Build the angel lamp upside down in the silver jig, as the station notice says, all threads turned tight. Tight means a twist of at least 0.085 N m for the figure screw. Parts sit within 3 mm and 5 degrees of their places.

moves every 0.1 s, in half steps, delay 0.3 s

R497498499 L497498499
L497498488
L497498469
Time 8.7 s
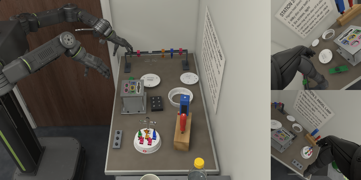C542 R445681482500600500600500495081t513490603i518589604m503590605r489590602l476588586e373636425 L466722575500600500400500505080t513510603i518411604m503410605r489410602l476412586e389680632

L496498447
L494498428
L494498424e534496454
L495500430e531486458
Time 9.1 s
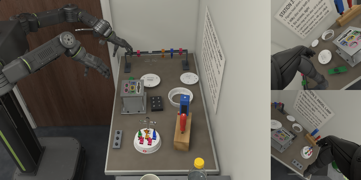C542 R445681482500600500600500495081t513490603i518589604m503590605r489590602l476588586e373636425 L465722571500600500400500505080t513510603i518411604m503410605r489410602l476412586e391680629

L495500450e522482471
hold
L496498491
hold
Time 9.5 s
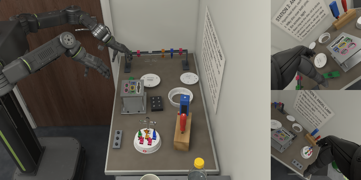C542 R445681482500600500600500495081t513490603i518589604m503590605r489590602l476588586e373636425 L465722559500600500400500505080t513510603i518411604m503410605r489410602l476412586e396679622

L498498501
R498500501
hold
hold
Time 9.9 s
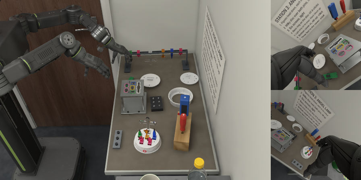C542 R445681482500600500600500495081t513490603i518589604m503590605r489590602l476588586e373636425 L465722558500600500400500505080t513510603i518411604m503410605r489410602l476412586e397678621

L496498502
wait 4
B504498504
B512494511
B520491519
B528488526
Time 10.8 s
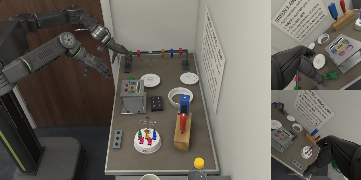C542 R446681483500600500600500495081t513490603i518589604m503590605r489590602l476588586e374636425 L465721558500600500400500504080t513510603i518411604m503410605r489410602l476412586e397678621

B534484533
B541481539
B546480544
L497496499 B550479547
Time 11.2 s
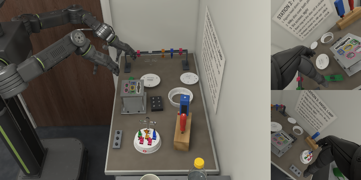C542 R460681487500600500600500503081t513490603i518589604m503590605r489590602l476588586e392636424 L473722564500600500400500497080t513510603i518411604m503410605r489410602l476412586e401678622

B553477550
B555476552
B556476554
B556476553
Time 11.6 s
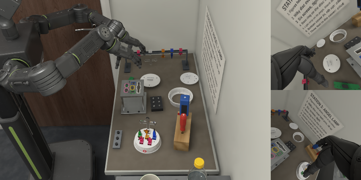C542 R485681498500600500599500516081t513490603i518589604m503590605r489590602l476588586e427636427 L488721576500600500401500483080t513510603i518411604m503410605r489410602l476412586e408678624

B555477552
B552478549
B547479545
B542481540
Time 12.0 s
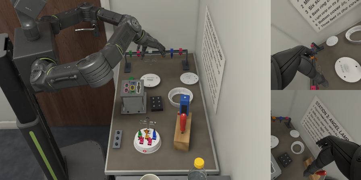C542 R512681515500600500595500532081t513490603i518589604m503590605r489590602l476588586e465636435 L502721592500600500405500468080t513510603i518411604m503410605r489410602l476412586e416678627

B537484535
B531487529
B523489523
B515492515
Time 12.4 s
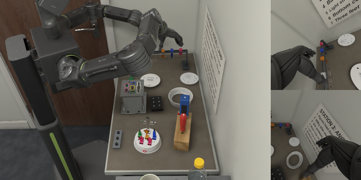C542 R531681531500600500590500543081t513490603i518589604m503590605r489590602l476588586e494636446 L512721607500600500410500457080t513510603i518411604m503410605r489410602l476412586e421678631

B507496507
hold
R493496499
hold
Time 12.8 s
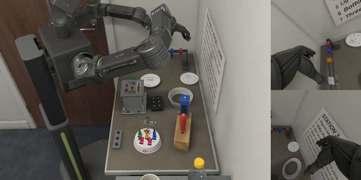C542 R538681539500600500588500548081t513490603i518589604m503590605r489590602l476588586e505636451 L515722613500600500412499452080t513510603i518411604m503410605r489410602l476412586e423678632

hold
hold
hold
hold
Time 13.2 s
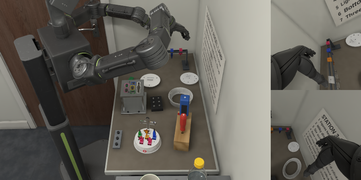C542 R537681539500600500588500548081t513490603i518589604m503590605r489590602l476588586e505636452 L514721613500600500412500452080t513510603i518411604m503410605r489410602l476412586e424678632

hold
hold
hold
hold
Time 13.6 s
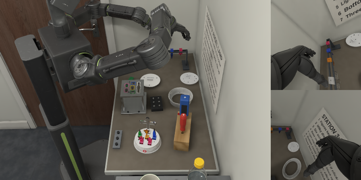C542 R537681539500600500588500548081t513490603i518589604m503590605r489590602l476588586e505636452 L514721613500600500412500452080t513510603i518411604m503410605r489410602l476412586e424678632

Lm500502500
Li498500500m500517498r500511501l500503502
Li496500500m500540486r500539494l501520506
Li496500500m501548466r501552474l505547495
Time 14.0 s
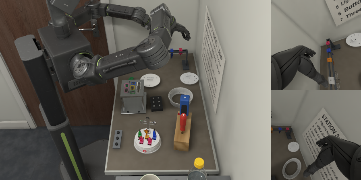C542 R537681539500600500588500548081t513490603i518589604m503590605r489590602l476588586e505636452 L515721613500600500412500452080t513510603i518411604m503411605r489410602l476412586e424678632

Li497500500m502535461r502542458l506552471
Lm502515471r502520460l504534461
Lr500504477
Lm500500496r501501492
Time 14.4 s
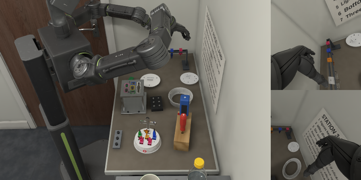C542 R537681539500600500588500548081t513490603i518589604m503590605r489590602l476588586e505636452 L515721613500600500412500452062t513510603i514411604m504460576r491462579l481457582e424678632

Lt500499500i500501500r500500497l501499495
L499500498500494500500t500494501i500506501m500500499
L502504499500486500500t500488501i500511501e513492494
L506508499500476500500t500485501i500515501l500500499
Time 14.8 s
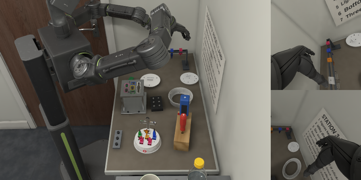C542 R537681539500600500588500548081t513490603i518589604m503590605r489590602l476588586e505636452 L515721613500600500412500452060t513510603i513412604m505463563r492466556l482468552e424678632

L509512500500468500500t500487500i500514500e532484484
L512514497500462500500t500488500i500513500e540480478
L513516499502458499500t500487500i500512500e540472478
L513518499502456499500t500491500i500507500e544476472
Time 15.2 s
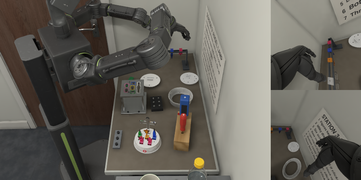C542 R537681539500600500588500548081t513490603i518589604m503590605r489590602l476588586e505636452 L516723613500600499419499442038t513496605i513427605m505463562r491466555l482467550e427677631

L513518501502456499500t500501500i499500500e549482467
L513516501500454500500t500499500i500503500e546478466
L511520500500456500500t500497500e551474462
Re501504502 L513516499500456500500t500496500e550470456
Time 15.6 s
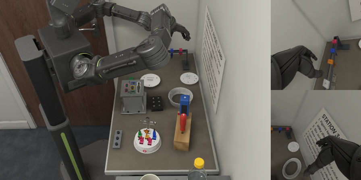C542 R537681539500600500588500548081t513490603i518589604m503590605r489590602l476588586e505636452 L518726613500600500436500423022t513485605i513437605m505463562r491466555l482467550e434672626

L513514499500456500500t500493499i500507499e554464450
L513516499500454500500t502478494i503522493m500500498r500500498l500500498e553472446
L513516501502454499500t500499500i500499500m499500500r501500500l501500500e549478443
L512514501502456499500m500500501r500500501e546482442
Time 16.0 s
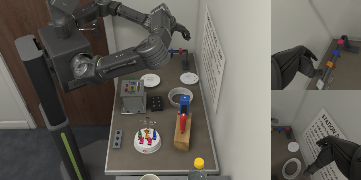C542 R537681539500600500588500548081t513490603i518589604m503590605r489590602l476588586e505636452 L521730613500600499459499409018t513483604i513441605m505464562r491466555l482467550e442667619

L511514500502460499500i498487503m500500501r500500501l500500501e546488440
L509512500500466500500e538498448
L506508499500474500500e532500455
L504504500500484500500
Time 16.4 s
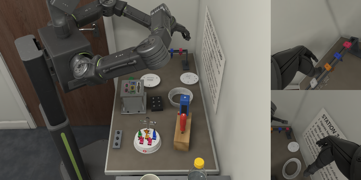C542 R537681538500600500588500548081t513490603i518589604m503590605r489590602l476588586e505636452 L523733613500600500485500401015t513480604i513441605m505464562r492466556l483467550e450663610

L500502500
hold
L496500500
hold
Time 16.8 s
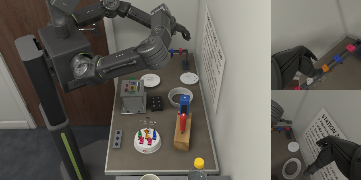C542 R537681538500600500588500548081t513490603i518589604m503590605r489590602l476588586e505636452 L525734613500600500497500400017t513482604i513440605m505463562r492466555l482467550e454663604

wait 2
L498518496
L501538493
L503548492
L504542494
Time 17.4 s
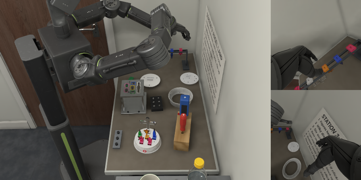C542 R537681538500600500588500548081t513490603i518589604m503590605r489590602l476588586e505636452 L525735613500600500497500400017t513482604i513440605m505463562r492466555l482467550e454663604

L501526497
hold
hold
hold
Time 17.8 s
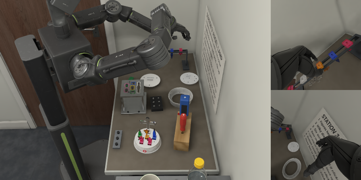C542 R537681538500600500588500548081t513490603i518589604m503590605r489590602l476588586e505636452 L526742612500600500497500400017t513482604i513440605m505463562r492466555l482467550e456669602

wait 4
L496498500
hold
hold
hold
Lt500494500i500504500
hold
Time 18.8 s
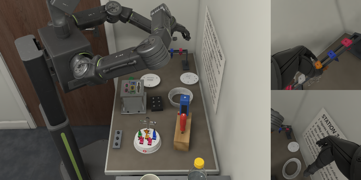C542 R537681538500600500588500548081t513490603i518589604m503590605r489590602l476588586e505636452 L526743612500600500497500400017t513482604i513440605m505463562r492466555l482467550e456669602

hold
Lt500496500i500504500
Lt500496500i500504500
Lt500496500
Lt500497499i500503499
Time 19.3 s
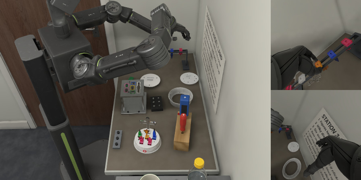C542 R537681538500600500588500548081t513490603i518589604m503590605r489590602l476588586e505636452 L526743612500600500497500400009t513475605i513444605m505464562r492466555l482467550e456669602

Lt500490497i501509497m500500498r500500498l500500498
Lt501484494i502516494m500500497l501500498
Lt502483494r500500497
Lt502483494i503517494m500500497l501499498
Lr500500498
Lm500500497r500500498l501500498
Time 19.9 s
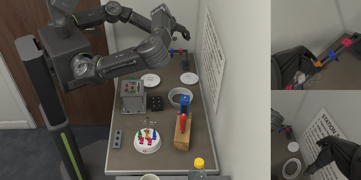C542 R537681538500600500588500548081t513490603i518589604m503590605r489590602l476588586e505636452 L526743612500600500497500400006t513473604i513446605m505463560r492466554l482467549e456669602

Lr500500498l500500498
hold
Lm500500498r500500498l500500498
L496488502
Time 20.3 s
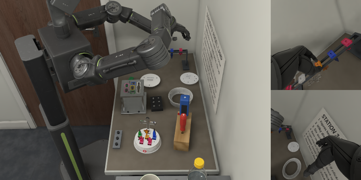C542 R537681538500600500588500548081t513490603i518589604m503590605r489590602l476588586e505636452 L526743612500600500497500400006t513473604i513446605m505463556r492466551l483467546e456669602

L496466500
L496438500m500499498r500499498l500499499e495458504
L495412498e495438502
L489402490500506500500e488420503
L481404471500516500500e481414506
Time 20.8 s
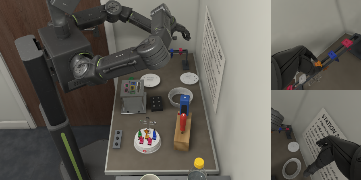C542 R537681538500600500588500548081t513490603i518589604m503590605r489590602l476588586e505636451 L526740612500600500497500400006t513473604i513446605m505463555r492466549l482467544e455666603

L470428452500526500500e475416507
L459458437500534500500m500500499r499499499l500499499e475430507
L453484429501540502500e478446505
L451498424499544503500
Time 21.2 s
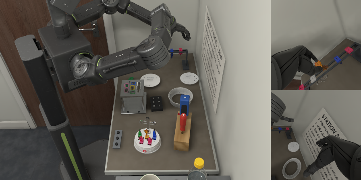C542 R537681538500600500588500548081t513490603i518589604m503590605r489590602l476588586e505636451 L524724609501600500492500400006t513473604i513446605m505462553r492465548l482466544e452651604

L452504421498544501500
L449506420498544501500
L449504420500544500500
L449504420498546501500
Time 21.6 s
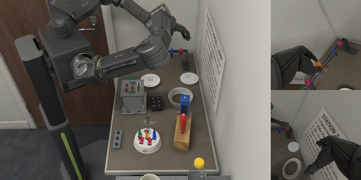C542 R537681538500600500588500548081t513490603i518589604m503590605r489590602l476588586e505636452 L517721597500600501468501405006t513473604i513446605m505462552r491465547l482465543e448642606

L451504419498546501500
L452504421498544501500
L452504421500544500500
L450502422501544502500
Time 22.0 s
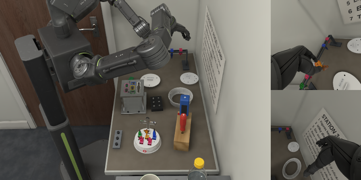C542 R537681538500600500588500548081t513490603i518589604m503590605r489590602l476588586e505636452 L508721583501600501444501417006t513473604i513446605m505462552r491465547l482465543e445639607

L450502422499544503500
L450504422498544501500
L452504421498544501500e508494483
L452504421500544500500e512494477
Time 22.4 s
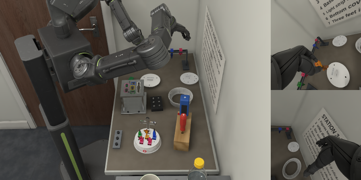C542 R537681538500600500588500548081t513490603i518589604m503590605r489590602l476588586e505636452 L500722569500600501424501435006t513473604i513446605m505462552r491465547l482465543e445637606

L452504421500544500500e512494477
L450504422498544501500e514498476
L450502422498544501500
L451502424498544501500
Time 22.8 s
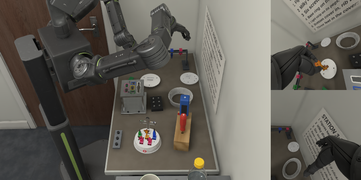C542 R537681538500600500588500548081t513490603i518589604m503590605r489590602l476588586e505636452 L492723555500600501410501457006t513473604i513446605m505462552r491465547l482465543e447636602

L455504428500542500500
L459504437500536500500
L466504449500528500500e512500477
L474504461498520501500
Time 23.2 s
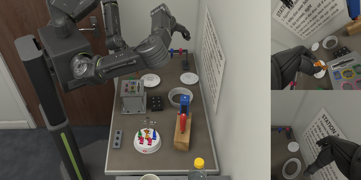C542 R537681538500600500588500548081t513490603i518589604m503590605r489590602l476588586e505636452 L483724541500600500401500483006t513473604i513446605m505462552r491465547l482465543e450636597

L482508475498514501500
L486516484498510501500
L492518492
hold
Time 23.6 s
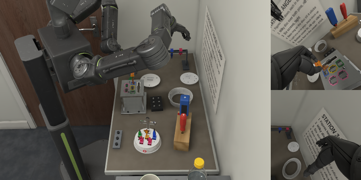C542 R537681538500600500588500548081t513490603i518589604m503590605r489590602l476588586e505636452 L478725532500600501400500499006t513473604i513446605m505462552r491465547l482465543e452637593

L497504499
hold
hold
hold
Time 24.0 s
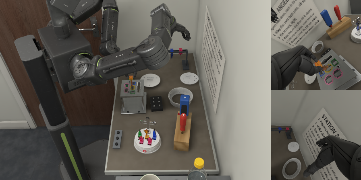C542 R537681538500600500588500548081t513490603i518589604m503590605r489590602l476588586e505636452 L477727531500600500400500503006t513473604i513446605m505462552r491465547l482465543e453639593

L497508497500502500500
L499514494
L500518496
L499516498
hold
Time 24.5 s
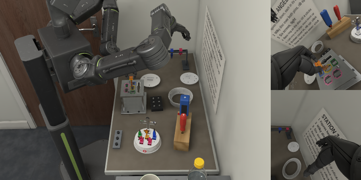C542 R537681538500600500588500548081t513490603i518589604m503590605r489590602l476588586e505636452 L477728530500600500400500503006t513473604i513446605m505462552r491465547l482465543e454640592

hold
hold
hold
L497502508485500500500e489524544
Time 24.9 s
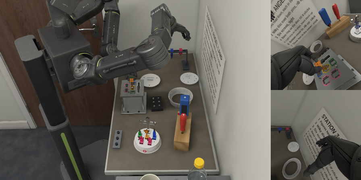C542 R537681538500600500588500548081t513490603i518589604m503590605r489590602l476588586e505636452 L477731530500600500400500504006t513473604i513446605m505462552r491465547l482465543e455642592

L498504516470500500500e475554590
L498506525462500499500e461578618
L496508526465500500500e455582610
L496506521476500500500
L499506512
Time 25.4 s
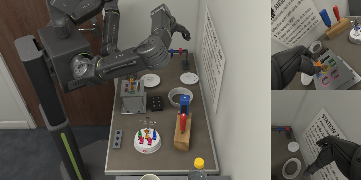C542 R537681538500600500588500548081t513490603i518589604m503590605r489590602l476588586e505636452 L478731531499599490400500504006t513473604i513446605m505462552r491465547l482465543e452649603

L498504501500500500500
L498506495506500499500
L498506495506500499500
L498510495
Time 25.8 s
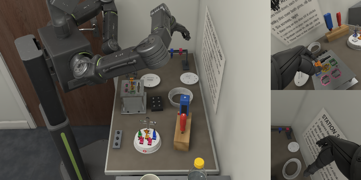C542 R537681539500600500588500548081t513490603i518589604m503590605r489590602l476588586e505636452 L477732534499597476400500504006t513473604i513446605m505462552r491465547l482465543e447656612

L497522493
L498536490e511546495
L497544488e508566499
L497540488e505562498
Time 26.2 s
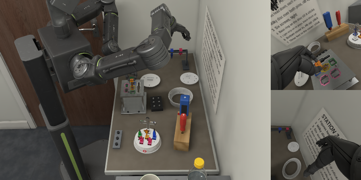C542 R537681538500600500588500548081t513490603i518589604m503590605r489590602l476588586e505636452 L478734533499598479400500504006t513473604i513446605m505462552r491465547l482465543e449658610

L497528493
L498516496
L498506501
L497502503502500499500
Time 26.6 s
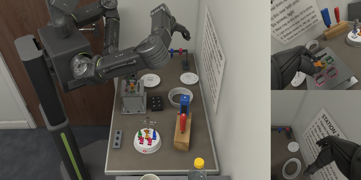C542 R537681538500600500588500548081t513490603i518589604m503590605r489590602l476588586e505636452 L477741531499598479400500504006t513473604i513446605m505462552r491465547l482465543e451667610

L496500502513500499500
L497502497523500498500
L497502493532500499500
L498502490532500499500e539466430
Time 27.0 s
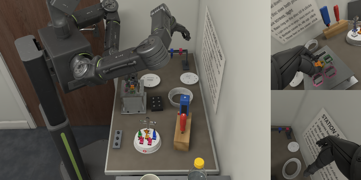C542 R537681538500600500588500548081t513490603i518589604m503590605r489590602l476588586e505637452 L478742531500598480400500504006t513473604i513446605m505462552r491465547l482465543e451668609

L498502495524500500500e528468446
L497500497
hold
hold
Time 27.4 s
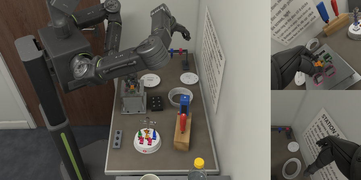C542 R537681538500600500588500548081t513490603i518589604m503590605r489590602l476588586e505636452 L478743530500600497400500504006t513473604i513446605m505462552r491465547l482465543e457663598

hold
L498498501t502488496i502513496r500499500
L498496501t500496499i500504499r500499500
Lt500501500i500499500r500501500
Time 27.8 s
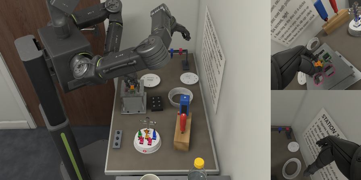C542 R537681538500600500588500548081t513490603i518589604m503590605r489590602l476588586e505636452 L477743530500600501400500504006t513473604i513446605m505462552r491465547l482465543e458662597

Lt500501500i500499500r500501500
Lt500502500i500498500
Lt500502500i500498500
hold
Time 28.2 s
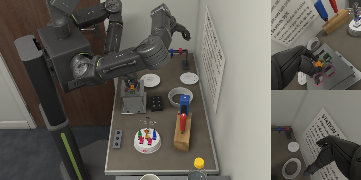C542 R537681538500600500588500548081t513490603i518589604m503590605r489590602l476588586e505636452 L477743530500600501400500504008t513475604i513445605m505462552r491465547l482465543e458662597

Lt500503500m500500502r500500501l500500501
Lm500501505r500501503
Lm500502506l500502504
L497498499m500501506r500501506l501503504
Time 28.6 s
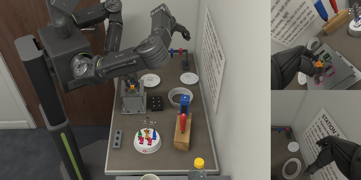C542 R537681538500600500588500548081t513490603i518589604m503590605r489590602l476588586e505636452 L477743530500600501400500504011t513477604i513442605m505462552r491465547l482465543e458662597

L497488499m500500505l501502504
L497476499m500499503l501500503
L496466502m500500502r500500502l500500502
L496464502
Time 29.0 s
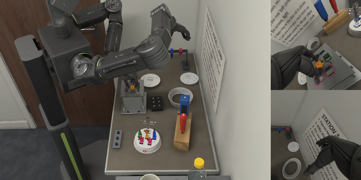C542 R537681538500600500588500548081t513490603i518589604m503590605r489590602l476588586e505636452 L477743530500600501400500504013t513479604i513442605m505464559r492466552l482467547e458662597

L496476502m500500501r500500501l500500501
hold
L498496501r500500501
hold
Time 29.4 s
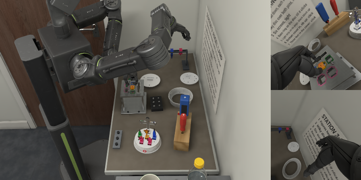C542 R537681538500600500588500548081t513490603i518589604m503590605r489590602l476588586e505636452 L477737530500600501400500504013t513479604i513442605m506464562r492467555l482468549e457658598

hold
R496494502 L498496501e500492496
R496486502e501488502 L496486502e499482498
R496472500e501474502 L496472500e500470500
R496458500e501460502 L496458500e499460503
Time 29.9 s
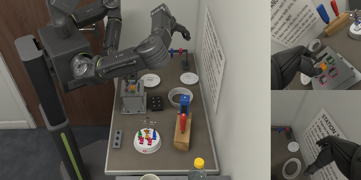C542 R537681538500600500588500548081t513490603i518589604m503590605r489590602l476588586e505636452 L477736530500600501400500504013t513479604i513442605m506464562r492467556l482467550e457658598

R496442500e501450502 L497444499e499448503
R496434502e499444503 L498436501e497440503
R496438502e500446504 L498438501e497442503
R496444502e502450504 L496444502e497448503
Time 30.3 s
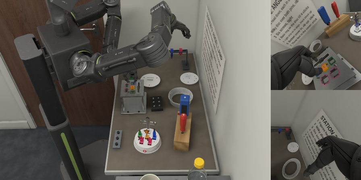C542 R537676538500600500588500548081t513490603i518589604m503590605r489590602l476588586e505630452 L477731530500600501400500504013t513479604i513442605m506464562r492467556l482467550e457651598

R498448501e501450502 L496448502e499450503
R498448501e501450502 L498448501e499450503
R498450501e501450502 L498450501e500452500
R496448500e501450502 L497448499e499450503
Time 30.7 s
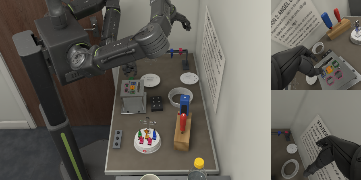C542 R537665538500600500588500548081t513490603i518589604m503590605r489590602l476588586e505621452 L477721530500600501400500504013t513479604i513442605m506464562r492467556l482467550e456641598

R496448500e501452502 L496450500e500450500
R496450500e501452502 L496452500e498452501
R496452502e502454504 L496452502e499454503
R496452502e502454504 L498452501e499454503
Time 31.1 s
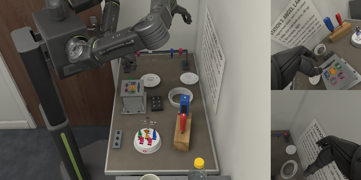C542 R537656538500600500588500548081t513490603i518589604m503590605r489590602l476588586e505612452 L477712530500600501400500504013t513479604i513442605m506464562r492467556l482467550e456632598

R496452502e502454504 L498452501e499454503
R496458502e503456503 L498460501e500458500
R496470502e503464503 L496472502e502468499
Le502482499
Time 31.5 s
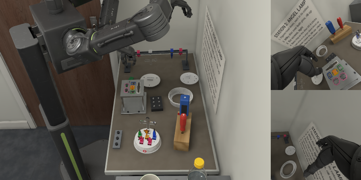C542 R537648538500600500588500548081t513490603i518589604m503590605r489590602l476588586e505603452 L477704530500600501400500504013t513479604i513442605m506464562r492467556l482467550e456624598

hold
hold
hold
hold
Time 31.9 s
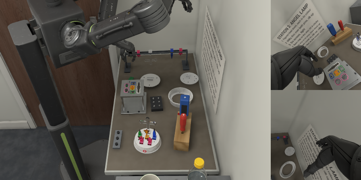C542 R537643538500600500588500548081t513490603i518589604m503590605r489590602l476588586e505599452 L477699530500600501400500504013t513479604i513442605m506464562r492467556l482467550e457620598

L502502514499492498500t500503500i500498500
R496498500 L507510530499484498500
L513520549500472500500
L518526564500466500500
L522530573500460500500
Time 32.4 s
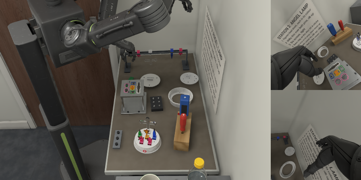C542 R537643538500600500588500548081t513490603i518589604m503590605r489590602l476588586e505599452 L478700531500600501400500502015t513480604i513441605m506464562r492467556l482467550e456621599

L522530578500458500500e482522532
L522532580500456500500e483518530
L523532582500454500500
L525532581500454500500
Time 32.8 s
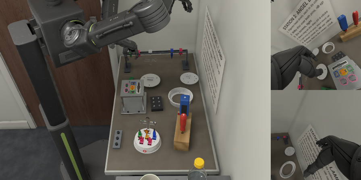C542 R537644538500600500588500548081t513490603i518589604m503590605r489590602l476588586e505599452 L482704542500600500402500481017t513482604i513440605m506464562r492467556l482467550e453625605

L525532581502456499500e487512519
L525532581502456499500e493496510
L525532581501456497500e493496510
L524532579499456498500e497494503
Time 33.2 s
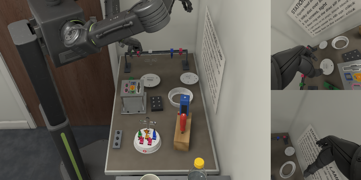C542 R537644538500600500588500548081t513490603i518589604m503590605r489590602l476588586e505599452 L486710556499600500411499455017t513482604i513440605m506464562r492467556l482467550e450629610

L522532580500456500500e500498500
L525530581502456499500
L524532579502456499500
L524532579500456500500
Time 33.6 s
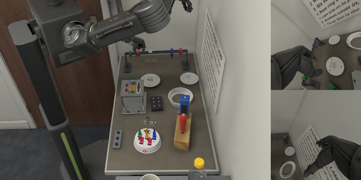C542 R537644538500600500588500548081t513490603i518589604m503590605r489590602l476588586e505599452 L491716570500600500426500433017t513482604i513440605m506464562r492467556l482467550e450628611

L523532582500456500500
L523532582500454500500
L523532582502456499500e498530501
L524532579502456499500e502532495
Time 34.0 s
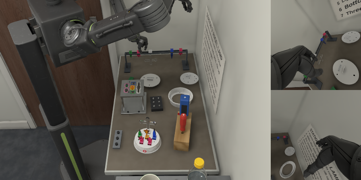C542 R537644538500600500588500548081t513490603i518589604m503590605r489590602l476588586e505598452 L496722584500600500446499416017t513482604i513440605m506464562r492467556l482467550e448632613

L524532579501456497500e500536496
L523530575499458498500e503538492
L520528570499462498500
L517522558502468499500
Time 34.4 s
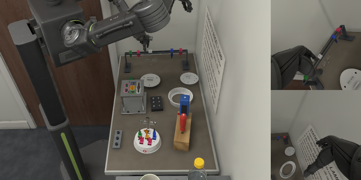C542 R537643538500600500588500548081t513490603i518589604m503590605r489590602l476588586e505599451 L501728598500600500471500404017t513482604i513440605m506464562r492467556l482467550e448638613

L512516543502476499500
L506508524502486499500
L500502511
hold
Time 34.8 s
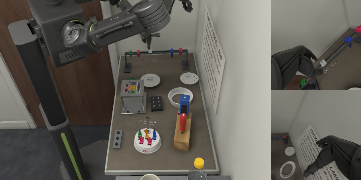C542 R537643539500600500588500548081t513490603i518589604m503590605r489590602l476588586e505599451 L505733610500600499493499400017t513482604i513440605m506464562r492467556l482467550e448643611

hold
hold
L498520501
L498538501
L497548499
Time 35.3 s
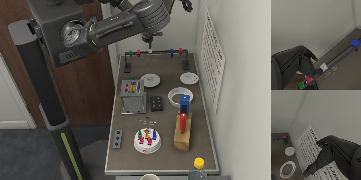C542 R537643538500600500588500548081t513490603i518589604m503590605r489590602l476588586e505599451 L506734612500600500497500400017t513482604i513440605m506464562r492467556l482467550e448644611

L497542499
L496528500
hold
hold
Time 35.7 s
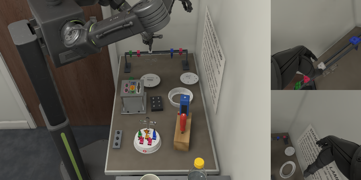C542 R537643538500600500588500548081t513490603i518589604m503590605r489590602l476588586e505599451 L506740612500600500497500400017t513482604i513440605m506464562r492467556l482467550e449650608

hold
Lt500497500i500502500
Lt500495500i500504500
hold
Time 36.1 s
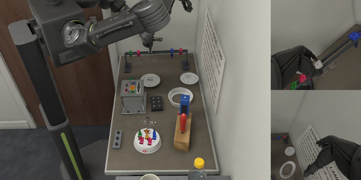C542 R537643538500600500588500548081t513490603i518589604m503590605r489590602l476588586e505599451 L505743612500600500497500400017t513482604i513440605m506464562r492467556l482467550e449651608

Lt500496500i500504500
Lt500496500i500504500
Li500504500
Lt500499500i500502500
Lt500492497i501509497m500500499r500500499
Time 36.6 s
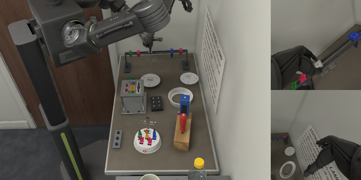C542 R537643538500600500588500548081t513490603i518589604m503590605r489590602l476588586e505599451 L506743612500600500497500400010t513477604i513444605m506464562r492467556l482467550e449651608

Lt502482493i503518493m500500497r500500498l500500498
Lt502475489i504524489r500500497l501500498
Lm500500497
Lt502476491m500500497r500500498l501499498
Lt503477491r500500498
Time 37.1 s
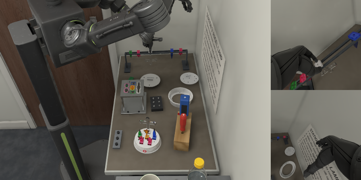C542 R537643538500600500588500548081t513490603i518589604m503590605r489590602l476588586e505599451 L506743612500600500497500400006t513474604i514447605m506464560r492467554l482467549e449651608

Lm500500497r500500498l500500498
hold
Lm500500497r500500498l500500498
L497494499
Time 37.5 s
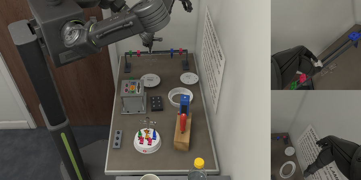C542 R537643538500600500588500548081t513490603i518589604m503590605r489590602l476588586e505599451 L506743612500600500497500400006t512474604i514447605m506463557r492466552l483466547e449651608

L497476499
L498452501t504477490m500499499r500499498l500499498e501464513
L498420501e497442523
L497398499e493426527
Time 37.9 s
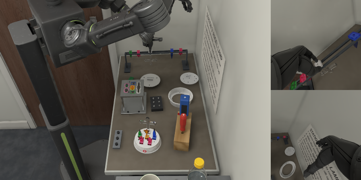C542 R537643538500600500588500548081t513490603i518589604m503590605r489590602l476588586e505599451 L506742612500600500497500400006t512474604i514447605m506463554r492467550l482466545e449650608

L497380499e492412526
Re502500504 L496378495498502501500e493400518
L491390480497512497500m500500499r500499499l500499500e488408516
L486410463494522496500e481424517
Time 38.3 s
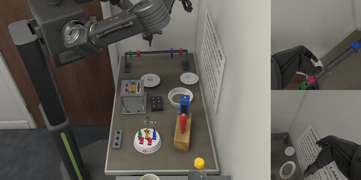C542 R537643539500600500588500548081t513490603i518589604m503590605r489590602l476588586e505599451 L506726612501600500497500400006t514473604i514447605m506463553r492466548l482466543e448638613

L482446445490532493500
L480476436490538491500
L479498433490542491500
L478504431489542490500
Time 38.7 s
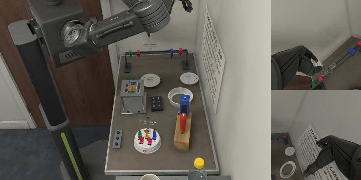C542 R537643538500600500588500548081t513490603i518589604m503590605r489590602l476588586e505599451 L504710607503600497486498401006t514473604i514447605m506463552r492465547l482465543e444624617

L480506430489542490500
L479506428487542490500
L480506430487542490500
L478506431489542490500
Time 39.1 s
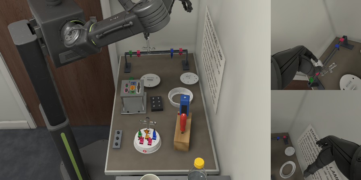C542 R537643539500600500588500548081t513490603i518589604m503590605r489590602l476588586e505599452 L501710595507599490462493408006t514473604i514447605m506463552r492465547l482465543e442622619

L478506431489542490500e487522515
L478506431489542490500e487528515
L480506430489542490500e491524510
L481506432489542490500
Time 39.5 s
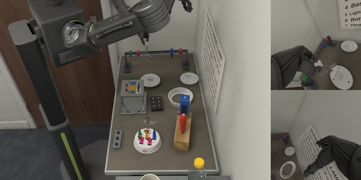C542 R537643538500600500588500548081t513490603i518589604m503590605r489590602l476588586e505599452 L498711582509598481439491421006t514473604i514447605m506463552r492465547l482465543e440624621

L480506430489542490500
L480506430487542490500
L480506430486542489500
L480506430487542490500e502520499
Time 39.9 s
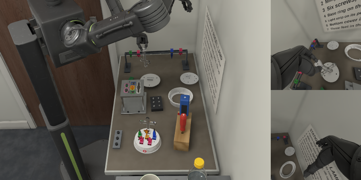C542 R537643539500600500588500548081t513490603i518589604m503590605r489590602l476588586e505599452 L495713570509596473421490440006t514473604i514447605m506463552r492465547l482465543e439628622

L481506432489542490500e505516498
Re502502504 L480506430489542490500e506518495
L480506430489542490500e505524496
L481504432489542490500e506526493
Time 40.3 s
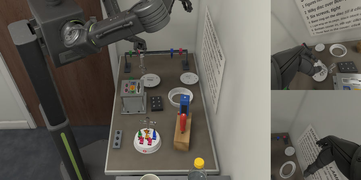C542 R537643539500600500588500548081t513490603i518589604m503590605r489590602l476588586e505599452 L492714557506593464408492463006t514473604i514447605m506463552r492465547l482465543e439632622

L483506437489540490500e508520492
L484504444490534491500
L487504456492526492500
L490506467493520494500
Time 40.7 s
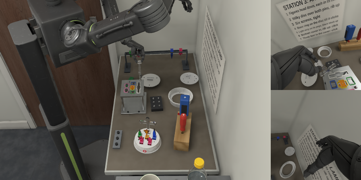C542 R537643538500600500588500548081t513490603i518589604m503590605r489590602l476588586e505599452 L488715545502590457401496488006t514473604i514447605m506463552r492465547l482465543e440636621

L493514479496514495500
L494520487
L495516494
hold
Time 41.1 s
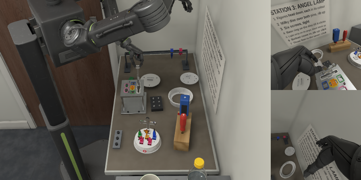C542 R537644538500600500588500548081t513490603i518589604m503590605r489590602l476588586e505598452 L487716538499588453400500502006t514473604i514447605m506463552r492465547l482465543e441639620

L497502499
hold
hold
L498510501500502500500
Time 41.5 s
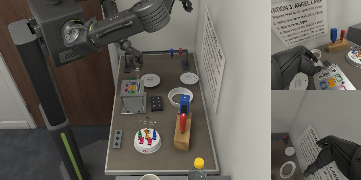C542 R537643538500600500588500548081t513490603i518589604m503590605r489590602l476588586e505598452 L486718538499588453400500503006t514473604i514447605m506463552r492465547l482465543e441641619

L496520502
L496522502
L496518502
hold
L497504499
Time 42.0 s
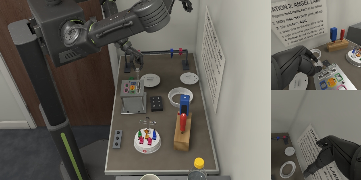C542 R537643538500600500588500548081t513490603i518589604m503590605r489590602l476588586e505598452 L486721538498588453400500504006t514473604i514447605m506463552r492465547l482465543e441644619

hold
hold
hold
hold
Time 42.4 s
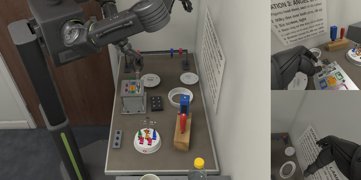C542 R537643538500600500588500548081t513490603i518589604m503590605r489590602l476588586e505598452 L486722538498588453400500504006t514473604i514447605m506463552r492465547l482465543e441645619

L497500499
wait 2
L499516503
L498534505e498524496
L498546510e496532495
L498548510
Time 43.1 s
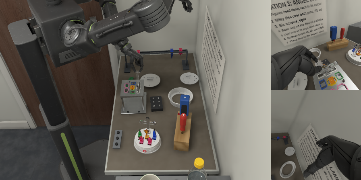C542 R537643538500600500588500548081t513490603i518589604m503590605r489590602l476588586e505598452 L486723538498588453400500504006t514473604i514447605m506463552r492465547l482465543e441645619

L497546508503500501500
L495544498506500499500
L496538486511500500500t502478492i504525489r499499500
L497524479515500500500
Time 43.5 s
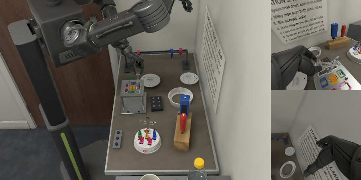C542 R537643539500600500588500548081t513490603i518589604m503590605r489590602l476588586e505599452 L487729540498588453400500504005t514473603i513447605m506463552r492465547l482465543e439650619

L495526469520500500500t501482493i503519492
L493532459522500501500
L490540448525502502500
L487544440527502501500t501481492i503520490e536538438
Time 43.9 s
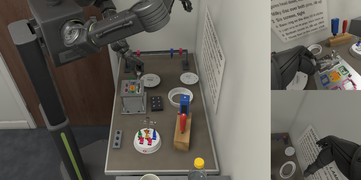C542 R537643539500600500588500548081t513490603i518589604m503590605r489590602l476588586e505599452 L487734540499591458400501503000t515468602i514453603m506462552r491464547l482465543e442652615

L493532450526502499500t501484493i503517492e525536447
L496516471522500499500i503517491e513526466
L494514487t498506503i498494502m500501510r501502508l501503507e504522479
Lt499503503i499498502e498520490
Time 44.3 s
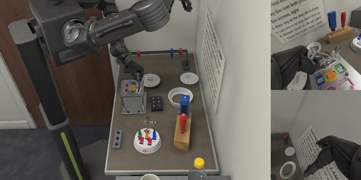C542 R537644538500600500588500548081t513490603i518589604m503590605r489590602l476588586e505599451 L486740532499596472400500504000t514463601i515456603m506462552r491464547l482465543e448657606

Lt499501502
Lt500498501i500501501l500500502
Lt500497500i501504500
Li501504500
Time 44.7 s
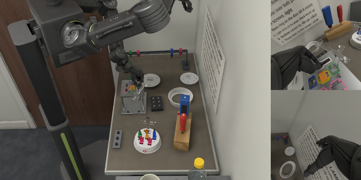C542 R537643539500600500588500548081t513490603i518589604m503590605r489590602l476588586e505599452 L486742530499598479400500504000t513466604i514453605m506464561r492466554l482468549e449660603

Lt501490496i502511496m500500499r500500499l500500499
Lt502479491i504521490m500500497r500500497l500500498
Lt502479491i503521490l501500498
L498500501t502489496i502510496m500500497l501499498
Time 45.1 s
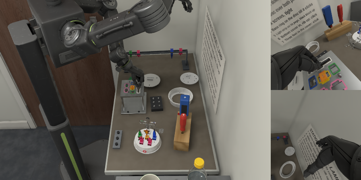C542 R537643538500600500588500548081t513490603i518589604m503590605r489590602l476588586e505599452 L486742530499598479400500504000t513465605i514455606m506463562r492466555l482467550e449660603

Lt502497499i501503499m500500497r500500498l501499498
Lt502498499i500503499r500500498l500500498
Li500503499m500500497r500500498l500500498
L496492500m500500499r499499499l500499499
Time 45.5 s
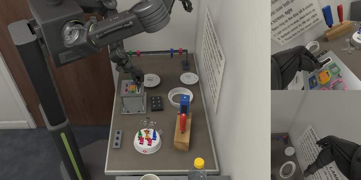C542 R537643538500600500588500548081t513490603i518589604m503590605r489590602l476588586e505599452 L486742530499598479400500504000t511463604i515456606m506463559r492466552l483467547e449660603

L496478502e490500513
L496464502m500500501e485504520
L498458501e480506524
L496464502t501497499e484506518
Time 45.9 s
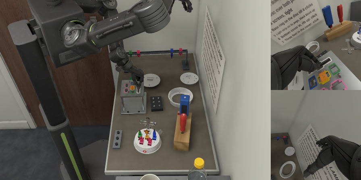C542 R537643538500600500588500548081t513490603i518589604m503590605r489590602l476588586e505599452 L486741530499598479400500504000t512464604i515455606m506463556r492465550l482466545e448660604

L497478499
hold
hold
Ll500501501
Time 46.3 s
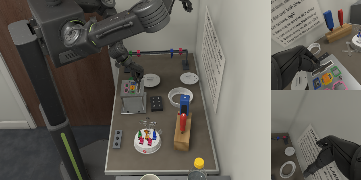C542 R537643538500600500588500548081t513490603i518589604m503590605r489590602l476588586e505599452 L486735530499598479400500504000t512464604i515456606m506463557r491465550l482466546e445661607

hold
B500500498
B500500491
B500500482
B500500472
B500500463
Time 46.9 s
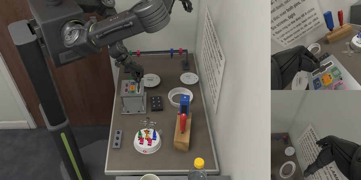C542 R537643538500600500588500547081t513490603i518589604m503590605r489590602l476588586e505599451 L486735530499598479400500504000t512464604i515456606m506463557r491465550l482467546e446661607

B500501454
B500501447
B500500440
L496498502 B499500433
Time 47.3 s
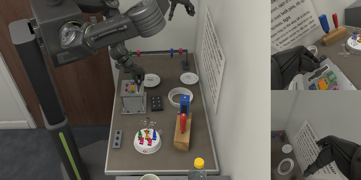C542 R539643525500600500592500539081t513490603i518589604m503590605r489590602l476588586e498599440 L488735521497598479401500513000t512464604i515456606m506463557r491465550l482467546e456661601

B499501427
B500501423
B500500421
B500500419
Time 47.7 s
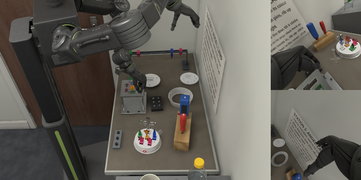C542 R540644499500600500598500521081t513490603i518589604m503590605r489590602l476588586e482599422 L488735505493598480405500531000t512464604i515456606m506463557r491465550l482467546e473661588

Li500503499 B500501418
B500501418
B500500420
B500500422
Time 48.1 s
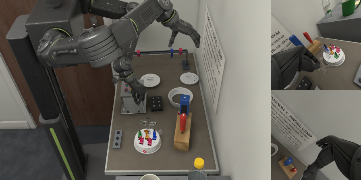C542 R533644465500600500600500497081t513490603i518589604m503590605r489590602l476588586e458599404 L484735484488598482415500553000t512464604i515456606m506463557r491465550l482467546e489661568

B500501426
B499501431
B499500437
B500500444
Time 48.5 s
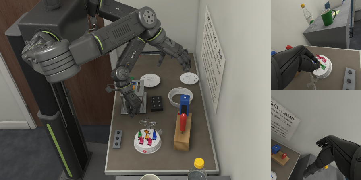C542 R518643435500600500597500474081t513490603i518589604m503590605r489590602l476588586e432599393 L475735464485598485430500571000t512464604i515455606m506463557r491465550l482467546e500661546

B500501452
B500501460
B500500469
B500500478
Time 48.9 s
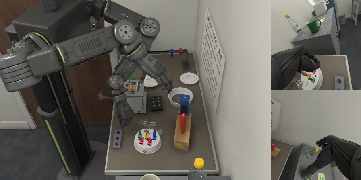C542 R502643415500600500590500457081t513490603i518589604m503590605r489590602l476588586e412599390 L465735451482598488444500583000t512464604i515455606m506463557r491465550l482467546e504661528

B500500488
hold
hold
hold
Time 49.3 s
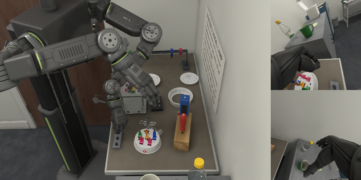C542 R494644406500600500586500449081t513490603i518589604m503590605r489590602l476588586e403599389 L460735446481598490451500587000t512464604i515455606m506463557r491465550l482467546e505661520

hold
hold
hold
L500490504t500499499i500502499m500500501r500500501
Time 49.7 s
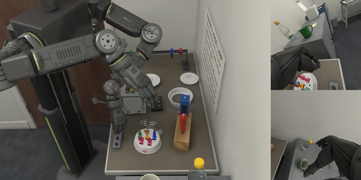C542 R494643406500600500586500449081t513490603i518589604m503590605r489590602l476588586e403599389 L460735446481598490452500587000t512464604i515455606m506463557r491465550l482467546e505661520

L504482509t500506499i500495500m500500502r500500502l500500501
L510480513501498497500t500514500i499487501m500500504r500502503l500500503
L517484519501496497500t500517500i498484500m500500505r500501503l500501503
L527490532503492497500t500513501i498488500r500501503l501501502
L539494544505490496500t500506500i499495499l501500501e518484536
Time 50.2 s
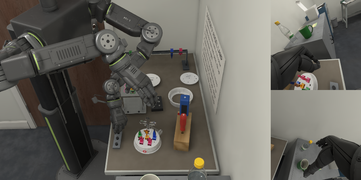C542 R494643406500600500586500449081t513490603i518589604m503590605r489590602l476588586e403599389 L461733446481598490452500587000t512467603i515454606m506463558r491465552l482467547e506659521

L556496562506486493500e524478553
L572496577507484490500e526474567
L584494590509480490500e526470583
L589496596509478490500t500499500e522470589
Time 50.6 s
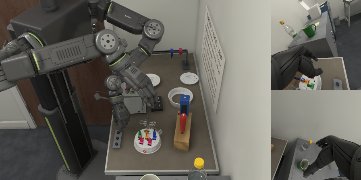C542 R494644406500600500586500449081t513490603i518589604m503590605r489590602l476588586e403599389 L466731452484598491447499585017t512481604i513440606m506463563r491467555l482467550e509657527

L590500600509478490500t500499501i499501500e517470591
L590510598510478489500e509478590
L586530591510480489500e498500589
L579554583509482490500e488522582
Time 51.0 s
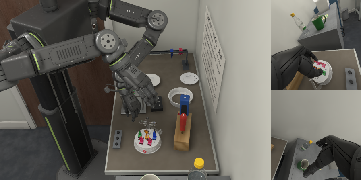C542 R494643406500600500586500449081t513490603i518589604m503590605r489590602l476588586e403599389 L481731467491599494438499578016t512481604i513440605m506463563r491467555l482467550e514652543

L563584568507486490500
L547606551506488493500
L526618530e477564497
L511616515501496497500e475566478
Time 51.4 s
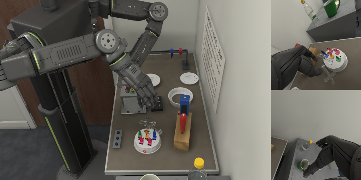C542 R494643406500600500586500449081t513490603i518589604m503590605r489590602l476588586e403599389 L496737482497600498429499570015t512480605i512441605m506463563r491467555l482467550e512654557

L501598506e478556475
L497574503
L496542502
L498518501
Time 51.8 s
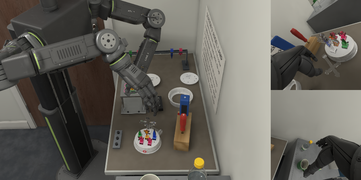C542 R494643406500600500586500449081t513490603i518589604m503590605r489590602l476588586e403599389 L502757488499600500426499567015t512480605i512441605m506463563r491467555l482467550e508665555

hold
L498500501
hold
L498502501
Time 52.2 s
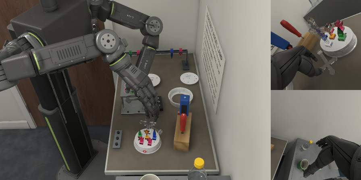C542 R494643406500600500586500449081t513490603i518589604m503590605r489590602l476588586e403599389 L501765488500600500426500567015t512480605i512441605m506463563r491467555l482467550e506669554

L499520503
L500538504500498500500
L500548504
L499544503
L499528503
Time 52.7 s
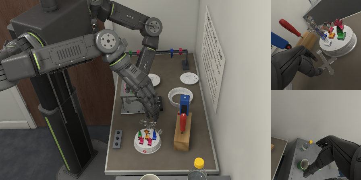C542 R494643406500600500586500449081t513490603i518589604m503590605r489590602l476588586e403599389 L502768488500600500426500567015t512480605i512441605m506463563r491467555l482467550e505671553

hold
hold
hold
Lt500494500i500505500
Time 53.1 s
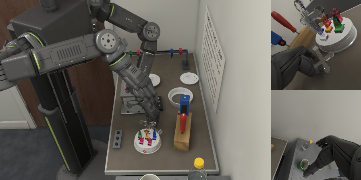C542 R494643406500600500586500449081t513490603i518589604m503590605r489590602l476588586e403599389 L502773488500600500425500566015t512480605i512441605m506463563r491467555l482467550e503675552

hold
Li501506500
Lt501493500i501506500
L500500500t501493499i501506500
Lt500492499i500506500
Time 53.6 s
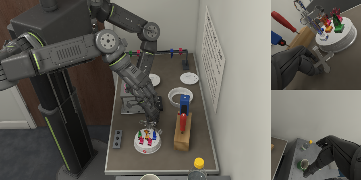C542 R494643406500600500586500449081t513490603i518589604m503590605r489590602l476588586e403599389 L501773488500600500425500566011t512478605i513445606m506463563r491467555l482467550e503675552

L500500500t500492499i500506500
Lt500498499i500503499
Lt501491497i501508497m500500499r500499499
Lt502483493i503516493m500500497r500500498l500500498
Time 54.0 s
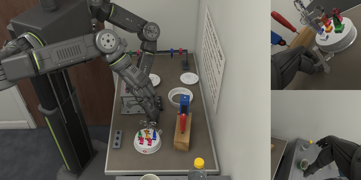C542 R494643406500600500586500449081t513490603i518589604m503590605r489590602l476588586e403599389 L502773488500600500425500566003t512473605i513451606m506463563r491467555l482467550e503675552

Lt503478491i504521490r500500497
Lm500500497
Lm500500497r500500498l501500498
Lr500500498
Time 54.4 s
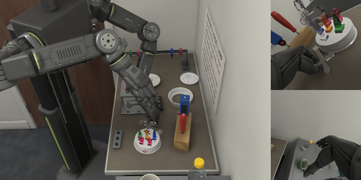C542 R494643406500600500586500449081t513490603i518589604m503590605r489590602l476588586e403599389 L502773488500600500425500566001t513471604i513452605m506463560r491466553l482467548e503675552

Lm500500497r500500498l501499498
hold
Lm500500497r500500498l500500498
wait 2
L499492503m500499498r500499498l500499498e506492495
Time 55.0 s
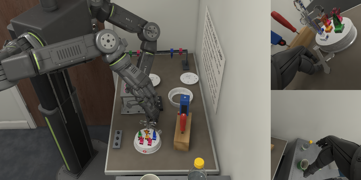C542 R494643406500600500586500449081t513490603i518589604m503590605r489590602l476588586e403599389 L502773488500600500425500566001t513471604i514452605m506463555r492467550l482466545e503675552

L500484504
L501480513500506500500
L502482525500512500500e506484532
L507480541500522500500e504480553
L509476555500530500500r500499500l500499500
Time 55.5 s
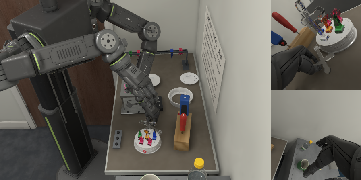C542 R494643406500600500586500449081t513490603i518589604m503590605r489590602l476588586e403599389 L502772489500600500425500566001t513471604i514452605m506462553r492466548l482466543e504673553

L511472565500538500500
L511472565500540500500e511450559
L509478551500542500500e510456542
L505486531500542500500r500499499e510466522
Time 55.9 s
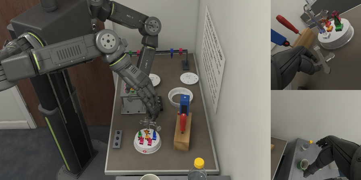C542 R494643406500600500586500449081t513490603i518589604m503590605r489590602l476588586e403599389 L503768496500600500435500576001t513471604i514452605m506462553r492465548l482465543e505668563

L501492513500542500500
L498496501500544500500
L498498496500544500500
L499498494500546500500
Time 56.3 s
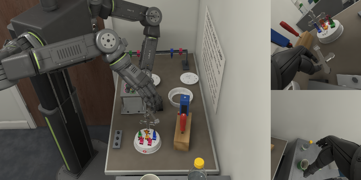C542 R494643407500600500586500449081t513490603i518589604m503590605r489590602l476588586e403599389 L505765504500600500456500590001t513471604i514452605m506462553r492465547l482465543e507661569

L499498492500546500500
L499498492500546500500
L497498493500544500500
L498498495500544500500
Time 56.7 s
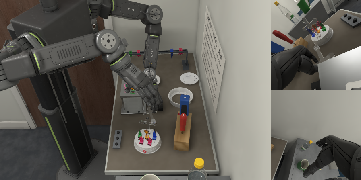C542 R494643406500600500586500449081t513490603i518589604m503590605r489590602l476588586e403599389 L505765503500600500482500598001t513471604i514452605m506462553r492464547l482465543e508660568

L498498495500546500500
L498498495500546500500
L497498493500546500500
L499498492500544500500
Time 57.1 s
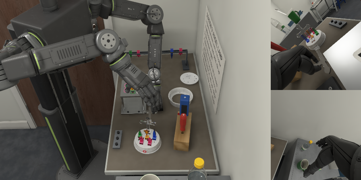C542 R494643406500600500586500449081t513490603i518589604m503590605r489590602l476588586e403599389 L505765502500600500510500600001t513471604i514452605m506462553r492464547l482465543e508660567

L497500493500544500500
L497500493500546500500
L497500493500546500500e498514477
L497498493500546500500
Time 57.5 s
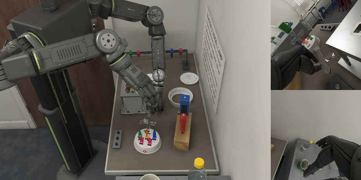C542 R494643406500600500586500449081t513490603i518589604m503590605r489590602l476588586e403599389 L505765500500600500537500593001t513471604i514452605m506462553r492464547l482465543e508661564

L497500493500546500500t504480492
L498502490502544499500
L498504486502544499500
L497506484502546499500
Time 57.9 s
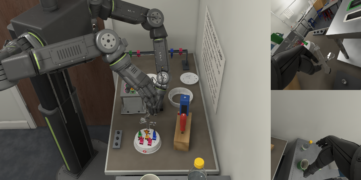C542 R494643406500600500586500449081t513490603i518589604m503590605r489590602l476588586e403599389 L504765499500600500561500579001t513471604i514452605m506462553r492464547l482465543e508664560

L497508484500546500500
L495508485501546502500
L495508485500542500500
L496506486500538500500
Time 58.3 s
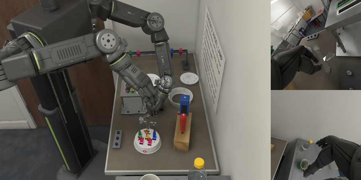C542 R494643406500600500586500449081t513490603i518589604m503590605r489590602l476588586e403599389 L504766496501600500581499559001t514471604i514452605m506462553r492464547l482465543e508666552

L497504488502530499500
L497504493502522499500
L498510495500514500500
L497518499500510500500
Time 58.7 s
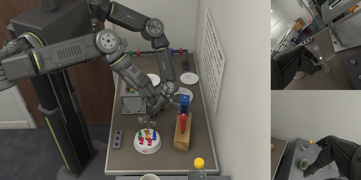C542 R494643406500600500586500449081t513490603i518589604m503590605r489590602l476588586e403599389 L504767494500600500593500537001t514471604i514452605m506462553r492464547l482465543e507668543

L497526499
L498528501
L498520501
L498510501
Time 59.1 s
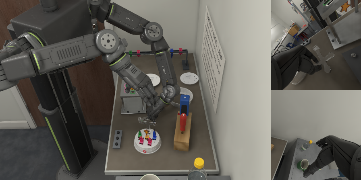C542 R494643406500600500586500449081t513490603i518589604m503590605r489590602l476588586e403599389 L504770493500600500596500529001t514471604i514452605m506462553r492464547l482465543e505671539

hold
hold
hold
Lt501489497i501511496
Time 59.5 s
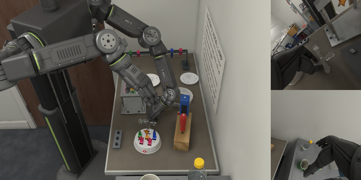C542 R494643406500600500586500449081t513490603i518589604m503590605r489590602l476588586e403599389 L504773492500600501596500528001t514471604i514452605m506462553r492464547l482465543e503674538

L499496503t499500500i500501500
Lt500501500i500499500
Lt500501500i500498500
L498498501t500501500i500498500
Lt500502500i500498500
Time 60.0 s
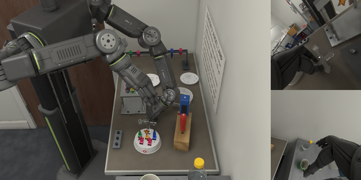C542 R494643406500600500586500449081t513490603i518589604m503590605r489590602l476588586e403599389 L504773493500600501596500528003t513473605i513451606m506462553r492464547l482465543e503673538

Lt500506500i500493500m500501503r500500502l500502502
Lr500501503l500501502
Lt500504500m500501506r500502506l500502505
Li499498500m499501506l500500503
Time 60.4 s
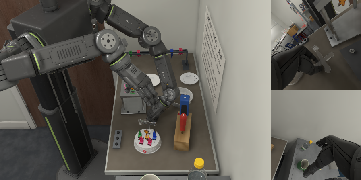C542 R494643406500600500586500449081t513490603i518589604m503590605r489590602l476588586e403599389 L504773493500600501596500528006t513475605i513449606m506462553r492464547l482465543e503673538

L498496501m499500505
L498480501m500500504r500500503l501500503
L498458501m500500502
L499436503m500500501l501501502
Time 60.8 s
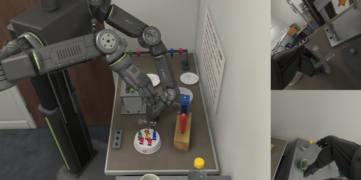C542 R494643406500600500586500449081t513490603i518589604m503590605r489590602l476588586e403599389 L504773493500600501596500528013t513479605i513443606m505464560r492466553l481467547e503673538

L499424503
L499424503
L498436501
L498458501
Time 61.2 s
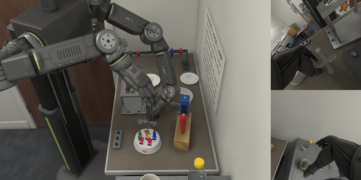C542 R494643406500600500586500449081t513490603i518589604m503590605r489590602l476588586e403599389 L504766492500600500596499528014t513479605i513442606m505464562r492466555l482467550e508666543

L496480502
hold
hold
hold
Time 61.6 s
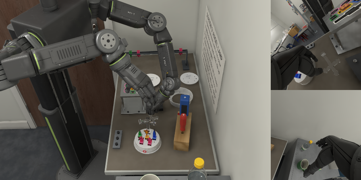C542 R494643406500600500586500449081t513490603i518589604m503590605r489590602l476588586e403599389 L504756492500600500596499528014t513479605i513442606m505464562r492466555l482467550e511660546

hold
Le495510504
Lt500499500e492518512
L498486501t500505500i500495500
L498464501t500506500i500494500
L500448500
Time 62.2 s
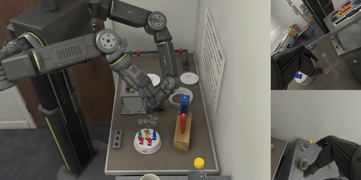C542 R494643406500600500586500449081t513490603i518589604m503590605r489590602l476588586e403599389 L503755493500600500596500528014t513479605i513442606m505464562r492466555l482467550e511661547

L500442500499498498500
L499452498497494499500
L498468496495488498500
L499484494493482494500
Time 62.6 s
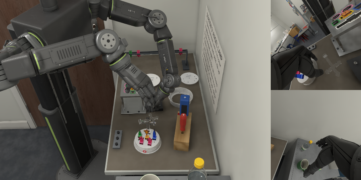C542 R494643406500600500586500449081t513490603i518589604m503590605r489590602l476588586e403599389 L504750492500600500596500528022t513485605i513437606m505464562r492466555l482467550e512657551

L500492489490476493500
L501496487490470491500
L502500484487466490500
L501500482485462487500
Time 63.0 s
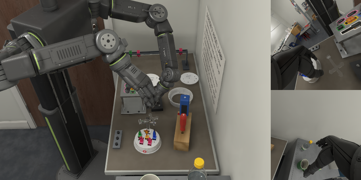C542 R494643406500600500586500449081t513490603i518589604m503590605r489590602l476588586e403599389 L504744491503600498593498536022t513485605i513436606m505464562r492466555l482467550e513654555

L503500481484460488500
L500500480484460488500
L500500480485458487500
L496500482485460487500
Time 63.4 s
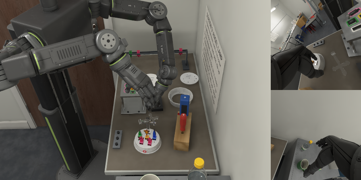C542 R494643406500600500586500449081t513490603i518589604m503590605r489590602l476588586e403599389 L505744488510599491584496555022t513485605i513436606m505464562r492466555l482467550e512653559

L484496479483462490500e521436440
L486494484484466489500e522428422
L496496495491466484500e514450448
L500502504495468485500
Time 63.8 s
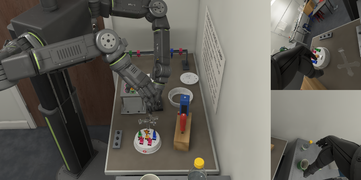C542 R494643407500600500586500449081t513490603i518589604m503590605r489590602l476588586e403599389 L505745484521597486567496574022t513485605i513436606m505464562r492466555l482467550e514648557

L492504508498470486500
L485502505495468485500e497518499
L477500503493464484500e495528504
L470502507494460483500e491544515
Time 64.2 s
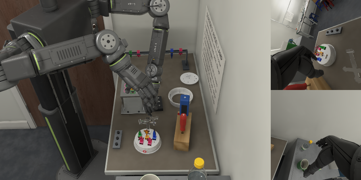C542 R494644406500600500586500449081t513490603i518589604m503590605r489590602l476588586e403599389 L504744483530594485551497586022t513485605i513436606m505464562r492466555l482467550e516642551

L465502511494460483500e487554521
L463502514496460480500e483564521
L462500517496458480500e478572519
L458500519497458479500e472580515
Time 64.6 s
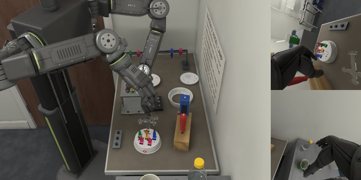C542 R494643406500600500586500449081t513490603i518589604m503590605r489590602l476588586e403599389 L500745484542590490531496595022t513485605i513436606m505464562r492466555l482467550e514648553

L457500521497460479500e466582513
L457502521497460479500e458588510
L458502519497462479500e452588510
L460500513497466484500e438594528
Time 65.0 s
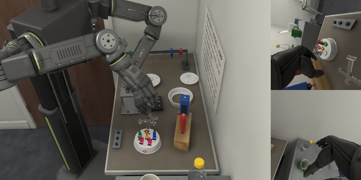C542 R494643406500600500586500449081t513490603i518589604m503590605r489590602l476588586e403599389 L494745487553585500506496600022t513485605i513436606m505464562r492466555l482467550e510661556

L464500512496470486500e401612568
L473502512497476488500e381610586
L484508518499480487500e381592577
L492522517500486489500e406562550
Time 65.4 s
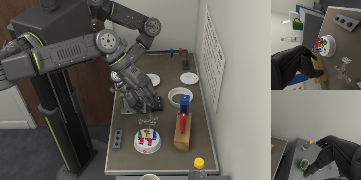C542 R494643406500600500586500449081t513490603i518589604m503590605r489590602l476588586e403599389 L487745490561579511484498599022t513485605i513436606m505464562r492466555l482467550e499678561

L496536511499492494500e431544526
L497556503e440536513
L498570501499498498500e442534506
L498572501e444530503
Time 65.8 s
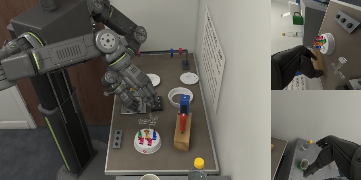C542 R494643407500600500586500449081t513490603i518589604m503590605r489590602l476588586e403599389 L484747492563575518472500596022t513485605i513436606m505464562r492466555l482467550e481691571

L498564501e459522496
L496542502
hold
hold
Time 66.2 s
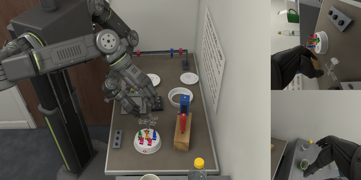C542 R494644406500600500586500449081t513490603i518589604m503590605r489590602l476588586e403599389 L484758492564575520471500596022t513485605i513436606m505464562r492466555l482467550e472697572

hold
hold
L500512500
L500528500500502500500
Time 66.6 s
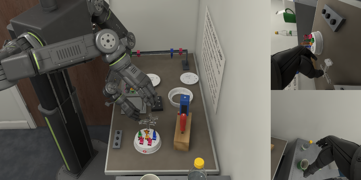C542 R494643406500600500586500449081t513490603i518589604m503590605r489590602l476588586e403599389 L484762492564575519471500596022t513485605i513436606m505464562r492466555l482467550e471697572

L498542501
L498546501
L498540501
L498530501
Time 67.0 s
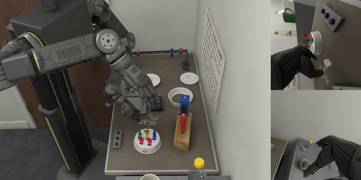C542 R494643406500600500586500449081t513490603i518589604m503590605r489590602l476588586e403599389 L484765492564575519471500596022t513485605i513436606m505464562r492466555l482467550e470698570

L499518503
hold
hold
hold
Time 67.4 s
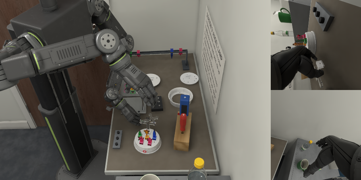C542 R494643406500600500586500449081t513490603i518589604m503590605r489590602l476588586e403599389 L484772492564575519472500596022t513485605i513436606m505464562r492466555l482467550e468700568

Lt500496500i500504500
Lt500493500i500506500
Li500506500
Lt500494500i500507500
Lt500495500i500507500
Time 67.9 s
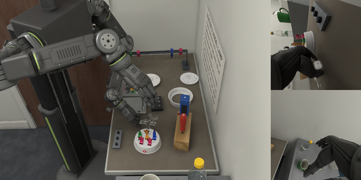C542 R494643406500600500586500449081t513490603i518589604m503590605r489590602l476588586e403599389 L484773492564575519472500596018t513482605i513439606m505464562r492466555l482467550e468700568

Lt499495500i500507500
Lt500499499i500503499
Lt501487496i502514495m500500499r500500499l500500499
Lt503475490i505524489m500500497r500500498l500500498
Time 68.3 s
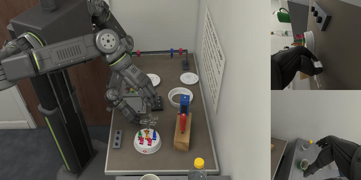C542 R494643406500600500586500449081t513490603i518589604m503590605r489590602l476588586e403599389 L484773492564575519472500596010t513477605i513445606m505464562r492466555l482467550e468700568

Lt504467485i506530484
Li506529485m500500497r500500498l501500498
Lm500500497r500500498l501500498
L498494501r500500498
L498486501i506530485m500500497r500500498l500500498
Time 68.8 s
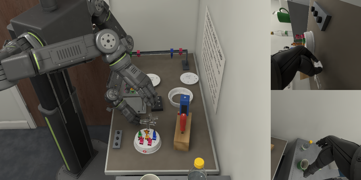C542 R494643406500600500586500449081t513490603i518589604m503590605r489590602l476588586e403599389 L484773492564575519472500596007t513476604i513447605m505464559r492466553l482467548e468700568

L498474501
L499462503m500500497r499500498l500500498
L499440503e520484520
L499416503r500500498l500499498e522480525
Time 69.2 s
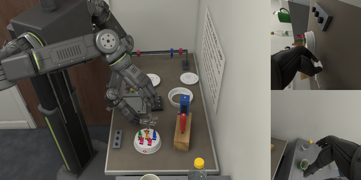C542 R494643406500600500586500449081t513490603i518589604m503590605r489590602l476588586e403599389 L484771492564575519472500596007t513475604i513447605m505463556r492466551l483467546e469699569

L498394501498500501500m500499499r500499498e507482536
L500382504500500504500e489486544
L502390514499502513500e497478552
L505406526498504525500
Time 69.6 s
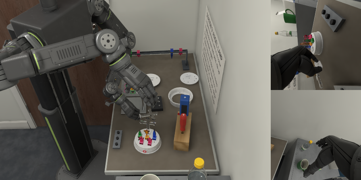C542 R494643406500600500586500449081t513490603i518589604m503590605r489590602l476588586e403599389 L484758492563575518472500596007t513475604i513447605m505463554r492466549l482466544e471696574

L508428533496506535500
L508444538494508540500
L508454538493508543500
L506458539494508544500
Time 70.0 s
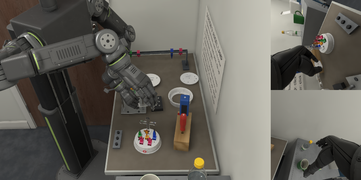C542 R494643406500600500586500449081t513490603i518589604m503590605r489590602l476588586e403599389 L484741496553583516474498597007t513475604i513447605m505463553r492466548l482466543e473691583

L506460539495508544500
L506460539495508544500
L506460539494508544500
L507460541494508544500
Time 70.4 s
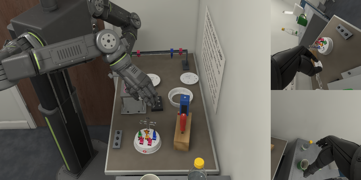C542 R494643406500600500586500449081t513490603i518589604m503590605r489590602l476588586e403599389 L485734502530595511480495598007t513475604i513447605m505463553r492466548l482466543e481678593

L507460541494508546500
L509460540494508546500
L510462537494506546500
L510462537494506544500
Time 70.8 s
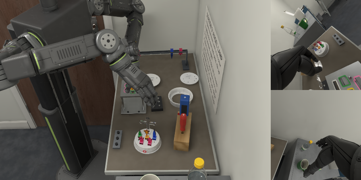C542 R494643406500600500586500449081t513490603i518589604m503590605r489590602l476588586e403599389 L485727509505600507487494599007t513475604i513447605m505463553r492466548l482466543e486661600

L510462537494506544500
L508462538494506544500
L508464538494508544500
L506464537494508546500
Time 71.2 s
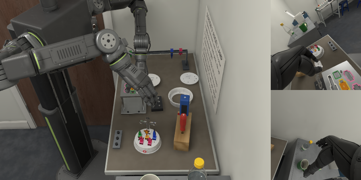C542 R494643407500600500586500449081t513490603i518589604m503590605r489590602l476588586e403599389 L486721515478597504493494600007t513475604i513447605m505463553r492466548l482466543e487649605

L505462535494508546500
L505462535494508544500
L503466531494508540500
L503474527494506536500
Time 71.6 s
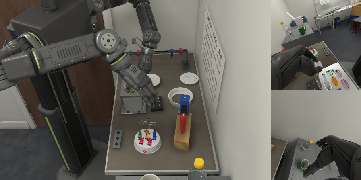C542 R494643407500600500586500449081t513490603i518589604m503590605r489590602l476588586e403599389 L487714522453588503499496600007t513475604i513447605m505463553r492466548l482466543e487644607

L502494523496506530500
L502514519498504525500
L499532512498504516500
L498538505
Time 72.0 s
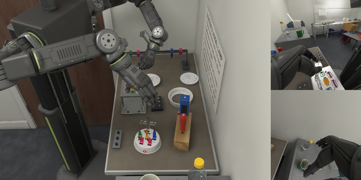C542 R494643407500600500586500449081t513490603i518589604m503590605r489590602l476588586e403599389 L488710527435576502503500600007t513475604i513447605m505463553r492466548l482466543e487644607

L496528502
hold
hold
hold
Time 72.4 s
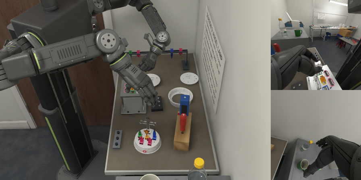C542 R494643407500600500586500449081t513490603i518589604m503590605r489590602l476588586e403599389 L488715529429571503505501600007t513475604i513447605m505463553r492466548l482466543e488649605

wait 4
L497498499
hold
hold
L495508502502498499500
L492518508503496501500
L492524508
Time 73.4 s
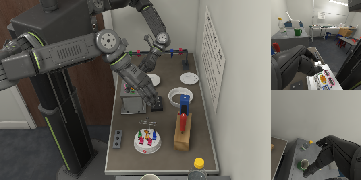C542 R494643407500600500586500449081t513490603i518589604m503590605r489590602l476588586e403599389 L488715528430571503505501600007t513475604i513447605m505463553r492466548l482466543e488649604

L495524504500496500500
L496516500
L497508499
hold
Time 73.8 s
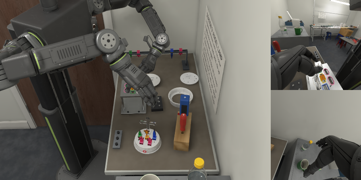C542 R494643407500600500586500449081t513490603i518589604m503590605r489590602l476588586e403599389 L487718529429571503504500600007t513475604i513447605m505463553r492466548l482466543e487650604

hold
hold
L498512501
L498526501500502500500
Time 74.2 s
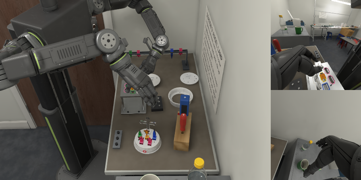C542 R494643407500600500586500449081t513490603i518589604m503590605r489590602l476588586e403599389 L487720529429571502502500600007t513475604i513447605m505463553r492466548l482466543e487651604

L496530502
L496524502
L496514502
hold
hold
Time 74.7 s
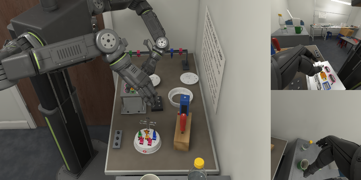C542 R494643407500600500586500449081t513490603i518589604m503590605r489590602l476588586e403599389 L487724529429571502503500600007t513475604i513447605m505463553r492466548l482466543e488654603

hold
L498502501
L498506501
L497510499
L497508499
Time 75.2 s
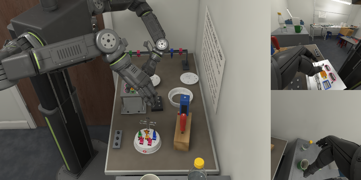C542 R494643407500600500586500449081t513490603i518589604m503590605r489590602l476588586e403599389 L487726530429571502503500600007t513475604i513447605m505463553r492466548l482466543e488654603

L497506499
hold
hold
hold
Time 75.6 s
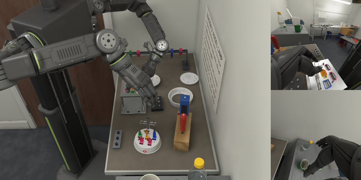C542 R494643407500600500586500449081t513490603i518589604m503590605r489590602l476588586e403599389 L487727530429571502503500600007t513475604i513447605m505463553r492466548l482466543e488655602

L498504501
L498512501
L497516499
L497520499
L498528501
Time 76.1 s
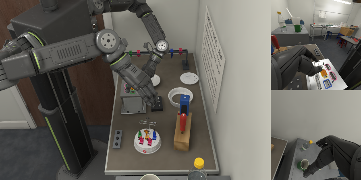C542 R494643407500600500586500449081t513490603i518589604m503590605r489590602l476588586e403599389 L487728530429571502503500600007t513475604i513447605m505463553r492466548l482466543e488656602

L498538501e506520484
L497552499t504470486i506531484m500500499r500499499l500499500
L497560499
L497554499
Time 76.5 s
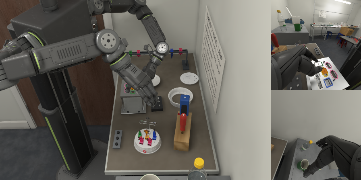C542 R494643407500600500586500449081t513490603i518589604m503590605r489590602l476588586e403599389 L487732530429571502503500600007t513475604i513447605m505463553r492466548l482466543e488659600

L498540501
L498522501
hold
hold
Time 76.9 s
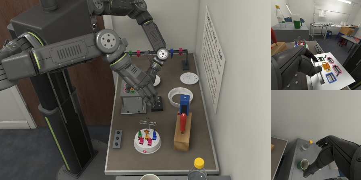C542 R494643407500600500586500449081t513490603i518589604m503590605r489590602l476588586e403599389 L487742529429570502503500600007t513475604i513447605m505463552r492465547l482465543e488665597

hold
L497494499
L497492499
L497496499
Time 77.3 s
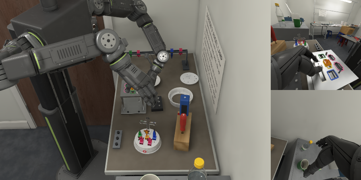C542 R494643407500600500586500449081t513490603i518589604m503590605r489590602l476588586e403599389 L487744530429571502503500600008t514475604i513447605m505463552r492465547l482465543e488666596

L497502499
L497504499
hold
hold
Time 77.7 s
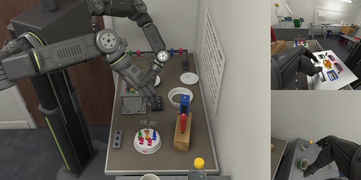C542 R494643407500600500586500449081t513490603i518589604m503590605r489590602l476588586e403599389 L487743530429571502503500600008t514475604i513447605m505463552r492465547l482465543e488666596

L497500499
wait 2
L499494498
L500492500
L500496500
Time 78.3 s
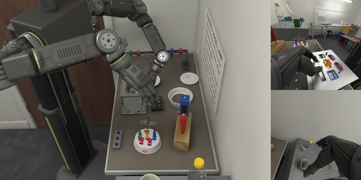C542 R494643407500600500586500449081t513490603i518589604m503590605r489590602l476588586e403599389 L487744530429571502503500600008t514475604i513447605m505463552r492465547l482465543e488666596

L500502500
L498506501
hold
hold
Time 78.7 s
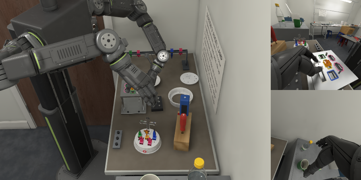C542 R494643407500600500586500449081t513490603i518589604m503590605r489590602l476588586e403599389 L487743529429571502503500600008t514475604i513447605m505463552r492465547l482465543e488666596

hold
L498494501
L497490503
L497496503
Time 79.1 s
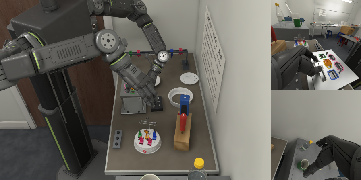C542 R494643407500600500586500449081t513490603i518589604m503590605r489590602l476588586e403599389 L487744530429571502503500600008t514475604i513447605m505463552r492465547l482465543e488666596

L497504503
hold
hold
hold
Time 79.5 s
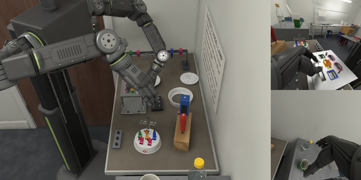C542 R494643407500600500586500449081t513490603i518589604m503590605r489590602l476588586e403599389 L487743530429571502503500600007t514475604i513447605m505463552r492465547l482465543e488666596

L498500501
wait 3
L497500499
hold
hold
Lt501484495i502517494
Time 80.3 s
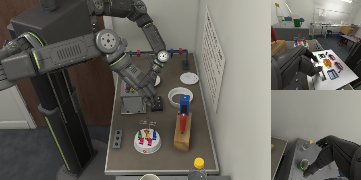C542 R494643407500600500586500449081t513490603i518589604m503590605r489590602l476588586e403599389 L487744530429571502503500600007t514475604i513447605m505463552r492465547l482465543e488666596

L497498499t500499500i500501500
Lt500501500i500499500
Lt500501500i500498500
Lt500501500i500498500
Lt500502500i500498500
Lt500506500i501494500m500501504r500501503l500500501
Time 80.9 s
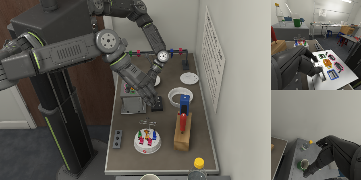C542 R494643407500600500586500449081t513490603i518589604m503590605r489590602l476588586e403599389 L487744530429571502503500600011t514477605i513445606m505463552r492465547l482465543e488666596

Lt499505500i500495500m500501506l501502503
Lt499503500i500497500m500502506r500501506l500502504
Lm500500505l500501503
Lm500499504e490510502
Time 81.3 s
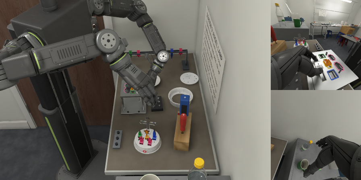C542 R494643407500600500586500449081t513490603i518589604m503590605r489590602l476588586e403599389 L487744530429571502503500600017t513482605i513440606m505464556r492466549l482466544e488666596

Lm500499503r500500502l500500501e478522505
Lr500500502l500500501e466534507
Lt500499500m500500501l500500501e460540505
Ll500500501e455544502
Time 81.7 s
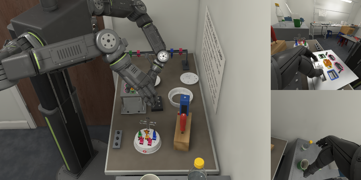C542 R494643407500600500586500449081t513490603i518589604m503590605r489590602l476588586e403599389 L487744530429571502503500600018t513483605i513439606m505463561r492466554l482467547e486667597

Ll501500502e453546499
Le449550494
L498498501e448552491
L498480501500498500500e455536496
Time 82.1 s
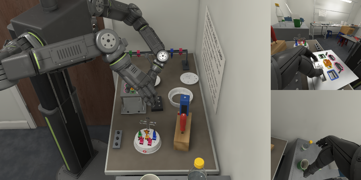C542 R494643407500600500586500449081t513490603i518589604m503590605r489590602l476588586e403599389 L487744530429571502503500600018t513482605i513439606m505463562r492466555l482467549e479674597

L500458504501496497500e473506512
L508442514503488497500
L515438524505476496500
L524454533506466493500
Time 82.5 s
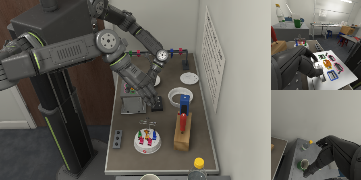C542 R494643406500600500586500449081t513490603i518589604m503590605r489590602l476588586e403599389 L488741530430571501502500600018t513482605i513439606m505463562r492466555l483467550e471680597

L526474539508460492500
L528490542509458491500
L528496544509456491500
L528498542509456490500
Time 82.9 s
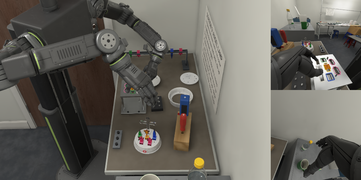C542 R494643407500600500586500449081t513490603i518589604m503590605r489590602l476588586e403599389 L492733534433574492485497599018t513482605i513439606m505463562r492466555l483467550e469671606

L528500542507456490500
L528500542507456490500
L528500542509456491500
L528500542509456491500
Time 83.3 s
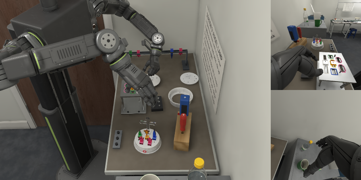C542 R494643407500600500586500449081t513490603i518589604m503590605r489590602l476588586e403599389 L497733542441578479459493591018t513482605i513439606m505463562r492466555l483467550e463664613

L527500541509456491500
L527498541509456490500
L527498541509456490500
L527498541509456490500e456496509
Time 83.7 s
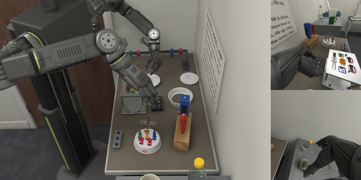C542 R494643407500600500586500449081t513490603i518589604m503590605r489590602l476588586e403599389 L503733549452582468436492576018t513482605i513439606m505463562r492466555l483467550e456660617

L527498541509456490500e456504504
L527500541509456491500e450512500
L527500541509456491500e451516498
L526500539509456490500e451522493
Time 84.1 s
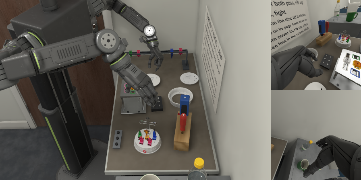C542 R494643407500600500586500449081t513490603i518589604m503590605r489590602l476588586e403599389 L509733556467586462417493556018t513482605i513439606m505463562r492466555l483467550e449659619

L528498538509456490500e449532488
L526498539509456490500e445544479
L529498540509456491500e448550473
L529498540511456495500
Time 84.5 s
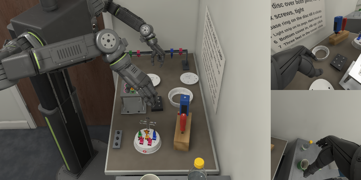C542 R494643407500600500586500449081t513490603i518589604m503590605r489590602l476588586e403599389 L515733563482590459405495532018t513482605i513439606m505463562r492466555l483467550e440662618

L529500540510454498500
L529500540510454502500
L529500540511456504500
L531498539510458509500
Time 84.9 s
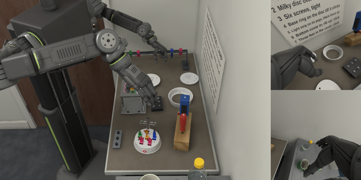C542 R494643407500600500586500449081t513490603i518589604m503590605r489590602l476588586e403599389 L520733569496592462400497505018t513482605i513439606m505463562r492466555l483467550e432671613

L530498537511458510500
L530498537509456511500
L530500537509456511500e529526483
L530500537509458511500e536518488
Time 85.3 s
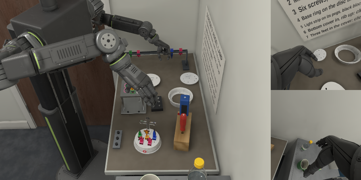C542 R494643407500600500586500449081t513490603i518589604m503590605r489590602l476588586e403599389 L526733576501594467402494479018t513482605i513439606m505463562r492466555l483467550e431679607

L530498537511458510500e539516489
L530498537510458509500
L530498537510458509500
L530500537510458509500
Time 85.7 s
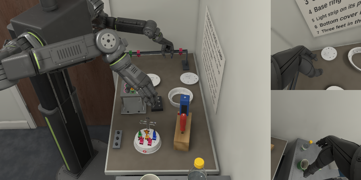C542 R494643407500600500586500449081t513490603i518589604m503590605r489590602l476588586e403599389 L532733583503596472412489454018t513482605i513439606m505463562r492466555l483467550e437683605

L530498537510456509500
L530498537510456509500
L530498537510456509500
L529498535510458509500e560502487
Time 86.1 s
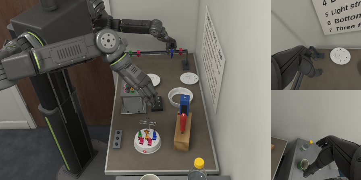C542 R494643407500600500586500449081t513490603i518589604m503590605r489590602l476588586e403599389 L538733590504598479427488432018t513482605i513439606m505463562r492466555l483467550e444686601

L531498534511458506500e572458525
L531500534511458506500e588412555
L532500536511458506500e599384561
L529498540511458506500e605386539
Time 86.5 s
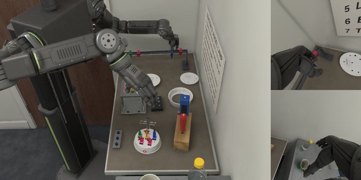C542 R494643407500600500586500449081t513490603i518589604m503590605r489590602l476588586e403599389 L543734596503599485448489415018t513482605i513439606m505463562r492466555l483467550e454686599

L529496540511456506500e602402513
L528496538511458506500e593420493
L525494537510460507500e585438480
L520494530509466505500e570454475
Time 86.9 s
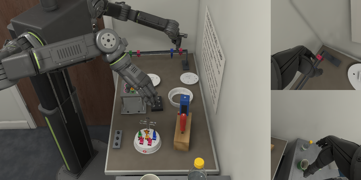C542 R494643407500600500586500449081t513490603i518589604m503590605r489590602l476588586e403599389 L549734603502600493471494404018t513482605i513439606m505463562r492466555l483467550e472667607

L514494527508474503500e551472477
L507496516505484502500e529488483
Le515496489
hold
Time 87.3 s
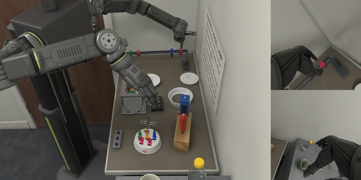C542 R494644407500600500586500449081t513490603i518589604m503590605r489590602l476588586e403599389 L554734609500600499493499400018t513482605i513439606m505463562r492466555l483467550e484658604

hold
hold
hold
hold
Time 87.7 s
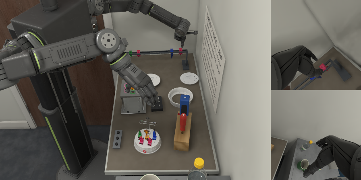C542 R494643407500600500586500449081t513490603i518589604m503590605r489590602l476588586e403599389 L554734610500600500496500400018t513482605i513439606m505463562r492466555l483467550e486657603

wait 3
L494518501
L491538504499498498500e506514489
L490548507
L492542506
L493526503
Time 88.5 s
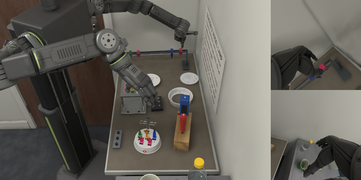C542 R494643407500600500586500449081t513490603i518589604m503590605r489590602l476588586e403599389 L554737610500600500496500400018t513482605i513439606m505463562r492466555l483467550e486659602

hold
hold
L497498499
hold
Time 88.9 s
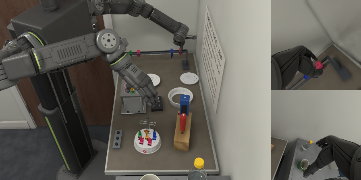C542 R494643407500600500586500449081t513490603i518589604m503590605r489590602l476588586e403599389 L553743611500600500497500400018t513482605i513439606m505463562r492466555l483467550e487661600

Lt500497500i500504500
Lt500495500i500506500
L497498499t500495500i500506500
Lt500495500i500506500
L497498499t499496500i500506500
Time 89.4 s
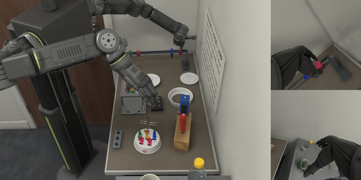C542 R494643407500600500586500449081t513490603i518589604m503590605r489590602l476588586e403599389 L553743611500600500497500400014t513480605i513442606m505463562r492466555l483467550e487661600

Lt499496500i500507500
Lt500495498i501508497
Lt501488496i502514495m500500498r500500498l500500498
Lt502482494i503519492m500500497
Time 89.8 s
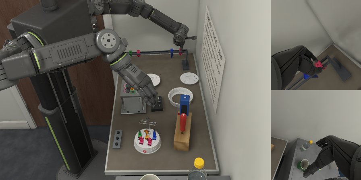C542 R494643407500600500586500449081t513490603i518589604m503590605r489590602l476588586e403599389 L553743611500600500497500400008t513476605i513447607m505463562r492466555l483467550e487661600

L497498499t502482494i503517493r500500497
Lt502481494i503518493m500500497l500500498
Lm500500497r500500498
L497494499t502482494r500500498l501500498
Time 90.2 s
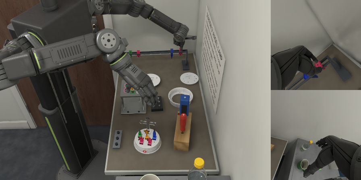C542 R494643407500600500586500449081t513490603i518589604m503590605r489590602l476588586e403599389 L553743611500600500497500400007t513475604i513448605m506463559r492466553l482467548e487661600

L497476499
L497458499m500500497r500500498l500500498
L497446499
L496448500r500500498l500500498
L492456501m500499498r500499498l500499498
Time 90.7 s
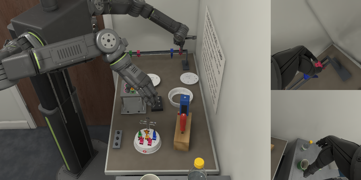C542 R494643407500600500586500449081t513490603i518589604m503590605r489590602l476588586e403599389 L553741611500600500497500400007t513475604i513448605m506463557r492466551l483467546e487659601

L486466504
L482476508
L475482513
L463484521r499499499l500499499
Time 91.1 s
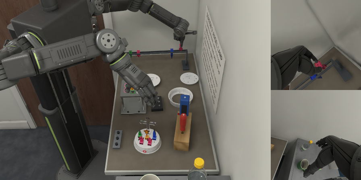C542 R494643407500600500586500449081t513490603i518589604m503590605r489590602l476588586e403599389 L553733611501600500497500400007t513475604i513448605m506463554r492466548l482466544e486653605

L450486526
L443484530
L445486529
L461490520
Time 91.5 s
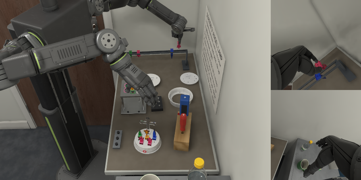C542 R494643407500600500586500449081t513490603i518589604m503590605r489590602l476588586e403599389 L548730614501600500497500400007t513475604i513448605m506462553r492465547l482465543e484645609

hold
L493496503
L496498502501498502500
hold
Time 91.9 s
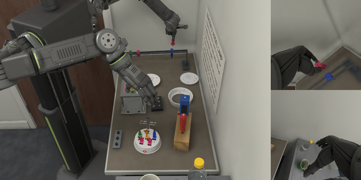C542 R494643407500600500586500449081t513490603i518589604m503590605r489590602l476588586e403599389 L541728618501600500497500400007t513475604i513448605m506462553r491465547l482465542e483636611

hold
hold
B499499500
B495492499
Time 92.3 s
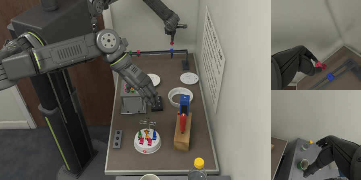C542 R494643407500600500586500449081t513490603i518589604m503590605r489590602l476588586e403599389 L540728619500600500498500400007t513475604i513448605m506462553r491465547l482465542e483636611

L497496497 B487480498
B478467497
B472460496
B472459495
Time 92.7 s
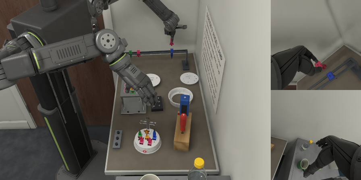C542 R492644406499600500586501449081t513490603i518589604m503590605r489590602l476588586e398599387 L538729617499600500498500400007t513475604i513448605m506462553r491465547l482465542e479636608

B476464496
B484476497
L514512507498500501500 B493490499
hold
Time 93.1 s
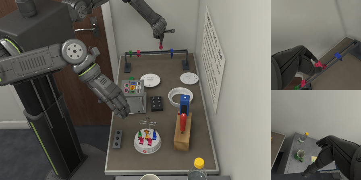C542 R468643393501600500585500448081t513490603i518589604m503590605r489590602l476588586e379599378 L518726605501600501496501400007t513475604i513448605m506462553r491465547l482465542e462636599

hold
hold
hold
hold
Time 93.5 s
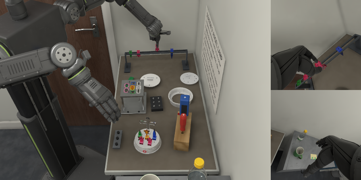C542 R469644394499600500585500448081t513490603i518589604m503590605r489590602l476588586e377599377 L518729605500600500496500400007t513475604i513448605m506462553r491465547l482465542e460636597

hold
hold
hold
hold
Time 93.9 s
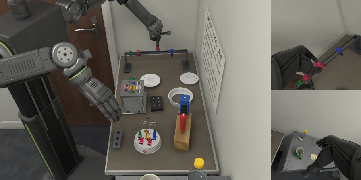C542 R466643393500600500585500448081t513490603i518589604m503590605r489590602l476588586e376599377 L516727604500600500496500400007t513475604i513448605m506462553r491465547l482465542e460636597

hold
hold
L494496496
L487496486500508500500
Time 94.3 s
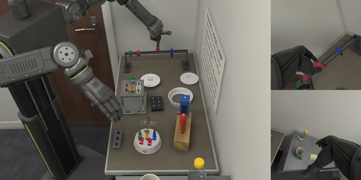C542 R468643394500600500585500448081t513490603i518589604m503590605r489590602l476588586e376599377 L517728604500600500496500400007t513475604i513448605m506462553r491465547l482465542e460636597

L480498474500518500500
L468498457500530500500
L459496442500538500500
L450494432500542500500
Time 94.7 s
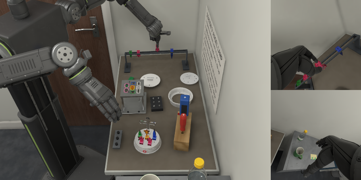C542 R467643393500600500585500448081t513490603i518589604m503590605r489590602l476588586e376599377 L516728602500600500492500400007t513475604i513448605m506462553r491465547l482465542e460634598

L449494429500544500500
L448496427498546501500
L448498427498548501500
L449496429498548501500
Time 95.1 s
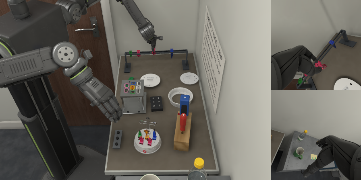C542 R467643393500600500585500448081t513490603i518589604m503590605r489590602l476588586e376599377 L508727592501600501468501405007t513475604i513448605m506462553r491465547l482465542e459627598

L449496429500546500500
L449496429500546500500
L448496427500546500500
L448498427498546501500
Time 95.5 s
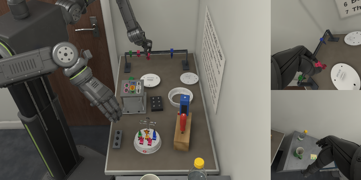C542 R468643393500600500585500448081t513490603i518589604m503590605r489590602l476588586e376599377 L500727579500600500443500418007t513475604i513448605m506462553r491465547l482465542e459624597

L449496429498546501500
L450496428498548501500
L450496428500548500500
L448498427500546500500
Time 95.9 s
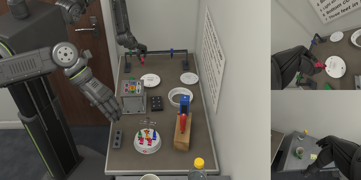C542 R467643393500600500585500448081t513490603i518589604m503590605r489590602l476588586e376599377 L491727567500600500422500437007t513475604i513448605m506462553r491465547l482465542e459625597

L448498427500546500500
L449498429497546499500
L449496429497546499500
L450496432498544501500
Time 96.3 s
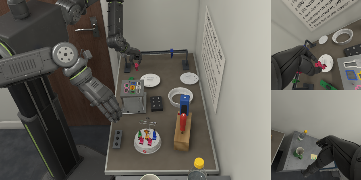C542 R467643393500600500585500448081t513490603i518589604m503590605r489590602l476588586e376599377 L482726554500600501408500462007t513475604i513448605m506462553r491465547l482465542e459629598

L454498435500542500500
L460504445500536500500
L466512454500530500500
L477526469498522501500
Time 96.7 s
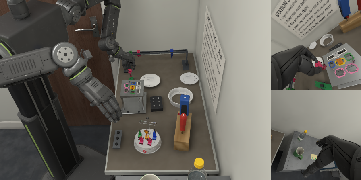C542 R467643393500600500585500448081t513490603i518589604m503590605r489590602l476588586e376599377 L474726542500600500401500488007t513475604i513448605m506462553r491465547l482465542e458636598

L485536481
L491530491500506500500
L495516498
hold
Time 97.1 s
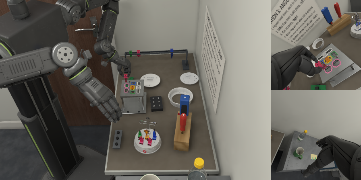C542 R467643393500600500585500448081t513490603i518589604m503590605r489590602l476588586e376599377 L470730535500600500400500503007t513475604i513448605m506462553r491465547l482465542e456644599

hold
hold
hold
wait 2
L499500503
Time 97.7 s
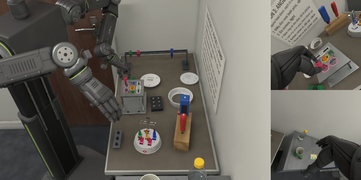C542 R467643393500600500585500448081t513490603i518589604m503590605r489590602l476588586e376599377 L469732535500600500400500504007t513475604i513448605m506462553r491465547l482465542e455647599

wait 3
L500502500496500500500
L500506500491500500500
L501508502489500500500
L502510504489500500500
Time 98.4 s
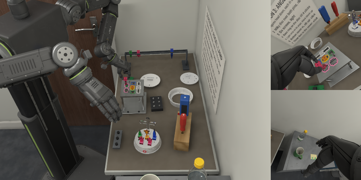C542 R467643393500600500585500448081t513490603i518589604m503590605r489590602l476588586e376599377 L470732535500600500400500504007t513475604i513448605m506462553r491465547l482465542e455646599

L501508506485500500500
L500508509478500499500
L499508513471500500500
L498508514470500500500
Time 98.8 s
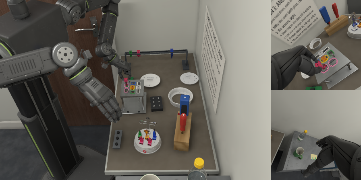C542 R467643393500600500585500448081t513490603i518589604m503590605r489590602l476588586e376599377 L470734535500600493400500504007t513475604i513448605m506462553r491465547l482465542e456644599

L498506514478500501500
L497504512
L497504508496500502500
hold
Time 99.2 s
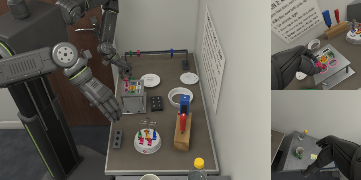C542 R467643393500600500585500448081t513490603i518589604m503590605r489590602l476588586e376599377 L470735537500597476400501504007t513475604i513448605m506462553r491465547l482465542e457639599

hold
hold
L497500499504500500500
L498496496511500500500
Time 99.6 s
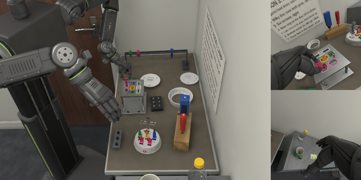C542 R467643393500600500585500448081t513490603i518589604m503590605r489590602l476588586e376599377 L470735538499597474400500504007t513475604i513448605m506462553r491465547l482465542e457638599

L499494494513500499500
L499492494513500499500
L499492492513500499500
L497494493513500501500
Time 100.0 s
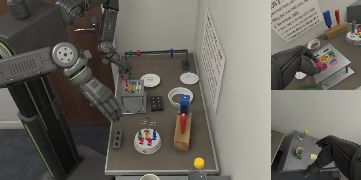C542 R467643393500600500585500448081t513490603i518589604m503590605r489590602l476588586e376599377 L470735537499598479400500504007t513475604i513448605m506462553r491465547l482465542e457638599

L496498491513500501500
L499498492513500499500
L499498492513500499500
L499498494511500500500
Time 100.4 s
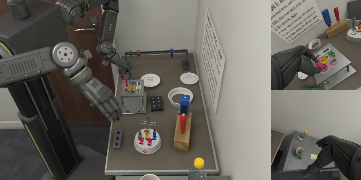C542 R467643393500600500585500448081t513490603i518589604m503590605r489590602l476588586e376599377 L470734536499599486400500504007t513475604i513448605m506462553r491465547l482465542e456641599

L499502498498500501500
L499506507485500500500
L498508514473500499500
L498506516470500500500
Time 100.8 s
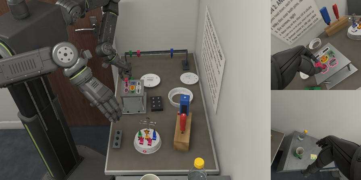C542 R467643393500600500585500448081t513490603i518589604m503590605r489590602l476588586e376599377 L471734535500600492400500504007t513475604i513448605m506462553r491465547l482465542e456644599

L498504514478500501500
L497504512
hold
hold
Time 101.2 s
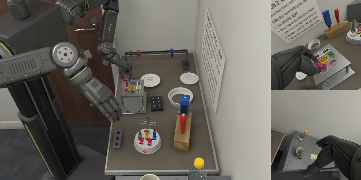C542 R467643393500600500585500448081t513490603i518589604m503590605r489590602l476588586e376599377 L471735537500597476400500504007t513475604i513448605m506462553r491465547l482465542e457638599

L498504501500500500500
hold
hold
L497500499504500500500
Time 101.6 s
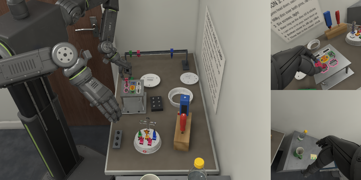C542 R467643393500600500585500448081t513490603i518589604m503590605r489590602l476588586e376599377 L471735538499597475400500504007t513475604i513448605m506462553r491465547l482465542e457638599

L498496496509500500500
L498494495513500499500
L498492495513500499500
L497492493513500499500
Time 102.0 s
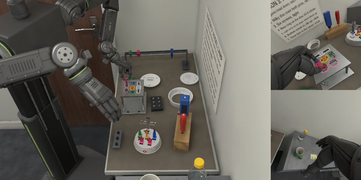C542 R467643393500600500585500448081t513490603i518589604m503590605r489590602l476588586e376599377 L471735538499597477400500504007t513475604i513448605m506462553r491465547l482465542e457638599

L496494491513500501500
L496498491513500501500
L494498492513500501500
L494498492513500499500
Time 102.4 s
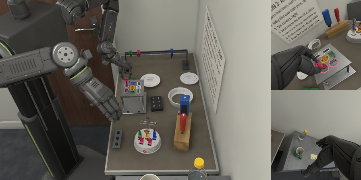C542 R467643393500600500585500448081t513490603i518589604m503590605r489590602l476588586e376599377 L470734537500599484400500504007t513475604i513448605m506462553r491465547l482465542e456640599

L495498494511500500500
L497502499497500499500
L499506507485500500500
L498508514474500501500
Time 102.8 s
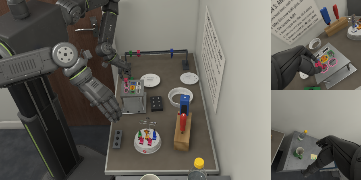C542 R467643393500600500585500448081t513490603i518589604m503590605r489590602l476588586e376599377 L470734535500600492400500504007t513475604i513448605m506462553r491465547l482465542e456644599

L498506516470500500500
L496506515478500501500
L496504511487500501500
hold
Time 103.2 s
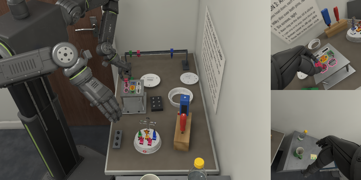C542 R467643393500600500585500448081t513490603i518589604m503590605r489590602l476588586e376599377 L470735537500598480400500504007t513475604i513448605m506462553r491465547l482465542e456640599

L499500503
hold
hold
hold
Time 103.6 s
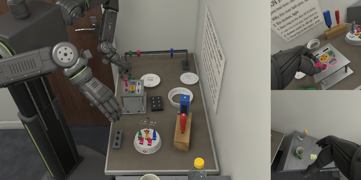C542 R467643393500600500585500448081t513490603i518589604m503590605r489590602l476588586e376599377 L470736538499597475400500504007t513475604i513448605m506462553r491465547l482465542e457638599

L497500497504500500500
L496504495508500499500
L498506495
L498510495t500481493r500499500
L499520492
L497532488
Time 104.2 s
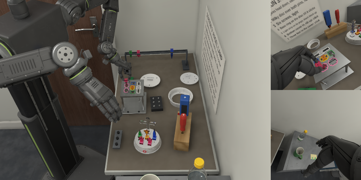C542 R467643393500600500585500448081t513490603i518589604m503590605r489590602l476588586e376599377 L470736537499597477400500504007t513475604i513448605m506462553r491465547l482465542e456640599

L498530490
L498520495
L498508501t503482494
L497502503502500499500
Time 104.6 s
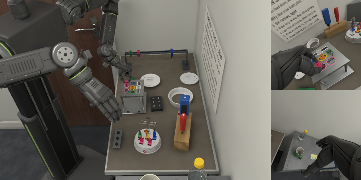C542 R467643393500600500585500448081t513490603i518589604m503590605r489590602l476588586e376599377 L470740536499598478400500504007t511475604i513448605m506462553r491464547l482465542e454646599

L498500501513500499500
L498500496523500498500
L499502492530500500500
L498502490532500499500
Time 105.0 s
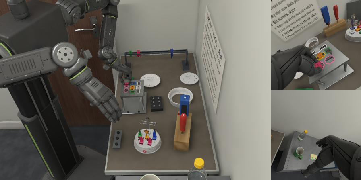C542 R467643393500600500585500448081t513490603i518589604m503590605r489590602l476588586e376599377 L470742536500598479400500504007t512475604i513448605m506462553r491464547l482465542e454648599

L497502493524500500500
hold
hold
hold
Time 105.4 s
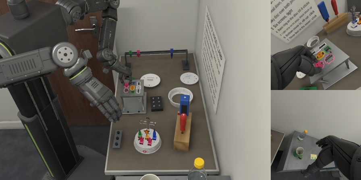C542 R467643393500600500585500448081t513490603i518589604m503590605r489590602l476588586e376599377 L470743535500600496400500504007t512475604i513448605m506462553r491464547l482465542e452654598

hold
L497496499t501490497i501509497
Lt499500500i500501500
Lt500501500i500499500
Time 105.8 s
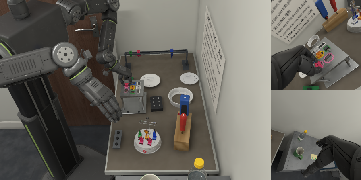C542 R467643393500600500585500448081t513490603i518589604m503590605r489590602l476588586e376599377 L470743535500600499400500504007t512475604i513448605m506462553r491464547l482465542e452655598

L498498501t500502500i500499500
Lt500502500i500498500
Lt500503500i500498500
Lt500503500i500497500
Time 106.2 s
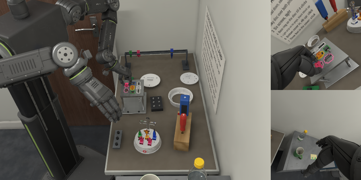C542 R467643393500600500585500448081t513490603i518589604m503590605r489590602l476588586e376599377 L470743535500600499400500504010t512477604i513446606m506462553r491464547l482465542e452655598

Lt501501500i500497500m500501503r500502502l500502502
Lm500501506r500502503l500502504
L498494501t501500500i500498499m500502506r500502506l500501503
L497476503500498500500t500502500i500498499m500500505l501501505
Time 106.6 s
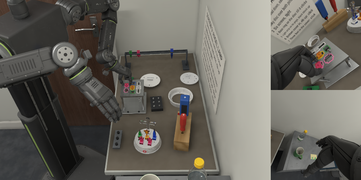C542 R467643393500600500585500448081t513490603i518589604m503590605r489590602l476588586e376599377 L470743535500600499400500504014t512480604i513443606m506462553r492464547l482465543e452655598

L500454509500496500500i500498500m499500504
L503442527500484500500m500500502r500500502
L508446547500472500500m500500502r500500502
L511464563500462500500l500500501
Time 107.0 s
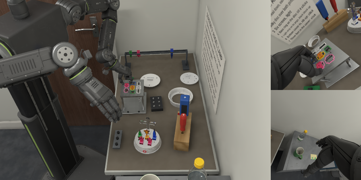C542 R467643393500600500585500448081t513490603i518589604m503590605r489590602l476588586e376599377 L470739536500600499400500503016t513481604i513441605m506464560r492466553l482467548e453652598

L515484572500458500500
L515496577500456500500
L515500579500454500500
L515502579500454500500
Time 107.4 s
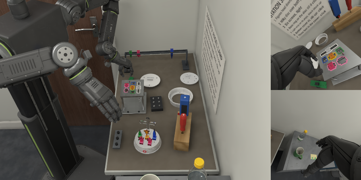C542 R467643393500600500585500448081t513490603i518589604m503590605r489590602l476588586e376599377 L472732545500600499401500483017t512481604i513440606m506464562r492466555l482468549e457640599

L515502579502454499500
L513502579502454499500
L513500579503452501500
L515500579501452502500
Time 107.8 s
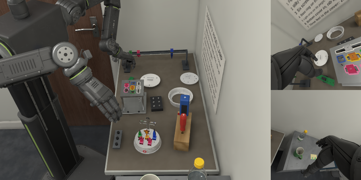C542 R467643393500600500585500448081t513490603i518589604m503590605r489590602l476588586e376599377 L475733559500600498410499457017t512481604i513440606m506464562r492466555l482468550e459632598

L515500579500454500500
L515500579502454499500
L515502579502454499500
L515502579501454502500
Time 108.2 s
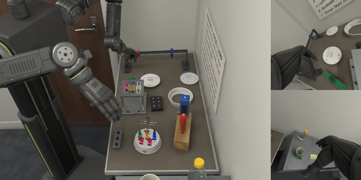C542 R467643393500600500585500448081t513490603i518589604m503590605r489590602l476588586e376599377 L478733573500600499426499433017t512481604i513440606m506464562r492466555l482468550e460626597

L515502577501454502500
L515500577500454500500
L515500577502454499500
L515500579502454499500
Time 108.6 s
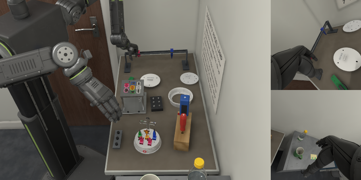C542 R467643393500600500585500448081t513490603i518589604m503590605r489590602l476588586e376599377 L481734586500600499447499415017t512481604i513440606m506464562r492466555l482468550e460622597

L515500579500454500500
L514500575500456500500
L513500569500460500500
L509500555503466501500
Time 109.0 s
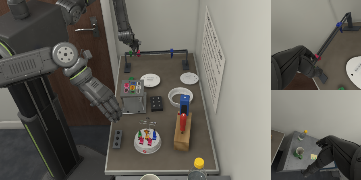C542 R467643393500600500585500448081t513490603i518589604m503590605r489590602l476588586e376599377 L485734600500600499473499404017t512481604i513440606m506464562r492466555l482468550e460620596

L508498542502474499500
L502498525
L499498512500494500500
L496498502
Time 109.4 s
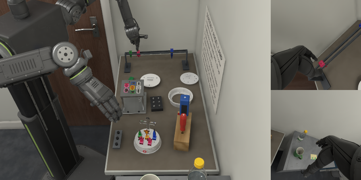C542 R468643393500600500585500448081t513490603i518589604m503590605r489590602l476588586e376599377 L487734611500600499494499400017t512481604i513440606m506464562r492466555l482468550e460621597

hold
hold
hold
hold
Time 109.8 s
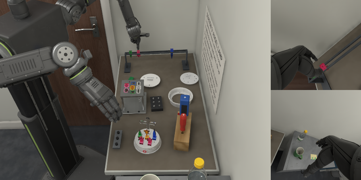C542 R467643393500600500585500448081t513490603i518589604m503590605r489590602l476588586e376599377 L487734612500600499497499400017t512481604i513440606m506464562r492466555l482468550e460621597

L496518502
L495536504502500499500
L495546504
L497540503
L498526501
hold
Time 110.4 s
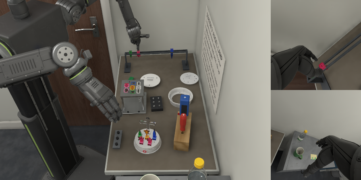C542 R467643393500600500585500448081t513490603i518589604m503590605r489590602l476588586e376599377 L487738613500600500497500400017t512481604i513440606m506464562r492466555l482468550e459626598

hold
hold
hold
Lt500497500i500504500
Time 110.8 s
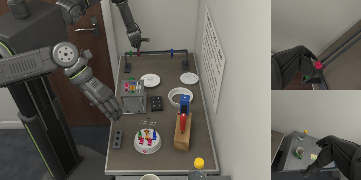C542 R468643393500600500585500448081t513490603i518589604m503590605r489590602l476588586e376599377 L487743613500600500497500400017t512481604i513440606m506464562r492466555l482468550e459630598

Lt500495500i500506500
Li500506500
Lt500496500i500506500
Lt500496500i500506500
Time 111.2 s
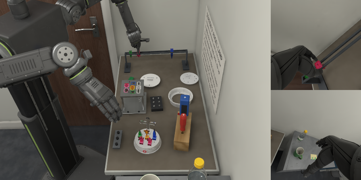C542 R468643393500600500585500448081t513490603i518589604m503590605r489590602l476588586e376599377 L487743613500600500497500400013t513479604i513443606m506464562r492466555l482468550e459630598

Lt500499500
Lt500494498i501508497
Lt501488496i502514495m500500498r500500498l500499498
Lt502482494i504518492m500500497l501500498
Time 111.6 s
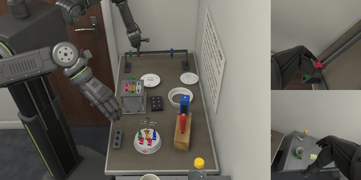C542 R467643393500600500585500448081t513490603i518589604m503590605r489590602l476588586e376599377 L487743613500600500497500400009t513477605i513447606m506464562r492466555l482468550e459630598

Li503517493r500500497
Lt502482494i503518493m500500497l501500498
Lm500500497r500500498
Lr500500498l500500498
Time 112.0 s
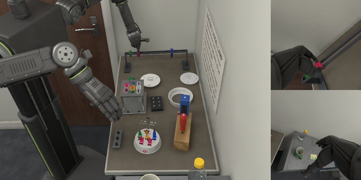C542 R468643393500600500585500448081t513490603i518589604m503590605r489590602l476588586e376599377 L487743613500600500497500400007t513475604i515448605m506464560r492466553l483467548e459630598

hold
Lm500500497r500500498l500500498
hold
hold
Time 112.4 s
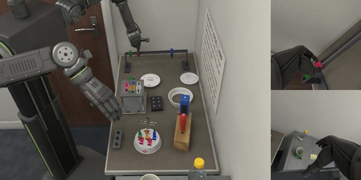C542 R468643393500600500585500448081t513490603i518589604m503590605r489590602l476588586e376599377 L487743613500600500497500400006t513475604i515448606m506463557r492466551l482467546e459630598

Lm500499498r500499498l500499499
hold
hold
L497496497
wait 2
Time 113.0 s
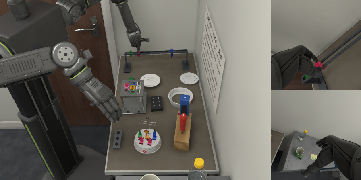C542 R468643393500600500585500448081t513490603i518589604m503590605r489590602l476588586e376599377 L487743613500600500497500400007t513475604i515448606m506463553r492466548l482466544e459630598

Lt503483495r500499499l500499499
hold
L497494499
L497476499
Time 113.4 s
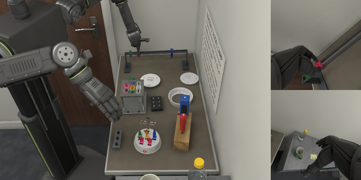C542 R468643393500600500585500448081t513490603i518589604m503590605r489590602l476588586e376599377 L487743613500600500497500400007t513475604i515448606m506462553r492466548l482466544e459630598

L497450499
L497420497
L496398491499504503500e511394471
L490398472495514504500e507392466
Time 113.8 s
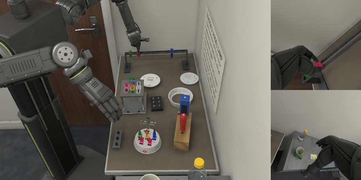C542 R468643393500600500585500448081t513490603i518589604m503590605r489590602l476588586e376599377 L487741613500600500497500400007t514475604i515448606m506462553r492465547l482465543e459626598

L487414451492526506500e503400463
L484448435487534506500
L484478426484538507500
L483500422482540508500
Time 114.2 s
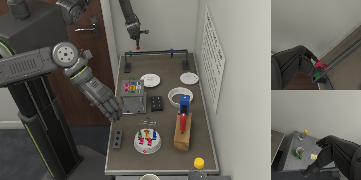C542 R467643393500600500585500448081t513490603i518589604m503590605r489590602l476588586e376599377 L486725610499600499492499400007t514475604i515448606m506462553r492465547l482465543e460608593

L484508420484542507500
L484510420484542507500
L483510418485542507500
L483508418485542505500
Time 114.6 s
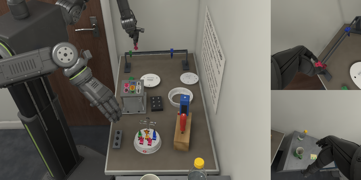C542 R467643393500600500585500448081t513490603i518589604m503590605r489590602l476588586e376599377 L484721597494599491470489405007t514475604i515448606m506462553r492465547l482465543e460604591

L482508416486544504500
L481508414489544500500
L481510414491544500500
L481508414494544496500t503483494r499499500e508534508
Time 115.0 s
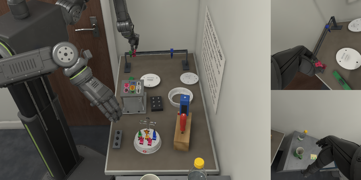C542 R468643393500600500585500448081t513490603i518589604m503590605r489590602l476588586e376599377 L481722583487598485448480417007t514475604i515448606m506462553r492465547l482465543e459605592

L481510414496544495500e509542509
L481508412499544492500e510552509
L481508412500544491500e504566514
L480508415501542488500
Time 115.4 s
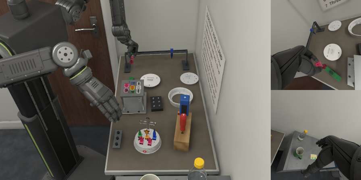C542 R467643393500600500585500448081t513490603i518589604m503590605r489590602l476588586e376599377 L478724568483597485427477435007t514475604i515448606m506462553r492464547l482465543e460611594

L480508417503542488500
L481508419504542485500
L481508419506542484500
L479508419505540482500
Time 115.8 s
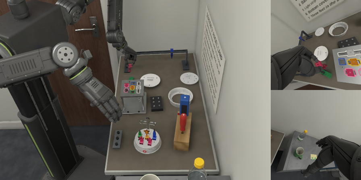C542 R467643393500600500585500448081t513490603i518589604m503590605r489590602l476588586e376599377 L475726553484598490412481456007t515475604i515448606m506462553r491464547l482465543e461624596

L479510419504540485500
L482508425504536485500
L484506435503534488500
L486506449502526490500
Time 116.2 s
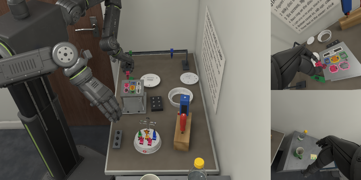C542 R467643393500600500585500448081t513490603i518589604m503590605r489590602l476588586e376599377 L472728539492600496402491480007t515475604i515448606m506462553r491464547l482465543e457643598

L490508463501520493500
L491516475500512496500
L493520485501508497500
L495518494499504498500
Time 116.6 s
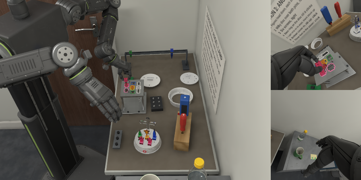C542 R467643393500600500585500448081t513490603i518589604m503590605r489590602l476588586e376599377 L470729528498600500400498499007t515475604i515448606m506462553r491464547l482465543e453656597

hold
hold
hold
hold
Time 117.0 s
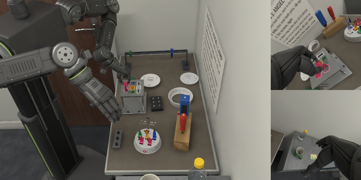C542 R467643393500600500585500448081t513490603i518589604m503590605r489590602l476588586e376599377 L469732525500600500400500503007t515475604i515448606m506462553r491464547l482465543e452660596

hold
hold
L501500502
hold
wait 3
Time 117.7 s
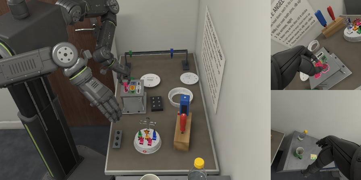C542 R467643393500600500585500448081t513490603i518589604m503590605r489590602l476588586e376599377 L470732525500600500400500503007t515475604i515448606m506462553r491464547l482465543e452660596

L496502502497500499500
L495504502494500501500
L495506504492502501500
L495508504491502500500
L497508508485500500500
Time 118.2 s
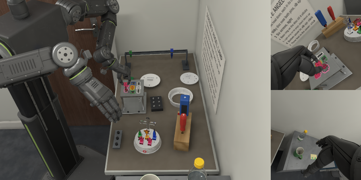C542 R467643393500600500585500448081t513490603i518589604m503590605r489590602l476588586e376599377 L470733525500600498400500504007t515475604i515448606m506462553r491464547l482465543e452659597

L498508510478500499500
L499508513472500501500
L498508516470500500500
L498506514477500502500
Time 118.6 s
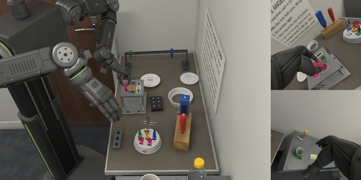C542 R467643393500600500585500448081t513490603i518589604m503590605r489590602l476588586e376599377 L469734526500599490400500504007t515475604i515448606m506462553r491464547l482465543e452655598

L497504512
hold
hold
hold
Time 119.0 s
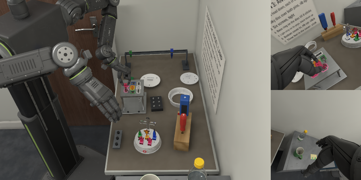C542 R467643393500600500585500448081t513490603i518589604m503590605r489590602l476588586e376599377 L469736528499597476400500504007t515475604i515448606m506462553r491464547l482465543e453648599

L497500497504500500500
L498502495508500499500
L498506495
L498510495
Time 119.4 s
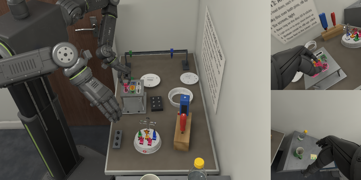C542 R467643393500600500585500448081t513490603i518589604m503590605r489590602l476588586e376599377 L469736528499597476400500504007t515475604i515448606m506462553r491464547l482465543e453648599

L497522493
L497532488
L498530490
L498520495
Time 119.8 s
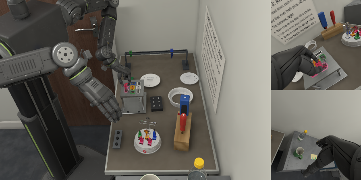C542 R467643393500600500585500448081t513490603i518589604m503590605r489590602l476588586e376599377 L469738527499598479400500504007t515475604i515448606m506462553r491464547l482465543e452652599

L498508501
L499502503503500501500
L498500501513500499500
L498502496523500498500t500483495
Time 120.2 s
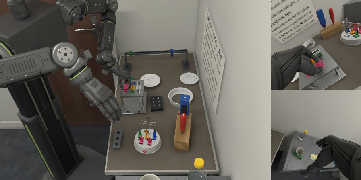C542 R467643393500600500585500448081t513490603i518589604m503590605r489590602l476588586e376599377 L469742526499598479400500504007t515475604i515448606m506462553r491464547l482465543e450657599

L497502493530500500500
L496502491532500499500
L497500493523500498500
hold
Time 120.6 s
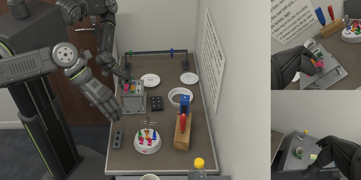C542 R467643393500600500585500448081t513490603i518589604m503590605r489590602l476588586e376599377 L470743526500599490400500504007t515475604i515448606m506462553r491464547l482465543e449661597

hold
hold
hold
Lt502487496i501514495
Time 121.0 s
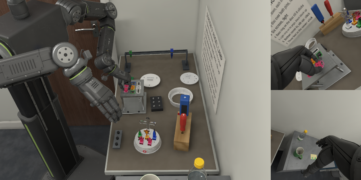C542 R467643393500600500585500448081t513490603i518589604m503590605r489590602l476588586e376599377 L469743525500600500400500504007t514475604i515448606m506462553r491464547l482465543e448666595

L498498501t501496499i500505499
Lt500501500i500499500
Li500499500
Lt500502500i501498500
Lt500502500
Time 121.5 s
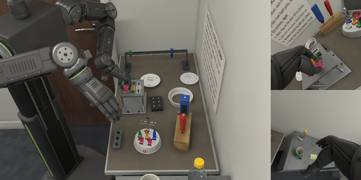C542 R467643393500600500585500448081t513490603i518589604m503590605r489590602l476588586e376599377 L469743525501600500400501504008t514476605i514447606m506462553r491464547l482465543e448666595

Lt500504500i501496500
Lt500503500i500497500
Li499497500m500501504r500500502l500502502
L498494501t499501500i498498500m500500505r500502505l500502505
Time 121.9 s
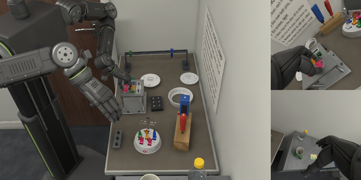C542 R467643393500600500585500448081t513490603i518589604m503590605r489590602l476588586e376599377 L469743526501600500400501504011t514478605i515445606m506462553r491464547l482465543e448666595

L499476503t499502500i498498499m500500505r500501503l500501503
L504456509503500501500t499501500m500500505r501502504l501500502
L518444525504500500500m500501504r501502503l501500501
L534446542507500501500m500501503
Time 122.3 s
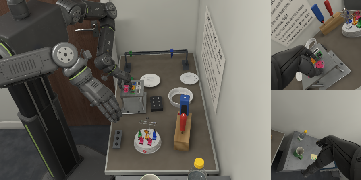C542 R467643393500600500585500448081t513490603i518589604m503590605r489590602l476588586e376599377 L470742526501600500400501504015t513480605i514441606m506463557r491465550l482467546e449665595

L549462561511500500500r500500502l500500501
L559480574513500501500m500500501l500500501
L569494585517498499500l500500501
L574500592517498499500r500499501l500500501
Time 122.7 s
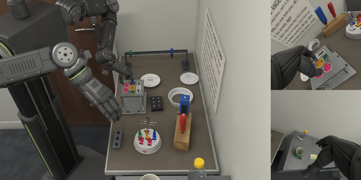C542 R467643393500600500585500448081t513490603i518589604m503590605r489590602l476588586e376599377 L474733530500600503400500504017t513481605i513440605m506464561r492467554l482467547e454652598

L578500597517500499500l500500501
L579500598517500499500l500500501
L579500598519500498500l500500501
L577500599519500498500l500500501
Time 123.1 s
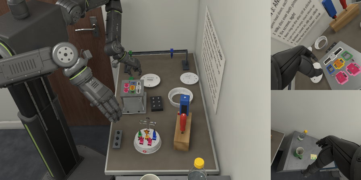C542 R467643393500600500585500448081t513490603i518589604m503590605r489590602l476588586e376599377 L486732545500599512400500504017t513481605i513440605m506464562r492466555l482467548e458637598

L579500598519500498500
L579500598519500498500
L578500597519498498500
L578500597519498498500
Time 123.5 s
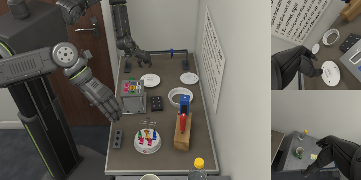C542 R467643393500600500585500448081t513490603i518589604m503590605r489590602l476588586e376599377 L500733563501597523400500504017t513481605i513440605m506464562r492466555l482467550e460629597

L578500597519500498500
L578502597517500499500
L576502597517500499500
L575502596519500498500
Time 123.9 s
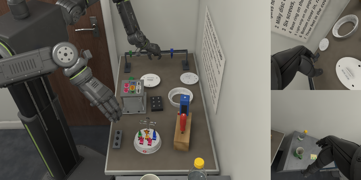C542 R467643393500600500585500448081t513490603i518589604m503590605r489590602l476588586e376599377 L515733580501594533400500503017t513481605i513440605m506464562r492466555l482467550e460630597

L574500592519500498500
L566502584517500499500
L553502570513500499500
L538502551510500498500
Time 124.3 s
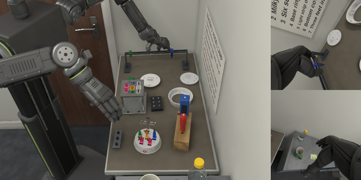C542 R468643393500600500585500448081t513490603i518589604m503590605r489590602l476588586e376599377 L529734598501590543400499503017t513481605i513440605m506464562r492466555l482467550e459637598

L522500530
hold
hold
L497498499502500499500
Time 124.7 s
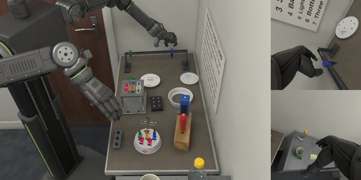C542 R468643393500600500585500448081t513490603i518589604m503590605r489590602l476588586e376599377 L539734610501587549400499503017t513481605i513440605m506464562r492466555l482467550e458646597

hold
hold
hold
hold
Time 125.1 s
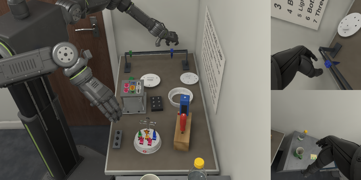C542 R467643393500600500585500448081t513490603i518589604m503590605r489590602l476588586e376599377 L539734611501587550400500503017t513481605i513440605m506464562r492466555l482467550e458647597

hold
L497496497
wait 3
L492518497
L488538497
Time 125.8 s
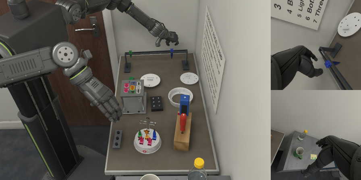C542 R468643393500600500585500448081t513490603i518589604m503590605r489590602l476588586e376599377 L539734611501587550400500503017t513481605i513440605m506464562r492466555l482467550e458647597

L486548498
L488542499
L493526499
L495512498
hold
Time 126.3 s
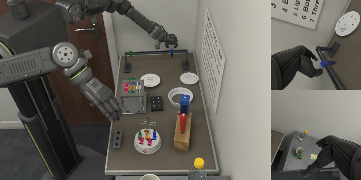C542 R468643393500600500585500448081t513490603i518589604m503590605r489590602l476588586e376599377 L538740610501587550400500503017t513481605i513440605m506464562r492466555l482467550e457653595

hold
hold
Lt500495500i500504500
hold
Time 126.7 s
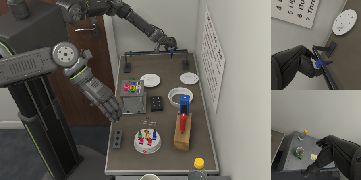C542 R468643393500600500585500448081t513490603i518589604m503590605r489590602l476588586e376599377 L538743610501587550400500503017t513481605i513440605m506464562r492466555l482467550e457655595

Lt500495500i500504500
Lt500495500i500504500
Lt500496500i500504500
Lt500496500i500504500
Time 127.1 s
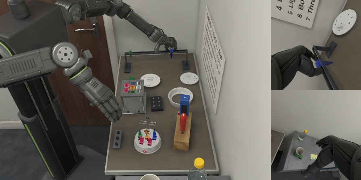C542 R468643393500600500585500448081t513490603i518589604m503590605r489590602l476588586e376599377 L538743610501587550400500503011t513477605i513443605m506464562r492466555l482467550e457655595

Lt500499500i500501500
Lt500493498i501506498r500500499
Lt501487496i502513496m500500498r500500497l501500498
Lt502482493i503517494m500500497
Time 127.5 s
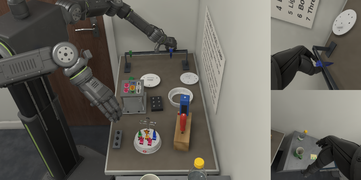C542 R467643393500600500585500448081t513490603i518589604m503590605r489590602l476588586e376599377 L538743610501587550400500503007t513474605i513446606m506464562r492466555l482467550e457655595

hold
Li502517494m500500497r499500498l501500498
Lm500500497r499500498
Lr500500498l500500498
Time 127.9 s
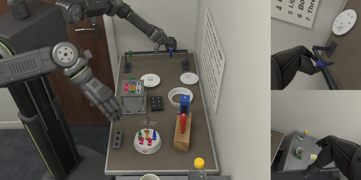C542 R468643393500600500585500448081t513490603i518589604m503590605r489590602l476588586e376599377 L538743610501587550400500503004t513472604i514447605m506464560r492466553l482467548e457655595

Lm500500497r500500498l500500498
hold
L497486499m500500497r500500498l500500498
L497464499
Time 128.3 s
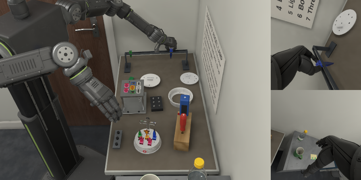C542 R468643393500600500585500448081t513490603i518589604m503590605r489590602l476588586e376599377 L538743610501587550400500503004t513472604i513447605m506464556r492466550l482467545e457655595

L497434499
L496408500t501484495m500499499r500499499l500499499
L490394491500506500500
L479394477500514500500
L464416459500524500500
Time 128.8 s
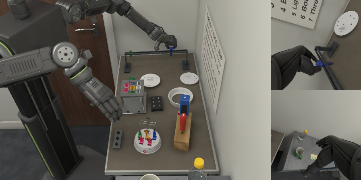C542 R468643393500600500585500448081t513490603i518589604m503590605r489590602l476588586e376599377 L538736610502587550400500503004t513472604i513447605m506464554r492466549l482467544e458645597

L448450447498532501500t501483494r500499499l500499499
L437480438498538501500
L434496435499542503500
L435502433499544503500
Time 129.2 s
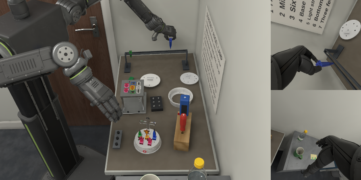C542 R468643393500600500585500448081t513490603i518589604m503590605r489590602l476588586e376599377 L535720606507586550401501513005t513472604i513447605m506463553r492465548l482466543e461622596

L434504431499544503500
L435502428500546500500
L435504428500546500500
L435504428500546500500
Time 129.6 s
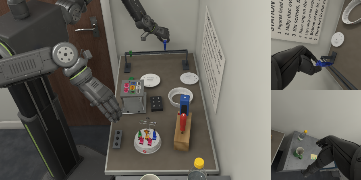C542 R467643393500600500585500448081t513490603i518589604m503590605r489590602l476588586e376599377 L525719595519586547407500537004t513472604i513447605m506463553r492464547l482465542e458616597

L436504430498546501500
L436502430498546501500
L436502430498544501500
L436504430500544500500
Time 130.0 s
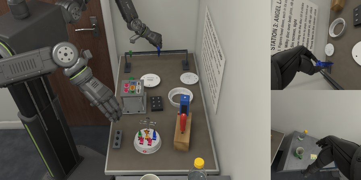C542 R467643393500600500585500448081t513490603i518589604m503590605r489590602l476588586e376599377 L514720582531586541420500561004t513472604i513447605m506463553r492464547l482465542e455614598

L438504429500546500500
L438504429500546500500
L437504432500546500500
L437504432500546500500
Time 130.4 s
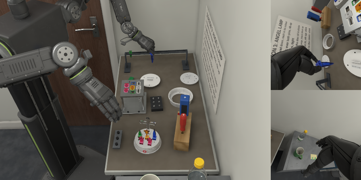C542 R467643393500600500585500448081t513490603i518589604m503590605r489590602l476588586e376599377 L504720570540586531439500579004t513472604i513447605m506463553r492464547l482465542e454613599

L439504431500546500500
L439504431498546501500
L439504431498544501500
L444502438499542503500
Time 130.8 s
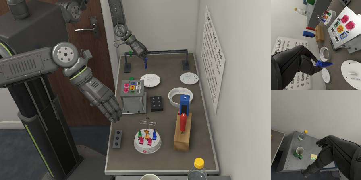C542 R467643393500600500585500448081t513490603i518589604m503590605r489590602l476588586e376599377 L493721558547586519463500593004t513472604i513447605m506463553r492464547l482465542e454614599

L451502443500536500500
L460502454500530500500
L469504466500522500500
L477508477500516500500
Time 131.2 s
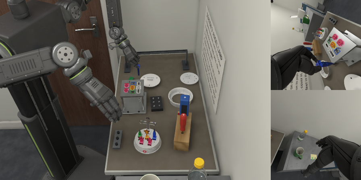C542 R467643393500600500585500448081t513490603i518589604m503590605r489590602l476588586e376599377 L484722546550586506489500599004t513472604i513447605m506463553r492464547l482465542e454617599

L485516485500510500500
L490518491
hold
L497504499
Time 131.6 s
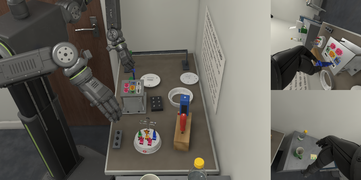C542 R467643393500600500585500448081t513490603i518589604m503590605r489590602l476588586e376599377 L479723540551586500502500600005t513472604i513447605m506463553r492464547l482465542e455620599

hold
L498500501500502500500
hold
hold
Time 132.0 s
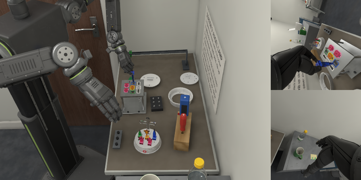C542 R467643393500600500585500448081t513490603i518589604m503590605r489590602l476588586e376599377 L478725539551586499503500600005t513472604i513447605m506463553r492464547l482465542e456622599

hold
L496506502
L497514503498498501500
L497518503
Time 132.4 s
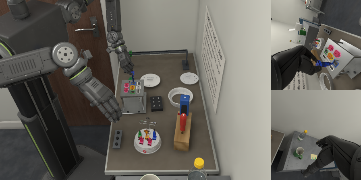C542 R467643393500600500585500448081t513490603i518589604m503590605r489590602l476588586e376599377 L478725539550586498504500600005t513472604i513447605m506463553r492464547l482465542e456622599

L497516503
hold
hold
hold
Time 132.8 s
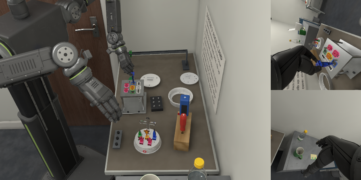C542 R467643393500600500585500448081t513490603i518589604m503590605r489590602l476588586e376599377 L478728539550586498503500600005t513472604i513447605m506463553r492464547l482465542e456624600

hold
L496516500501500493500
L496534500500500485500
L494550501499500478500
L494556501499500474500
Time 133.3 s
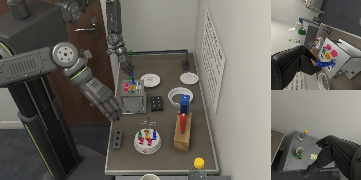C542 R467643393500600500585500448081t513490603i518589604m503590605r489590602l476588586e376599377 L478729540550586498503500600005t513472604i513447605m506463553r492464547l482465542e456625600

L492554501500500476500
L493546499499500478500
L494530501501500487500
L496518500
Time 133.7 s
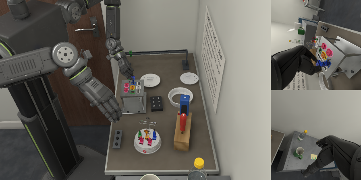C542 R467643393500600500585500448081t513490603i518589604m503590605r489590602l476588586e376599377 L478737540561579498503500600004t513472604i513447605m506463553r492464547l482465542e456637599

L496508500501500497500
L496502500500500500500
L497500499500500511500
L500498500501500522500
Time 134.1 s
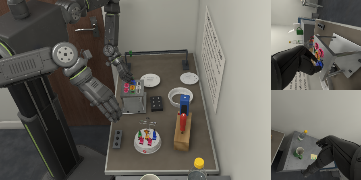C542 R467643393500600500585500448081t513490603i518589604m503590605r489590602l476588586e376599377 L477742540567575498503500600004t513472604i513447605m506463553r492464547l482465542e456643599

L504498500500500530500
L505498502501500532500
L504498500502500523500
hold
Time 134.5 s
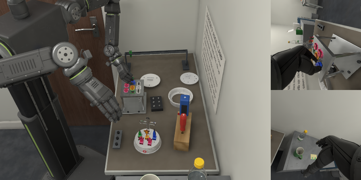C542 R467643393500600500585500448081t513490603i518589604m503590605r489590602l476588586e376599377 L477743539561579498503500600004t512472604i513447605m506463553r492464547l482465542e456641599

hold
hold
hold
hold
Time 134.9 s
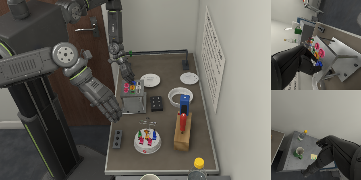C542 R467643393500600500585500448081t513490603i518589604m503590605r489590602l476588586e376599377 L478743539550586498503500600004t512472604i513447605m506463553r492464547l482465542e457639599

hold
L498500501
hold
hold
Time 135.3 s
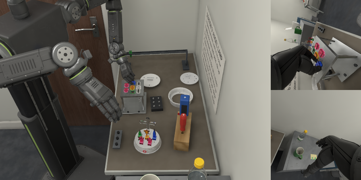C542 R467643393500600500585500448081t513490603i518589604m503590605r489590602l476588586e376599377 L478743539550586498503500600004t513472604i513447605m506463553r492464547l482465542e457639599

Lt501492497i501509497
L498498501t500501500i500501500
Li500499500
Lt500501500i500499500
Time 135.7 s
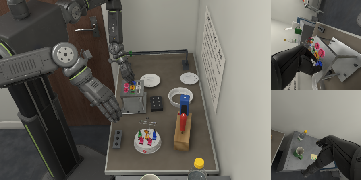C542 R467643393500600500585500448081t513490603i518589604m503590605r489590602l476588586e376599377 L478743540550586498503500600005t513472604i513447605m506463553r492464547l482465542e457639599

Lt500502500i500498500
Lt500503500i500498500
Lt500504500i500496500
Lt500504500i500498500m500500502r500500501l500500501
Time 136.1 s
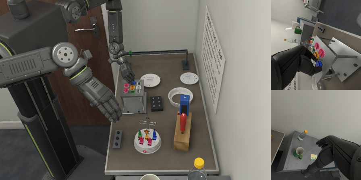C542 R467643393500600500585500448081t513490603i518589604m503590605r489590602l476588586e376599377 L478743540550586498503500600008t513474604i513444605m506463553r492464547l482465542e457639599

Lm500500505r500503503l500502504
L498494501t500503500i500499500m500502506r500501505l500501503
L496474502t500503500m499501506r500501503l501501505
L497454508500496500500m499500505r500500502
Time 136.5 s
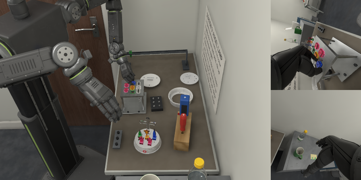C542 R467643393500600500585500448081t513490603i518589604m503590605r489590602l476588586e376599377 L478743540550586499503500600014t512478604i512442605m506463555r492465548l482466544e457639599

L495442524500484500500i500499500m500500502r500499503l501501503
L495446542500472500500m500500502l500501502
L495464557500462500500m500500501r499500503l500500501
L494484566500458500500l500500501
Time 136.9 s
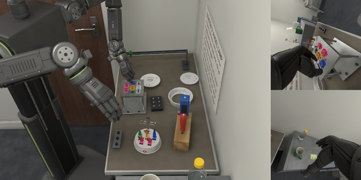C542 R468643393500600500585500448081t513490603i518589604m503590605r489590602l476588586e376599377 L478737541550587500500500600016t512481604i513440606m505464561r492466552l482467548e457632600

L496496570499454498500
L494500570500454500500r500500501
L493502573500454500500
L492502571500454500500
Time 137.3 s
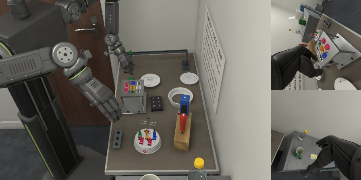C542 R467643393500600500585500448081t513490603i518589604m503590605r489590602l476588586e376599377 L477732552548587512476500597017t512481604i513440606m505464562r491466555l482467550e456625600

L494502570500454500500
L494502570502454499500
L495502572502454499500
L495502572502454499500
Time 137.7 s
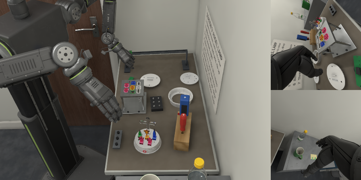C542 R467643393500600500585500448081t513490603i518589604m503590605r489590602l476588586e376599377 L477733565543587524450500587017t512481604i513440606m505464562r491466556l482467550e455624600

L495500572500454500500
L494500570500454500500
L494500570502454499500
L495502572502454499500
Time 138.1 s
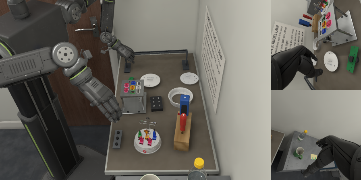C542 R467643393500600500585500448081t513490603i518589604m503590605r489590602l476588586e376599377 L476734578534587535428500570017t512481604i513440606m505464562r491466556l482467550e455624600

L495500572502454499500
L497500571500454500500
L497500571500454500500
L497502571502454499500
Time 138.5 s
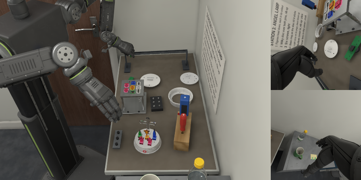C542 R467643393500600500585500448081t513490603i518589604m503590605r489590602l476588586e376599377 L475734591523587544412500547017t512481604i513440606m505464562r491466556l482467550e455623600

L496502570502456499500
L495500563502458499500
L495500553500466500500
L496498541500474500500
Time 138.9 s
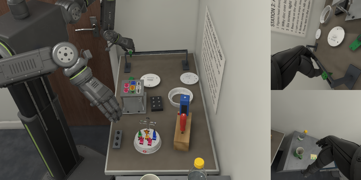C542 R467643393500600500585500448081t513490603i518589604m503590605r489590602l476588586e376599377 L475735604511587548402500521017t512481604i513440606m505464562r491466556l482467550e454623600

L497498523500484500500
L498498510
hold
hold
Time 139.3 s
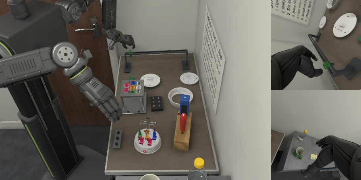C542 R467643393500600500585500448081t513490603i518589604m503590605r489590602l476588586e376599377 L474735612502587549400500504017t512481604i513440606m505464562r491466556l482467550e454622600

hold
L497518499
L497538499
L497546499503502501500
L497540499
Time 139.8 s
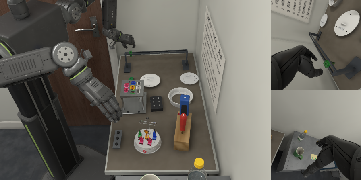C542 R467643393500600500585500448081t513490603i518589604m503590605r489590602l476588586e376599377 L474735612501587549400500503017t512481604i513440606m505464562r491466556l482467550e454623600

L497524499
hold
L497502499
hold
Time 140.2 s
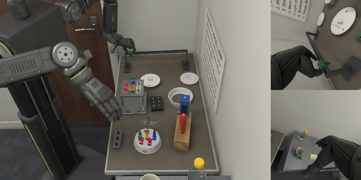C542 R468643393500600500585500448081t513490603i518589604m503590605r489590602l476588586e376599377 L474743612501586550400499503017t512481604i513440606m505464562r491466556l482467550e455630601

hold
L497498499499498498500t500497500i500504500
Lt500495500i500506500
Li500506500
Lt500496500i500506500
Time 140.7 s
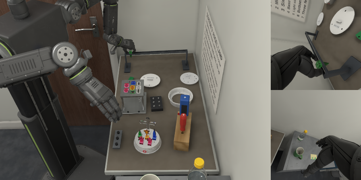C542 R467643393500600500585500448081t513490603i518589604m503590605r489590602l476588586e376599377 L474743612501586550400500503016t512481604i513440606m505464562r491466556l482467550e455631601

Lt500496500i500506500
Lt500496500i501506500
Lt500499500i500503499
Lt501493498i502508497r500500499l500500499
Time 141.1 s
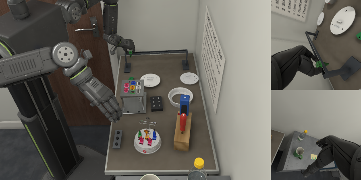C542 R467643393500600500585500448081t513490603i518589604m503590605r489590602l476588586e376599377 L474743612501587550400500503008t512476604i513447606m505464562r491466556l482467550e455631601

Lt501486495i502514494m500500498r500500497l500500498
Lt502481493i503517493m500500497l501500498
Ll501500498
L497494499i503517494m500500497r500500498l501499498
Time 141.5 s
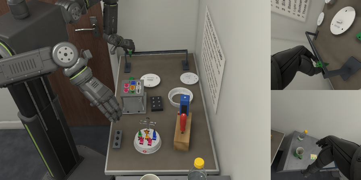C542 R467643393500600500585500448081t513490603i518589604m503590605r489590602l476588586e376599377 L474743612501587550400500503006t512475604i513449605m505464562r491466555l482467549e455631601

L497474499m500500497r500500498
L497450499t502483494r500500498l500500498
L498422495500504500500
L497408484500508500500i503518493m500500497r500500498l500500498
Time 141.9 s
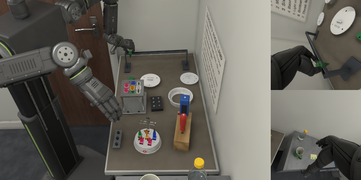C542 R468643393500600500585500448081t513490603i518589604m503590605r489590602l476588586e376599377 L474742612501587550400500503005t513474604i513449605m505464558r492466552l483467547e455630601

L498416461500520500500
L496440438500530500500
L498468422500540500500m500499498r500499498l500499499
L498488413500544500500
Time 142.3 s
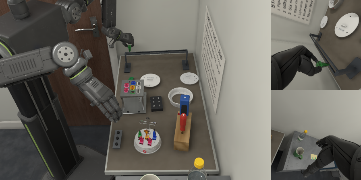C542 R467643393500600500585500448081t513490603i518589604m503590605r489590602l476588586e376599377 L474728610504586550400500507005t513474604i514449606m505464555r492466550l482467545e454616599

L499498410500544500500
L499500410499544498500
L498500411499544498500r500499499l500499499
L498500411497546499500
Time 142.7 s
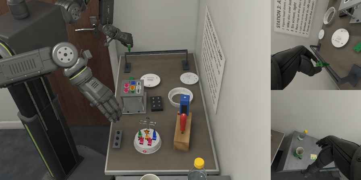C542 R467643393500600500585500448081t513490603i518589604m503590605r489590602l476588586e376599377 L475724595516586548405500532005t513474604i514449606m505463553r492465548l482466544e454613599

L498502411498546501500
L499500410500546500500
L500500412500546500500
L500500412500544500500
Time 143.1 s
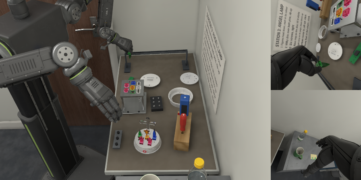C542 R467643393500600500585500448081t513490603i518589604m503590605r489590602l476588586e376599377 L475724579528586542417500556005t513474604i514449606m505463553r492464547l482465543e455616599

L498500413498544501500
L498500413498544501500
L499500410497546499500
L499500410499546498500
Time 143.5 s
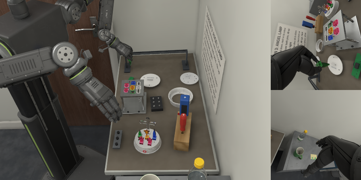C542 R467643393500600500585500448081t513490603i518589604m503590605r489590602l476588586e376599377 L476725564538586533435499576005t513474604i514449606m505463553r492464547l482465543e455619599

L500500412499546498500t503484495
L500500412500544500500
L501500414498544501500
L501498414498544501500
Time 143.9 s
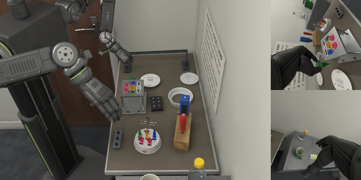C542 R467643393500600500585500448081t513490603i518589604m503590605r489590602l476588586e376599377 L476725548546586521458500591005t513474604i514449606m505463553r492464547l482465543e456623599

L501498419498542501500
L502500425500540500500
L501506434500534500500
L501514447500528500500
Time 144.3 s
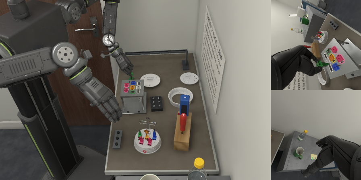C542 R467643393500600500585500448081t513490603i518589604m503590605r489590602l476588586e376599377 L477725532550586509483500599006t514475604i514449606m505463553r492464547l482465543e457629599

L499528463498518501500
L499536478498510501500
L498530490
L497516497500502500500
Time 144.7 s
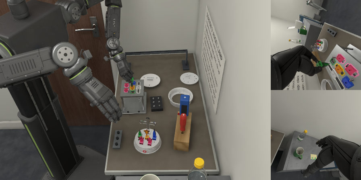C542 R467643393500600500585500448081t513490603i518589604m503590605r489590602l476588586e376599377 L477728522550586500501499600006t514475604i514449606m505463553r492464547l482465543e458636599

hold
hold
L498498501
L498500501
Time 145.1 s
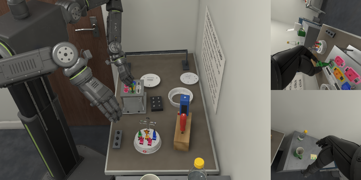C542 R467643393500600500585500448081t513490603i518589604m503590605r489590602l476588586e376599377 L477732521550587498503500600006t514475604i514449606m505463553r492464547l482465543e458641598

L499506503499500498500
L499516503
L499518503
L498514501
L498508501
hold
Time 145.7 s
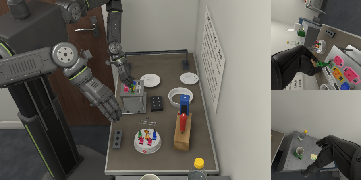C542 R467643393500600500585500448081t513490603i518589604m503590605r489590602l476588586e376599377 L478733521550586498503500600006t514475604i514449606m505463553r492464547l482465543e458643598

hold
hold
L498508501501500508500
L500516500500500515500
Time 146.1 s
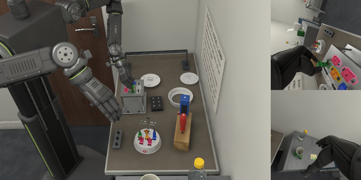C542 R467643393500600500585500448081t513490603i518589604m503590605r489590602l476588586e376599377 L478735521550586498503500600006t514475604i514449606m505463553r492464547l482465543e458644598

L503522501501500522500
L504524500500500524500
L503524501500500524500
L502520499501500522500
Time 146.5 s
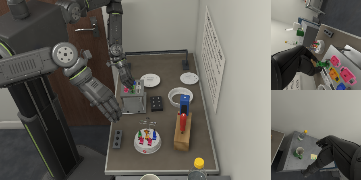C542 R467643393500600500585500448081t513490603i518589604m503590605r489590602l476588586e376599377 L478737521546589498503500600006t514475604i514449606m505463553r492464547l482465543e458645597

L500514500
L500510500501500506500
hold
L500502500499500498500
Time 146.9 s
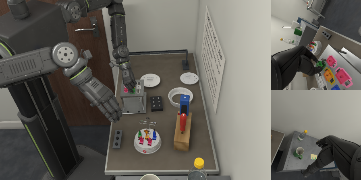C542 R468643393500600500585500448081t513490603i518589604m503590605r489590602l476588586e376599377 L478741521533594499503500600006t514475604i514449606m505463553r492464547l482465543e459647596

L498502501499500487500
L494504501500500476500
L492506501500500470500
L491506500499500468500
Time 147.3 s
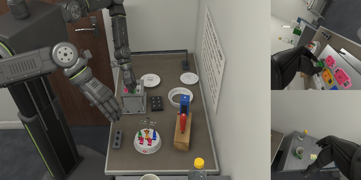C542 R467643393500600500585500448081t513490603i518589604m503590605r489590602l476588586e376599377 L478742521532595499504500600006t514475604i514450606m505463553r492464547l482465543e459647596

L494504501498500477500
hold
hold
hold
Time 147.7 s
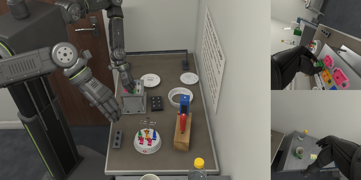C542 R467643393500600500585500448081t513490603i518589604m503590605r489590602l476588586e376599377 L478743521547588498504500600006t514475604i514450606m505463553r492464547l482465543e456651597

hold
L500494500
L500490500502500504500
L503490501500500511500
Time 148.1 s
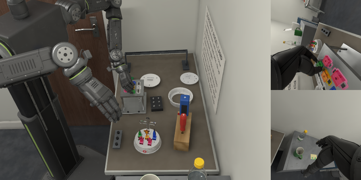C542 R467643393500600500585500448081t513490603i518589604m503590605r489590602l476588586e376599377 L478743521550586498504500600006t514475604i514450605m505463553r492464547l482465543e456651597

L503494501500500515500
L503496501501500522500
L503496501500500524500
L503496501501500522500
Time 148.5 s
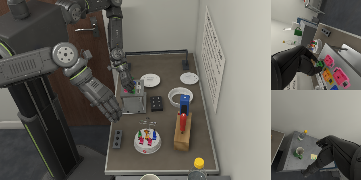C542 R468643393500600500585500448081t513490603i518589604m503590605r489590602l476588586e376599377 L478742521546589498504500600006t514475604i514450606m505463553r492464547l482465543e457649597

L504498498499500518500
hold
L497502499501500506500
L498504501
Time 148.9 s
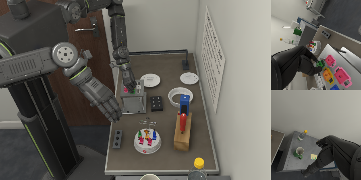C542 R467643393500600500585500448081t513490603i518589604m503590605r489590602l476588586e376599377 L479742521534594499504500600006t514475604i514450606m505463553r492464547l482465543e458647596

L501504502500500500500
L499504503500500489500
L495506502498500477500
L492506501499500468500
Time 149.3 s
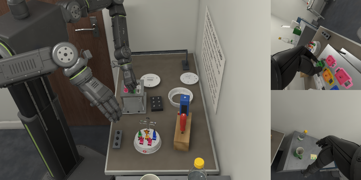C542 R467643393500600500585500448081t513490603i518589604m503590605r489590602l476588586e376599377 L479742521531595499504500600006t514475604i514450605m505463553r492464547l482465543e459647596

L492506501498500466500
L496504500498498477500
L498504501499498487500
hold
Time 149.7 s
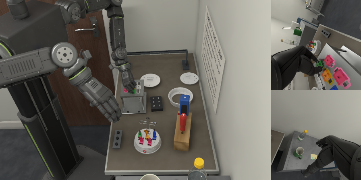C542 R467643393500600500585500448081t513490603i518589604m503590605r489590602l476588586e376599377 L478743521545589498504500600006t514475604i514450606m505463553r492464547l482465543e456650597

hold
hold
L501496502500500500500
L501492502501500502500
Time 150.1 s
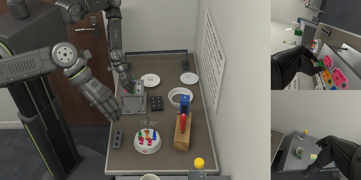C542 R467643393500600500585500448081t513490603i518589604m503590605r489590602l476588586e376599377 L478743521550587498503500600006t514475604i514450605m505463553r492464547l482465543e455651597

L501492502501500508500
L500494500500500515500
L497496499501500522500
L497496499500500524500
L498496501502500523500
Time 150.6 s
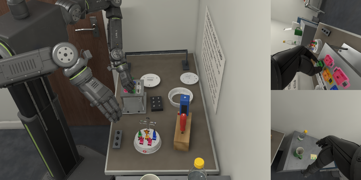C542 R468643393500600500585500448081t513490603i518589604m503590605r489590602l476588586e376599377 L478742521548588499503500600006t514475604i514450605m505463553r492464547l482465543e456650597

L498496501500500520500
L498500501
L496504502
L498504501
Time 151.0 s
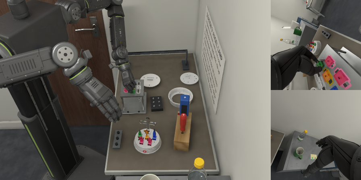C542 R467643393500600500585500448081t513490603i518589604m503590605r489590602l476588586e376599377 L478742521535594499503500600006t514475604i514450605m505463553r492464547l482465543e458647597

hold
L496502502500500489500
L494504501501500478500
L489504500499500468500
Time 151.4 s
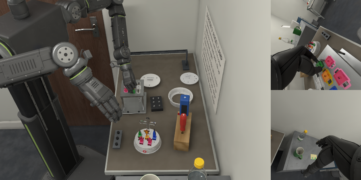C542 R467643393500600500585500448081t513490603i518589604m503590605r489590602l476588586e376599377 L478742521532595499503500600006t514475604i514450605m505463553r492464547l482465543e458648596

L489504500499500468500
L492502501498500477500
L496500500499500487500
L498500501
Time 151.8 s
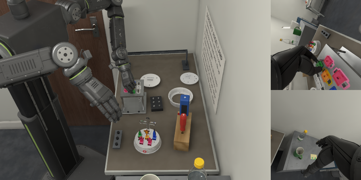C542 R467643393500600500585500448081t513490603i518589604m503590605r489590602l476588586e376599377 L478743521543590499503500600006t514475604i514450605m505463553r492464547l482465543e456651597

hold
Lt501482494
Lt501486496i502513495
Lt500495499i500504499
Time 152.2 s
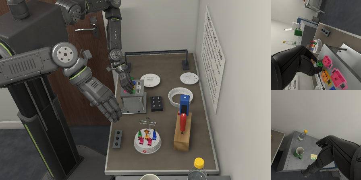C542 R467643393500600500585500448081t513490603i518589604m503590605r489590602l476588586e376599377 L477743521550586498503500600006t514475604i514450605m505463553r492464547l482465543e455652598

L498498501t500501500i500499500
Li500499500
Lt500502500i500499500
Lt501502500i500498500
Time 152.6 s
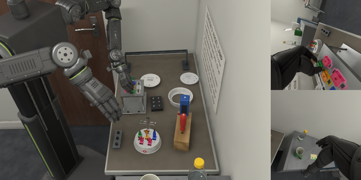C542 R467643393500600500585500448081t513490603i518589604m503590605r489590602l476588586e376599377 L477743521550586498503500600007t513475604i514449606m505463553r492464547l482465543e455652598

Lt501505500i500494500m500500501r500500501l500501501
Lt500504500m500501504r500501504l500500502
Lt499501500i499496500m500500505r500501503l500501503
Lm500500505r500501506l501502504
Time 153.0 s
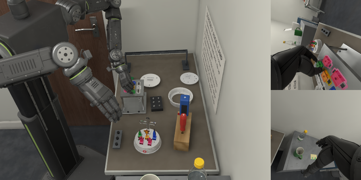C542 R467643393500600500585500448081t513490603i518589604m503590605r489590602l476588586e376599377 L477743521550586498503500600010t514478604i514447606m505463553r492464547l482465543e455651598

L498496501m500500505r500501504l501502504
L497478499m500500502r500501504l500500503
L496458502m500500502r500500502l500500502
L495438509m500500502
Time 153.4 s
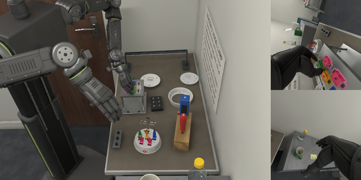C542 R467643393500600500585500448081t513490603i518589604m503590605r489590602l476588586e376599377 L477743521550586498503500600015t513480604i513442606m505463558r492466552l482467547e455651598

L493428518
L491422535l500500501
L492420550
L488414562
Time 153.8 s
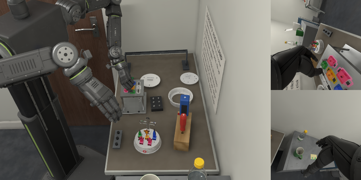C542 R467643393500600500585500448081t513490603i518589604m503590605r489590602l476588586e376599377 L477735522550586498503500600014t513479604i513442606m505463561r492466555l482467549e457642599

L487410569
L485410570
L486416567
L488428558e468392473
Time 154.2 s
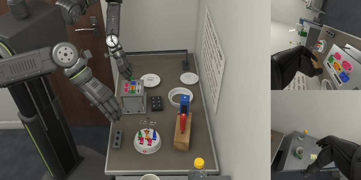C542 R468643393500600500585500448081t513490603i518589604m503590605r489590602l476588586e376599377 L476721530550586498504500600014t513479604i513442606m505463562r492466555l482467550e459618596

L490442546
L493464527
L497484512
hold
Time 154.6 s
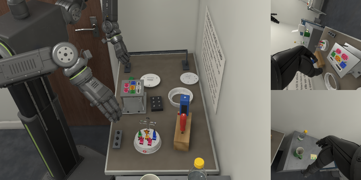C542 R467643393500600500585500448081t513490603i518589604m503590605r489590602l476588586e376599377 L474707541550586498503500600014t513479604i513442606m505463562r492466555l482467550e454597592

hold
hold
B501501501
B505506506
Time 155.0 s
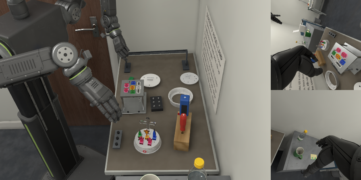C542 R467643393500600500585500448081t513490603i518589604m503590605r489590602l476588586e376599377 L474704544550586498503500600014t513479604i513442606m505463562r492466555l482467550e453595591

B512517516
B520530528
B526540537
B531547543
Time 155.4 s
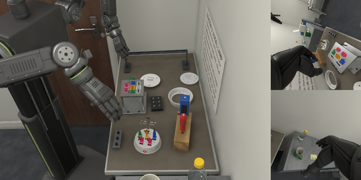C542 R469643394500600500586500449081t513490603i518589604m503590605r489590602l476588586e382599379 L474704545551586499502500600014t513479604i513442606m505463562r492466555l482467550e454595594

B533550546
B533550546
B530545542
L488494497 B525537535
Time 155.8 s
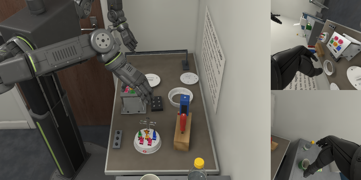C542 R501644416500600500591500459081t513490603i518589604m503590605r489590602l476588586e418599391 L488704566550586504491500600014t513479604i513442606m505463562r492466555l482467550e463595613

B518527526
B510515514
hold
hold
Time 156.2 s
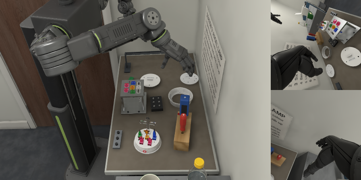C542 R530644442499600500595500470081t513490603i518589604m503590605r489590602l476588586e446599405 L500704590549587510479500598014t513479604i513442606m505463562r492466555l482467550e468594631

hold
hold
hold
hold
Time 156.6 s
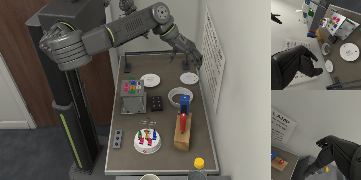C542 R532643444500600500596500471081t513490603i518589604m503590605r489590602l476588586e447599406 L499704592549586511478500598014t513479604i513442606m505463562r492466555l482467550e468594632

hold
hold
hold
hold
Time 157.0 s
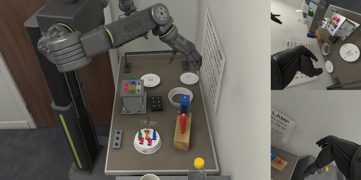C542 R533644445500600500596500471081t513490603i518589604m503590605r489590602l476588586e448599406 L500704592549586511478500598014t513479604i513442606m505463562r492466555l482467550e468595632

hold
hold
hold
R497508499e500510500 L498510501e500510500
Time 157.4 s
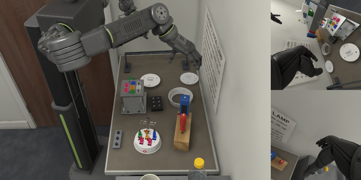C542 R532643445500600500596500471081t513490603i518589604m503590605r489590602l476588586e448599406 L500704592549586511478500598014t513479604i513442606m505463562r492466555l482467550e468595632

R496526500e500528500 L496526500e500528500
R495544498e502544499 L497544499e501546502
R497554499e502552499 L497552499e502556504
R497554499e502552499 L499554498e502556504
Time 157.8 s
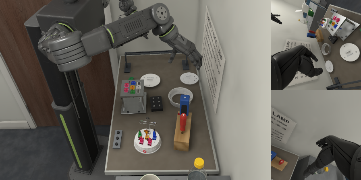C542 R532644445500600500596500471081t513490603i518589604m503590605r489590602l476588586e448600406 L500705592549586511478500598014t513479604i513442606m505463562r492466555l482467550e468597632

R497544499e501548502 L497544499e499544498
R497526499e501534502 L497526499e498528495
hold
hold
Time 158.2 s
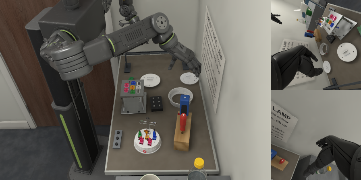C542 R532654445500600500596500471081t513490603i518589604m503590605r489590602l476588586e448609406 L500714592549586511478500598014t513479604i513442606m505463562r492466555l482467550e468606633

hold
hold
hold
Lt500502500i500497500m500500502
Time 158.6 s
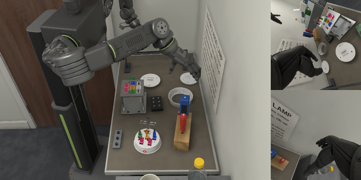C542 R532656445500600500596500471081t513490603i518589604m503590605r489590602l476588586e448611406 L500716592549586511478500598014t513479604i513442606m505463562r492466555l482467550e468607632

Lt499510501i500488501m499498515
Lt499521501i503478501m498481535
Lt500527499i506474498m497457539
Lt501522497i505482497m499450527
Lt501513497i505490497m502466509
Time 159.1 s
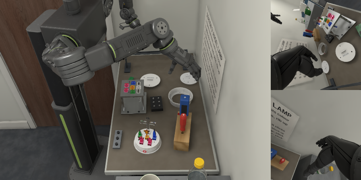C542 R532656445500600500596500471081t513490603i518589604m503590605r489590602l476588586e448611406 L500716592549586511478500598023t512484605i513434607m505464571r492466555l482467550e468607632

Lm503482501
hold
Li501496499
Lm500499500
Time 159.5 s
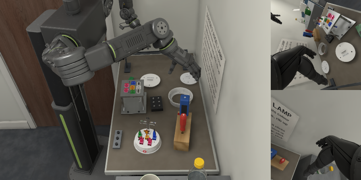C542 R532656445500600500596500471081t513490603i518589604m503590605r489590602l476588586e448611406 L500716592549586511478500598080t513509603i519415606m504415605r492466555l482467550e468607632

hold
hold
hold
hold
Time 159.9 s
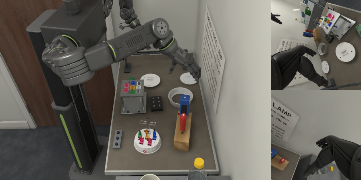C542 R532656445500600500596500471081t513490603i518589604m503590605r489590602l476588586e448611406 L500716592549586511478500598080t513510603i520411605m506410605r492466555l482467550e468607632

Le479506512
Le458516519
Le443518525
Le443522523
Le443524523
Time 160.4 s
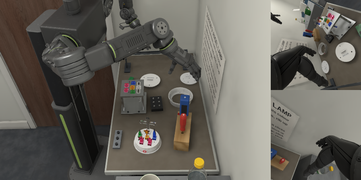C542 R533656445500600500596500471081t513490603i518589604m503590605r489590602l476588586e448611406 L500716592549586511478500598080t513510603i520411604m506410605r492466555l482467550e465608634

L500492500t500489502i500505501m500505500e450516516
L504478498501500502500t500483502i500510501m500511500e460496503
R497500499 L514472496500500504500t500483502i500512501m500511500
L524478494499500507500t500488500i500512500m500511500
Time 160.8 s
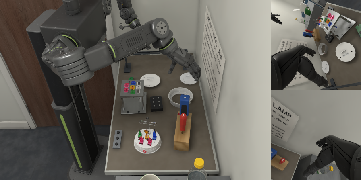C542 R532656445500600500596500471081t513490603i518589604m503590605r489590602l476588586e448611406 L500716592549586511478500598080t513509603i520412605m506411605r492466555l482467550e455611638

L538494492498500510500t500490500i500511500m500512500
L552512488497500512500t499490500i500511500m500512500
L568528485496500515500t500489500i500511500m500512500e531570526
L588542485496500520500t500490500i500511500m500512500e533604534
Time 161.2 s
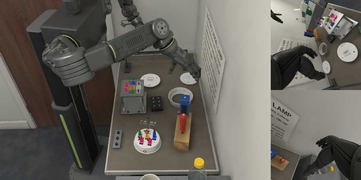C542 R532656445500600500596500471081t513490603i518589604m503590605r489590602l476588586e448611406 L504713591546588511478500598051t513491605i520427606m505426606r492466555l482467550e453611637

L602550483493500523500t500499499i500502499m500502499e551628526
L610552482494500525500t500492498i499505499m500505499r500500499l501500499
L497500512500500500500t500498500i500504500m500504500r500500501l501500500
Lt500496499i500504500m500504500r500501500
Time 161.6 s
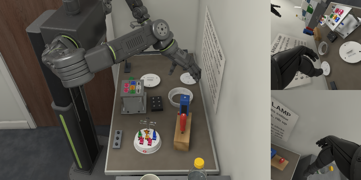C542 R533656443500600500596500471081t513490603i518589604m503590605r489590602l476588586e448611406 L516718587537592509478500598028t513480605i520439605m505439605r492466555l482467550e458624642

Lt501492498i500505499m500505499r500500498l500500498
L503502507t501484495i499508498m499508497l500500498
Lt501486496
L495500504i499505499r500500498l500500498 B500499500
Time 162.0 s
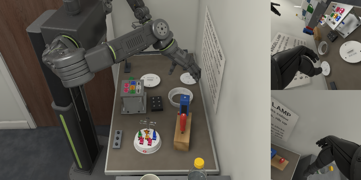C542 R532656444500600500596500471081t513490603i518589604m503590605r489590602l476588586e448611406 L515718588537592509478499598020t513475603i520443605m505443605r492466555l482467550e457623641

Lt499513504i501495502m501495503r500500502l500500502 B502491500
L494498505499500498500m501494503r500500502l500500501 B504478500
Ll500501502 B505468501
Lr500500501l500500501 B505468501
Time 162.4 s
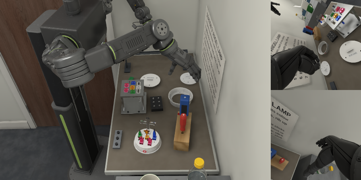C542 R532656444500600500596500471081t513490603i518589604m503590605r489590602l476588586e448611405 L515719587537593509478500598002t514464601i519449604m505449603r492466553l482467547e457623640

Ll500500501 B504479500
hold
hold
hold
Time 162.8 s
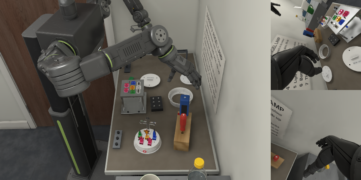C542 R530656429500600501596500471081t513490603i518589604m503590605r489590602l476588586e447612393 L513717574538592509478499598021t513477604i520444606m505444605r492466555l482467550e455623628

hold
hold
hold
hold
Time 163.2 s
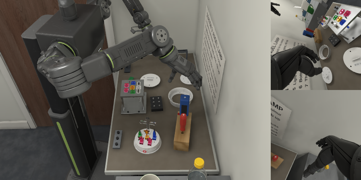C542 R531655434500600499596500472081t513490603i518589604m503590605r489590602l476588586e447611393 L514719577537592508478500598021t513478604i520444606m505444605r492466555l482467550e456623629

hold
hold
hold
hold
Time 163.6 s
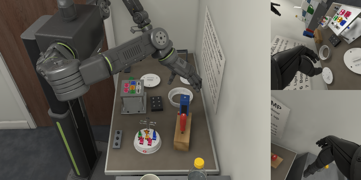C542 R531656431500600500596500471081t513490603i518589604m503590605r489590602l476588586e447611393 L514718575538592509478499598021t513478604i520444606m505444605r492466555l482467550e456623628

hold
R496502495 L497500497
R497512497e500512500 L497510499e500512500
R497528499e501530502 L498528501e500530500
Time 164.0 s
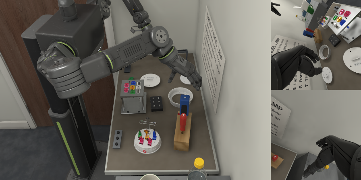C542 R531656432500600500596500471081t513490603i518589604m503590605r489590602l476588586e447611393 L514718576538592509478500598021t513478604i520444606m505444605r492466555l482467550e456623629

R498544501e503548501 L498546501e500548500
R498554501e502556499 L497554499e503556501
R497554499e502554499 L497552499e503554501
R497544497e500546500 L497542499e500546500
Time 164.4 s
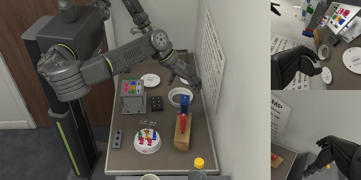C542 R531660432500600500596500471081t513490603i518589604m503590605r489590602l476588586e447615393 L514723576538592509478500598021t513478604i520444606m505444605r492466555l482467550e456627629

Re501528502 L497524499e497530499
R496508500
hold
hold
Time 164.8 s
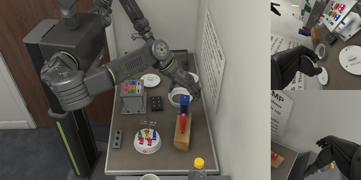C542 R531668432500600500596500471081t513490603i518589604m503590605r489590602l476588586e447624393 L514731576538592509478500598021t513478604i520444606m505444605r492466555l482467550e456636629

hold
L520512500500500504500
L542524501498500510500
L571540503497500517500
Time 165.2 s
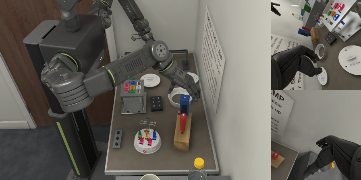C542 R531668432500600500596500471081t513490603i518589604m503590605r489590602l476588586e447624393 L513731576538592509478500598021t513478604i520444606m505444605r492466555l482467550e455636629

L592550505494500520500
L605558506493500523500
L614562504494500525500
L615564503494500527500
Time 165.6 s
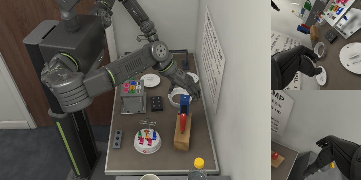C542 R531668432500600500596500471081t513490603i518589604m503590605r489590602l476588586e447624393 L524737576529595507478500598021t513478604i520444606m505444605r492466555l482467550e462648630

L615564503496498526500
L609562504495498524500
L602558503496498521500e595586423
L582548503497500517500
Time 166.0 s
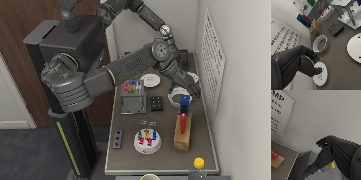C542 R531669432500600500596500471081t513490603i518589604m503590605r489590602l476588586e447624393 L544749577514599503478500598021t513478604i520444606m505444605r492466555l482467550e477667624

L563534503499500513500
L536520502
hold
hold
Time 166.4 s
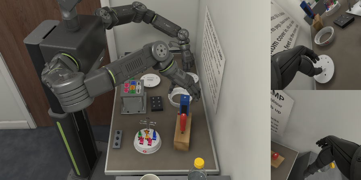C542 R531669432500600500596500471081t513490603i518589604m503590605r489590602l476588586e447624393 L559758577501600499478501598021t513478604i520444606m505444605r492466555l482467550e491680611

hold
hold
L498522501500498500500
L497544499
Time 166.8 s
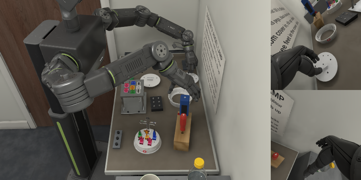C542 R531668432500600500596500471081t513490603i518589604m503590605r489590602l476588586e447624393 L561759577500600500478500598021t513478604i520444606m505444605r492466555l482467550e494682609

L496554500500496500500
L496548500
L496528502
L497512499
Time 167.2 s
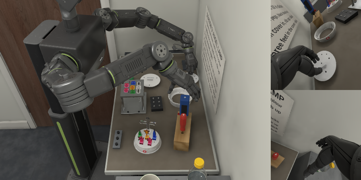C542 R531669432500600500596500471081t513490603i518589604m503590605r489590602l476588586e447624393 L561765577500600500477500597021t513478604i520444606m505444605r492466555l482467550e494685606

hold
hold
hold
hold
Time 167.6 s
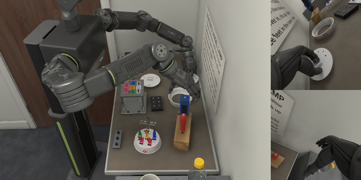C542 R531668432500600500596500471081t513490603i518589604m503590605r489590602l476588586e447624393 L561769577500600500476500597021t513478604i520444606m505444605r492466555l482467550e495687604

Lt500495500i500506500m500505500
hold
Lt500495500i500506500m500505500
Lt500495500i500500499m500505500
Lt500496500m500505500
Lt500495500m500506500
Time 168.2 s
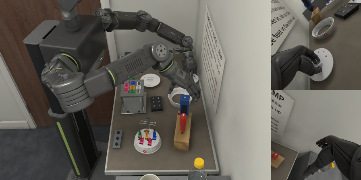C542 R531669432500600500596500471081t513490603i518589604m503590605r489590602l476588586e447624393 L561769577500600500476500597012t513473605i520449606m505448605r492466555l482467550e495687604

Lt500498500m500506500
L497498499t500501500m500506500
Lt500495499i499501500m500501499
Lt501490496i499504499m499502497r500500498l500500498
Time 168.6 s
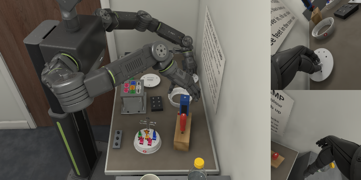C542 R531668432500600500596500471081t513490603i518589604m503590605r489590602l476588586e447624393 L561769577500600500476500597006t513470605i520447605m506454606r492466555l482467550e495687605

Lt501488496l501500498
Li500504499m499504498r500500497
Lt499495498m500505498l501500498
Lt499495499r500500498
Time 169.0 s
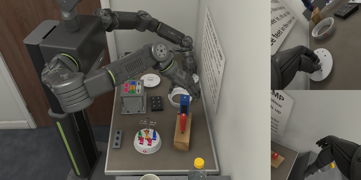C542 R531669432500600500596500471081t513490603i518589604m503590605r489590602l476588586e447624393 L561769577500600500476500597001t514466603i519449604m505455605r492466554l482467548e495687605

Lr500500498l500500498
Lr500500498l500500498
hold
Lr500500498l500500498
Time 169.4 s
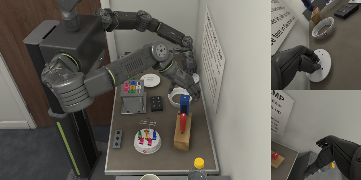C542 R531669432500600500596500471081t513490603i518589604m503590605r489590602l476588586e447624393 L561769577500600500476500597001t513466604i520450604m505455605r492466551l483467546e495687605

hold
hold
Lr499499499l500499499
hold
L497496499
hold
Lm500504499r500499499l500499499
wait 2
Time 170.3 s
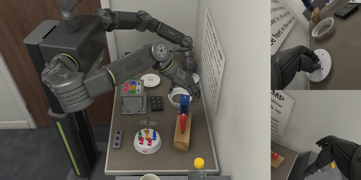C542 R531669432500600500596500471081t513490603i518589604m503590605r489590602l476588586e447624393 L561769577500600500476500597001t513466604i520450604m505455605r491466548l482466543e495687605

L497474499
L492448497500502500500
L480422489500512500500
L464412479498522501500t498493497i499503499m499505497r500499499
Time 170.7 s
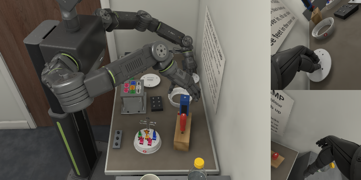C542 R531669432500600500596500471081t513490603i518589604m503590605r489590602l476588586e447624393 L561768577500600500476500597001t513466604i520450604m506455606r492465547l482465543e495686605

L449426468498534501500
L437448462498540501500
L431466458500546500500
L428474457500546500500
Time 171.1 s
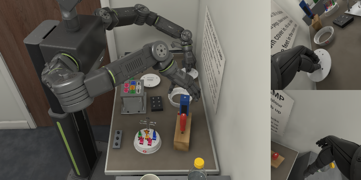C542 R531668432500600500596500471081t513490603i518589604m503590605r489590602l476588586e447624393 L556754574500600500487500599001t513466604i519450604m506456605r492464547l482465542e491678612

L428476457500548500500
L428476456498548501500
L428476457498548501500
L428476456499546503500
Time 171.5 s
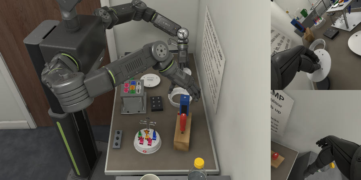C542 R531669432500600500596500471081t513490603i518589604m503590605r489590602l476588586e447624393 L545749567501600500514500599001t513466604i519451604m505456605r492464547l482465542e488675616

L428478457501546502500
L428478457501546502500
L428478457500548500500
L428476457498548501500
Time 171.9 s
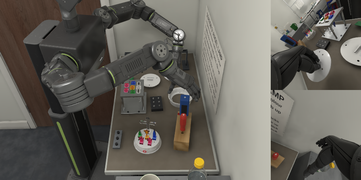C542 R531669432500600500596500471081t513490603i518589604m503590605r489590602l476588586e447624393 L533745560500600500541500591001t513466604i519451604m505456605r492464547l482465542e487673617

L428476457498548501500
L428476457499546503500
L428478457501546502500
L428478457500546500500
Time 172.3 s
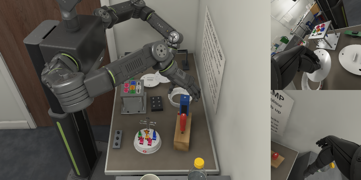C542 R531669432500600500596500471081t513490603i518589604m503590605r489590602l476588586e447624393 L521741553501600500565500576001t513466604i519451604m505456605r492464547l482465542e487673617

L430478457500546500500e525496482
L428476457498546501500e530492478
L429476459501546502500e538486472
L428476457501546502500e542490466
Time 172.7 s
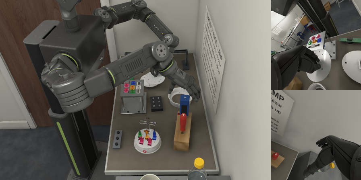C542 R531669432500600500596500471081t513490603i518589604m503590605r489590602l476588586e447624393 L508738546501600500583499555001t513466604i519451604m505456605r492464547l482465542e490673615

L430478457500546500500e546486462
L431478458498546501500t499494498e549484454
L435478461498542501500e549482452
L439480466501538502500e548482450
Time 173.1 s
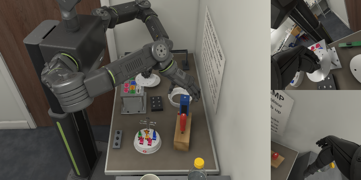C542 R531669432500600500596500471081t513490603i518589604m503590605r489590602l476588586e447624393 L496734538501600500595499530001t513466604i519451604m505456605r492464547l482465542e497671610

L448488471501532502500e543484450
L459500477501526502500e540482452
L471518484500518500500e530488460
L481532491500512500500e523494468
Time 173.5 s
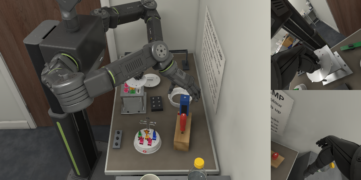C542 R531669432500600500596500471081t513490603i518589604m503590605r489590602l476588586e447624393 L486731532501600500600499506001t513467604i519451604m505456605r492464547l482465542e505668601

R498498501 L489528496e513498481
hold
hold
hold
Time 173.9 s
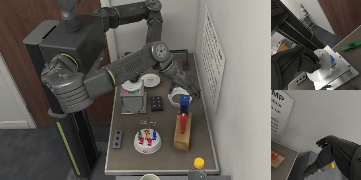C542 R531669432500600500596500471081t513490603i518589604m503590605r489590602l476588586e447624393 L482735530500600500600500497001t513467604i519451604m505456605r492464547l482465542e509666595

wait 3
L500500500
hold
L498500501
hold
hold
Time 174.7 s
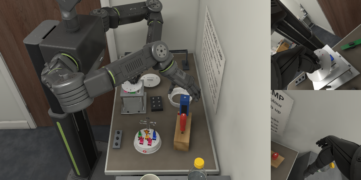C542 R531669432500600500596500471081t513490603i518589604m503590605r489590602l476588586e447624393 L482735530500600500600500497001t513467604i519451604m505456605r492464547l482465542e509666595

L498502501498508501500
L499502503498516501500e510494483
L499504503498526501500e518484472
L499506503498532501500e523478463
L499506503498534501500e523476459
L499506503498532501500
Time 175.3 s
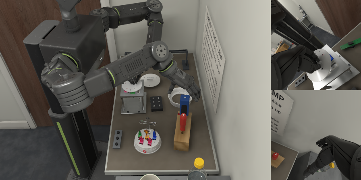C542 R531668432500600500596500471081t513490603i518589604m503590605r489590602l476588586e447624393 L482736530500600499600500491001t513467604i519451604m505456605r492464547l482465542e511665593

L499504503498526501500e515486474
L497504503498518501500e511488475
L499506503500510500500
L498510501e509488485
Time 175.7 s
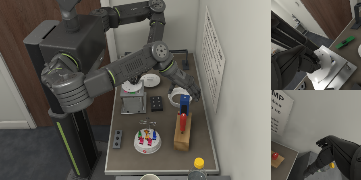C542 R531669432500600500596500471081t513490603i518589604m503590605r489590602l476588586e447624393 L482737530499600498596501472001t513467604i519451604m505456605r492464547l482465542e514662587

L498508501
hold
hold
hold
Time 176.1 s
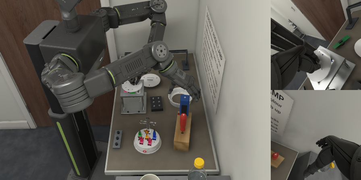C542 R531669432500600500596500471081t513490603i518589604m503590605r489590602l476588586e447624393 L482739531498600498594501466001t513467604i519451604m505456605r492464547l482465542e515660584

L498504501
L498510501
hold
hold
hold
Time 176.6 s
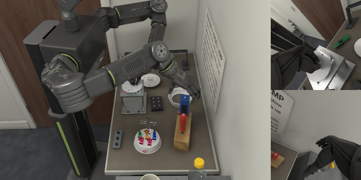C542 R531668432500600500596500471081t513490603i518589604m503590605r489590602l476588586e447624393 L482739530498600498594501466001t513467604i519451604m505456605r492464547l482465542e516661584

hold
Lt499497499i500502500m500502499
L498498501t500499500i500499500m500500501
Lt500501500m500499500
Lt500502500i500498500m500498500
L498498501t500502500i500498500m500498499
Lt500503500i500497500m500497500
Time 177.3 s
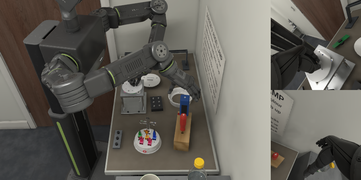C542 R531669432500600500596500471081t513490603i518589604m503590605r489590602l476588586e447624393 L482740530498600498594501466003t513468604i519450604m505455606r492464547l482465542e516661584

Lt500505500i500497500m500494500r500500501l500500501
Lm500494500r500501503l500501503
Lt500504500i501499501m500495500r500502506l500502505
L498496501i501501501r500501504l500501504
L498478501l500500502
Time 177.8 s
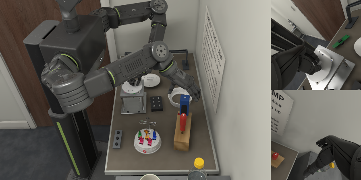C542 R531669432500600500596500471081t513490603i518589604m503590605r489590602l476588586e447624393 L482740530498600498594501466012t513472604i519446604m505449605r492464548l482465543e516661584

L498456501i500501500r500500502l501500501
L498442501l501500501
L498440501e496458511
L496458502r500500502l500500501e499462503
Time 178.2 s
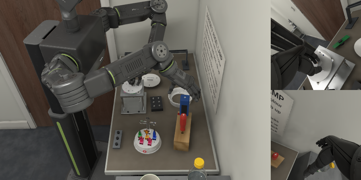C542 R531669432500600500596500471081t513490603i518589604m503590605r489590602l476588586e447624393 L482737531498600498594501466015t513474604i520447605m505446605r492466552l482466547e515659585

L498478501l500500501e500480500
Ll500500501e501492497
Ll500500501
hold
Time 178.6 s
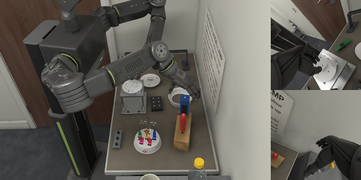C542 R531668432500600500596500471081t513490603i518589604m503590605r489590602l476588586e447624393 L482729531499600498594501466015t513474604i520447605m505446605r492466554l482467548e515653586

hold
B500499501
B496496510
B491489527
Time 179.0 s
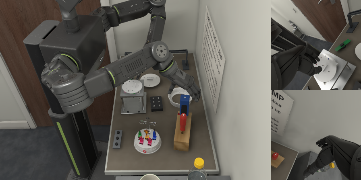C542 R531669432500600500596500471081t513490603i518589604m503590605r489590602l476588586e447624393 L482729531498600498594501466015t513474604i520447605m505446605r492466555l482467549e515653586

B485482545
B481476556
B479475560
B481476557
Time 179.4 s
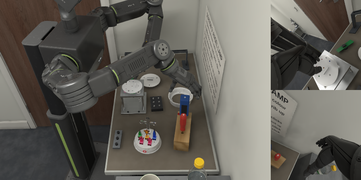C542 R533669438500600500598500478081t513490603i518589604m503590605r489590602l476588586e450624393 L477729533498600498596501473015t513475604i520447605m505446605r492466555l482467549e504653590

B485481546
B490488529
B496495511
hold
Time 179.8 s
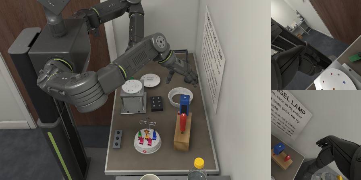C542 R531668450500600500600500495081t513490603i518589604m503590605r489590602l476588586e459624393 L460729535499600498599501489015t513475604i520447605m505446605r492466555l482467549e480653596

hold
hold
hold
hold
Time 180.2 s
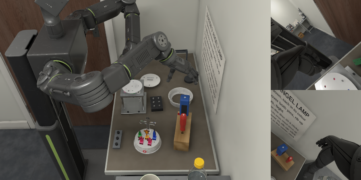C542 R532669452500600500600500497081t513490603i518589604m503590605r489590602l476588586e460624393 L460729535499600498600501491015t513475604i520447605m505446605r492466555l482467549e477653596

hold
hold
hold
hold
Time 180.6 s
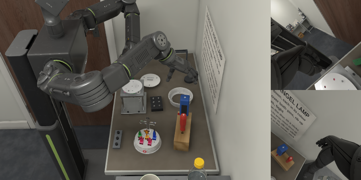C542 R531668452500600500600500497081t513490603i518589604m503590605r489590602l476588586e460624393 L459729535499600498600501491015t513475604i520447605m505446605r492466555l482467549e477653597

hold
hold
Lt500502501i500496501m500501499
Lt500511502i499486502m499509492
Lt500524502i498474502m499516478
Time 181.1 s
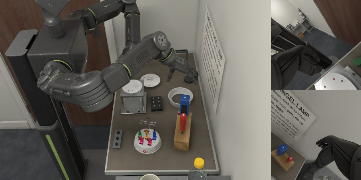C542 R532669452500600500600500497081t513490603i518589604m503590605r489590602l476588586e460624393 L459729535499600498600501491015t513475604i520447605m505446605r492466555l482467549e477653597

Lt500531499i495470498m499517467
Lt500526497i495477496m501507469
Li495489496m501502482
Lm501500492
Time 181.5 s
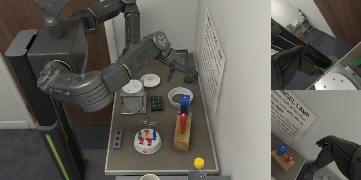C542 R532669452500600500600500497081t513490603i518589604m503590605r489590602l476588586e460624393 L459729535499600498600501491040t513495607i518422607m504462584r492466555l482467549e477653597

Lm500500495
Lt500499500i499502500
L506500499500494500500t500494501i499506498
L519500498500486500500t500491499i499511491
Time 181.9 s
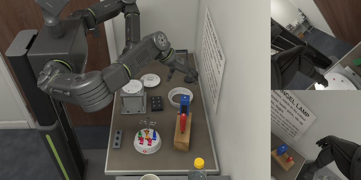C542 R532669452500600500600500497081t513490603i518589604m503590605r489590602l476588586e460624393 L459729535499600498600501491058t513510603i513414605m505464565r492466555l482467549e477653597

L534500498500474500500t500488494i500509490
L547500497500466500500t500487487i501509487
L557502496502458499500t500489488i501509493
L562502496502456499500t500490492i501510496
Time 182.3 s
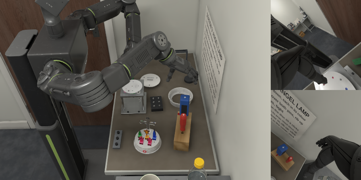C542 R532669452500600500600500497081t513490603i518589604m503590605r489590602l476588586e460624393 L462729535499600498600501498043t513500603i512427599m505464562r492466555l482467549e476653598

L564502496502454499500t501490497i501510499
L563500494502454499500t501490499i501511500
L563500494502454499500t501489499i500505500
L566500495501452497500i501505500
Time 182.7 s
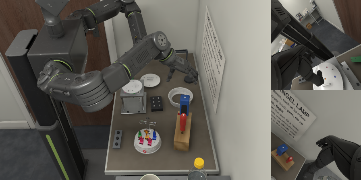C542 R532669452500600500600500497081t513490603i518589604m503590605r489590602l476588586e460624393 L473729534499600498597501524024t513487591i514438592m505464562r492466555l482467549e474654600

L566500495499452498500t500499500i500501499
L566502495499454498500t500504499i501505498m500500499r500500499
L564504496500454500500t500503500i500501500m500499500r500501501
L564506496502454499500t500498500i500500501m500500501e509500490
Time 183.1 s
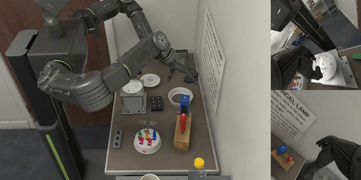C542 R532669452500600500600500497081t513490603i518589604m503590605r489590602l476588586e460624393 L485729533500600499586501551010t514477591i515445592m505464562r492466555l482467549e474655601

L563524494502454499500t500497500i500501500m501500500r500501500
L563550494502454499500i499500500m500500501r500499500
L550582495501462497500i500501499m500500499
L536608497501472497500t500497499i500503499m500500499r500499499
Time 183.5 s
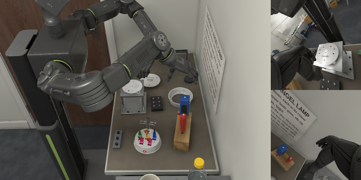C542 R532669452500600500600500497081t513490603i518589604m503590605r489590602l476588586e460624393 L497731532499600500569501573011t514478591i515446592m505463563r492467556l482467549e474655600

L520622500499484498500t500499500i500500501m499500500r500500501
L508624499i500499501m500500501r500501500
L500608500m500500501
L496586500501500497500
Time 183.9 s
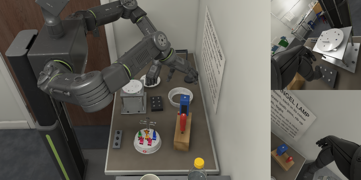C542 R532669452500600500600500497081t513490603i518589604m503590605r489590602l476588586e460624393 L505748531499600500554500584007t514476590i515448591m505464562r492466555l482467549e477665595

L496554500
hold
hold
hold
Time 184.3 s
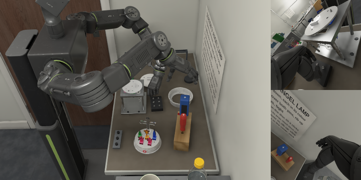C542 R532669452500600500600500497081t513490603i518589604m503590605r489590602l476588586e460624393 L505764531500600500553500585009t514476590i515446592m505464563r492467555l482467549e479675591

L498514501
L501528502
L501534502
L501526502
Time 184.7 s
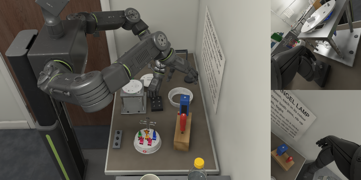C542 R532668452500600500600500497081t513490603i518589604m503590605r489590602l476588586e460624393 L505766531500600500553500585009t514476590i515446592m505464563r492467555l482467549e479676590

L498516501
hold
hold
hold
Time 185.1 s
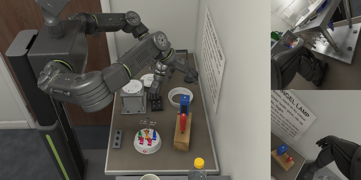C542 R532669452500600500600500497081t513490603i518589604m503590605r489590602l476588586e460624393 L505771532500600500553500585009t514476590i515446592m505464563r492467555l482467549e479679588

Lt500498501i500503500
Lt500495500i500505500
Li500505500
Li501506500
Li501506500
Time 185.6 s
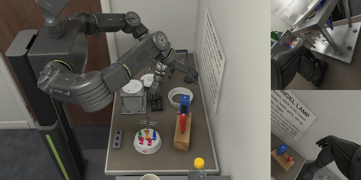C542 R532669452500600500600500497081t513490603i518589604m503590605r489590602l476588586e460624393 L505771532500600500553500585006t514474591i515448592m505464563r492467555l482467549e479679588

Li501506499
Lt500498500i500505499
Lt501499499i500502498
Lt501497498i501503498m500500497r500500498l501500499
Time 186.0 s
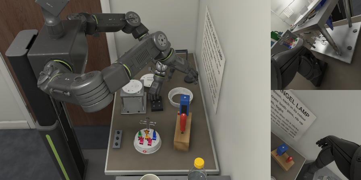C542 R532669452500600500600500497081t513490603i518589604m503590605r489590602l476588586e460624393 L505771532500600500553500585000t514472590i516454592m505464563r492467555l482467549e479679588

Lt501498498i501502498l500500498
Lt500496498i500503499r500500497
Li500503499m500500497l500500498
L498496501r500499498
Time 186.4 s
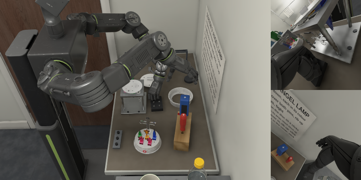C542 R532669452500600500600500497081t513490603i518589604m503590605r489590602l476588586e460624393 L505771532500600500553500585000t515472590i516455592m505463560r492467554l482467549e479679588

L500492500
L500488500
L497486499
L497484499
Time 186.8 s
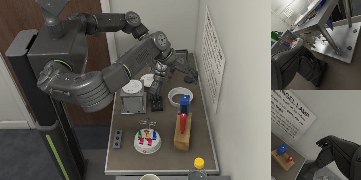C542 R532669452500600500600500497081t513490603i518589604m503590605r489590602l476588586e460624393 L505771532500600500553500585000t514472590i516455592m505463558r492466552l482467547e479679588

L497478499498500501500
L498466501
L498450501
L498426501
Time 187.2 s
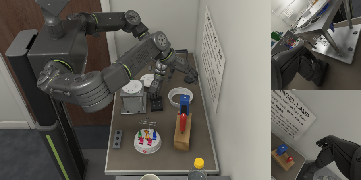C542 R532669452500600500600500497081t513490603i518589604m503590605r489590602l476588586e460624393 L505768532500600500553500585000t514472590i516455592m505463558r492466551l482467547e479678589

L497410499
L497408499
L496420500
L492434501500498500500
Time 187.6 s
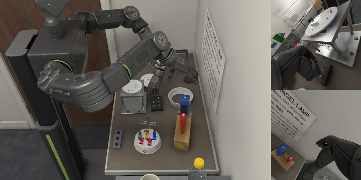C542 R532669452500600500600500497081t513490603i518589604m503590605r489590602l476588586e460624393 L505757532500600500553500585000t514472590i516455592m505463558r492466551l482467547e478671593

L487448499500496500500e493464514
L475460498500494500500
L461468496501490502500
L443468495501486502500
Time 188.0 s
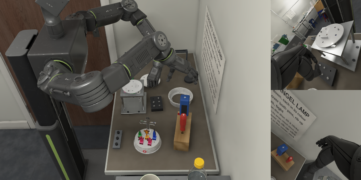C542 R532669452500600500600500497081t513490603i518589604m503590605r489590602l476588586e460624393 L504744532501600500552500586000t514472590i516455592m505463557r492466551l482467547e476663597

L431466493501484502500
L433468493500484500500
L440472494500486500500
L454482494500488500500
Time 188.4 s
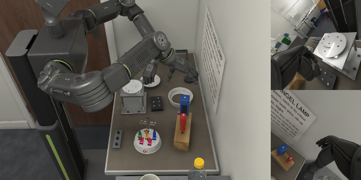C542 R532669452500600500600500497081t513490603i518589604m503590605r489590602l476588586e460624393 L496739531500600500545500589000t514472590i516455592m505463557r492466551l482467547e472658602

L465492496498492501500i501504498l500500499e484504514
L477506497t501497499i501503498r500499499e490516511
L484516498501498502500e495518504
Le501514502
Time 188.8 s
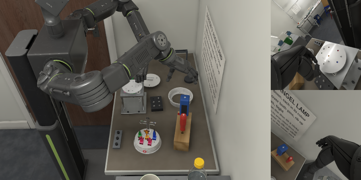C542 R531668452500600500600500497081t513490603i518589604m503590605r489590602l476588586e460624393 L488735530501600500538500592000t514472590i516455592m505463557r492466551l482467546e468655607

hold
hold
hold
L497506499
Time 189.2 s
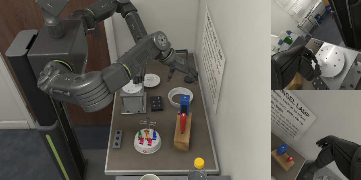C542 R532669452500600500600500497081t513490603i518589604m503590605r489590602l476588586e460625393 L486737530500600500537500593000t514472590i516455592m505463557r492465550l482467546e467657607

L499512498
L499514498
L499514498
L499514498
L497512499499500498500
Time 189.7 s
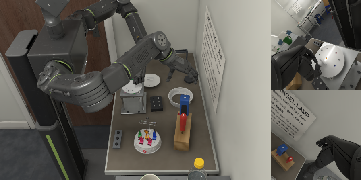C542 R532668452500600500600500497081t513490603i518589604m503590605r489590602l476588586e460625393 L486739530500600501537500593000t514472590i516455592m505463557r492465550l482467546e468658607

hold
hold
L497500499
hold
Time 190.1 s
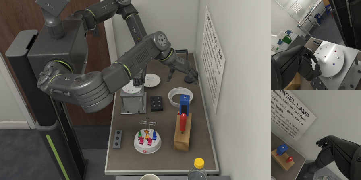C542 R532669452500600500600500497081t513490603i518589604m503590605r489590602l476588586e460625393 L486741529500600500537500593000t514472590i516455592m505463557r492465550l482467546e468659606

hold
L497502499
L498504501
hold
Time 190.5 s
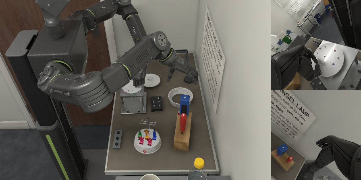C542 R532669452500600500600500497081t513490603i518589604m503590605r489590602l476588586e460625393 L486741529500600500537500593000t514472590i516455592m505463557r492465550l482467546e468659606

hold
hold
L497498499
L497496499i500503500
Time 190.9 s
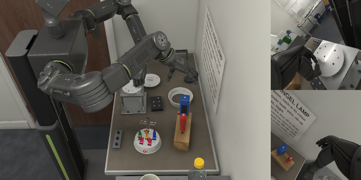C542 R531668452500600500600500497081t513490603i518589604m503590605r489590602l476588586e460625393 L486742529500600500537500593000t514472590i516455592m505463557r492465550l482467546e468660606

Lt501495498m500500499
Li500503499l500499500
L498500501
L498504501r500500499
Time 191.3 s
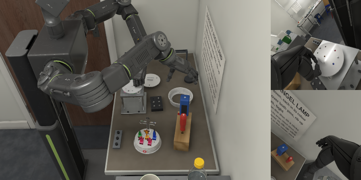C542 R532669452500600500600500497081t513490603i518589604m503590605r489590602l476588586e460625393 L486741529500600500537500593000t514472590i516455592m505463557r492465550l482467546e468659606

hold
hold
hold
hold
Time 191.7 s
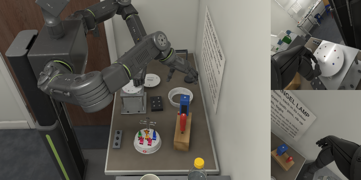C542 R532668452500600500600500497081t513490603i518589604m503590605r489590602l476588586e460625393 L486742529500600500537500593000t515471590i516455593m505463557r492465550l482466546e468660606

Lt500498499i500502499
L497498499t500499500i500501500
Lt500501500i500499500
Lt500502500i500498500
Lt500503500i500497500
Lt500505500i499494500m500500501r500500501l500500501
L498498501t500503500i499493499m500500503r500500502
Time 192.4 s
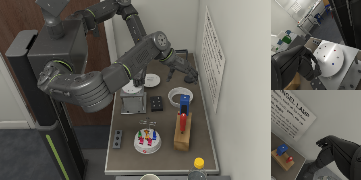C542 R532669452500600500600500497081t513490603i518589604m503590605r489590602l476588586e460625393 L486742529500600500537500593001t515472591i515454593m505463557r492465550l482466546e468660606

Lt500501500m500500504r500500503
Lt500499500m500500504l500500501
L497496499l500500501
L497486499m500500502r500500502l500500501
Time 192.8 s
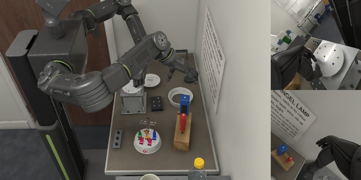C542 R532669452500600500600500497081t513490603i518589604m503590605r489590602l476588586e460625393 L486742529500600500537500593008t515476590i515447592m505464559r492465551l482466547e468660606

L499474498r500501503l501501503
L505472498
L512476497500502500500t500501500
L517490494500504500500
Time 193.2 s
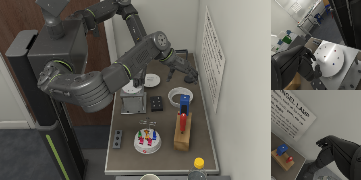C542 R532669452500600500600500497081t513490603i518589604m503590605r489590602l476588586e460625393 L486740529500600500537500593007t514475590i515446592m506464562r492465554l482466548e468659607

L523502492500508500500
L535518489500510500500
L547530488500512500500
L558538483500514500500
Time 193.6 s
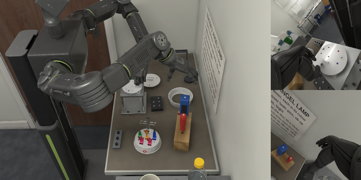C542 R532668452500600500600500497081t513490603i518589604m503590605r489590602l476588586e460625393 L489737528500600500539500592008t514476590i515446592m506464562r492466556l482467550e469658605

L564540480500516500500
L558540483499516498500
L544538487499512498500
L527542492499508498500
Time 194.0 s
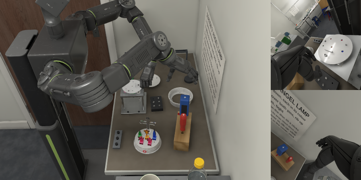C542 R532669452500600500600500497081t513490603i518589604m503590605r489590602l476588586e460625393 L499743526499600500547500588008t514476590i515446592m506464562r492466556l482467550e476663598

L514548496
L505560498
L502570499
L498570501
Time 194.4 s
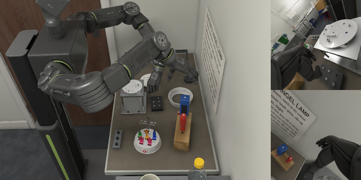C542 R532669452500600500600500497081t513490603i518589604m503590605r489590602l476588586e460624393 L505751524499600500552501585008t514476590i515446592m506464562r492466556l482467550e480669591

L498560501
L498538501
hold
hold
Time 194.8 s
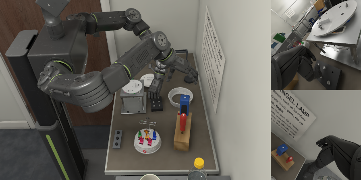C542 R532669452500600500600500497081t513490603i518589604m503590605r489590602l476588586e460625393 L506763524500600500552501585008t514476590i515446592m506464562r492466556l482467550e480677588

hold
L496514502
L496526502
L496532502
L498526501
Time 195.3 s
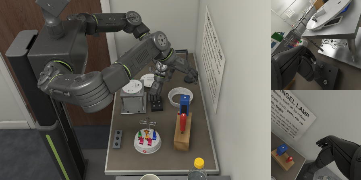C542 R532668452500600500600500497081t513490603i518589604m503590605r489590602l476588586e460624393 L506765524500600500552500585008t514476590i515446592m506464562r492466556l482467550e480678587

L498516501
hold
hold
hold
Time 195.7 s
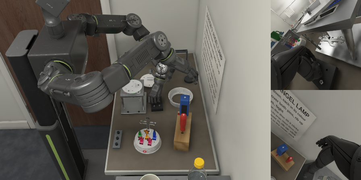C542 R532669452500600500600500497081t513490603i518589604m503590605r489590602l476588586e460625393 L505771524500600500552500585008t514476590i515446592m506464562r492466556l482467550e480682585

L497498499502502499500t500495500i501506500
hold
L500498500
Li500506500
Li500505500
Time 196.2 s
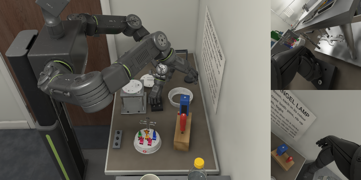C542 R532669452500600500600500497081t513490603i518589604m503590605r489590602l476588586e460625393 L505771524500600500553500585003t514473590i515450592m506464562r492466556l482467550e480682585

Lt500498500i501505499
Lt500500499i500502498
Lt501497498i501503498m500500498r500500498l500500499
Lm500500497l500500498
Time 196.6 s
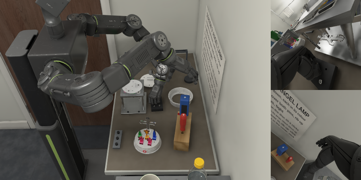C542 R532669452500600500600500497081t513490603i518589604m503590605r489590602l476588586e460625393 L506771524500600500553499585000t514472591i516455592m506464562r492466556l482467550e480682585

Lt501496498r500500497
Lm500500497l500500498
Lr500500498l500500498
L497496499
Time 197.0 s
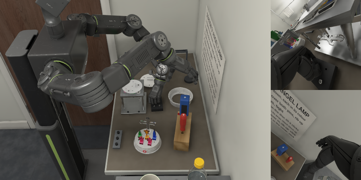C542 R532669452500600500600500497081t513490603i518589604m503590605r489590602l476588586e460625393 L506771524500600500553499585000t515472590i516455592m506464560r492466554l482467548e480682585

L497494499r499499498
L498488501
L498486501
L498482501
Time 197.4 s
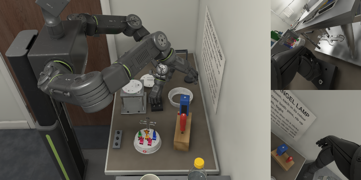C542 R532669452500600500600500497081t513490603i518589604m503590605r489590602l476588586e460625393 L506771524500600500553499585000t515472590i516455592m506464558r492466551l482467547e480681585

L496478500
L496462500
L498442501
L498420501e502448519
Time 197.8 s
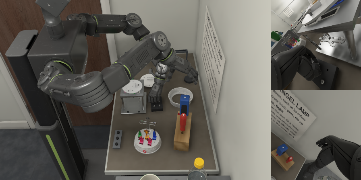C542 R532669452500600500600500497081t513490603i518589604m503590605r489590602l476588586e460625393 L505768524500600500553499585000t515471590i516455592m506464558r491465551l482467546e480680586

L498404501
L495404502
L488414503500498500500
L476430511500496500500
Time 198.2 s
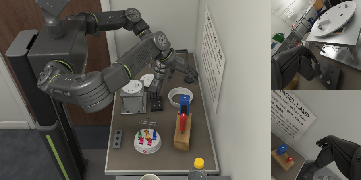C542 R532668452500600500600500497081t513490603i518589604m503590605r489590602l476588586e460624393 L505756524501600501553499585000t515471590i516455592m506464558r491465551l482467546e480671590

L461442520500492500500
L442450532501490502500m500500499l500499499
L426454540499488503500
L417456546499486503500m500499498r500500499
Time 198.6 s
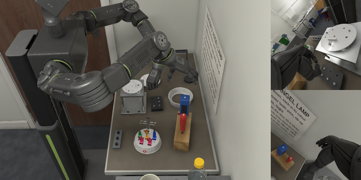C542 R532669452500600500600500497081t513490603i518589604m503590605r489590602l476588586e460624393 L502742526501600501551499586000t515471590i516455592m506464558r491465551l482467546e477663596

L415458545500484500500
L425466538500486500500
L439476530501490502500
L453494523501492502500
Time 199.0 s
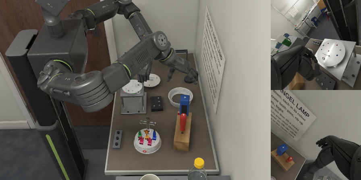C542 R532668452500600500600500497081t513490603i518589604m503590605r489590602l476588586e460624393 L489734533501600500544499590000t515471590i516455592m506463556r491465550l482466545e466657608

L464512518
L476528511i500503499
L487534506m500500501
L494528501e505520496
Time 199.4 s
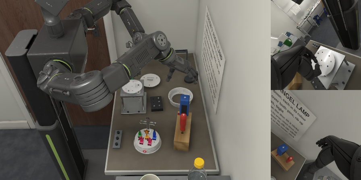C542 R532668452500600500600500497081t513490603i518589604m503590605r489590602l476588586e460624393 L480732538501600501538499592000t515471590i516455592m506463556r491465550l482466545e457657615

Lr500500501
L497504499500498500500
hold
hold
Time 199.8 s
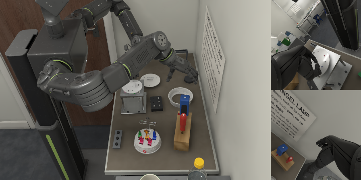C542 R532669452500600500600500497081t513490603i518589604m503590605r489590602l476588586e460624393 L479737538500600501538499592000t515471590i516455593m506463556r491465550l482466545e457659615

L497504499
L498508501
L498512501
L498512501
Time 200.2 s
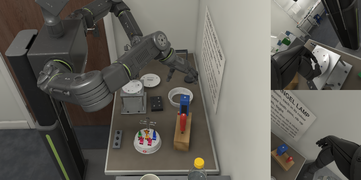C542 R531668452500600500600500497081t513490603i518589604m503590605r489590602l476588586e460624393 L479738538500600501537499593000t515471590i516455593m506463556r491465551l482466545e456660615

L497512499
L497510499
L497506499
hold
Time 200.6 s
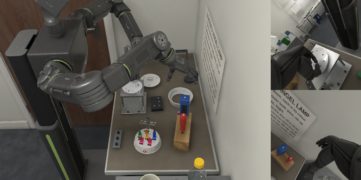C542 R532669452500600500600500497081t513490603i518589604m503590605r489590602l476588586e460624393 L479740539500600501537499593000t515471590i516455593m506463556r491465551l482466545e457660615

hold
L500498500
L500494500
L500492500
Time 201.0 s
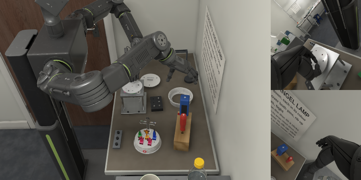C542 R531668452500600500600500497081t513490603i518589604m503590605r489590602l476588586e460624393 L479741538500600501537499593000t515471590i516455593m506463556r491465551l482466545e457661614

hold
L497500499
L497506499
hold
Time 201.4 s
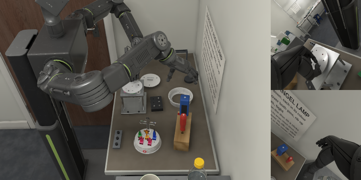C542 R532669452500600500600500497081t513490603i518589604m503590605r489590602l476588586e460624393 L479740539500600501537499593000t515471590i516455593m506463556r491465551l482466545e457661615

hold
hold
hold
hold
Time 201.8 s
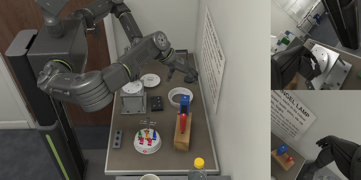C542 R531668452500600500600500497081t513490603i518589604m503590605r489590602l476588586e460624393 L479741538500600501537499593000t515471590i516455592m506463556r491465551l482466545e457661614

L498498501i501504498
L498494501r500500499
hold
L496496500m500500499
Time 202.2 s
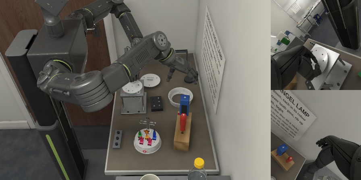C542 R532669452500600500600500497081t513490603i518589604m503590605r489590602l476588586e460624393 L479741538500600501537499593000t515471590i516455592m506463556r491465551l482466545e457661614

L495502498t500498499i500503498
L497506497m500501500
L497506499r500500501
hold
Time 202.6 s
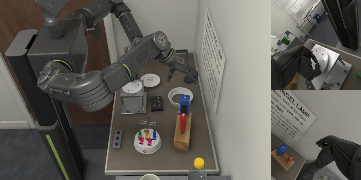C542 R532669452500600500600500497081t513490603i518589604m503590605r489590602l476588586e460624393 L479740539500600501537499593000t515471590i516455592m506463556r491465550l482466545e457661615

hold
hold
L497502499
L497504499
hold
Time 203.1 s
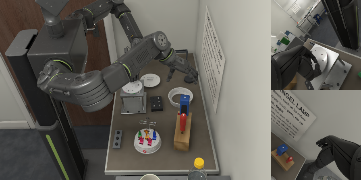C542 R532669452500600500600500497081t513490603i518589604m503590605r489590602l476588586e460624393 L479741538500600501537499593000t515471590i516455592m506464556r491465551l482466545e457661614

hold
hold
Li500502499m500500501
Lt500499500i500501500m500500501
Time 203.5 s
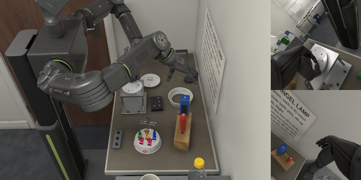C542 R532669452500600500600500497081t513490603i518589604m503590605r489590602l476588586e460624393 L479742538500600501537499593000t515472590i516455592m506464556r491465551l482466545e457661614

L500498500t500501500i500499500m500500499
Lt500502500i500498500m500500499
Lt500503500i500497500
L497498499t500505500i499492500m500500502r500500502l500500501
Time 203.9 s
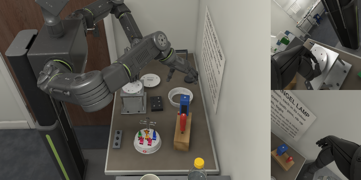C542 R532668452500600500600500497081t513490603i518589604m503590605r489590602l476588586e460624393 L479742538500600501537499593000t515471590i516455592m506464557r491465551l482466545e457661614

Lt500503500m500500504
Lt500501500m500500505l500500501
Lt500499500r500500502l500500501
L497498499t500500501m499500503l500500501
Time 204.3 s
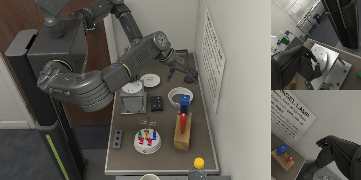C542 R532669452500600500600500497081t513490603i518589604m503590605r489590602l476588586e460624393 L479741538500600501537499593007t515476590i515448592m506464558r491465552l482466546e457661614

L495490502r500500502l500500501
L493482503l500500501
L493482503i500499500l500500501
Lr500501501
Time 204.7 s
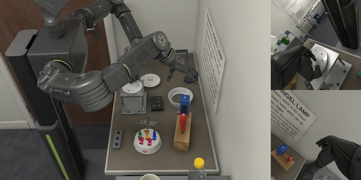C542 R532669452500600500600500497081t513490603i518589604m503590605r489590602l476588586e460624393 L479741538500600501537499593008t515476591i515446592m505464562r492465554l481466547e457661614

Lt500500499l501501502
hold
hold
L497512499
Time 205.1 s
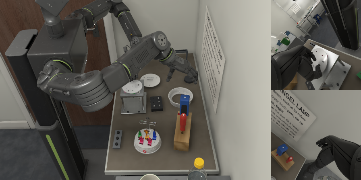C542 R532668452500600500600500497081t513490603i518589604m503590605r489590602l476588586e460624393 L478739539500600501537499593008t514476590i515445592m505464562r492466555l482467549e456660615

L497522499
L497520499
hold
hold
hold
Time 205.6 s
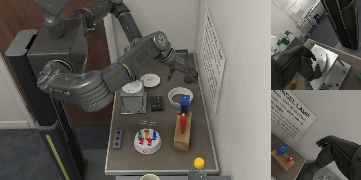C542 R532669452500600500600500497081t513490603i518589604m503590605r489590602l476588586e460624393 L478742539500600501537499593008t514476590i515445592m505464562r492466556l482467550e457661615

Lt500498500i500503499
Lt500495500i500506499
hold
Li501505500
Li501505500
Li501505500
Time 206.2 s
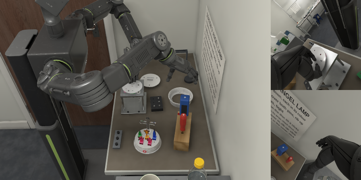C542 R532668452500600500600500497081t513490603i518589604m503590605r489590602l476588586e460624393 L478742539500600501537499593004t514473590i515449592m505464562r492466556l482467550e457662615

Lt500498500i500505500
Lt500501500i500501500
Lt500498499i500502498m500500499r500500499l500500499
Lm500500498r500500498l500500498
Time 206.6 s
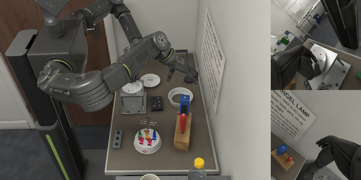C542 R532669452500600500600500497081t513490603i518589604m503590605r489590602l476588586e460624393 L478742539500600501537499593000t514471590i516454592m505464562r492466556l482467550e457662615

Lt500497499i500503499m501500497r500500497
Ll500500498
Lm500500498r500500498
Lm500500498r500499498
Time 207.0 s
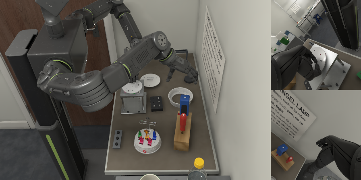C542 R532669452500600500600500497081t513490603i518589604m503590605r489590602l476588586e460624393 L478742539500600501537499593000t514471590i516454591m505464561r492466554l482467548e457662615

hold
hold
L500500500
L501500497
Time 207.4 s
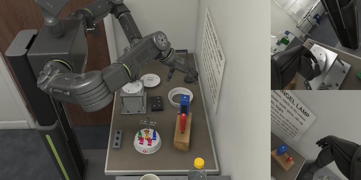C542 R532668452500600500600500497081t513490603i518589604m503590605r489590602l476588586e460624393 L478742539500600501537499593000t514471591i516454592m505464558r492466552l482467547e457662615

L503500497
L503500497
L503500497
hold
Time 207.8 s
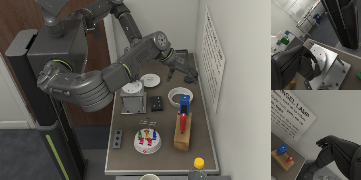C542 R532668452500600500600500497081t513490603i518589604m503590605r489590602l476588586e460624393 L478742539500600501537499593000t514471591i516454592m506464558r492466551l482467547e457662614

L501500497
hold
hold
Lt500498499i500501499
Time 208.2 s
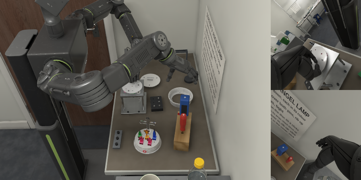C542 R532669452500600500600500497081t513490603i518589604m503590605r489590602l476588586e460624393 L479742538500600501537499593000t514471591i516454592m506464558r492465551l482467547e458662614

L497498499t499500500i500501500
Lt500501500i500499500
Lt500502500i500498500
Lt500503500i499497500
Lt500505500i499492500m500500502r500500501l500500501
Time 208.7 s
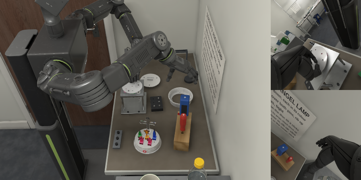C542 R532669452500600500600500497081t513490603i518589604m503590605r489590602l476588586e460624393 L479742538500600501537499593000t514472591i516455592m506464558r492466551l482467547e458662614

Lt500502500r500500502
Lm500499503l501501502
Lt500499500i500499500m500500503r500500502l501501502
L500496500t501500500i500499499r500500502l500500501
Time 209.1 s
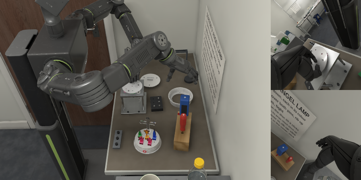C542 R532669452500600500600500497081t513490603i518589604m503590605r489590602l476588586e460624393 L479742538500600501537499593006t514475590i515449592m506464559r492466552l482467547e458662614

L499482498l500500501
L503468497
L510464489500502500500r500501501
L520470482500504500500
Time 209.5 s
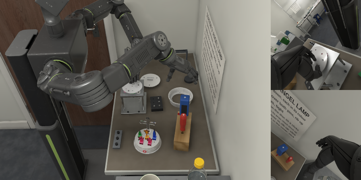C542 R532669452500600500600500497081t513490603i518589604m503590605r489590602l476588586e460624393 L479741538500600501537499593008t515475591i515446591m506464562r492466554l482467549e457661614

L530486474500506500500
L536502468500508500500
L547518459500510500500
L557530451500512500500e571518438
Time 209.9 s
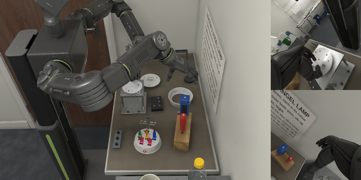C542 R531668452500600500600500497081t513490603i518589604m503590605r489590602l476588586e460624393 L482736536500600501539499592008t515475591i515446591m506464562r492467555l482467550e460660613

L568536441499512498500e576526425
L574540436497514499500e574530416
L570540440497512499500
L560540449499512498500
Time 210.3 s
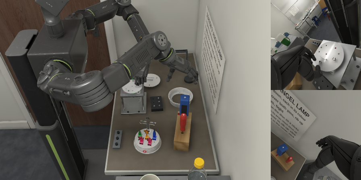C542 R532668452500600500600500497081t513490603i518589604m503590605r489590602l476588586e460624393 L492740528500600501545499589008t515475591i515445591m506464562r492467555l482467550e471662603

L545546463499508498500
L530558474499506498500
L516570486
L506576495
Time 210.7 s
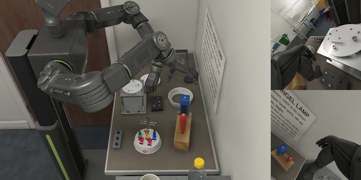C542 R532669452500600500600500497081t513490603i518589604m503590605r489590602l476588586e460624393 L503748518499600500552500586008t515475591i515445591m506464562r492467555l482467550e481668590

L500570500
L498558501
L498536501
hold
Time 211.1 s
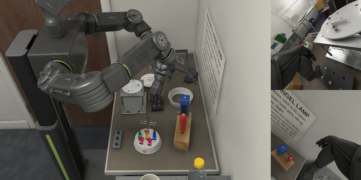C542 R532669452500600500600500497081t513490603i518589604m503590605r489590602l476588586e460624393 L506760516499600500553501585008t515475591i515445591m506464562r492467555l482467550e482677584

hold
hold
L496512502
L496526502
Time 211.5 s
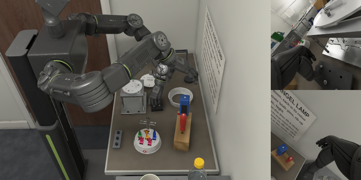C542 R532669452500600500600500497081t513490603i518589604m503590605r489590602l476588586e460624393 L506765516500600500553500585008t515475591i515445591m506464562r492467555l482467550e482680582

L498532501
L498528501
L498516501
hold
hold
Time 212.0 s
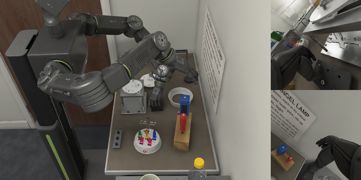C542 R532669452500600500600500497081t513490603i518589604m503590605r489590602l476588586e460624393 L506769516500600500553500585008t515475591i515445591m506464562r492467555l482467550e482683580

hold
Lt499495500i500504501
L500500500502500499500
Li501505500
Lt500498500i501506500
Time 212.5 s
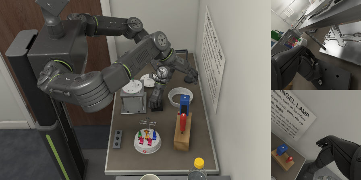C542 R532669452500600500600500497081t513490603i518589604m503590605r489590602l476588586e460624393 L506771516500600500553500585008t515475591i515446591m506464562r492467555l482467550e482684580

Li501506500
Lt500498500i500505500
Lt500501499i500501499
Lt501498498i501503498m500500499r500499499l500500499
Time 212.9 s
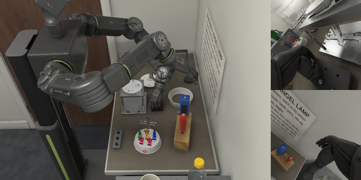C542 R532669452500600500600500497081t513490603i518589604m503590605r489590602l476588586e460624393 L506771516500600501553499585000t514471591i516452592m506464562r492467555l482467550e482683580

Lm500500497r500500497l500500498
Lt501496499i501503499l501500498
Li500503499m500500497l501500498
Lm500500497r500500498l501499498
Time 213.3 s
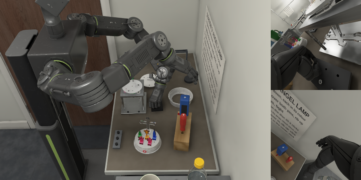C542 R532669452500600500600500497081t513490603i518589604m503590605r489590602l476588586e460624393 L506771516500600501553499585000t514471590i516454592m506464562r492466555l482467549e482683580

L498498501t500497499r500500498
L498494501
L498490501m500499499r500499498l500499499
L498486501
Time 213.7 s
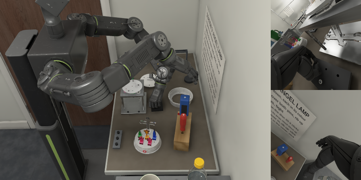C542 R532669452500600500600500497081t513490603i518589604m503590605r489590602l476588586e460624393 L506771516500600501553499585000t514471590i516454592m506464558r492467552l483467547e482683580

L496482500
L496478500
L497464499
L498448501
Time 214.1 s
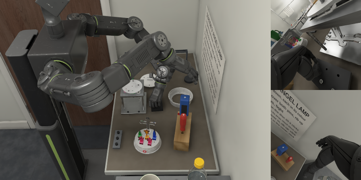C542 R532669452500600500600500497081t513490603i518589604m503590605r489590602l476588586e460624393 L506769517500600501553499585000t514471591i516454592m506463556r492466550l482466545e482682581

L498426501
L498410501
L496408502
L494416501
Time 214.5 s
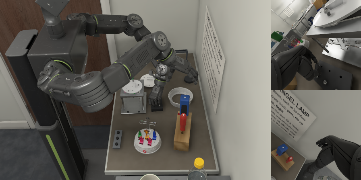C542 R532669452500600500600500497081t513490603i518589604m503590605r489590602l476588586e460624393 L506763516500600501553499585000t514471591i516454592m506463556r492466550l482466545e482677584

L483432501500498500500
L470444502500494500500
L453456508500490500500
L436464509498488501500
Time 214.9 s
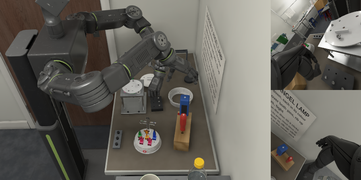C542 R532669452500600500600500497081t513490603i518589604m503590605r489590602l476588586e460624393 L505747517501600501553499585000t514471591i516454592m506463556r492466550l482466545e482668588

L420466512500486500500
L411466511501486502500
L415468511501486502500t501496498i501504498r500499499
L427474508499488503500e474472531
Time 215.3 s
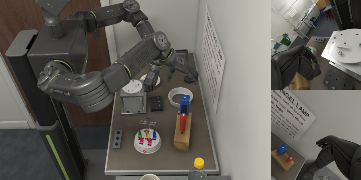C542 R532669452500600500600500497081t513490603i518589604m503590605r489590602l476588586e460624393 L497740518501600500547499588000t514471591i516454592m506463556r492466550l482466545e477662596

L444484507500490500500
L457496506500492500500
L471512504
L481520502
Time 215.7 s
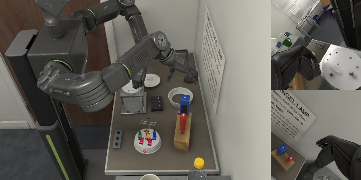C542 R531668452500600500600500497081t513490603i518589604m503590605r489590602l476588586e460624393 L483735520501600501540499592000t515471591i516454592m506463556r492465549l482466545e472657602

L487518501
hold
hold
hold
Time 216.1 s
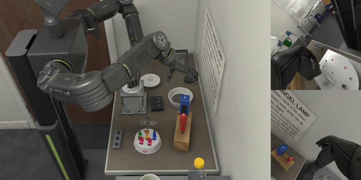C542 R532669452500600500600500497081t513490603i518589604m503590605r489590602l476588586e460624393 L479737520501600501537499593000t515471591i516454592m506463556r492465549l482466545e472657603

L500504500
L500510500
L500512500
L500512500
L500512500
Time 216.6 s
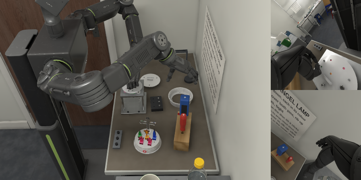C542 R532668452500600500600500497081t513490603i518589604m503590605r489590602l476588586e460624393 L478738520501600501538499593000t515471591i516454592m506463556r492465549l482466545e472658603

L498512501
L498508501
hold
hold
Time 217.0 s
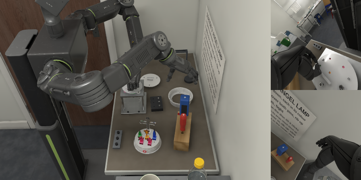C542 R532669452500600500600500497081t513490603i518589604m503590605r489590602l476588586e460624393 L479740520501600501538499593000t515471591i516454592m506463556r492465549l482466545e472659602

hold
hold
L497502499
L497504499
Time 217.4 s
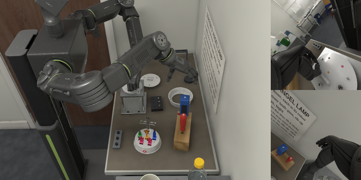C542 R532669452500600500600500497081t513490603i518589604m503590605r489590602l476588586e460624393 L479741521501600501538499593000t515471590i516455592m506463556r492465549l482466545e472659602

L498504501
L498502501
hold
hold
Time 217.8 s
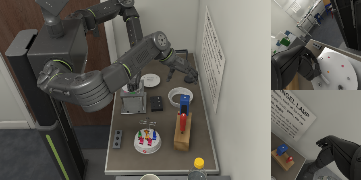C542 R532669452500600500600500497081t513490603i518589604m503590605r489590602l476588586e460624393 L479742520501600501538499593000t515471590i516455592m506463556r492465549l482466545e473660602

L498496501
L498494501
hold
hold
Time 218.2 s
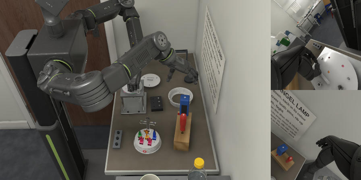C542 R532669452500600500600500497081t513490603i518589604m503590605r489590602l476588586e460624393 L479742520501600501538499593000t515471590i516455592m506463556r492465549l482466545e472660602

L497500499
L497504499
hold
hold
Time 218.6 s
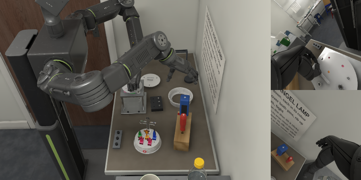C542 R532669452500600500600500497081t513490603i518589604m503590605r489590602l476588586e460624393 L479741521501600501538499593000t515471591i516455592m506463556r492465549l482466545e472659602

hold
hold
Lt500498499i500501500
L498498501t500500501i500501500
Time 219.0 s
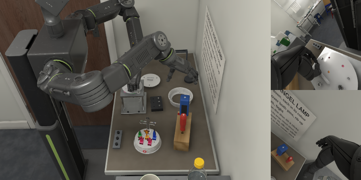C542 R532669452500600500600500497081t513490603i518589604m503590605r489590602l476588586e460624393 L479742520501600501538499593000t515471590i516455592m506463556r492465549l482466545e473660602

Lt500501500i500499500
Lt500502500i500498500
Lt500503500i500497500
Lt500504500i500496500
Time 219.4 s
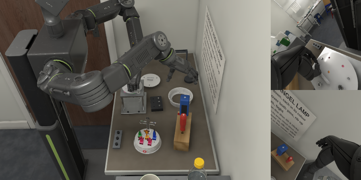C542 R532669452500600500600500497081t513490603i518589604m503590605r489590602l476588586e460624393 L479742520501600501538499593000t515471591i516455592m506463556r492465549l482466545e472660602

Li499494500m500500503r500501502l500501502
Lt500501500m500501504r500502503
Lm500500505r500502503l500501503
L497496499t500501500i499498500r500501503l500501502
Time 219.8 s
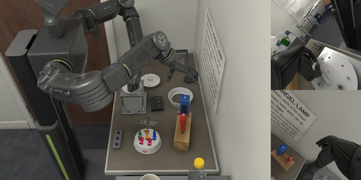C542 R532669452500600500600500497081t513490603i518589604m503590605r489590602l476588586e460624393 L479742521501600501538499593006t515475591i516450592m506463557r492465550l482466546e472660602

L498482501t500501500l500501502
L503468501l500500502
L513464505500502500500m499500501r500500501
L526470510r500500501
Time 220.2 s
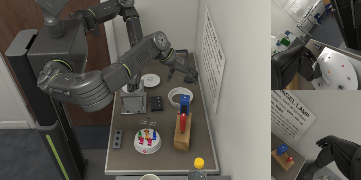C542 R532669452500600500600500497081t513490603i518589604m503590605r489590602l476588586e460624393 L479741520501600501538499593008t515476591i515446592m506463561r492467553l482467549e472659602

L539486513500506500500
L547504516500508500500r500499501
L560520521498510501500
L573530527498510501500
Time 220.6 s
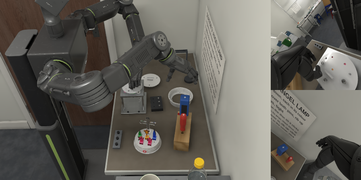C542 R531668452500600500600500497081t513490603i518589604m503590605r489590602l476588586e460624393 L483736522501600501539499592009t515476591i515446592m505463562r492467555l482467550e471657603

L587538529500512500500
L593542531500512500500
L587542529500512500500
L575540526500510500500
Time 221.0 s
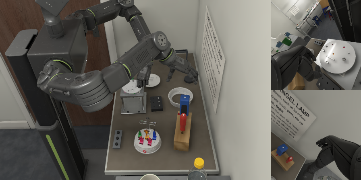C542 R532669452500600500600500497081t513490603i518589604m503590605r489590602l476588586e460624393 L495740526500600500545500589009t515476591i515446592m505463562r492466555l482467550e473662601

L557548520499510498500
L540560515
L522572510501504497500
L509576505
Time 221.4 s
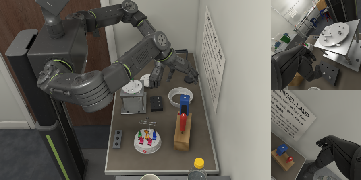C542 R532669452500600500600500497081t513490603i518589604m503590605r489590602l476588586e460624393 L509748531499600500551501586009t515476591i515446592m505463562r492466555l482467550e478669594

L501570502
L497558499
L497536499
hold
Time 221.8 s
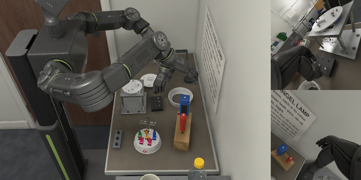C542 R532669452500600500600500497081t513490603i518589604m503590605r489590602l476588586e460624393 L513761532499600500552501585009t515476591i515446592m505463562r492466555l482467550e479677589

hold
hold
L498512501
L500524500
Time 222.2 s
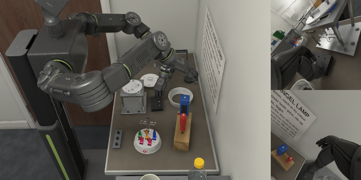C542 R532669452500600500600500497081t513490603i518589604m503590605r489590602l476588586e460624393 L513765532500600500552500585009t515476591i515446592m505463562r492466555l482467550e479680587

L500530500
L498524501
L498514501
L498506501
hold
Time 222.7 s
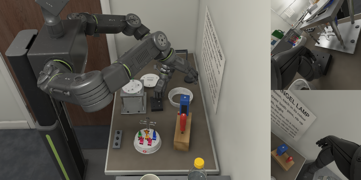C542 R532669452500600500600500497081t513490603i518589604m503590605r489590602l476588586e460624393 L513769532500600500552500585009t515476591i515446592m505463562r492466555l482467550e479683585

hold
hold
Lt500495500i501506500
hold
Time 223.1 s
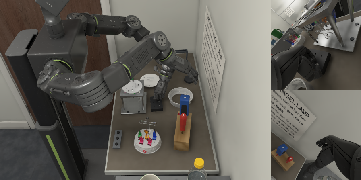C542 R532669452500600500600500497081t513490603i518589604m503590605r489590602l476588586e460624393 L513771532500600500552500585009t515476591i515446592m505463562r492466555l482467550e479683585

hold
Li500506500
Li500506500
Lt500498500i501506499
Lt500500499i500502499
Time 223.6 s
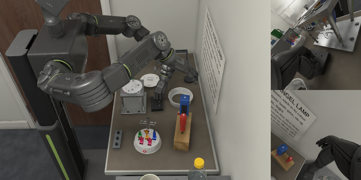C542 R532669452500600500600500497081t513490603i518589604m503590605r489590602l476588586e460624393 L513771532500600500552500585001t515471591i515452592m505463562r492466555l482467550e479683585

L497500499t501497498i501503498m500500499r500500499l500500499
Li501503497m500500497r499500497l501500498
Lt501495498i501504498
Lm500500497l501500498
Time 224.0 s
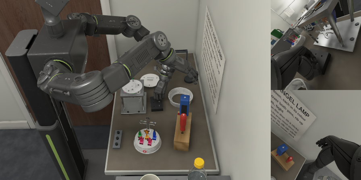C542 R532669452500600500600500497081t513490603i518589604m503590605r489590602l476588586e460624393 L513771532500600500552500585000t514472591i516455592m505463562r492466555l482467550e479683585

Lt500496499i500503499m500500497r500500498l500500498
L498496501
L498494501r500499498
L498488501r500499499l500499499
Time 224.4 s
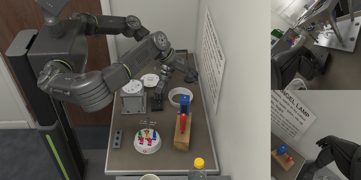C542 R532669452500600500600500497081t513490603i518589604m503590605r489590602l476588586e460624393 L513771532500600500552500585000t515472591i516455592m505463558r491466552l482467548e479683585

L498484501
L498482501
L498478501
L497462499
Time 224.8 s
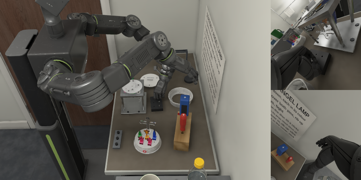C542 R532669452500600500600500497081t513490603i518589604m503590605r489590602l476588586e460624393 L513769532500600500552500585000t515472591i516455592m505463557r492465551l482466546e479682585

L498444501
L497420499e503448523
L496406500
L491402500
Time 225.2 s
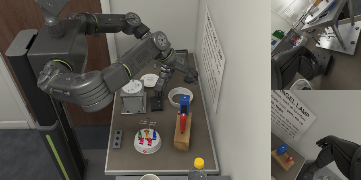C542 R532669452500600500600500497081t513490603i518589604m503590605r489590602l476588586e460624393 L513764532500600500552500585000t515472591i516455592m505463557r492465551l482466546e479678588

L485410500
L466426498500496500500
L446440496500492500500t501496497
L421450496501488502500t501495497
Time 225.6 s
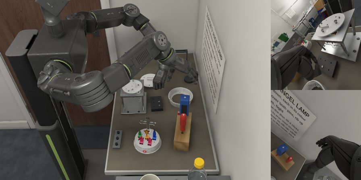C542 R532669452500600500600500497081t513490603i518589604m503590605r489590602l476588586e460624393 L512748532501600500552500585000t514472591i516455592m505463557r492465551l482466546e478668594

L405454494499488503500
L396456492499486503500m500500499r500500499l500500499
L394458493498486501500i501504498
L407464493500486500500
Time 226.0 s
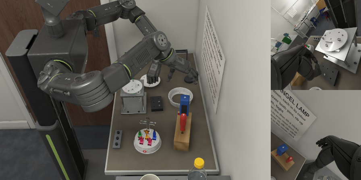C542 R532669452500600500600500497081t513490603i518589604m503590605r489590602l476588586e460624393 L500738531501600500547499588000t515471591i516455593m505463557r492465551l482466546e472661602

L421474494498490501500
L438494495499492503500
L450512496499494503500
L468530497501496502500t501497499e504504498
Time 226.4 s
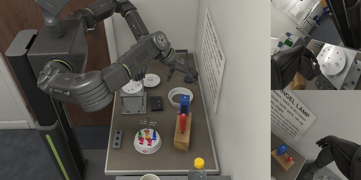C542 R531668452500600500600500497081t513490603i518589604m503590605r489590602l476588586e460624393 L484731530501600500540499592000t515471590i516455593m505463556r492465550l482466545e464657610

L482538499e508508494
L491530500m500500501r500500501l501500501
Li500503498
hold
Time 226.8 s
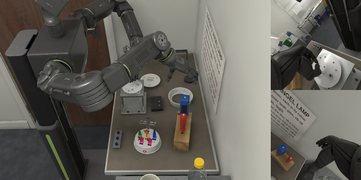C542 R532669452500600500600500497081t513490603i518589604m503590605r489590602l476588586e460624393 L478735530500600500537500593000t515471591i516455593m505463556r492465550l482466545e463658610

hold
hold
L499504498
L499510498
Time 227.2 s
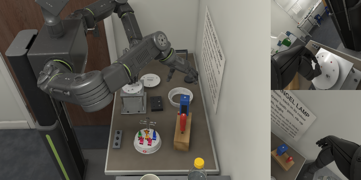C542 R532669452500600500600500497081t513490603i518589604m503590605r489590602l476588586e460624393 L477737530500600500537500593000t515471591i516455593m505463557r492465551l482466546e463659610

L499514498
L497514499
L497512499
L497510499
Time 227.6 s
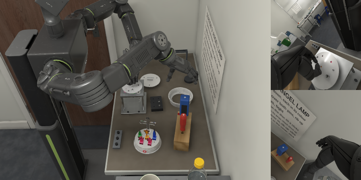C542 R532669452500600500600500497081t513490603i518589604m503590605r489590602l476588586e460624393 L477739529500600500537500593000t515471591i516455593m505463557r492465551l482466546e464659610

hold
hold
L498500501
hold
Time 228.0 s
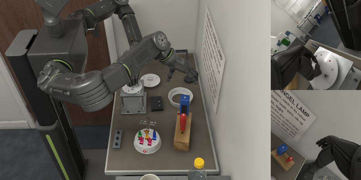C542 R532669452500600500600500497081t513490603i518589604m503590605r489590602l476588586e460624393 L477741529500600500537500593000t515471591i516455593m505463557r492465551l482466546e465660609

hold
L497502499
L497504499
L497504499
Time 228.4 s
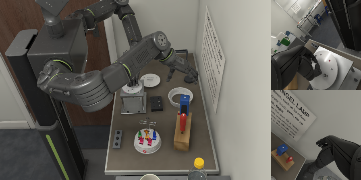C542 R532669452500600500600500497081t513490603i518589604m503590605r489590602l476588586e460624393 L477741529500600500537500593000t515471591i516455593m505463557r492465551l482466546e464660609

hold
hold
hold
L498498501
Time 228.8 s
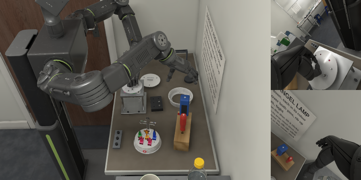C542 R532669452500600500600500497081t513490603i518589604m503590605r489590602l476588586e460624393 L477742529500600500537500593000t515471591i516455592m505463557r492465551l482466546e465661609

L498496501t500496498i501504498
hold
L497496499i500503498
L497500499
L497504499
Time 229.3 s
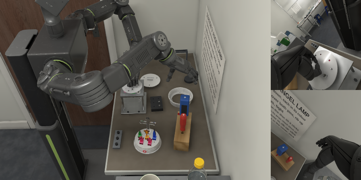C542 R532669452500600500600500497081t513490603i518589604m503590605r489590602l476588586e460624393 L478741529500600500537500593000t515471591i516455592m505463557r492465551l482466546e464660609

hold
hold
hold
L498498501
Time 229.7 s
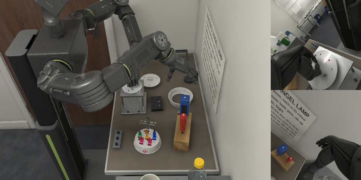C542 R532668452500600500600500497081t513490603i518589604m503590605r489590602l476588586e460624393 L478742529500600500537500593000t515471590i516455592m505463557r492465551l482466546e465661609

L498494501
L497494499
hold
L497502497
L497504499
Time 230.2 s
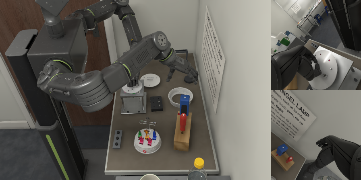C542 R532669452500600500600500497081t513490603i518589604m503590605r489590602l476588586e460624393 L478741529500600500537500593000t515471591i516455592m505463557r492465551l482466546e464660609

L497504499
hold
hold
L497498499
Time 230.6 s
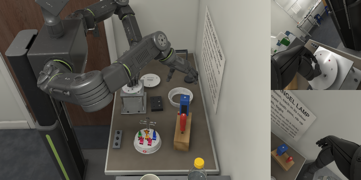C542 R532669452500600500600500497081t513490603i518589604m503590605r489590602l476588586e460624393 L477742529500600500537500593000t515471590i516455592m505463557r492465551l482466546e465661609

L497496499
L497494499
L498496501
L500500500
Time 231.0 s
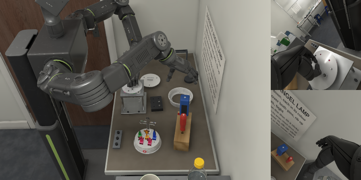C542 R532669452500600500600500497081t513490603i518589604m503590605r489590602l476588586e460624393 L477741529500600500537500593000t515471590i516455592m505463557r492465551l482466546e465661609

L500504500
L497504499
L497502499
hold
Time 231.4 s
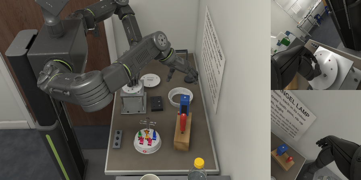C542 R532668452500600500600500497081t513490603i518589604m503590605r489590602l476588586e460624393 L478741529500600500537500593000t515471590i516455592m505463557r492465551l482466546e465661609

hold
L497498499
L497494499
L496494502
hold
L496502502
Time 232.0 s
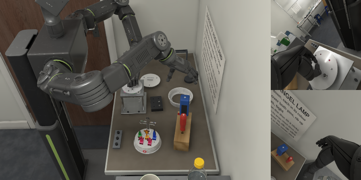C542 R532669452500600500600500497081t513490603i518589604m503590605r489590602l476588586e460624393 L478742529500600500537500593000t515471590i516455592m505463557r492465551l482466546e465661609

L496504502
L497504499
L497502499
hold
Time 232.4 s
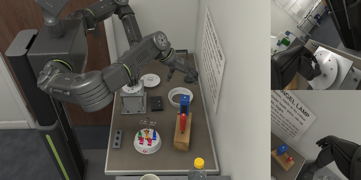C542 R532668452500600500600500497081t513490603i518589604m503590605r489590602l476588586e460624393 L477741529500600500537500593000t515471590i516455592m505463557r492465551l482466546e464661609

hold
L498498501
L498494501
Li501504498
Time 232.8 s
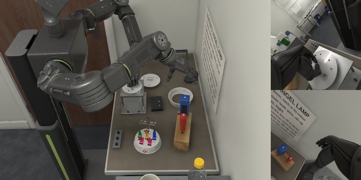C542 R532669452500600500600500497081t513490603i518589604m503590605r489590602l476588586e460624393 L477742529500600500537500593000t515471590i516455592m505463557r492465551l482466546e464661609

hold
L499502498
L499504498i500503499
hold
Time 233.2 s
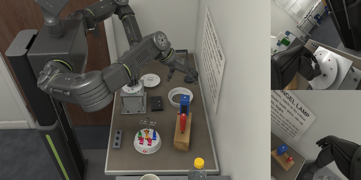C542 R532669452500600500600500497081t513490603i518589604m503590605r489590602l476588586e460624393 L478741530500600500537500593000t515471591i516455592m505463557r492465551l482466546e464661609

L498502501
hold
hold
L497498499
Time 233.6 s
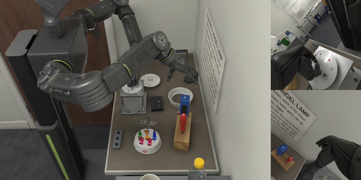C542 R532669452500600500600500497081t513490603i518589604m503590605r489590602l476588586e460624393 L478742529500600500537500593000t515471591i516455592m505463557r492465551l482466546e465661609

L497494499
L496494500
L496496500
L496502500
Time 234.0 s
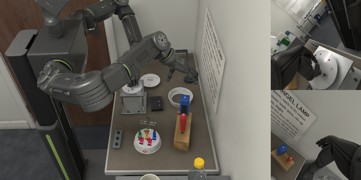C542 R532669452500600500600500497081t513490603i518589604m503590605r489590602l476588586e460624393 L478742529500600500537500593000t515471591i516455592m505463557r492465551l482466546e465661609

L496504500
L497504499
hold
hold
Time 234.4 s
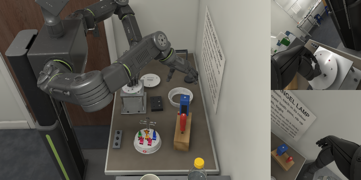C542 R532668452500600500600500497081t513490603i518589604m503590605r489590602l476588586e460624393 L477741529500600500537500593000t515471590i515455593m505463557r492465551l482466546e464661609

hold
L496498500i501504498
L497496499
L498496501m500500499r500500499l500500499
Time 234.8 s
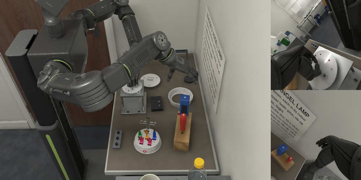C542 R532669452500600500600500497081t513490603i518589604m503590605r489590602l476588586e460624393 L477742529500600500537500593000t515471590i516455592m505463557r492465551l482466546e464661609

Lt500497499
L498500501
L498504501m500500501r500500501
Ll500500501
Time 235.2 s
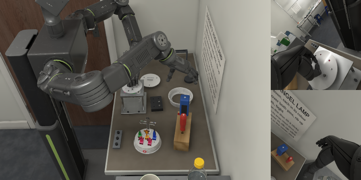C542 R532669452500600500600500497081t513490603i518589604m503590605r489590602l476588586e460624393 L477741529500600500537500593000t515471590i516455593m505463556r492465550l482466546e464661609

hold
hold
L498498501
L498494501
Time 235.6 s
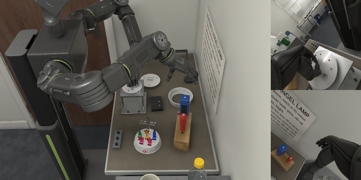C542 R532669452500600500600500497081t513490603i518589604m503590605r489590602l476588586e460624393 L478742529500600500537500593000t515471591i516455592m505463557r492465551l482466546e464661609

Lt501496498
L499496498i500503498
L499502498
L499504498
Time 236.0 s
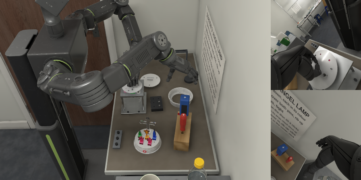C542 R532669452500600500600500497081t513490603i518589604m503590605r489590602l476588586e460624393 L478741530500600500537500593000t515472591i516455592m505463557r492465551l482466546e464661609

L497504499
L497502499
hold
hold
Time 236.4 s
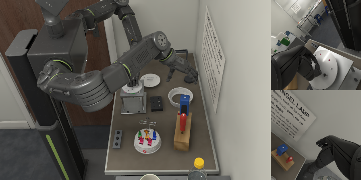C542 R532669452500600500600500497081t513490603i518589604m503590605r489590602l476588586e460624393 L478742529500600500537500593000t515471591i516455592m505463557r492465551l482466546e465661609

L498498501
L498494501
hold
hold
L497498499
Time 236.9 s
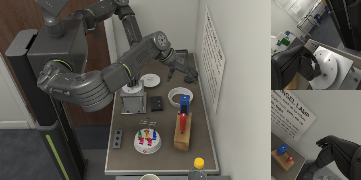C542 R532669452500600500600500497081t513490603i518589604m503590605r489590602l476588586e460624393 L478742529500600500537500593000t515471591i516455592m505463557r492465551l482466546e464661609

hold
hold
hold
L497492499
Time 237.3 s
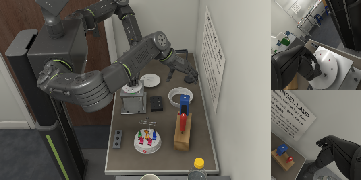C542 R532668452500600500600500497081t513490603i518589604m503590605r489590602l476588586e460624393 L478741529500600500537500593000t515471591i516455592m505463557r492465551l482466546e464661609

L497486499
L497482499
L496484500
hold
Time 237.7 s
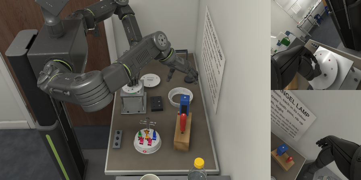C542 R532669452500600500600500497081t513490603i518589604m503590605r489590602l476588586e460624393 L478740529500600500537500593000t515471591i516455592m505463557r492465551l482466546e464660609

L498494501
hold
hold
hold
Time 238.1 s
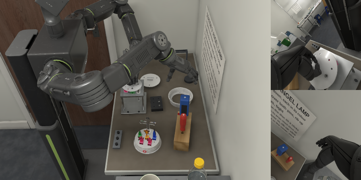C542 R532669452500600500600500497081t513490603i518589604m503590605r489590602l476588586e460624393 L477738529500600500537500593000t515471591i516455592m505463557r492465551l482466546e464660610

hold
L499500498
L499502498
L497504499
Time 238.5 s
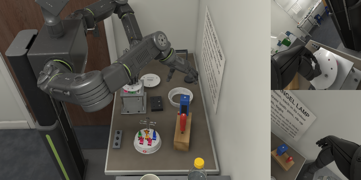C542 R532669452500600500600500497081t513490603i518589604m503590605r489590602l476588586e460624393 L478738529500600500537500593000t515471591i516455592m505463557r492465551l482466546e463660610

L497504499
hold
hold
L497500499
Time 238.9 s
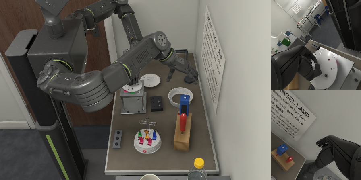C542 R532669452500600500600500497081t513490603i518589604m503590605r489590602l476588586e460624393 L478739529500600500537500593000t515471591i516455592m505463557r492465551l482466546e464660610

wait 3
L498500501
L498502501
L498504501
L497504499
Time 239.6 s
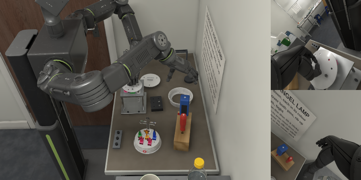C542 R532669452500600500600500497081t513490603i518589604m503590605r489590602l476588586e460624393 L478739529500600500537500593000t515471591i516455592m505463557r492465551l482466546e464660610

L497504499
hold
hold
L497500499
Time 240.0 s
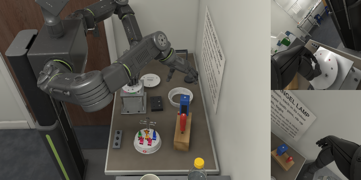C542 R532669452500600500600500497081t513490603i518589604m503590605r489590602l476588586e460624393 L478740529500600500537500593000t515471591i516455592m505463557r492465551l482466546e464661609

hold
Lt500496498
Lt500495498i501504498m500500499r500500499l501500499
hold
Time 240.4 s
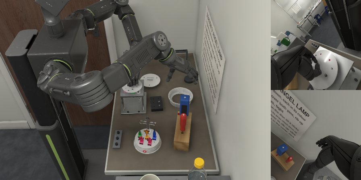C542 R532669452500600500600500497081t513490603i518589604m503590605r489590602l476588586e460624393 L478741529500600500537500593000t515471591i516455592m505463557r492465551l482466546e464661609

L498500501
Lt500496498
L498502501
hold
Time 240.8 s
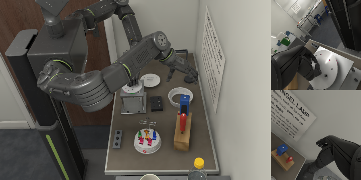C542 R532669452500600500600500497081t513490603i518589604m503590605r489590602l476588586e460624393 L478741529500600500537500593000t515471591i516455592m505463556r492465550l482466545e464661609

L497502499
hold
hold
L498502501
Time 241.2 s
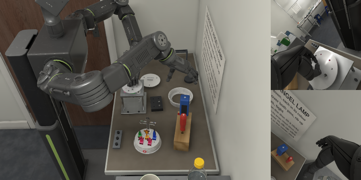C542 R532669452500600500600500497081t513490603i518589604m503590605r489590602l476588586e460624393 L478741529500600500537500593000t515471591i516455592m505463556r492465550l482466545e464661609

hold
hold
hold
hold
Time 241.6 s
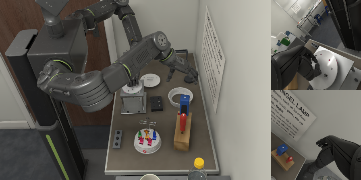C542 R532669452500600500600500497081t513490603i518589604m503590605r489590602l476588586e460624393 L478741529500600500537500593000t515471590i516455592m505463556r492465550l482466545e464661609

L497500499
hold
L497502499
hold
hold
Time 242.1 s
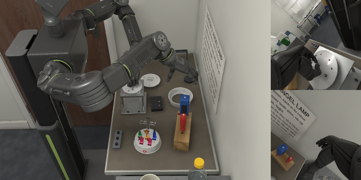C542 R532669452500600500600500497081t513490603i518589604m503590605r489590602l476588586e460624393 L478741529500600500537500593000t515471590i516455592m505463556r492465550l482466545e465661609

hold
Lt500497499i500503499
L498498501t500499500i500501500
Lt500501500i500499500
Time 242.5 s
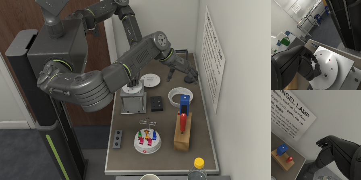C542 R532669452500600500600500497081t513490603i518589604m503590605r489590602l476588586e460624393 L478741529500600500537500593000t515471590i516455592m505463556r492465550l482466545e465661609

Lt500501500i500498500
Lt500503500i500497500
Lt500505500i499492500m500500502r500500502l500500501
Lt500504500i499493499m500500504l500501503
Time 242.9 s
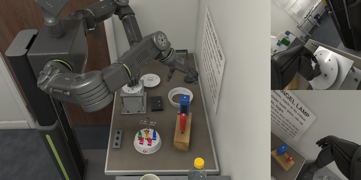C542 R532669452500600500600500497081t513490603i518589604m503590605r489590602l476588586e460624393 L478741529500600500537500593000t515472591i516454592m505463556r492465550l482466545e465661609

Lt500501500m500500505r500500503
Lm500500504l500501503
L497496499i500499500r500500502
L499482498r500500502
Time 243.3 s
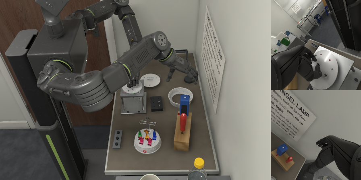C542 R532669452500600500600500497081t513490603i518589604m503590605r489590602l476588586e460624393 L478741529500600500537500593008t514476591i515447592m505463560r492466552l482467547e465661609

L504468498m500500501l500500501
L514462498t500501500
L526470495500504500500r500501501
L539486494500506500500
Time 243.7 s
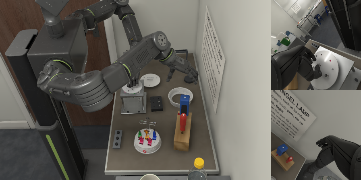C542 R532669452500600500600500497081t513490603i518589604m503590605r489590602l476588586e460624393 L478739529500600500537500593008t514475591i515446592m505463562r492466555l482467549e464660609

L550504493500508500500e532504473
L562520492500508500500e539508465
L577530490499510498500
L591538488499512498500
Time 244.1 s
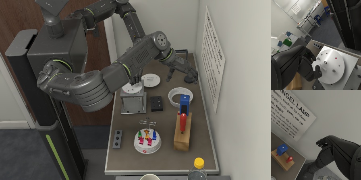C542 R532669452500600500600500497081t513490603i518589604m503590605r489590602l476588586e460624393 L484736528500600500540500592008t514476591i515446592m505464562r492466556l482467550e467659607

L597542487499514498500
L591542488499514498500
L578542489499512498500
L559548491501508497500
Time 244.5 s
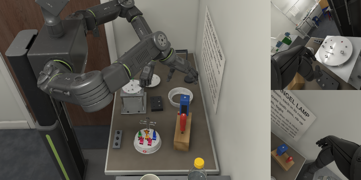C542 R532669452500600500600500497081t513490603i518589604m503590605r489590602l476588586e460624393 L500742526500600500546500589008t514476591i515446592m505464562r492466556l482467550e475663599

L541558495501506497500
L523570497
L509578500
L501572502
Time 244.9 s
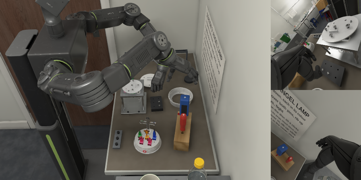C542 R532669452500600500600500497081t513490603i518589604m503590605r489590602l476588586e460624393 L512750524500600500552500586008t514476591i515446592m505464562r492466556l482467550e481671589

L498558501
L498536501
hold
hold
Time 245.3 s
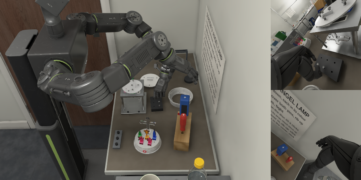C542 R532669452500600500600500497081t513490603i518589604m503590605r489590602l476588586e460624393 L513763524500600500552500585008t514476591i515446592m505464562r492466556l482467550e481679584

hold
hold
L497512499
L497526499501500502500
L497532497
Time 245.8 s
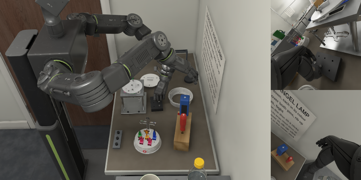C542 R532669452500600500600500497081t513490603i518589604m503590605r489590602l476588586e460624393 L513765524501600500552500585008t514476591i515446592m505464562r492466556l482467550e481680583

L497526499
L497516499500502500500
hold
hold
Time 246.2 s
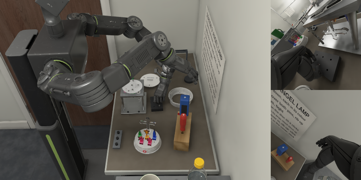C542 R532669452500600500600500497081t513490603i518589604m503590605r489590602l476588586e460624393 L513770524499600500552500585008t514476591i515446592m505464562r492466556l482467550e481683581

hold
Lt500497500i500503500
Lt500495500i500505500
Li500505500
Li500505500
Li501505500
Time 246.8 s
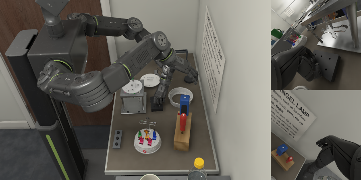C542 R532669452500600500600500497081t513490603i518589604m503590605r489590602l476588586e460624393 L513771524499600500553500585007t514475591i515447592m505464562r492466556l482467550e481684580

Lt500498500i501505500
Lt500497500i501505500
Lt500500499i500502499
Lt500497497i500503497m500500498r500500498l500499499
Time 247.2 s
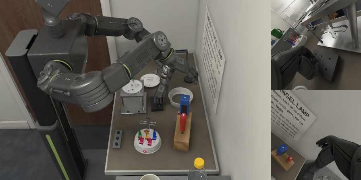C542 R532669452500600500600500497081t513490603i518589604m503590605r489590602l476588586e460624393 L513771524499600500553500585000t514471591i516453592m505464562r492466556l482467550e481684580

Lt501497497m500500497l501500498
Lt501495498i501504498r500500497
L498498501t501496499i501503499m500500497l501500498
L498496501r500500498
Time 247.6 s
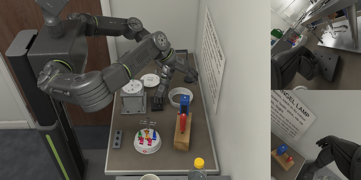C542 R532669452500600500600500497081t513490603i518589604m503590605r489590602l476588586e460624393 L513771524499600500553500585000t514471590i516454592m505463561r492466555l482467549e481684580

L496492502i500503499m500500498r500499498
L498488501l500499499
L498484501
L498482501
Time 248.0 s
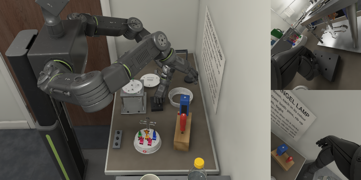C542 R532669452500600500600500497081t513490603i518589604m503590605r489590602l476588586e460624393 L513771524499600500553500585000t515471591i516454592m505463558r492467552l483467547e481684580

L498476501
L498460501
L497442499
L496414500
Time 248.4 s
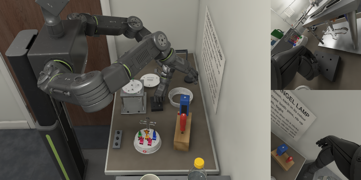C542 R532669452500600500600500497081t513490603i518589604m503590605r489590602l476588586e460624393 L513768524500600500553500585000t515471591i516454592m505463557r492466551l482466546e482682582

L487396501500498500500
L467388508500496500500
L441392515500494500500
L411412522500490500500e455436575
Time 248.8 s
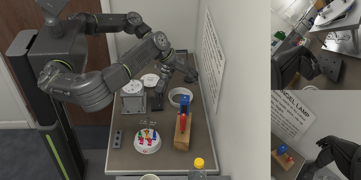C542 R532669452500600500600500497081t513490603i518589604m503590605r489590602l476588586e460624393 L513757524500600500553500585000t515471591i515454592m505463557r492466551l482466546e481674587

L391432525500488500500e444446575
L379446528499486503500i501504498e433458576
L376454527499486503500t500496498m500500499r499499499l500500499e429466571
L386460525499488503500
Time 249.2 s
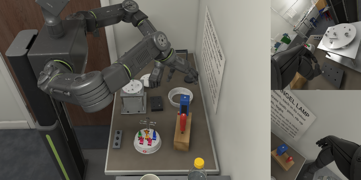C542 R532669452500600500600500497081t513490603i518589604m503590605r489590602l476588586e460624393 L502740527501600500549499587000t515471591i516454592m505463557r492466551l482466546e474662600

L398468521499490503500
L412488519500490504500r500500499
L424510516499492503500
L446532511501494502500
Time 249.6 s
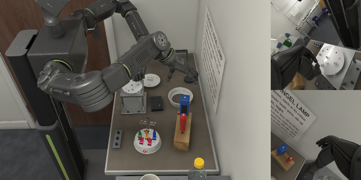C542 R531668452500600500600500497081t513490603i518589604m503590605r489590602l476588586e460624393 L482732532501600500542499591000t515471591i516454592m505463556r491465550l482466545e461656612

L468542506e486528508
L486534502t500497499
L494518501r500500501
hold
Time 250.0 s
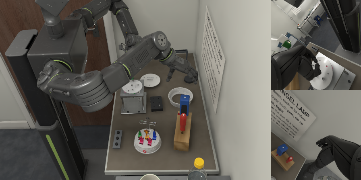C542 R531668452500600500600500497081t513490603i518589604m503590605r489590602l476588586e460624393 L470734534500600500538500593000t514471591i516454592m505463556r492465550l482466545e455659616

Lm500500501l500500501
hold
L498500501
L500504500
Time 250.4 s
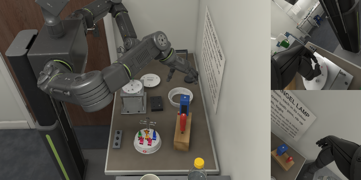C542 R532669452500600500600500497081t513490603i518589604m503590605r489590602l476588586e460624393 L470737535500600500537500593000t514471591i516455592m505463556r492465550l482466545e455661616

L500510500
L499512498
L497512499
L497512499
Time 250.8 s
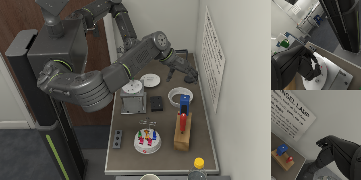C542 R532668452500600500600500497081t513490603i518589604m503590605r489590602l476588586e460624393 L470738535500600500537500593000t514471591i516455592m505463557r492465551l482466546e455661616

L498510501
hold
L497502499
L497500499
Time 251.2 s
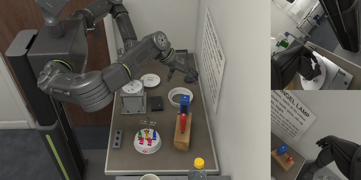C542 R532669452500600500600500497081t513490603i518589604m503590605r489590602l476588586e460624393 L470740535500600500537500593000t514471591i516455592m505463557r492465551l482466546e456662615

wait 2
L497502499
L497504499t501496498i500503499
L497504499
hold
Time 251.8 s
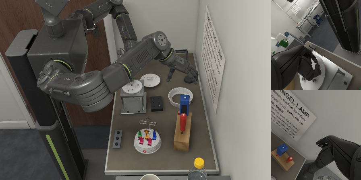C542 R532669452500600500600500497081t513490603i518589604m503590605r489590602l476588586e460624393 L470741535500600500537500593000t514471591i516455592m505463557r492465551l482466546e456662615

hold
L500498500
L500492500i501503498
Lt501495498i501504498m500500499
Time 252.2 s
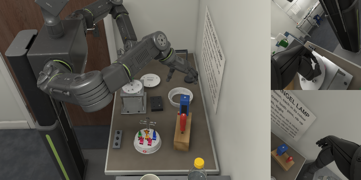C542 R531668452500600500600500497081t513490603i518589604m503590605r489590602l476588586e460624393 L469741534500600500537500593000t515471591i516455592m505463557r492465551l482466546e456662615

L497494499t501497498i501503498
L496500500
L496504500i500503498
L497506499m500500501
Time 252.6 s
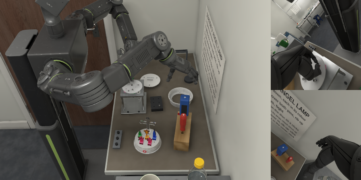C542 R532669452500600500600500497081t513490603i518589604m503590605r489590602l476588586e460624393 L470740535500600500537500593000t515471591i516454592m505463557r492465551l482466546e456662615

hold
hold
hold
L497502499
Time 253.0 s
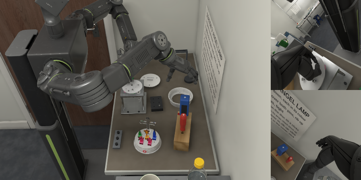C542 R532668452500600500600500497081t513490603i518589604m503590605r489590602l476588586e460624393 L470741535500600500537500593000t515471590i516455592m505464557r492465551l482466546e456662615

L497504499
hold
hold
L498498501
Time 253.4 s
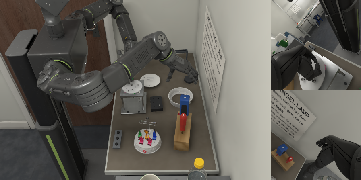C542 R532668452500600500600500497081t513490603i518589604m503590605r489590602l476588586e460624393 L470741534500600500537500593000t515471590i516454592m505464557r492465551l482466546e456663615

L498494501
hold
L498496501
L498502501
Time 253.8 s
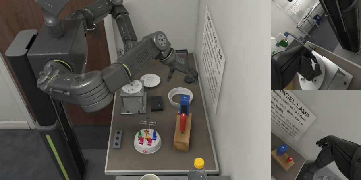C542 R532669452500600500600500497081t513490603i518589604m503590605r489590602l476588586e460624393 L470741535500600500537500593000t515471590i516454592m505464557r492465551l482466546e456663615

L498506501
hold
hold
hold
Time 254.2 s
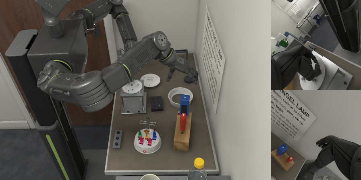C542 R532668452500600500600500497081t513490603i518589604m503590605r489590602l476588586e460624393 L470741535500600500537500593000t515471590i516454592m505464557r492465551l482466546e456663615

L497498499
L497494499
hold
hold
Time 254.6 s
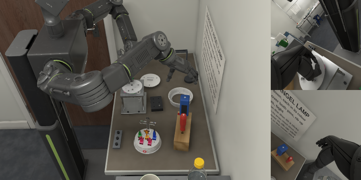C542 R532669452500600500600500497081t513490603i518589604m503590605r489590602l476588586e460624393 L470742535500600500537500593000t515471590i516455592m505464557r492465551l482466546e456663615

L497500499
L497504499
hold
hold
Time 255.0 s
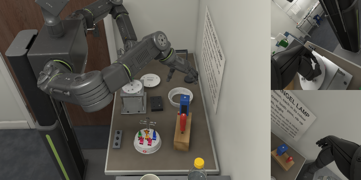C542 R532669452500600500600500497081t513490603i518589604m503590605r489590602l476588586e460624393 L470741535500600500537500593000t515471590i516455592m505464557r492465551l482466546e456662615

hold
Lt500497500
Lt500499500i500501500
Lt500501500i500499500
Lt500502500i500498500
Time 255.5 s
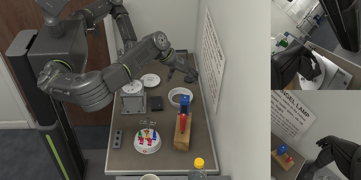C542 R532669452500600500600500497081t513490603i518589604m503590605r489590602l476588586e460624393 L470742535500600500537500593000t515471590i516455592m505464557r492465551l482466546e456663615

Lt500503500i500497500
L497498499t500505500i499493500m500500502r500500501l500500501
Lt500503500r500500502l500501502
Lt500501500m500500504
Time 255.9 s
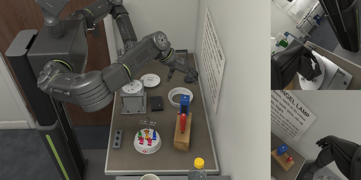C542 R532669452500600500600500497081t513490603i518589604m503590605r489590602l476588586e460624393 L469742535500600500537500593001t515472591i516453592m505463557r492465551l482466546e456663615

Lr500500502l501501502
L498496501i500498500l501500502
L502478499m500500501r500500502
L507460497m500500501
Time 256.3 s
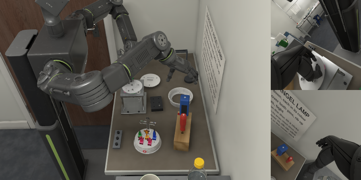C542 R532669452500600500600500497081t513490603i518589604m503590605r489590602l476588586e460624393 L469741535500600500537500593007t515475590i515447592m505464560r492465552l482467548e456663615

L524456489500502500500l500500501
L542466481500506500500r500501501
L560488473500508500500
L571508468500508500500
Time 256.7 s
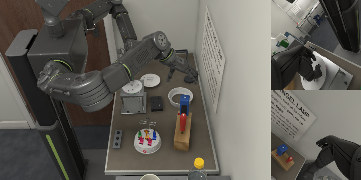C542 R532669452500600500600500497081t513490603i518589604m503590605r489590602l476588586e460624393 L470737534500600500537500593008t515475590i515445592m505464562r492465554l482467550e455661616

L585526464500510500500e574512441
L598534459499510498500
L607540455499512498500
L609544454499512498500
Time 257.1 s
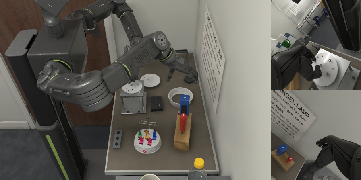C542 R532669452500600500600500497081t513490603i518589604m503590605r489590602l476588586e460624393 L481736530499600500542500591008t515475590i515445592m505464562r492466555l482467550e465661608

L603558456499512498500
L592572461499510498500
L572588470499508498500
L548594481
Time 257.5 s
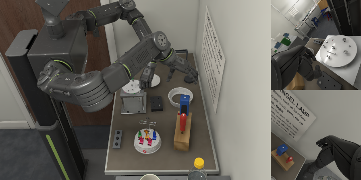C542 R532669452500600500600500497081t513490603i518589604m503590605r489590602l476588586e460624393 L500743522499600500548500588008t515475590i515445592m505464562r492466555l482467550e478668594

L526586489
L509568496
L500542500
L499520503501500497500
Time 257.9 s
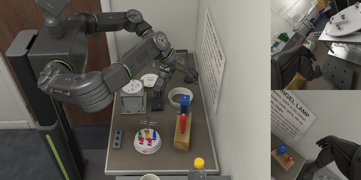C542 R532669452500600500600500497081t513490603i518589604m503590605r489590602l476588586e460624393 L512758517498600500552501585008t515475590i515445592m505464562r492466555l482467550e483679581

hold
L498500501
hold
L498500501
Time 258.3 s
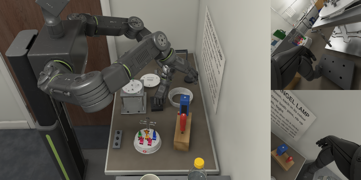C542 R532668452500600500600500497081t513490603i518589604m503590605r489590602l476588586e460624393 L513765517499600500552501585008t515475590i515445592m505464562r492466555l482467550e483682578

L498512501
L497526499499502498500
L497532499
L497526499
L498516501
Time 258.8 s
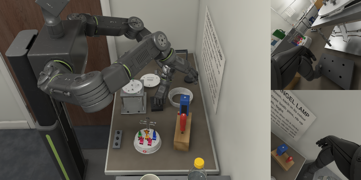C542 R532669452500600500600500497081t513490603i518589604m503590605r489590602l476588586e460624393 L513767517500600500552500585008t515475590i515445592m505464562r492466555l482467550e483684578

hold
hold
hold
Lt500498500i500503500
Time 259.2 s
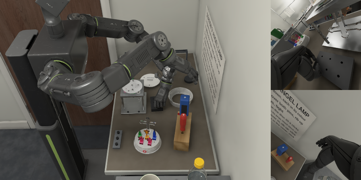C542 R532669452500600500600500497081t513490603i518589604m503590605r489590602l476588586e460624393 L513771516500600500553500585008t515475590i515445592m505464562r492466555l482467550e482686576

Lt500496500i501505500
Li501505500
Li501505500
Li500505500
Lt500499500i500505500
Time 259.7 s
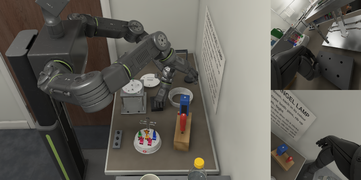C542 R532669452500600500600500497081t513490603i518589604m503590605r489590602l476588586e460624393 L513771516500600500553500585003t515472590i515449592m505464562r492466555l482467550e482686576

Lt499497500i500505499
Lt500500499i500501499
Lt500497498i500503498m500500498r500500498l500500498
Li501503498m500500497
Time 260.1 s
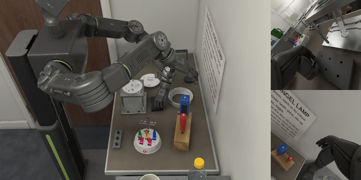C542 R532669452500600500600500497081t513490603i518589604m503590605r489590602l476588586e460624393 L513771516500600500553500585000t515471591i515454592m505464562r492466555l482467550e482686576

Lt501496498i501504498r500500497
Lm500500497l501500498
L498496501i500503499m500500497r500500498
L498494501t500497499r500499498l500500498
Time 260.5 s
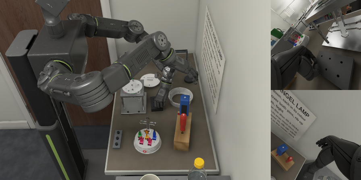C542 R532669452500600500600500497081t513490603i518589604m503590605r489590602l476588586e460624393 L513771516500600500553500585000t514471590i516454592m505464560r492466553l482467548e482686576

L498488501l500499499
L498484501
L498480501
L498476501
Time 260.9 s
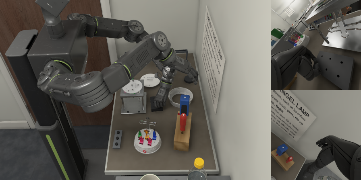C542 R532669452500600500600500497081t513490603i518589604m503590605r489590602l476588586e460624393 L513770516500600500553500585000t515471590i516454592m506464557r492466551l482467546e483685576

L498460501
L498438501
L494410501
L486390502501498502500
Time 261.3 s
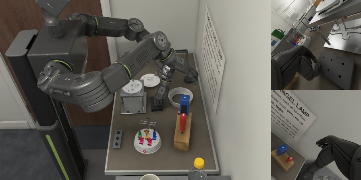C542 R532669452500600500600500497081t513490603i518589604m503590605r489590602l476588586e460624393 L513766517500600500553500585000t514471590i516454592m506464557r492465551l482466546e483683578

L461386506501496502500
L431396513500492500500
L401420518500490500500e462434576
L383442522498488501500t501497499
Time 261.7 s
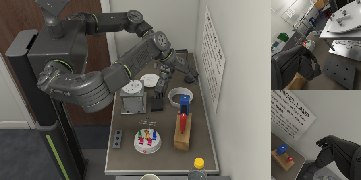C542 R532669452500600500600500497081t513490603i518589604m503590605r489590602l476588586e460624393 L511749517500600500552500585000t514471590i516454592m506464557r492465551l482466546e483672586

L372456522499486503500t501496499i501504498
L372462522499486503500r500500499l500500499
L384468521499488503500m500499499
L403474517499490503500t501496498
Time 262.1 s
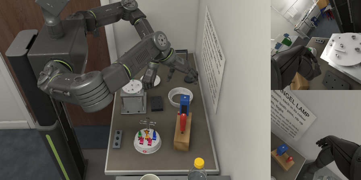C542 R531668452500600500600500497081t513490603i518589604m503590605r489590602l476588586e460624393 L493737520502600500546499589000t515471590i516454592m506464557r492465551l482466546e475662599

L421488513499492503500
L434502510501494502500
L455520507501496502500
L471532504
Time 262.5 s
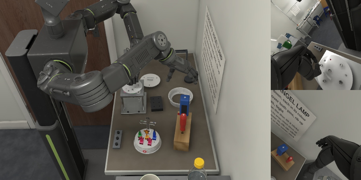C542 R531668452500600500600500497081t513490603i518589604m503590605r489590602l476588586e460624393 L475732524501600500540500592000t515471591i516455592m506463556r492465550l482466545e466658608

L486528502500498500500t500497498i500503498
Lm500500501
Lr500500501
Ll500500501
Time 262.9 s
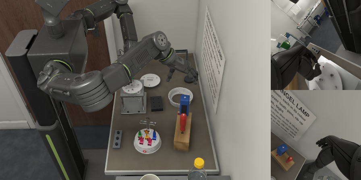C542 R532669452500600500600500497081t513490603i518589604m503590605r489590602l476588586e460624393 L469737525500600500538500592000t515471591i516454592m506463556r492465550l482466545e464660609

hold
L497500499
L497506499
L499510498
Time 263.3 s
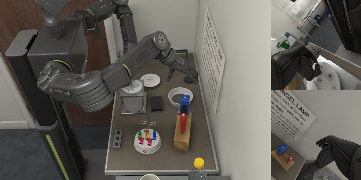C542 R532669452500600500600500497081t513490603i518589604m503590605r489590602l476588586e460624393 L469737525501600500538500593000t515471590i516454592m506463557r492465551l482466546e464660610

L499512498
L497512499
L497512499
L497512499e509500491
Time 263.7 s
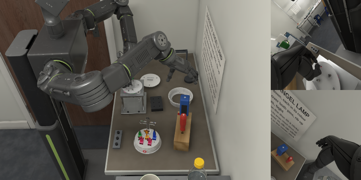C542 R532669452500600500600500497081t513490603i518589604m503590605r489590602l476588586e460624393 L469739525501600500538500593000t515471590i516454592m506463557r492465551l482466546e465661609

hold
hold
hold
hold
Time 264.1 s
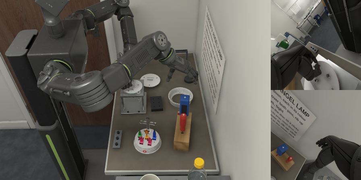C542 R531668452500600500600500497081t513490603i518589604m503590605r489590602l476588586e460624393 L469740524501600500538500593000t515471590i516455591m506463557r492465551l482466546e466661608

L498498501
L498494501t501496499
L498494501t501495499r500500499l501500499
Lt501496499
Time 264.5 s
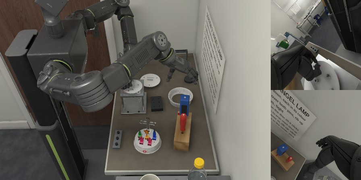C542 R532669452500600500600500497081t513490603i518589604m503590605r489590602l476588586e460624393 L469740524501600500538500593000t515471590i516455591m506463557r492465551l482466546e466661608

L498500501
L498506501
Lr500500501l500500501
hold
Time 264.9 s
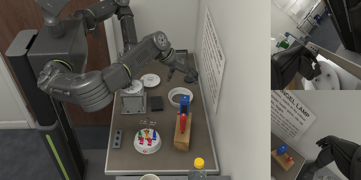C542 R532669452500600500600500497081t513490603i518589604m503590605r489590602l476588586e460624393 L469740525501600500538500593000t515471591i516454592m506463557r492465550l482466545e465661608

hold
L497498499
L497494499
Li500503499
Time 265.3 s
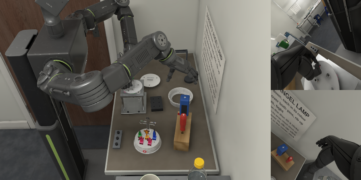C542 R532668452500600500600500497081t513490603i518589604m503590605r489590602l476588586e460624393 L469740525501600500538500593000t515470590i516455592m506463557r492465551l482466546e466661608

hold
L496502500
L497506499
L497506499
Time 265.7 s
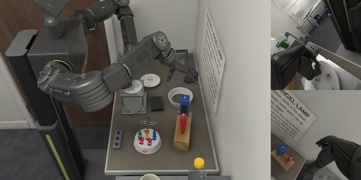C542 R532669452500600500600500497081t513490603i518589604m503590605r489590602l476588586e460624393 L469740525501600500538500593000t515470590i516454592m506463557r492465551l482466546e465661608

hold
hold
Lt499499500i500502499
hold
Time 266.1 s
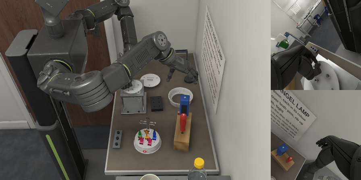C542 R532669452500600500600500497081t513490603i518589604m503590605r489590602l476588586e460624393 L469741524501600500538500593000t516468589i516457591m506463557r492465551l482466546e466661608

hold
Lt500498499i501503499
Lr500500499l500500499
Li500502499
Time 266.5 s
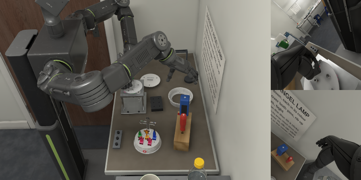C542 R532669452500600500600500497081t513490603i518589604m503590605r489590602l476588586e460624393 L469741524501600500538500593000t515468590i516457591m506463557r492465551l482466546e466661608

Lt500498500i500502499
hold
Ll500500501
L497496499m500501500r500500501
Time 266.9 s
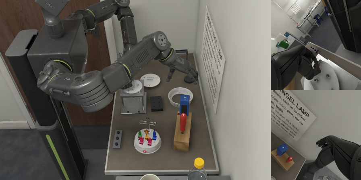C542 R532669452500600500600500497081t513490603i518589604m503590605r489590602l476588586e460624393 L469741524501600500538500593000t515467590i516458591m506463557r492465550l482466545e466661608

L497486499
L497474499
L498466501
L497466499
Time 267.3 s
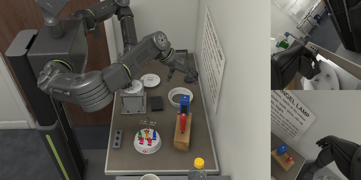C542 R532669452500600500600500497081t513490603i518589604m503590605r489590602l476588586e460624393 L469740524501600500538500593000t515467590i516458591m506463557r492466551l482466546e466661608

hold
L497490499
hold
hold
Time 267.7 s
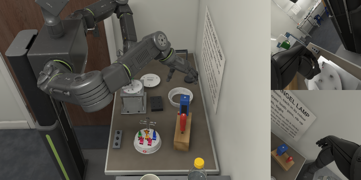C542 R531668452500600500600500497081t513490603i518589604m503590605r489590602l476588586e460624393 L469735524501600500538500593000t515467590i516458591m506463557r492466551l482466546e464659610

hold
B498499504
B492497515
B483494530
B474491544
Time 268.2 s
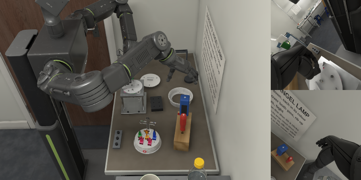C542 R532669452500600500600500497081t513490603i518589604m503590605r489590602l476588586e460624393 L469735524501600500538500593000t515467590i516458591m506463557r492466551l482466546e463659610

B468488555
B463486565
B460484571
B459483574
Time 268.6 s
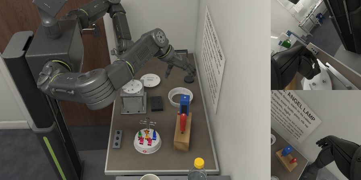C542 R528669463500600500600500507081t513490603i518589604m503590605r489590602l476588586e462624398 L458735529500600500528500596000t515467590i516458591m506463557r492466551l482466546e439659614

B459483573
B461485570
B465487563
B471489553
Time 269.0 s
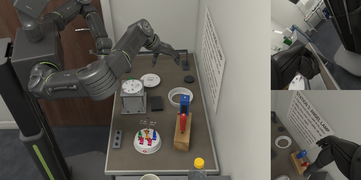C542 R514668484500600500596500528081t513490603i518589604m503590605r489590602l476588586e465624407 L433735534501600500507500600000t515467590i516458591m506463557r492466551l482466546e396659613

B477491540
B485494526
B493498512
hold
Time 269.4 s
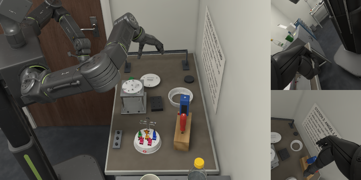C542 R500668499500600500590500544081t513490603i518589604m503590605r489590602l476588586e465624415 L411735534501600500489500599000t515467590i516458591m506463557r492466551l482466546e365659606

hold
hold
hold
hold
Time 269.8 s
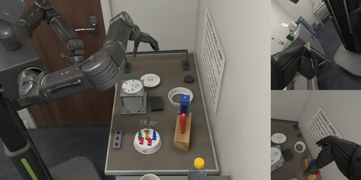C542 R498669502500600500588500547081t513490603i518589604m503590605r489590602l476588586e465624416 L408735534501600500486500599000t515467590i516458591m506463557r492466551l482466546e361659605

hold
hold
hold
hold
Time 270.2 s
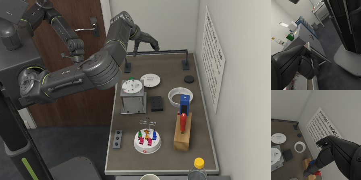C542 R498668502500600500588500547081t513490603i518589604m503590605r489590602l476588586e465624415 L407735534501600500486500599000t515467590i516458591m506463557r492466551l482466546e361659605

hold
hold
L509498496501500493500t500499499i500501499m500500501
L524498494502502484500t500502500i500496500m500500502r500500502l500500501
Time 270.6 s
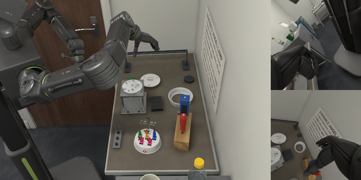C542 R498669502500600500588500547081t513490603i518589604m503590605r489590602l476588586e465624415 L408735534501600500486500599000t515467590i516458591m506463557r492466551l482466546e361659605

L540498491501502473500t500506501i499490501m500501503
L552498490502504466500t500508501i499489501m500501503l500500501
L561498488504504461500m500500504r500501503l501501503
L564498487505504456500i499496500
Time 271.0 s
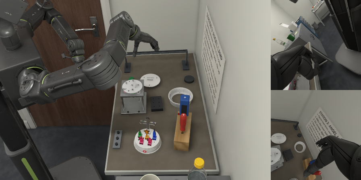C542 R498668502500600500588500547081t513490603i518589604m503590605r489590602l476588586e465624415 L411735533508600501487500599000t515469590i516454591m506464559r492466552l482466547e362659605

L566498486504504455500r500500502
L566498486502504455500
L567498488502504455500
L567500488504504455500
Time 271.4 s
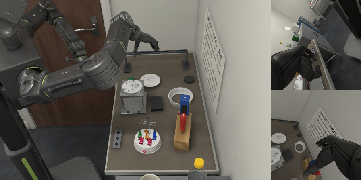C542 R498669502500600500588500547081t513490603i518589604m503590605r489590602l476588586e465624415 L423734531532595502490501599008t515475591i515446592m506464562r492466555l482467550e365661604

L569500487504504455500
L569500487504504455500
L569500487504504455500e499576483
L567500488504504455500e495584478
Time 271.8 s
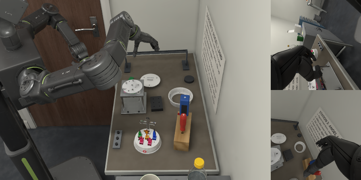C542 R498669502500600500588500547081t513490603i518589604m503590605r489590602l476588586e465624415 L436734529556583503493502600008t515476591i515446592m506464562r492466555l482467550e367669603

L567500488504504455500e492590473
L568502490504502455500e494588468
L566502490503502457500e497582464
L559502491504502461500e499572463
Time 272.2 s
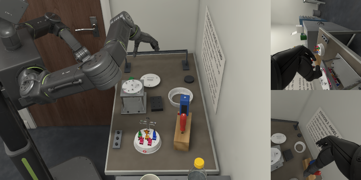C542 R498669502500600500588500547081t513490603i518589604m503590605r489590602l476588586e465624415 L449733526576565502496501600008t515476591i515446592m506464562r492466555l482467550e367682600

L550502493503502468500e501558469
L537502494502502475500e504542474
L521502497502500484500e502526484
L508500499
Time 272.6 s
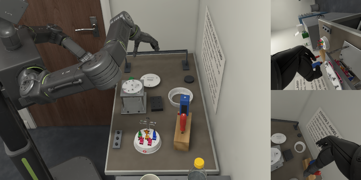C542 R498669502500600500588500547081t513490603i518589604m503590605r489590602l476588586e465624415 L461733525589546502498500600008t515476591i515446592m506464562r492466555l482467550e367694594

hold
hold
hold
L501516497
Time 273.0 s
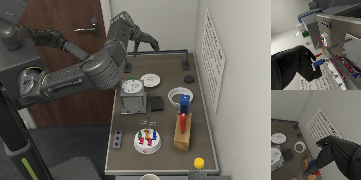C542 R498669502500600500588500547081t513490603i518589604m503590605r489590602l476588586e465624415 L464733524592540502498500600008t515476591i515446592m506464562r492466555l482467550e367698592

L502532495499500498500
L504542494e503524483
L505540496e503522483
L507530497e510514487
L510520498e511508491
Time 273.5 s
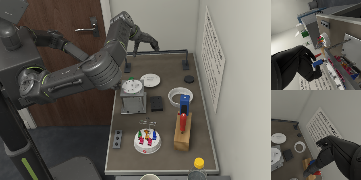C542 R498669502500600500588500547081t513490603i518589604m503590605r489590602l476588586e465624415 L464737524592540502498500600008t515476591i515446592m506464562r492466555l482467550e367700590

L506512499e511502495
Le507500497
hold
hold
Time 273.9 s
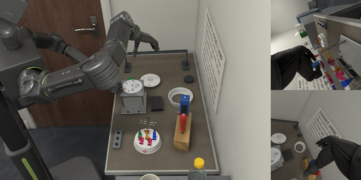C542 R498669502500600500588500547081t513490603i518589604m503590605r489590602l476588586e465624415 L466742524592539502498500600008t515476591i515446592m506464562r492466555l482467550e369702588

hold
L500498500498502501500t500497500i500503500
Lt501495500i501505500
Li501505500
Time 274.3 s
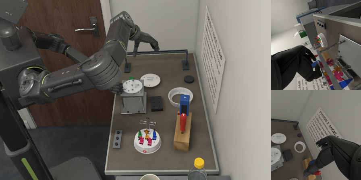C542 R498669502500600500588500547081t513490603i518589604m503590605r489590602l476588586e465624415 L466742524592539502498500600008t514475591i515446592m506464562r492466555l482467550e369702588

L499498498500500500500i501505500
Li500505500
Lt500498500i500505500
Lt500497500i500505499
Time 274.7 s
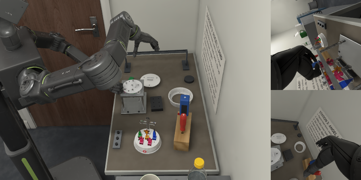C542 R498669502500600500588500547081t513490603i518589604m503590605r489590602l476588586e465624415 L467742524592540501499501600001t514471591i516451592m506464562r492466555l482467550e370701588

Lt500500499i500502499
Lt501498498i501503497m500500498r500500499l500500499
Li501503498r500500497l500500498
Lt501496498i501504498m500500497
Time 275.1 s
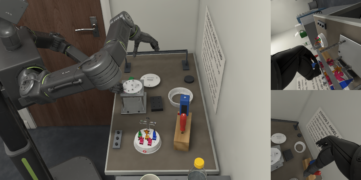C542 R498668502500600500588500547081t513490603i518589604m503590605r489590602l476588586e465624415 L466742524592540501499501600000t514471591i515454593m506464562r492466555l482467550e370701588

Lm500500497l500500498
L500494500r499500498
L502488499
L504484500
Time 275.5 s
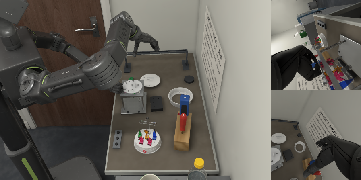C542 R498669502500600500588500547081t513490603i518589604m503590605r489590602l476588586e465624415 L467742524592540501499501600000t514471591i516454592m506464559r492466553l482467548e370701588

L507484501
L508486503
L508488503
L505492502m500499499r500499499l500499499
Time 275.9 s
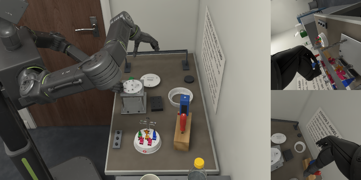C542 R498669502500600500588500547081t513490603i518589604m503590605r489590602l476588586e465624415 L467740524592540501499501600000t515471591i516455592m506464558r491466551l482467547e370700589

hold
hold
hold
L497498499499498507500
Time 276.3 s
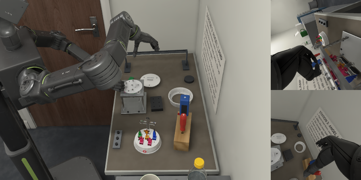C542 R498669502500600500588500547081t513490603i518589604m503590605r489590602l476588586e465624415 L469739524592540501499501600000t515471591i516455592m506463557r491465551l482466546e372699589

L500496500497498517500e515488504
L500494500495496528500e525476506
L500494500495494537500
L502492499495492542500e543454509
L502492499494492544500
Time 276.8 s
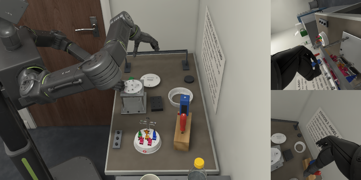C542 R498669502500600500588500547081t513490603i518589604m503590605r489590602l476588586e465624415 L469739524589545501498502600000t515471591i516455592m506463557r491465551l482466546e373697590

L502492499494492544500
L502494499492492545500
L502494499492492545500
L504492498493494547500
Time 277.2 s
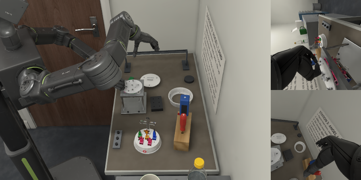C542 R498669502500600500588500547081t513490603i518589604m503590605r489590602l476588586e465624415 L469738524575566503493504600000t515471591i516455592m506463557r491465551l482466546e381690591

L504492498493494547500
L504494498492494545500
L504494500492492545500
L504494500494492544500
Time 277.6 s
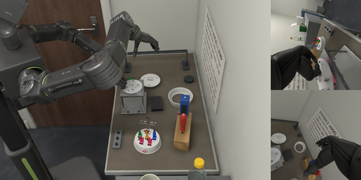C542 R498669502500600500588500547081t513490603i518589604m503590605r489590602l476588586e465624415 L469738525554584502487506599000t515471591i516455592m506463557r491465551l482466546e388684590

L504494500494492544500
L503496501494492546500
L503496503494492546500
L504496500494492544500
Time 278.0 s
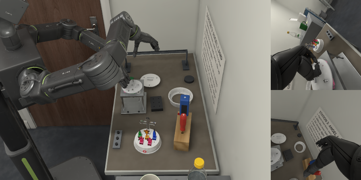C542 R498669502500600500588500547081t513490603i518589604m503590605r489590602l476588586e465624415 L470738525529596500481506598000t515471591i516455592m506463557r491465551l482466546e395682586

L504498500493492543500
L504498500494492540500
L503498501495494533500
L501498502496496526500
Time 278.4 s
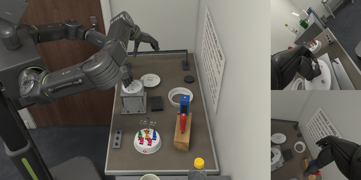C542 R498669502500600500588500547081t513490603i518589604m503590605r489590602l476588586e465624415 L470738525501600497475503597000t515471591i516455592m506463557r491465551l482466546e401681580

L498498501
L498498501499498507500
hold
hold
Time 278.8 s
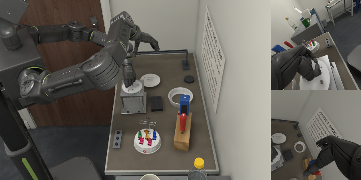C542 R498669502500600500588500547081t513490603i518589604m503590605r489590602l476588586e465624415 L470738525482598493471501596000t515471591i516455592m506463557r491465551l482466546e406681576

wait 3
L496498502
hold
hold
L496498500
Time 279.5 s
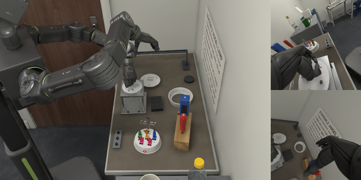C542 R498669502500600500588500547081t513490603i518589604m503590605r489590602l476588586e465624415 L470737525480598493471501596000t515471591i516455592m506463557r491465551l482466546e406681575

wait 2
L496504500
L496508500
L496512500
L495512498
L495512498
L496510500
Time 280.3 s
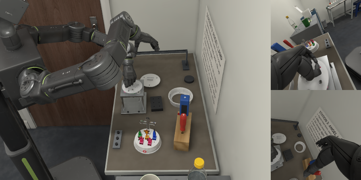C542 R498669502500600500588500547081t513490603i518589604m503590605r489590602l476588586e465624415 L470738525480598493471501596000t515471591i516455592m506463557r491465551l482466546e406681575

hold
L498504501
hold
L496502500
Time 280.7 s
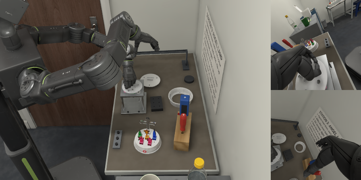C542 R498669502500600500588500547081t513490603i518589604m503590605r489590602l476588586e465624415 L469740525480598493471501596000t515471590i516455592m506463557r491465551l482466546e406682575

L496502500
Lt501496499
Lt501495499m500500499
L496498500r500500499l501500499
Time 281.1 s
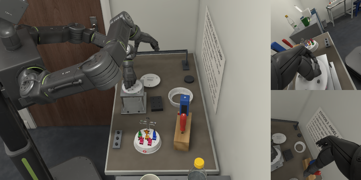C542 R498669502500600500588500547081t513490603i518589604m503590605r489590602l476588586e465624415 L470741525480598493471501596000t515471590i516455592m506463557r491465551l482466546e406682575

L496494500
hold
Lt500496498
L497500499
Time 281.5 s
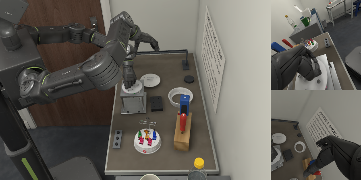C542 R498669502500600500588500547081t513490603i518589604m503590605r489590602l476588586e465624415 L469740525480598493471501596000t515471591i516455592m506463556r491465550l482466546e406682575

L497504499r500500501
Lm500500501
Ll500500501
L498502501
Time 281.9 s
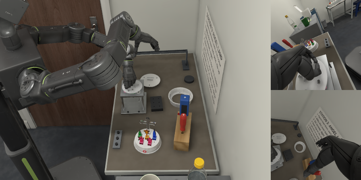C542 R498669502500600500588500547081t513490603i518589604m503590605r489590602l476588586e465624415 L469740525480598493471501596000t515471591i516455592m506463556r492465550l482466545e406682575

hold
hold
L496498500
L496494500m500500499r500500499l500500499
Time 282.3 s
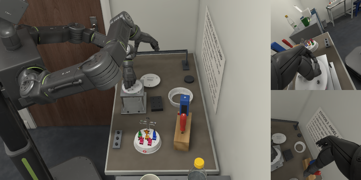C542 R498668502500600500588500547081t513490603i518589604m503590605r489590602l476588586e465624415 L470740525480598493471501596000t515471591i516455592m506463557r492465551l482466546e406682575

hold
hold
Lt501496498
hold
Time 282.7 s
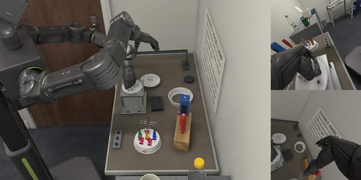C542 R498669502500600500588500547081t513490603i518589604m503590605r489590602l476588586e465624415 L469740525480598493471501596000t515471591i516455592m506463557r492465550l482466546e406682575

Lm500500501r500500501l501500501
L498498501
L498496501501500497500
L498494501502500495500
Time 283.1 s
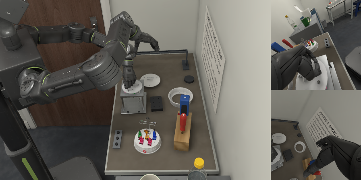C542 R498669502500600500588500547081t513490603i518589604m503590605r489590602l476588586e465624415 L469740525480598493471501596000t515471591i516455592m506463556r492465550l482466545e406682575

L496494500501500493500
L496494500501500493500
L496494500503500492500
L498494501
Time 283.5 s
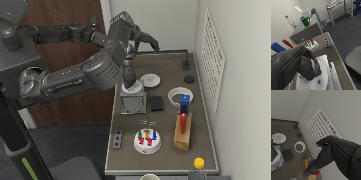C542 R498669502500600500588500547081t513490603i518589604m503590605r489590602l476588586e465624415 L470739525482598494471500596000t515471591i516455592m506463557r492465551l482466546e405681576

L498494501504500494500
L498494501502500495500
hold
L496496500501500497500
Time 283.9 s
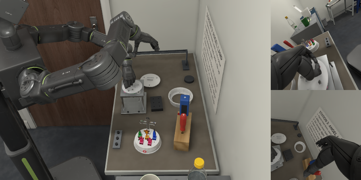C542 R498669502500600500588500547081t513490603i518589604m503590605r489590602l476588586e465624415 L470739525486599495471500596000t515471591i516455592m506463557r492465551l482466546e404681577

hold
hold
hold
L498506501
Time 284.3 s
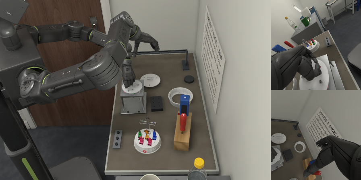C542 R498669502500600500588500547081t513490603i518589604m503590605r489590602l476588586e465624415 L470738525488599496471500596000t515471591i516455592m506463557r492465551l482466546e404680578

L499512503
L499514503
L498512501
hold
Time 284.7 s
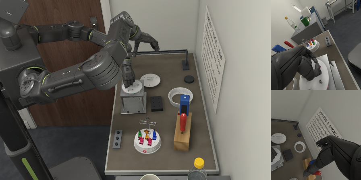C542 R498669502500600500588500547081t513490603i518589604m503590605r489590602l476588586e465624415 L470739525488599496471500596000t515471591i516455592m506463557r492465551l482466546e404681578

hold
hold
L497498499
L497494499
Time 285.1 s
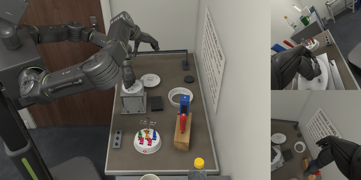C542 R498668502500600500588500547081t513490603i518589604m503590605r489590602l476588586e465624415 L470740525488599496471500596000t515471591i516455592m506463557r492465551l482466546e404681577

Lt500496498
Li500503499
L496500500
L496504500
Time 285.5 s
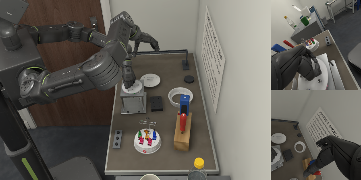C542 R498669502500600500588500547081t513490603i518589604m503590605r489590602l476588586e465624415 L470740525488599496471500596000t515471591i516455592m506463557r492465551l482466546e404681578

L497506499
hold
L498502501
hold
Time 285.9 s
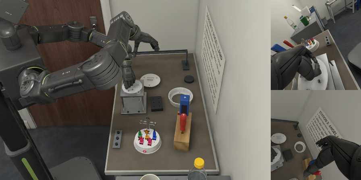C542 R498668502500600500588500547081t513490603i518589604m503590605r489590602l476588586e465624415 L470740525488599496471500596000t515471590i515454593m506463557r492465551l482466546e404681578

hold
L496498502t500497499i501505497
L496494500m500500499r500500499
Ll500500499
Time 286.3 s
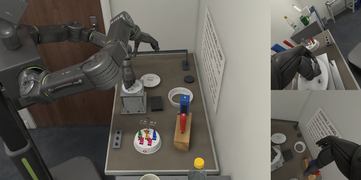C542 R498669502500600500588500547081t513490603i518589604m503590605r489590602l476588586e465624415 L470740525488599496471500596000t515470590i515454593m506463557r492465551l482466546e404681577

L497494499t500497499
hold
Li501504498m500500501
Ll500500501
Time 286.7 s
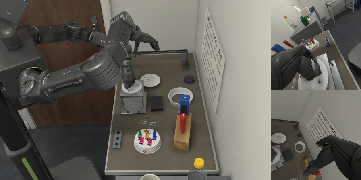C542 R498669502500600500588500547081t513490603i518589604m503590605r489590602l476588586e465624415 L470740525488599496471500596000t515471590i516455592m506463556r492466550l482466546e404681578

hold
L498498501499500498500
L498498501498500496500
L496498502498500495500
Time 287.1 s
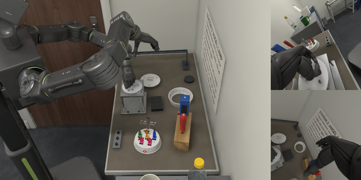C542 R498669502500600500588500547081t513490603i518589604m503590605r489590602l476588586e465624415 L470740525488599496471500596000t515471591i516455593m506463557r492466550l482466546e404681578

L496500500499500494500
L496500500499500494500
hold
L498498501498500495500
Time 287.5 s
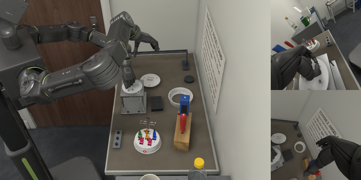C542 R498669502500600500588500547081t513490603i518589604m503590605r489590602l476588586e465624415 L470740525491599496471501596000t515471591i516455593m506463557r492466550l482466546e403681578

L498498501498500495500
L497498499499500494500
L497498499500500496500
hold
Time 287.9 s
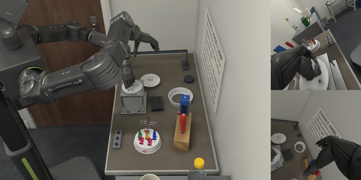C542 R498669502500600500588500547081t513490603i518589604m503590605r489590602l476588586e465624415 L470740525494600495471503596000t515471591i516455593m506463557r492466550l482466546e402682579

L498498501499500498500
hold
hold
hold
L496500502
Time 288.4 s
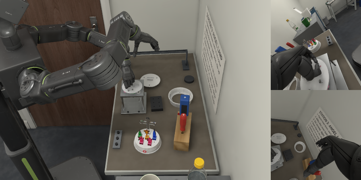C542 R498669502500600500588500547081t513490603i518589604m503590605r489590602l476588586e465624415 L470740525496600494471504596000t515471591i516455593m506463557r492466550l482466546e401682580

L496504502
L496506500
hold
L496502500
hold
L498502501
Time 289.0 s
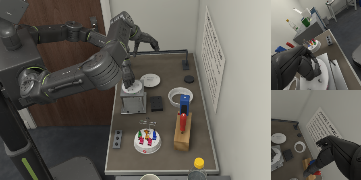C542 R498669502500600500588500547081t513490603i518589604m503590605r489590602l476588586e465624415 L470740525496600494471504596000t515471590i516455593m506463557r492466550l482466546e401682580

hold
Li501505497
Lm500500499l501500499
L496498502
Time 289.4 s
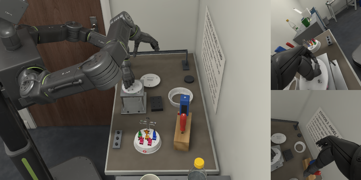C542 R498669502500600500588500547081t513490603i518589604m503590605r489590602l476588586e465624415 L470740525496600494471504596000t515471590i516455593m506463557r492466550l482466546e401682580

L496494502
hold
Lt500497499i500504497
L497496499
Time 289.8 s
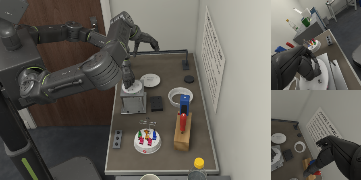C542 R498669502500600500588500547081t513490603i518589604m503590605r489590602l476588586e465624415 L470740525496600494471504596000t515471590i516455592m506463557r492466550l482466545e401682580

hold
Li501503498l500500501
hold
hold
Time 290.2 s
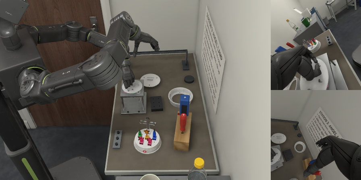C542 R498669502500600500588500547081t513490603i518589604m503590605r489590602l476588586e465624415 L470740525496600495471504596000t514472591i516455592m506463556r492466550l482466545e401682580

L497500499
L497504499
L497506499
hold
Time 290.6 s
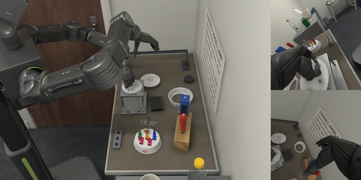C542 R498669502500600500588500547081t513490603i518589604m503590605r489590602l476588586e465624415 L470740525496600494471504596000t514472591i516455592m506463556r492466550l482466546e401682580

L498502501
hold
hold
hold
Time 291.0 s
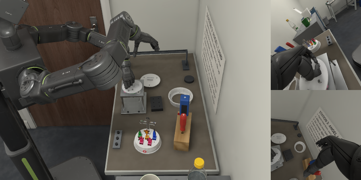C542 R498669502500600500588500547081t513490603i518589604m503590605r489590602l476588586e465624415 L470741525496600494471504596000t514472591i516455592m506463556r492466550l482466546e401682580

L497502499
L497504499
hold
hold
hold
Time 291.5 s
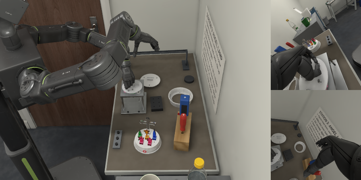C542 R498669502500600500588500547081t513490603i518589604m503590605r489590602l476588586e465624415 L470741525496600494471504596000t514472591i516455592m506463556r492466550l482466546e401683580

Lt501496498i500503499m500500501r500500501
Lt501498499i500501499
Lt500500501i501500500m500500499r500500499
L498496501t500501500i500499500m500500499r500500499
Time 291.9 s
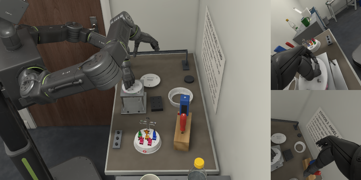C542 R498669502500600500588500547081t513490603i518589604m503590605r489590602l476588586e465624415 L470741525496600495471504596000t514472591i516455592m506463556r492466550l482466546e401683580

Lt500502500i500498500
Lt500503500i499497500m500500501
L496498500t500504500i499493500m500500503r500500502l500500501
Lt500502500m500500504r500500503l500501502
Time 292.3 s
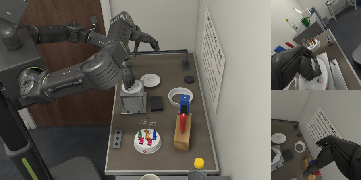C542 R498669502500600500588500547081t513490603i518589604m503590605r489590602l476588586e465624415 L470741525496600495471504596001t514472591i516454592m506463556r492466550l482466546e401683580

Li499495500m499500504
Lm499500503r500500503l500501502
hold
L498490501m500500501l500500501
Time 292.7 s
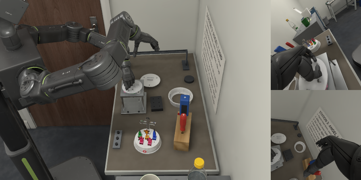C542 R498669502500600500588500547081t513490603i518589604m503590605r489590602l476588586e465624415 L470741525496600494471504596007t514475591i515448592m506463560r492466553l482467548e401683580

L498476501m500500501r500500501l501500501
L498462501
L497452499
L497458499
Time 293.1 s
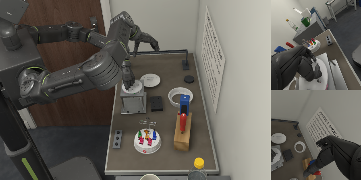C542 R498669502500600500588500547081t513490603i518589604m503590605r489590602l476588586e465624415 L470740525496600495471504596008t514475591i515446592m505463562r492466555l482467549e401682580

L497472499
hold
hold
hold
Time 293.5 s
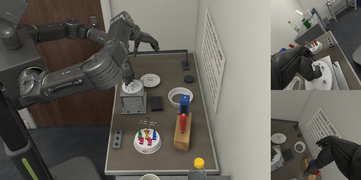C542 R498669502500600500588500547081t513490603i518589604m503590605r489590602l476588586e465624415 L470733525496600495471504596008t514475591i515446592m505463562r492466555l483467550e401679582

R510510493498506505500t500502501i500498501m500497500r500497500l500498501 L479496516502494499500
R525524487496512511500t500505501i500495501m500495500r500495500l500497502 L458494534502486499500
R543542479495520518500t500504501m500495500r500495500 L434490558502478499500
R557554475492526521500t500505500i500495500m500495500r500495500 L416488572502472499500
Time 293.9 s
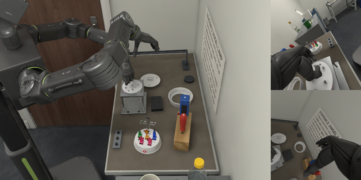C542 R499669502499600500589501546081t513490603i518589604m503589605r489589602l476587586e465624415 L469733525496600495470504595008t514475591i515446592m505463562r492466555l483467550e400678582

R569564467491532524500t500505500i500495500m500495500r500495500l500497502 L404484584504468498500
R575570462491536524500t500505501i500498500m500499500l500496502 L399484587504464498500e375468569
R580576458493538518500t500520501i500490501m500494500 L395484588504464500500e368466559
R585580455495540509500t500505500i500498500m500499500 L397484588504464500500e367464546
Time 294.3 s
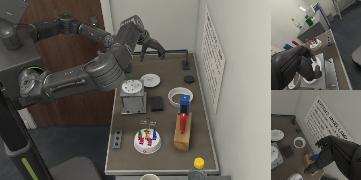C542 R508678497486599497593514533073t513496604i518582605m503583605r490583602l476584588e468628418 L457731537498600496456503590008t514475591i515446592m505463562r492466555l483467550e385675595

R584582454496540495500t500515500i500492501m500495500 L399484587504464500500
R583580454497540484500t500491499i500504499m500501500 L403484583504466498500
R575574458498538475500 L414488571503472501500
R570570460499536472500t500489499 L431492557503478501500
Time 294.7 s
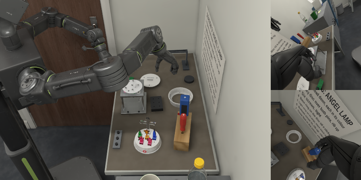C542 R522692490477597498597523510057t513508605i518576606m503579605r490581602l476581589e471635422 L439728553500600498437501578008t514475591i515446592m505463562r492466555l483467550e361669604

R561570464500532471500i500502500 L459494536501486502500
R554570469499528474500
R537566479500518480500
R523558488499510487500
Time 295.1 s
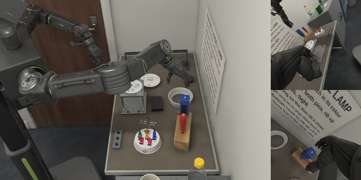C542 R535704483491600500599509488067t513500605i518579605m503580605r490581602l476581589e473641425 L427726564501600500427501568008t514475591i515446592m505463562r492466555l483467550e343665605

R506538495e504516514
Re503506512
hold
hold
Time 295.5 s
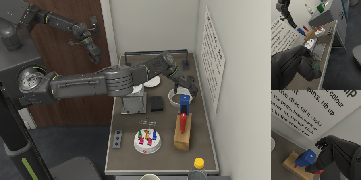C542 R541715480499600500598501480068t513499604i518580605m503580605r490581602l476581589e474646427 L427726564500600500426500567008t514475591i515446592m505463562r492466555l483467550e342665605

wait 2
L497500499
hold
R497496497
hold
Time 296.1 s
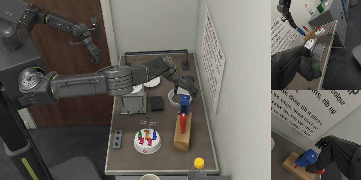C542 R541716480500600500598500480068t513499604i518580605m503580605r490581602l476581589e474645427 L427726564500600500426500567008t514475591i515446592m505463562r492466555l483467550e342665605

hold
hold
R497522499
R497546499502498499500e505540502
R499570498
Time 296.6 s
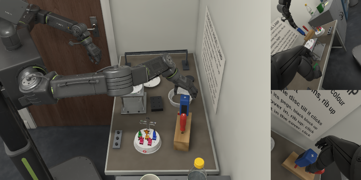C542 R541715480500600500598500480068t513499604i518580605m503580605r490581602l476581589e474645427 L426726564500600500426500567008t514475591i515446592m505463562r492466555l483467550e342665605

R499578498502496499500
R500572500
R497560499
R497536499
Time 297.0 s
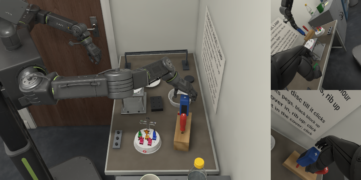C542 R541724480500600500598500480068t513499604i518580605m503580605r490581602l476581589e475652428 L426726564500600500426500567008t514475591i515446592m505463562r492466555l483467550e342665605

hold
R497504499
R497502499500498500500
hold
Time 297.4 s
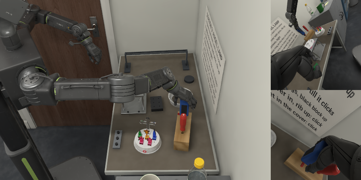C542 R541733481500600500598500482068t513499604i518580605m503580605r490581602l476581589e475656430 L426726564500600500426500567008t514475591i515446592m505463562r492466555l483467550e342665605

R497500499
Rt501507500m500494500
Rt503520500m500484500
Rt503530501m499488503
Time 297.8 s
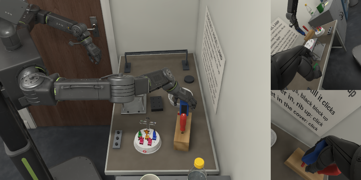C542 R541734481500600500598500482068t513499604i518580605m503580605r490581602l476581589e475657430 L426726564500600500426500567008t514475591i515446592m505463562r492466555l483467550e342665605

Rt504536495m500482496
Rt506541484i500498500m500482495
Rt506542480i500486501m501482495
Rt504541480i500485500
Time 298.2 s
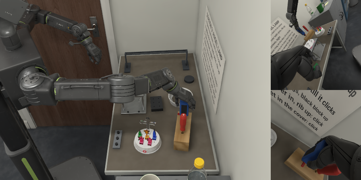C542 R541734481500600500598500482044t515517606i518580605m503568607r490581602l476581589e475656429 L426726564500600500426500567008t514475591i515446592m505463562r492466555l483467550e342665605

Rt501540480i500488500
Ri500497500m501482495
Ri501500500
Rt500540480
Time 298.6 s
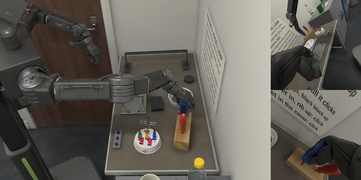C542 R540734481499600501598501483036t519520606i518571605m503567606r490581602l476581589e475656430 L426726564500600500426500567008t514475591i515446592m505463562r492466555l483467550e342665605

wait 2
Lt503498500i500498501m500500501
Lt521488501i498484507m500498515r500501506l500500501
Lt536474495i499458505m498478538r498495527l499500512
Lt537460484i504446496m498434538r494461545l494483533
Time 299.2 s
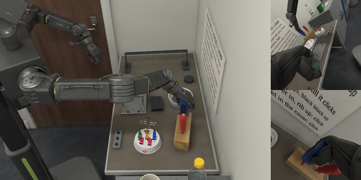C542 R540734481499600501598501482037t518520605i518573605m503567606r490581602l476581589e475657430 L426726564500600500426500567007t515475591i515446592m505463562r492466555l483467550e342665605

Lt520453474i508451484m498416514r490420527l484448532
Lt500459472i507475487m501428486r491421503l484434512
Lt489474483i505491493r498449485
Lt491490494i501502502m501489490r500487492l496478490
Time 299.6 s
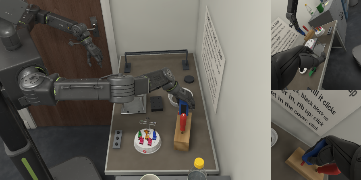C542 R540734481499600501598501482037t518520605i518573605m503567606r490581602l476581589e475657430 L426726564500600500426500567026t557439580i517392593m502407607r484433601l478453582e342665605

Lt496504504i496517513m500516511r501504503l500496497
Lt495518510i493543522m499557517r504536514l502514508
Lt487530510i494566517m501584491r508571498l510550505
Lt477538502i497557507m502570466r508572468l514562482
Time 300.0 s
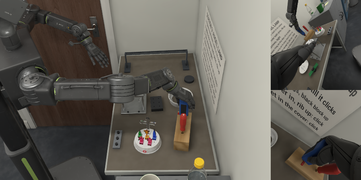C542 R540734481499600501598501482037t518520605i518573605m503567606r490581602l476581589e475657430 L426726564500600500426500567020t548415564i520388590m504375590r482386589l466402577e342665605

Lt478532496i499534499m504536459r506546455l511547467
Lt484521495m502509476l507519468
Lt491511499i500504499l503503485
Lt495503498i501503499l501501495
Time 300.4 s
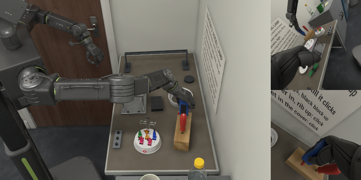C542 R540734481499600501598501482037t518520605i518573605m503567606r490581602l476581589e475657430 L426726564500600500426500567000t528451571i514455606m505461571r491464569l478465566e342665605

R501488497 L508500492498500496500t497502498l501500498
R501466497 L524500485494500492500t499501499i500502499r500500499
R501434497 L547502473486500484500t499501499i500501500
R499402498 L564502463481500478500i500502500
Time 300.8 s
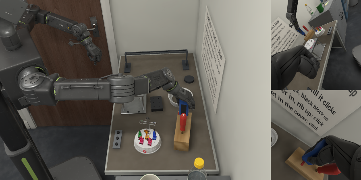C542 R540733481499600501598501482037t518520605i518573605m503567606r490581602l476581589e475656429 L427726564500600499426501567000t519461568i515459605m505463563r492466556l481468551e343665605

R489380505500498496500 L578504454477500473500i500501500
R475376518499494498500 L587506450474500470500
R456392535499490498500 L595508447470500467500
R437420554500484500500 L596510446470500467500
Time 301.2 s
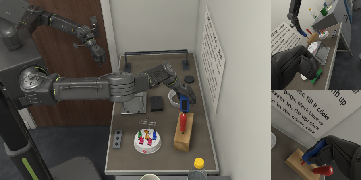C542 R540720481500600501598500483037t518521605i518573605m503568606r490581602l476581589e475650426 L437727558511599490427515567000t518462568i515460604m505463563r492466555l482468550e349669605

R420442571500478500500e495462513 L597510448472500467500
R408452578500476500500e496466520 L595508449472500467500
R402458581500474500500e497470528 L589514449472498467500
R399460582500474500500e497470537 L582526453474498470500
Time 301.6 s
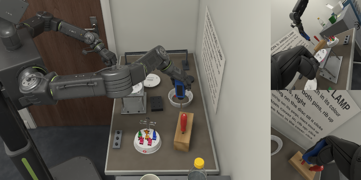C542 R531705489500600501600500491037t518521605i518573605m503568606r490581602l476581589e473642425 L455728549528592473432539562000t518462567i514460605m505463563r492466555l482468550e360679602

R400460584500474500500 L568544461480498474500
R401460583501474502500 L549562472486500482500
R401460583501474502500e491464554 L528568483491498489500
R401460583501474502500e486454561 L509560491
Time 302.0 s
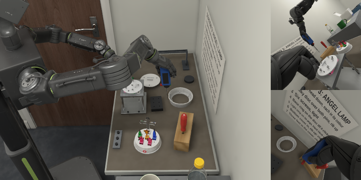C542 R515699503501600501600499506037t518521605i518573605m503568606r490581602l476581589e473636429 L470732540543580459441559555000t518462567i514460605m505463563r492466555l482468550e369697591

R404462580500474500500e483456560 L500540496
R412468572500478500500e485470559 L497520499
R425484562500480500500e490486551 L497512499502500499500
R439506554501484502500e493500549
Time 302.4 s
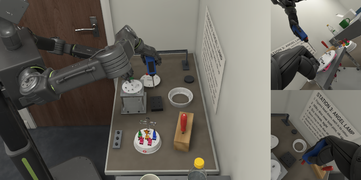C542 R498692518500600501598499522037t518521605i518573605m503568606r490581602l476581589e470629438 L474742538547576456444565552000t518462567i514459605m505463563r492466555l482468550e371707583

R456528539501486502500 Li501504499
R473542523 Li501505498
R487538510
R495524502
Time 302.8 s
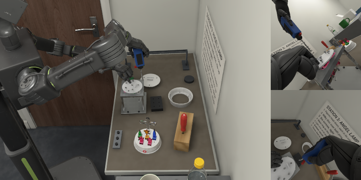C542 R487692528500600501595500532037t518521605i518573605m503568606r490581602l476581589e469628447 L474742538548576456444565552000t518462567i514457606m505463563r492466555l482468550e371708582

hold
R499500498500500500500 Li501506498
hold
Li501507498
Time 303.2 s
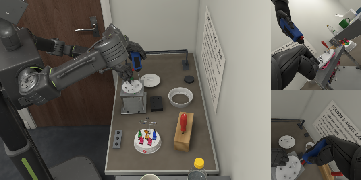C542 R485698530500600501594500533037t518521605i518573605m503568606r490581602l476581589e470630449 L474742538548576456444565552000t518462567i514456605m505463563r492466555l482468550e371708583

hold
hold
R503498497 Li501509497
hold
Li502509497
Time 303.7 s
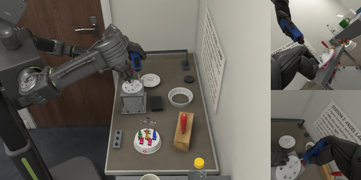C542 R485698530500600501594500533037t518521605i518573605m503568606r490581602l476581589e470630449 L474742538548576456444565552000t518462567i514457605m505463563r492466555l482468550e371708583

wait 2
R500500500499500503500 Li501509497
R499504503497500508500
R498508505496500511500
R497510503 Li501510496
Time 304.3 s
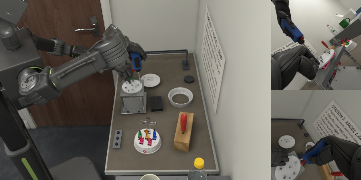C542 R485698530500600501594500533037t518521605i518573605m503568606r490581602l476581589e470630449 L474742538548576456444565552000t518462567i515458605m505463563r492466555l482468550e371708583

R498510501
R499512498
hold
hold
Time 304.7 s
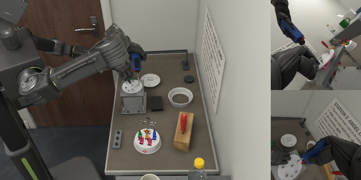C542 R485699531495600499594505533037t518522605i518573605m503568606r490581602l476581589e470631450 L474742538548576456444565552000t518462567i515459605m505463563r492466555l482468550e371708583

hold
Li502511496
hold
R504508498500502500500
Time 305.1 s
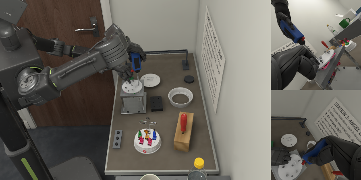C542 R485700531495600499594505533037t518521605i518573605m502568606r490581602l476581589e470632451 L474742538548576456444565552000t518462567i514459605m505463563r492466555l482468550e371708582

Li500510496
hold
R498504496 L497512497
R501506497
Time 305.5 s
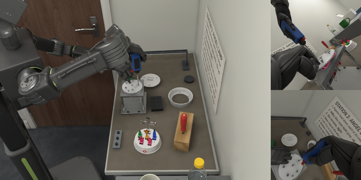C542 R485700531494600499594506533037t518521605i518573605m503568606r490581602l476581589e470632451 L474742538548576456444565552000t518463567i516460605m505463563r492466555l482468550e371708583

hold
R502508499
hold
hold
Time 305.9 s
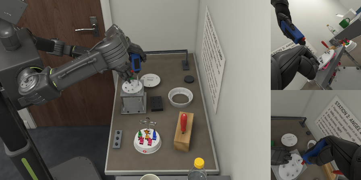C542 R485700531494600499594506533037t518521605i518573605m503568606r490581602l476581589e470632451 L474742538548576456445565552000t518463567i514460605m505463563r492466555l482468550e371708582

R501508497500502500500
hold
hold
hold
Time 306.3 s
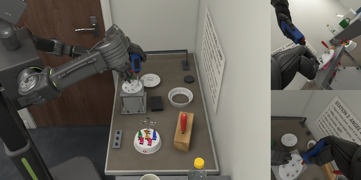C542 R485701531494600499594506533037t518521605i518573605m503568606r490581602l476581589e470632451 L474742538548576456445565552000t518463567i514460605m505463563r492466555l482468550e371708582

R501508497
hold
hold
Li501509496
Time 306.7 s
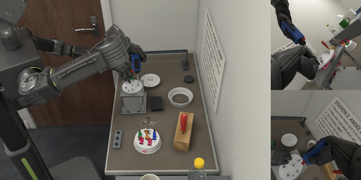C542 R485701531494600499595506532037t518521605i518573605m503568606r490581602l476581589e470632451 L474742538548576456445565552000t518463567i514460605m505463563r492466555l482468550e371708582

hold
Li501508497
hold
hold
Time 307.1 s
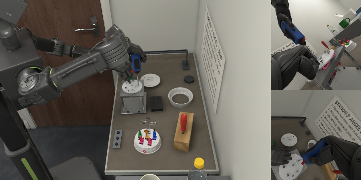C542 R485701531494600499595506532037t518521605i518573605m503568606r490581602l476581589e470632451 L474742538548576456445565552000t518463567i514460605m505463563r492466555l482468550e371708582

hold
Li501509496
R501506497
hold
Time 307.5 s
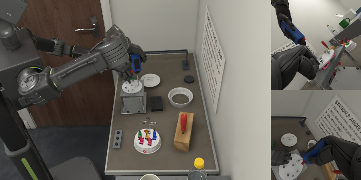C542 R485701531494600499595506532037t518521605i518573605m503568606r490581602l476581589e470633451 L474742538548576456445565552000t518463567i514459605m505463563r492466555l482468550e371708582

R501508497 Li502510495
R501508497500502500500 Li501509496
Li502511496
hold
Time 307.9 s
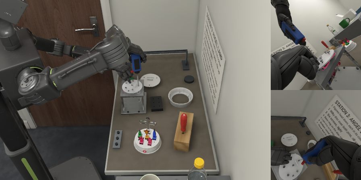C542 R485701531494600499595506532037t518521605i518573605m503568606r490581602l476581589e470633451 L474742538548576456445565552000t518463567i514458605m505463563r492466555l482468550e371708582

hold
R501508497 Li502511495
hold
R500508500499502498500 Li502511495
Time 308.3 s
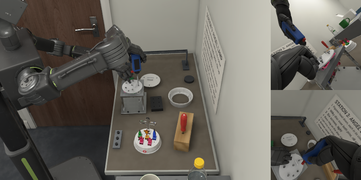C542 R485701531494600499595506531037t518521605i518573605m503568606r490581602l476581589e470633451 L474742538548576456445565552000t518463567i514459605m505463563r492466555l482468550e371708582

hold
hold
hold
hold
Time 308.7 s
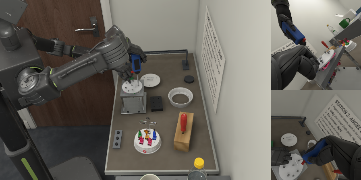C542 R485701531494600499595506531037t518521605i518573605m503568606r490581602l476581589e470633451 L474742538548576456445565552000t518463567i515459605m505463563r492466555l482468550e371708582

R501508497 Li500510496
Li501512495
hold
hold
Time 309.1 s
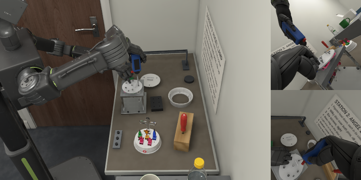C542 R485702531494600499595506531037t518521605i518573605m503568606r490581602l476581589e470633451 L474742538548576456444565552000t518463567i516459605m505463563r492466555l482468550e371708582

R501508497500502500500
R502498499500500500500 L500500500500500500500
Li503512495
hold
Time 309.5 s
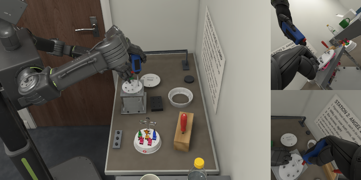C542 R485702531495600499595505531037t514521605i519573605m503570606r490581602l476581589e470633451 L474742538548576456445565552000t518463567i514459605m505463563r492466555l482468550e371708582

R499500498
Rt509538481 Li502509496
hold
Li502508496
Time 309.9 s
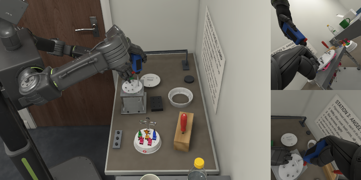C542 R485702531494600499595506532037t510522605i519572605m504571606r489581602l476581589e470633451 L475741538548576456445566551000t518463567i515462604m505463563r492466555l482468550e371708583

R499500498502496499500r500499500
R499500498502488499500 Li501508497
R499500498502480499500
R499500498499474498500
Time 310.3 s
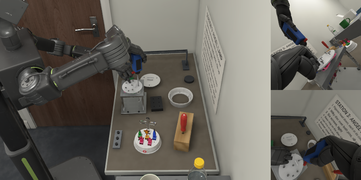C542 R485702531494600499594506533037t510522605i519572605m504571606r489581602l476581589e470633451 L475741538548576456445566551000t518463567i515462604m505463563r492466555l482468550e371708583

R499500498499476498500 Li501507497
R500498500502480499500
R500492500502488499500t506538481
R498484501502494499500 Li501506497
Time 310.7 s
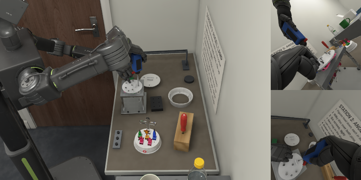C542 R485702530495600497589506546037t513521605i519572605m504570606r489580602l476581589e471633448 L474741538548576456445565551000t518463567i515462604m505463563r492466555l482468550e371708583

R496478502
R494472505502502499500 Li501506498
R489474514501510497500
R482482523501516497500 L497506499
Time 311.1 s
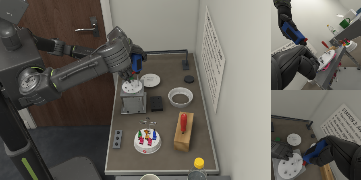C542 R485701530494600497586506551037t513522605i519572605m504571606r489580602l476581589e471633446 L475741538548576456445566551000t518463567i515461604m505463563r492466555l482468550e371708583

R473486534503522497500
R465490540504526498500 Li500506498
R469494538504526498500e480490559
R475494533503522501500e479486551 Li500505498
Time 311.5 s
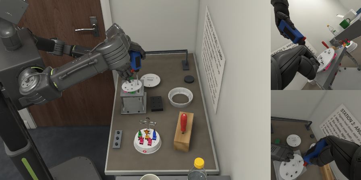C542 R482699534495600497589506545037t511522605i519573605m502570606r489580602l476581589e470632451 L474741538548575456445566551000t518463567i515461604m505463563r492466555l482468550e371708583

R484496518e485488531 Li500505498
R490496507502506499500
Li500504498
R498498496
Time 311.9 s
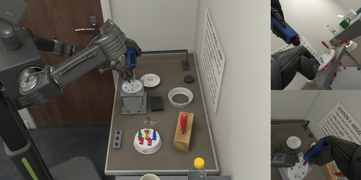C542 R478698540495600499594505533037t516522605i519573605m503570606r489580602l476581589e467629460 L474741538548575455445566551000t518463567i515462604m505463563r492466555l482468550e371708583

hold
Li500505498
hold
Li500504498
R497498499 Li500503499
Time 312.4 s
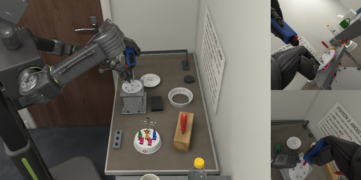C542 R478698540495600500595505532037t516522605i519573605m503570606r489580602l476581589e466629460 L474741538548576456445565551000t518463567i515462604m505463563r492466555l482468550e371708583

hold
Li500502499
hold
Li499502499
hold
R499500498503500503500
R500504496510498507500 Li499501499
R500508496512498508500
R502510495
R499510498 Li499501500
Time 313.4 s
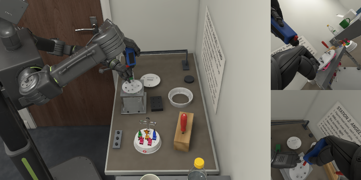C542 R477698540494600501594505532037t516522605i519573605m503570606r489580602l476581589e467630459 L474741538548576456445565551000t518463567i515461604m505463563r492466555l482468550e371708583

R497496499497500499500 L499498498
hold
Li499501499
L499500498
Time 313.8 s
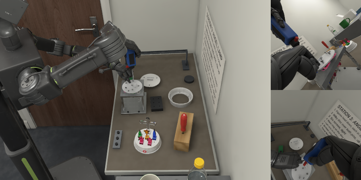C542 R478699540492600505594506534037t516522605i519573605m503569606r489580602l476581589e468631458 L474741538548576456445565552000t518463567i515461604m505463563r492466555l482468550e371708583

R498496496 Li499501499
R498498496
R498502496
R499508498 Li499501500
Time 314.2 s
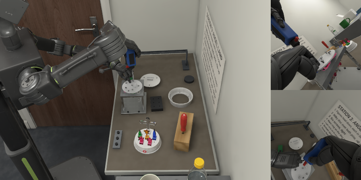C542 R478699540492600503594506533037t516522605i519573605m503569606r489580602l476581589e468631458 L475741538548576456444565552000t518463567i515461604m505464562r492466555l482468550e371708583

R499510498 Li499502500
R497510499
R497510499
R497512497500502500500 Li499501500
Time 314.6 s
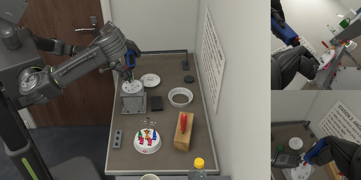C542 R478700540492600504594506533037t516522605i519573605m503569606r489580602l476581589e468631458 L474741538548576456444565552000t518463567i514460604m505463563r492466555l482468550e371708583

Li499500500
R501508497
R501508497
hold
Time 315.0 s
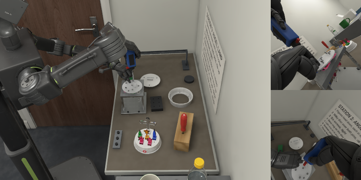C542 R477701540493600504594506533037t516522605i519573605m503569606r489580602l476581589e468632459 L474741538548576456445565552000t518463567i515461604m505463563r492466555l482468550e371708583

R498502496
R498504496
R499506498
hold
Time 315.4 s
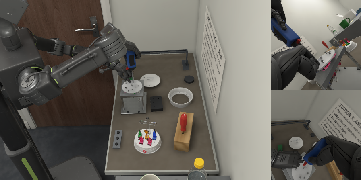C542 R478702540492600503594506533037t516522605i519573605m503569606r489580602l476581589e468632459 L474741538548576456444565552000t518463567i514460604m505464562r492466555l482468550e371708583

Li499500500
R498508496500502500500
hold
hold
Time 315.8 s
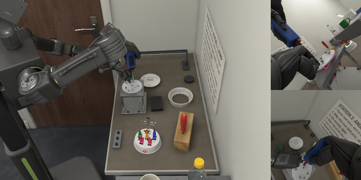C542 R477702540492600504594506533037t516522605i519573605m503569606r489580602l476581589e468632459 L474741538548576456445565552000t518463567i514460605m505463563r492466555l482468550e371708583

hold
hold
R501506497
hold
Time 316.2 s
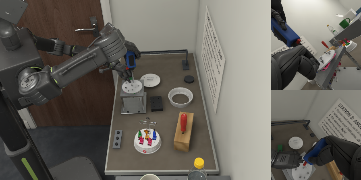C542 R477702540493600504595506532037t516522605i519573605m503569606r489580602l476581589e468632459 L474741538548576456445565552000t518463567i514460605m505463563r492466555l482468550e371708583

R501508497
hold
hold
hold
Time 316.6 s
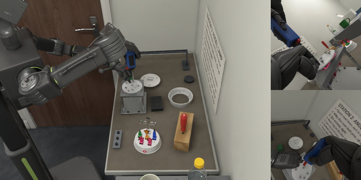C542 R478702540493600503595506532037t516522605i519573605m503569606r489580602l476581589e468632459 L474741538548576456445565552000t518463567i514460605m505463563r492466555l482468550e371708583

R498506496
hold
R498508496
hold
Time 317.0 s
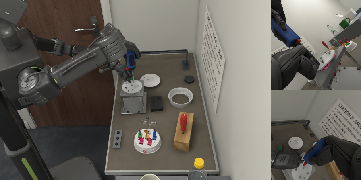C542 R478702540493600504595506532037t516522605i519573605m503569606r489580602l476581589e468632459 L474741538548576456445565552000t518463567i514460605m505463563r492466555l482468550e371708583

R499508498501502502500
hold
hold
hold
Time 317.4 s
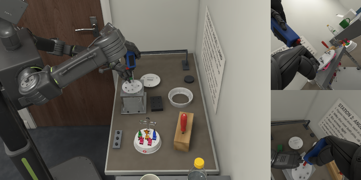C542 R477702540493600504595506532037t516522605i519573605m503569606r489580602l476581589e468632459 L474741538548576456445565552000t518463567i514460605m505463563r492466555l482468550e371708583

hold
R498506496
hold
hold
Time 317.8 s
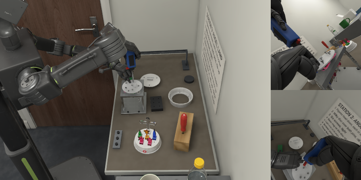C542 R477702540492600504595506531037t516522605i519573605m503569606r489580602l476581589e468632459 L474741538548576456445565552000t518463567i514460605m505463563r492466555l482468550e371708583

R501508497 Li499500500
hold
hold
R498508496502502499500
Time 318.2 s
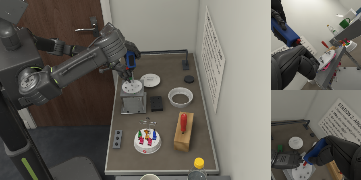C542 R477702540492600504595506531037t516522605i519573605m503569606r489580602l476581589e468632459 L474741538548576456445565552000t518463567i514460605m505464563r492466555l482468550e371708583

hold
R498506496
hold
hold
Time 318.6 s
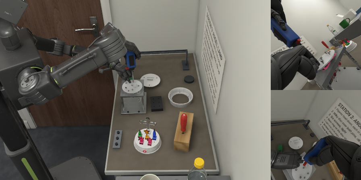C542 R477702540492600504595506531037t516522605i519573605m503569606r489580602l476581589e468632459 L474741538548576456445565552000t518463567i514460605m505463563r492466555l482468550e371708583

R499508498
hold
hold
hold
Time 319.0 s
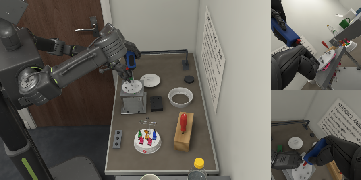C542 R477702540493600504595506531037t516522605i519573605m503569606r489580602l476581589e468632459 L474741538548576456445565552000t518463567i514460605m505463563r492466555l482468550e371708583

hold
R501506497500502500500
hold
hold
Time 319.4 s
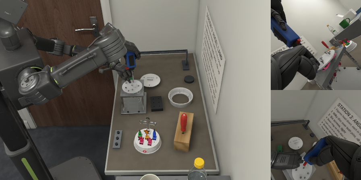C542 R477702540493600504595506531037t516522605i519573605m502569606r489580602l476581589e468632459 L474741538548576456445565552000t518463567i514460605m505463563r492466555l482468550e371708583

R498508496
hold
hold
hold
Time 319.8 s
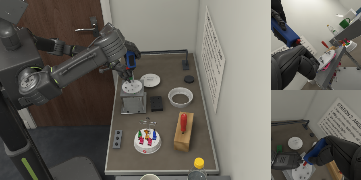C542 R478702540493600504595505530037t516522605i519573605m502569606r489580602l476581589e468632459 L474741538548576456445565552000t518463567i514460605m505463563r492466555l482468550e371708583

R499508498501502502500
hold
hold
hold
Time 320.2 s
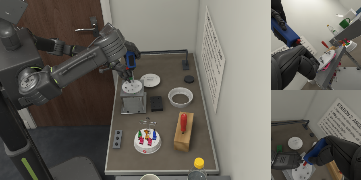C542 R477702540493600504595505530037t516522605i519573605m502569606r489580602l476581589e468632459 L474741538548576456445565552000t518463567i514460605m505463563r492466555l482468550e371708583

hold
R500506496
hold
hold
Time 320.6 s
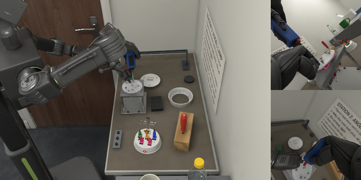C542 R477702540493600504595506529037t516522605i519573605m502569606r489580602l476581589e468632459 L474741538548576456445565552000t518463567i514460605m505463563r492466555l482468550e371708583

R499508498
hold
hold
hold
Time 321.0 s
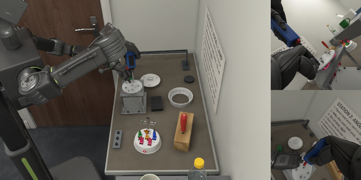C542 R477702540493600504595506529037t516522605i519573605m502569606r489580602l476581589e468632459 L474741538548576456445565552000t518463567i514460605m505463563r492466555l482468550e371708583

R500508496500502500500
hold
hold
R499506498
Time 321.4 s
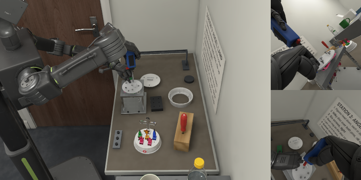C542 R477702540493600504595506529037t516522605i519573605m502569606r489580602l476581589e468632459 L474741538548576456445565552000t518463567i514460605m505463563r492466555l482468550e371708583

R499508498
hold
hold
hold
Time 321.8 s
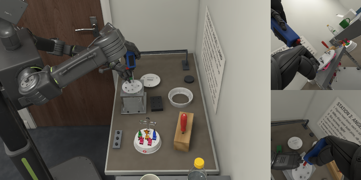C542 R477702540493600504596506529037t516522605i519573605m502569606r489580602l476581589e468632460 L474741538548576456445565552000t518463567i514460605m505463563r492466555l482468550e371708583

hold
hold
hold
hold
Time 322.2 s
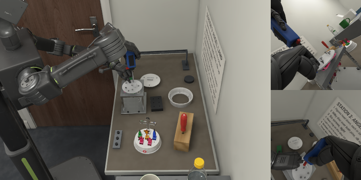C542 R477702540493600504596506529037t516522605i519573605m502569606r489580602l476581589e468632460 L474741538548576456445565552000t518463567i514460605m505463563r492466555l482468550e371708583

R498508496500494500500
R500506496500490500500 Li500500499
R500506496501486502500
R500504496501488502500
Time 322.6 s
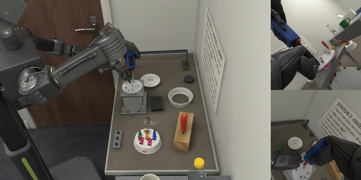C542 R477702540493600504596506529037t516522605i519573605m502569606r489580602l476581589e468632459 L474741538548576456445565552000t518463567i514460605m505463563r492466555l482468550e371708583

R498496496 Li499499500
R498486496 Li500501500
R497478499
R497472499
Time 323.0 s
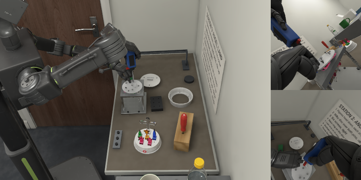C542 R478702540492600504593506536037t516522605i519573605m502569606r489580602l476581589e468632458 L474741538548576456444565552000t518463567i514459604m505463563r492466555l482468550e371708583

R497478497503504501500
R498486496503506503500
R501494497503506503500 Li500502500
R499496498
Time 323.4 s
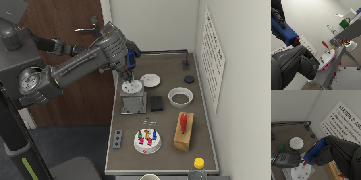C542 R478699540492600504593506536037t517522605i519573605m503569606r489580602l476581589e468631457 L474741538548576456444565552000t518463567i514459604m505463563r492466555l482468550e371708583

Li500503499
Li500501500
hold
Li500502499m499500500
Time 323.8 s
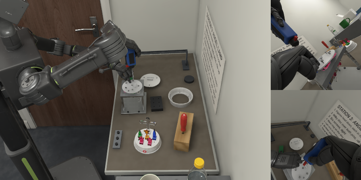C542 R478698540491599505594507533037t517522605i519573605m502569606r489580602l476581589e468631457 L474741538548576456444565552000t518463567i514460605m505464562r492466555l482468550e371708583

Li500501499
R499500498503500501500 Li500502499
R499504498506500504500 Li499500500
R497508497507500506500 Li499498501
R497510497 Li499499500m500499500
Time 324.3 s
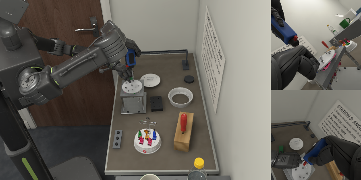C542 R478698540491599505594507533037t517522605i519573605m502569606r489580602l476581589e468631457 L474741538548576456445565552000t518463567i514460604m505464562r492466555l482468550e371708583

R497510497 Li500501500
R498512496 Li500503499
Li500501500
R499496498500500500500 Li500502499
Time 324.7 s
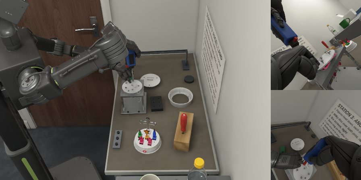C542 R477700540489599509594508534037t517522605i519573605m502570606r489580602l476581589e469632455 L474741538548576456445565552000t518463567i514459605m504463562r492466555l482468550e371708583

Li500502499m501500501
L499500498
hold
Li500501500
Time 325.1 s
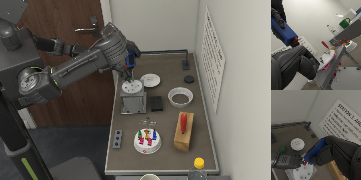C542 R477700540490599508594507534037t517522605i519573605m502570606r489580602l476581589e469632455 L474741538548576456445565552000t518463567i514460605m504463562r492466555l482468550e371708583

R497500499
R497502499
R499506498 Li500502499
R499510498
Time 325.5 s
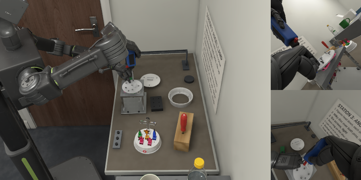C542 R478700540489599508594507534037t517522605i519573605m502570606r489580602l476581589e469632456 L474741538548576456445565552000t518463567i514460605m505463563r492466555l482468550e371708583

hold
Li500504499
R499506498501502502500 Li500503499
hold
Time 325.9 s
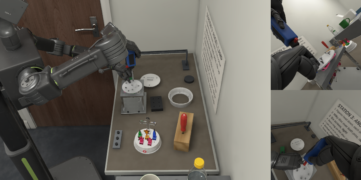C542 R478700540490599509594507534037t517522605i519573605m502569606r489580602l476581589e469633456 L474741538548576456445565552000t518463567i514460604m505464562r492466555l482468550e371708583

Li500502499
hold
hold
R497506499 Li500503499
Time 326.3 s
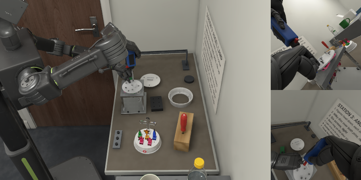C542 R478700540489599509594507533037t517522605i519573605m502569606r489580602l476581589e469633456 L474741538548576456445565552000t518463567i515461604m505464562r492466555l482468550e371708583

hold
R497508497 Lm500499501
hold
R498506496
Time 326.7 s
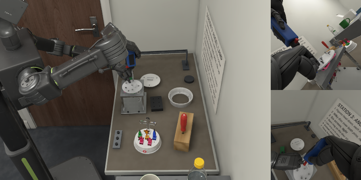C542 R478700540489599509594507533037t517522605i519573605m502569606r489580602l476581589e469633456 L474741538548576456445566551000t518463567i515460604m505464562r492466555l482468550e371708583

R499506498
R499506498501502502500
hold
R499508498
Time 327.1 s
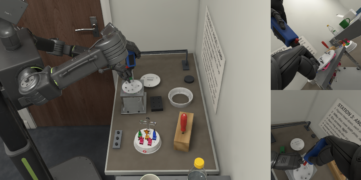C542 R478701540490599509594507533037t517522605i519573605m502569606r489580602l476581589e469633456 L474741538548576456445566551000t518463567i515461604m505464562r492466555l482468550e371708583

hold
hold
hold
Li500503498
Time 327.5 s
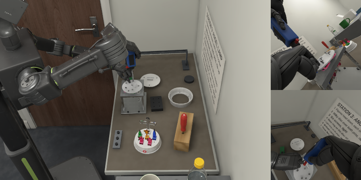C542 R478701540490599509594507532037t517522605i519573605m502569606r489580602l476581589e469633456 L474741538548576456445566551000t518463567i515461604m505463563r492466555l482468550e371708583

hold
hold
R497506497 Li500501500m499499501
Li499500500
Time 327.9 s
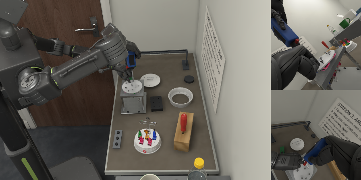C542 R478701540489599509594507532037t517522605i519573605m502569606r489580602l476581589e469633456 L474741538548576456445566551000t518463567i515461604m505463563r492466555l482468550e371708583

R497508499 Li501504498
Lm500499500
R499506498 Li500503499
hold
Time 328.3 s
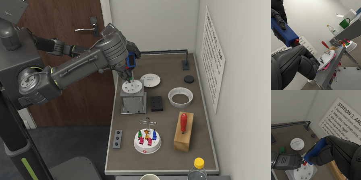C542 R478701540490599509594507532037t517522605i519573605m502569606r489580602l476581589e469633456 L474741538548576456445565552000t518463567i515462603m504463563r492466555l482468550e371708583

R497506499501502502500 Li500503499
R497506499 Li501506497
Lm501500500
Li501506497m501501500
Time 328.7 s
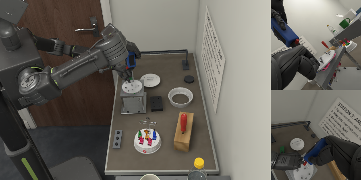C542 R478701540489599509595507532037t517522605i519573605m502569606r489580602l476581589e469633456 L474741538548576456445565552000t518463567i515462603m505463563r492466555l482468550e371708583

R497508499 Li501506497
Li501506497
R497506499 Li501507497
hold
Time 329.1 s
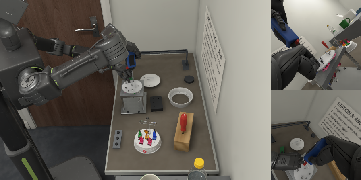C542 R478702540489599509595507531037t517522605i519573605m502569606r489580602l476581589e469633456 L474741538548576456445565552000t518463567i515464603m506464562r492466555l482468550e371708583

hold
R499506498500502500500 Li500508496
R499508498 Li500508496m499499502
Li500507496m499498502
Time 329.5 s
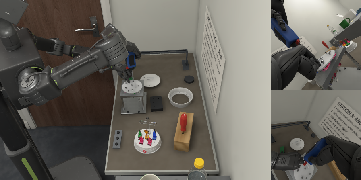C542 R478702540489599509595507531037t517522605i519573605m502569606r489580602l476581589e469633456 L474741538548575456445566551000t518463567i517465603m506464562r492466555l482468550e371708583

R500498500 L500500500500500500500
R500498500 Li502507496m500499500
Li501505498
R499498498502502499500t516537483i500498500 Li501504498
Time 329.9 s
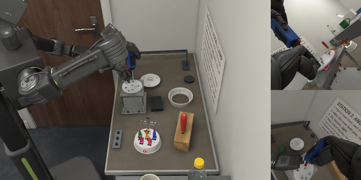C542 R478702540490599509595507531038t508522605i519572605m504572606r489580602l476581589e469633456 L474741538548576456445566551000t518463567i516467602m505463563r492466555l482468550e371708583

Rt517537482i500496499m498478495 Lm501500500
R499498498502500499500i500495499 Li500502498m501501500
R500498500502494499500i499495499 Lt500499500i500501499
R500498500503484501500t517537482i499494499
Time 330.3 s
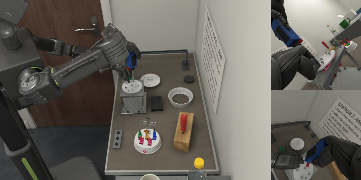C542 R478702540490599508594507533037t504522604i519570605m506572606r489580602l476581589e469633456 L474741538548575456445566551000t518464568i515466602m505463563r492466555l482468550e370708583

R499498498503474501500 Li499500500
R499498498502468499500
R498498496502464499500 Lm500500499
R500498496502466499500
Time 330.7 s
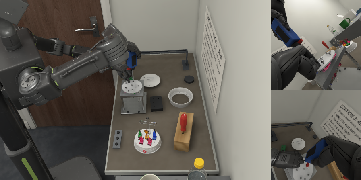C542 R478701540489599507590507543037t507522604i518570604m505572606r489580602l476581589e470634454 L474741538548575456445566551000t518463568i515466602m506464563r492466555l482468550e370708583

R500498496503470501500t510537481 Lm499500500
R499494498503480501500t507537481i500492499 Li499500500
R499488498t505537481
R497480499t503537481 Li499499500m500499500
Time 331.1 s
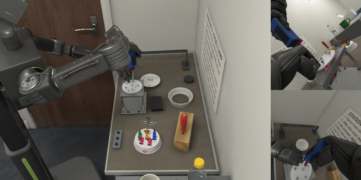C542 R478702539488599505579507561037t514522605i518571604m504570606r489580602l476581589e471635450 L474741538548575456445566551000t518463568i515465602m505464562r492466555l482468550e370708583

R495474498t503537482
R492472497502506499500
R486484493500514500500
R479492492500522500500
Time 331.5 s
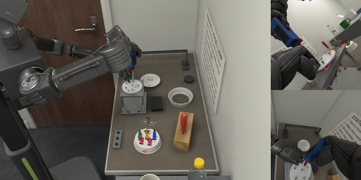C542 R478699539487599505576507565036t514522605i518571604m503570606r489580602l476581589e471635448 L474741538548575456445566551000t518463568i515465602m505463562r492466555l482468550e370708583

R471496489501532502500 Lm500500501
R464498488501536502500 Li500501499
R461498487500538504500
R462498488498536505500e488484527
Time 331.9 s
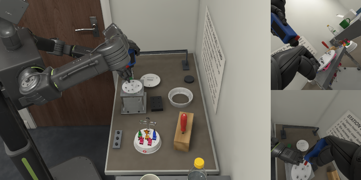C542 R475698538489599507583506556036t514523605i518572604m503572606r489580602l476581589e470632449 L474741538548575456445566551000t518463568i515464602m505463562r492466555l482468550e370708583

R466498489498530505500
R474498492498520505500t504532483m501474495
Ri500486499 L502498499m501499501
Rt502534482i500489499m500477495 Li500502500
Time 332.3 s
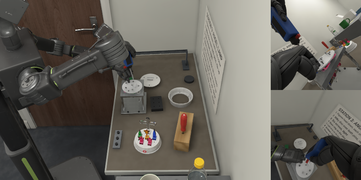C542 R470697537492599510593504537037t513526604i518575603m503575605r489580602l476581589e469629453 L474741538549575456445566552000t518463568i515464602m504464562r492466555l482468550e370708583

Rt502535482m500478496 Li500502499
R498498496499500503500 Li501504498
Li501504498m500500499
Li501504498
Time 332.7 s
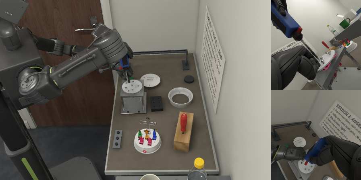C542 R468698537489599510594507532036t516524605i518573603m502572606r489580602l476581589e468629454 L474741538548575456445566551000t518463568i516466602m505463563r492466555l482468550e370708583

Li501507497
hold
R496496495503498501500 Li500505498
R496496495505498502500 Li502505497
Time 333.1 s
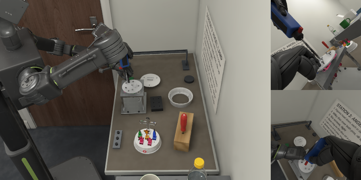C542 R468698536488599510594508532036t516524605i518573603m503572606r489580602l476581589e468629454 L474741538548575456445566551000t518463568i517467601m505463562r492466555l482468550e371708583

R495496494506498504500
Li501504498
R496496495503498501500
Li501503499
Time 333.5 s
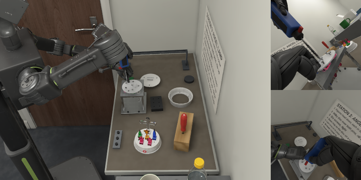C542 R468698536487598512594508533036t516524605i518573603m503572606r489580602l476581589e469629452 L474741538548575456445566551000t518463568i516469601m505463562r492466555l482468550e371708583

Li501502499
R499498498500500500500 Li500501499
Li499500499
Li499499500
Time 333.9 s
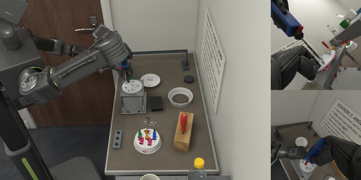C542 R467698536486598513594509534036t516524605i518573603m503572606r489580602l476581589e469630451 L474741538548576456445566551000t518464568i516467602m505463562r492466555l482468550e370708583

R499502498 Li499500500
R499506498
R499510498
R499510498
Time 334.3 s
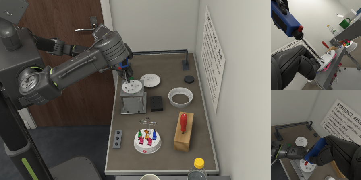C542 R468698536486598513594509534036t516524605i518573603m503572606r489580602l476581589e469630451 L474741538548576456445566551000t518463568i516466602m505463562r492466555l482468550e370708583

R498508496500502500500 Li499500500
R498508496
R498510496 Li499499500
hold
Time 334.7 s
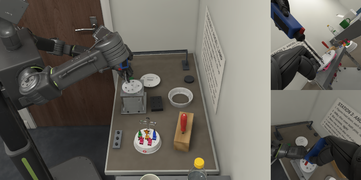C542 R468700536486598513594509534036t516524605i518573603m503572606r489580602l476581589e469631452 L474741538548576456445566551000t518463568i516466602m505463562r492466555l482468550e370708583

R499508498 Li498499500
hold
R499506498
hold
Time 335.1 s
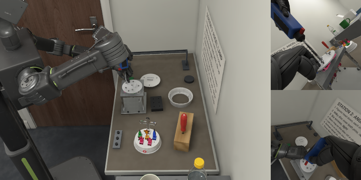C542 R467700536487598513594508534036t516524605i518573603m503572606r489580602l476581589e470631452 L474741538548575456445566551000t518463568i515465602m505463562r492466555l482468550e371708583

Li499499500
hold
R498506496 Li499500500
hold
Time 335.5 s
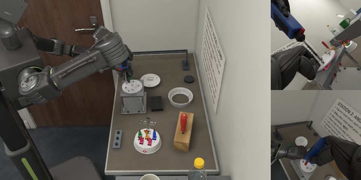C542 R468700536487598513594509534036t516524605i518573603m503572606r489580602l476581589e469631452 L474741538548576456445566551000t518463568i515465602m505463562r492466555l482468550e371708583

R498508496
R499506498 Li499501500
R499506498
R499506498500502500500
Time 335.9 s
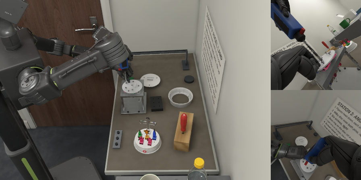C542 R467700536487598513594509534036t516524605i518573603m503572606r489580602l476581589e470631452 L474741538548575456445566551000t518463568i515465602m505463562r492466555l482468550e371708583

hold
R498508496 Li499500499
hold
Li498498500
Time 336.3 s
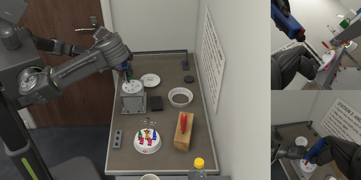C542 R468700536487598513594508533036t516524605i518573603m503572606r489580602l476581589e469631452 L474741538548575456445566551000t518463568i515465603m505463562r492466555l482468550e371708583

R499506498 Li498497501
hold
hold
R498506496501502502500 Li498497502
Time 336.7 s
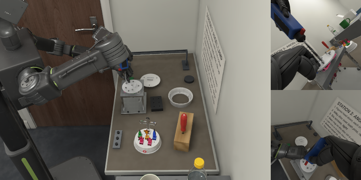C542 R467701536487598513594508533036t516524605i518573603m503571606r489580602l476581589e470631452 L474741538548576456445566551000t518463568i515464602m505463562r492466555l482468550e371708583

Li499496502
Li500498501
hold
R499506498
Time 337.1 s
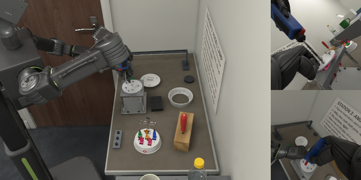C542 R467701536486598513594509532036t516524605i518573603m503572606r489580602l476581589e470632452 L474741538548575456445566551000t518463568i514459605m505463562r492466555l482468550e371708583

hold
hold
hold
hold
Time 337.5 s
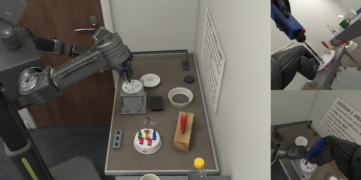C542 R468701536486598513594509532036t516524605i518573603m502572606r489580602l476581589e470632452 L474741538548575456445566551000t518463568i515460605m505463562r492466555l482468550e371708583

hold
R498506496
hold
hold
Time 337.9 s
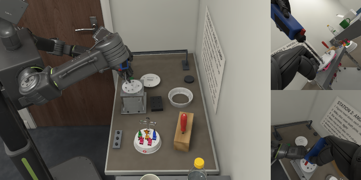C542 R468701536486598513594509532036t516524605i518573603m502572606r489580602l476581589e470632452 L474741538548576456445566551000t518463568i515460605m505463562r492466555l482468550e371708583

R499508498
hold
R499506498498502501500
hold
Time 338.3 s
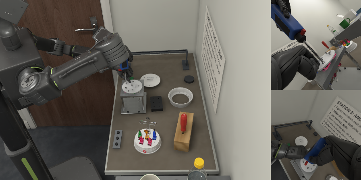C542 R468701536486598513594509532036t516524605i518573603m502572606r489580602l476581589e470632452 L474741538548575456445566551000t518463568i515460605m505463562r492466555l482468550e371708583

R498506496
hold
R498508496
hold
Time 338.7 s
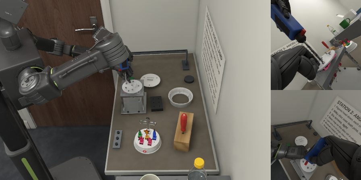C542 R468701536486598513595509531036t516524605i518573603m502572606r489580602l476581589e470632453 L474741538548575456445566551000t518463568i515460605m505463562r492466555l482468550e371708583

hold
R499506498500502500500
R499506498
hold
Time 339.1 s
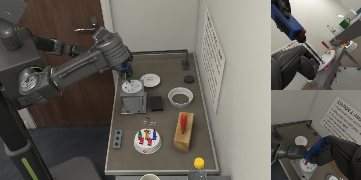C542 R468701536486598513595509531036t516524605i518573603m503572606r489580602l476581589e470632453 L474741538548575456445566551000t518463568i515460605m505463562r492466555l482468550e371708583

R498506496
R499498498500500500500
hold
hold
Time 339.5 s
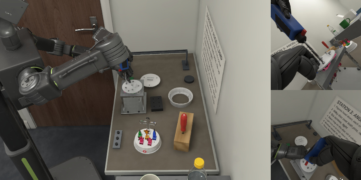C542 R468702536487598513595509531036t514523605i518572603m503572606r489580602l476581589e470632453 L474741538548575456445566551000t518463568i515460605m505463562r492466555l482468550e371708583

hold
hold
hold
hold
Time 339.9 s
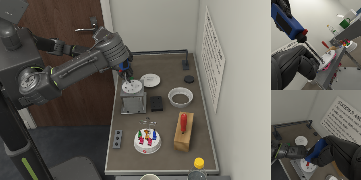C542 R467701536486598513594509532037t509523604i519571603m504573606r489580602l476581589e470632453 L474741538548575456445566551000t518463568i515460605m505463562r492466555l482468550e371708583

hold
R499498498502494499500
R498498496500486500500
R500498496500480500500
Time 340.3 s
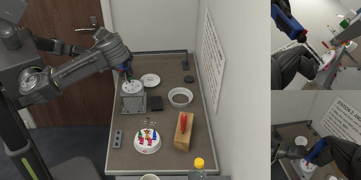C542 R468701536486598513594509532037t510523604i518571603m504572606r489580602l476581589e470632453 L474741538548575456445566551000t518463568i515460605m505463562r492466555l482468550e371708583

R500498496500478500500
R498492496502484499500
R498484496502490499500
R501476497
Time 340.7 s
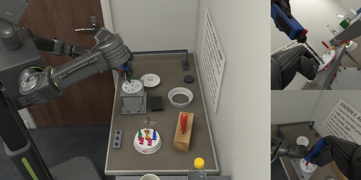C542 R468701536485598511591509541037t513523604i518572603m503572606r489580602l476581589e470632450 L474741538548575456445566551000t518463568i515460605m505463562r492466555l482468550e371708583

R506474493500502500500 Li500499500
R517480484500510500500
R529488476500516500500 Li499499501
R538494472500520500500 Li500501500
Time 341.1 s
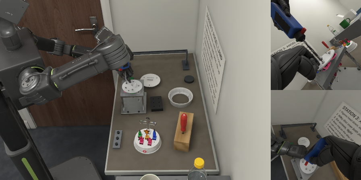C542 R468699535485598511589509545036t515523605i518572603m503572606r489580602l476581589e470631448 L474741538548575456445566551000t518463568i515459605m505463562r492466555l482468550e370708583

R536496473500518500500
R522498481
R509498490502506499500
R500498496 Li500502499
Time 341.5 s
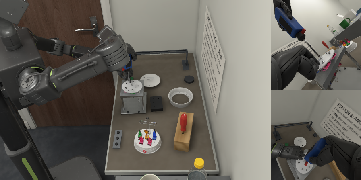C542 R474698531486598513593509536036t515523605i518572603m503572606r489580602l476581589e471631445 L474741538548576456445566551000t518463568i514459605m505463562r492466555l482468550e370708583

hold
Li500501500
Li500499500
R497500499497498497500
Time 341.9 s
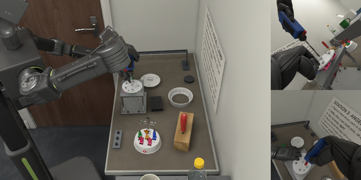C542 R476698530486598514594509533036t515523605i518572603m503572606r489580602l476581589e471631444 L474741538548576456445566551000t518463568i514460605m505463562r492466555l482468550e370708583

R496504500496498495500 Li500501500
R496508500 Li499498501
R497510499
R498510496 Li500502499
R498510496
R498512496 Li500502499
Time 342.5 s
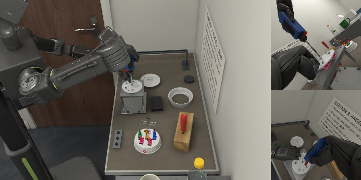C542 R475699530488599512594508534036t515523605i518572603m503572606r489580602l476581589e471632445 L474741538548576456445566551000t518463568i514458605m505463562r492466555l482468550e370708583

Li500501500
R499508498
hold
hold
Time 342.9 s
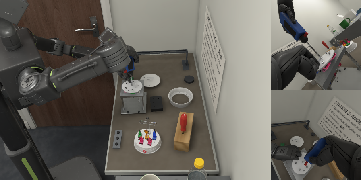C542 R475700530488599512594507534036t516523605i518572603m503571606r489580602l476581589e471632445 L474741538548575456445566551000t518463568i514460604m505463562r492466555l482468550e371708583

hold
R499508498500502500500
hold
R499506498 Li500499500
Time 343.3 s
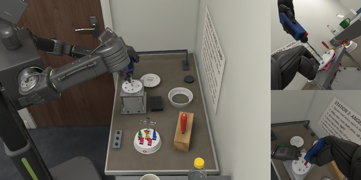C542 R475700530488599512594507534036t516523605i518572603m503571606r489580602l476581589e471632445 L474741538548575456445566551000t518463568i515460604m505463562r492466555l482468550e371708583

hold
R498506496
hold
Li500499500
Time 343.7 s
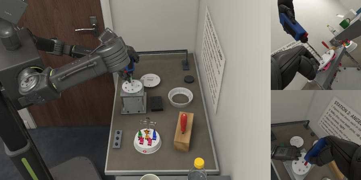C542 R475700530488599512594507533036t516523605i518572603m503571606r489580602l476581589e471632445 L474741538548575456445566551000t518463568i515461604m505463562r492466555l482468550e371708583

R497506499
R497508499
hold
R498506496
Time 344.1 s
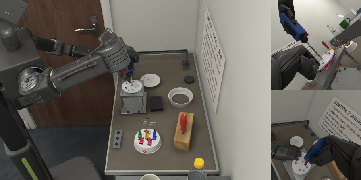C542 R475700530488599512594507533036t516523605i518572603m503571606r489580602l476581589e471632445 L474741538548575456445566551000t518463568i515461604m505463562r492466555l482468550e371708583

hold
R499506498
R499506498 Li499498501
R499508498
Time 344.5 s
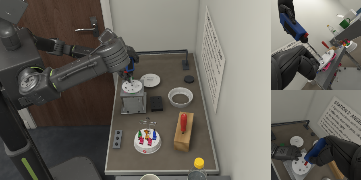C542 R475701530489599512594507533036t516523605i518572603m503571606r489580602l476581589e471632445 L474741538548575456445566551000t518463568i515461604m505463562r492466555l482468550e371708583

Li499497501
R498506496498502501500 Li499497501
hold
R499508498
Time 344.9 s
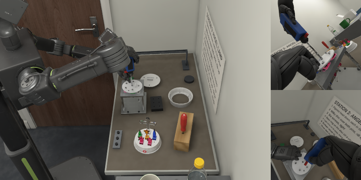C542 R475701530489599512594507533036t516523605i518572603m503571606r489580602l476581589e471633445 L474741538548575456445566551000t518463568i515460604m505463562r492466555l482468550e371708583

Li500501500
hold
Li500502499
hold
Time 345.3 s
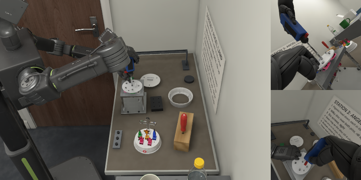C542 R475701530489599512594507532036t516523605i518572603m503571606r489580602l476581589e471633446 L474741538548576456445566551000t518463568i514458605m505463562r492466555l482468550e371708583

hold
R497508497500502500500
Li500502500
hold
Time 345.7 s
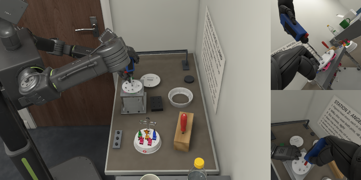C542 R475701530488599512594507532036t516523605i518572603m503571606r489580602l476581589e471633446 L474741538548575456445566551000t518463568i514459604m505463562r492466555l482468550e371708583

Li500501500
R499506498 Li500499500
hold
hold
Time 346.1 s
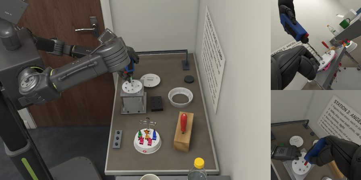C542 R475701530489599512595507532036t516523605i518572603m503571606r489580602l476581589e471633446 L474741538548575456445566551000t518463568i515461604m505463562r492466555l482468550e371708583

hold
Li500499500
hold
Li500499500
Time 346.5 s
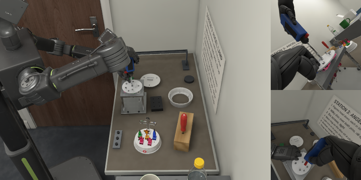C542 R475701530489599512595507532036t516523605i518572603m503571606r489580602l476581589e471633446 L474741538548575456445566551000t518463568i515462604m505463562r492466555l482468550e371708583

R498504496500498500500 Li500499500
R498504496500492500500 Li499498501
R498502496500486500500 Li499497501
R498502496500486500500 Li499498501
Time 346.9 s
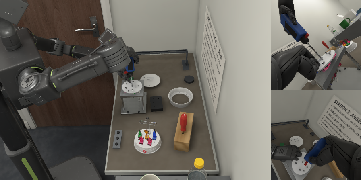C542 R475702530489599512595507532036t516523605i518572603m503571606r489580602l476581589e471633446 L474741538548575456445566551000t518463568i515462604m505463562r492466555l482468550e371708583

R498496496500490500500
R499486498500494500500
R499478498
R499474498500502500500
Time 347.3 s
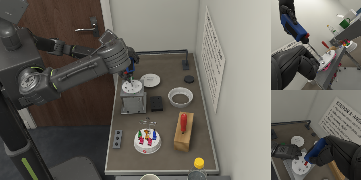C542 R475701530488599511592507538036t515523605i518572603m503571606r489580602l476581589e472633444 L474741538548576456445566551000t518463568i515460604m505463562r492466555l482468550e371708583

R497474497500506500500
R497484497500510500500
R497492499501512502500
R500498500
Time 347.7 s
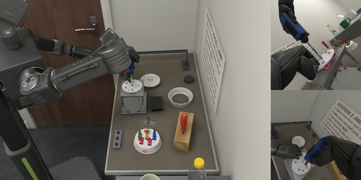C542 R475699530487599511592508539036t515523604i518572603m503572606r489580602l476581589e471632443 L474741538548576456445566551000t518463568i514460605m505463562r492466555l482468550e370708583

R500498500500504500500
hold
hold
hold
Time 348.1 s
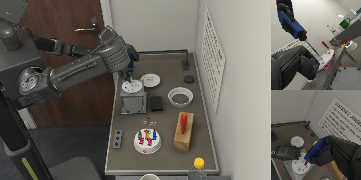C542 R475698530487598512594508534036t515523605i518572603m503572606r489580602l476581589e471631444 L474741538548576456445566551000t518463568i514460605m505463562r492466555l482468550e370708583

hold
R497498497
R497504499
R497508499
R497510499
R497510499
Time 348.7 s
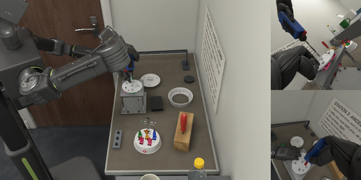C542 R475698530487598512594508534036t515523605i518572603m503572606r489580602l476581589e471632445 L474741538548576456445566551000t518463568i514460605m505463562r492466555l482468550e370708583

R497510499
R497510499
R498512496
R498512496
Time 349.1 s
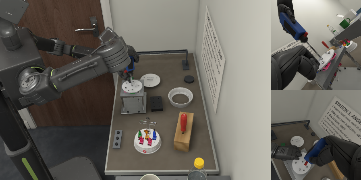C542 R475700531487599512594508534036t515523605i518572603m503572606r489580602l476581589e471633445 L474741538548576456445566551000t518463568i514460605m505463562r492466555l482468550e370708583

R498512496500502500500
hold
R499508498
hold
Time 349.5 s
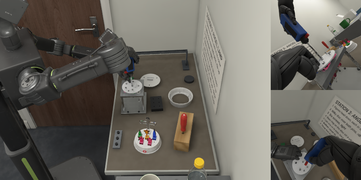C542 R475701530488599512594507534036t515523605i518572603m503571606r489580602l476581589e471633445 L474741538548575456445566551000t518463568i514460605m505463562r492466555l482468550e371708583

hold
R499506498
hold
R499506498500502500500
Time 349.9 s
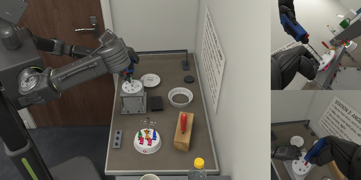C542 R475702531488599512594507534036t514523604i518572603m503571606r489580602l476581589e471633446 L474741538548575456445566551000t518463568i514460605m505463562r492466555l482468550e371708583

hold
hold
hold
Ri499493499
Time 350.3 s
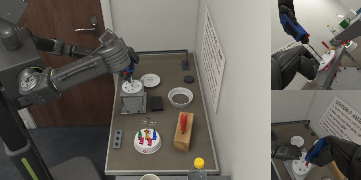C542 R475702531488599512594507534037t511523604i518571603m504572606r489580602l476581589e471633446 L474741538548575456445566551000t518463568i514460605m505463562r492466555l482468550e371708583

R501498497500502500500t515537483m498479496
Rt516537483i499493499
R501498497502502499500i499492499
R499498498
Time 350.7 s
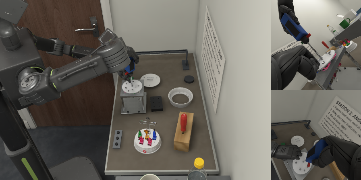C542 R475701531488599511593508535036t504522604i519569603m505572606r489580602l476581589e471633446 L474741538548575456445566551000t518463568i514460605m505463562r492466555l482468550e371708583

hold
R499498498502500499500
R499498498501492497500 L499502498
R501498497501484497500
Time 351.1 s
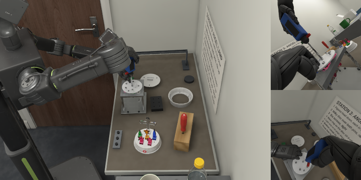C542 R475701531487599511593508536037t506522604i519569603m504572606r489580602l476581589e471633445 L474741538548576456445566551000t518463568i514460605m505463562r492466555l482468550e371708583

R501498497500474500500 L499504498
R500498496500472500500
R498498496502474499500
R499494498501482497500
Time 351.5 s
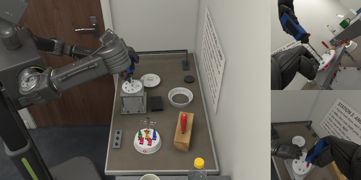C542 R475701531487599510590507543037t508522604i519570603m504572606r489580602l476581589e472634443 L474741538548575456445566551000t518463568i514460605m505463562r492466555l482468550e371708583

R499486498502490499500
R497478499t507536482
R495474498500502500500t506536482i500489499
R489472494502510499500
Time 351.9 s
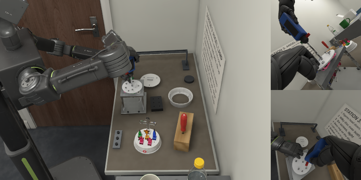C542 R475701530486599508582507556037t513522605i518571603m503572606r489580602l476581589e472635441 L474742538548575456445566551000t518463568i514459605m505463562r492466555l482468550e371708583

R480474489501518497500t507536482i500489499
R470492483500526500500t503536482m501481496
R468498482500532500500 Li500501500
R468498482502532499500
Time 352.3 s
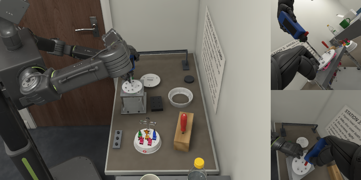C542 R474698530486599509583507555036t517523605i518572603m502571607r489580602l476581589e472632440 L474741538548575456445566551000t518463568i514459605m505463562r492466555l482468550e370708583

R470498483502528499500
R476498486500520500500 Li500501500
hold
hold
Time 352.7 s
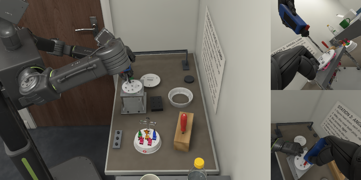C542 R469698527488599512592506539036t518523605i517572603m502571607r489580602l476581589e471631442 L474742538548575455445566551000t518463568i514459605m505463562r492466555l482468550e371708583

hold
Li500502499
R498502496499498498500
R498506496
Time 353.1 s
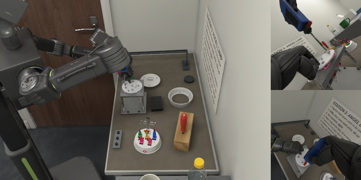C542 R467698526489599513594507533036t518523605i517572603m502571607r489580602l476581589e471630443 L474742538548575456445566551000t518463568i514459605m505463562r492466555l482468550e371708583

R497510497 Li500501500
R497510497 Li500499500
R497510497 Li500501500
R498510496 Li501503499
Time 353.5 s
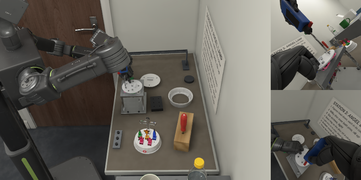C542 R467699526489599512594506533036t518523605i517572603m502571607r489580602l476581589e471631443 L474742538548575456445566551000t518463568i514459605m505463562r492466555l482468550e371708583

R498512496 Li500502499
R499510498500500500500
hold
R499508498 Li501503499
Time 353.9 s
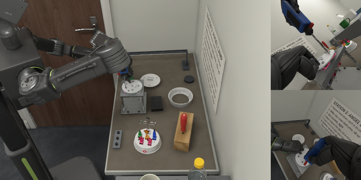C542 R467700526490599512594505533036t518523605i517572603m502570606r489580602l476581589e471632443 L474741538548575456445566551000t518463568i515459605m505463562r492466555l482468550e371708583

Li501504499
R498506496
R498506496500502500500
Li500503499
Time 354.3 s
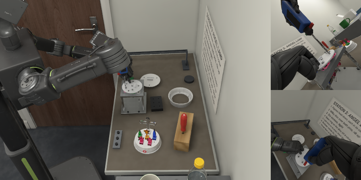C542 R467700526490599513594505533036t518523605i517572603m502570606r489580602l476581589e471632443 L474742538548575456445566551000t518463568i515459605m505463562r492466555l482468550e371708582

R499506498
hold
R499506498
hold
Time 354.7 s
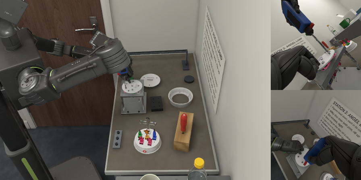C542 R467700526490599513594505533036t518523605i517572603m502570606r489580602l476581589e471632443 L474741538548575456445566551000t518463568i515460605m505463562r492466555l482468550e371708583

hold
R499508498
hold
Li500502499
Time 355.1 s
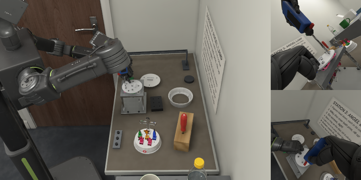C542 R467700526490599513594505533036t518523605i517572603m502570606r489580602l476581589e471632443 L474741538548575456445566551000t518463568i514460605m505463562r492466555l482468550e371708583

R498506496498502501500
hold
R499506498 Li500501500
hold
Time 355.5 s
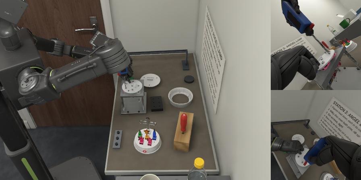C542 R467700526490599513594505532036t518523605i517572603m502570606r489580602l476581589e471632444 L474741538548575456445566551000t518463568i515461604m505463562r492466555l482468550e371708582

hold
hold
R498508496500502500500
hold
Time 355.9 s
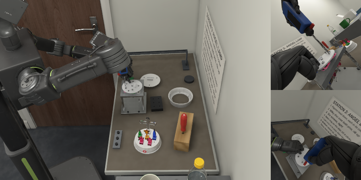C542 R467701526490599512595505532036t518523605i517572603m502570606r489580602l476581589e471632444 L474741538548575456445566551000t518463568i514460605m505463562r492466555l482468550e371708583

hold
R499506498
hold
hold
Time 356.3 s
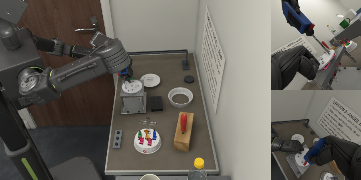C542 R467701526491599513595505531036t518523605i517572603m502570606r489580602l476581589e471632444 L474741538548575456445566551000t518463568i514460605m505463562r492466555l482468550e371708583

hold
hold
hold
R498506496
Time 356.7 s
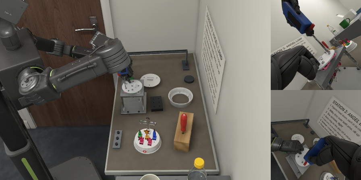C542 R467701526490599513595505531036t518523605i517572603m502570606r489580602l476581589e471632444 L474741538548575456445566551000t518463568i514460605m505463562r492466555l482468550e371708583

R498508496
hold
hold
R499508498
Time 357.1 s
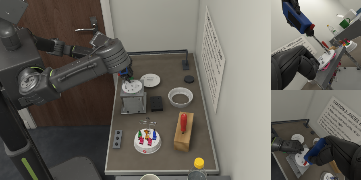C542 R467701526490599513595505531036t518523605i517572603m502570606r489580602l476581589e471632444 L474741538548575456445566551000t518463568i514460605m505463562r492466555l482468550e371708583

hold
R499508498500502500500
hold
hold
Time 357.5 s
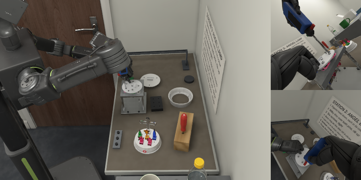C542 R467701526491599513595505531036t518523605i517572603m502570606r489580602l476581589e471632444 L474741538548575456445566551000t518463568i514460605m505463562r492466555l482468550e371708583

hold
R499508498
hold
hold
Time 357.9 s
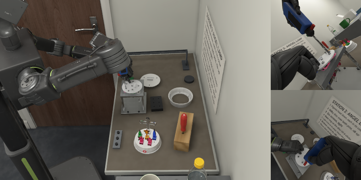C542 R467702526491599513595505530036t518523605i517572603m502570606r489580602l476581589e471632444 L474741538548575456445566551000t518463568i514460605m505463562r492466555l482468550e371708582

R499498498 L499500498
hold
hold
hold
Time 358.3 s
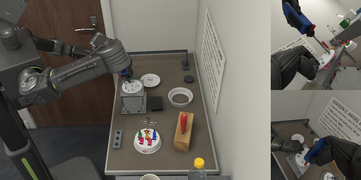C542 R467701526490599513595505531036t514523605i518572603m503572607r489580602l476581589e471632444 L474741538548575456445566551000t518463568i514460605m505463562r492466555l482468550e371708582

hold
hold
hold
R499498498501492497500
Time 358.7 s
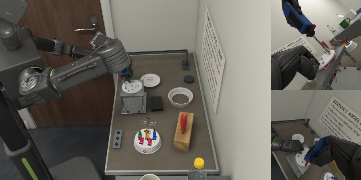C542 R467701526490599513595506531036t514523605i518572603m503572607r489580602l476581589e471632444 L474741538548575456445566551000t518463568i514460605m505463562r492466555l482468550e371708583

R501498497501484497500
R501498497502478499500
R500498496502478499500
R500492496502484499500
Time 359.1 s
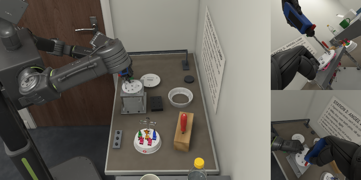C542 R467701526490599512594505535036t515523605i518572603m503572607r489580602l476581589e471632443 L474741538548575456445566551000t518463568i514460605m505463562r492466555l482468550e371708583

R501486497501490497500
R503478497
R506472495501502497500
R518480487500510500500
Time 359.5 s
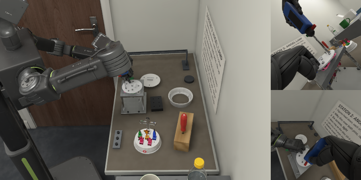C542 R467701525488599511589505545036t516523605i518572603m502571607r489580602l476581589e472633440 L474741538548575456445566551000t518463568i514460605m505463562r492466555l482468550e371708583

R531488482500516500500
R541494479500520500500 Li500501499
R539496480502518499500
R527498486502512499500
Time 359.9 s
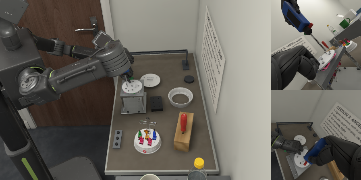C542 R470698524489599512591505541036t517523605i518572603m502571607r489580602l476581589e471631438 L474741538548575456445566551000t518463568i514460605m505463562r492466555l482468550e371708583

hold
hold
hold
hold
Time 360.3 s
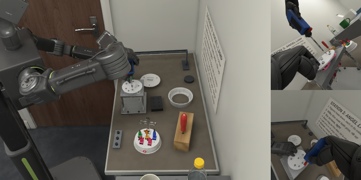C542 R476698521490599513594505534036t517523605i517572603m502571607r489580602l476581589e472632435 L474741538548575456445566551000t518463568i515461604m505463562r492466555l482468550e371708583

hold
hold
R497496499
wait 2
R497500497498500501500 Li500499500
R497504497 Li500499500
R497508497
R497510499498502501500 Li500498500
R497510499 Li499498500
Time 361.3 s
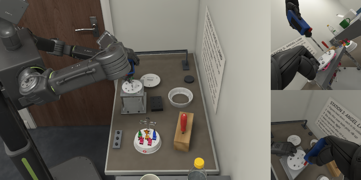C542 R476698521490599513594505534036t517523605i517572603m502571607r489580602l476581589e472632436 L474741538548575456445566551000t518463568i515461604m505463562r492466555l482468550e371708583

R497510499 Li499497500
R497510497 Li499497500
R497510497 Li499496500
Li499496501
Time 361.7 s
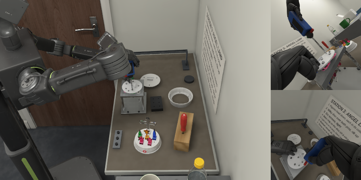C542 R476700521490599512594506533036t517523605i518572603m502571607r489580602l476581589e472633436 L474741538548575456445566551000t518463568i515461604m505463562r492466555l482468550e371708583

R499508498 Li499495501
hold
Li499495501
hold
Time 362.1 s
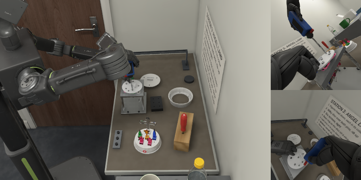C542 R475700521490599512594505533036t518523605i518572603m502571606r489580602l476581589e472633436 L474741538548575456445566551000t518463568i514459605m505463562r492466555l482468550e371708583

hold
R498506496501502502500 Li499495501
hold
hold
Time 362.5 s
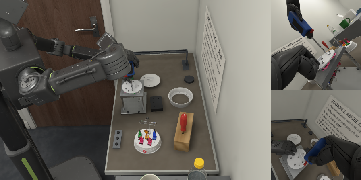C542 R476700521490599512594505533036t518523605i517572603m502571606r489580602l476581589e472633436 L474742538548575456445566551000t518463568i514459605m505463562r492466555l482468550e371708583

R499506498
hold
R497508499 Li499495501
hold
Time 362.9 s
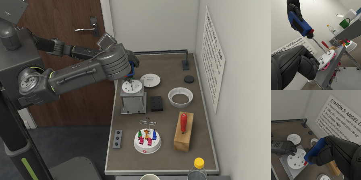C542 R476700521490599513594505532036t518523605i517572603m502571607r489580602l476581589e472633436 L474742538548576456445566551000t518463568i514458605m505463562r492466555l482468550e371708583

R497506497
Li499496500
R498506496498502501500 Li499496500
hold
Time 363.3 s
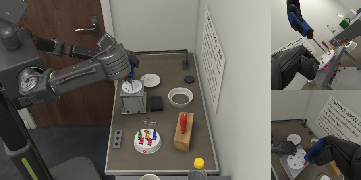C542 R476700521490599513594505532036t518523605i517572603m502571606r489580602l476581589e472634436 L474742538548575456445566551000t518463568i514457605m505463562r492466555l482468550e371708583

hold
R497506499 Li499497500
R497508499
hold
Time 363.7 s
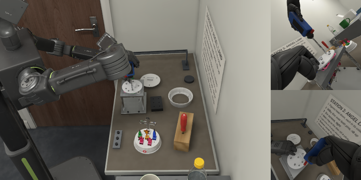C542 R476701521490599512595505532036t518523605i517572603m502571607r489580602l476581589e472633437 L474742538548575456445566551000t518463568i514457605m505463562r492466555l482468550e371708583

hold
hold
hold
hold
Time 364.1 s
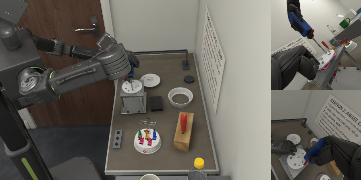C542 R476701521491599512595505531036t518523605i517572603m502571606r489580602l476581589e472634437 L474742538548575456445566551000t518463568i514457605m505463562r492466555l482468550e371708583

hold
R498508496
hold
hold
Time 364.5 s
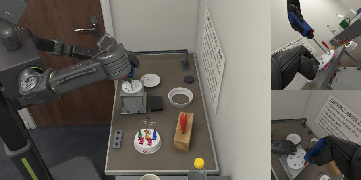C542 R476701521490599512595505531036t518523605i517572603m502571606r489580602l476581589e472634437 L474742538548575456445566551000t518463568i514457605m505463562r492466555l482468550e371708583

Li499497500
hold
R497508499501502502500
hold
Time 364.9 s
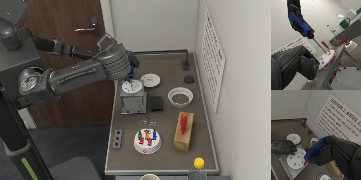C542 R476701521491599512595505532036t518523605i517572603m502571606r489580602l476581589e472634437 L474742538548575456445566551000t518463568i514457605m505463562r492466555l482468550e371708583

hold
Li500498500
hold
hold
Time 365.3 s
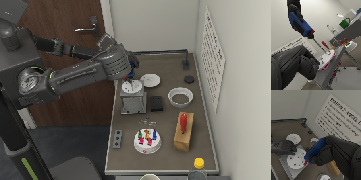C542 R476701521490599513595505531036t518523605i517572603m502571606r489580602l476581589e472634437 L474742538548575456445566551000t518463568i514457605m505463562r492466555l482468550e371708583

hold
Li499497500
Li499497500
R497506499 Li499497500
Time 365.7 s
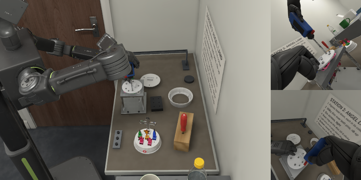C542 R476701521490599513595505531036t518523605i517572603m502571607r489580602l476581589e472634437 L474742538548575456445566551000t518463568i514458605m505463562r492466555l482468550e371708583

hold
hold
R499498498500500500500
hold
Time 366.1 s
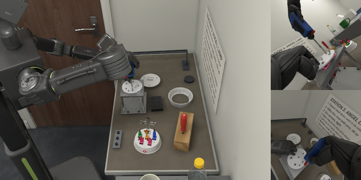C542 R476702521490599513595505531036t516523605i518572603m502571607r489580602l476581589e472634437 L474741538548575456445566551000t518463568i514458605m505463562r492466555l482468550e371708583

hold
hold
hold
hold
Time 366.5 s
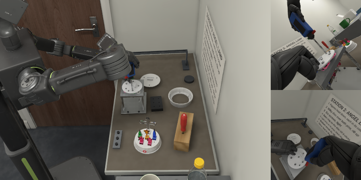C542 R476701521490599512595506532037t512523604i518571603m503572607r489580602l476581589e472634437 L474742538548575456445566551000t518463568i514458605m505463562r492466555l482468550e371708583

R499498498502496499500
R499498498501490497500
R498498496501484497500
R500498496501482497500
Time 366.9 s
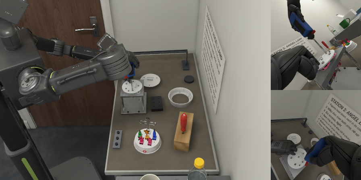C542 R476701521490599512595506532036t513523604i518572603m503572607r489580602l476581589e472634437 L474742538548575456445566551000t518463568i514458605m505463562r492466555l482468550e371708583

R499494498502486499500
R499490498500492500500
R499480498 Li499497500
R499472498
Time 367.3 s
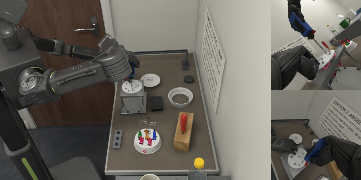C542 R476701521489599511591505541036t514523605i518572603m503572607r489580602l476581589e472635434 L474742538548575456445566551000t518463568i514458605m505463562r492466555l482468550e371708583

R497472499
hold
R497494499
hold
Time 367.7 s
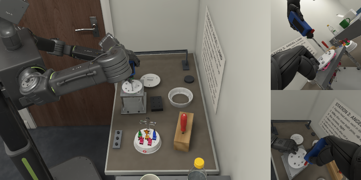C542 R476699521489599511590506543036t517523605i518572603m502571607r489580602l476581589e472633433 L474742538548576456445566551000t518463568i514458605m505463562r492466555l482468550e371708583

hold
R500488496 L497488499i499496500
R504482494 L497476497i499496500
R509482491502502499500 L494472496i500498500
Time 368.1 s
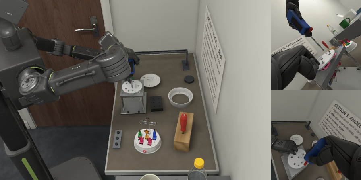C542 R476698521489599511590506543036t517523605i518572603m502571607r489580602l476581589e472633433 L474742538548576456445566551000t518463568i514458605m505463562r492466555l482468550e371708583

R516490486502504499500 L489476494i500501500
R528498479500508500500 L483482490i500501500
R540506471500510500500 L475486487i500501500
R558516459500516500500 L462488480
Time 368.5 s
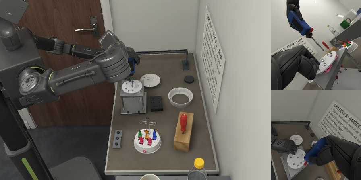C542 R477696520489599512590505542036t517523605i518572603m502571607r489580602l476581589e471632431 L474738538548576456445566551000t518463568i514458605m505463562r492466555l482468550e370706585

R575522447500520500500 L451488474
R589526439499524498500e500520456 L436486465
R597528433499524498500e499522459 L426484461
R601528431499526498500e499522463 L428484462
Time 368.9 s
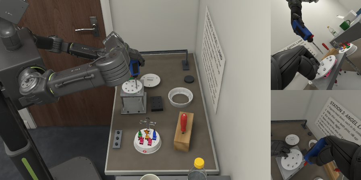C542 R485698515489599512593506536036t517523605i518572603m502571607r489580602l476581589e472635426 L469736535548576456445565551000t518463568i514460605m505463562r492466555l482468550e366704588

R601528431501526497500e499524468 L440486468
R601530431501526497500e499524474 L462492480
R602530430500526500500e501524482
R602530430500526500500e502522490
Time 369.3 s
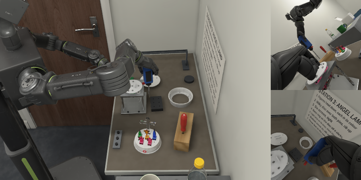C542 R502703504491599514597506522036t517523605i518572603m502571607r489580602l476581589e472639419 L457734529549576456444565551000t518463568i514460605m505463562r492466555l482468550e358700592

R601530431499526498500 L497498499
R596528435501524497500
R587524439501524497500
R572518450501520497500
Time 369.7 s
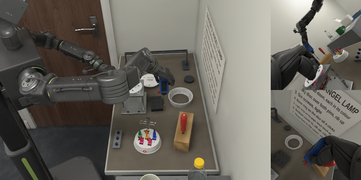C542 R521709492493599515600506506036t517523605i518572603m502571607r489580602l476581589e472643415 L454733528548576456445565551000t518463568i514460605m505463562r492466555l482468550e357700592

R554512463499516498500
R530504480
hold
hold
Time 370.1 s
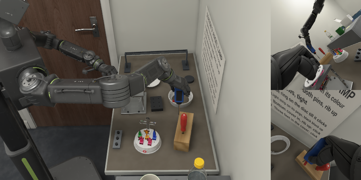C542 R536714481496599516600506493036t517523605i517572603m502571607r489580602l476581589e472647416 L454733528548576456445565551000t518463568i514460605m505463562r492466555l482468550e357700593

hold
hold
R497496499
R504498500500502500500
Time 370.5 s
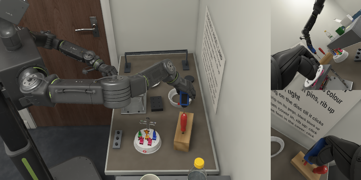C542 R539714480496599516599505491036t517523605i517572603m502571607r489580602l476581589e472647416 L454733528548576456445566551000t518463568i514460605m505463562r492466555l482468550e357700593

R512500501499506503500
R517504503497508503500
R512510503497506503500
R505514502
R500514500
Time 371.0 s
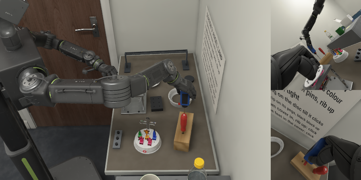C542 R540715480496599516599506488036t517523605i517572603m502571607r489580602l476581589e473648419 L454733528548576456445565551000t518463568i514460605m505463562r492466555l482468550e357700593

R497508499
hold
hold
hold
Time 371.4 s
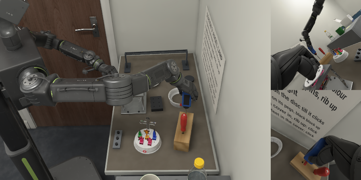C542 R542718480494599515599508486036t517523605i517572603m502571607r489580602l476581589e474649421 L454733528548576456445565551000t518463568i514460605m505463562r492466555l482468550e357700593

R497516499
R497536499
R497556499
R498562501
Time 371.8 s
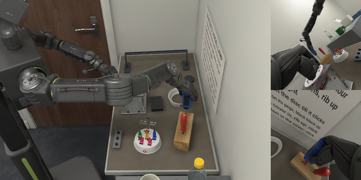C542 R542719480495599515599507487036t518523605i517572603m502571607r489580602l476581589e474650421 L454733528548576456445566551000t518463568i514460605m505463562r492466555l482468550e357700593

R497556499
R496542500
R497522499
hold
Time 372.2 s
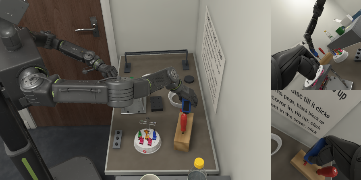C542 R542730480494599515599508487036t518523605i517572603m502571607r489580602l476581589e475655423 L454733528548576456445565551000t518463568i514460605m505463562r492466555l482468550e357700593

hold
R496496500
hold
R497498499t501528488i500491499m501486497
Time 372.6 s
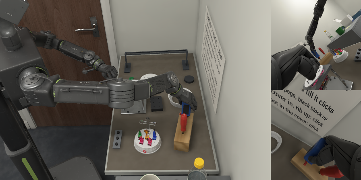C542 R542733480495599515599508486036t518523605i517572603m502571607r489580602l476581589e475657424 L454733528548576456445566551000t518463568i514460605m505463562r492466555l482468550e357700593

R497498499t500510497i500497500m500495499
Rt500499500i500501500m500501500r500501500
Rt500499500i500501500r500502500l500501499
Rt500499500i500502500m500502500r500503500l500502499
Rt500499500i500503500m500503500r500503500l500503499
Rt499494500i500506501m500505500r500506500l500505498
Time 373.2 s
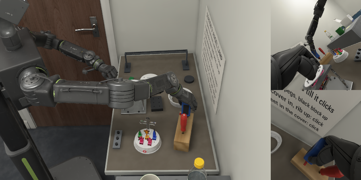C542 R542733480495599515599507486039t518521605i517573603m502572607r489580602l476581589e475657424 L454733528548576456445566551000t518463568i514460605m505463562r492466555l482468550e357700593

Rt497481499i500510501m501509499r500506500l500505497
Rt496483499i500508501m501507499r500506500
Rt496489499i500502501m501503499
Ri500497501m501498499r500501500
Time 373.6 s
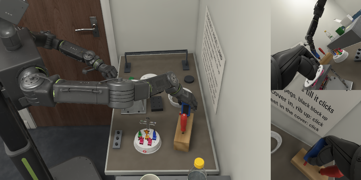C542 R542733480495599515599507486047t517517605i517578604m502576607r489586602l476585587e475657424 L454733528548576456445566551000t518463568i514460605m505463562r492466555l482468550e357700593

Ri500495500m500496499r500498500l500499501
Ri500495500m500495499r500497500
Ri500495500m500497500r500496500l500498501
Rr500496500l500497501
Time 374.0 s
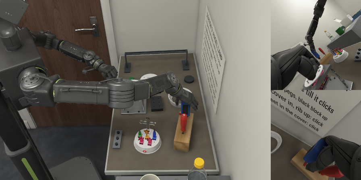C542 R542733480495599515599507486065t513503604i517582605m503580605r489590602l476588585e475657424 L454733528548576456445566551000t518463568i514460605m505463562r492466555l482468550e357700593

Rr500496500l500497502
Rr500496500l501496502
Rr500496500
R497496499r500495500l500497502
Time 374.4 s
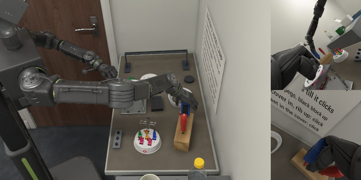C542 R542733480495599515599507486061t513503604i517576605m503576605r489585602l476585587e475657424 L454733528548576456445566551000t518463568i514460605m505463562r492466555l482468550e357700593

R497480499r500495500l500497501
R497464499r500495500l500496502
R497448499r500497500
R497442499e498468495
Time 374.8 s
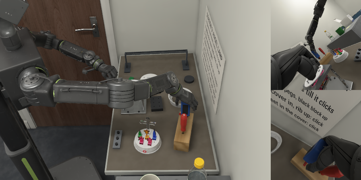C542 R542733480495599515599507486061t513503604i517576605m503576605r489580602l477582589e475656424 L454733528548576456445566551000t518463568i514460605m505463562r492466555l482468550e357700593

R497456499
hold
hold
hold
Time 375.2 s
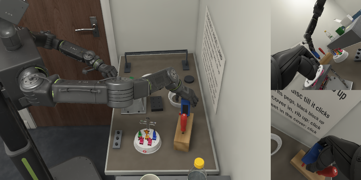C542 R542724480495599515599507486061t513503604i517576605m503576605r489576602l477578591e474652422 L454733528548576456445566551000t518463568i514460605m505463562r492466555l482468550e356700592

R497476499 L490496511504500505500
R496454500 L479492522509500511500
R492442497 L467488539516500517500
R485444496 L457486552521500522500
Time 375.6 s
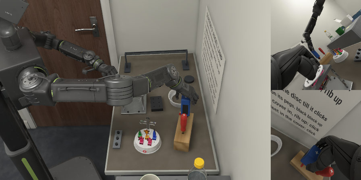C542 R542723480495599515599507487061t513503604i517576605m503576605r489576602l477578591e474651422 L454733528548576456445565551000t518463568i514460605m505463562r492466555l482468550e356699593

R475458487 L451484561525500526500
R461474480 L447482567526500530500
R448490471 L446482570527498532500e486388528
R434504464 L446482570528498533500e475412518
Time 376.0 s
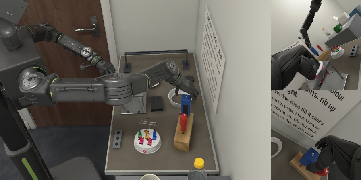C542 R540714480495599515599507486061t513503604i517576605m503576605r489576602l477578591e473646418 L449732535540584464439554557000t518463568i514460605m505463562r492466555l482468550e357682601

R416510454 L445484568528498533500e467436510
R403514449 L445484568527500532500e468448506
R408514451 L448484565526500530500e466464502
R423512460e471522441 L453486561526500528500e471472500
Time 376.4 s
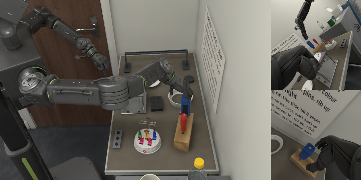C542 R531712475495599515599507486061t513503604i517576605m503576605r489576602l477578591e469645408 L439729548524595478430532564000t518463568i514460605m505463562r492466555l482468550e352665605

R452506475e481518462 L459488551522500525500
R476504486e492518482 L468492541518500520500
Re498504496 L480494524512500512500
R497500499 L490496513
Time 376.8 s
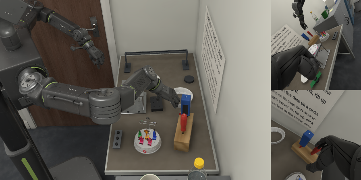C542 R517715467496599515599507486061t513503604i517576605m503576605r489576602l477578591e464648396 L430727559508599493426510566000t518463568i514460605m505463562r492466555l482468550e346659606

L495500502
hold
hold
hold
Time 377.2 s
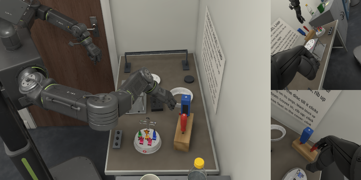C542 R515715466495599515599507486061t513503604i517576605m503576605r489576602l477578591e464649396 L427726564501600500425501567000t518463568i514460605m505463562r492466555l482468550e345658606

hold
hold
L499500498
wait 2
B503500500
B510500501
B522501501
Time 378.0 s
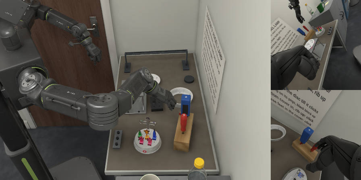C542 R515715466495599515599507486061t513503604i517576605m503576605r489576602l477578591e464649396 L427726564501600500426500567000t518463568i514460605m505463562r492466555l482468550e345658606

B533502502
L506502504 B542502502
B548502502
B551502502
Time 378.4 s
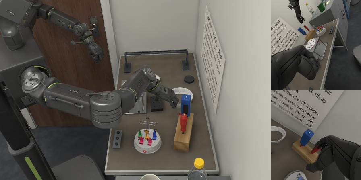C542 R521714470495599515599507487061t513503604i517576605m503576605r489576602l477578591e471649401 L432726568501600500425501567000t518463568i514460605m505463562r492466555l482468550e352658610

B551502503
B548502503
B543502502
B536502502
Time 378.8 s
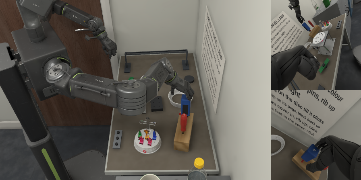C542 R541715483494599515599508488061t513503604i517576605m503576605r489576602l477578591e490649412 L451726580500600500425500566000t518463568i514460605m505463562r492466555l482468550e369658621

B526502502
B515501501
hold
hold
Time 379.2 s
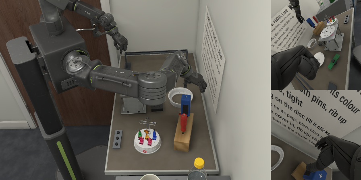C542 R555715493494599515599508488061t513503604i517576605m503576605r489576602l477578591e504649421 L464726589500600500424500565000t518463568i514460605m505463562r492466555l482468550e381658629

hold
hold
hold
hold
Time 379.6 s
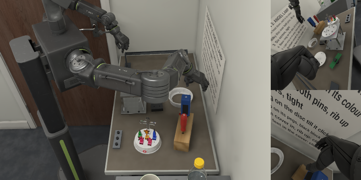C542 R554714492495599515599507488061t513503604i517576605m503576605r489576602l477578591e505649421 L464726588501600500424501565000t518463568i514460605m505463562r492466555l482468550e382658630

hold
hold
hold
Rt500499500i501501500
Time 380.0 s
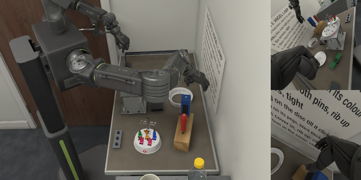C542 R555715493494599515599507488061t513503604i517576605m503576605r489576602l477578591e505649422 L465726589500600500424500565000t518463568i514460605m505463562r492466555l482468550e383658630

Rt500495501i501506501m501504501r500489498l500495501 L500500500
Rt500490500i502508500m501509500r501466484l503474500
Rt500489499i502511499m502512500r502461467l506457484
Rt500491498m501510499r502471459l505461464
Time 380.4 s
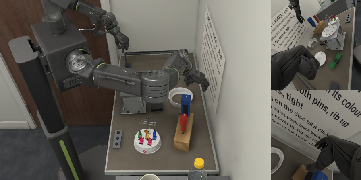C542 R555715493494599515599507488063t513501604i518578605m503577605r489574602l477577591e505649422 L465726589501600500424500565000t518463568i514460605m505463562r492466555l482468550e383658630

Rt500495499l502481462
Rr501498487l500498476
Rl499503491
R498502501t500507501i500498500m500497500r500500496l501500496
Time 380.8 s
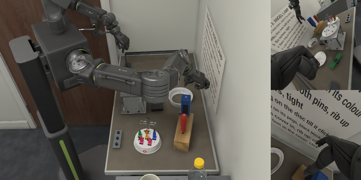C542 R555715493494599515599507488081t513490603i520589604m505589605r492534562l483531561e505649422 L465726589501600500424501565000t518463568i514460605m505463562r492466555l482468550e383658630

R499516513497502499500t500512501i500493501m500491500
R500536529497504499500t500512501i500488501m500487501
R501562548495508498500t500513500i500487500m500487500l500500499
R502582563492510497500t500513500i500488500m500488500
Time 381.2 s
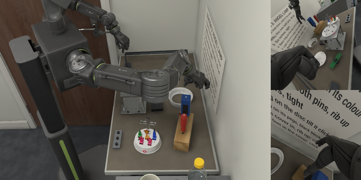C542 R555716493495599515599507488078t513495604i520586605m505586605r492534556l482533551e505649422 L465726589501600500424500565000t518463568i514460605m505463562r492466555l482468550e383658630

R502596574489512496500t500513500i500489500m500488500
R500604579489512496500t500512500i500488500m500488500
R501606581489512496500t500506500i500489500m500489500
R501606581491512495500t500503500i500495500m500495500
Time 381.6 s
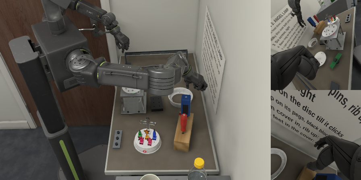C542 R556729503496599510598506482047t513511604i520571605m505570605r492534555l482533550e512653437 L465726589501600500424500565000t518463568i514460605m505463562r492466555l482468550e383658630

R502602578491512495500t499500500
R502596574492512497500t500509498i500496499m500496499
R501580561492510497500t500501500i500498500m500499500
R499560547495508498500t501507499i500496499m500496499
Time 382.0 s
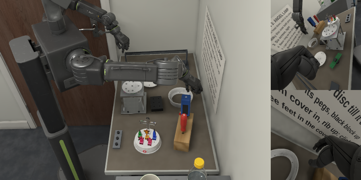C542 R557748517499600504597502475032t513517605i520561605m505561605r492534555l482533550e516664458 L465726589501600500424500565000t518463568i514460605m505463562r492466555l482468550e383658630

R499536527t500498501i500501501m501501501
Ri500501500
hold
hold
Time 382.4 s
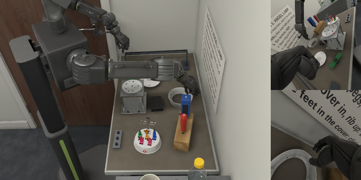C542 R557760526499600500595501470024t513522604i520558605m505558605r492534555l482533550e514673473 L465726589501600500424501565000t518463568i514460605m505463562r492466555l482468550e383658630

hold
hold
hold
R499498498
R501498497
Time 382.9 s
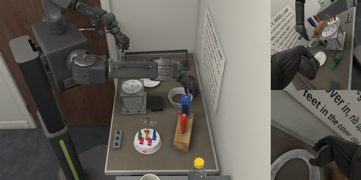C542 R557760527500600500595500470028t513520605i520560605m506560606r492534555l482533550e513674474 L465726589501600500424501565000t518463568i514460605m505463562r492466555l482468550e383658630

hold
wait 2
R499514498
R500530500499500498500
R501546502
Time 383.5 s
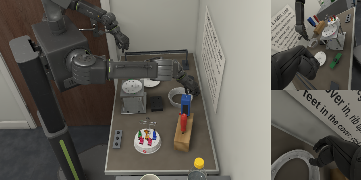C542 R558760527500600500595500470028t513520605i520560605m506560606r492534555l482533550e513674474 L465726589501600500424501565000t518463568i514460605m505463562r492466555l482468550e383658630

R503552503
R501546502
R500534500
R500520500
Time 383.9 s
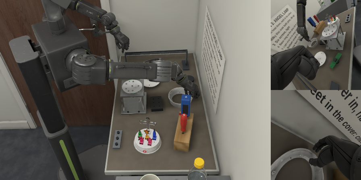C542 R558767527500600500595500470028t513520605i520560605m506560606r492534555l482533550e511679477 L465726589501600500424501565000t518463568i514460605m505463562r492466555l482468550e383658630

hold
hold
hold
R497498499502498499500t500503500i500498501m500496500
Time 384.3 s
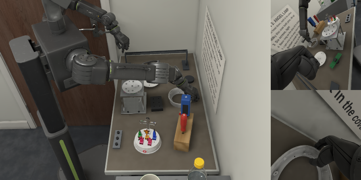C542 R558772528500600500595500470028t513520605i520560605m506560606r492534555l482533550e510682479 L465726589501600500424501565000t518463568i514460605m505463562r492466555l482468550e383658630

Rt500506500i500496501m500494500
Ri500495500m500494500
Rt500505500i500493500m500494500
Rt500505500i500493500m500494500
Rt500505500i500494500m500494500
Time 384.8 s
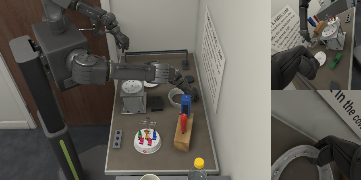C542 R558772528501600500596500471019t513524605i520556606m506555606r492534555l482533550e510682479 L465726589501600500424501565000t518463568i514460605m505463562r492466555l482468550e383658630

Rt500505500i500493500m500494500
Rt500505499i500493499m500494499
Rt500505500i500493499m500494499
Rt500507498m499495498
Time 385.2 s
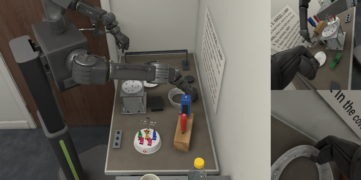C542 R558772528501600500596499471007t513529605i520549606m506548606r492534555l482533550e510682479 L465726589501600500424501565000t518463568i514460605m505463562r492466555l482468550e383658630

Rt502523490i497490495m498489494r500500498l500500499
R498498496t505535479i495484491m498483489l500500498
R498492496t506538475i495481489m498481487r500500497l501500498
R499482498t506536477i495480490m499480487l501500498
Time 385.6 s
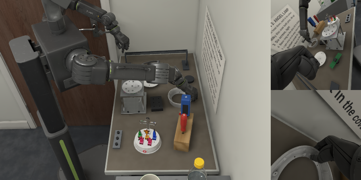C542 R558772528501600500596500471002t512531605i520545606m505545606r492534555l482533550e510682479 L465726589501600500424501565000t518463568i514460605m505463562r492466555l482468550e383658630

R499476498r500500498l501500498
R499476498r500500498
R498484496i495480489r500500498l500500498
hold
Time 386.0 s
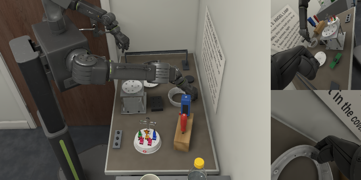C542 R558770528501600500596499471000t513533604i520545605m505545606r492534552l483533547e511681478 L465726589501600500424501565000t518463568i514460605m505463562r492466555l482468550e383658630

Rr500500498l500500498
hold
hold
R497474499
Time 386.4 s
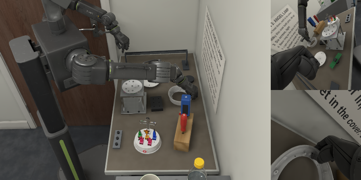C542 R558768528501600500596499471000t512533604i520544605m505545606r492533549l482533545e511679477 L465726589501600500424501565000t518463568i514460605m505463562r492466555l482468550e383658630

R497448499r500501499l500501499e513462490
R497416499e519440483
R495394498500498500500
R487378499501492502500
R475376502501484502500r499501499l500501499
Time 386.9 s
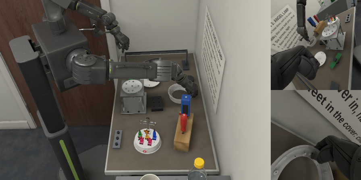C542 R558761528501600500596499471000t512533604i520544605m505545606r492534548l482534544e513674475 L465726589501600500424501565000t518463568i514460605m505463562r492466555l482468550e382658630

R455388507501474502500
R439410510500464500500
R427440513500458500500
R423466515500454500500
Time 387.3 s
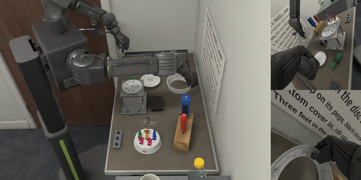C542 R554740528501600501598500478000t512533604i520544605m505545606r491535547l482535543e516660468 L465726589501600500424501565000t518463568i514460605m505463562r492466555l482468550e383658630

R423484515500454500500r500501499
R423492515503454501500
R422496513503454501500
R422496513503454501500
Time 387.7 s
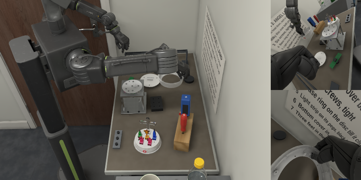C542 R542732531501600501600499505000t512533604i520544605m505545606r491535547l482535543e516654462 L465726589501600500424501565000t518463568i514460605m505463562r492466555l482468550e383658630

R421498513502454499500
R423498515502454499500
R423498515503454501500
R423496515501454502500
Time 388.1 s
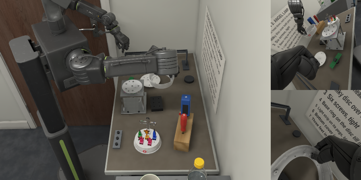C542 R528732534501600503595498532000t512533604i520544605m505545606r491536547l482535543e516653459 L465726589501600500424501565000t518463568i514460605m505463562r492466555l482468550e383658630

R423496515503454501500
R423496515502454499500e499492512
R423498515502456499500
R422498513502456499500
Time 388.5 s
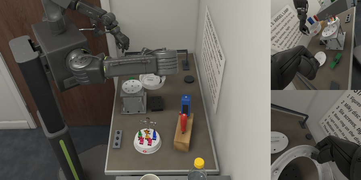C542 R515731537500600504582498557000t512533604i520544605m505545606r491536547l482535543e516652458 L465726589501600500424501565000t518463568i514460605m505463562r492466555l482468550e383658630

R423496515503454501500e501512502
R425496514503454501500e500522500
R425496514501454502500
R424498512502456499500e502514510
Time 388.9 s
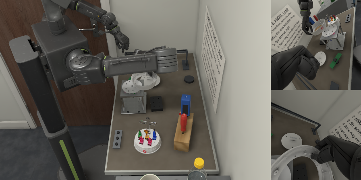C542 R502731540500600505564496577000t512533604i520544605m505545606r491536547l482535543e516652460 L465726589501600500424501565000t518463568i514460605m505463562r492466555l482468550e383658630

R431496511502458499500e500516511
R439498512502464499500e499518513
R453500508501472502500
R465502505501480502500
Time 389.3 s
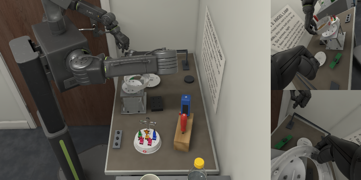C542 R489731543499600505541495591000t512533604i520544605m505545606r491536547l482535543e516655461 L465726589501600500424501565000t518463568i514460605m505463562r492466555l482468550e383657630

R477510502500486500500
R485518500500492500500e499528503
R491516500e500526500
hold
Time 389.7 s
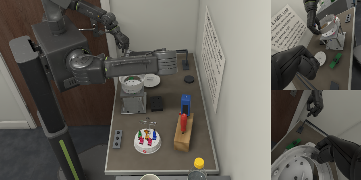C542 R482731544498600505527495596000t512533604i520544605m505545606r491536547l482535543e516656463 L465726589501600500424501565000t518463568i514460605m505463562r492466555l482468550e383658630

hold
hold
hold
R498512495503498497500
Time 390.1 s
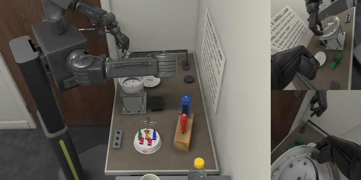C542 R481734545498600505526495597000t512533604i520544605m505545606r491536547l482535543e516660463 L465726589501600500424501565000t518463568i514460605m505463562r492466555l482468550e383658630

R497524493505496496500e497538488
R498526495505496496500e496544486
R497520499e497538488
R499510503503498497500
R500504504501500497500
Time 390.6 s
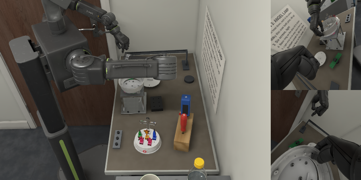C542 R481737544500600507524493597000t512533604i520544605m505545606r491536547l482535543e516664462 L465726589501600500424501565000t518463568i514460605m505463562r492466555l482468550e383658630

R501502502
R500502500498500501500
hold
R500500500498500501500
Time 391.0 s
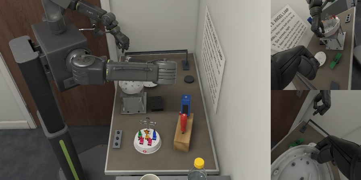C542 R481738545501600508523492597000t512532604i520544605m505545605r491536547l482535543e516667462 L465726589501600500424501565000t518463568i514460605m505463562r492466555l482468550e383658630

R499502498
R499502498498500501500
hold
hold
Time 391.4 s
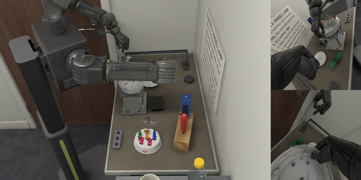C542 R481738545501600507523493597000t513532604i520544605m505545605r491536547l482535543e516667462 L465726589501600500424501565000t518463568i514460605m505463562r492466555l482468550e383658630

hold
R499498498t504529485i496485492m498485491
Rt501510496i499495498m499495497
Rt500499500i499500500m500501500
R499498498t499499500i499501500
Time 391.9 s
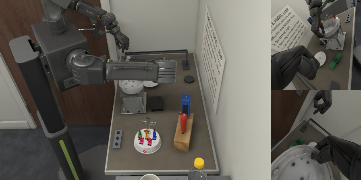C542 R481739545500600506523494597000t513532604i520544605m505545605r491536547l482535543e516667462 L465726589501600500424501565000t518463568i514460605m505463562r492466555l482468550e383658630

Rt500499500i499502500m500502500
Rt500498500i500502500m500502500
Rt500495500i500506500m500506500r500499501l500500501
Rt500491500i500509500m500508500r500498503
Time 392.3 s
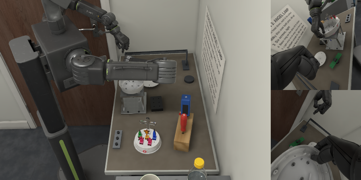C542 R481739545500600506523494597004t513530604i520546606m506547606r491536547l482535543e516667462 L465726589501600500424501565000t518463568i514460605m505463562r492466555l482468550e383658630

Rt500494500r500499505l500499503
Rt500497500r500499504l501497504
R497496499i500501500l501498505
R497478499r500501503l500500503
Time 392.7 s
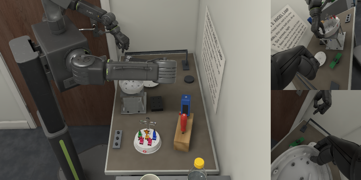C542 R481739545500600506523494597017t513524604i520553606m506553606r492534548l482535543e516667462 L465726589501600500424501565000t518463568i514460605m505463562r492466555l482468550e383658630

R499458498m500500499r500501503l500500502
R499444498r500500503l500500502
R498444496
R498460496
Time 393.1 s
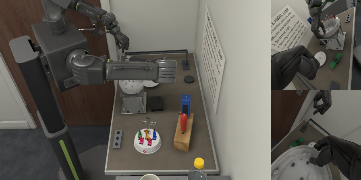C542 R481737545500600506523494597021t513522604i520555606m506555606r492534553l482533548e516664462 L465726589501600500424501565000t518463568i514460605m505463562r492466555l482468550e383658630

hold
hold
R499498498
hold
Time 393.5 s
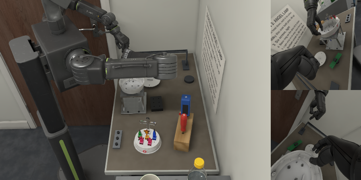C542 R481728545500600506523494597020t513522604i520555606m505555605r492534555l482533550e516659461 L465726589501600500424501565000t518463568i514460605m505463562r492466555l482468550e383658630

Ri500501500
Rt512505500i501511501m500505502r500500501
Rt533521493i502531498m500516504r500498512l500499503
Rt542536480i502552486m499544500r497519539l497506525
Rt531548467i501551478m498564483r493562541l490536537
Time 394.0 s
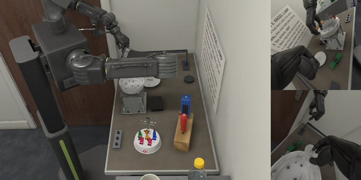C542 R481728545500600506523494597021t515523605i520558606m506556605r492534555l482533550e516659461 L465726589501600500424501565000t518463568i514460605m505463562r492466555l482468550e383658630

Rt504549462i500533480m498555478r494588513l483562523
Rt490535472i500516486l485564499
Rt491516487i500507493m500510490l495538488
Rt494505497r500509492l499515489
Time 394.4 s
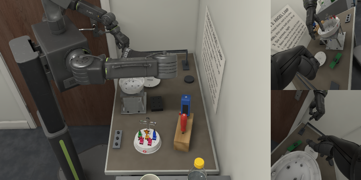C542 R481728545500600506523494597034t559570575i522614588m504618596r486586601l471561588e516659461 L465726589501600500424501565000t518463568i514460605m505463562r492466555l482468550e383658630

Rt498501500m500502497r500503497l501505495
R497502493504494500500t498501501i500501499m500501498l501504496
R494508487509486500500i500501498
R493516479516476502500t499500500e496530447
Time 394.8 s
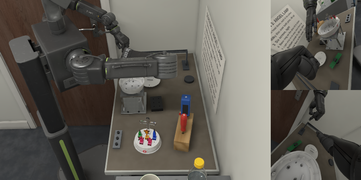C542 R481728545500600506523494597025t548587562i522621581m504628586r485621583l466601574e516659461 L465726589501600500424501565000t518463568i514460605m505463562r492466555l482468550e383658630

R490522474521468502500t501500500e492544429
R489526470523464503500t500500499i500501499e486556419
R490528467526462504500e480556415
R490528467526462504500t499500500e477550418
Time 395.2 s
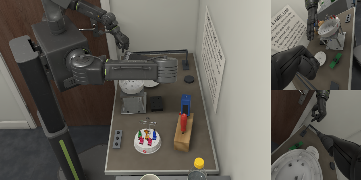C542 R480730543498599514511487598024t546587562i522620582m504628585r485622582l467603572e516663454 L465726589501600500424501565000t518463568i514460605m505463562r492466555l482468550e383658630

R490528467526462504500i500501498e476540432
R489528470525462502500e482524451
R489526470526462504500e490506472
R490526472526462504500i501501499
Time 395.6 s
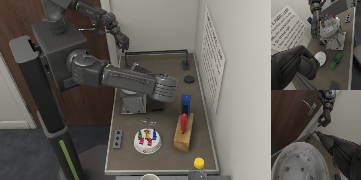C542 R478735538492596527489472595025t546587562i522621581m504628585r485622582l467603572e512672440 L465726589501600500424501565000t518463568i514460605m505463562r492466555l482468550e383658630

R490526474524464505500
R492522477521470502500
R493520479516476502500i500501498
R493524485512482501500
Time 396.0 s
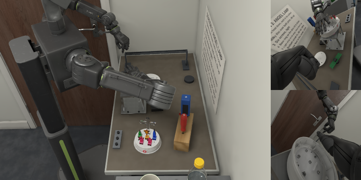C542 R476740533482590539468457585025t546587562i523621582m504628585r485622582l467603572e511672436 L465726589501600500424501565000t518463568i514460605m505463562r492466555l482468550e383658630

R495528489507488501500
R496524495i500501499
hold
hold
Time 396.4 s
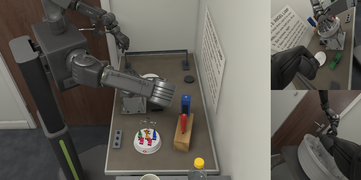C542 R475744531477587544459450576024t546587562i522620583m504628585r485622582l467603572e511673438 L465726589501600500424501565000t518463568i514460605m505463562r492466555l482468550e383658630

R499500498500500500500i500502498
hold
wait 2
R499504498
R499510498
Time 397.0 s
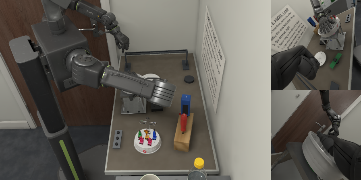C542 R475746531476587544458450576025t546587562i523621581m504628585r485622582l467603572e511674439 L465726589501600500424501565000t518463568i514460605m505463562r492466555l482468550e383658630

R498514496
R498516496
R498516496
R499516498i500499501
R499518498m500499501
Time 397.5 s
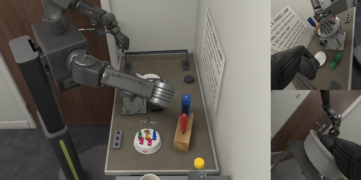C542 R475748531476587544458450576025t546587562i523622580m504628585r485622581l467603572e511675439 L465726589501600500424501565000t518463568i514460605m505463562r492466555l482468550e383658630

R501522497t502500500m500499501
R501522497i500497503r500497503
R501524497m500499501r500497504
Rt499500500m500498504l499499501
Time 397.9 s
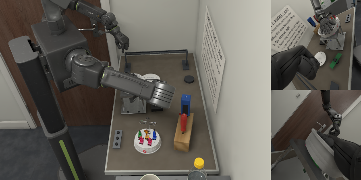C542 R475749530476586544458450575026t547587562i523623578m504629584r485624579l467604571e511676439 L465726589501600500424501565000t518463568i514460605m505463562r492466555l482468550e383658630

Ri500496504
Ri500496504m500499502r500496505
Rt499500500i500495505l499499500
Rt501500500i500495505
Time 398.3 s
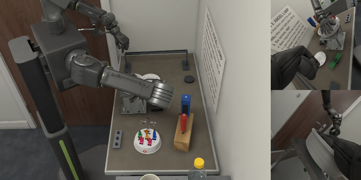C542 R475749530477587544458450576027t547587562i523623578m504631583r485624579l467604571e511676440 L465726589501600500424501565000t518463568i514460605m505463562r492466555l482468550e383658630

R499518498i500495505m499497504
R499498498t501500500i500495504r500495505l499499501
R501474497
R506442495496504500500i500497502m500497504r501494506
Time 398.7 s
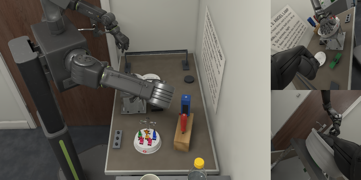C542 R475749530477587544458450576027t547587562i523623578m504631583r485624579l467603571e511676439 L465726589501600500424501565000t518463568i514460605m505463562r492466555l482468550e383658630

R514418492491510500500i500497501m500499500r501495505
R526416489486518498500i500501500m500502498r500501499l500501500
R536430486479524496500m500502498r500503497
R546440486474530496500i500502500
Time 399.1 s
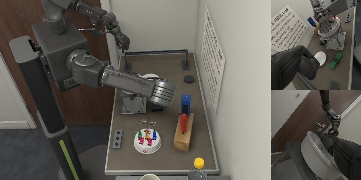C542 R477741530478588542460452578023t547587562i523619582m503628587r486618585l466602572e512669437 L465726589501600500424500565000t518463568i514460605m505463562r492466555l482468550e383658630

R553444485472532495500m500502498r500502498l501500500
R554446485471534493500
R554446483469534494500e490408502
R552446483469534494500l500499500e487404510
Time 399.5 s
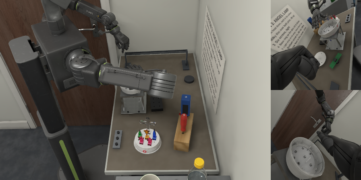C542 R484730527486593533473465589025t547587562i523621581m503630585r485621583l466603572e511655434 L465726589501600500424501565000t518463568i514460605m505463562r492466555l482468550e383658630

R552446483469532494500e484406514
R553446485471532493500l500499500e482416513
R550450484471530493500l499502497e481430511
R542458486475526494500e484448507
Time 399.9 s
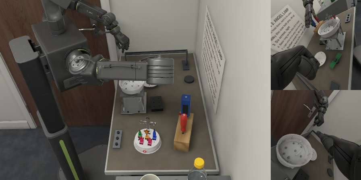C542 R494721524494598517491482598025t547587562i523621582m503630585r485621582l467601575e509639434 L465726589501600500424501565000t518463568i514460605m505463562r492466555l482468550e383658630

R533466490480520496500e488466503
R519478494488514497500
hold
hold
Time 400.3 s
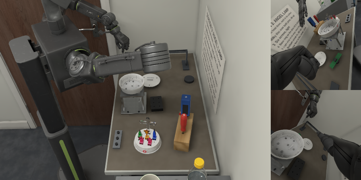C542 R502713521499600502507498600025t547587562i523621582m503629585r485621582l467601575e506629435 L465726589501600500424501565000t518463568i514460605m505463562r492466555l482468550e383658630

hold
hold
hold
R497500499
hold
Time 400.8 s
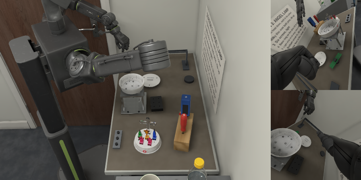C542 R504712521499600499511501599025t547587562i523621582m503629585r485621582l467601575e506628435 L465726589501600500424501565000t518463568i514460605m505463562r492466555l482468550e383658630

R497500499
R497500499
hold
R497500499
hold
R497496499 L499496498
R497484499e501484502 L499484498e503486501
R497468499e501468502 L499466498e503468501
R499450498e499450503 L497450499e500454500
R499440498e496442502 L497440497e500448500
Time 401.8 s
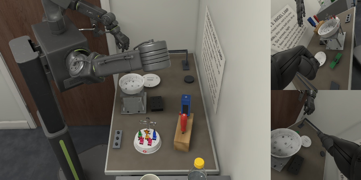C542 R503711521499600500511501599025t547587562i523621582m503629585r485621582l467601575e506627435 L465725589501600500424500565000t518463568i514460605m505463562r492466555l482468550e383657630

R499442498e496444502 L497442497e500450500
R497450499e501452502 L499448498e503454501
R497452499e501452502 L499452498e503452501
R499452498e501452502 L500452500e504452500
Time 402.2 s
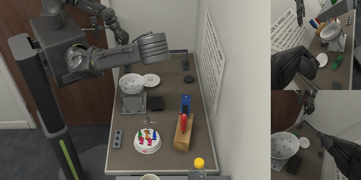C542 R503702521500600500511500599025t547587562i523621582m503629585r485621582l467601575e505618435 L465716589501600500424501566000t518463568i514460605m505463562r492466555l482468550e382649630

R499452498e501452502 L499452498e503452501
R497452497e501452502 L497452499e503454501
R497454497e501452502 L497454497e503454501
R497462497e503460503 L497460499e504456500
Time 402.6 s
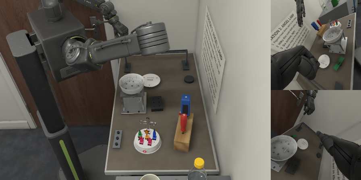C542 R504694521499600500511501599025t547587562i523621582m503629585r485621582l467601575e505610435 L465708589501600500424501565000t518463568i514460605m505463562r492466555l482468550e382641630

R499476498e506474504 L499474498e507466501
Re506488504
L499498498
hold
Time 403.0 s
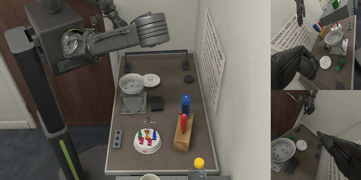C542 R503687521500600500511500599025t547587562i523621582m503629585r485621582l467601575e505603435 L465701589501600500424501565000t518463568i514460605m505463562r492466555l482468550e382633630

hold
hold
Lt500500501i500498501
Lt499500510i498489503
Lt498512529i498472503
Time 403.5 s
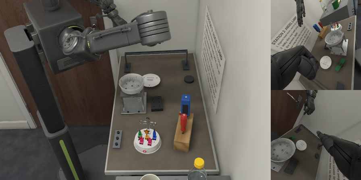C542 R504687521499600500511501599025t547587562i523621582m503629585r485621582l467601575e506603435 L465701589501600500424501565000t518463568i514460605m505463562r492466555l482468550e383632630

Lt495535535i498459500
Lt496545525i500461497
Lt497535510l501500500
Lt499519500
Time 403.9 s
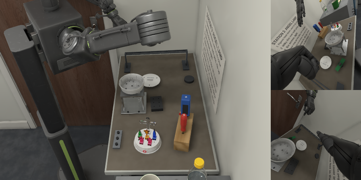C542 R503687521499600500511501599025t547587562i523621582m503629585r485621582l467601575e506603435 L465701589501600500424501565000t517467586i513444608m505463562r492466555l482468550e383632630

Lt500508498
Lt500504499
hold
hold
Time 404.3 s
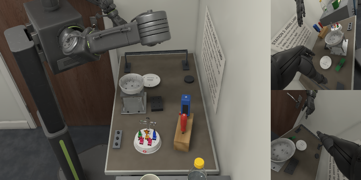C542 R503687521499600500511501599025t547587562i523621582m503629585r485621582l467601575e506603435 L465701589501600500424501565057t513508604i513412604m505463562r492466555l482468550e383632630

hold
L499510494500508500500t500490501i500505501
L500524489500516500500t500488501i500511501
L502540484500526500500t500488501i500512501
L503552481500532500500t500488500i500509499
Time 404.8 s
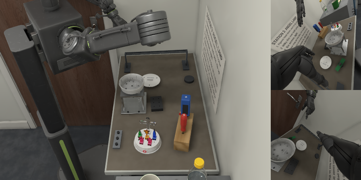C542 R503687521499600500511501599025t547587562i523621582m503629585r485621582l467601575e506603435 L465701589501600500425501566058t513509604i513413605m505463562r492466555l482467550e383632630

L504560479500538500500t500487500i500509499
L504566479500540500500t500489500i500511500
L503566477500542500500t500495500i500505500l500500499
L503568477502542499500t500501500
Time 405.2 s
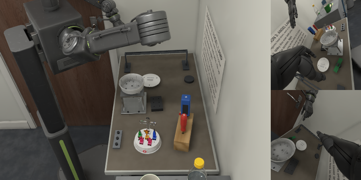C542 R503687521500600500511501599025t547587562i523621582m503629585r485621582l467601575e506603435 L466709586500600500438500579035t513493605i513427605m505463562r492466555l482467550e389636630

L503568477502544499500t500502500i500501500
L503568477500544500500t500497500i500506500m500500499r500500499
L503566477500544500500t500499500i500502500m500501500r500501500
L503566477500542500500t500497500i500502500r500501500
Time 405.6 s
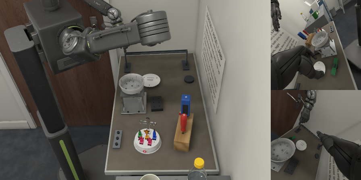C542 R503687521500600500511501599025t547587562i523621582m503629585r485621582l467601575e506603435 L466722583500600500460500592028t513489605i513433605m505463562r492466555l482468550e399642628

L503568477502542499500i500499500m500500501r500500501
L503568477502542499500
L503568477502542499500
L503566477500542500500
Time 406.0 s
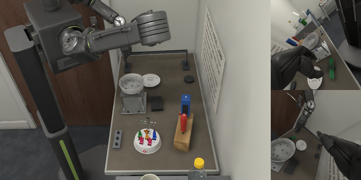C542 R504687521500600500511501599025t547587562i523621582m503629585r485621582l467601575e506603435 L467734579500600500486500599024t513487605i513436605m505464562r492467555l482468550e408651625

L503566477500542500500
L503566477500542500500
L501564478500540500500
L502558479502538499500
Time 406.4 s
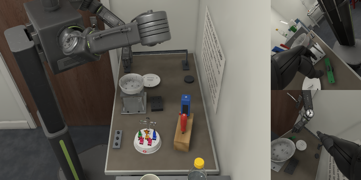C542 R504687521500600500511501599025t547587562i523621582m503629585r485621582l467601575e506603435 L468746575500600500511500599024t513486605i513436605m505463563r492466556l482468550e418659619

L502546484501530497500
L501534488501522497500
L499520494500514500500
hold
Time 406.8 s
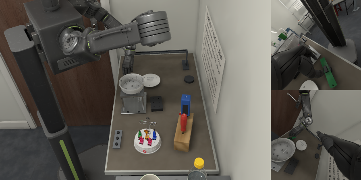C542 R504687521499600500511501599025t547587562i523621582m503629585r485621582l467601575e506603435 L469757571500600500534500594024t513486605i513436605m505463563r492466556l482468550e425666611

hold
hold
hold
hold
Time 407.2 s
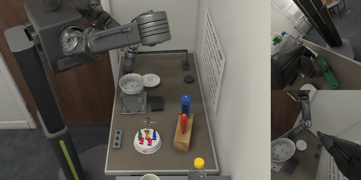C542 R504687521499600500511500599025t547587562i523621582m503629585r485621582l467601575e506603435 L469759571499600500540500592024t513486605i513436605m505463563r492466556l482468550e427668608

hold
L498498501
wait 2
L499522503
L500542504501500497500
L500554504
L502546504
L501530502
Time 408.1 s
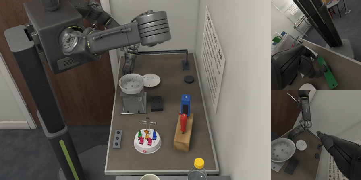C542 R504687521499600500511500599025t547587562i523621582m503629585r485621582l467601575e506603435 L469763571500600500540500592024t513486605i513436605m505463563r492466556l482468550e428670606

hold
hold
hold
hold
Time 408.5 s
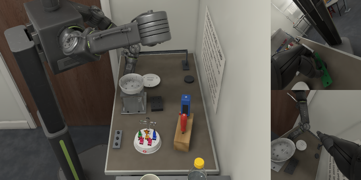C542 R504687521499600500511500599025t547587562i523621582m503629585r485621582l467601575e506603435 L470769572500600500540500592024t513486605i513436605m505463563r492466556l482468550e429675602

Lt500495500i500505500
hold
Lt500495500
Lt500496500i500505500
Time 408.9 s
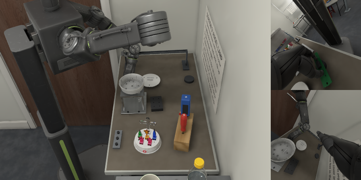C542 R504687521499600500511500599025t547587562i523621582m503629585r485621582l467601575e506603435 L470769572501600500540500592023t513485605i513436605m505463563r492466556l482468550e429675602

Lt500496500
Lt500496500i500505500
Lt500495500i500505500
Lt500495500i500505500
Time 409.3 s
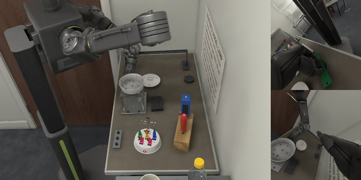C542 R504687521499600500511500599025t547587562i523621582m503629585r485621582l467601575e506603435 L470769572501600500540500592014t513480605i513442605m505463563r492466556l482468550e429675602

Lt500497499i500503499
Lt500493498i501508498m500500497r500500498l500499499
Ll501500498
Lt500491498i501509498r500500497
Lm500500497l501500498
Lr500500498l500500498
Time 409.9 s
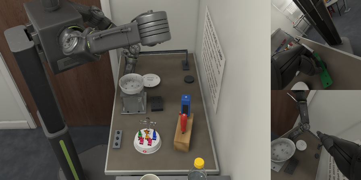C542 R504687521499600500511500599025t547587562i523621582m503629585r485621582l467601575e506603435 L470769572501600500540500592011t513477605i513445605m505463560r492466554l482467549e429675602

Lm500500497r500500498l500500498
hold
Lm500500497r500500498l500499498
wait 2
L497476499r500499498l500499499
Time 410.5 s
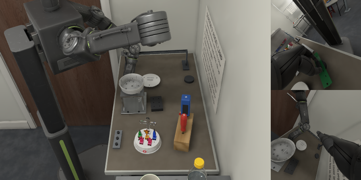C542 R504687521499600500511500599025t547587562i523621582m503629585r485621582l467601575e506603435 L470769572501600500540500592010t513477605i513445606m506463556r492466551l482467545e429675602

L497452499
L497420499
L497400499
L497382499t501492498r499499499e488424551
L498376496500498500500
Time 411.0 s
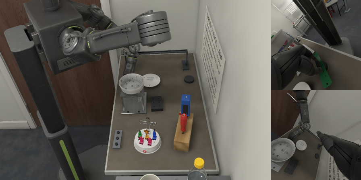C542 R504687521499600500511500599025t547587562i523621582m503629585r485621582l467601575e506603435 L470764572501600501540499592010t512477605i513445606m506463555r492466549l482466544e427670607

L500374485498492501500
L502378471498486501500
L507396451498474501500
L511420432499466503500
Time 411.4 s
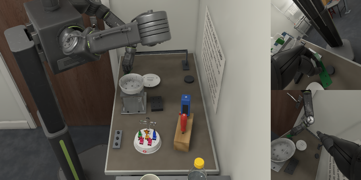C542 R504687521499600500511500599025t547587562i523621582m503629585r485621582l467601575e506603435 L470744571501600501539499592010t513477605i513445606m506463555r491465548l482465544e424657616

L514452419499460503500
L516476414498458501500
L516492412499456498500
L516498412499456498500
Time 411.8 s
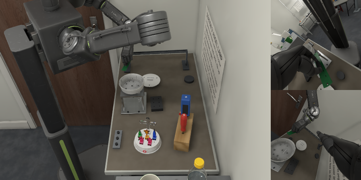C542 R503687521499600500511501599025t547587562i523621582m503629585r485621582l467601575e506603435 L471727563501600501524499597010t513477605i513445606m506463555r491465548l482465544e424649619

L514500413499456498500e546484475
L515502417499456498500
L514502424499460498500
L510500434497468499500
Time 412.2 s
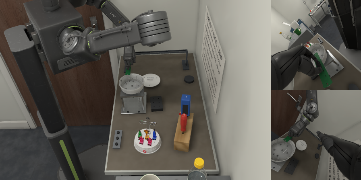C542 R504687521499600500511501599025t547587562i523621582m503629585r485621582l467601575e506603435 L474726548500600501498499600010t513477605i513445606m506463555r491465548l482465544e430647616

L506502449497476499500
L504504465497482499500e513514485
L501512478500488500500e502530490
L499518487500492500500e496532495
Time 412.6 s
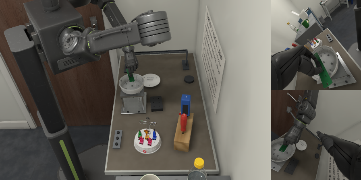C542 R504687521499600500511500599025t547587562i523621582m503629585r485621582l467601575e506603435 L477726535501600501476499597010t513477605i513445606m506463555r491465548l482465544e438644610

L497516493e496528495
Le496514500
L497502499
hold
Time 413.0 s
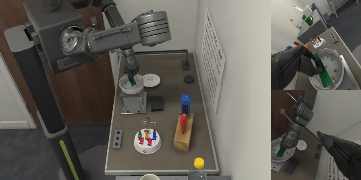C542 R504687521499600500511500599025t547587562i523621582m503629585r485621582l467601575e506603435 L478728531500600501469499595010t513477605i513445606m506463555r491465548l482465544e438649609

hold
L498514496499498498500e493522499
L498526495500496496500e484542498
L498532495e483548497
L497526497e485540496
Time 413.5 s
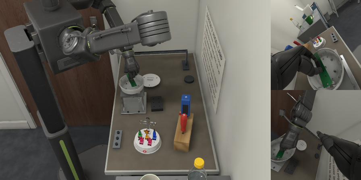C542 R504687521499600500511500599025t547587562i523621582m503629585r485621582l467601575e506603435 L478729531501600501468500595010t513477605i513445606m506463555r491465548l482465544e438651609

L497520499e488530497
L497516499e489524496
L498510501e493514499
Le497508499
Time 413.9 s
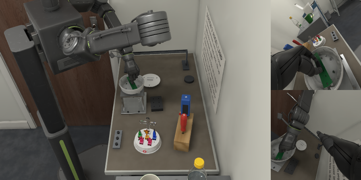C542 R504687521499600500511500599025t547587562i523621582m503629585r485621582l467601575e506603435 L478734530502600501467500594010t513477605i513445606m506463555r491465548l482465544e435658608

hold
hold
hold
Lt501493499i501506499
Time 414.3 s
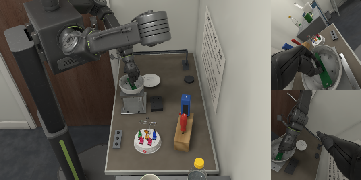C542 R504687521499600500511500599025t547587562i523621582m503629585r485621582l467601575e506603435 L478736530502600501467500594010t513477605i513445605m506463555r491465548l482465544e434660608

L497498499t500498500i500502500e495510498
Lt500501500i500499500e493510499
Lt500501500i500499500
Lt500502500i500498500
Lt500502500i500498500
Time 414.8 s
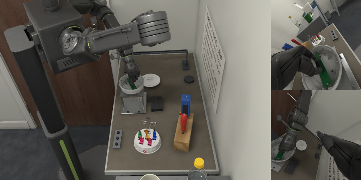C542 R504687521499600500511500599025t547587562i523621582m503629585r485621582l467601575e506603435 L478736530502600501467500594012t513478605i513445606m506463555r491465548l482465544e433661608

Lt500504500i500495500m500500501r500500501l500500501
Lm500500504
Lm500500505r500501505l500502505
Lt500501500m500500505
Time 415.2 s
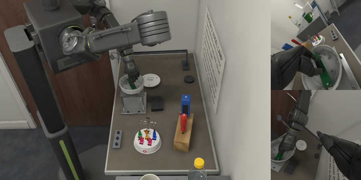C542 R504687521499600500511500599025t547587562i523621582m503629585r485621582l467601575e506603435 L478736530502600501467500594015t513480605i513442606m506463555r491465548l482465544e433661608

Lm500500504l500500503
L496498500r500500502l500500501
Lr500500502l501500501
hold
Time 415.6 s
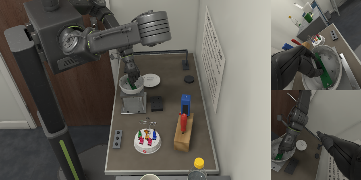C542 R504687521499600500511500599025t547587562i523621582m503629585r485621582l467601575e506603435 L478736530502600501467500594019t512483605i513438606m506463560r491466553l482467548e433661608

hold
L497478499r500500501l500500501
L497456499
L497438499m500500501
L496438500
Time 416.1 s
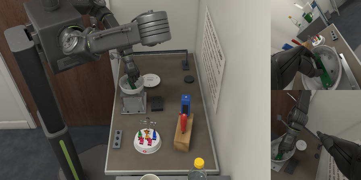C542 R504687521499600500511500599025t547587562i523621582m503629585r485621582l467601575e506603435 L478735530502600501467500594019t512483605i513438606m506463562r491466555l482467549e433661608

L496456500
hold
hold
hold
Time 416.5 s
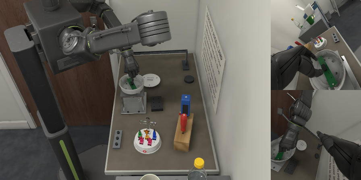C542 R504687521499600500511500599025t547587562i523621582m503629585r485621582l467601575e506603435 L477725530503600501467500594019t512483605i513438606m506463562r491466555l482467550e432657611

hold
B500500497
B500500487
B499500472
B499500458
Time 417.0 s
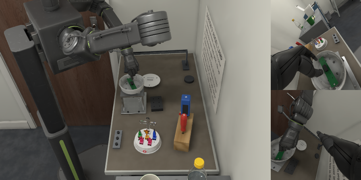C542 R504687521499600500511500599025t547587562i523621582m503629585r485621582l467601575e506603435 L477725530502600501467500594019t512483605i513438606m506463563r491466555l482467550e433656611

B499500447
B499499437
B498499430
B498499426
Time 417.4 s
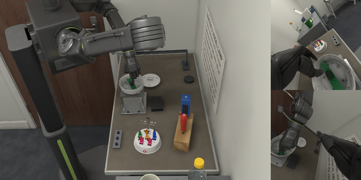C542 R505687509499600500522501598025t547587562i523621582m503629585r485621582l467601575e497603423 L480725520503600500478500598019t512483605i513438606m506463563r491466555l482467550e445656606

B498500426
B498500429
B499500435
B499500443
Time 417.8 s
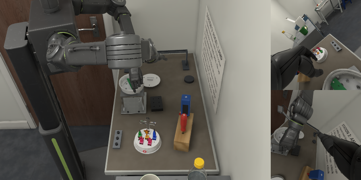C542 R504687485499600500542500591025t547587562i523621582m503629585r485621582l467601575e478603403 L482725501502600500499500600019t512483605i513438606m506463563r491466555l482467550e466656593

B499500454
B499499467
L499498503 B500499481
hold
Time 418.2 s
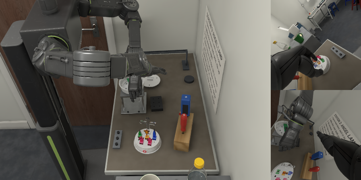C542 R500687466499600500557500582025t547587562i523621582m503629585r485621582l467601575e460603390 L481725487502600500516500599019t512483605i513438606m506463563r491466555l482467550e481656579

hold
hold
hold
hold
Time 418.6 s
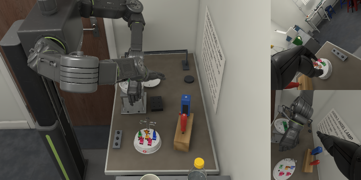C542 R499687463499600500560500580025t547587562i523621582m503629585r485621582l467601575e457603388 L481725483502600500520500598019t512483605i513438606m506463563r491466555l482467550e484656576

hold
hold
Lt500505501i501493501m499500508
Lt500515501i503483501m498491526
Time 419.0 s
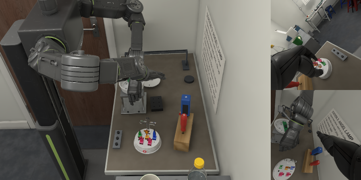C542 R499687463499600500560500580025t547587562i523621582m503629585r485621582l467601575e457603388 L481725484503600499520500598019t512483605i513438606m506463563r491466555l482467550e484656576

Lt500523499i505477499m499466539
Lt500522497i505480497m500455534
Lt500515497i505488497m501459517
Lm501476503
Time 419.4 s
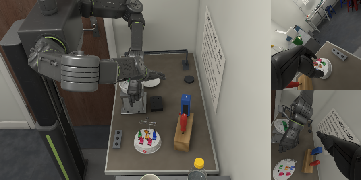C542 R499687463499600500560500580025t547587562i523621582m503629585r485621582l467601575e457603388 L481725484502600499520500598044t512496606i515423607m504456588r491466555l482467550e484656576

Lm501487500
hold
hold
hold
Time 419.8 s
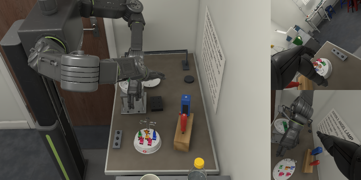C542 R499687463499600500560500580025t547587562i523621582m503629585r485621582l467601575e457603388 L481725484502600499520500598080t512510603i520411604m505414605r491466555l482467550e484656576

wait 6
L499482507t500491501i500508501m500504499
L499468513t500485501i500514501m500510499
L503466527t500484501i500515501m500511500
L508478542t500486500i500513500m500513500
L512492561t500487500i500513500m500513500
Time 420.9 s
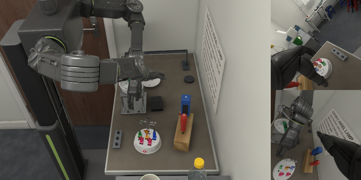C542 R499687463499600500560500580025t547587562i523621582m503629585r485621582l467601575e457603388 L481723484502600499520500598079t512506604i520415605m505413605r491466555l482467550e484655578

L516504574500498500500t500487500i500512500m500512500e475480557
L520514594501498502500t500488500i500512500m500512500
L524518612501498502500t500496500i500505500m500512500
L527520624501498502500t500498500i500505500m500510500
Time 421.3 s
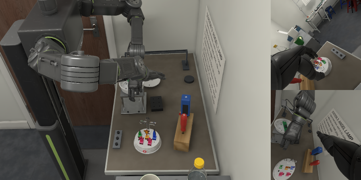C542 R499687463499600500560500580025t547587562i523621582m503629585r485621582l467601575e457603388 L483720492503600499520500598045t512488604i520433605m505428605r491466555l482467550e481652586

L527520628t500498500m500505500
L527522630501498502500t500497500m500503500
L527522630
L529522629501496502500t501494499i499504499m500504499r500500498l500500498
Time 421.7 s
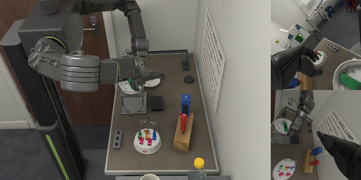C542 R499687463499600500560500580025t547587562i523621582m503629585r485621582l467601575e457603388 L488723511502600499518500598027t512481604i520442605m505442605r491466555l482467550e471649600

L529522629t500499500i500501500m500501500r500501500l501500500
L529522629m500499500
L528522627502498499500i500498501r500500501l500500501
L528528626i500499500
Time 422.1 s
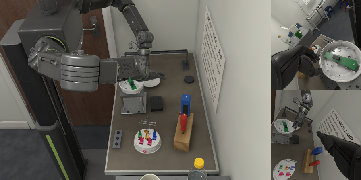C542 R499687463499600500560500580025t547587562i523621582m503629585r485621582l467601575e457603388 L493727534501600499516501599019t513477604i520445605m505445605r491466554l482467549e459649611

L528540621502498499500
L524562608
L520584590
L513602564
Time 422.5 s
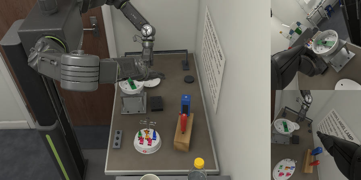C542 R499687463499600500560500580025t547587562i523621582m503629585r485621582l467601575e457603388 L498731556501600499515501599022t512478604i520444605m505443605r491466555l482467550e452649615

L507606541e530558460
L501594517502498499500
L500574504
L499544498
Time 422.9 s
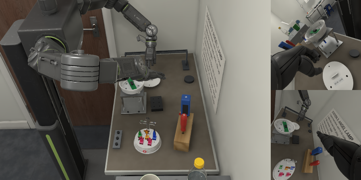C542 R499687463499600500560501580025t547587562i523621582m503629585r485621582l467601575e457603388 L502746571500600499515501599022t512478604i520444605m505443605r491466555l482467550e455657611

hold
hold
hold
L497498499
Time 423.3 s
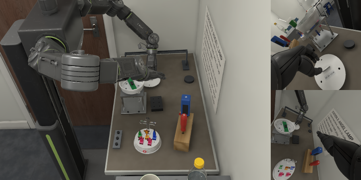C542 R499687463499600500560501580025t547587562i523621582m503629585r485621582l467601575e457603388 L503758573500600499514501599022t512478604i520444605m505443605r491466555l482467550e457663606

hold
hold
L499498498
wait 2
L497512499
L498526501
L496540502501500502500
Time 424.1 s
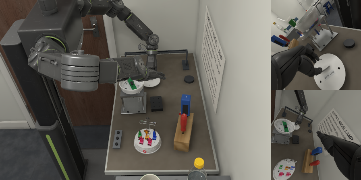C542 R499687463499600500560501580025t547587562i523621582m503629585r485621582l467601575e457603388 L503759573500600500514500599022t512478604i520444605m505443605r491466555l482467550e457663606

L497544503
L497540503
L497530503
L498518501
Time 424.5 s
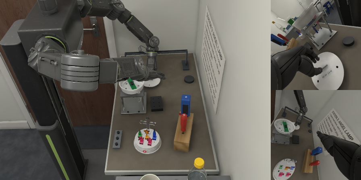C542 R499687463499600500560501580025t547587562i523621582m503629585r485621582l467601575e457603388 L502764573499600500514500599022t512478604i520444605m505443605r491466555l482467550e458667603

hold
hold
L497498499
hold
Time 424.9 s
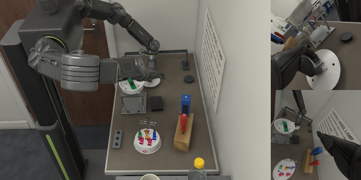C542 R499687463499600500560501580025t547587562i523621582m503629585r485621582l467601575e457603388 L503769574499600500514500599022t512478604i520444605m505443605r491466555l482467550e459671600

Lt500497500i500502500m500502500
Lt500495500i500504500m500504500
Li500504500m500504500
Lt500496500i500504500m500505500
Lt500496500i500505500m500505500
Lt500496500m500505500
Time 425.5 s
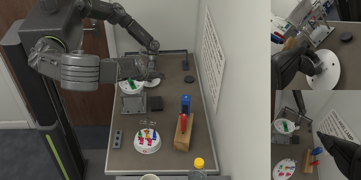C542 R499687463499600500560501580025t547587562i523621582m503629585r485621582l467601575e457603388 L502769574500600500514500599016t512475604i520446605m505446605r491466555l482467550e459671600

Lt500496500i500505500m500505500
Lt500496500i500505500m500505500
Lt500496500i500505500m500505500
Lt500499500i500505500m500505500
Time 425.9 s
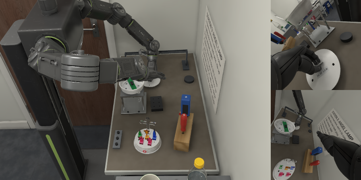C542 R499687463499600500560501580025t547587562i523621582m503629585r485621582l467601575e457603388 L502769574500600500514500599006t513470604i520451605m505451605r491466555l482467550e459671600

Lt500495498i499501499m500501499
L498498501t501490496i499503498m500503497r500500498l501500498
Lt501488495
Lt501489496i499505498m499505497r500500497
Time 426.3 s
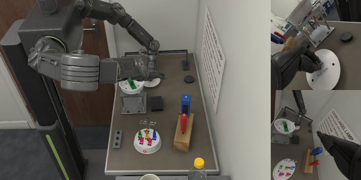C542 R499687463499600500560501580025t547587562i523621582m503629585r485621582l467601575e457603388 L502769573500600500514500599001t513469605i521455606m505455606r491466555l482467550e459671600

Lt501491497l501500498
Lr500500498
Lr500500498l500500498
hold
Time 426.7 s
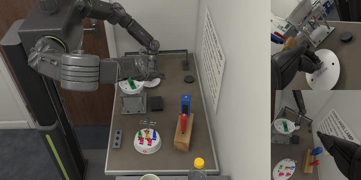C542 R499687463499600500560501580025t547587562i523621582m503629585r485621582l467601575e457603388 L502769574500600500514500599000t513467604i520454605m505454605r492466553l482467548e459671600

Lt501490497m500505498r500500498l500500498
hold
Lr500500498l500499498
hold
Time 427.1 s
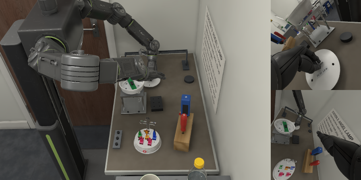C542 R499687463499600500560501580025t547587562i523621582m503629585r485621582l467601575e457603388 L502769574500600500514500599000t513467604i520455605m505455605r492466551l482467546e459671600

L497494499
L497476499r500499499l500499499
L497452499
L499422498
L499400498
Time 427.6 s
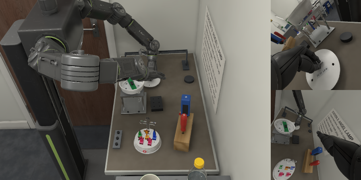C542 R499687463499600500560501580025t547587562i523621582m503629585r485621582l467601575e457603388 L502768574500600500514500599000t513467604i520455605m505455605r492466549l482466544e459670601

L497382499500502500500r500499499
L495376494
L487376482500506500500
L480382465498508501500
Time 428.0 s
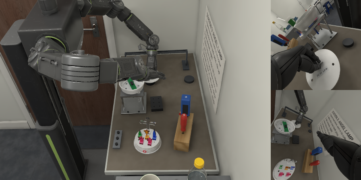C542 R499687463499600500560501580025t547587562i523621582m503629585r485621582l467601575e457603388 L503755574500600501514499599000t513467604i520455605m505455605r492465548l482465543e456659610

L467400440498516501500
L455422419499522503500
L445452402501526502500
L440476391501528502500
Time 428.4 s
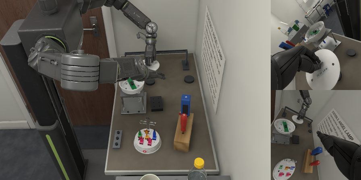C542 R499687463499600500560501580025t547587562i523621582m503629585r485621582l467601575e457602388 L500734570500600500517499598000t513467604i520455605m505455605r492465547l482465543e450648616

L437494388498530501500e540508476
L437504388498530501500
L439508393498528501500
L444508400498526501500
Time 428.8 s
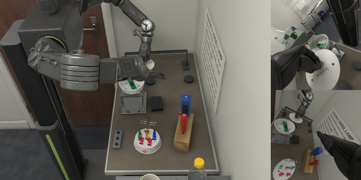C542 R499687463499600500560501580025t547587562i523621582m503629585r485621582l467601575e457602388 L491726553500600501532499595000t513467604i520455605m505455605r492465547l482465543e453646615

L453506418498522501500
L463504437498518501500
L477502464
L488500483
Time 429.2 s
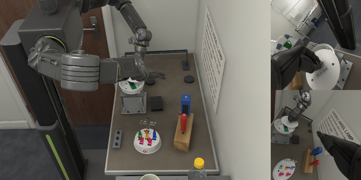C542 R499687463499600500560501580025t547587562i523621582m503629585r485621582l467601575e457602388 L481727535500600501548500588000t513467604i520455605m505455605r492465547l482465543e462650609

hold
hold
hold
L496510506
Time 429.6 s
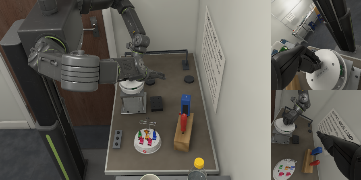C542 R499687463499600500560501580025t547587562i523621582m503629585r485621582l467601575e457602388 L478728529499600500553500585000t513467604i520455605m505455605r492465547l482465543e464651606

L495520509501498502500
L495524509
L497520503
hold
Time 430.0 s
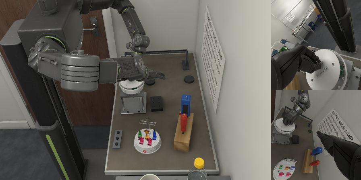C542 R499687463499600500560500580025t547587562i523621582m503629585r485621582l467601575e457602388 L478729529499600500553500585000t513467604i520455605m505455605r492465547l482465543e464652606

L498504501
hold
hold
hold
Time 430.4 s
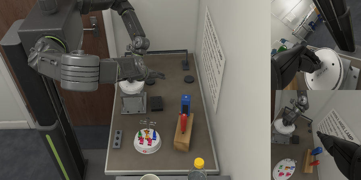C542 R499687463499600500560501580025t547587562i523621582m503629585r485621582l467601575e457602388 L477732530498600501552500585000t513467604i520455605m505455605r492465547l482465543e464653606

L497502499
L498508501
L498512501
L498514501
L499516503
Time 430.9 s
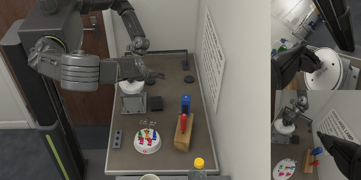C542 R499687463499600500560501580025t547587562i523621582m503629585r485621582l467601575e457602388 L477732530498600500552500585000t513467604i520455605m505455605r492465547l482465543e464653606

hold
L499518503
hold
hold
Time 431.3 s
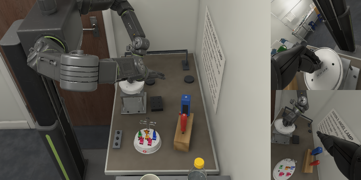C542 R499686463499600500560500580025t547587562i523621582m503629585r485621582l467601575e457602388 L477733530499600500552500585000t513467604i520455605m505455605r492465547l482465543e464653606

hold
L499500503t500495498i499502499m500502499
L499498503t500499500i500500501m500501500
Lt500501500i500499500m500499500
Lt500502500i500498500m500499500
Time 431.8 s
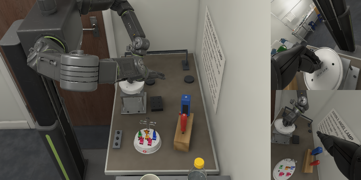C542 R499687463499600500560500580025t547587562i523621582m503629585r485621582l467601575e457603388 L477733530498600501553500585000t513467604i520455605m505455605r492465547l482465543e464653606

Lt500503500i500498499m500498499
Lt500503500i500497500m500497500
Lt500505500i500494500m500493500r500501503l500500501
Lm500494500l500501504
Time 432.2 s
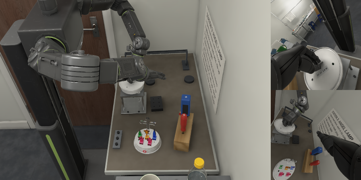C542 R499687463499600500560501580025t547587562i523621582m503629585r485621582l467601575e457602388 L478733530498600501552500585004t512469604i520452606m505453605r492465547l482465543e464653606

Lt500504500m500496500r500502504
Lm500499500r500501505l500501502
Ll500500501
L497496499t500503500i500497500m500498500l500500501
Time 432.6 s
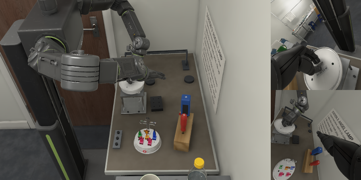C542 R499687463499600500560501580025t547587562i523621582m503629585r485621582l467601575e457602388 L478733530498600501552500585014t512474604i520447605m505446605r492466550l482466546e463653606

L496476495500498500500t500504500i500496500m500497500
L494456487500496500500i500497500m500497500r500500501l501501503
L487450466500488500500
L477460443499480498500
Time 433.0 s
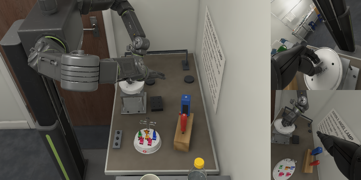C542 R499687463499600500560501580025t547587562i523621582m503629585r485621582l467601575e457602388 L477732530498600501552500585019t512477604i520444605m505445605r492467554l481466548e463653606

L469484420499472498500
L465508406499466498500
L461526393500462500500
L457532383498460501500
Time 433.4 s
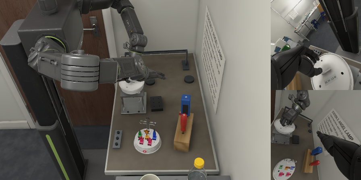C542 R499686463499600500560501580025t547587562i523621582m503629585r485621582l467601575e457602388 L475725522499600501543500590023t512479604i520443606m505443605r492467555l482467550e465651605

L456532382497460499500e508598429
L454532382497460497500e455646434
L456538386497460497500e395690426
L459550389497458497500e350698409
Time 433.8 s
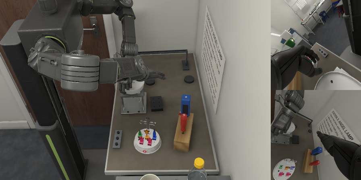C542 R499687463499600500560501580025t547587562i523621582m503629585r485621582l467601575e457602388 L468730503499600501522499598023t512479604i520443606m505443605r492467555l482467550e471662594

L463570403499460498500e344666401
L467590416501464497500e360618402
L474606437501474497500e379580416
L483614457501482497500e389556429
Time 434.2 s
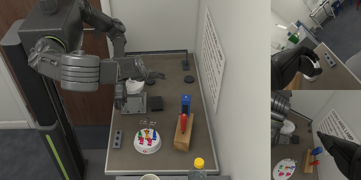C542 R499686463499600500560501580025t547587562i523621582m503629585r485621582l467601575e457602388 L461738483499600499499501600023t512479604i520443606m505443605r492467555l482467550e451693580

L488606479e408538445
L490586493e432524460
L495556502e459512477
L495530504
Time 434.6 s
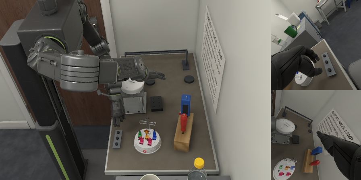C542 R499687463499600500560500580025t547587562i523621582m503629585r485621582l467601575e457602388 L458756473499600499486500599023t512479604i520443606m505443605r492467555l482467550e432705566

hold
hold
hold
hold
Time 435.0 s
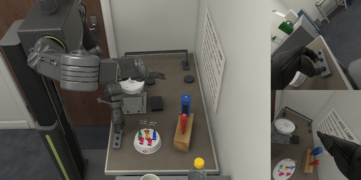C542 R499687463499600500560500580025t547587562i523621582m503629585r485621582l467601575e457602388 L457763473500600500486500599023t512479604i520443606m505443605r492467555l482467550e427706564

hold
hold
L499500503
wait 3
L498516505e489504494
L499532507e479506487
L498538510e476506485
L498534510e481504487
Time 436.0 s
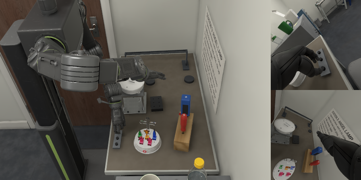C542 R499687463499600500560500580025t547587562i523621582m503629585r485621582l467601575e457602388 L458764474500600500486500599023t512479604i520443606m505443605r492467555l482467550e426706563

hold
L497510503
hold
hold
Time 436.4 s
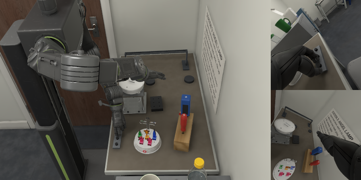C542 R499687463499600500560500580025t547587562i523621582m503629585r485621582l467601575e457602388 L458770475500600500486500599023t512479604i520443606m505443605r492467555l482467550e422707561

hold
Lt500497500i500503500m500503500
Lt500495500i500505500m500505500
Li500506500
Lt500496500i500506500m500505500
Lt500496500i500506500m500505500
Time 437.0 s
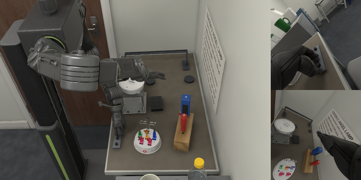C542 R499687463499600500560500580025t547587562i523621582m503629585r485621582l467601575e457602388 L457770475500600500486500599019t512477604i520445606m505445605r492467555l482467550e422707561

Li500506500m500505500
Lt500496500i500507499m500505500
L499500503t500501500i499507500m500500499
Lt501495499i499502499m500502499
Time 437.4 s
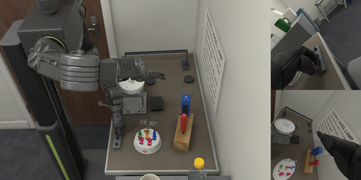C542 R499687463499600500560500580025t547587562i523621582m503629585r485621582l467601575e457602388 L458770475500600500486500599009t513473605i520451606m506450606r492467555l482467550e422707561

Lt501490497i498503499m499504498r500499498l500500498
Lt501486495i498504497m499506497r500500497
Lt501491497i499503498m500504498l501500498
Li499504498m500505498r500500498l501500498
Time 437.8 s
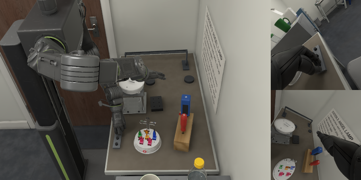C542 R499687463499600500560500580025t547587562i523621582m503629585r485621582l467601575e457602388 L458770475500600500486500599007t513472605i520454606m505451605r492466555l482467550e422707561

Lr500500498
Lt500492498r500500498l500500498
hold
Lr500500498l500500498
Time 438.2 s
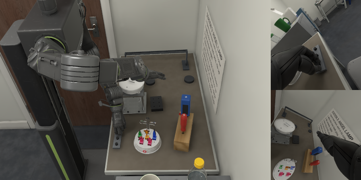C542 R499687463499600500560500580025t547587562i523621582m503629585r485621582l467601575e457602388 L458770475500600500486500599006t513471604i520453605m505451605r492466552l483467547e422707561

Lt500491497r500500498
Ll500499498
Lr499499498
L498496501t500491497i499505498
L498476501l500499499
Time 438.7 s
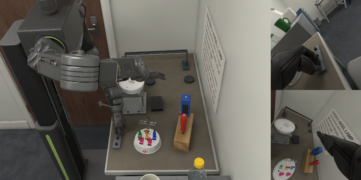C542 R499687463499600500560500580025t547587562i523621582m503629585r485621582l467601575e457602388 L458770475500600500486500599006t513471604i520453605m505451605r492467549l482467545e422707561

L498452501t500490497m500506497r500499499
L498424501
L499402503t500489496r500499500l500499499e500496515
L500386511r500499500e507496521
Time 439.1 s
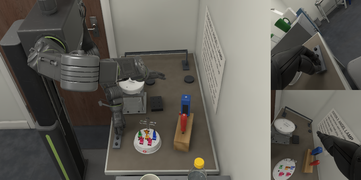C542 R499687463499600500560500580025t547587562i523621582m503629585r485621582l467601575e457602388 L458768475500600500486500599006t512471604i520454605m505451605r491466548l482466543e422707562

L502380525e512494527
L507386545e515490539
L511396565e517484552
L517414587501500502500e517476571
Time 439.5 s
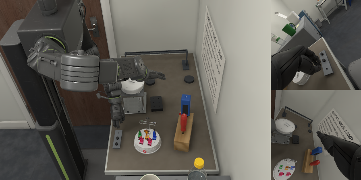C542 R499687463499600500560500580025t547587562i523621582m503629585r485621582l467601575e457602388 L458751476500600500485501599006t512471604i520454605m505451605r492465547l482465542e422706566

L520430603e514466586
L523448615e509456599
L523460621e503446606
L524466623e501436609
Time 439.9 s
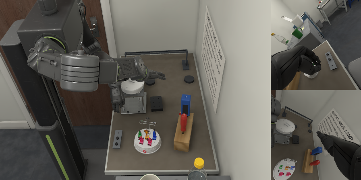C542 R499687463499600500560500580025t547587562i523621582m503629585r485621582l467601575e457602388 L460734487500600499485501599006t512471604i520454605m505451605r492464547l482465542e424703577

L524468623e498426608
L524468623
L525468620
L521472611
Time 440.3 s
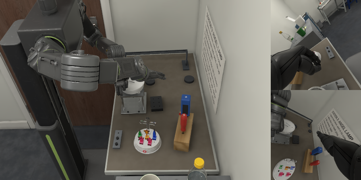C542 R499687463499600500560500580025t547587562i523621582m503629585r485621582l467601575e457602388 L465727508500600500485500599006t512471604i520454605m505451605r492464547l482465542e424692596

L521480600
L517504587
L515526572
L509544549
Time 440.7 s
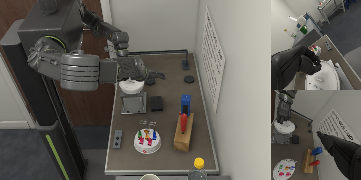C542 R499687463499600500560500580025t547587562i523621582m503629585r485621582l467601575e457602388 L469722528500600499485500599006t512471604i520454605m505451605r492464547l482465542e422676611

L503546527
L500534509
hold
L497504499
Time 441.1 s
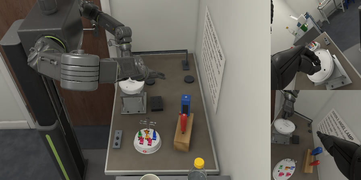C542 R499687463499600500560501580025t547587562i523621582m503629585r485621582l467601575e457602388 L472726540500600499485500599006t512471604i520454605m505451605r492464547l482465542e420670616

hold
hold
hold
hold
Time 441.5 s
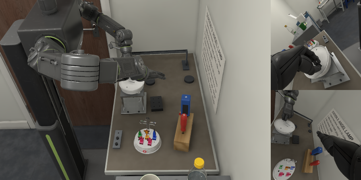C542 R499687463499600500560501580025t547587562i523621582m503629585r485621582l467601575e457602388 L472729541500600500485500599006t512471604i520454605m505451605r492464547l482465542e420671615

hold
L499498498
hold
hold
L497500499
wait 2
L495506498499500498500
L494512496
L495514498
L497512499
L497508499i500504499m499507497r500499500
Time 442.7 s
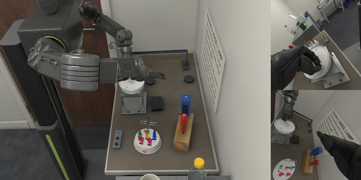C542 R499687463499600500560501580025t547587562i523621582m503629585r485621582l467601575e457602388 L472730540500600499485501599006t512471604i520454605m505451605r492464547l482465542e419672615

hold
hold
hold
hold
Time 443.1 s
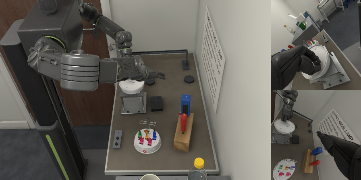C542 R499687463499600500560501580025t547587562i523621582m503629585r485621582l467601575e457602388 L472732540500600499485501599005t512471604i520454605m505451605r492464547l482465542e419672614

Lt500495499i499501500m500504499
Lt501500500i500499500m500501500
Lt500501500m500499500
Lt500501500i500498500m500498500
Lt500502500i500498500m500497500
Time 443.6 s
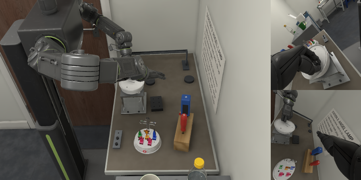C542 R499687463499600500560501580025t547587562i523621582m503629585r485621582l467601575e457602388 L472732540500600499485501599006t512471604i520454605m505451606r492464547l482465542e419672614

Lt500502500i500497500m500497500
Lt500509500i500488500m500492500r500502502l500501503
Lt501510500i500488500m500491500r500501502
Lt501511500r500502505l501502505
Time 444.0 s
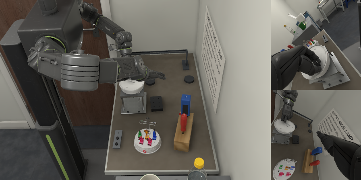C542 R499687463499600500560501580025t547587562i523621582m503629585r485621582l467601575e457602388 L471732540500600499485501599011t512474604i520452605m505449606r492464547l482465542e419672614

Lt501512501m501497500r500500504l500501502
Lt501512501r500501503
Lt501508501r500500502l500500501
L498500501t500499500r500500502
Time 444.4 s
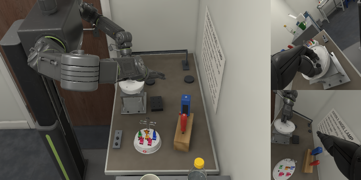C542 R499687463499600500560500580025t547587562i523621582m503629585r485621582l467601575e457602388 L472732540500600499485501599026t512479603i521440605m505440606r492466551l482467546e419672614

Lt500495500i499500500r500500502
Lt500494500l500500501
Lr500500501l500500501
L497492499t500497500r500500501l500500501
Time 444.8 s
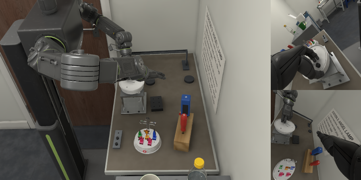C542 R499687463499600500560501580025t547587562i523621582m503629585r485621582l467601575e457602388 L471732540500600499485501599035t513487605i520440605m506440606r492466554l482467547e419672614

L497478499l501500502
L499472494497500499500
L501478487495500498500
L503490477490500498500
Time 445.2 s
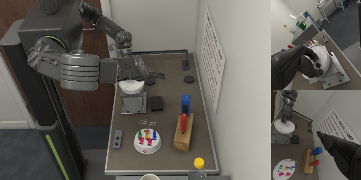C542 R499687463499600500560501580025t547587562i523621582m503629585r485621582l467601575e457602388 L471732540500600499485501599030t513483605i520440605m506440606r492466555l482467549e419672615

L503498472490500498500
L503502477491500500500
L500502485
hold
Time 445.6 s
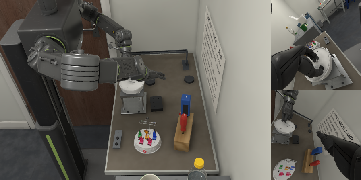C542 R499687463499600500560501580025t547587562i523621582m503629585r485621582l467601575e457602388 L472728537501600496485504599030t513482605i520440605m506440606r492466555l482467550e419673614

hold
hold
L498500501
L500506500
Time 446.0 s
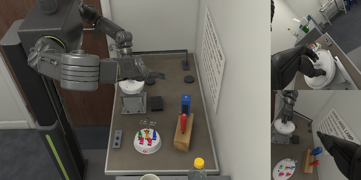C542 R499687463499600500560501580025t547587562i523621582m503629585r485621582l467601575e457602388 L472729535501600493485507599030t513482605i520440605m506440606r492466555l482467550e419675613

L500510500
L500514500
L498516501
L497520499
L497522499t499501500
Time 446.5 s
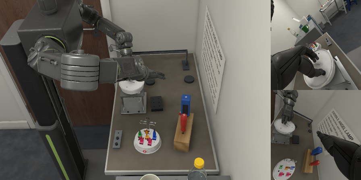C542 R499686463499600500560500580025t547587562i523621582m503629585r485621582l467601575e457602388 L473730535501600493485507599029t513482604i520440605m506440606r492466555l482467550e419675612

L499522498
L500524500t500501501
hold
hold
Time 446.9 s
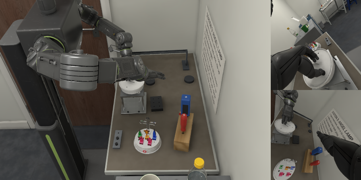C542 R498686463499600500560500580025t547587562i523621582m503629585r485621582l467601575e457602388 L472730535501600494485506599029t512482603i520440605m506440606r492466555l482467550e420676612

L499524498
L499526498t499502502
hold
Lt499502503
hold
Lt499503503
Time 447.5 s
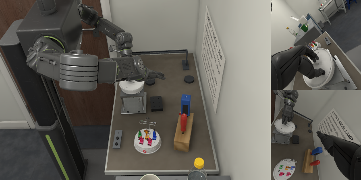C542 R498686463500600500560500580025t547587562i523621582m503629585r485621582l467601575e457602388 L472730535501600495485505599029t513481603i520440605m506440606r492466555l482467550e420676612

hold
L503500501498500501500t500499501i500503500m500503500
L501494502496502500500t500494499m500503499
L499482498493502499500t500498499m500503500
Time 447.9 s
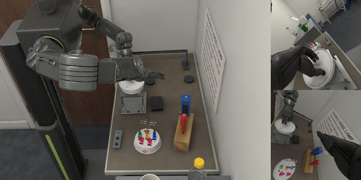C542 R498686463500600500560500580025t547587562i523621582m503629585r485621582l467601575e457602388 L472730535501600495485505599029t512481606i520440605m506440606r492466555l482467550e420676612

L492462488t500498498
L488446473497504497500t500501499
L482458451499508498500
L483484433502510499500
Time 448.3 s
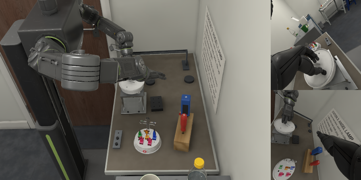C542 R499687463499600500560501580025t547587562i523621582m503629585r485621582l467601575e457602388 L473727534501600494486506599022t513478605i520443605m506443605r492466555l482467550e420675613

L480514415500512500500
L479532404502514499500
L475542395502516499500
L473544390502516499500
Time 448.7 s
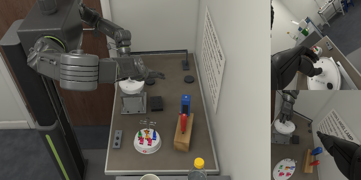C542 R499686463499600500560500580025t547587562i523621582m503629585r485621582l467601575e457602388 L470723524501600494491506599023t513478604i520443605m506443606r492466555l482467550e423681607

L471546386502516499500
L471546386502516499500e524556402
L473548385502516499500e524548402
L473548385502516499500
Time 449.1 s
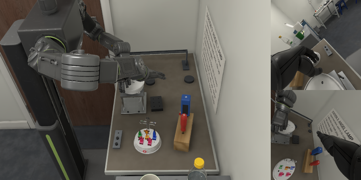C542 R499686463499600500560501580025t547587562i523621582m503629585r485621582l467601575e457602388 L466731505501600495501505600023t513478604i520443605m506443606r492466555l482467550e426695591

L474550387502516499500
L473552390502516499500
L475564400500516500500
L477576409500514500500
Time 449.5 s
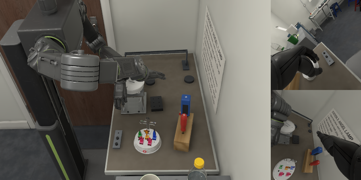C542 R499687463499600500560501580025t547587562i523621582m503629585r485621582l467601575e457602388 L461740485500600497511503599023t513478604i520443605m506443606r492466555l482467550e430703574

L482588431500510500500
L488592453499506498500
L491584475
L496566491e504500480
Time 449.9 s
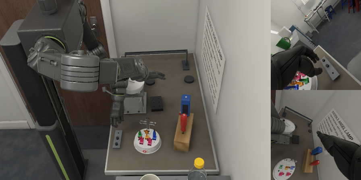C542 R499687463499600500560500580025t547587562i523621582m503629585r485621582l467601575e457602388 L457753468500600498519502598023t513478604i520443605m506443606r492466555l482467550e431706558

L497540499
hold
hold
L499500503500500500500
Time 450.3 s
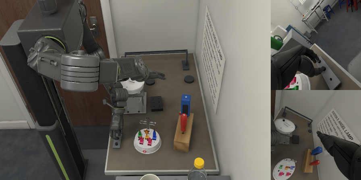C542 R499687463499600500560500580025t547587562i523621582m503629585r485621582l467601575e457602388 L457765465500600498521502598023t513478604i520443605m506443606r492466555l482467550e431706553

hold
L499502503
L500512504
L501524506503500501500
L501528508
L501524506504500500500
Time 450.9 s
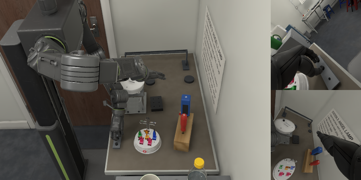C542 R499687463499600500560500580025t547587562i523621582m503629585r485621582l467601575e457602388 L457766465500600498521502598023t513478604i520443605m506443606r492466555l482467550e432706553

L500514504
hold
hold
hold
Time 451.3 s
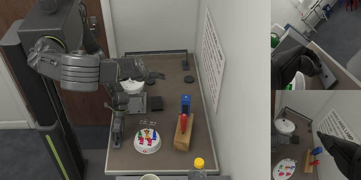C542 R499687463499600500560500580025t547587562i523621582m503629585r485621582l467601575e457602388 L457770466500600500521500598023t513478604i520443605m506443605r492466555l482467550e432706551

L497506503t500498500i500503500m500503500
Lt500496500i500505500m500505500
hold
L498506505t500496500i500505500m500505500
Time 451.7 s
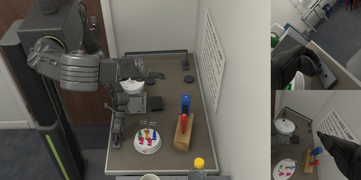C542 R499687463499600500560500580025t547587562i523621582m503629585r485621582l467601575e457602388 L457770466500600500521500598023t513478604i520443605m506443605r492466555l482467550e432706551

Lt500497500i500505500m500505500
Lt500497500i500505500m500504500
Lt500496500i500506500m500504500
Lt500501500i500506500m500499500
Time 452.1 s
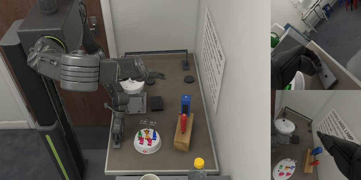C542 R499687463499600500560500580025t547587562i523621582m503629585r485621582l467601575e457602388 L457771466500600499521501598012t513474604i520448605m505450605r492466555l482467550e432706552

Lt500499500i500504500m500501500
Lt500494498i500502498m500502499
Lt501488497i499503498m499505498r500500498l500500498
Lt502486495i499505497m499505497
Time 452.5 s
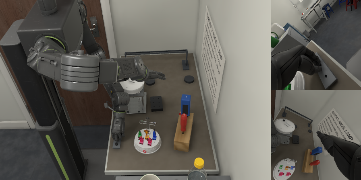C542 R499687463499600500560500580025t547587562i523621582m503629585r485621582l467601575e457602388 L457770466500600500521500598009t513474605i520453606m506452605r492466555l482467550e432706551

Lt502488496r500500497
L497502503i499507498m500505498l500500498
L497500503r500500498
Li498507498r500500498l501500498
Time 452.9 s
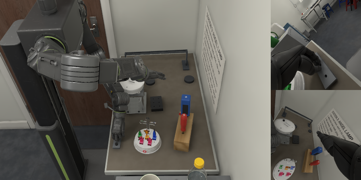C542 R499687463499600500560500580025t547587562i523621582m503629585r485621582l467601575e457602388 L457771466500600500521500598006t513471604i520452605m505453604r492466554l482467548e432706551

L497500503500498500500
Li498507497r500500498l500500498
hold
Lr500500498l500500498
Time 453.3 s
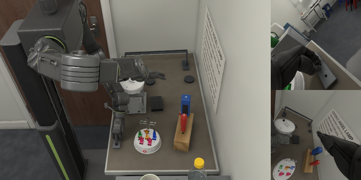C542 R499687463499600500560500580025t547587562i523621582m503629585r485621582l467601575e457602388 L457770466500600500521500598006t513471604i520452606m505453605r492466551l483467546e432706552

hold
hold
L498478505r499499498l500499499
L499454512
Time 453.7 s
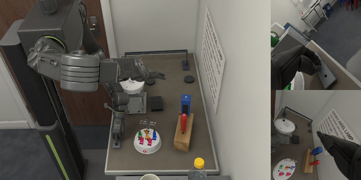C542 R499687463499600500560500580025t547587562i523621582m503629585r485621582l467601575e457602388 L457770466500600500520500598006t513471604i520452605m505453605r492466549l482467544e432706552

L506426528
L510412548
L517410571
L522414589
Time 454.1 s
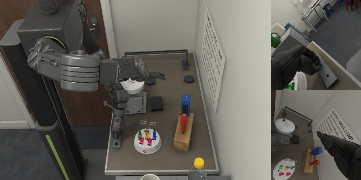C542 R499687463499600500560500580025t547587562i523621582m503629585r485621582l467601575e457602388 L457764468500600500520500598006t513471604i520452605m505454605r491465547l482466543e431706555

L524418599e517476591
L526418602
L525420605e529458599
L525420605e535446603
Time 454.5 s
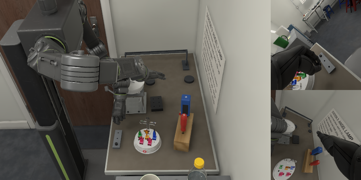C542 R499687463499600500560500580025t547587562i523621582m503629585r485621582l467601575e457602388 L461749481500600500520500598006t513471604i520452605m505454605r491465547l482466543e432704569

L524420603e532436602
L523422601e534424601
L522428593e525426590
L520440585e515432577
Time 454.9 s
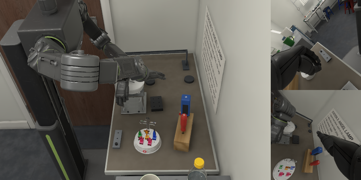C542 R499687463499600500560500580025t547587562i523621582m503629585r485621582l467601575e457602388 L466735499500600500520500598006t513471604i520452605m505454605r491465547l482466543e437695586

L518464575
L517492567
L510520548
L506538528
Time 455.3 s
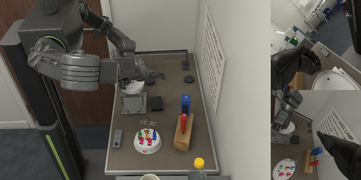C542 R499687463499600500560500580025t547587562i523621582m503629585r485621582l467601575e457602388 L470724514500600500520500598006t513471604i520452605m505454605r491465547l482466543e440684601

L500532511
hold
hold
L498500501
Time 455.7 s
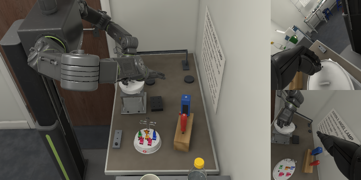C542 R499687463499600500560501580025t547587562i523621582m503629585r485621582l467601575e457602388 L471729521500600500520500598006t513471604i520452605m505454605r491465547l482466543e437681604

hold
L498500501
L497506499
L497512497
L497514497
L497512499t500490497i498508497r500499499l500499500
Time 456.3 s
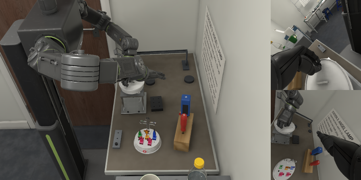C542 R499687463499600500560501580025t547587562i523621582m503629585r485621582l467601575e457602388 L471730521500600500520500598006t513471604i520452605m505454605r491465547l482466543e437681604

hold
hold
hold
L500498500
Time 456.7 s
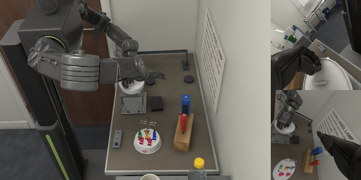C542 R499687463499600500560500580025t547587562i523621582m503629585r485621582l467601575e457602388 L471732520500600500520500598006t512472604i520452605m505454605r491465547l482465543e437682603

L500496500
L500498500
L498502501
L498504501
hold
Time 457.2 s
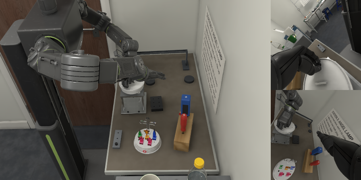C542 R499687463499600500560501580025t547587562i523621582m503629585r485621582l467601575e457602388 L471732520500600500520500598006t512472604i520453605m505454605r491464547l482465543e437682603

hold
hold
L497498499
L497496499
L497498499
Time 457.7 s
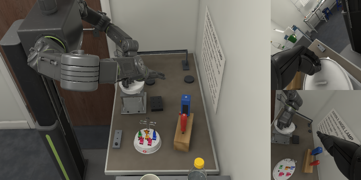C542 R499687463499600500560500580025t547587562i523621582m503629585r485621582l467601575e457602388 L471732520500600500520500598006t512472604i520453605m505454605r491464547l482465543e437682603

L497502499
L497504499t502489497r500499500
hold
hold
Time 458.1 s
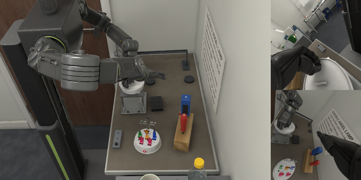C542 R499687463499600500560501580025t547587562i523621582m503629585r485621582l467601575e457602388 L471732520500600500520500598006t512472604i520453605m505454605r491464547l482465543e437682603

L500498500
L501496502
L501498502
L501502502
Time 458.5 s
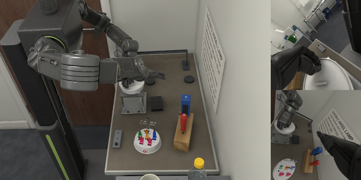C542 R499687463499600500560500580025t547587562i523621582m503629585r485621582l467601575e457602388 L471732520500600500520500598006t512472604i520453605m505454605r491464547l482465543e437682603

L498504501
hold
hold
hold
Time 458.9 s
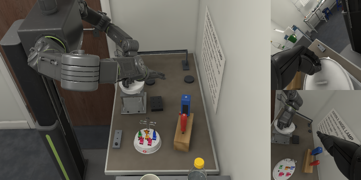C542 R499687463499600500560501580025t547587562i523621582m503629585r485621582l467601575e457602388 L472732520500600500520500598006t512472604i520453605m505454605r491464547l482465543e437682603

L497498499
L497496497
L497498497
L497502499
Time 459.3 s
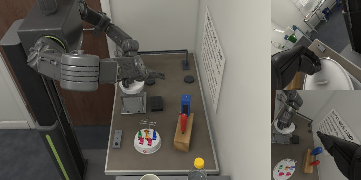C542 R499687463499600500560500580025t547587562i523621582m503629585r485621582l467601575e457602388 L472732520500600500520500598006t512472604i520453605m505454605r491464547l482465543e437682603

L497504499
hold
hold
L498500501
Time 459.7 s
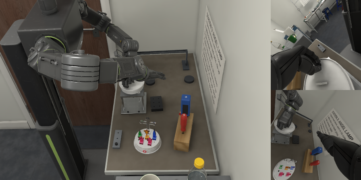C542 R499687463499600500560501580025t547587562i523621582m503629585r485621582l467601575e457602388 L472732520500600500520500598006t512472604i520453605m505454605r491464547l482465543e437682603

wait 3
Lt501494498i499504499m500502499
Lt501500500i500501500m500501500
Lt500501500i500499500m500499500
Lt500502500i500498500m500498500
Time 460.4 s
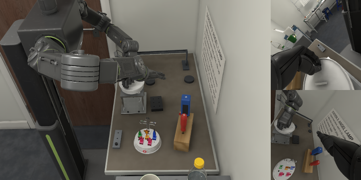C542 R499687463499600500560500580025t547587562i523621582m503629585r485621582l467601575e457602388 L472732520500600500520500598006t512472604i520453605m505454605r491464547l482465543e437683603

Lt500502500i500498500m500497500
Lt500503500i500497500m500497500
Lt500508500i500490500m500489500r500502502l500501502
Li500490500m500489500r500501503
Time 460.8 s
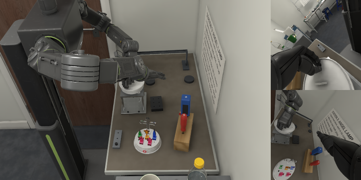C542 R499687463499600500560500580025t547587562i523621582m503629585r485621582l467601575e457602388 L472732520500600500520500598010t513474604i520451606m505452605r491464547l482465543e437683603

Lt500505500i500490500r500502506l501502505
Li500491500r500500504l500500503
Li501490500r500500502l500500503
Li501490501r500500502l500500501
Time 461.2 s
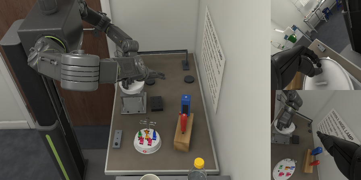C542 R499687463499600500560501580025t547587562i523621582m503629585r485621582l467601575e457602388 L472732520500600500520500598024t512481604i519446605m505442605r492465549l481466545e437682603

Li501493501l500500501
Li500500501m500499501l500500501
Li500504500r500500502
Lm500498501
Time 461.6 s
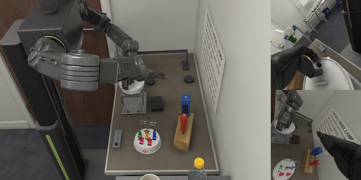C542 R499687463499600500560501580025t547587562i523621582m503629585r485621582l467601575e457602388 L472732520500600500520500598031t512482604i520436605m505440605r492466553l482466548e437683603

L498492501
L497480499
L498472495498500501500
L494478487494500501500r500501500
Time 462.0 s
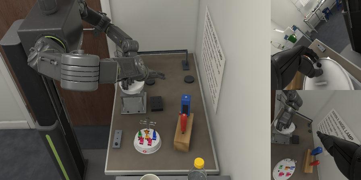C542 R499687463499600500560501580025t547587562i523621582m503629585r485621582l467601575e457602388 L472732520500600500520500598030t512482604i520439605m505440605r492466555l481466549e437682603

L492490482492500501500
L489500476490500502500l501501501
L491502480492500501500
L494502487
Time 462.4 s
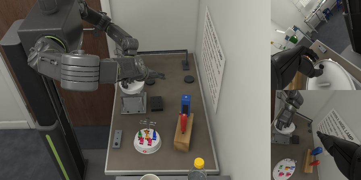C542 R499687463499600500560501580025t547587562i523621582m503629585r485621582l467601575e457602388 L471728519499600498520502598030t512482604i520439605m505439606r492466555l481466549e437682603

hold
hold
hold
hold
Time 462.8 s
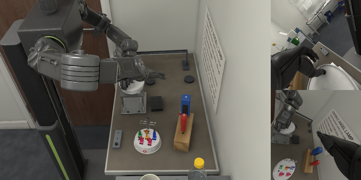C542 R499687463499600500560500580025t547587562i523621582m503629585r485621582l467601575e457602388 L470729515499600494520506598031t512482604i520439605m505439606r492467555l482467550e437684602

L497500499
L497506499
L497512497498500501500
L497514499
L497516499
L497520499
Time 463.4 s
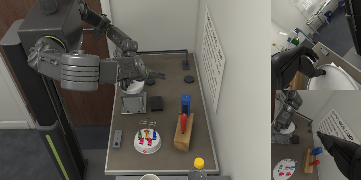C542 R499687463499600500560500580025t547587562i523621582m503629585r485621582l467601575e457602388 L470730515498600493520507598031t512482604i520439605m505439606r492467555l482467550e437684601

L497522499
L497524499
L500524500
Lt501500501
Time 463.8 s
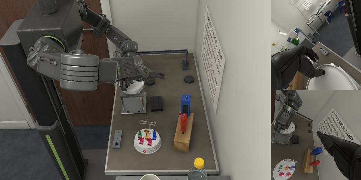C542 R498686463499600500560500580025t547587562i523621582m503629585r485621582l467601575e457602388 L470730515499600494519506598030t512482604i520439605m505439606r492467555l482467550e437684601

L499524498
hold
L497524499t501501502
hold
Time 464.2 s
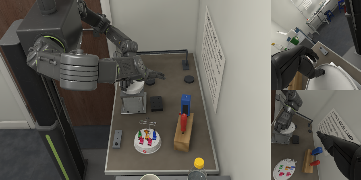C542 R498687463499600500560500580025t547587562i523621582m503629585r485621582l467601575e457602388 L470730515499600495519505598030t513482603i520439605m505439606r492467555l482467550e437684601

hold
L499528498
L499530498t500501502
L500530500t500502502
L498530501
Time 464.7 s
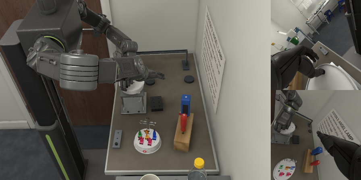C542 R498686463499600500560500580025t547587562i523621582m503629585r485621582l467601575e457602388 L470730515499600495519505598029t513481604i520439605m505439606r492467555l482467550e437684601

L496530502t500503502
hold
L494530501
Lt500505502
L493530499
L494530496t500506502
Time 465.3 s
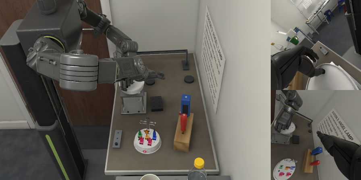C542 R498686463499600500560500580025t547587562i523621582m503629585r485621582l467601575e457602388 L470730516499600495519505598028t513480604i520439605m505439606r492467555l482467550e437684601

Lt501506502
L497532497t501506502
L499532498t502506501
hold
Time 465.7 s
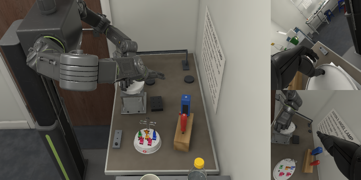C542 R498686463500600500560500580025t547587562i523621582m503629585r485621582l467601575e457602388 L470730515499600495519505598030t511481605i520439605m505439606r492467555l482467550e437684601

L502532499
L503532501t502504501
Lt502504501
L500532504t501503501
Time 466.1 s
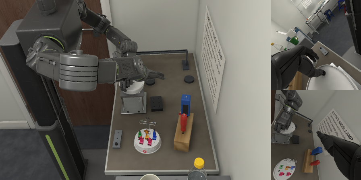C542 R498686463500600500560500580025t547587562i523621582m503629585r485621582l467601575e457602388 L470730515499600496519504598031t512483605i520439605m505439606r492467555l482467550e437685600

hold
L495530504
hold
hold
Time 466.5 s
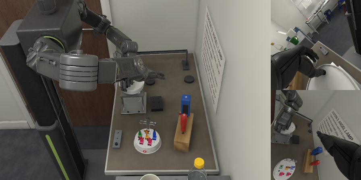C542 R498686463499600500560500580025t547587562i523621582m503629585r485621582l467601575e457602388 L471730515499600496519504598030t514482604i520439605m505439606r492467555l482467550e437685600

hold
L496508502t500498501i500504500m500504500
L496486500t501491498i499505499m500506498r500499499l500500499
L493464485t503475492i498513497m500514495r500500498l500500498
L491450469496500500500t505462481i498520493m499520491r500500497
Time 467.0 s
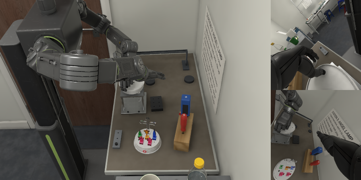C542 R498686463499600500560500580025t547587562i523621582m503629585r485621582l467601575e457602388 L470730515499600496520504598029t512481604i520440605m505439606r492467555l482467550e437684601

L484472450t503472487i499515495m499514494l501500498
L481506434t498519506i501491503m500491504r500500502l500500502
L479540419502500499500r500500502l500500502
L479560409
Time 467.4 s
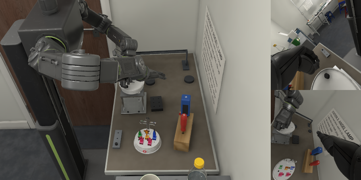C542 R499686463499600500560501580025t547587562i523621582m503629585r485621582l467601575e457602388 L469724511498600494520507598000t515456596i520452602m504457599r492467553l482467548e439685599

L476572401t499510503r500500501
L474576398502500499500
L472578394
L472578394503500497500e500538402
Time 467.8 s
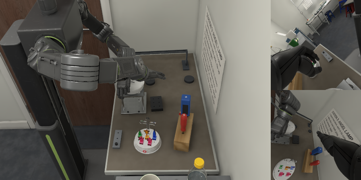C542 R499686463499600500560501580025t547587562i523621582m503629585r485621582l467601575e457602388 L466733496498600495520506598022t513478604i520443605m505444605r492467555l482467550e440695586

L472578394
L475576395503500497500
L475574400
L476570406502500499500
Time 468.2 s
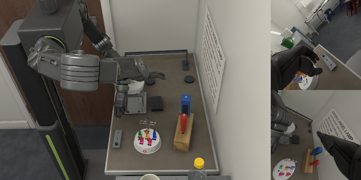C542 R499686463499600500560500580025t547587562i523621582m503629585r485621582l467601575e457602388 L461747477499600497520504598023t512479605i520443605m505443605r492467556l482467550e439702569

L478558422
L485542441
L490524467499500498500
hold
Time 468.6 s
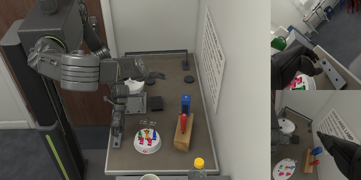C542 R499686463499600500560500580025t547587562i523621582m503629585r485621582l467601575e457602388 L457759460499600498520502598023t512479605i520443605m505443605r492467556l482467550e438705551

hold
L499500503
hold
hold
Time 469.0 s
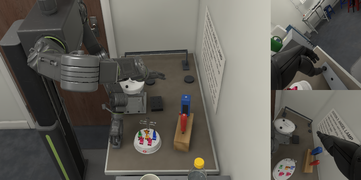C542 R499686463499600500560500580025t547587562i523621582m503629585r485621582l467601575e457602388 L456762456499600498520502598023t512479605i520443605m505443605r492467556l482467550e437705547

hold
L499500503
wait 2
L498518505502500499500
L497534508
L496542511504500498500
L497536508
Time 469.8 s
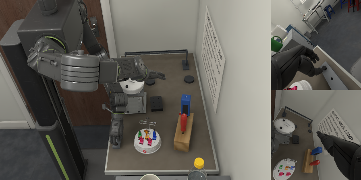C542 R499687463499600500560500580025t547587562i523621582m503629585r485621582l467601575e457602388 L456763456499600498520502598023t512479605i520443605m505443605r492467556l482467550e437705547

L497524508
hold
hold
hold
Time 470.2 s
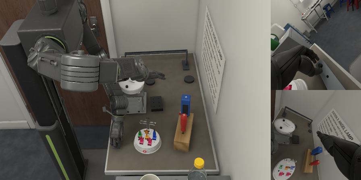C542 R499687463499600500560500580025t547587562i523621582m503629585r485621582l467601575e457602388 L456769457500600500520500598023t512479605i520443605m505443605r492467556l482467550e436705545

hold
L497498499t500493500i500505500m501504500
hold
Li500506500m500505500
Lt500494500i500506500m500505500
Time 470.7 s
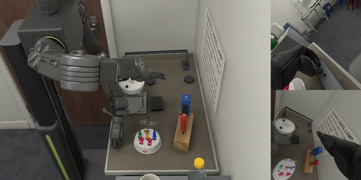C542 R499687463499600500560500580025t547587562i523621582m503629585r485621582l467601575e457602388 L456770458500600500520500598021t512478605i520443605m505444605r492467556l482467550e436705546

Lt500494500i500506500m500505500
Lt500499500i500506500m500505500
Lt500496499i500502500m500501500
Lt501491497i499503498m500502498r500499499
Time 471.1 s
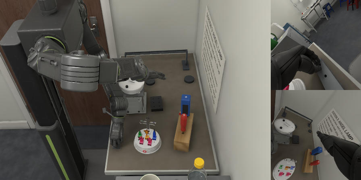C542 R499687463499600500560500580025t547587562i523621582m503629585r485621582l467601575e457602388 L456770457500600500520500598009t512471605i520450606m506449606r492467556l482467550e436705545

Lt501485495i499504498m499504498r500500498l500500498
Lt502484494i499506497m499506497r500500497l501500498
Lt501486495
Lr500500498l501499498
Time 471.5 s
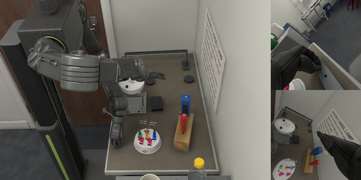C542 R499687463499600500560500580025t547587562i523621582m503629585r485621582l467601575e457602388 L456770457500600500520500598007t513470605i520451606m505450605r492466555l482467550e436705545

Lm500507497r500500498
L498494501r500500498l500500498
L500476504
L503452512r500500498l500500498e511498524
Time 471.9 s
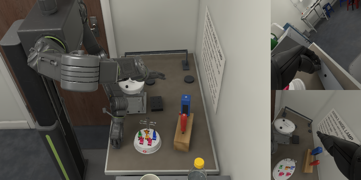C542 R499687463499600500560500580025t547587562i523621582m503629585r485621582l467601575e457602388 L456770458500600500520500598006t513469604i520451605m505450605r492466552l483466547e436705545

L510430528
L519418548
L530418572t501488496i498507498r500499498l500499498
L537424588
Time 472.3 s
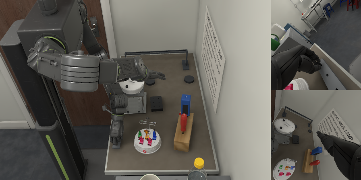C542 R499687463499600500560500580025t547587562i523621582m503629585r485621582l467601575e457602388 L457764459500600500520500598006t513469604i521451605m505450605r492467550l482466545e437705549

L541430598
L543432601
L544432603r499499499e527466589
L544432603
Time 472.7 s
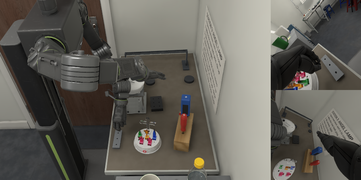C542 R499687463499600500560500580025t547587562i523621582m503629585r485621582l467601575e457602388 L463750473500600500520500598006t513469605i520451606m505450605r492466548l482465543e440703563

L543432601
L543432601
L543432601e527442584
L543432601e528430588
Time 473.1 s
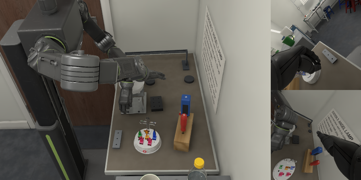C542 R499687463499600500560500580025t547587562i523621582m503629585r485621582l467601575e457602388 L471738490500600500520500598006t513469605i520451606m505450605r491465547l482465543e443697578

L543432601e522428584
L543434601e519420581
L545442605e512420576
L544458603e501428565
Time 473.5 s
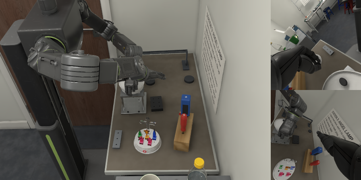C542 R499687463499600500560500580025t547587562i523621582m503629585r485621582l467601575e457602388 L478727507500600500520500598006t513469605i520451606m505450605r491465547l482465543e447686593

L537500588
L528538568
L516558541
L506554519
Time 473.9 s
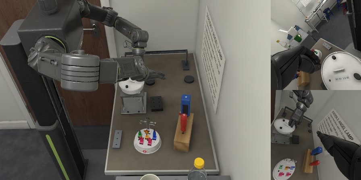C542 R499687463499600500560500580025t547587562i523621582m503629585r485621582l467601575e457602388 L486719525500600500520500598006t513469605i520451606m505450605r491465547l482465543e447674605

L501534506
L498516501
hold
hold
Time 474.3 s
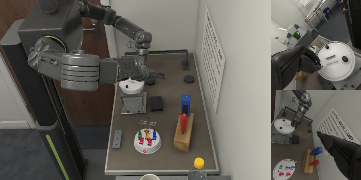C542 R499687463499600500560501580025t547587562i523621582m503629585r485621582l467601575e457602388 L489728530500600500520500598006t513469605i520451606m505450605r491465547l482465543e445675605

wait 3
L497498499
hold
hold
L497500499
L499506498
L501512497
L499516498
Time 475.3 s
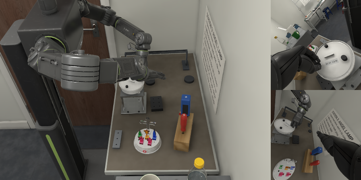C542 R499687463499600500560501580025t547587562i523621582m503629585r485621582l467601575e457602388 L489729530500600500520500598006t513469605i520451606m505450605r491465547l482465543e445675605

L499512498
L497508499
hold
hold
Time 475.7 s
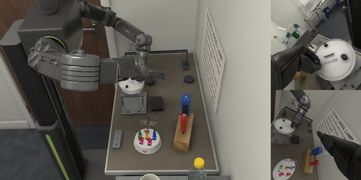C542 R499687463499600500560501580025t547587562i523621582m503629585r485621582l467601575e457602388 L489731530500600500520500598006t513469605i520451606m505450605r491465547l482465543e445676604

hold
Lt500491497i499506498m500505498r500499500
Lt500497499i500502499m500502499
Lt500501500i500499500m500499500r500501500
Lt500501500i500498500m500498500r500501500
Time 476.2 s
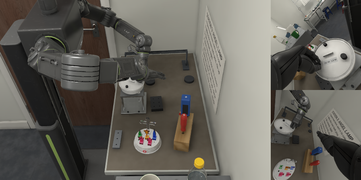C542 R499687463499600500560501580025t547587562i523621582m503629585r485621582l467601575e457602388 L489732530500600500520500598006t513470605i520452606m505450605r491465547l482465543e445677604

Lt500501500i500498500m500498500
Lt500502500i500497500m500497500
Lt500506500i500494500m500495500r500500501l500500501
Lt500510500i500490500m500490500l501502502
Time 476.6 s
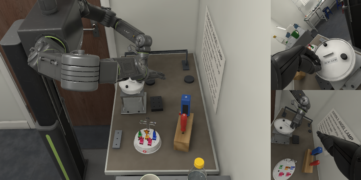C542 R499687463499600500560501580025t547587562i523621582m503629585r485621582l467601575e457602388 L489732530500600500520500598010t512472605i520450606m505448605r491465547l482465543e445677604

Lm500493500r500501505l500501504
Lr500501504l500501503
hold
Lr500500502l500500501
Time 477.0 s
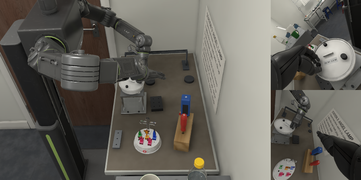C542 R499687463499600500560501580025t547587562i523621582m503629585r485621582l467601575e457602388 L489732530500600500520500598024t512479605i520443606m505441605r491465548l482466544e445677604

Ll500500501
Lr500500502
Lr500500502l501500501
Ll501500501
Lr500500502l501500501
Ll500500501
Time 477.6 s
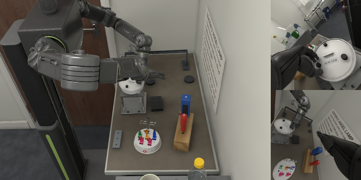C542 R499687463499600500560501580025t547587562i523621582m503629585r485621582l467601575e457602388 L489732530500600500520500598030t512482605i520439606m505439605r492466555l482467548e445677604

L498496501l500500502
L498484501
L499472498
L495474489496500502500
L494484481492500501500
L492496473490500502500
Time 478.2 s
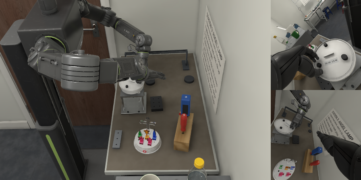C542 R499687463499600500560501580025t547587562i523621582m503629585r485621582l467601575e457602388 L489730530500600500520500598030t512482605i520439606m505439605r492466556l482467550e445676605

L492502473490500502500
L493504479
hold
hold
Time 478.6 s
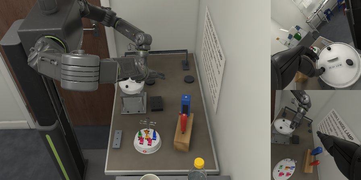C542 R499687463499600500560501580025t547587562i523621582m503629585r485621582l467601575e457602388 L488728526499600495520505598030t512482605i520439606m505439605r492466556l482467550e446677604

hold
L498500501
L498504501
L498510501497500499500
L496514502
L496516502
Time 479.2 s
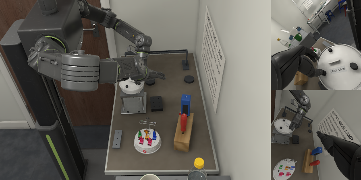C542 R499687463499600500560501580025t547587562i523621582m503629585r485621582l467601575e457602388 L488729524498600494520506598030t512482605i520439606m505439605r492466556l482467550e446678603

L496520502500500500500
L497522499
L497524499t501500500
L497524499
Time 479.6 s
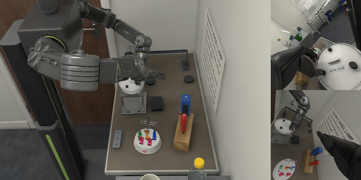C542 R499686463499600500560500580025t547587562i523621582m503629585r485621582l467601575e457602388 L488730525499600493520507598030t512482605i520439606m505439605r492466556l482467550e445678603

L497526499
L497526499
hold
hold
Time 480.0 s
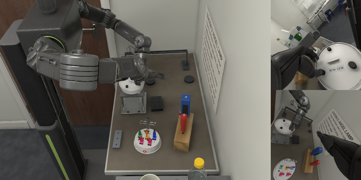C542 R498687463499600500560500580025t547587562i523621582m503629585r485621582l467601575e457602388 L488730525500600494520506598030t512482604i520439606m505439605r492466556l482467550e446678603

Lt502500502
Lt502501502
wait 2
L497528499
L499530498
L498530501t501501502
Lt501502502
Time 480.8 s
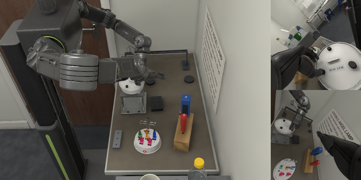C542 R498686463499600500560500580025t547587562i523621582m503629585r485621582l467601575e457602388 L488730525500600495520505598029t512481604i520439606m505439605r492466556l482467550e446678602

hold
L494530501t501503502
hold
L492530501t501504502
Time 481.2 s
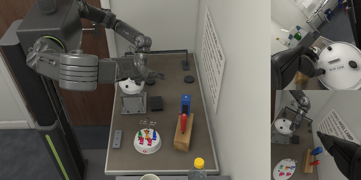C542 R498686463499600500560500580025t547587562i523621582m503629585r485621582l467601575e457602388 L488730525500600495520505598028t513480604i520439606m505439605r492466556l482467550e446678602

L493530499
Lt501505502
L494532496
Lt502505502
L497532497
hold
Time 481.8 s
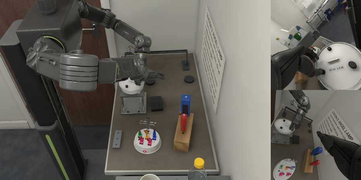C542 R498686463500600500560500580025t547587562i523621582m503629585r485621582l467601575e457602388 L488730525500600495520505598029t512481605i520439606m505439605r492466556l482467550e446678602

L500532500
Lt503503501
L500532504t503503500
Lt502502500
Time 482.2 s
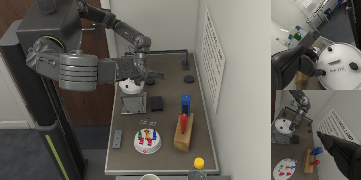C542 R498686463500600500560500580025t547587562i523621582m503629585r485621582l467601575e457602388 L488730524500600496520504598031t512483605i520439606m505439605r492466556l482467550e446678602

hold
L495532502
hold
Lt501503501
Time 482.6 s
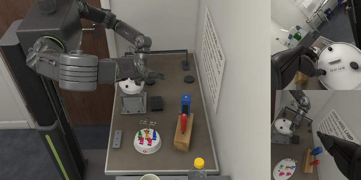C542 R498686463500600500560500580025t547587562i523621582m503629585r485621582l467601575e457602388 L488730524500600496520504598030t514482605i520439606m505439605r492466556l482467550e446678602

Lt501503501
hold
Lt501503502
L495526502t501508502i500496500m500496500
L495508502t501515502i500491500m500491500
L495486502t501523500i500486500m500486500
L496468506t502526499
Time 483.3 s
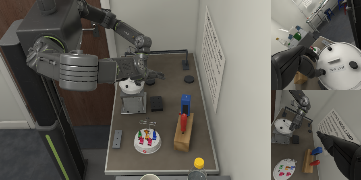C542 R498686463500600500560500580025t547587562i523621582m503629585r485621582l467601575e457602388 L488730524500600495520504598030t513482604i520439606m505439605r492466556l482467550e446678602

L494450511t501518498
L486442522t499500500
L476438530t499493501
L472430541t499492501
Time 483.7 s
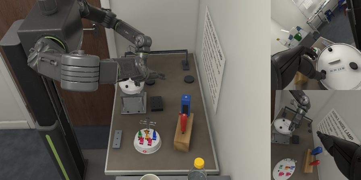C542 R499687463499600500560501580025t547587562i523621582m503629585r485621582l467601575e457602388 L488727525499600494520506598064t514503604i520426606m505426605r492466556l482467550e445676604

L468426547
L472432545
L477446537
L484468523
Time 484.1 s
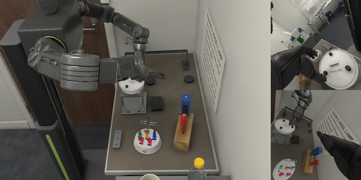C542 R499686463499600500560500580025t547587562i523621582m503629585r485621582l467601575e457602388 L484716531499600493520507598061t513499605i520425606m505425605r492466556l482467550e442668612

hold
L496496502
hold
hold
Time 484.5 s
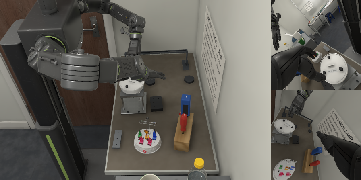C542 R499686463499600500560501580025t547587562i523621582m503629585r485621582l467601575e457602388 L481707537499600493520507598060t513498605i520425606m505425605r492466556l482467550e439662616

hold
hold
hold
hold
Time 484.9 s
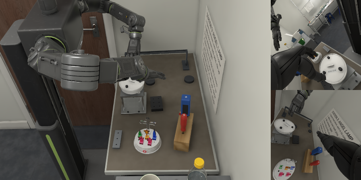C542 R499686463499600500560501580025t547587562i523621582m503629585r485621582l467601575e457602388 L481707537499600493520507598060t513498605i520425606m505425605r492466556l482467550e439662616

hold
hold
hold
hold
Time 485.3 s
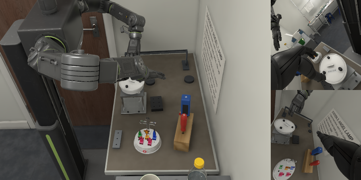C542 R499686463499600500560501580025t547587562i523621582m503629585r485621582l467601575e457602388 L481707537499600493520507598060t513498605i520425606m505425605r492466556l482467550e439662616

hold
hold
hold
hold
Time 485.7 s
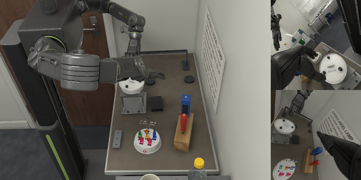C542 R499686463499600500560501580025t547587562i523621582m503629585r485621582l467601575e457602388 L481707537499600493520507598060t513498605i520425606m505425605r492466556l482467550e439662616

done
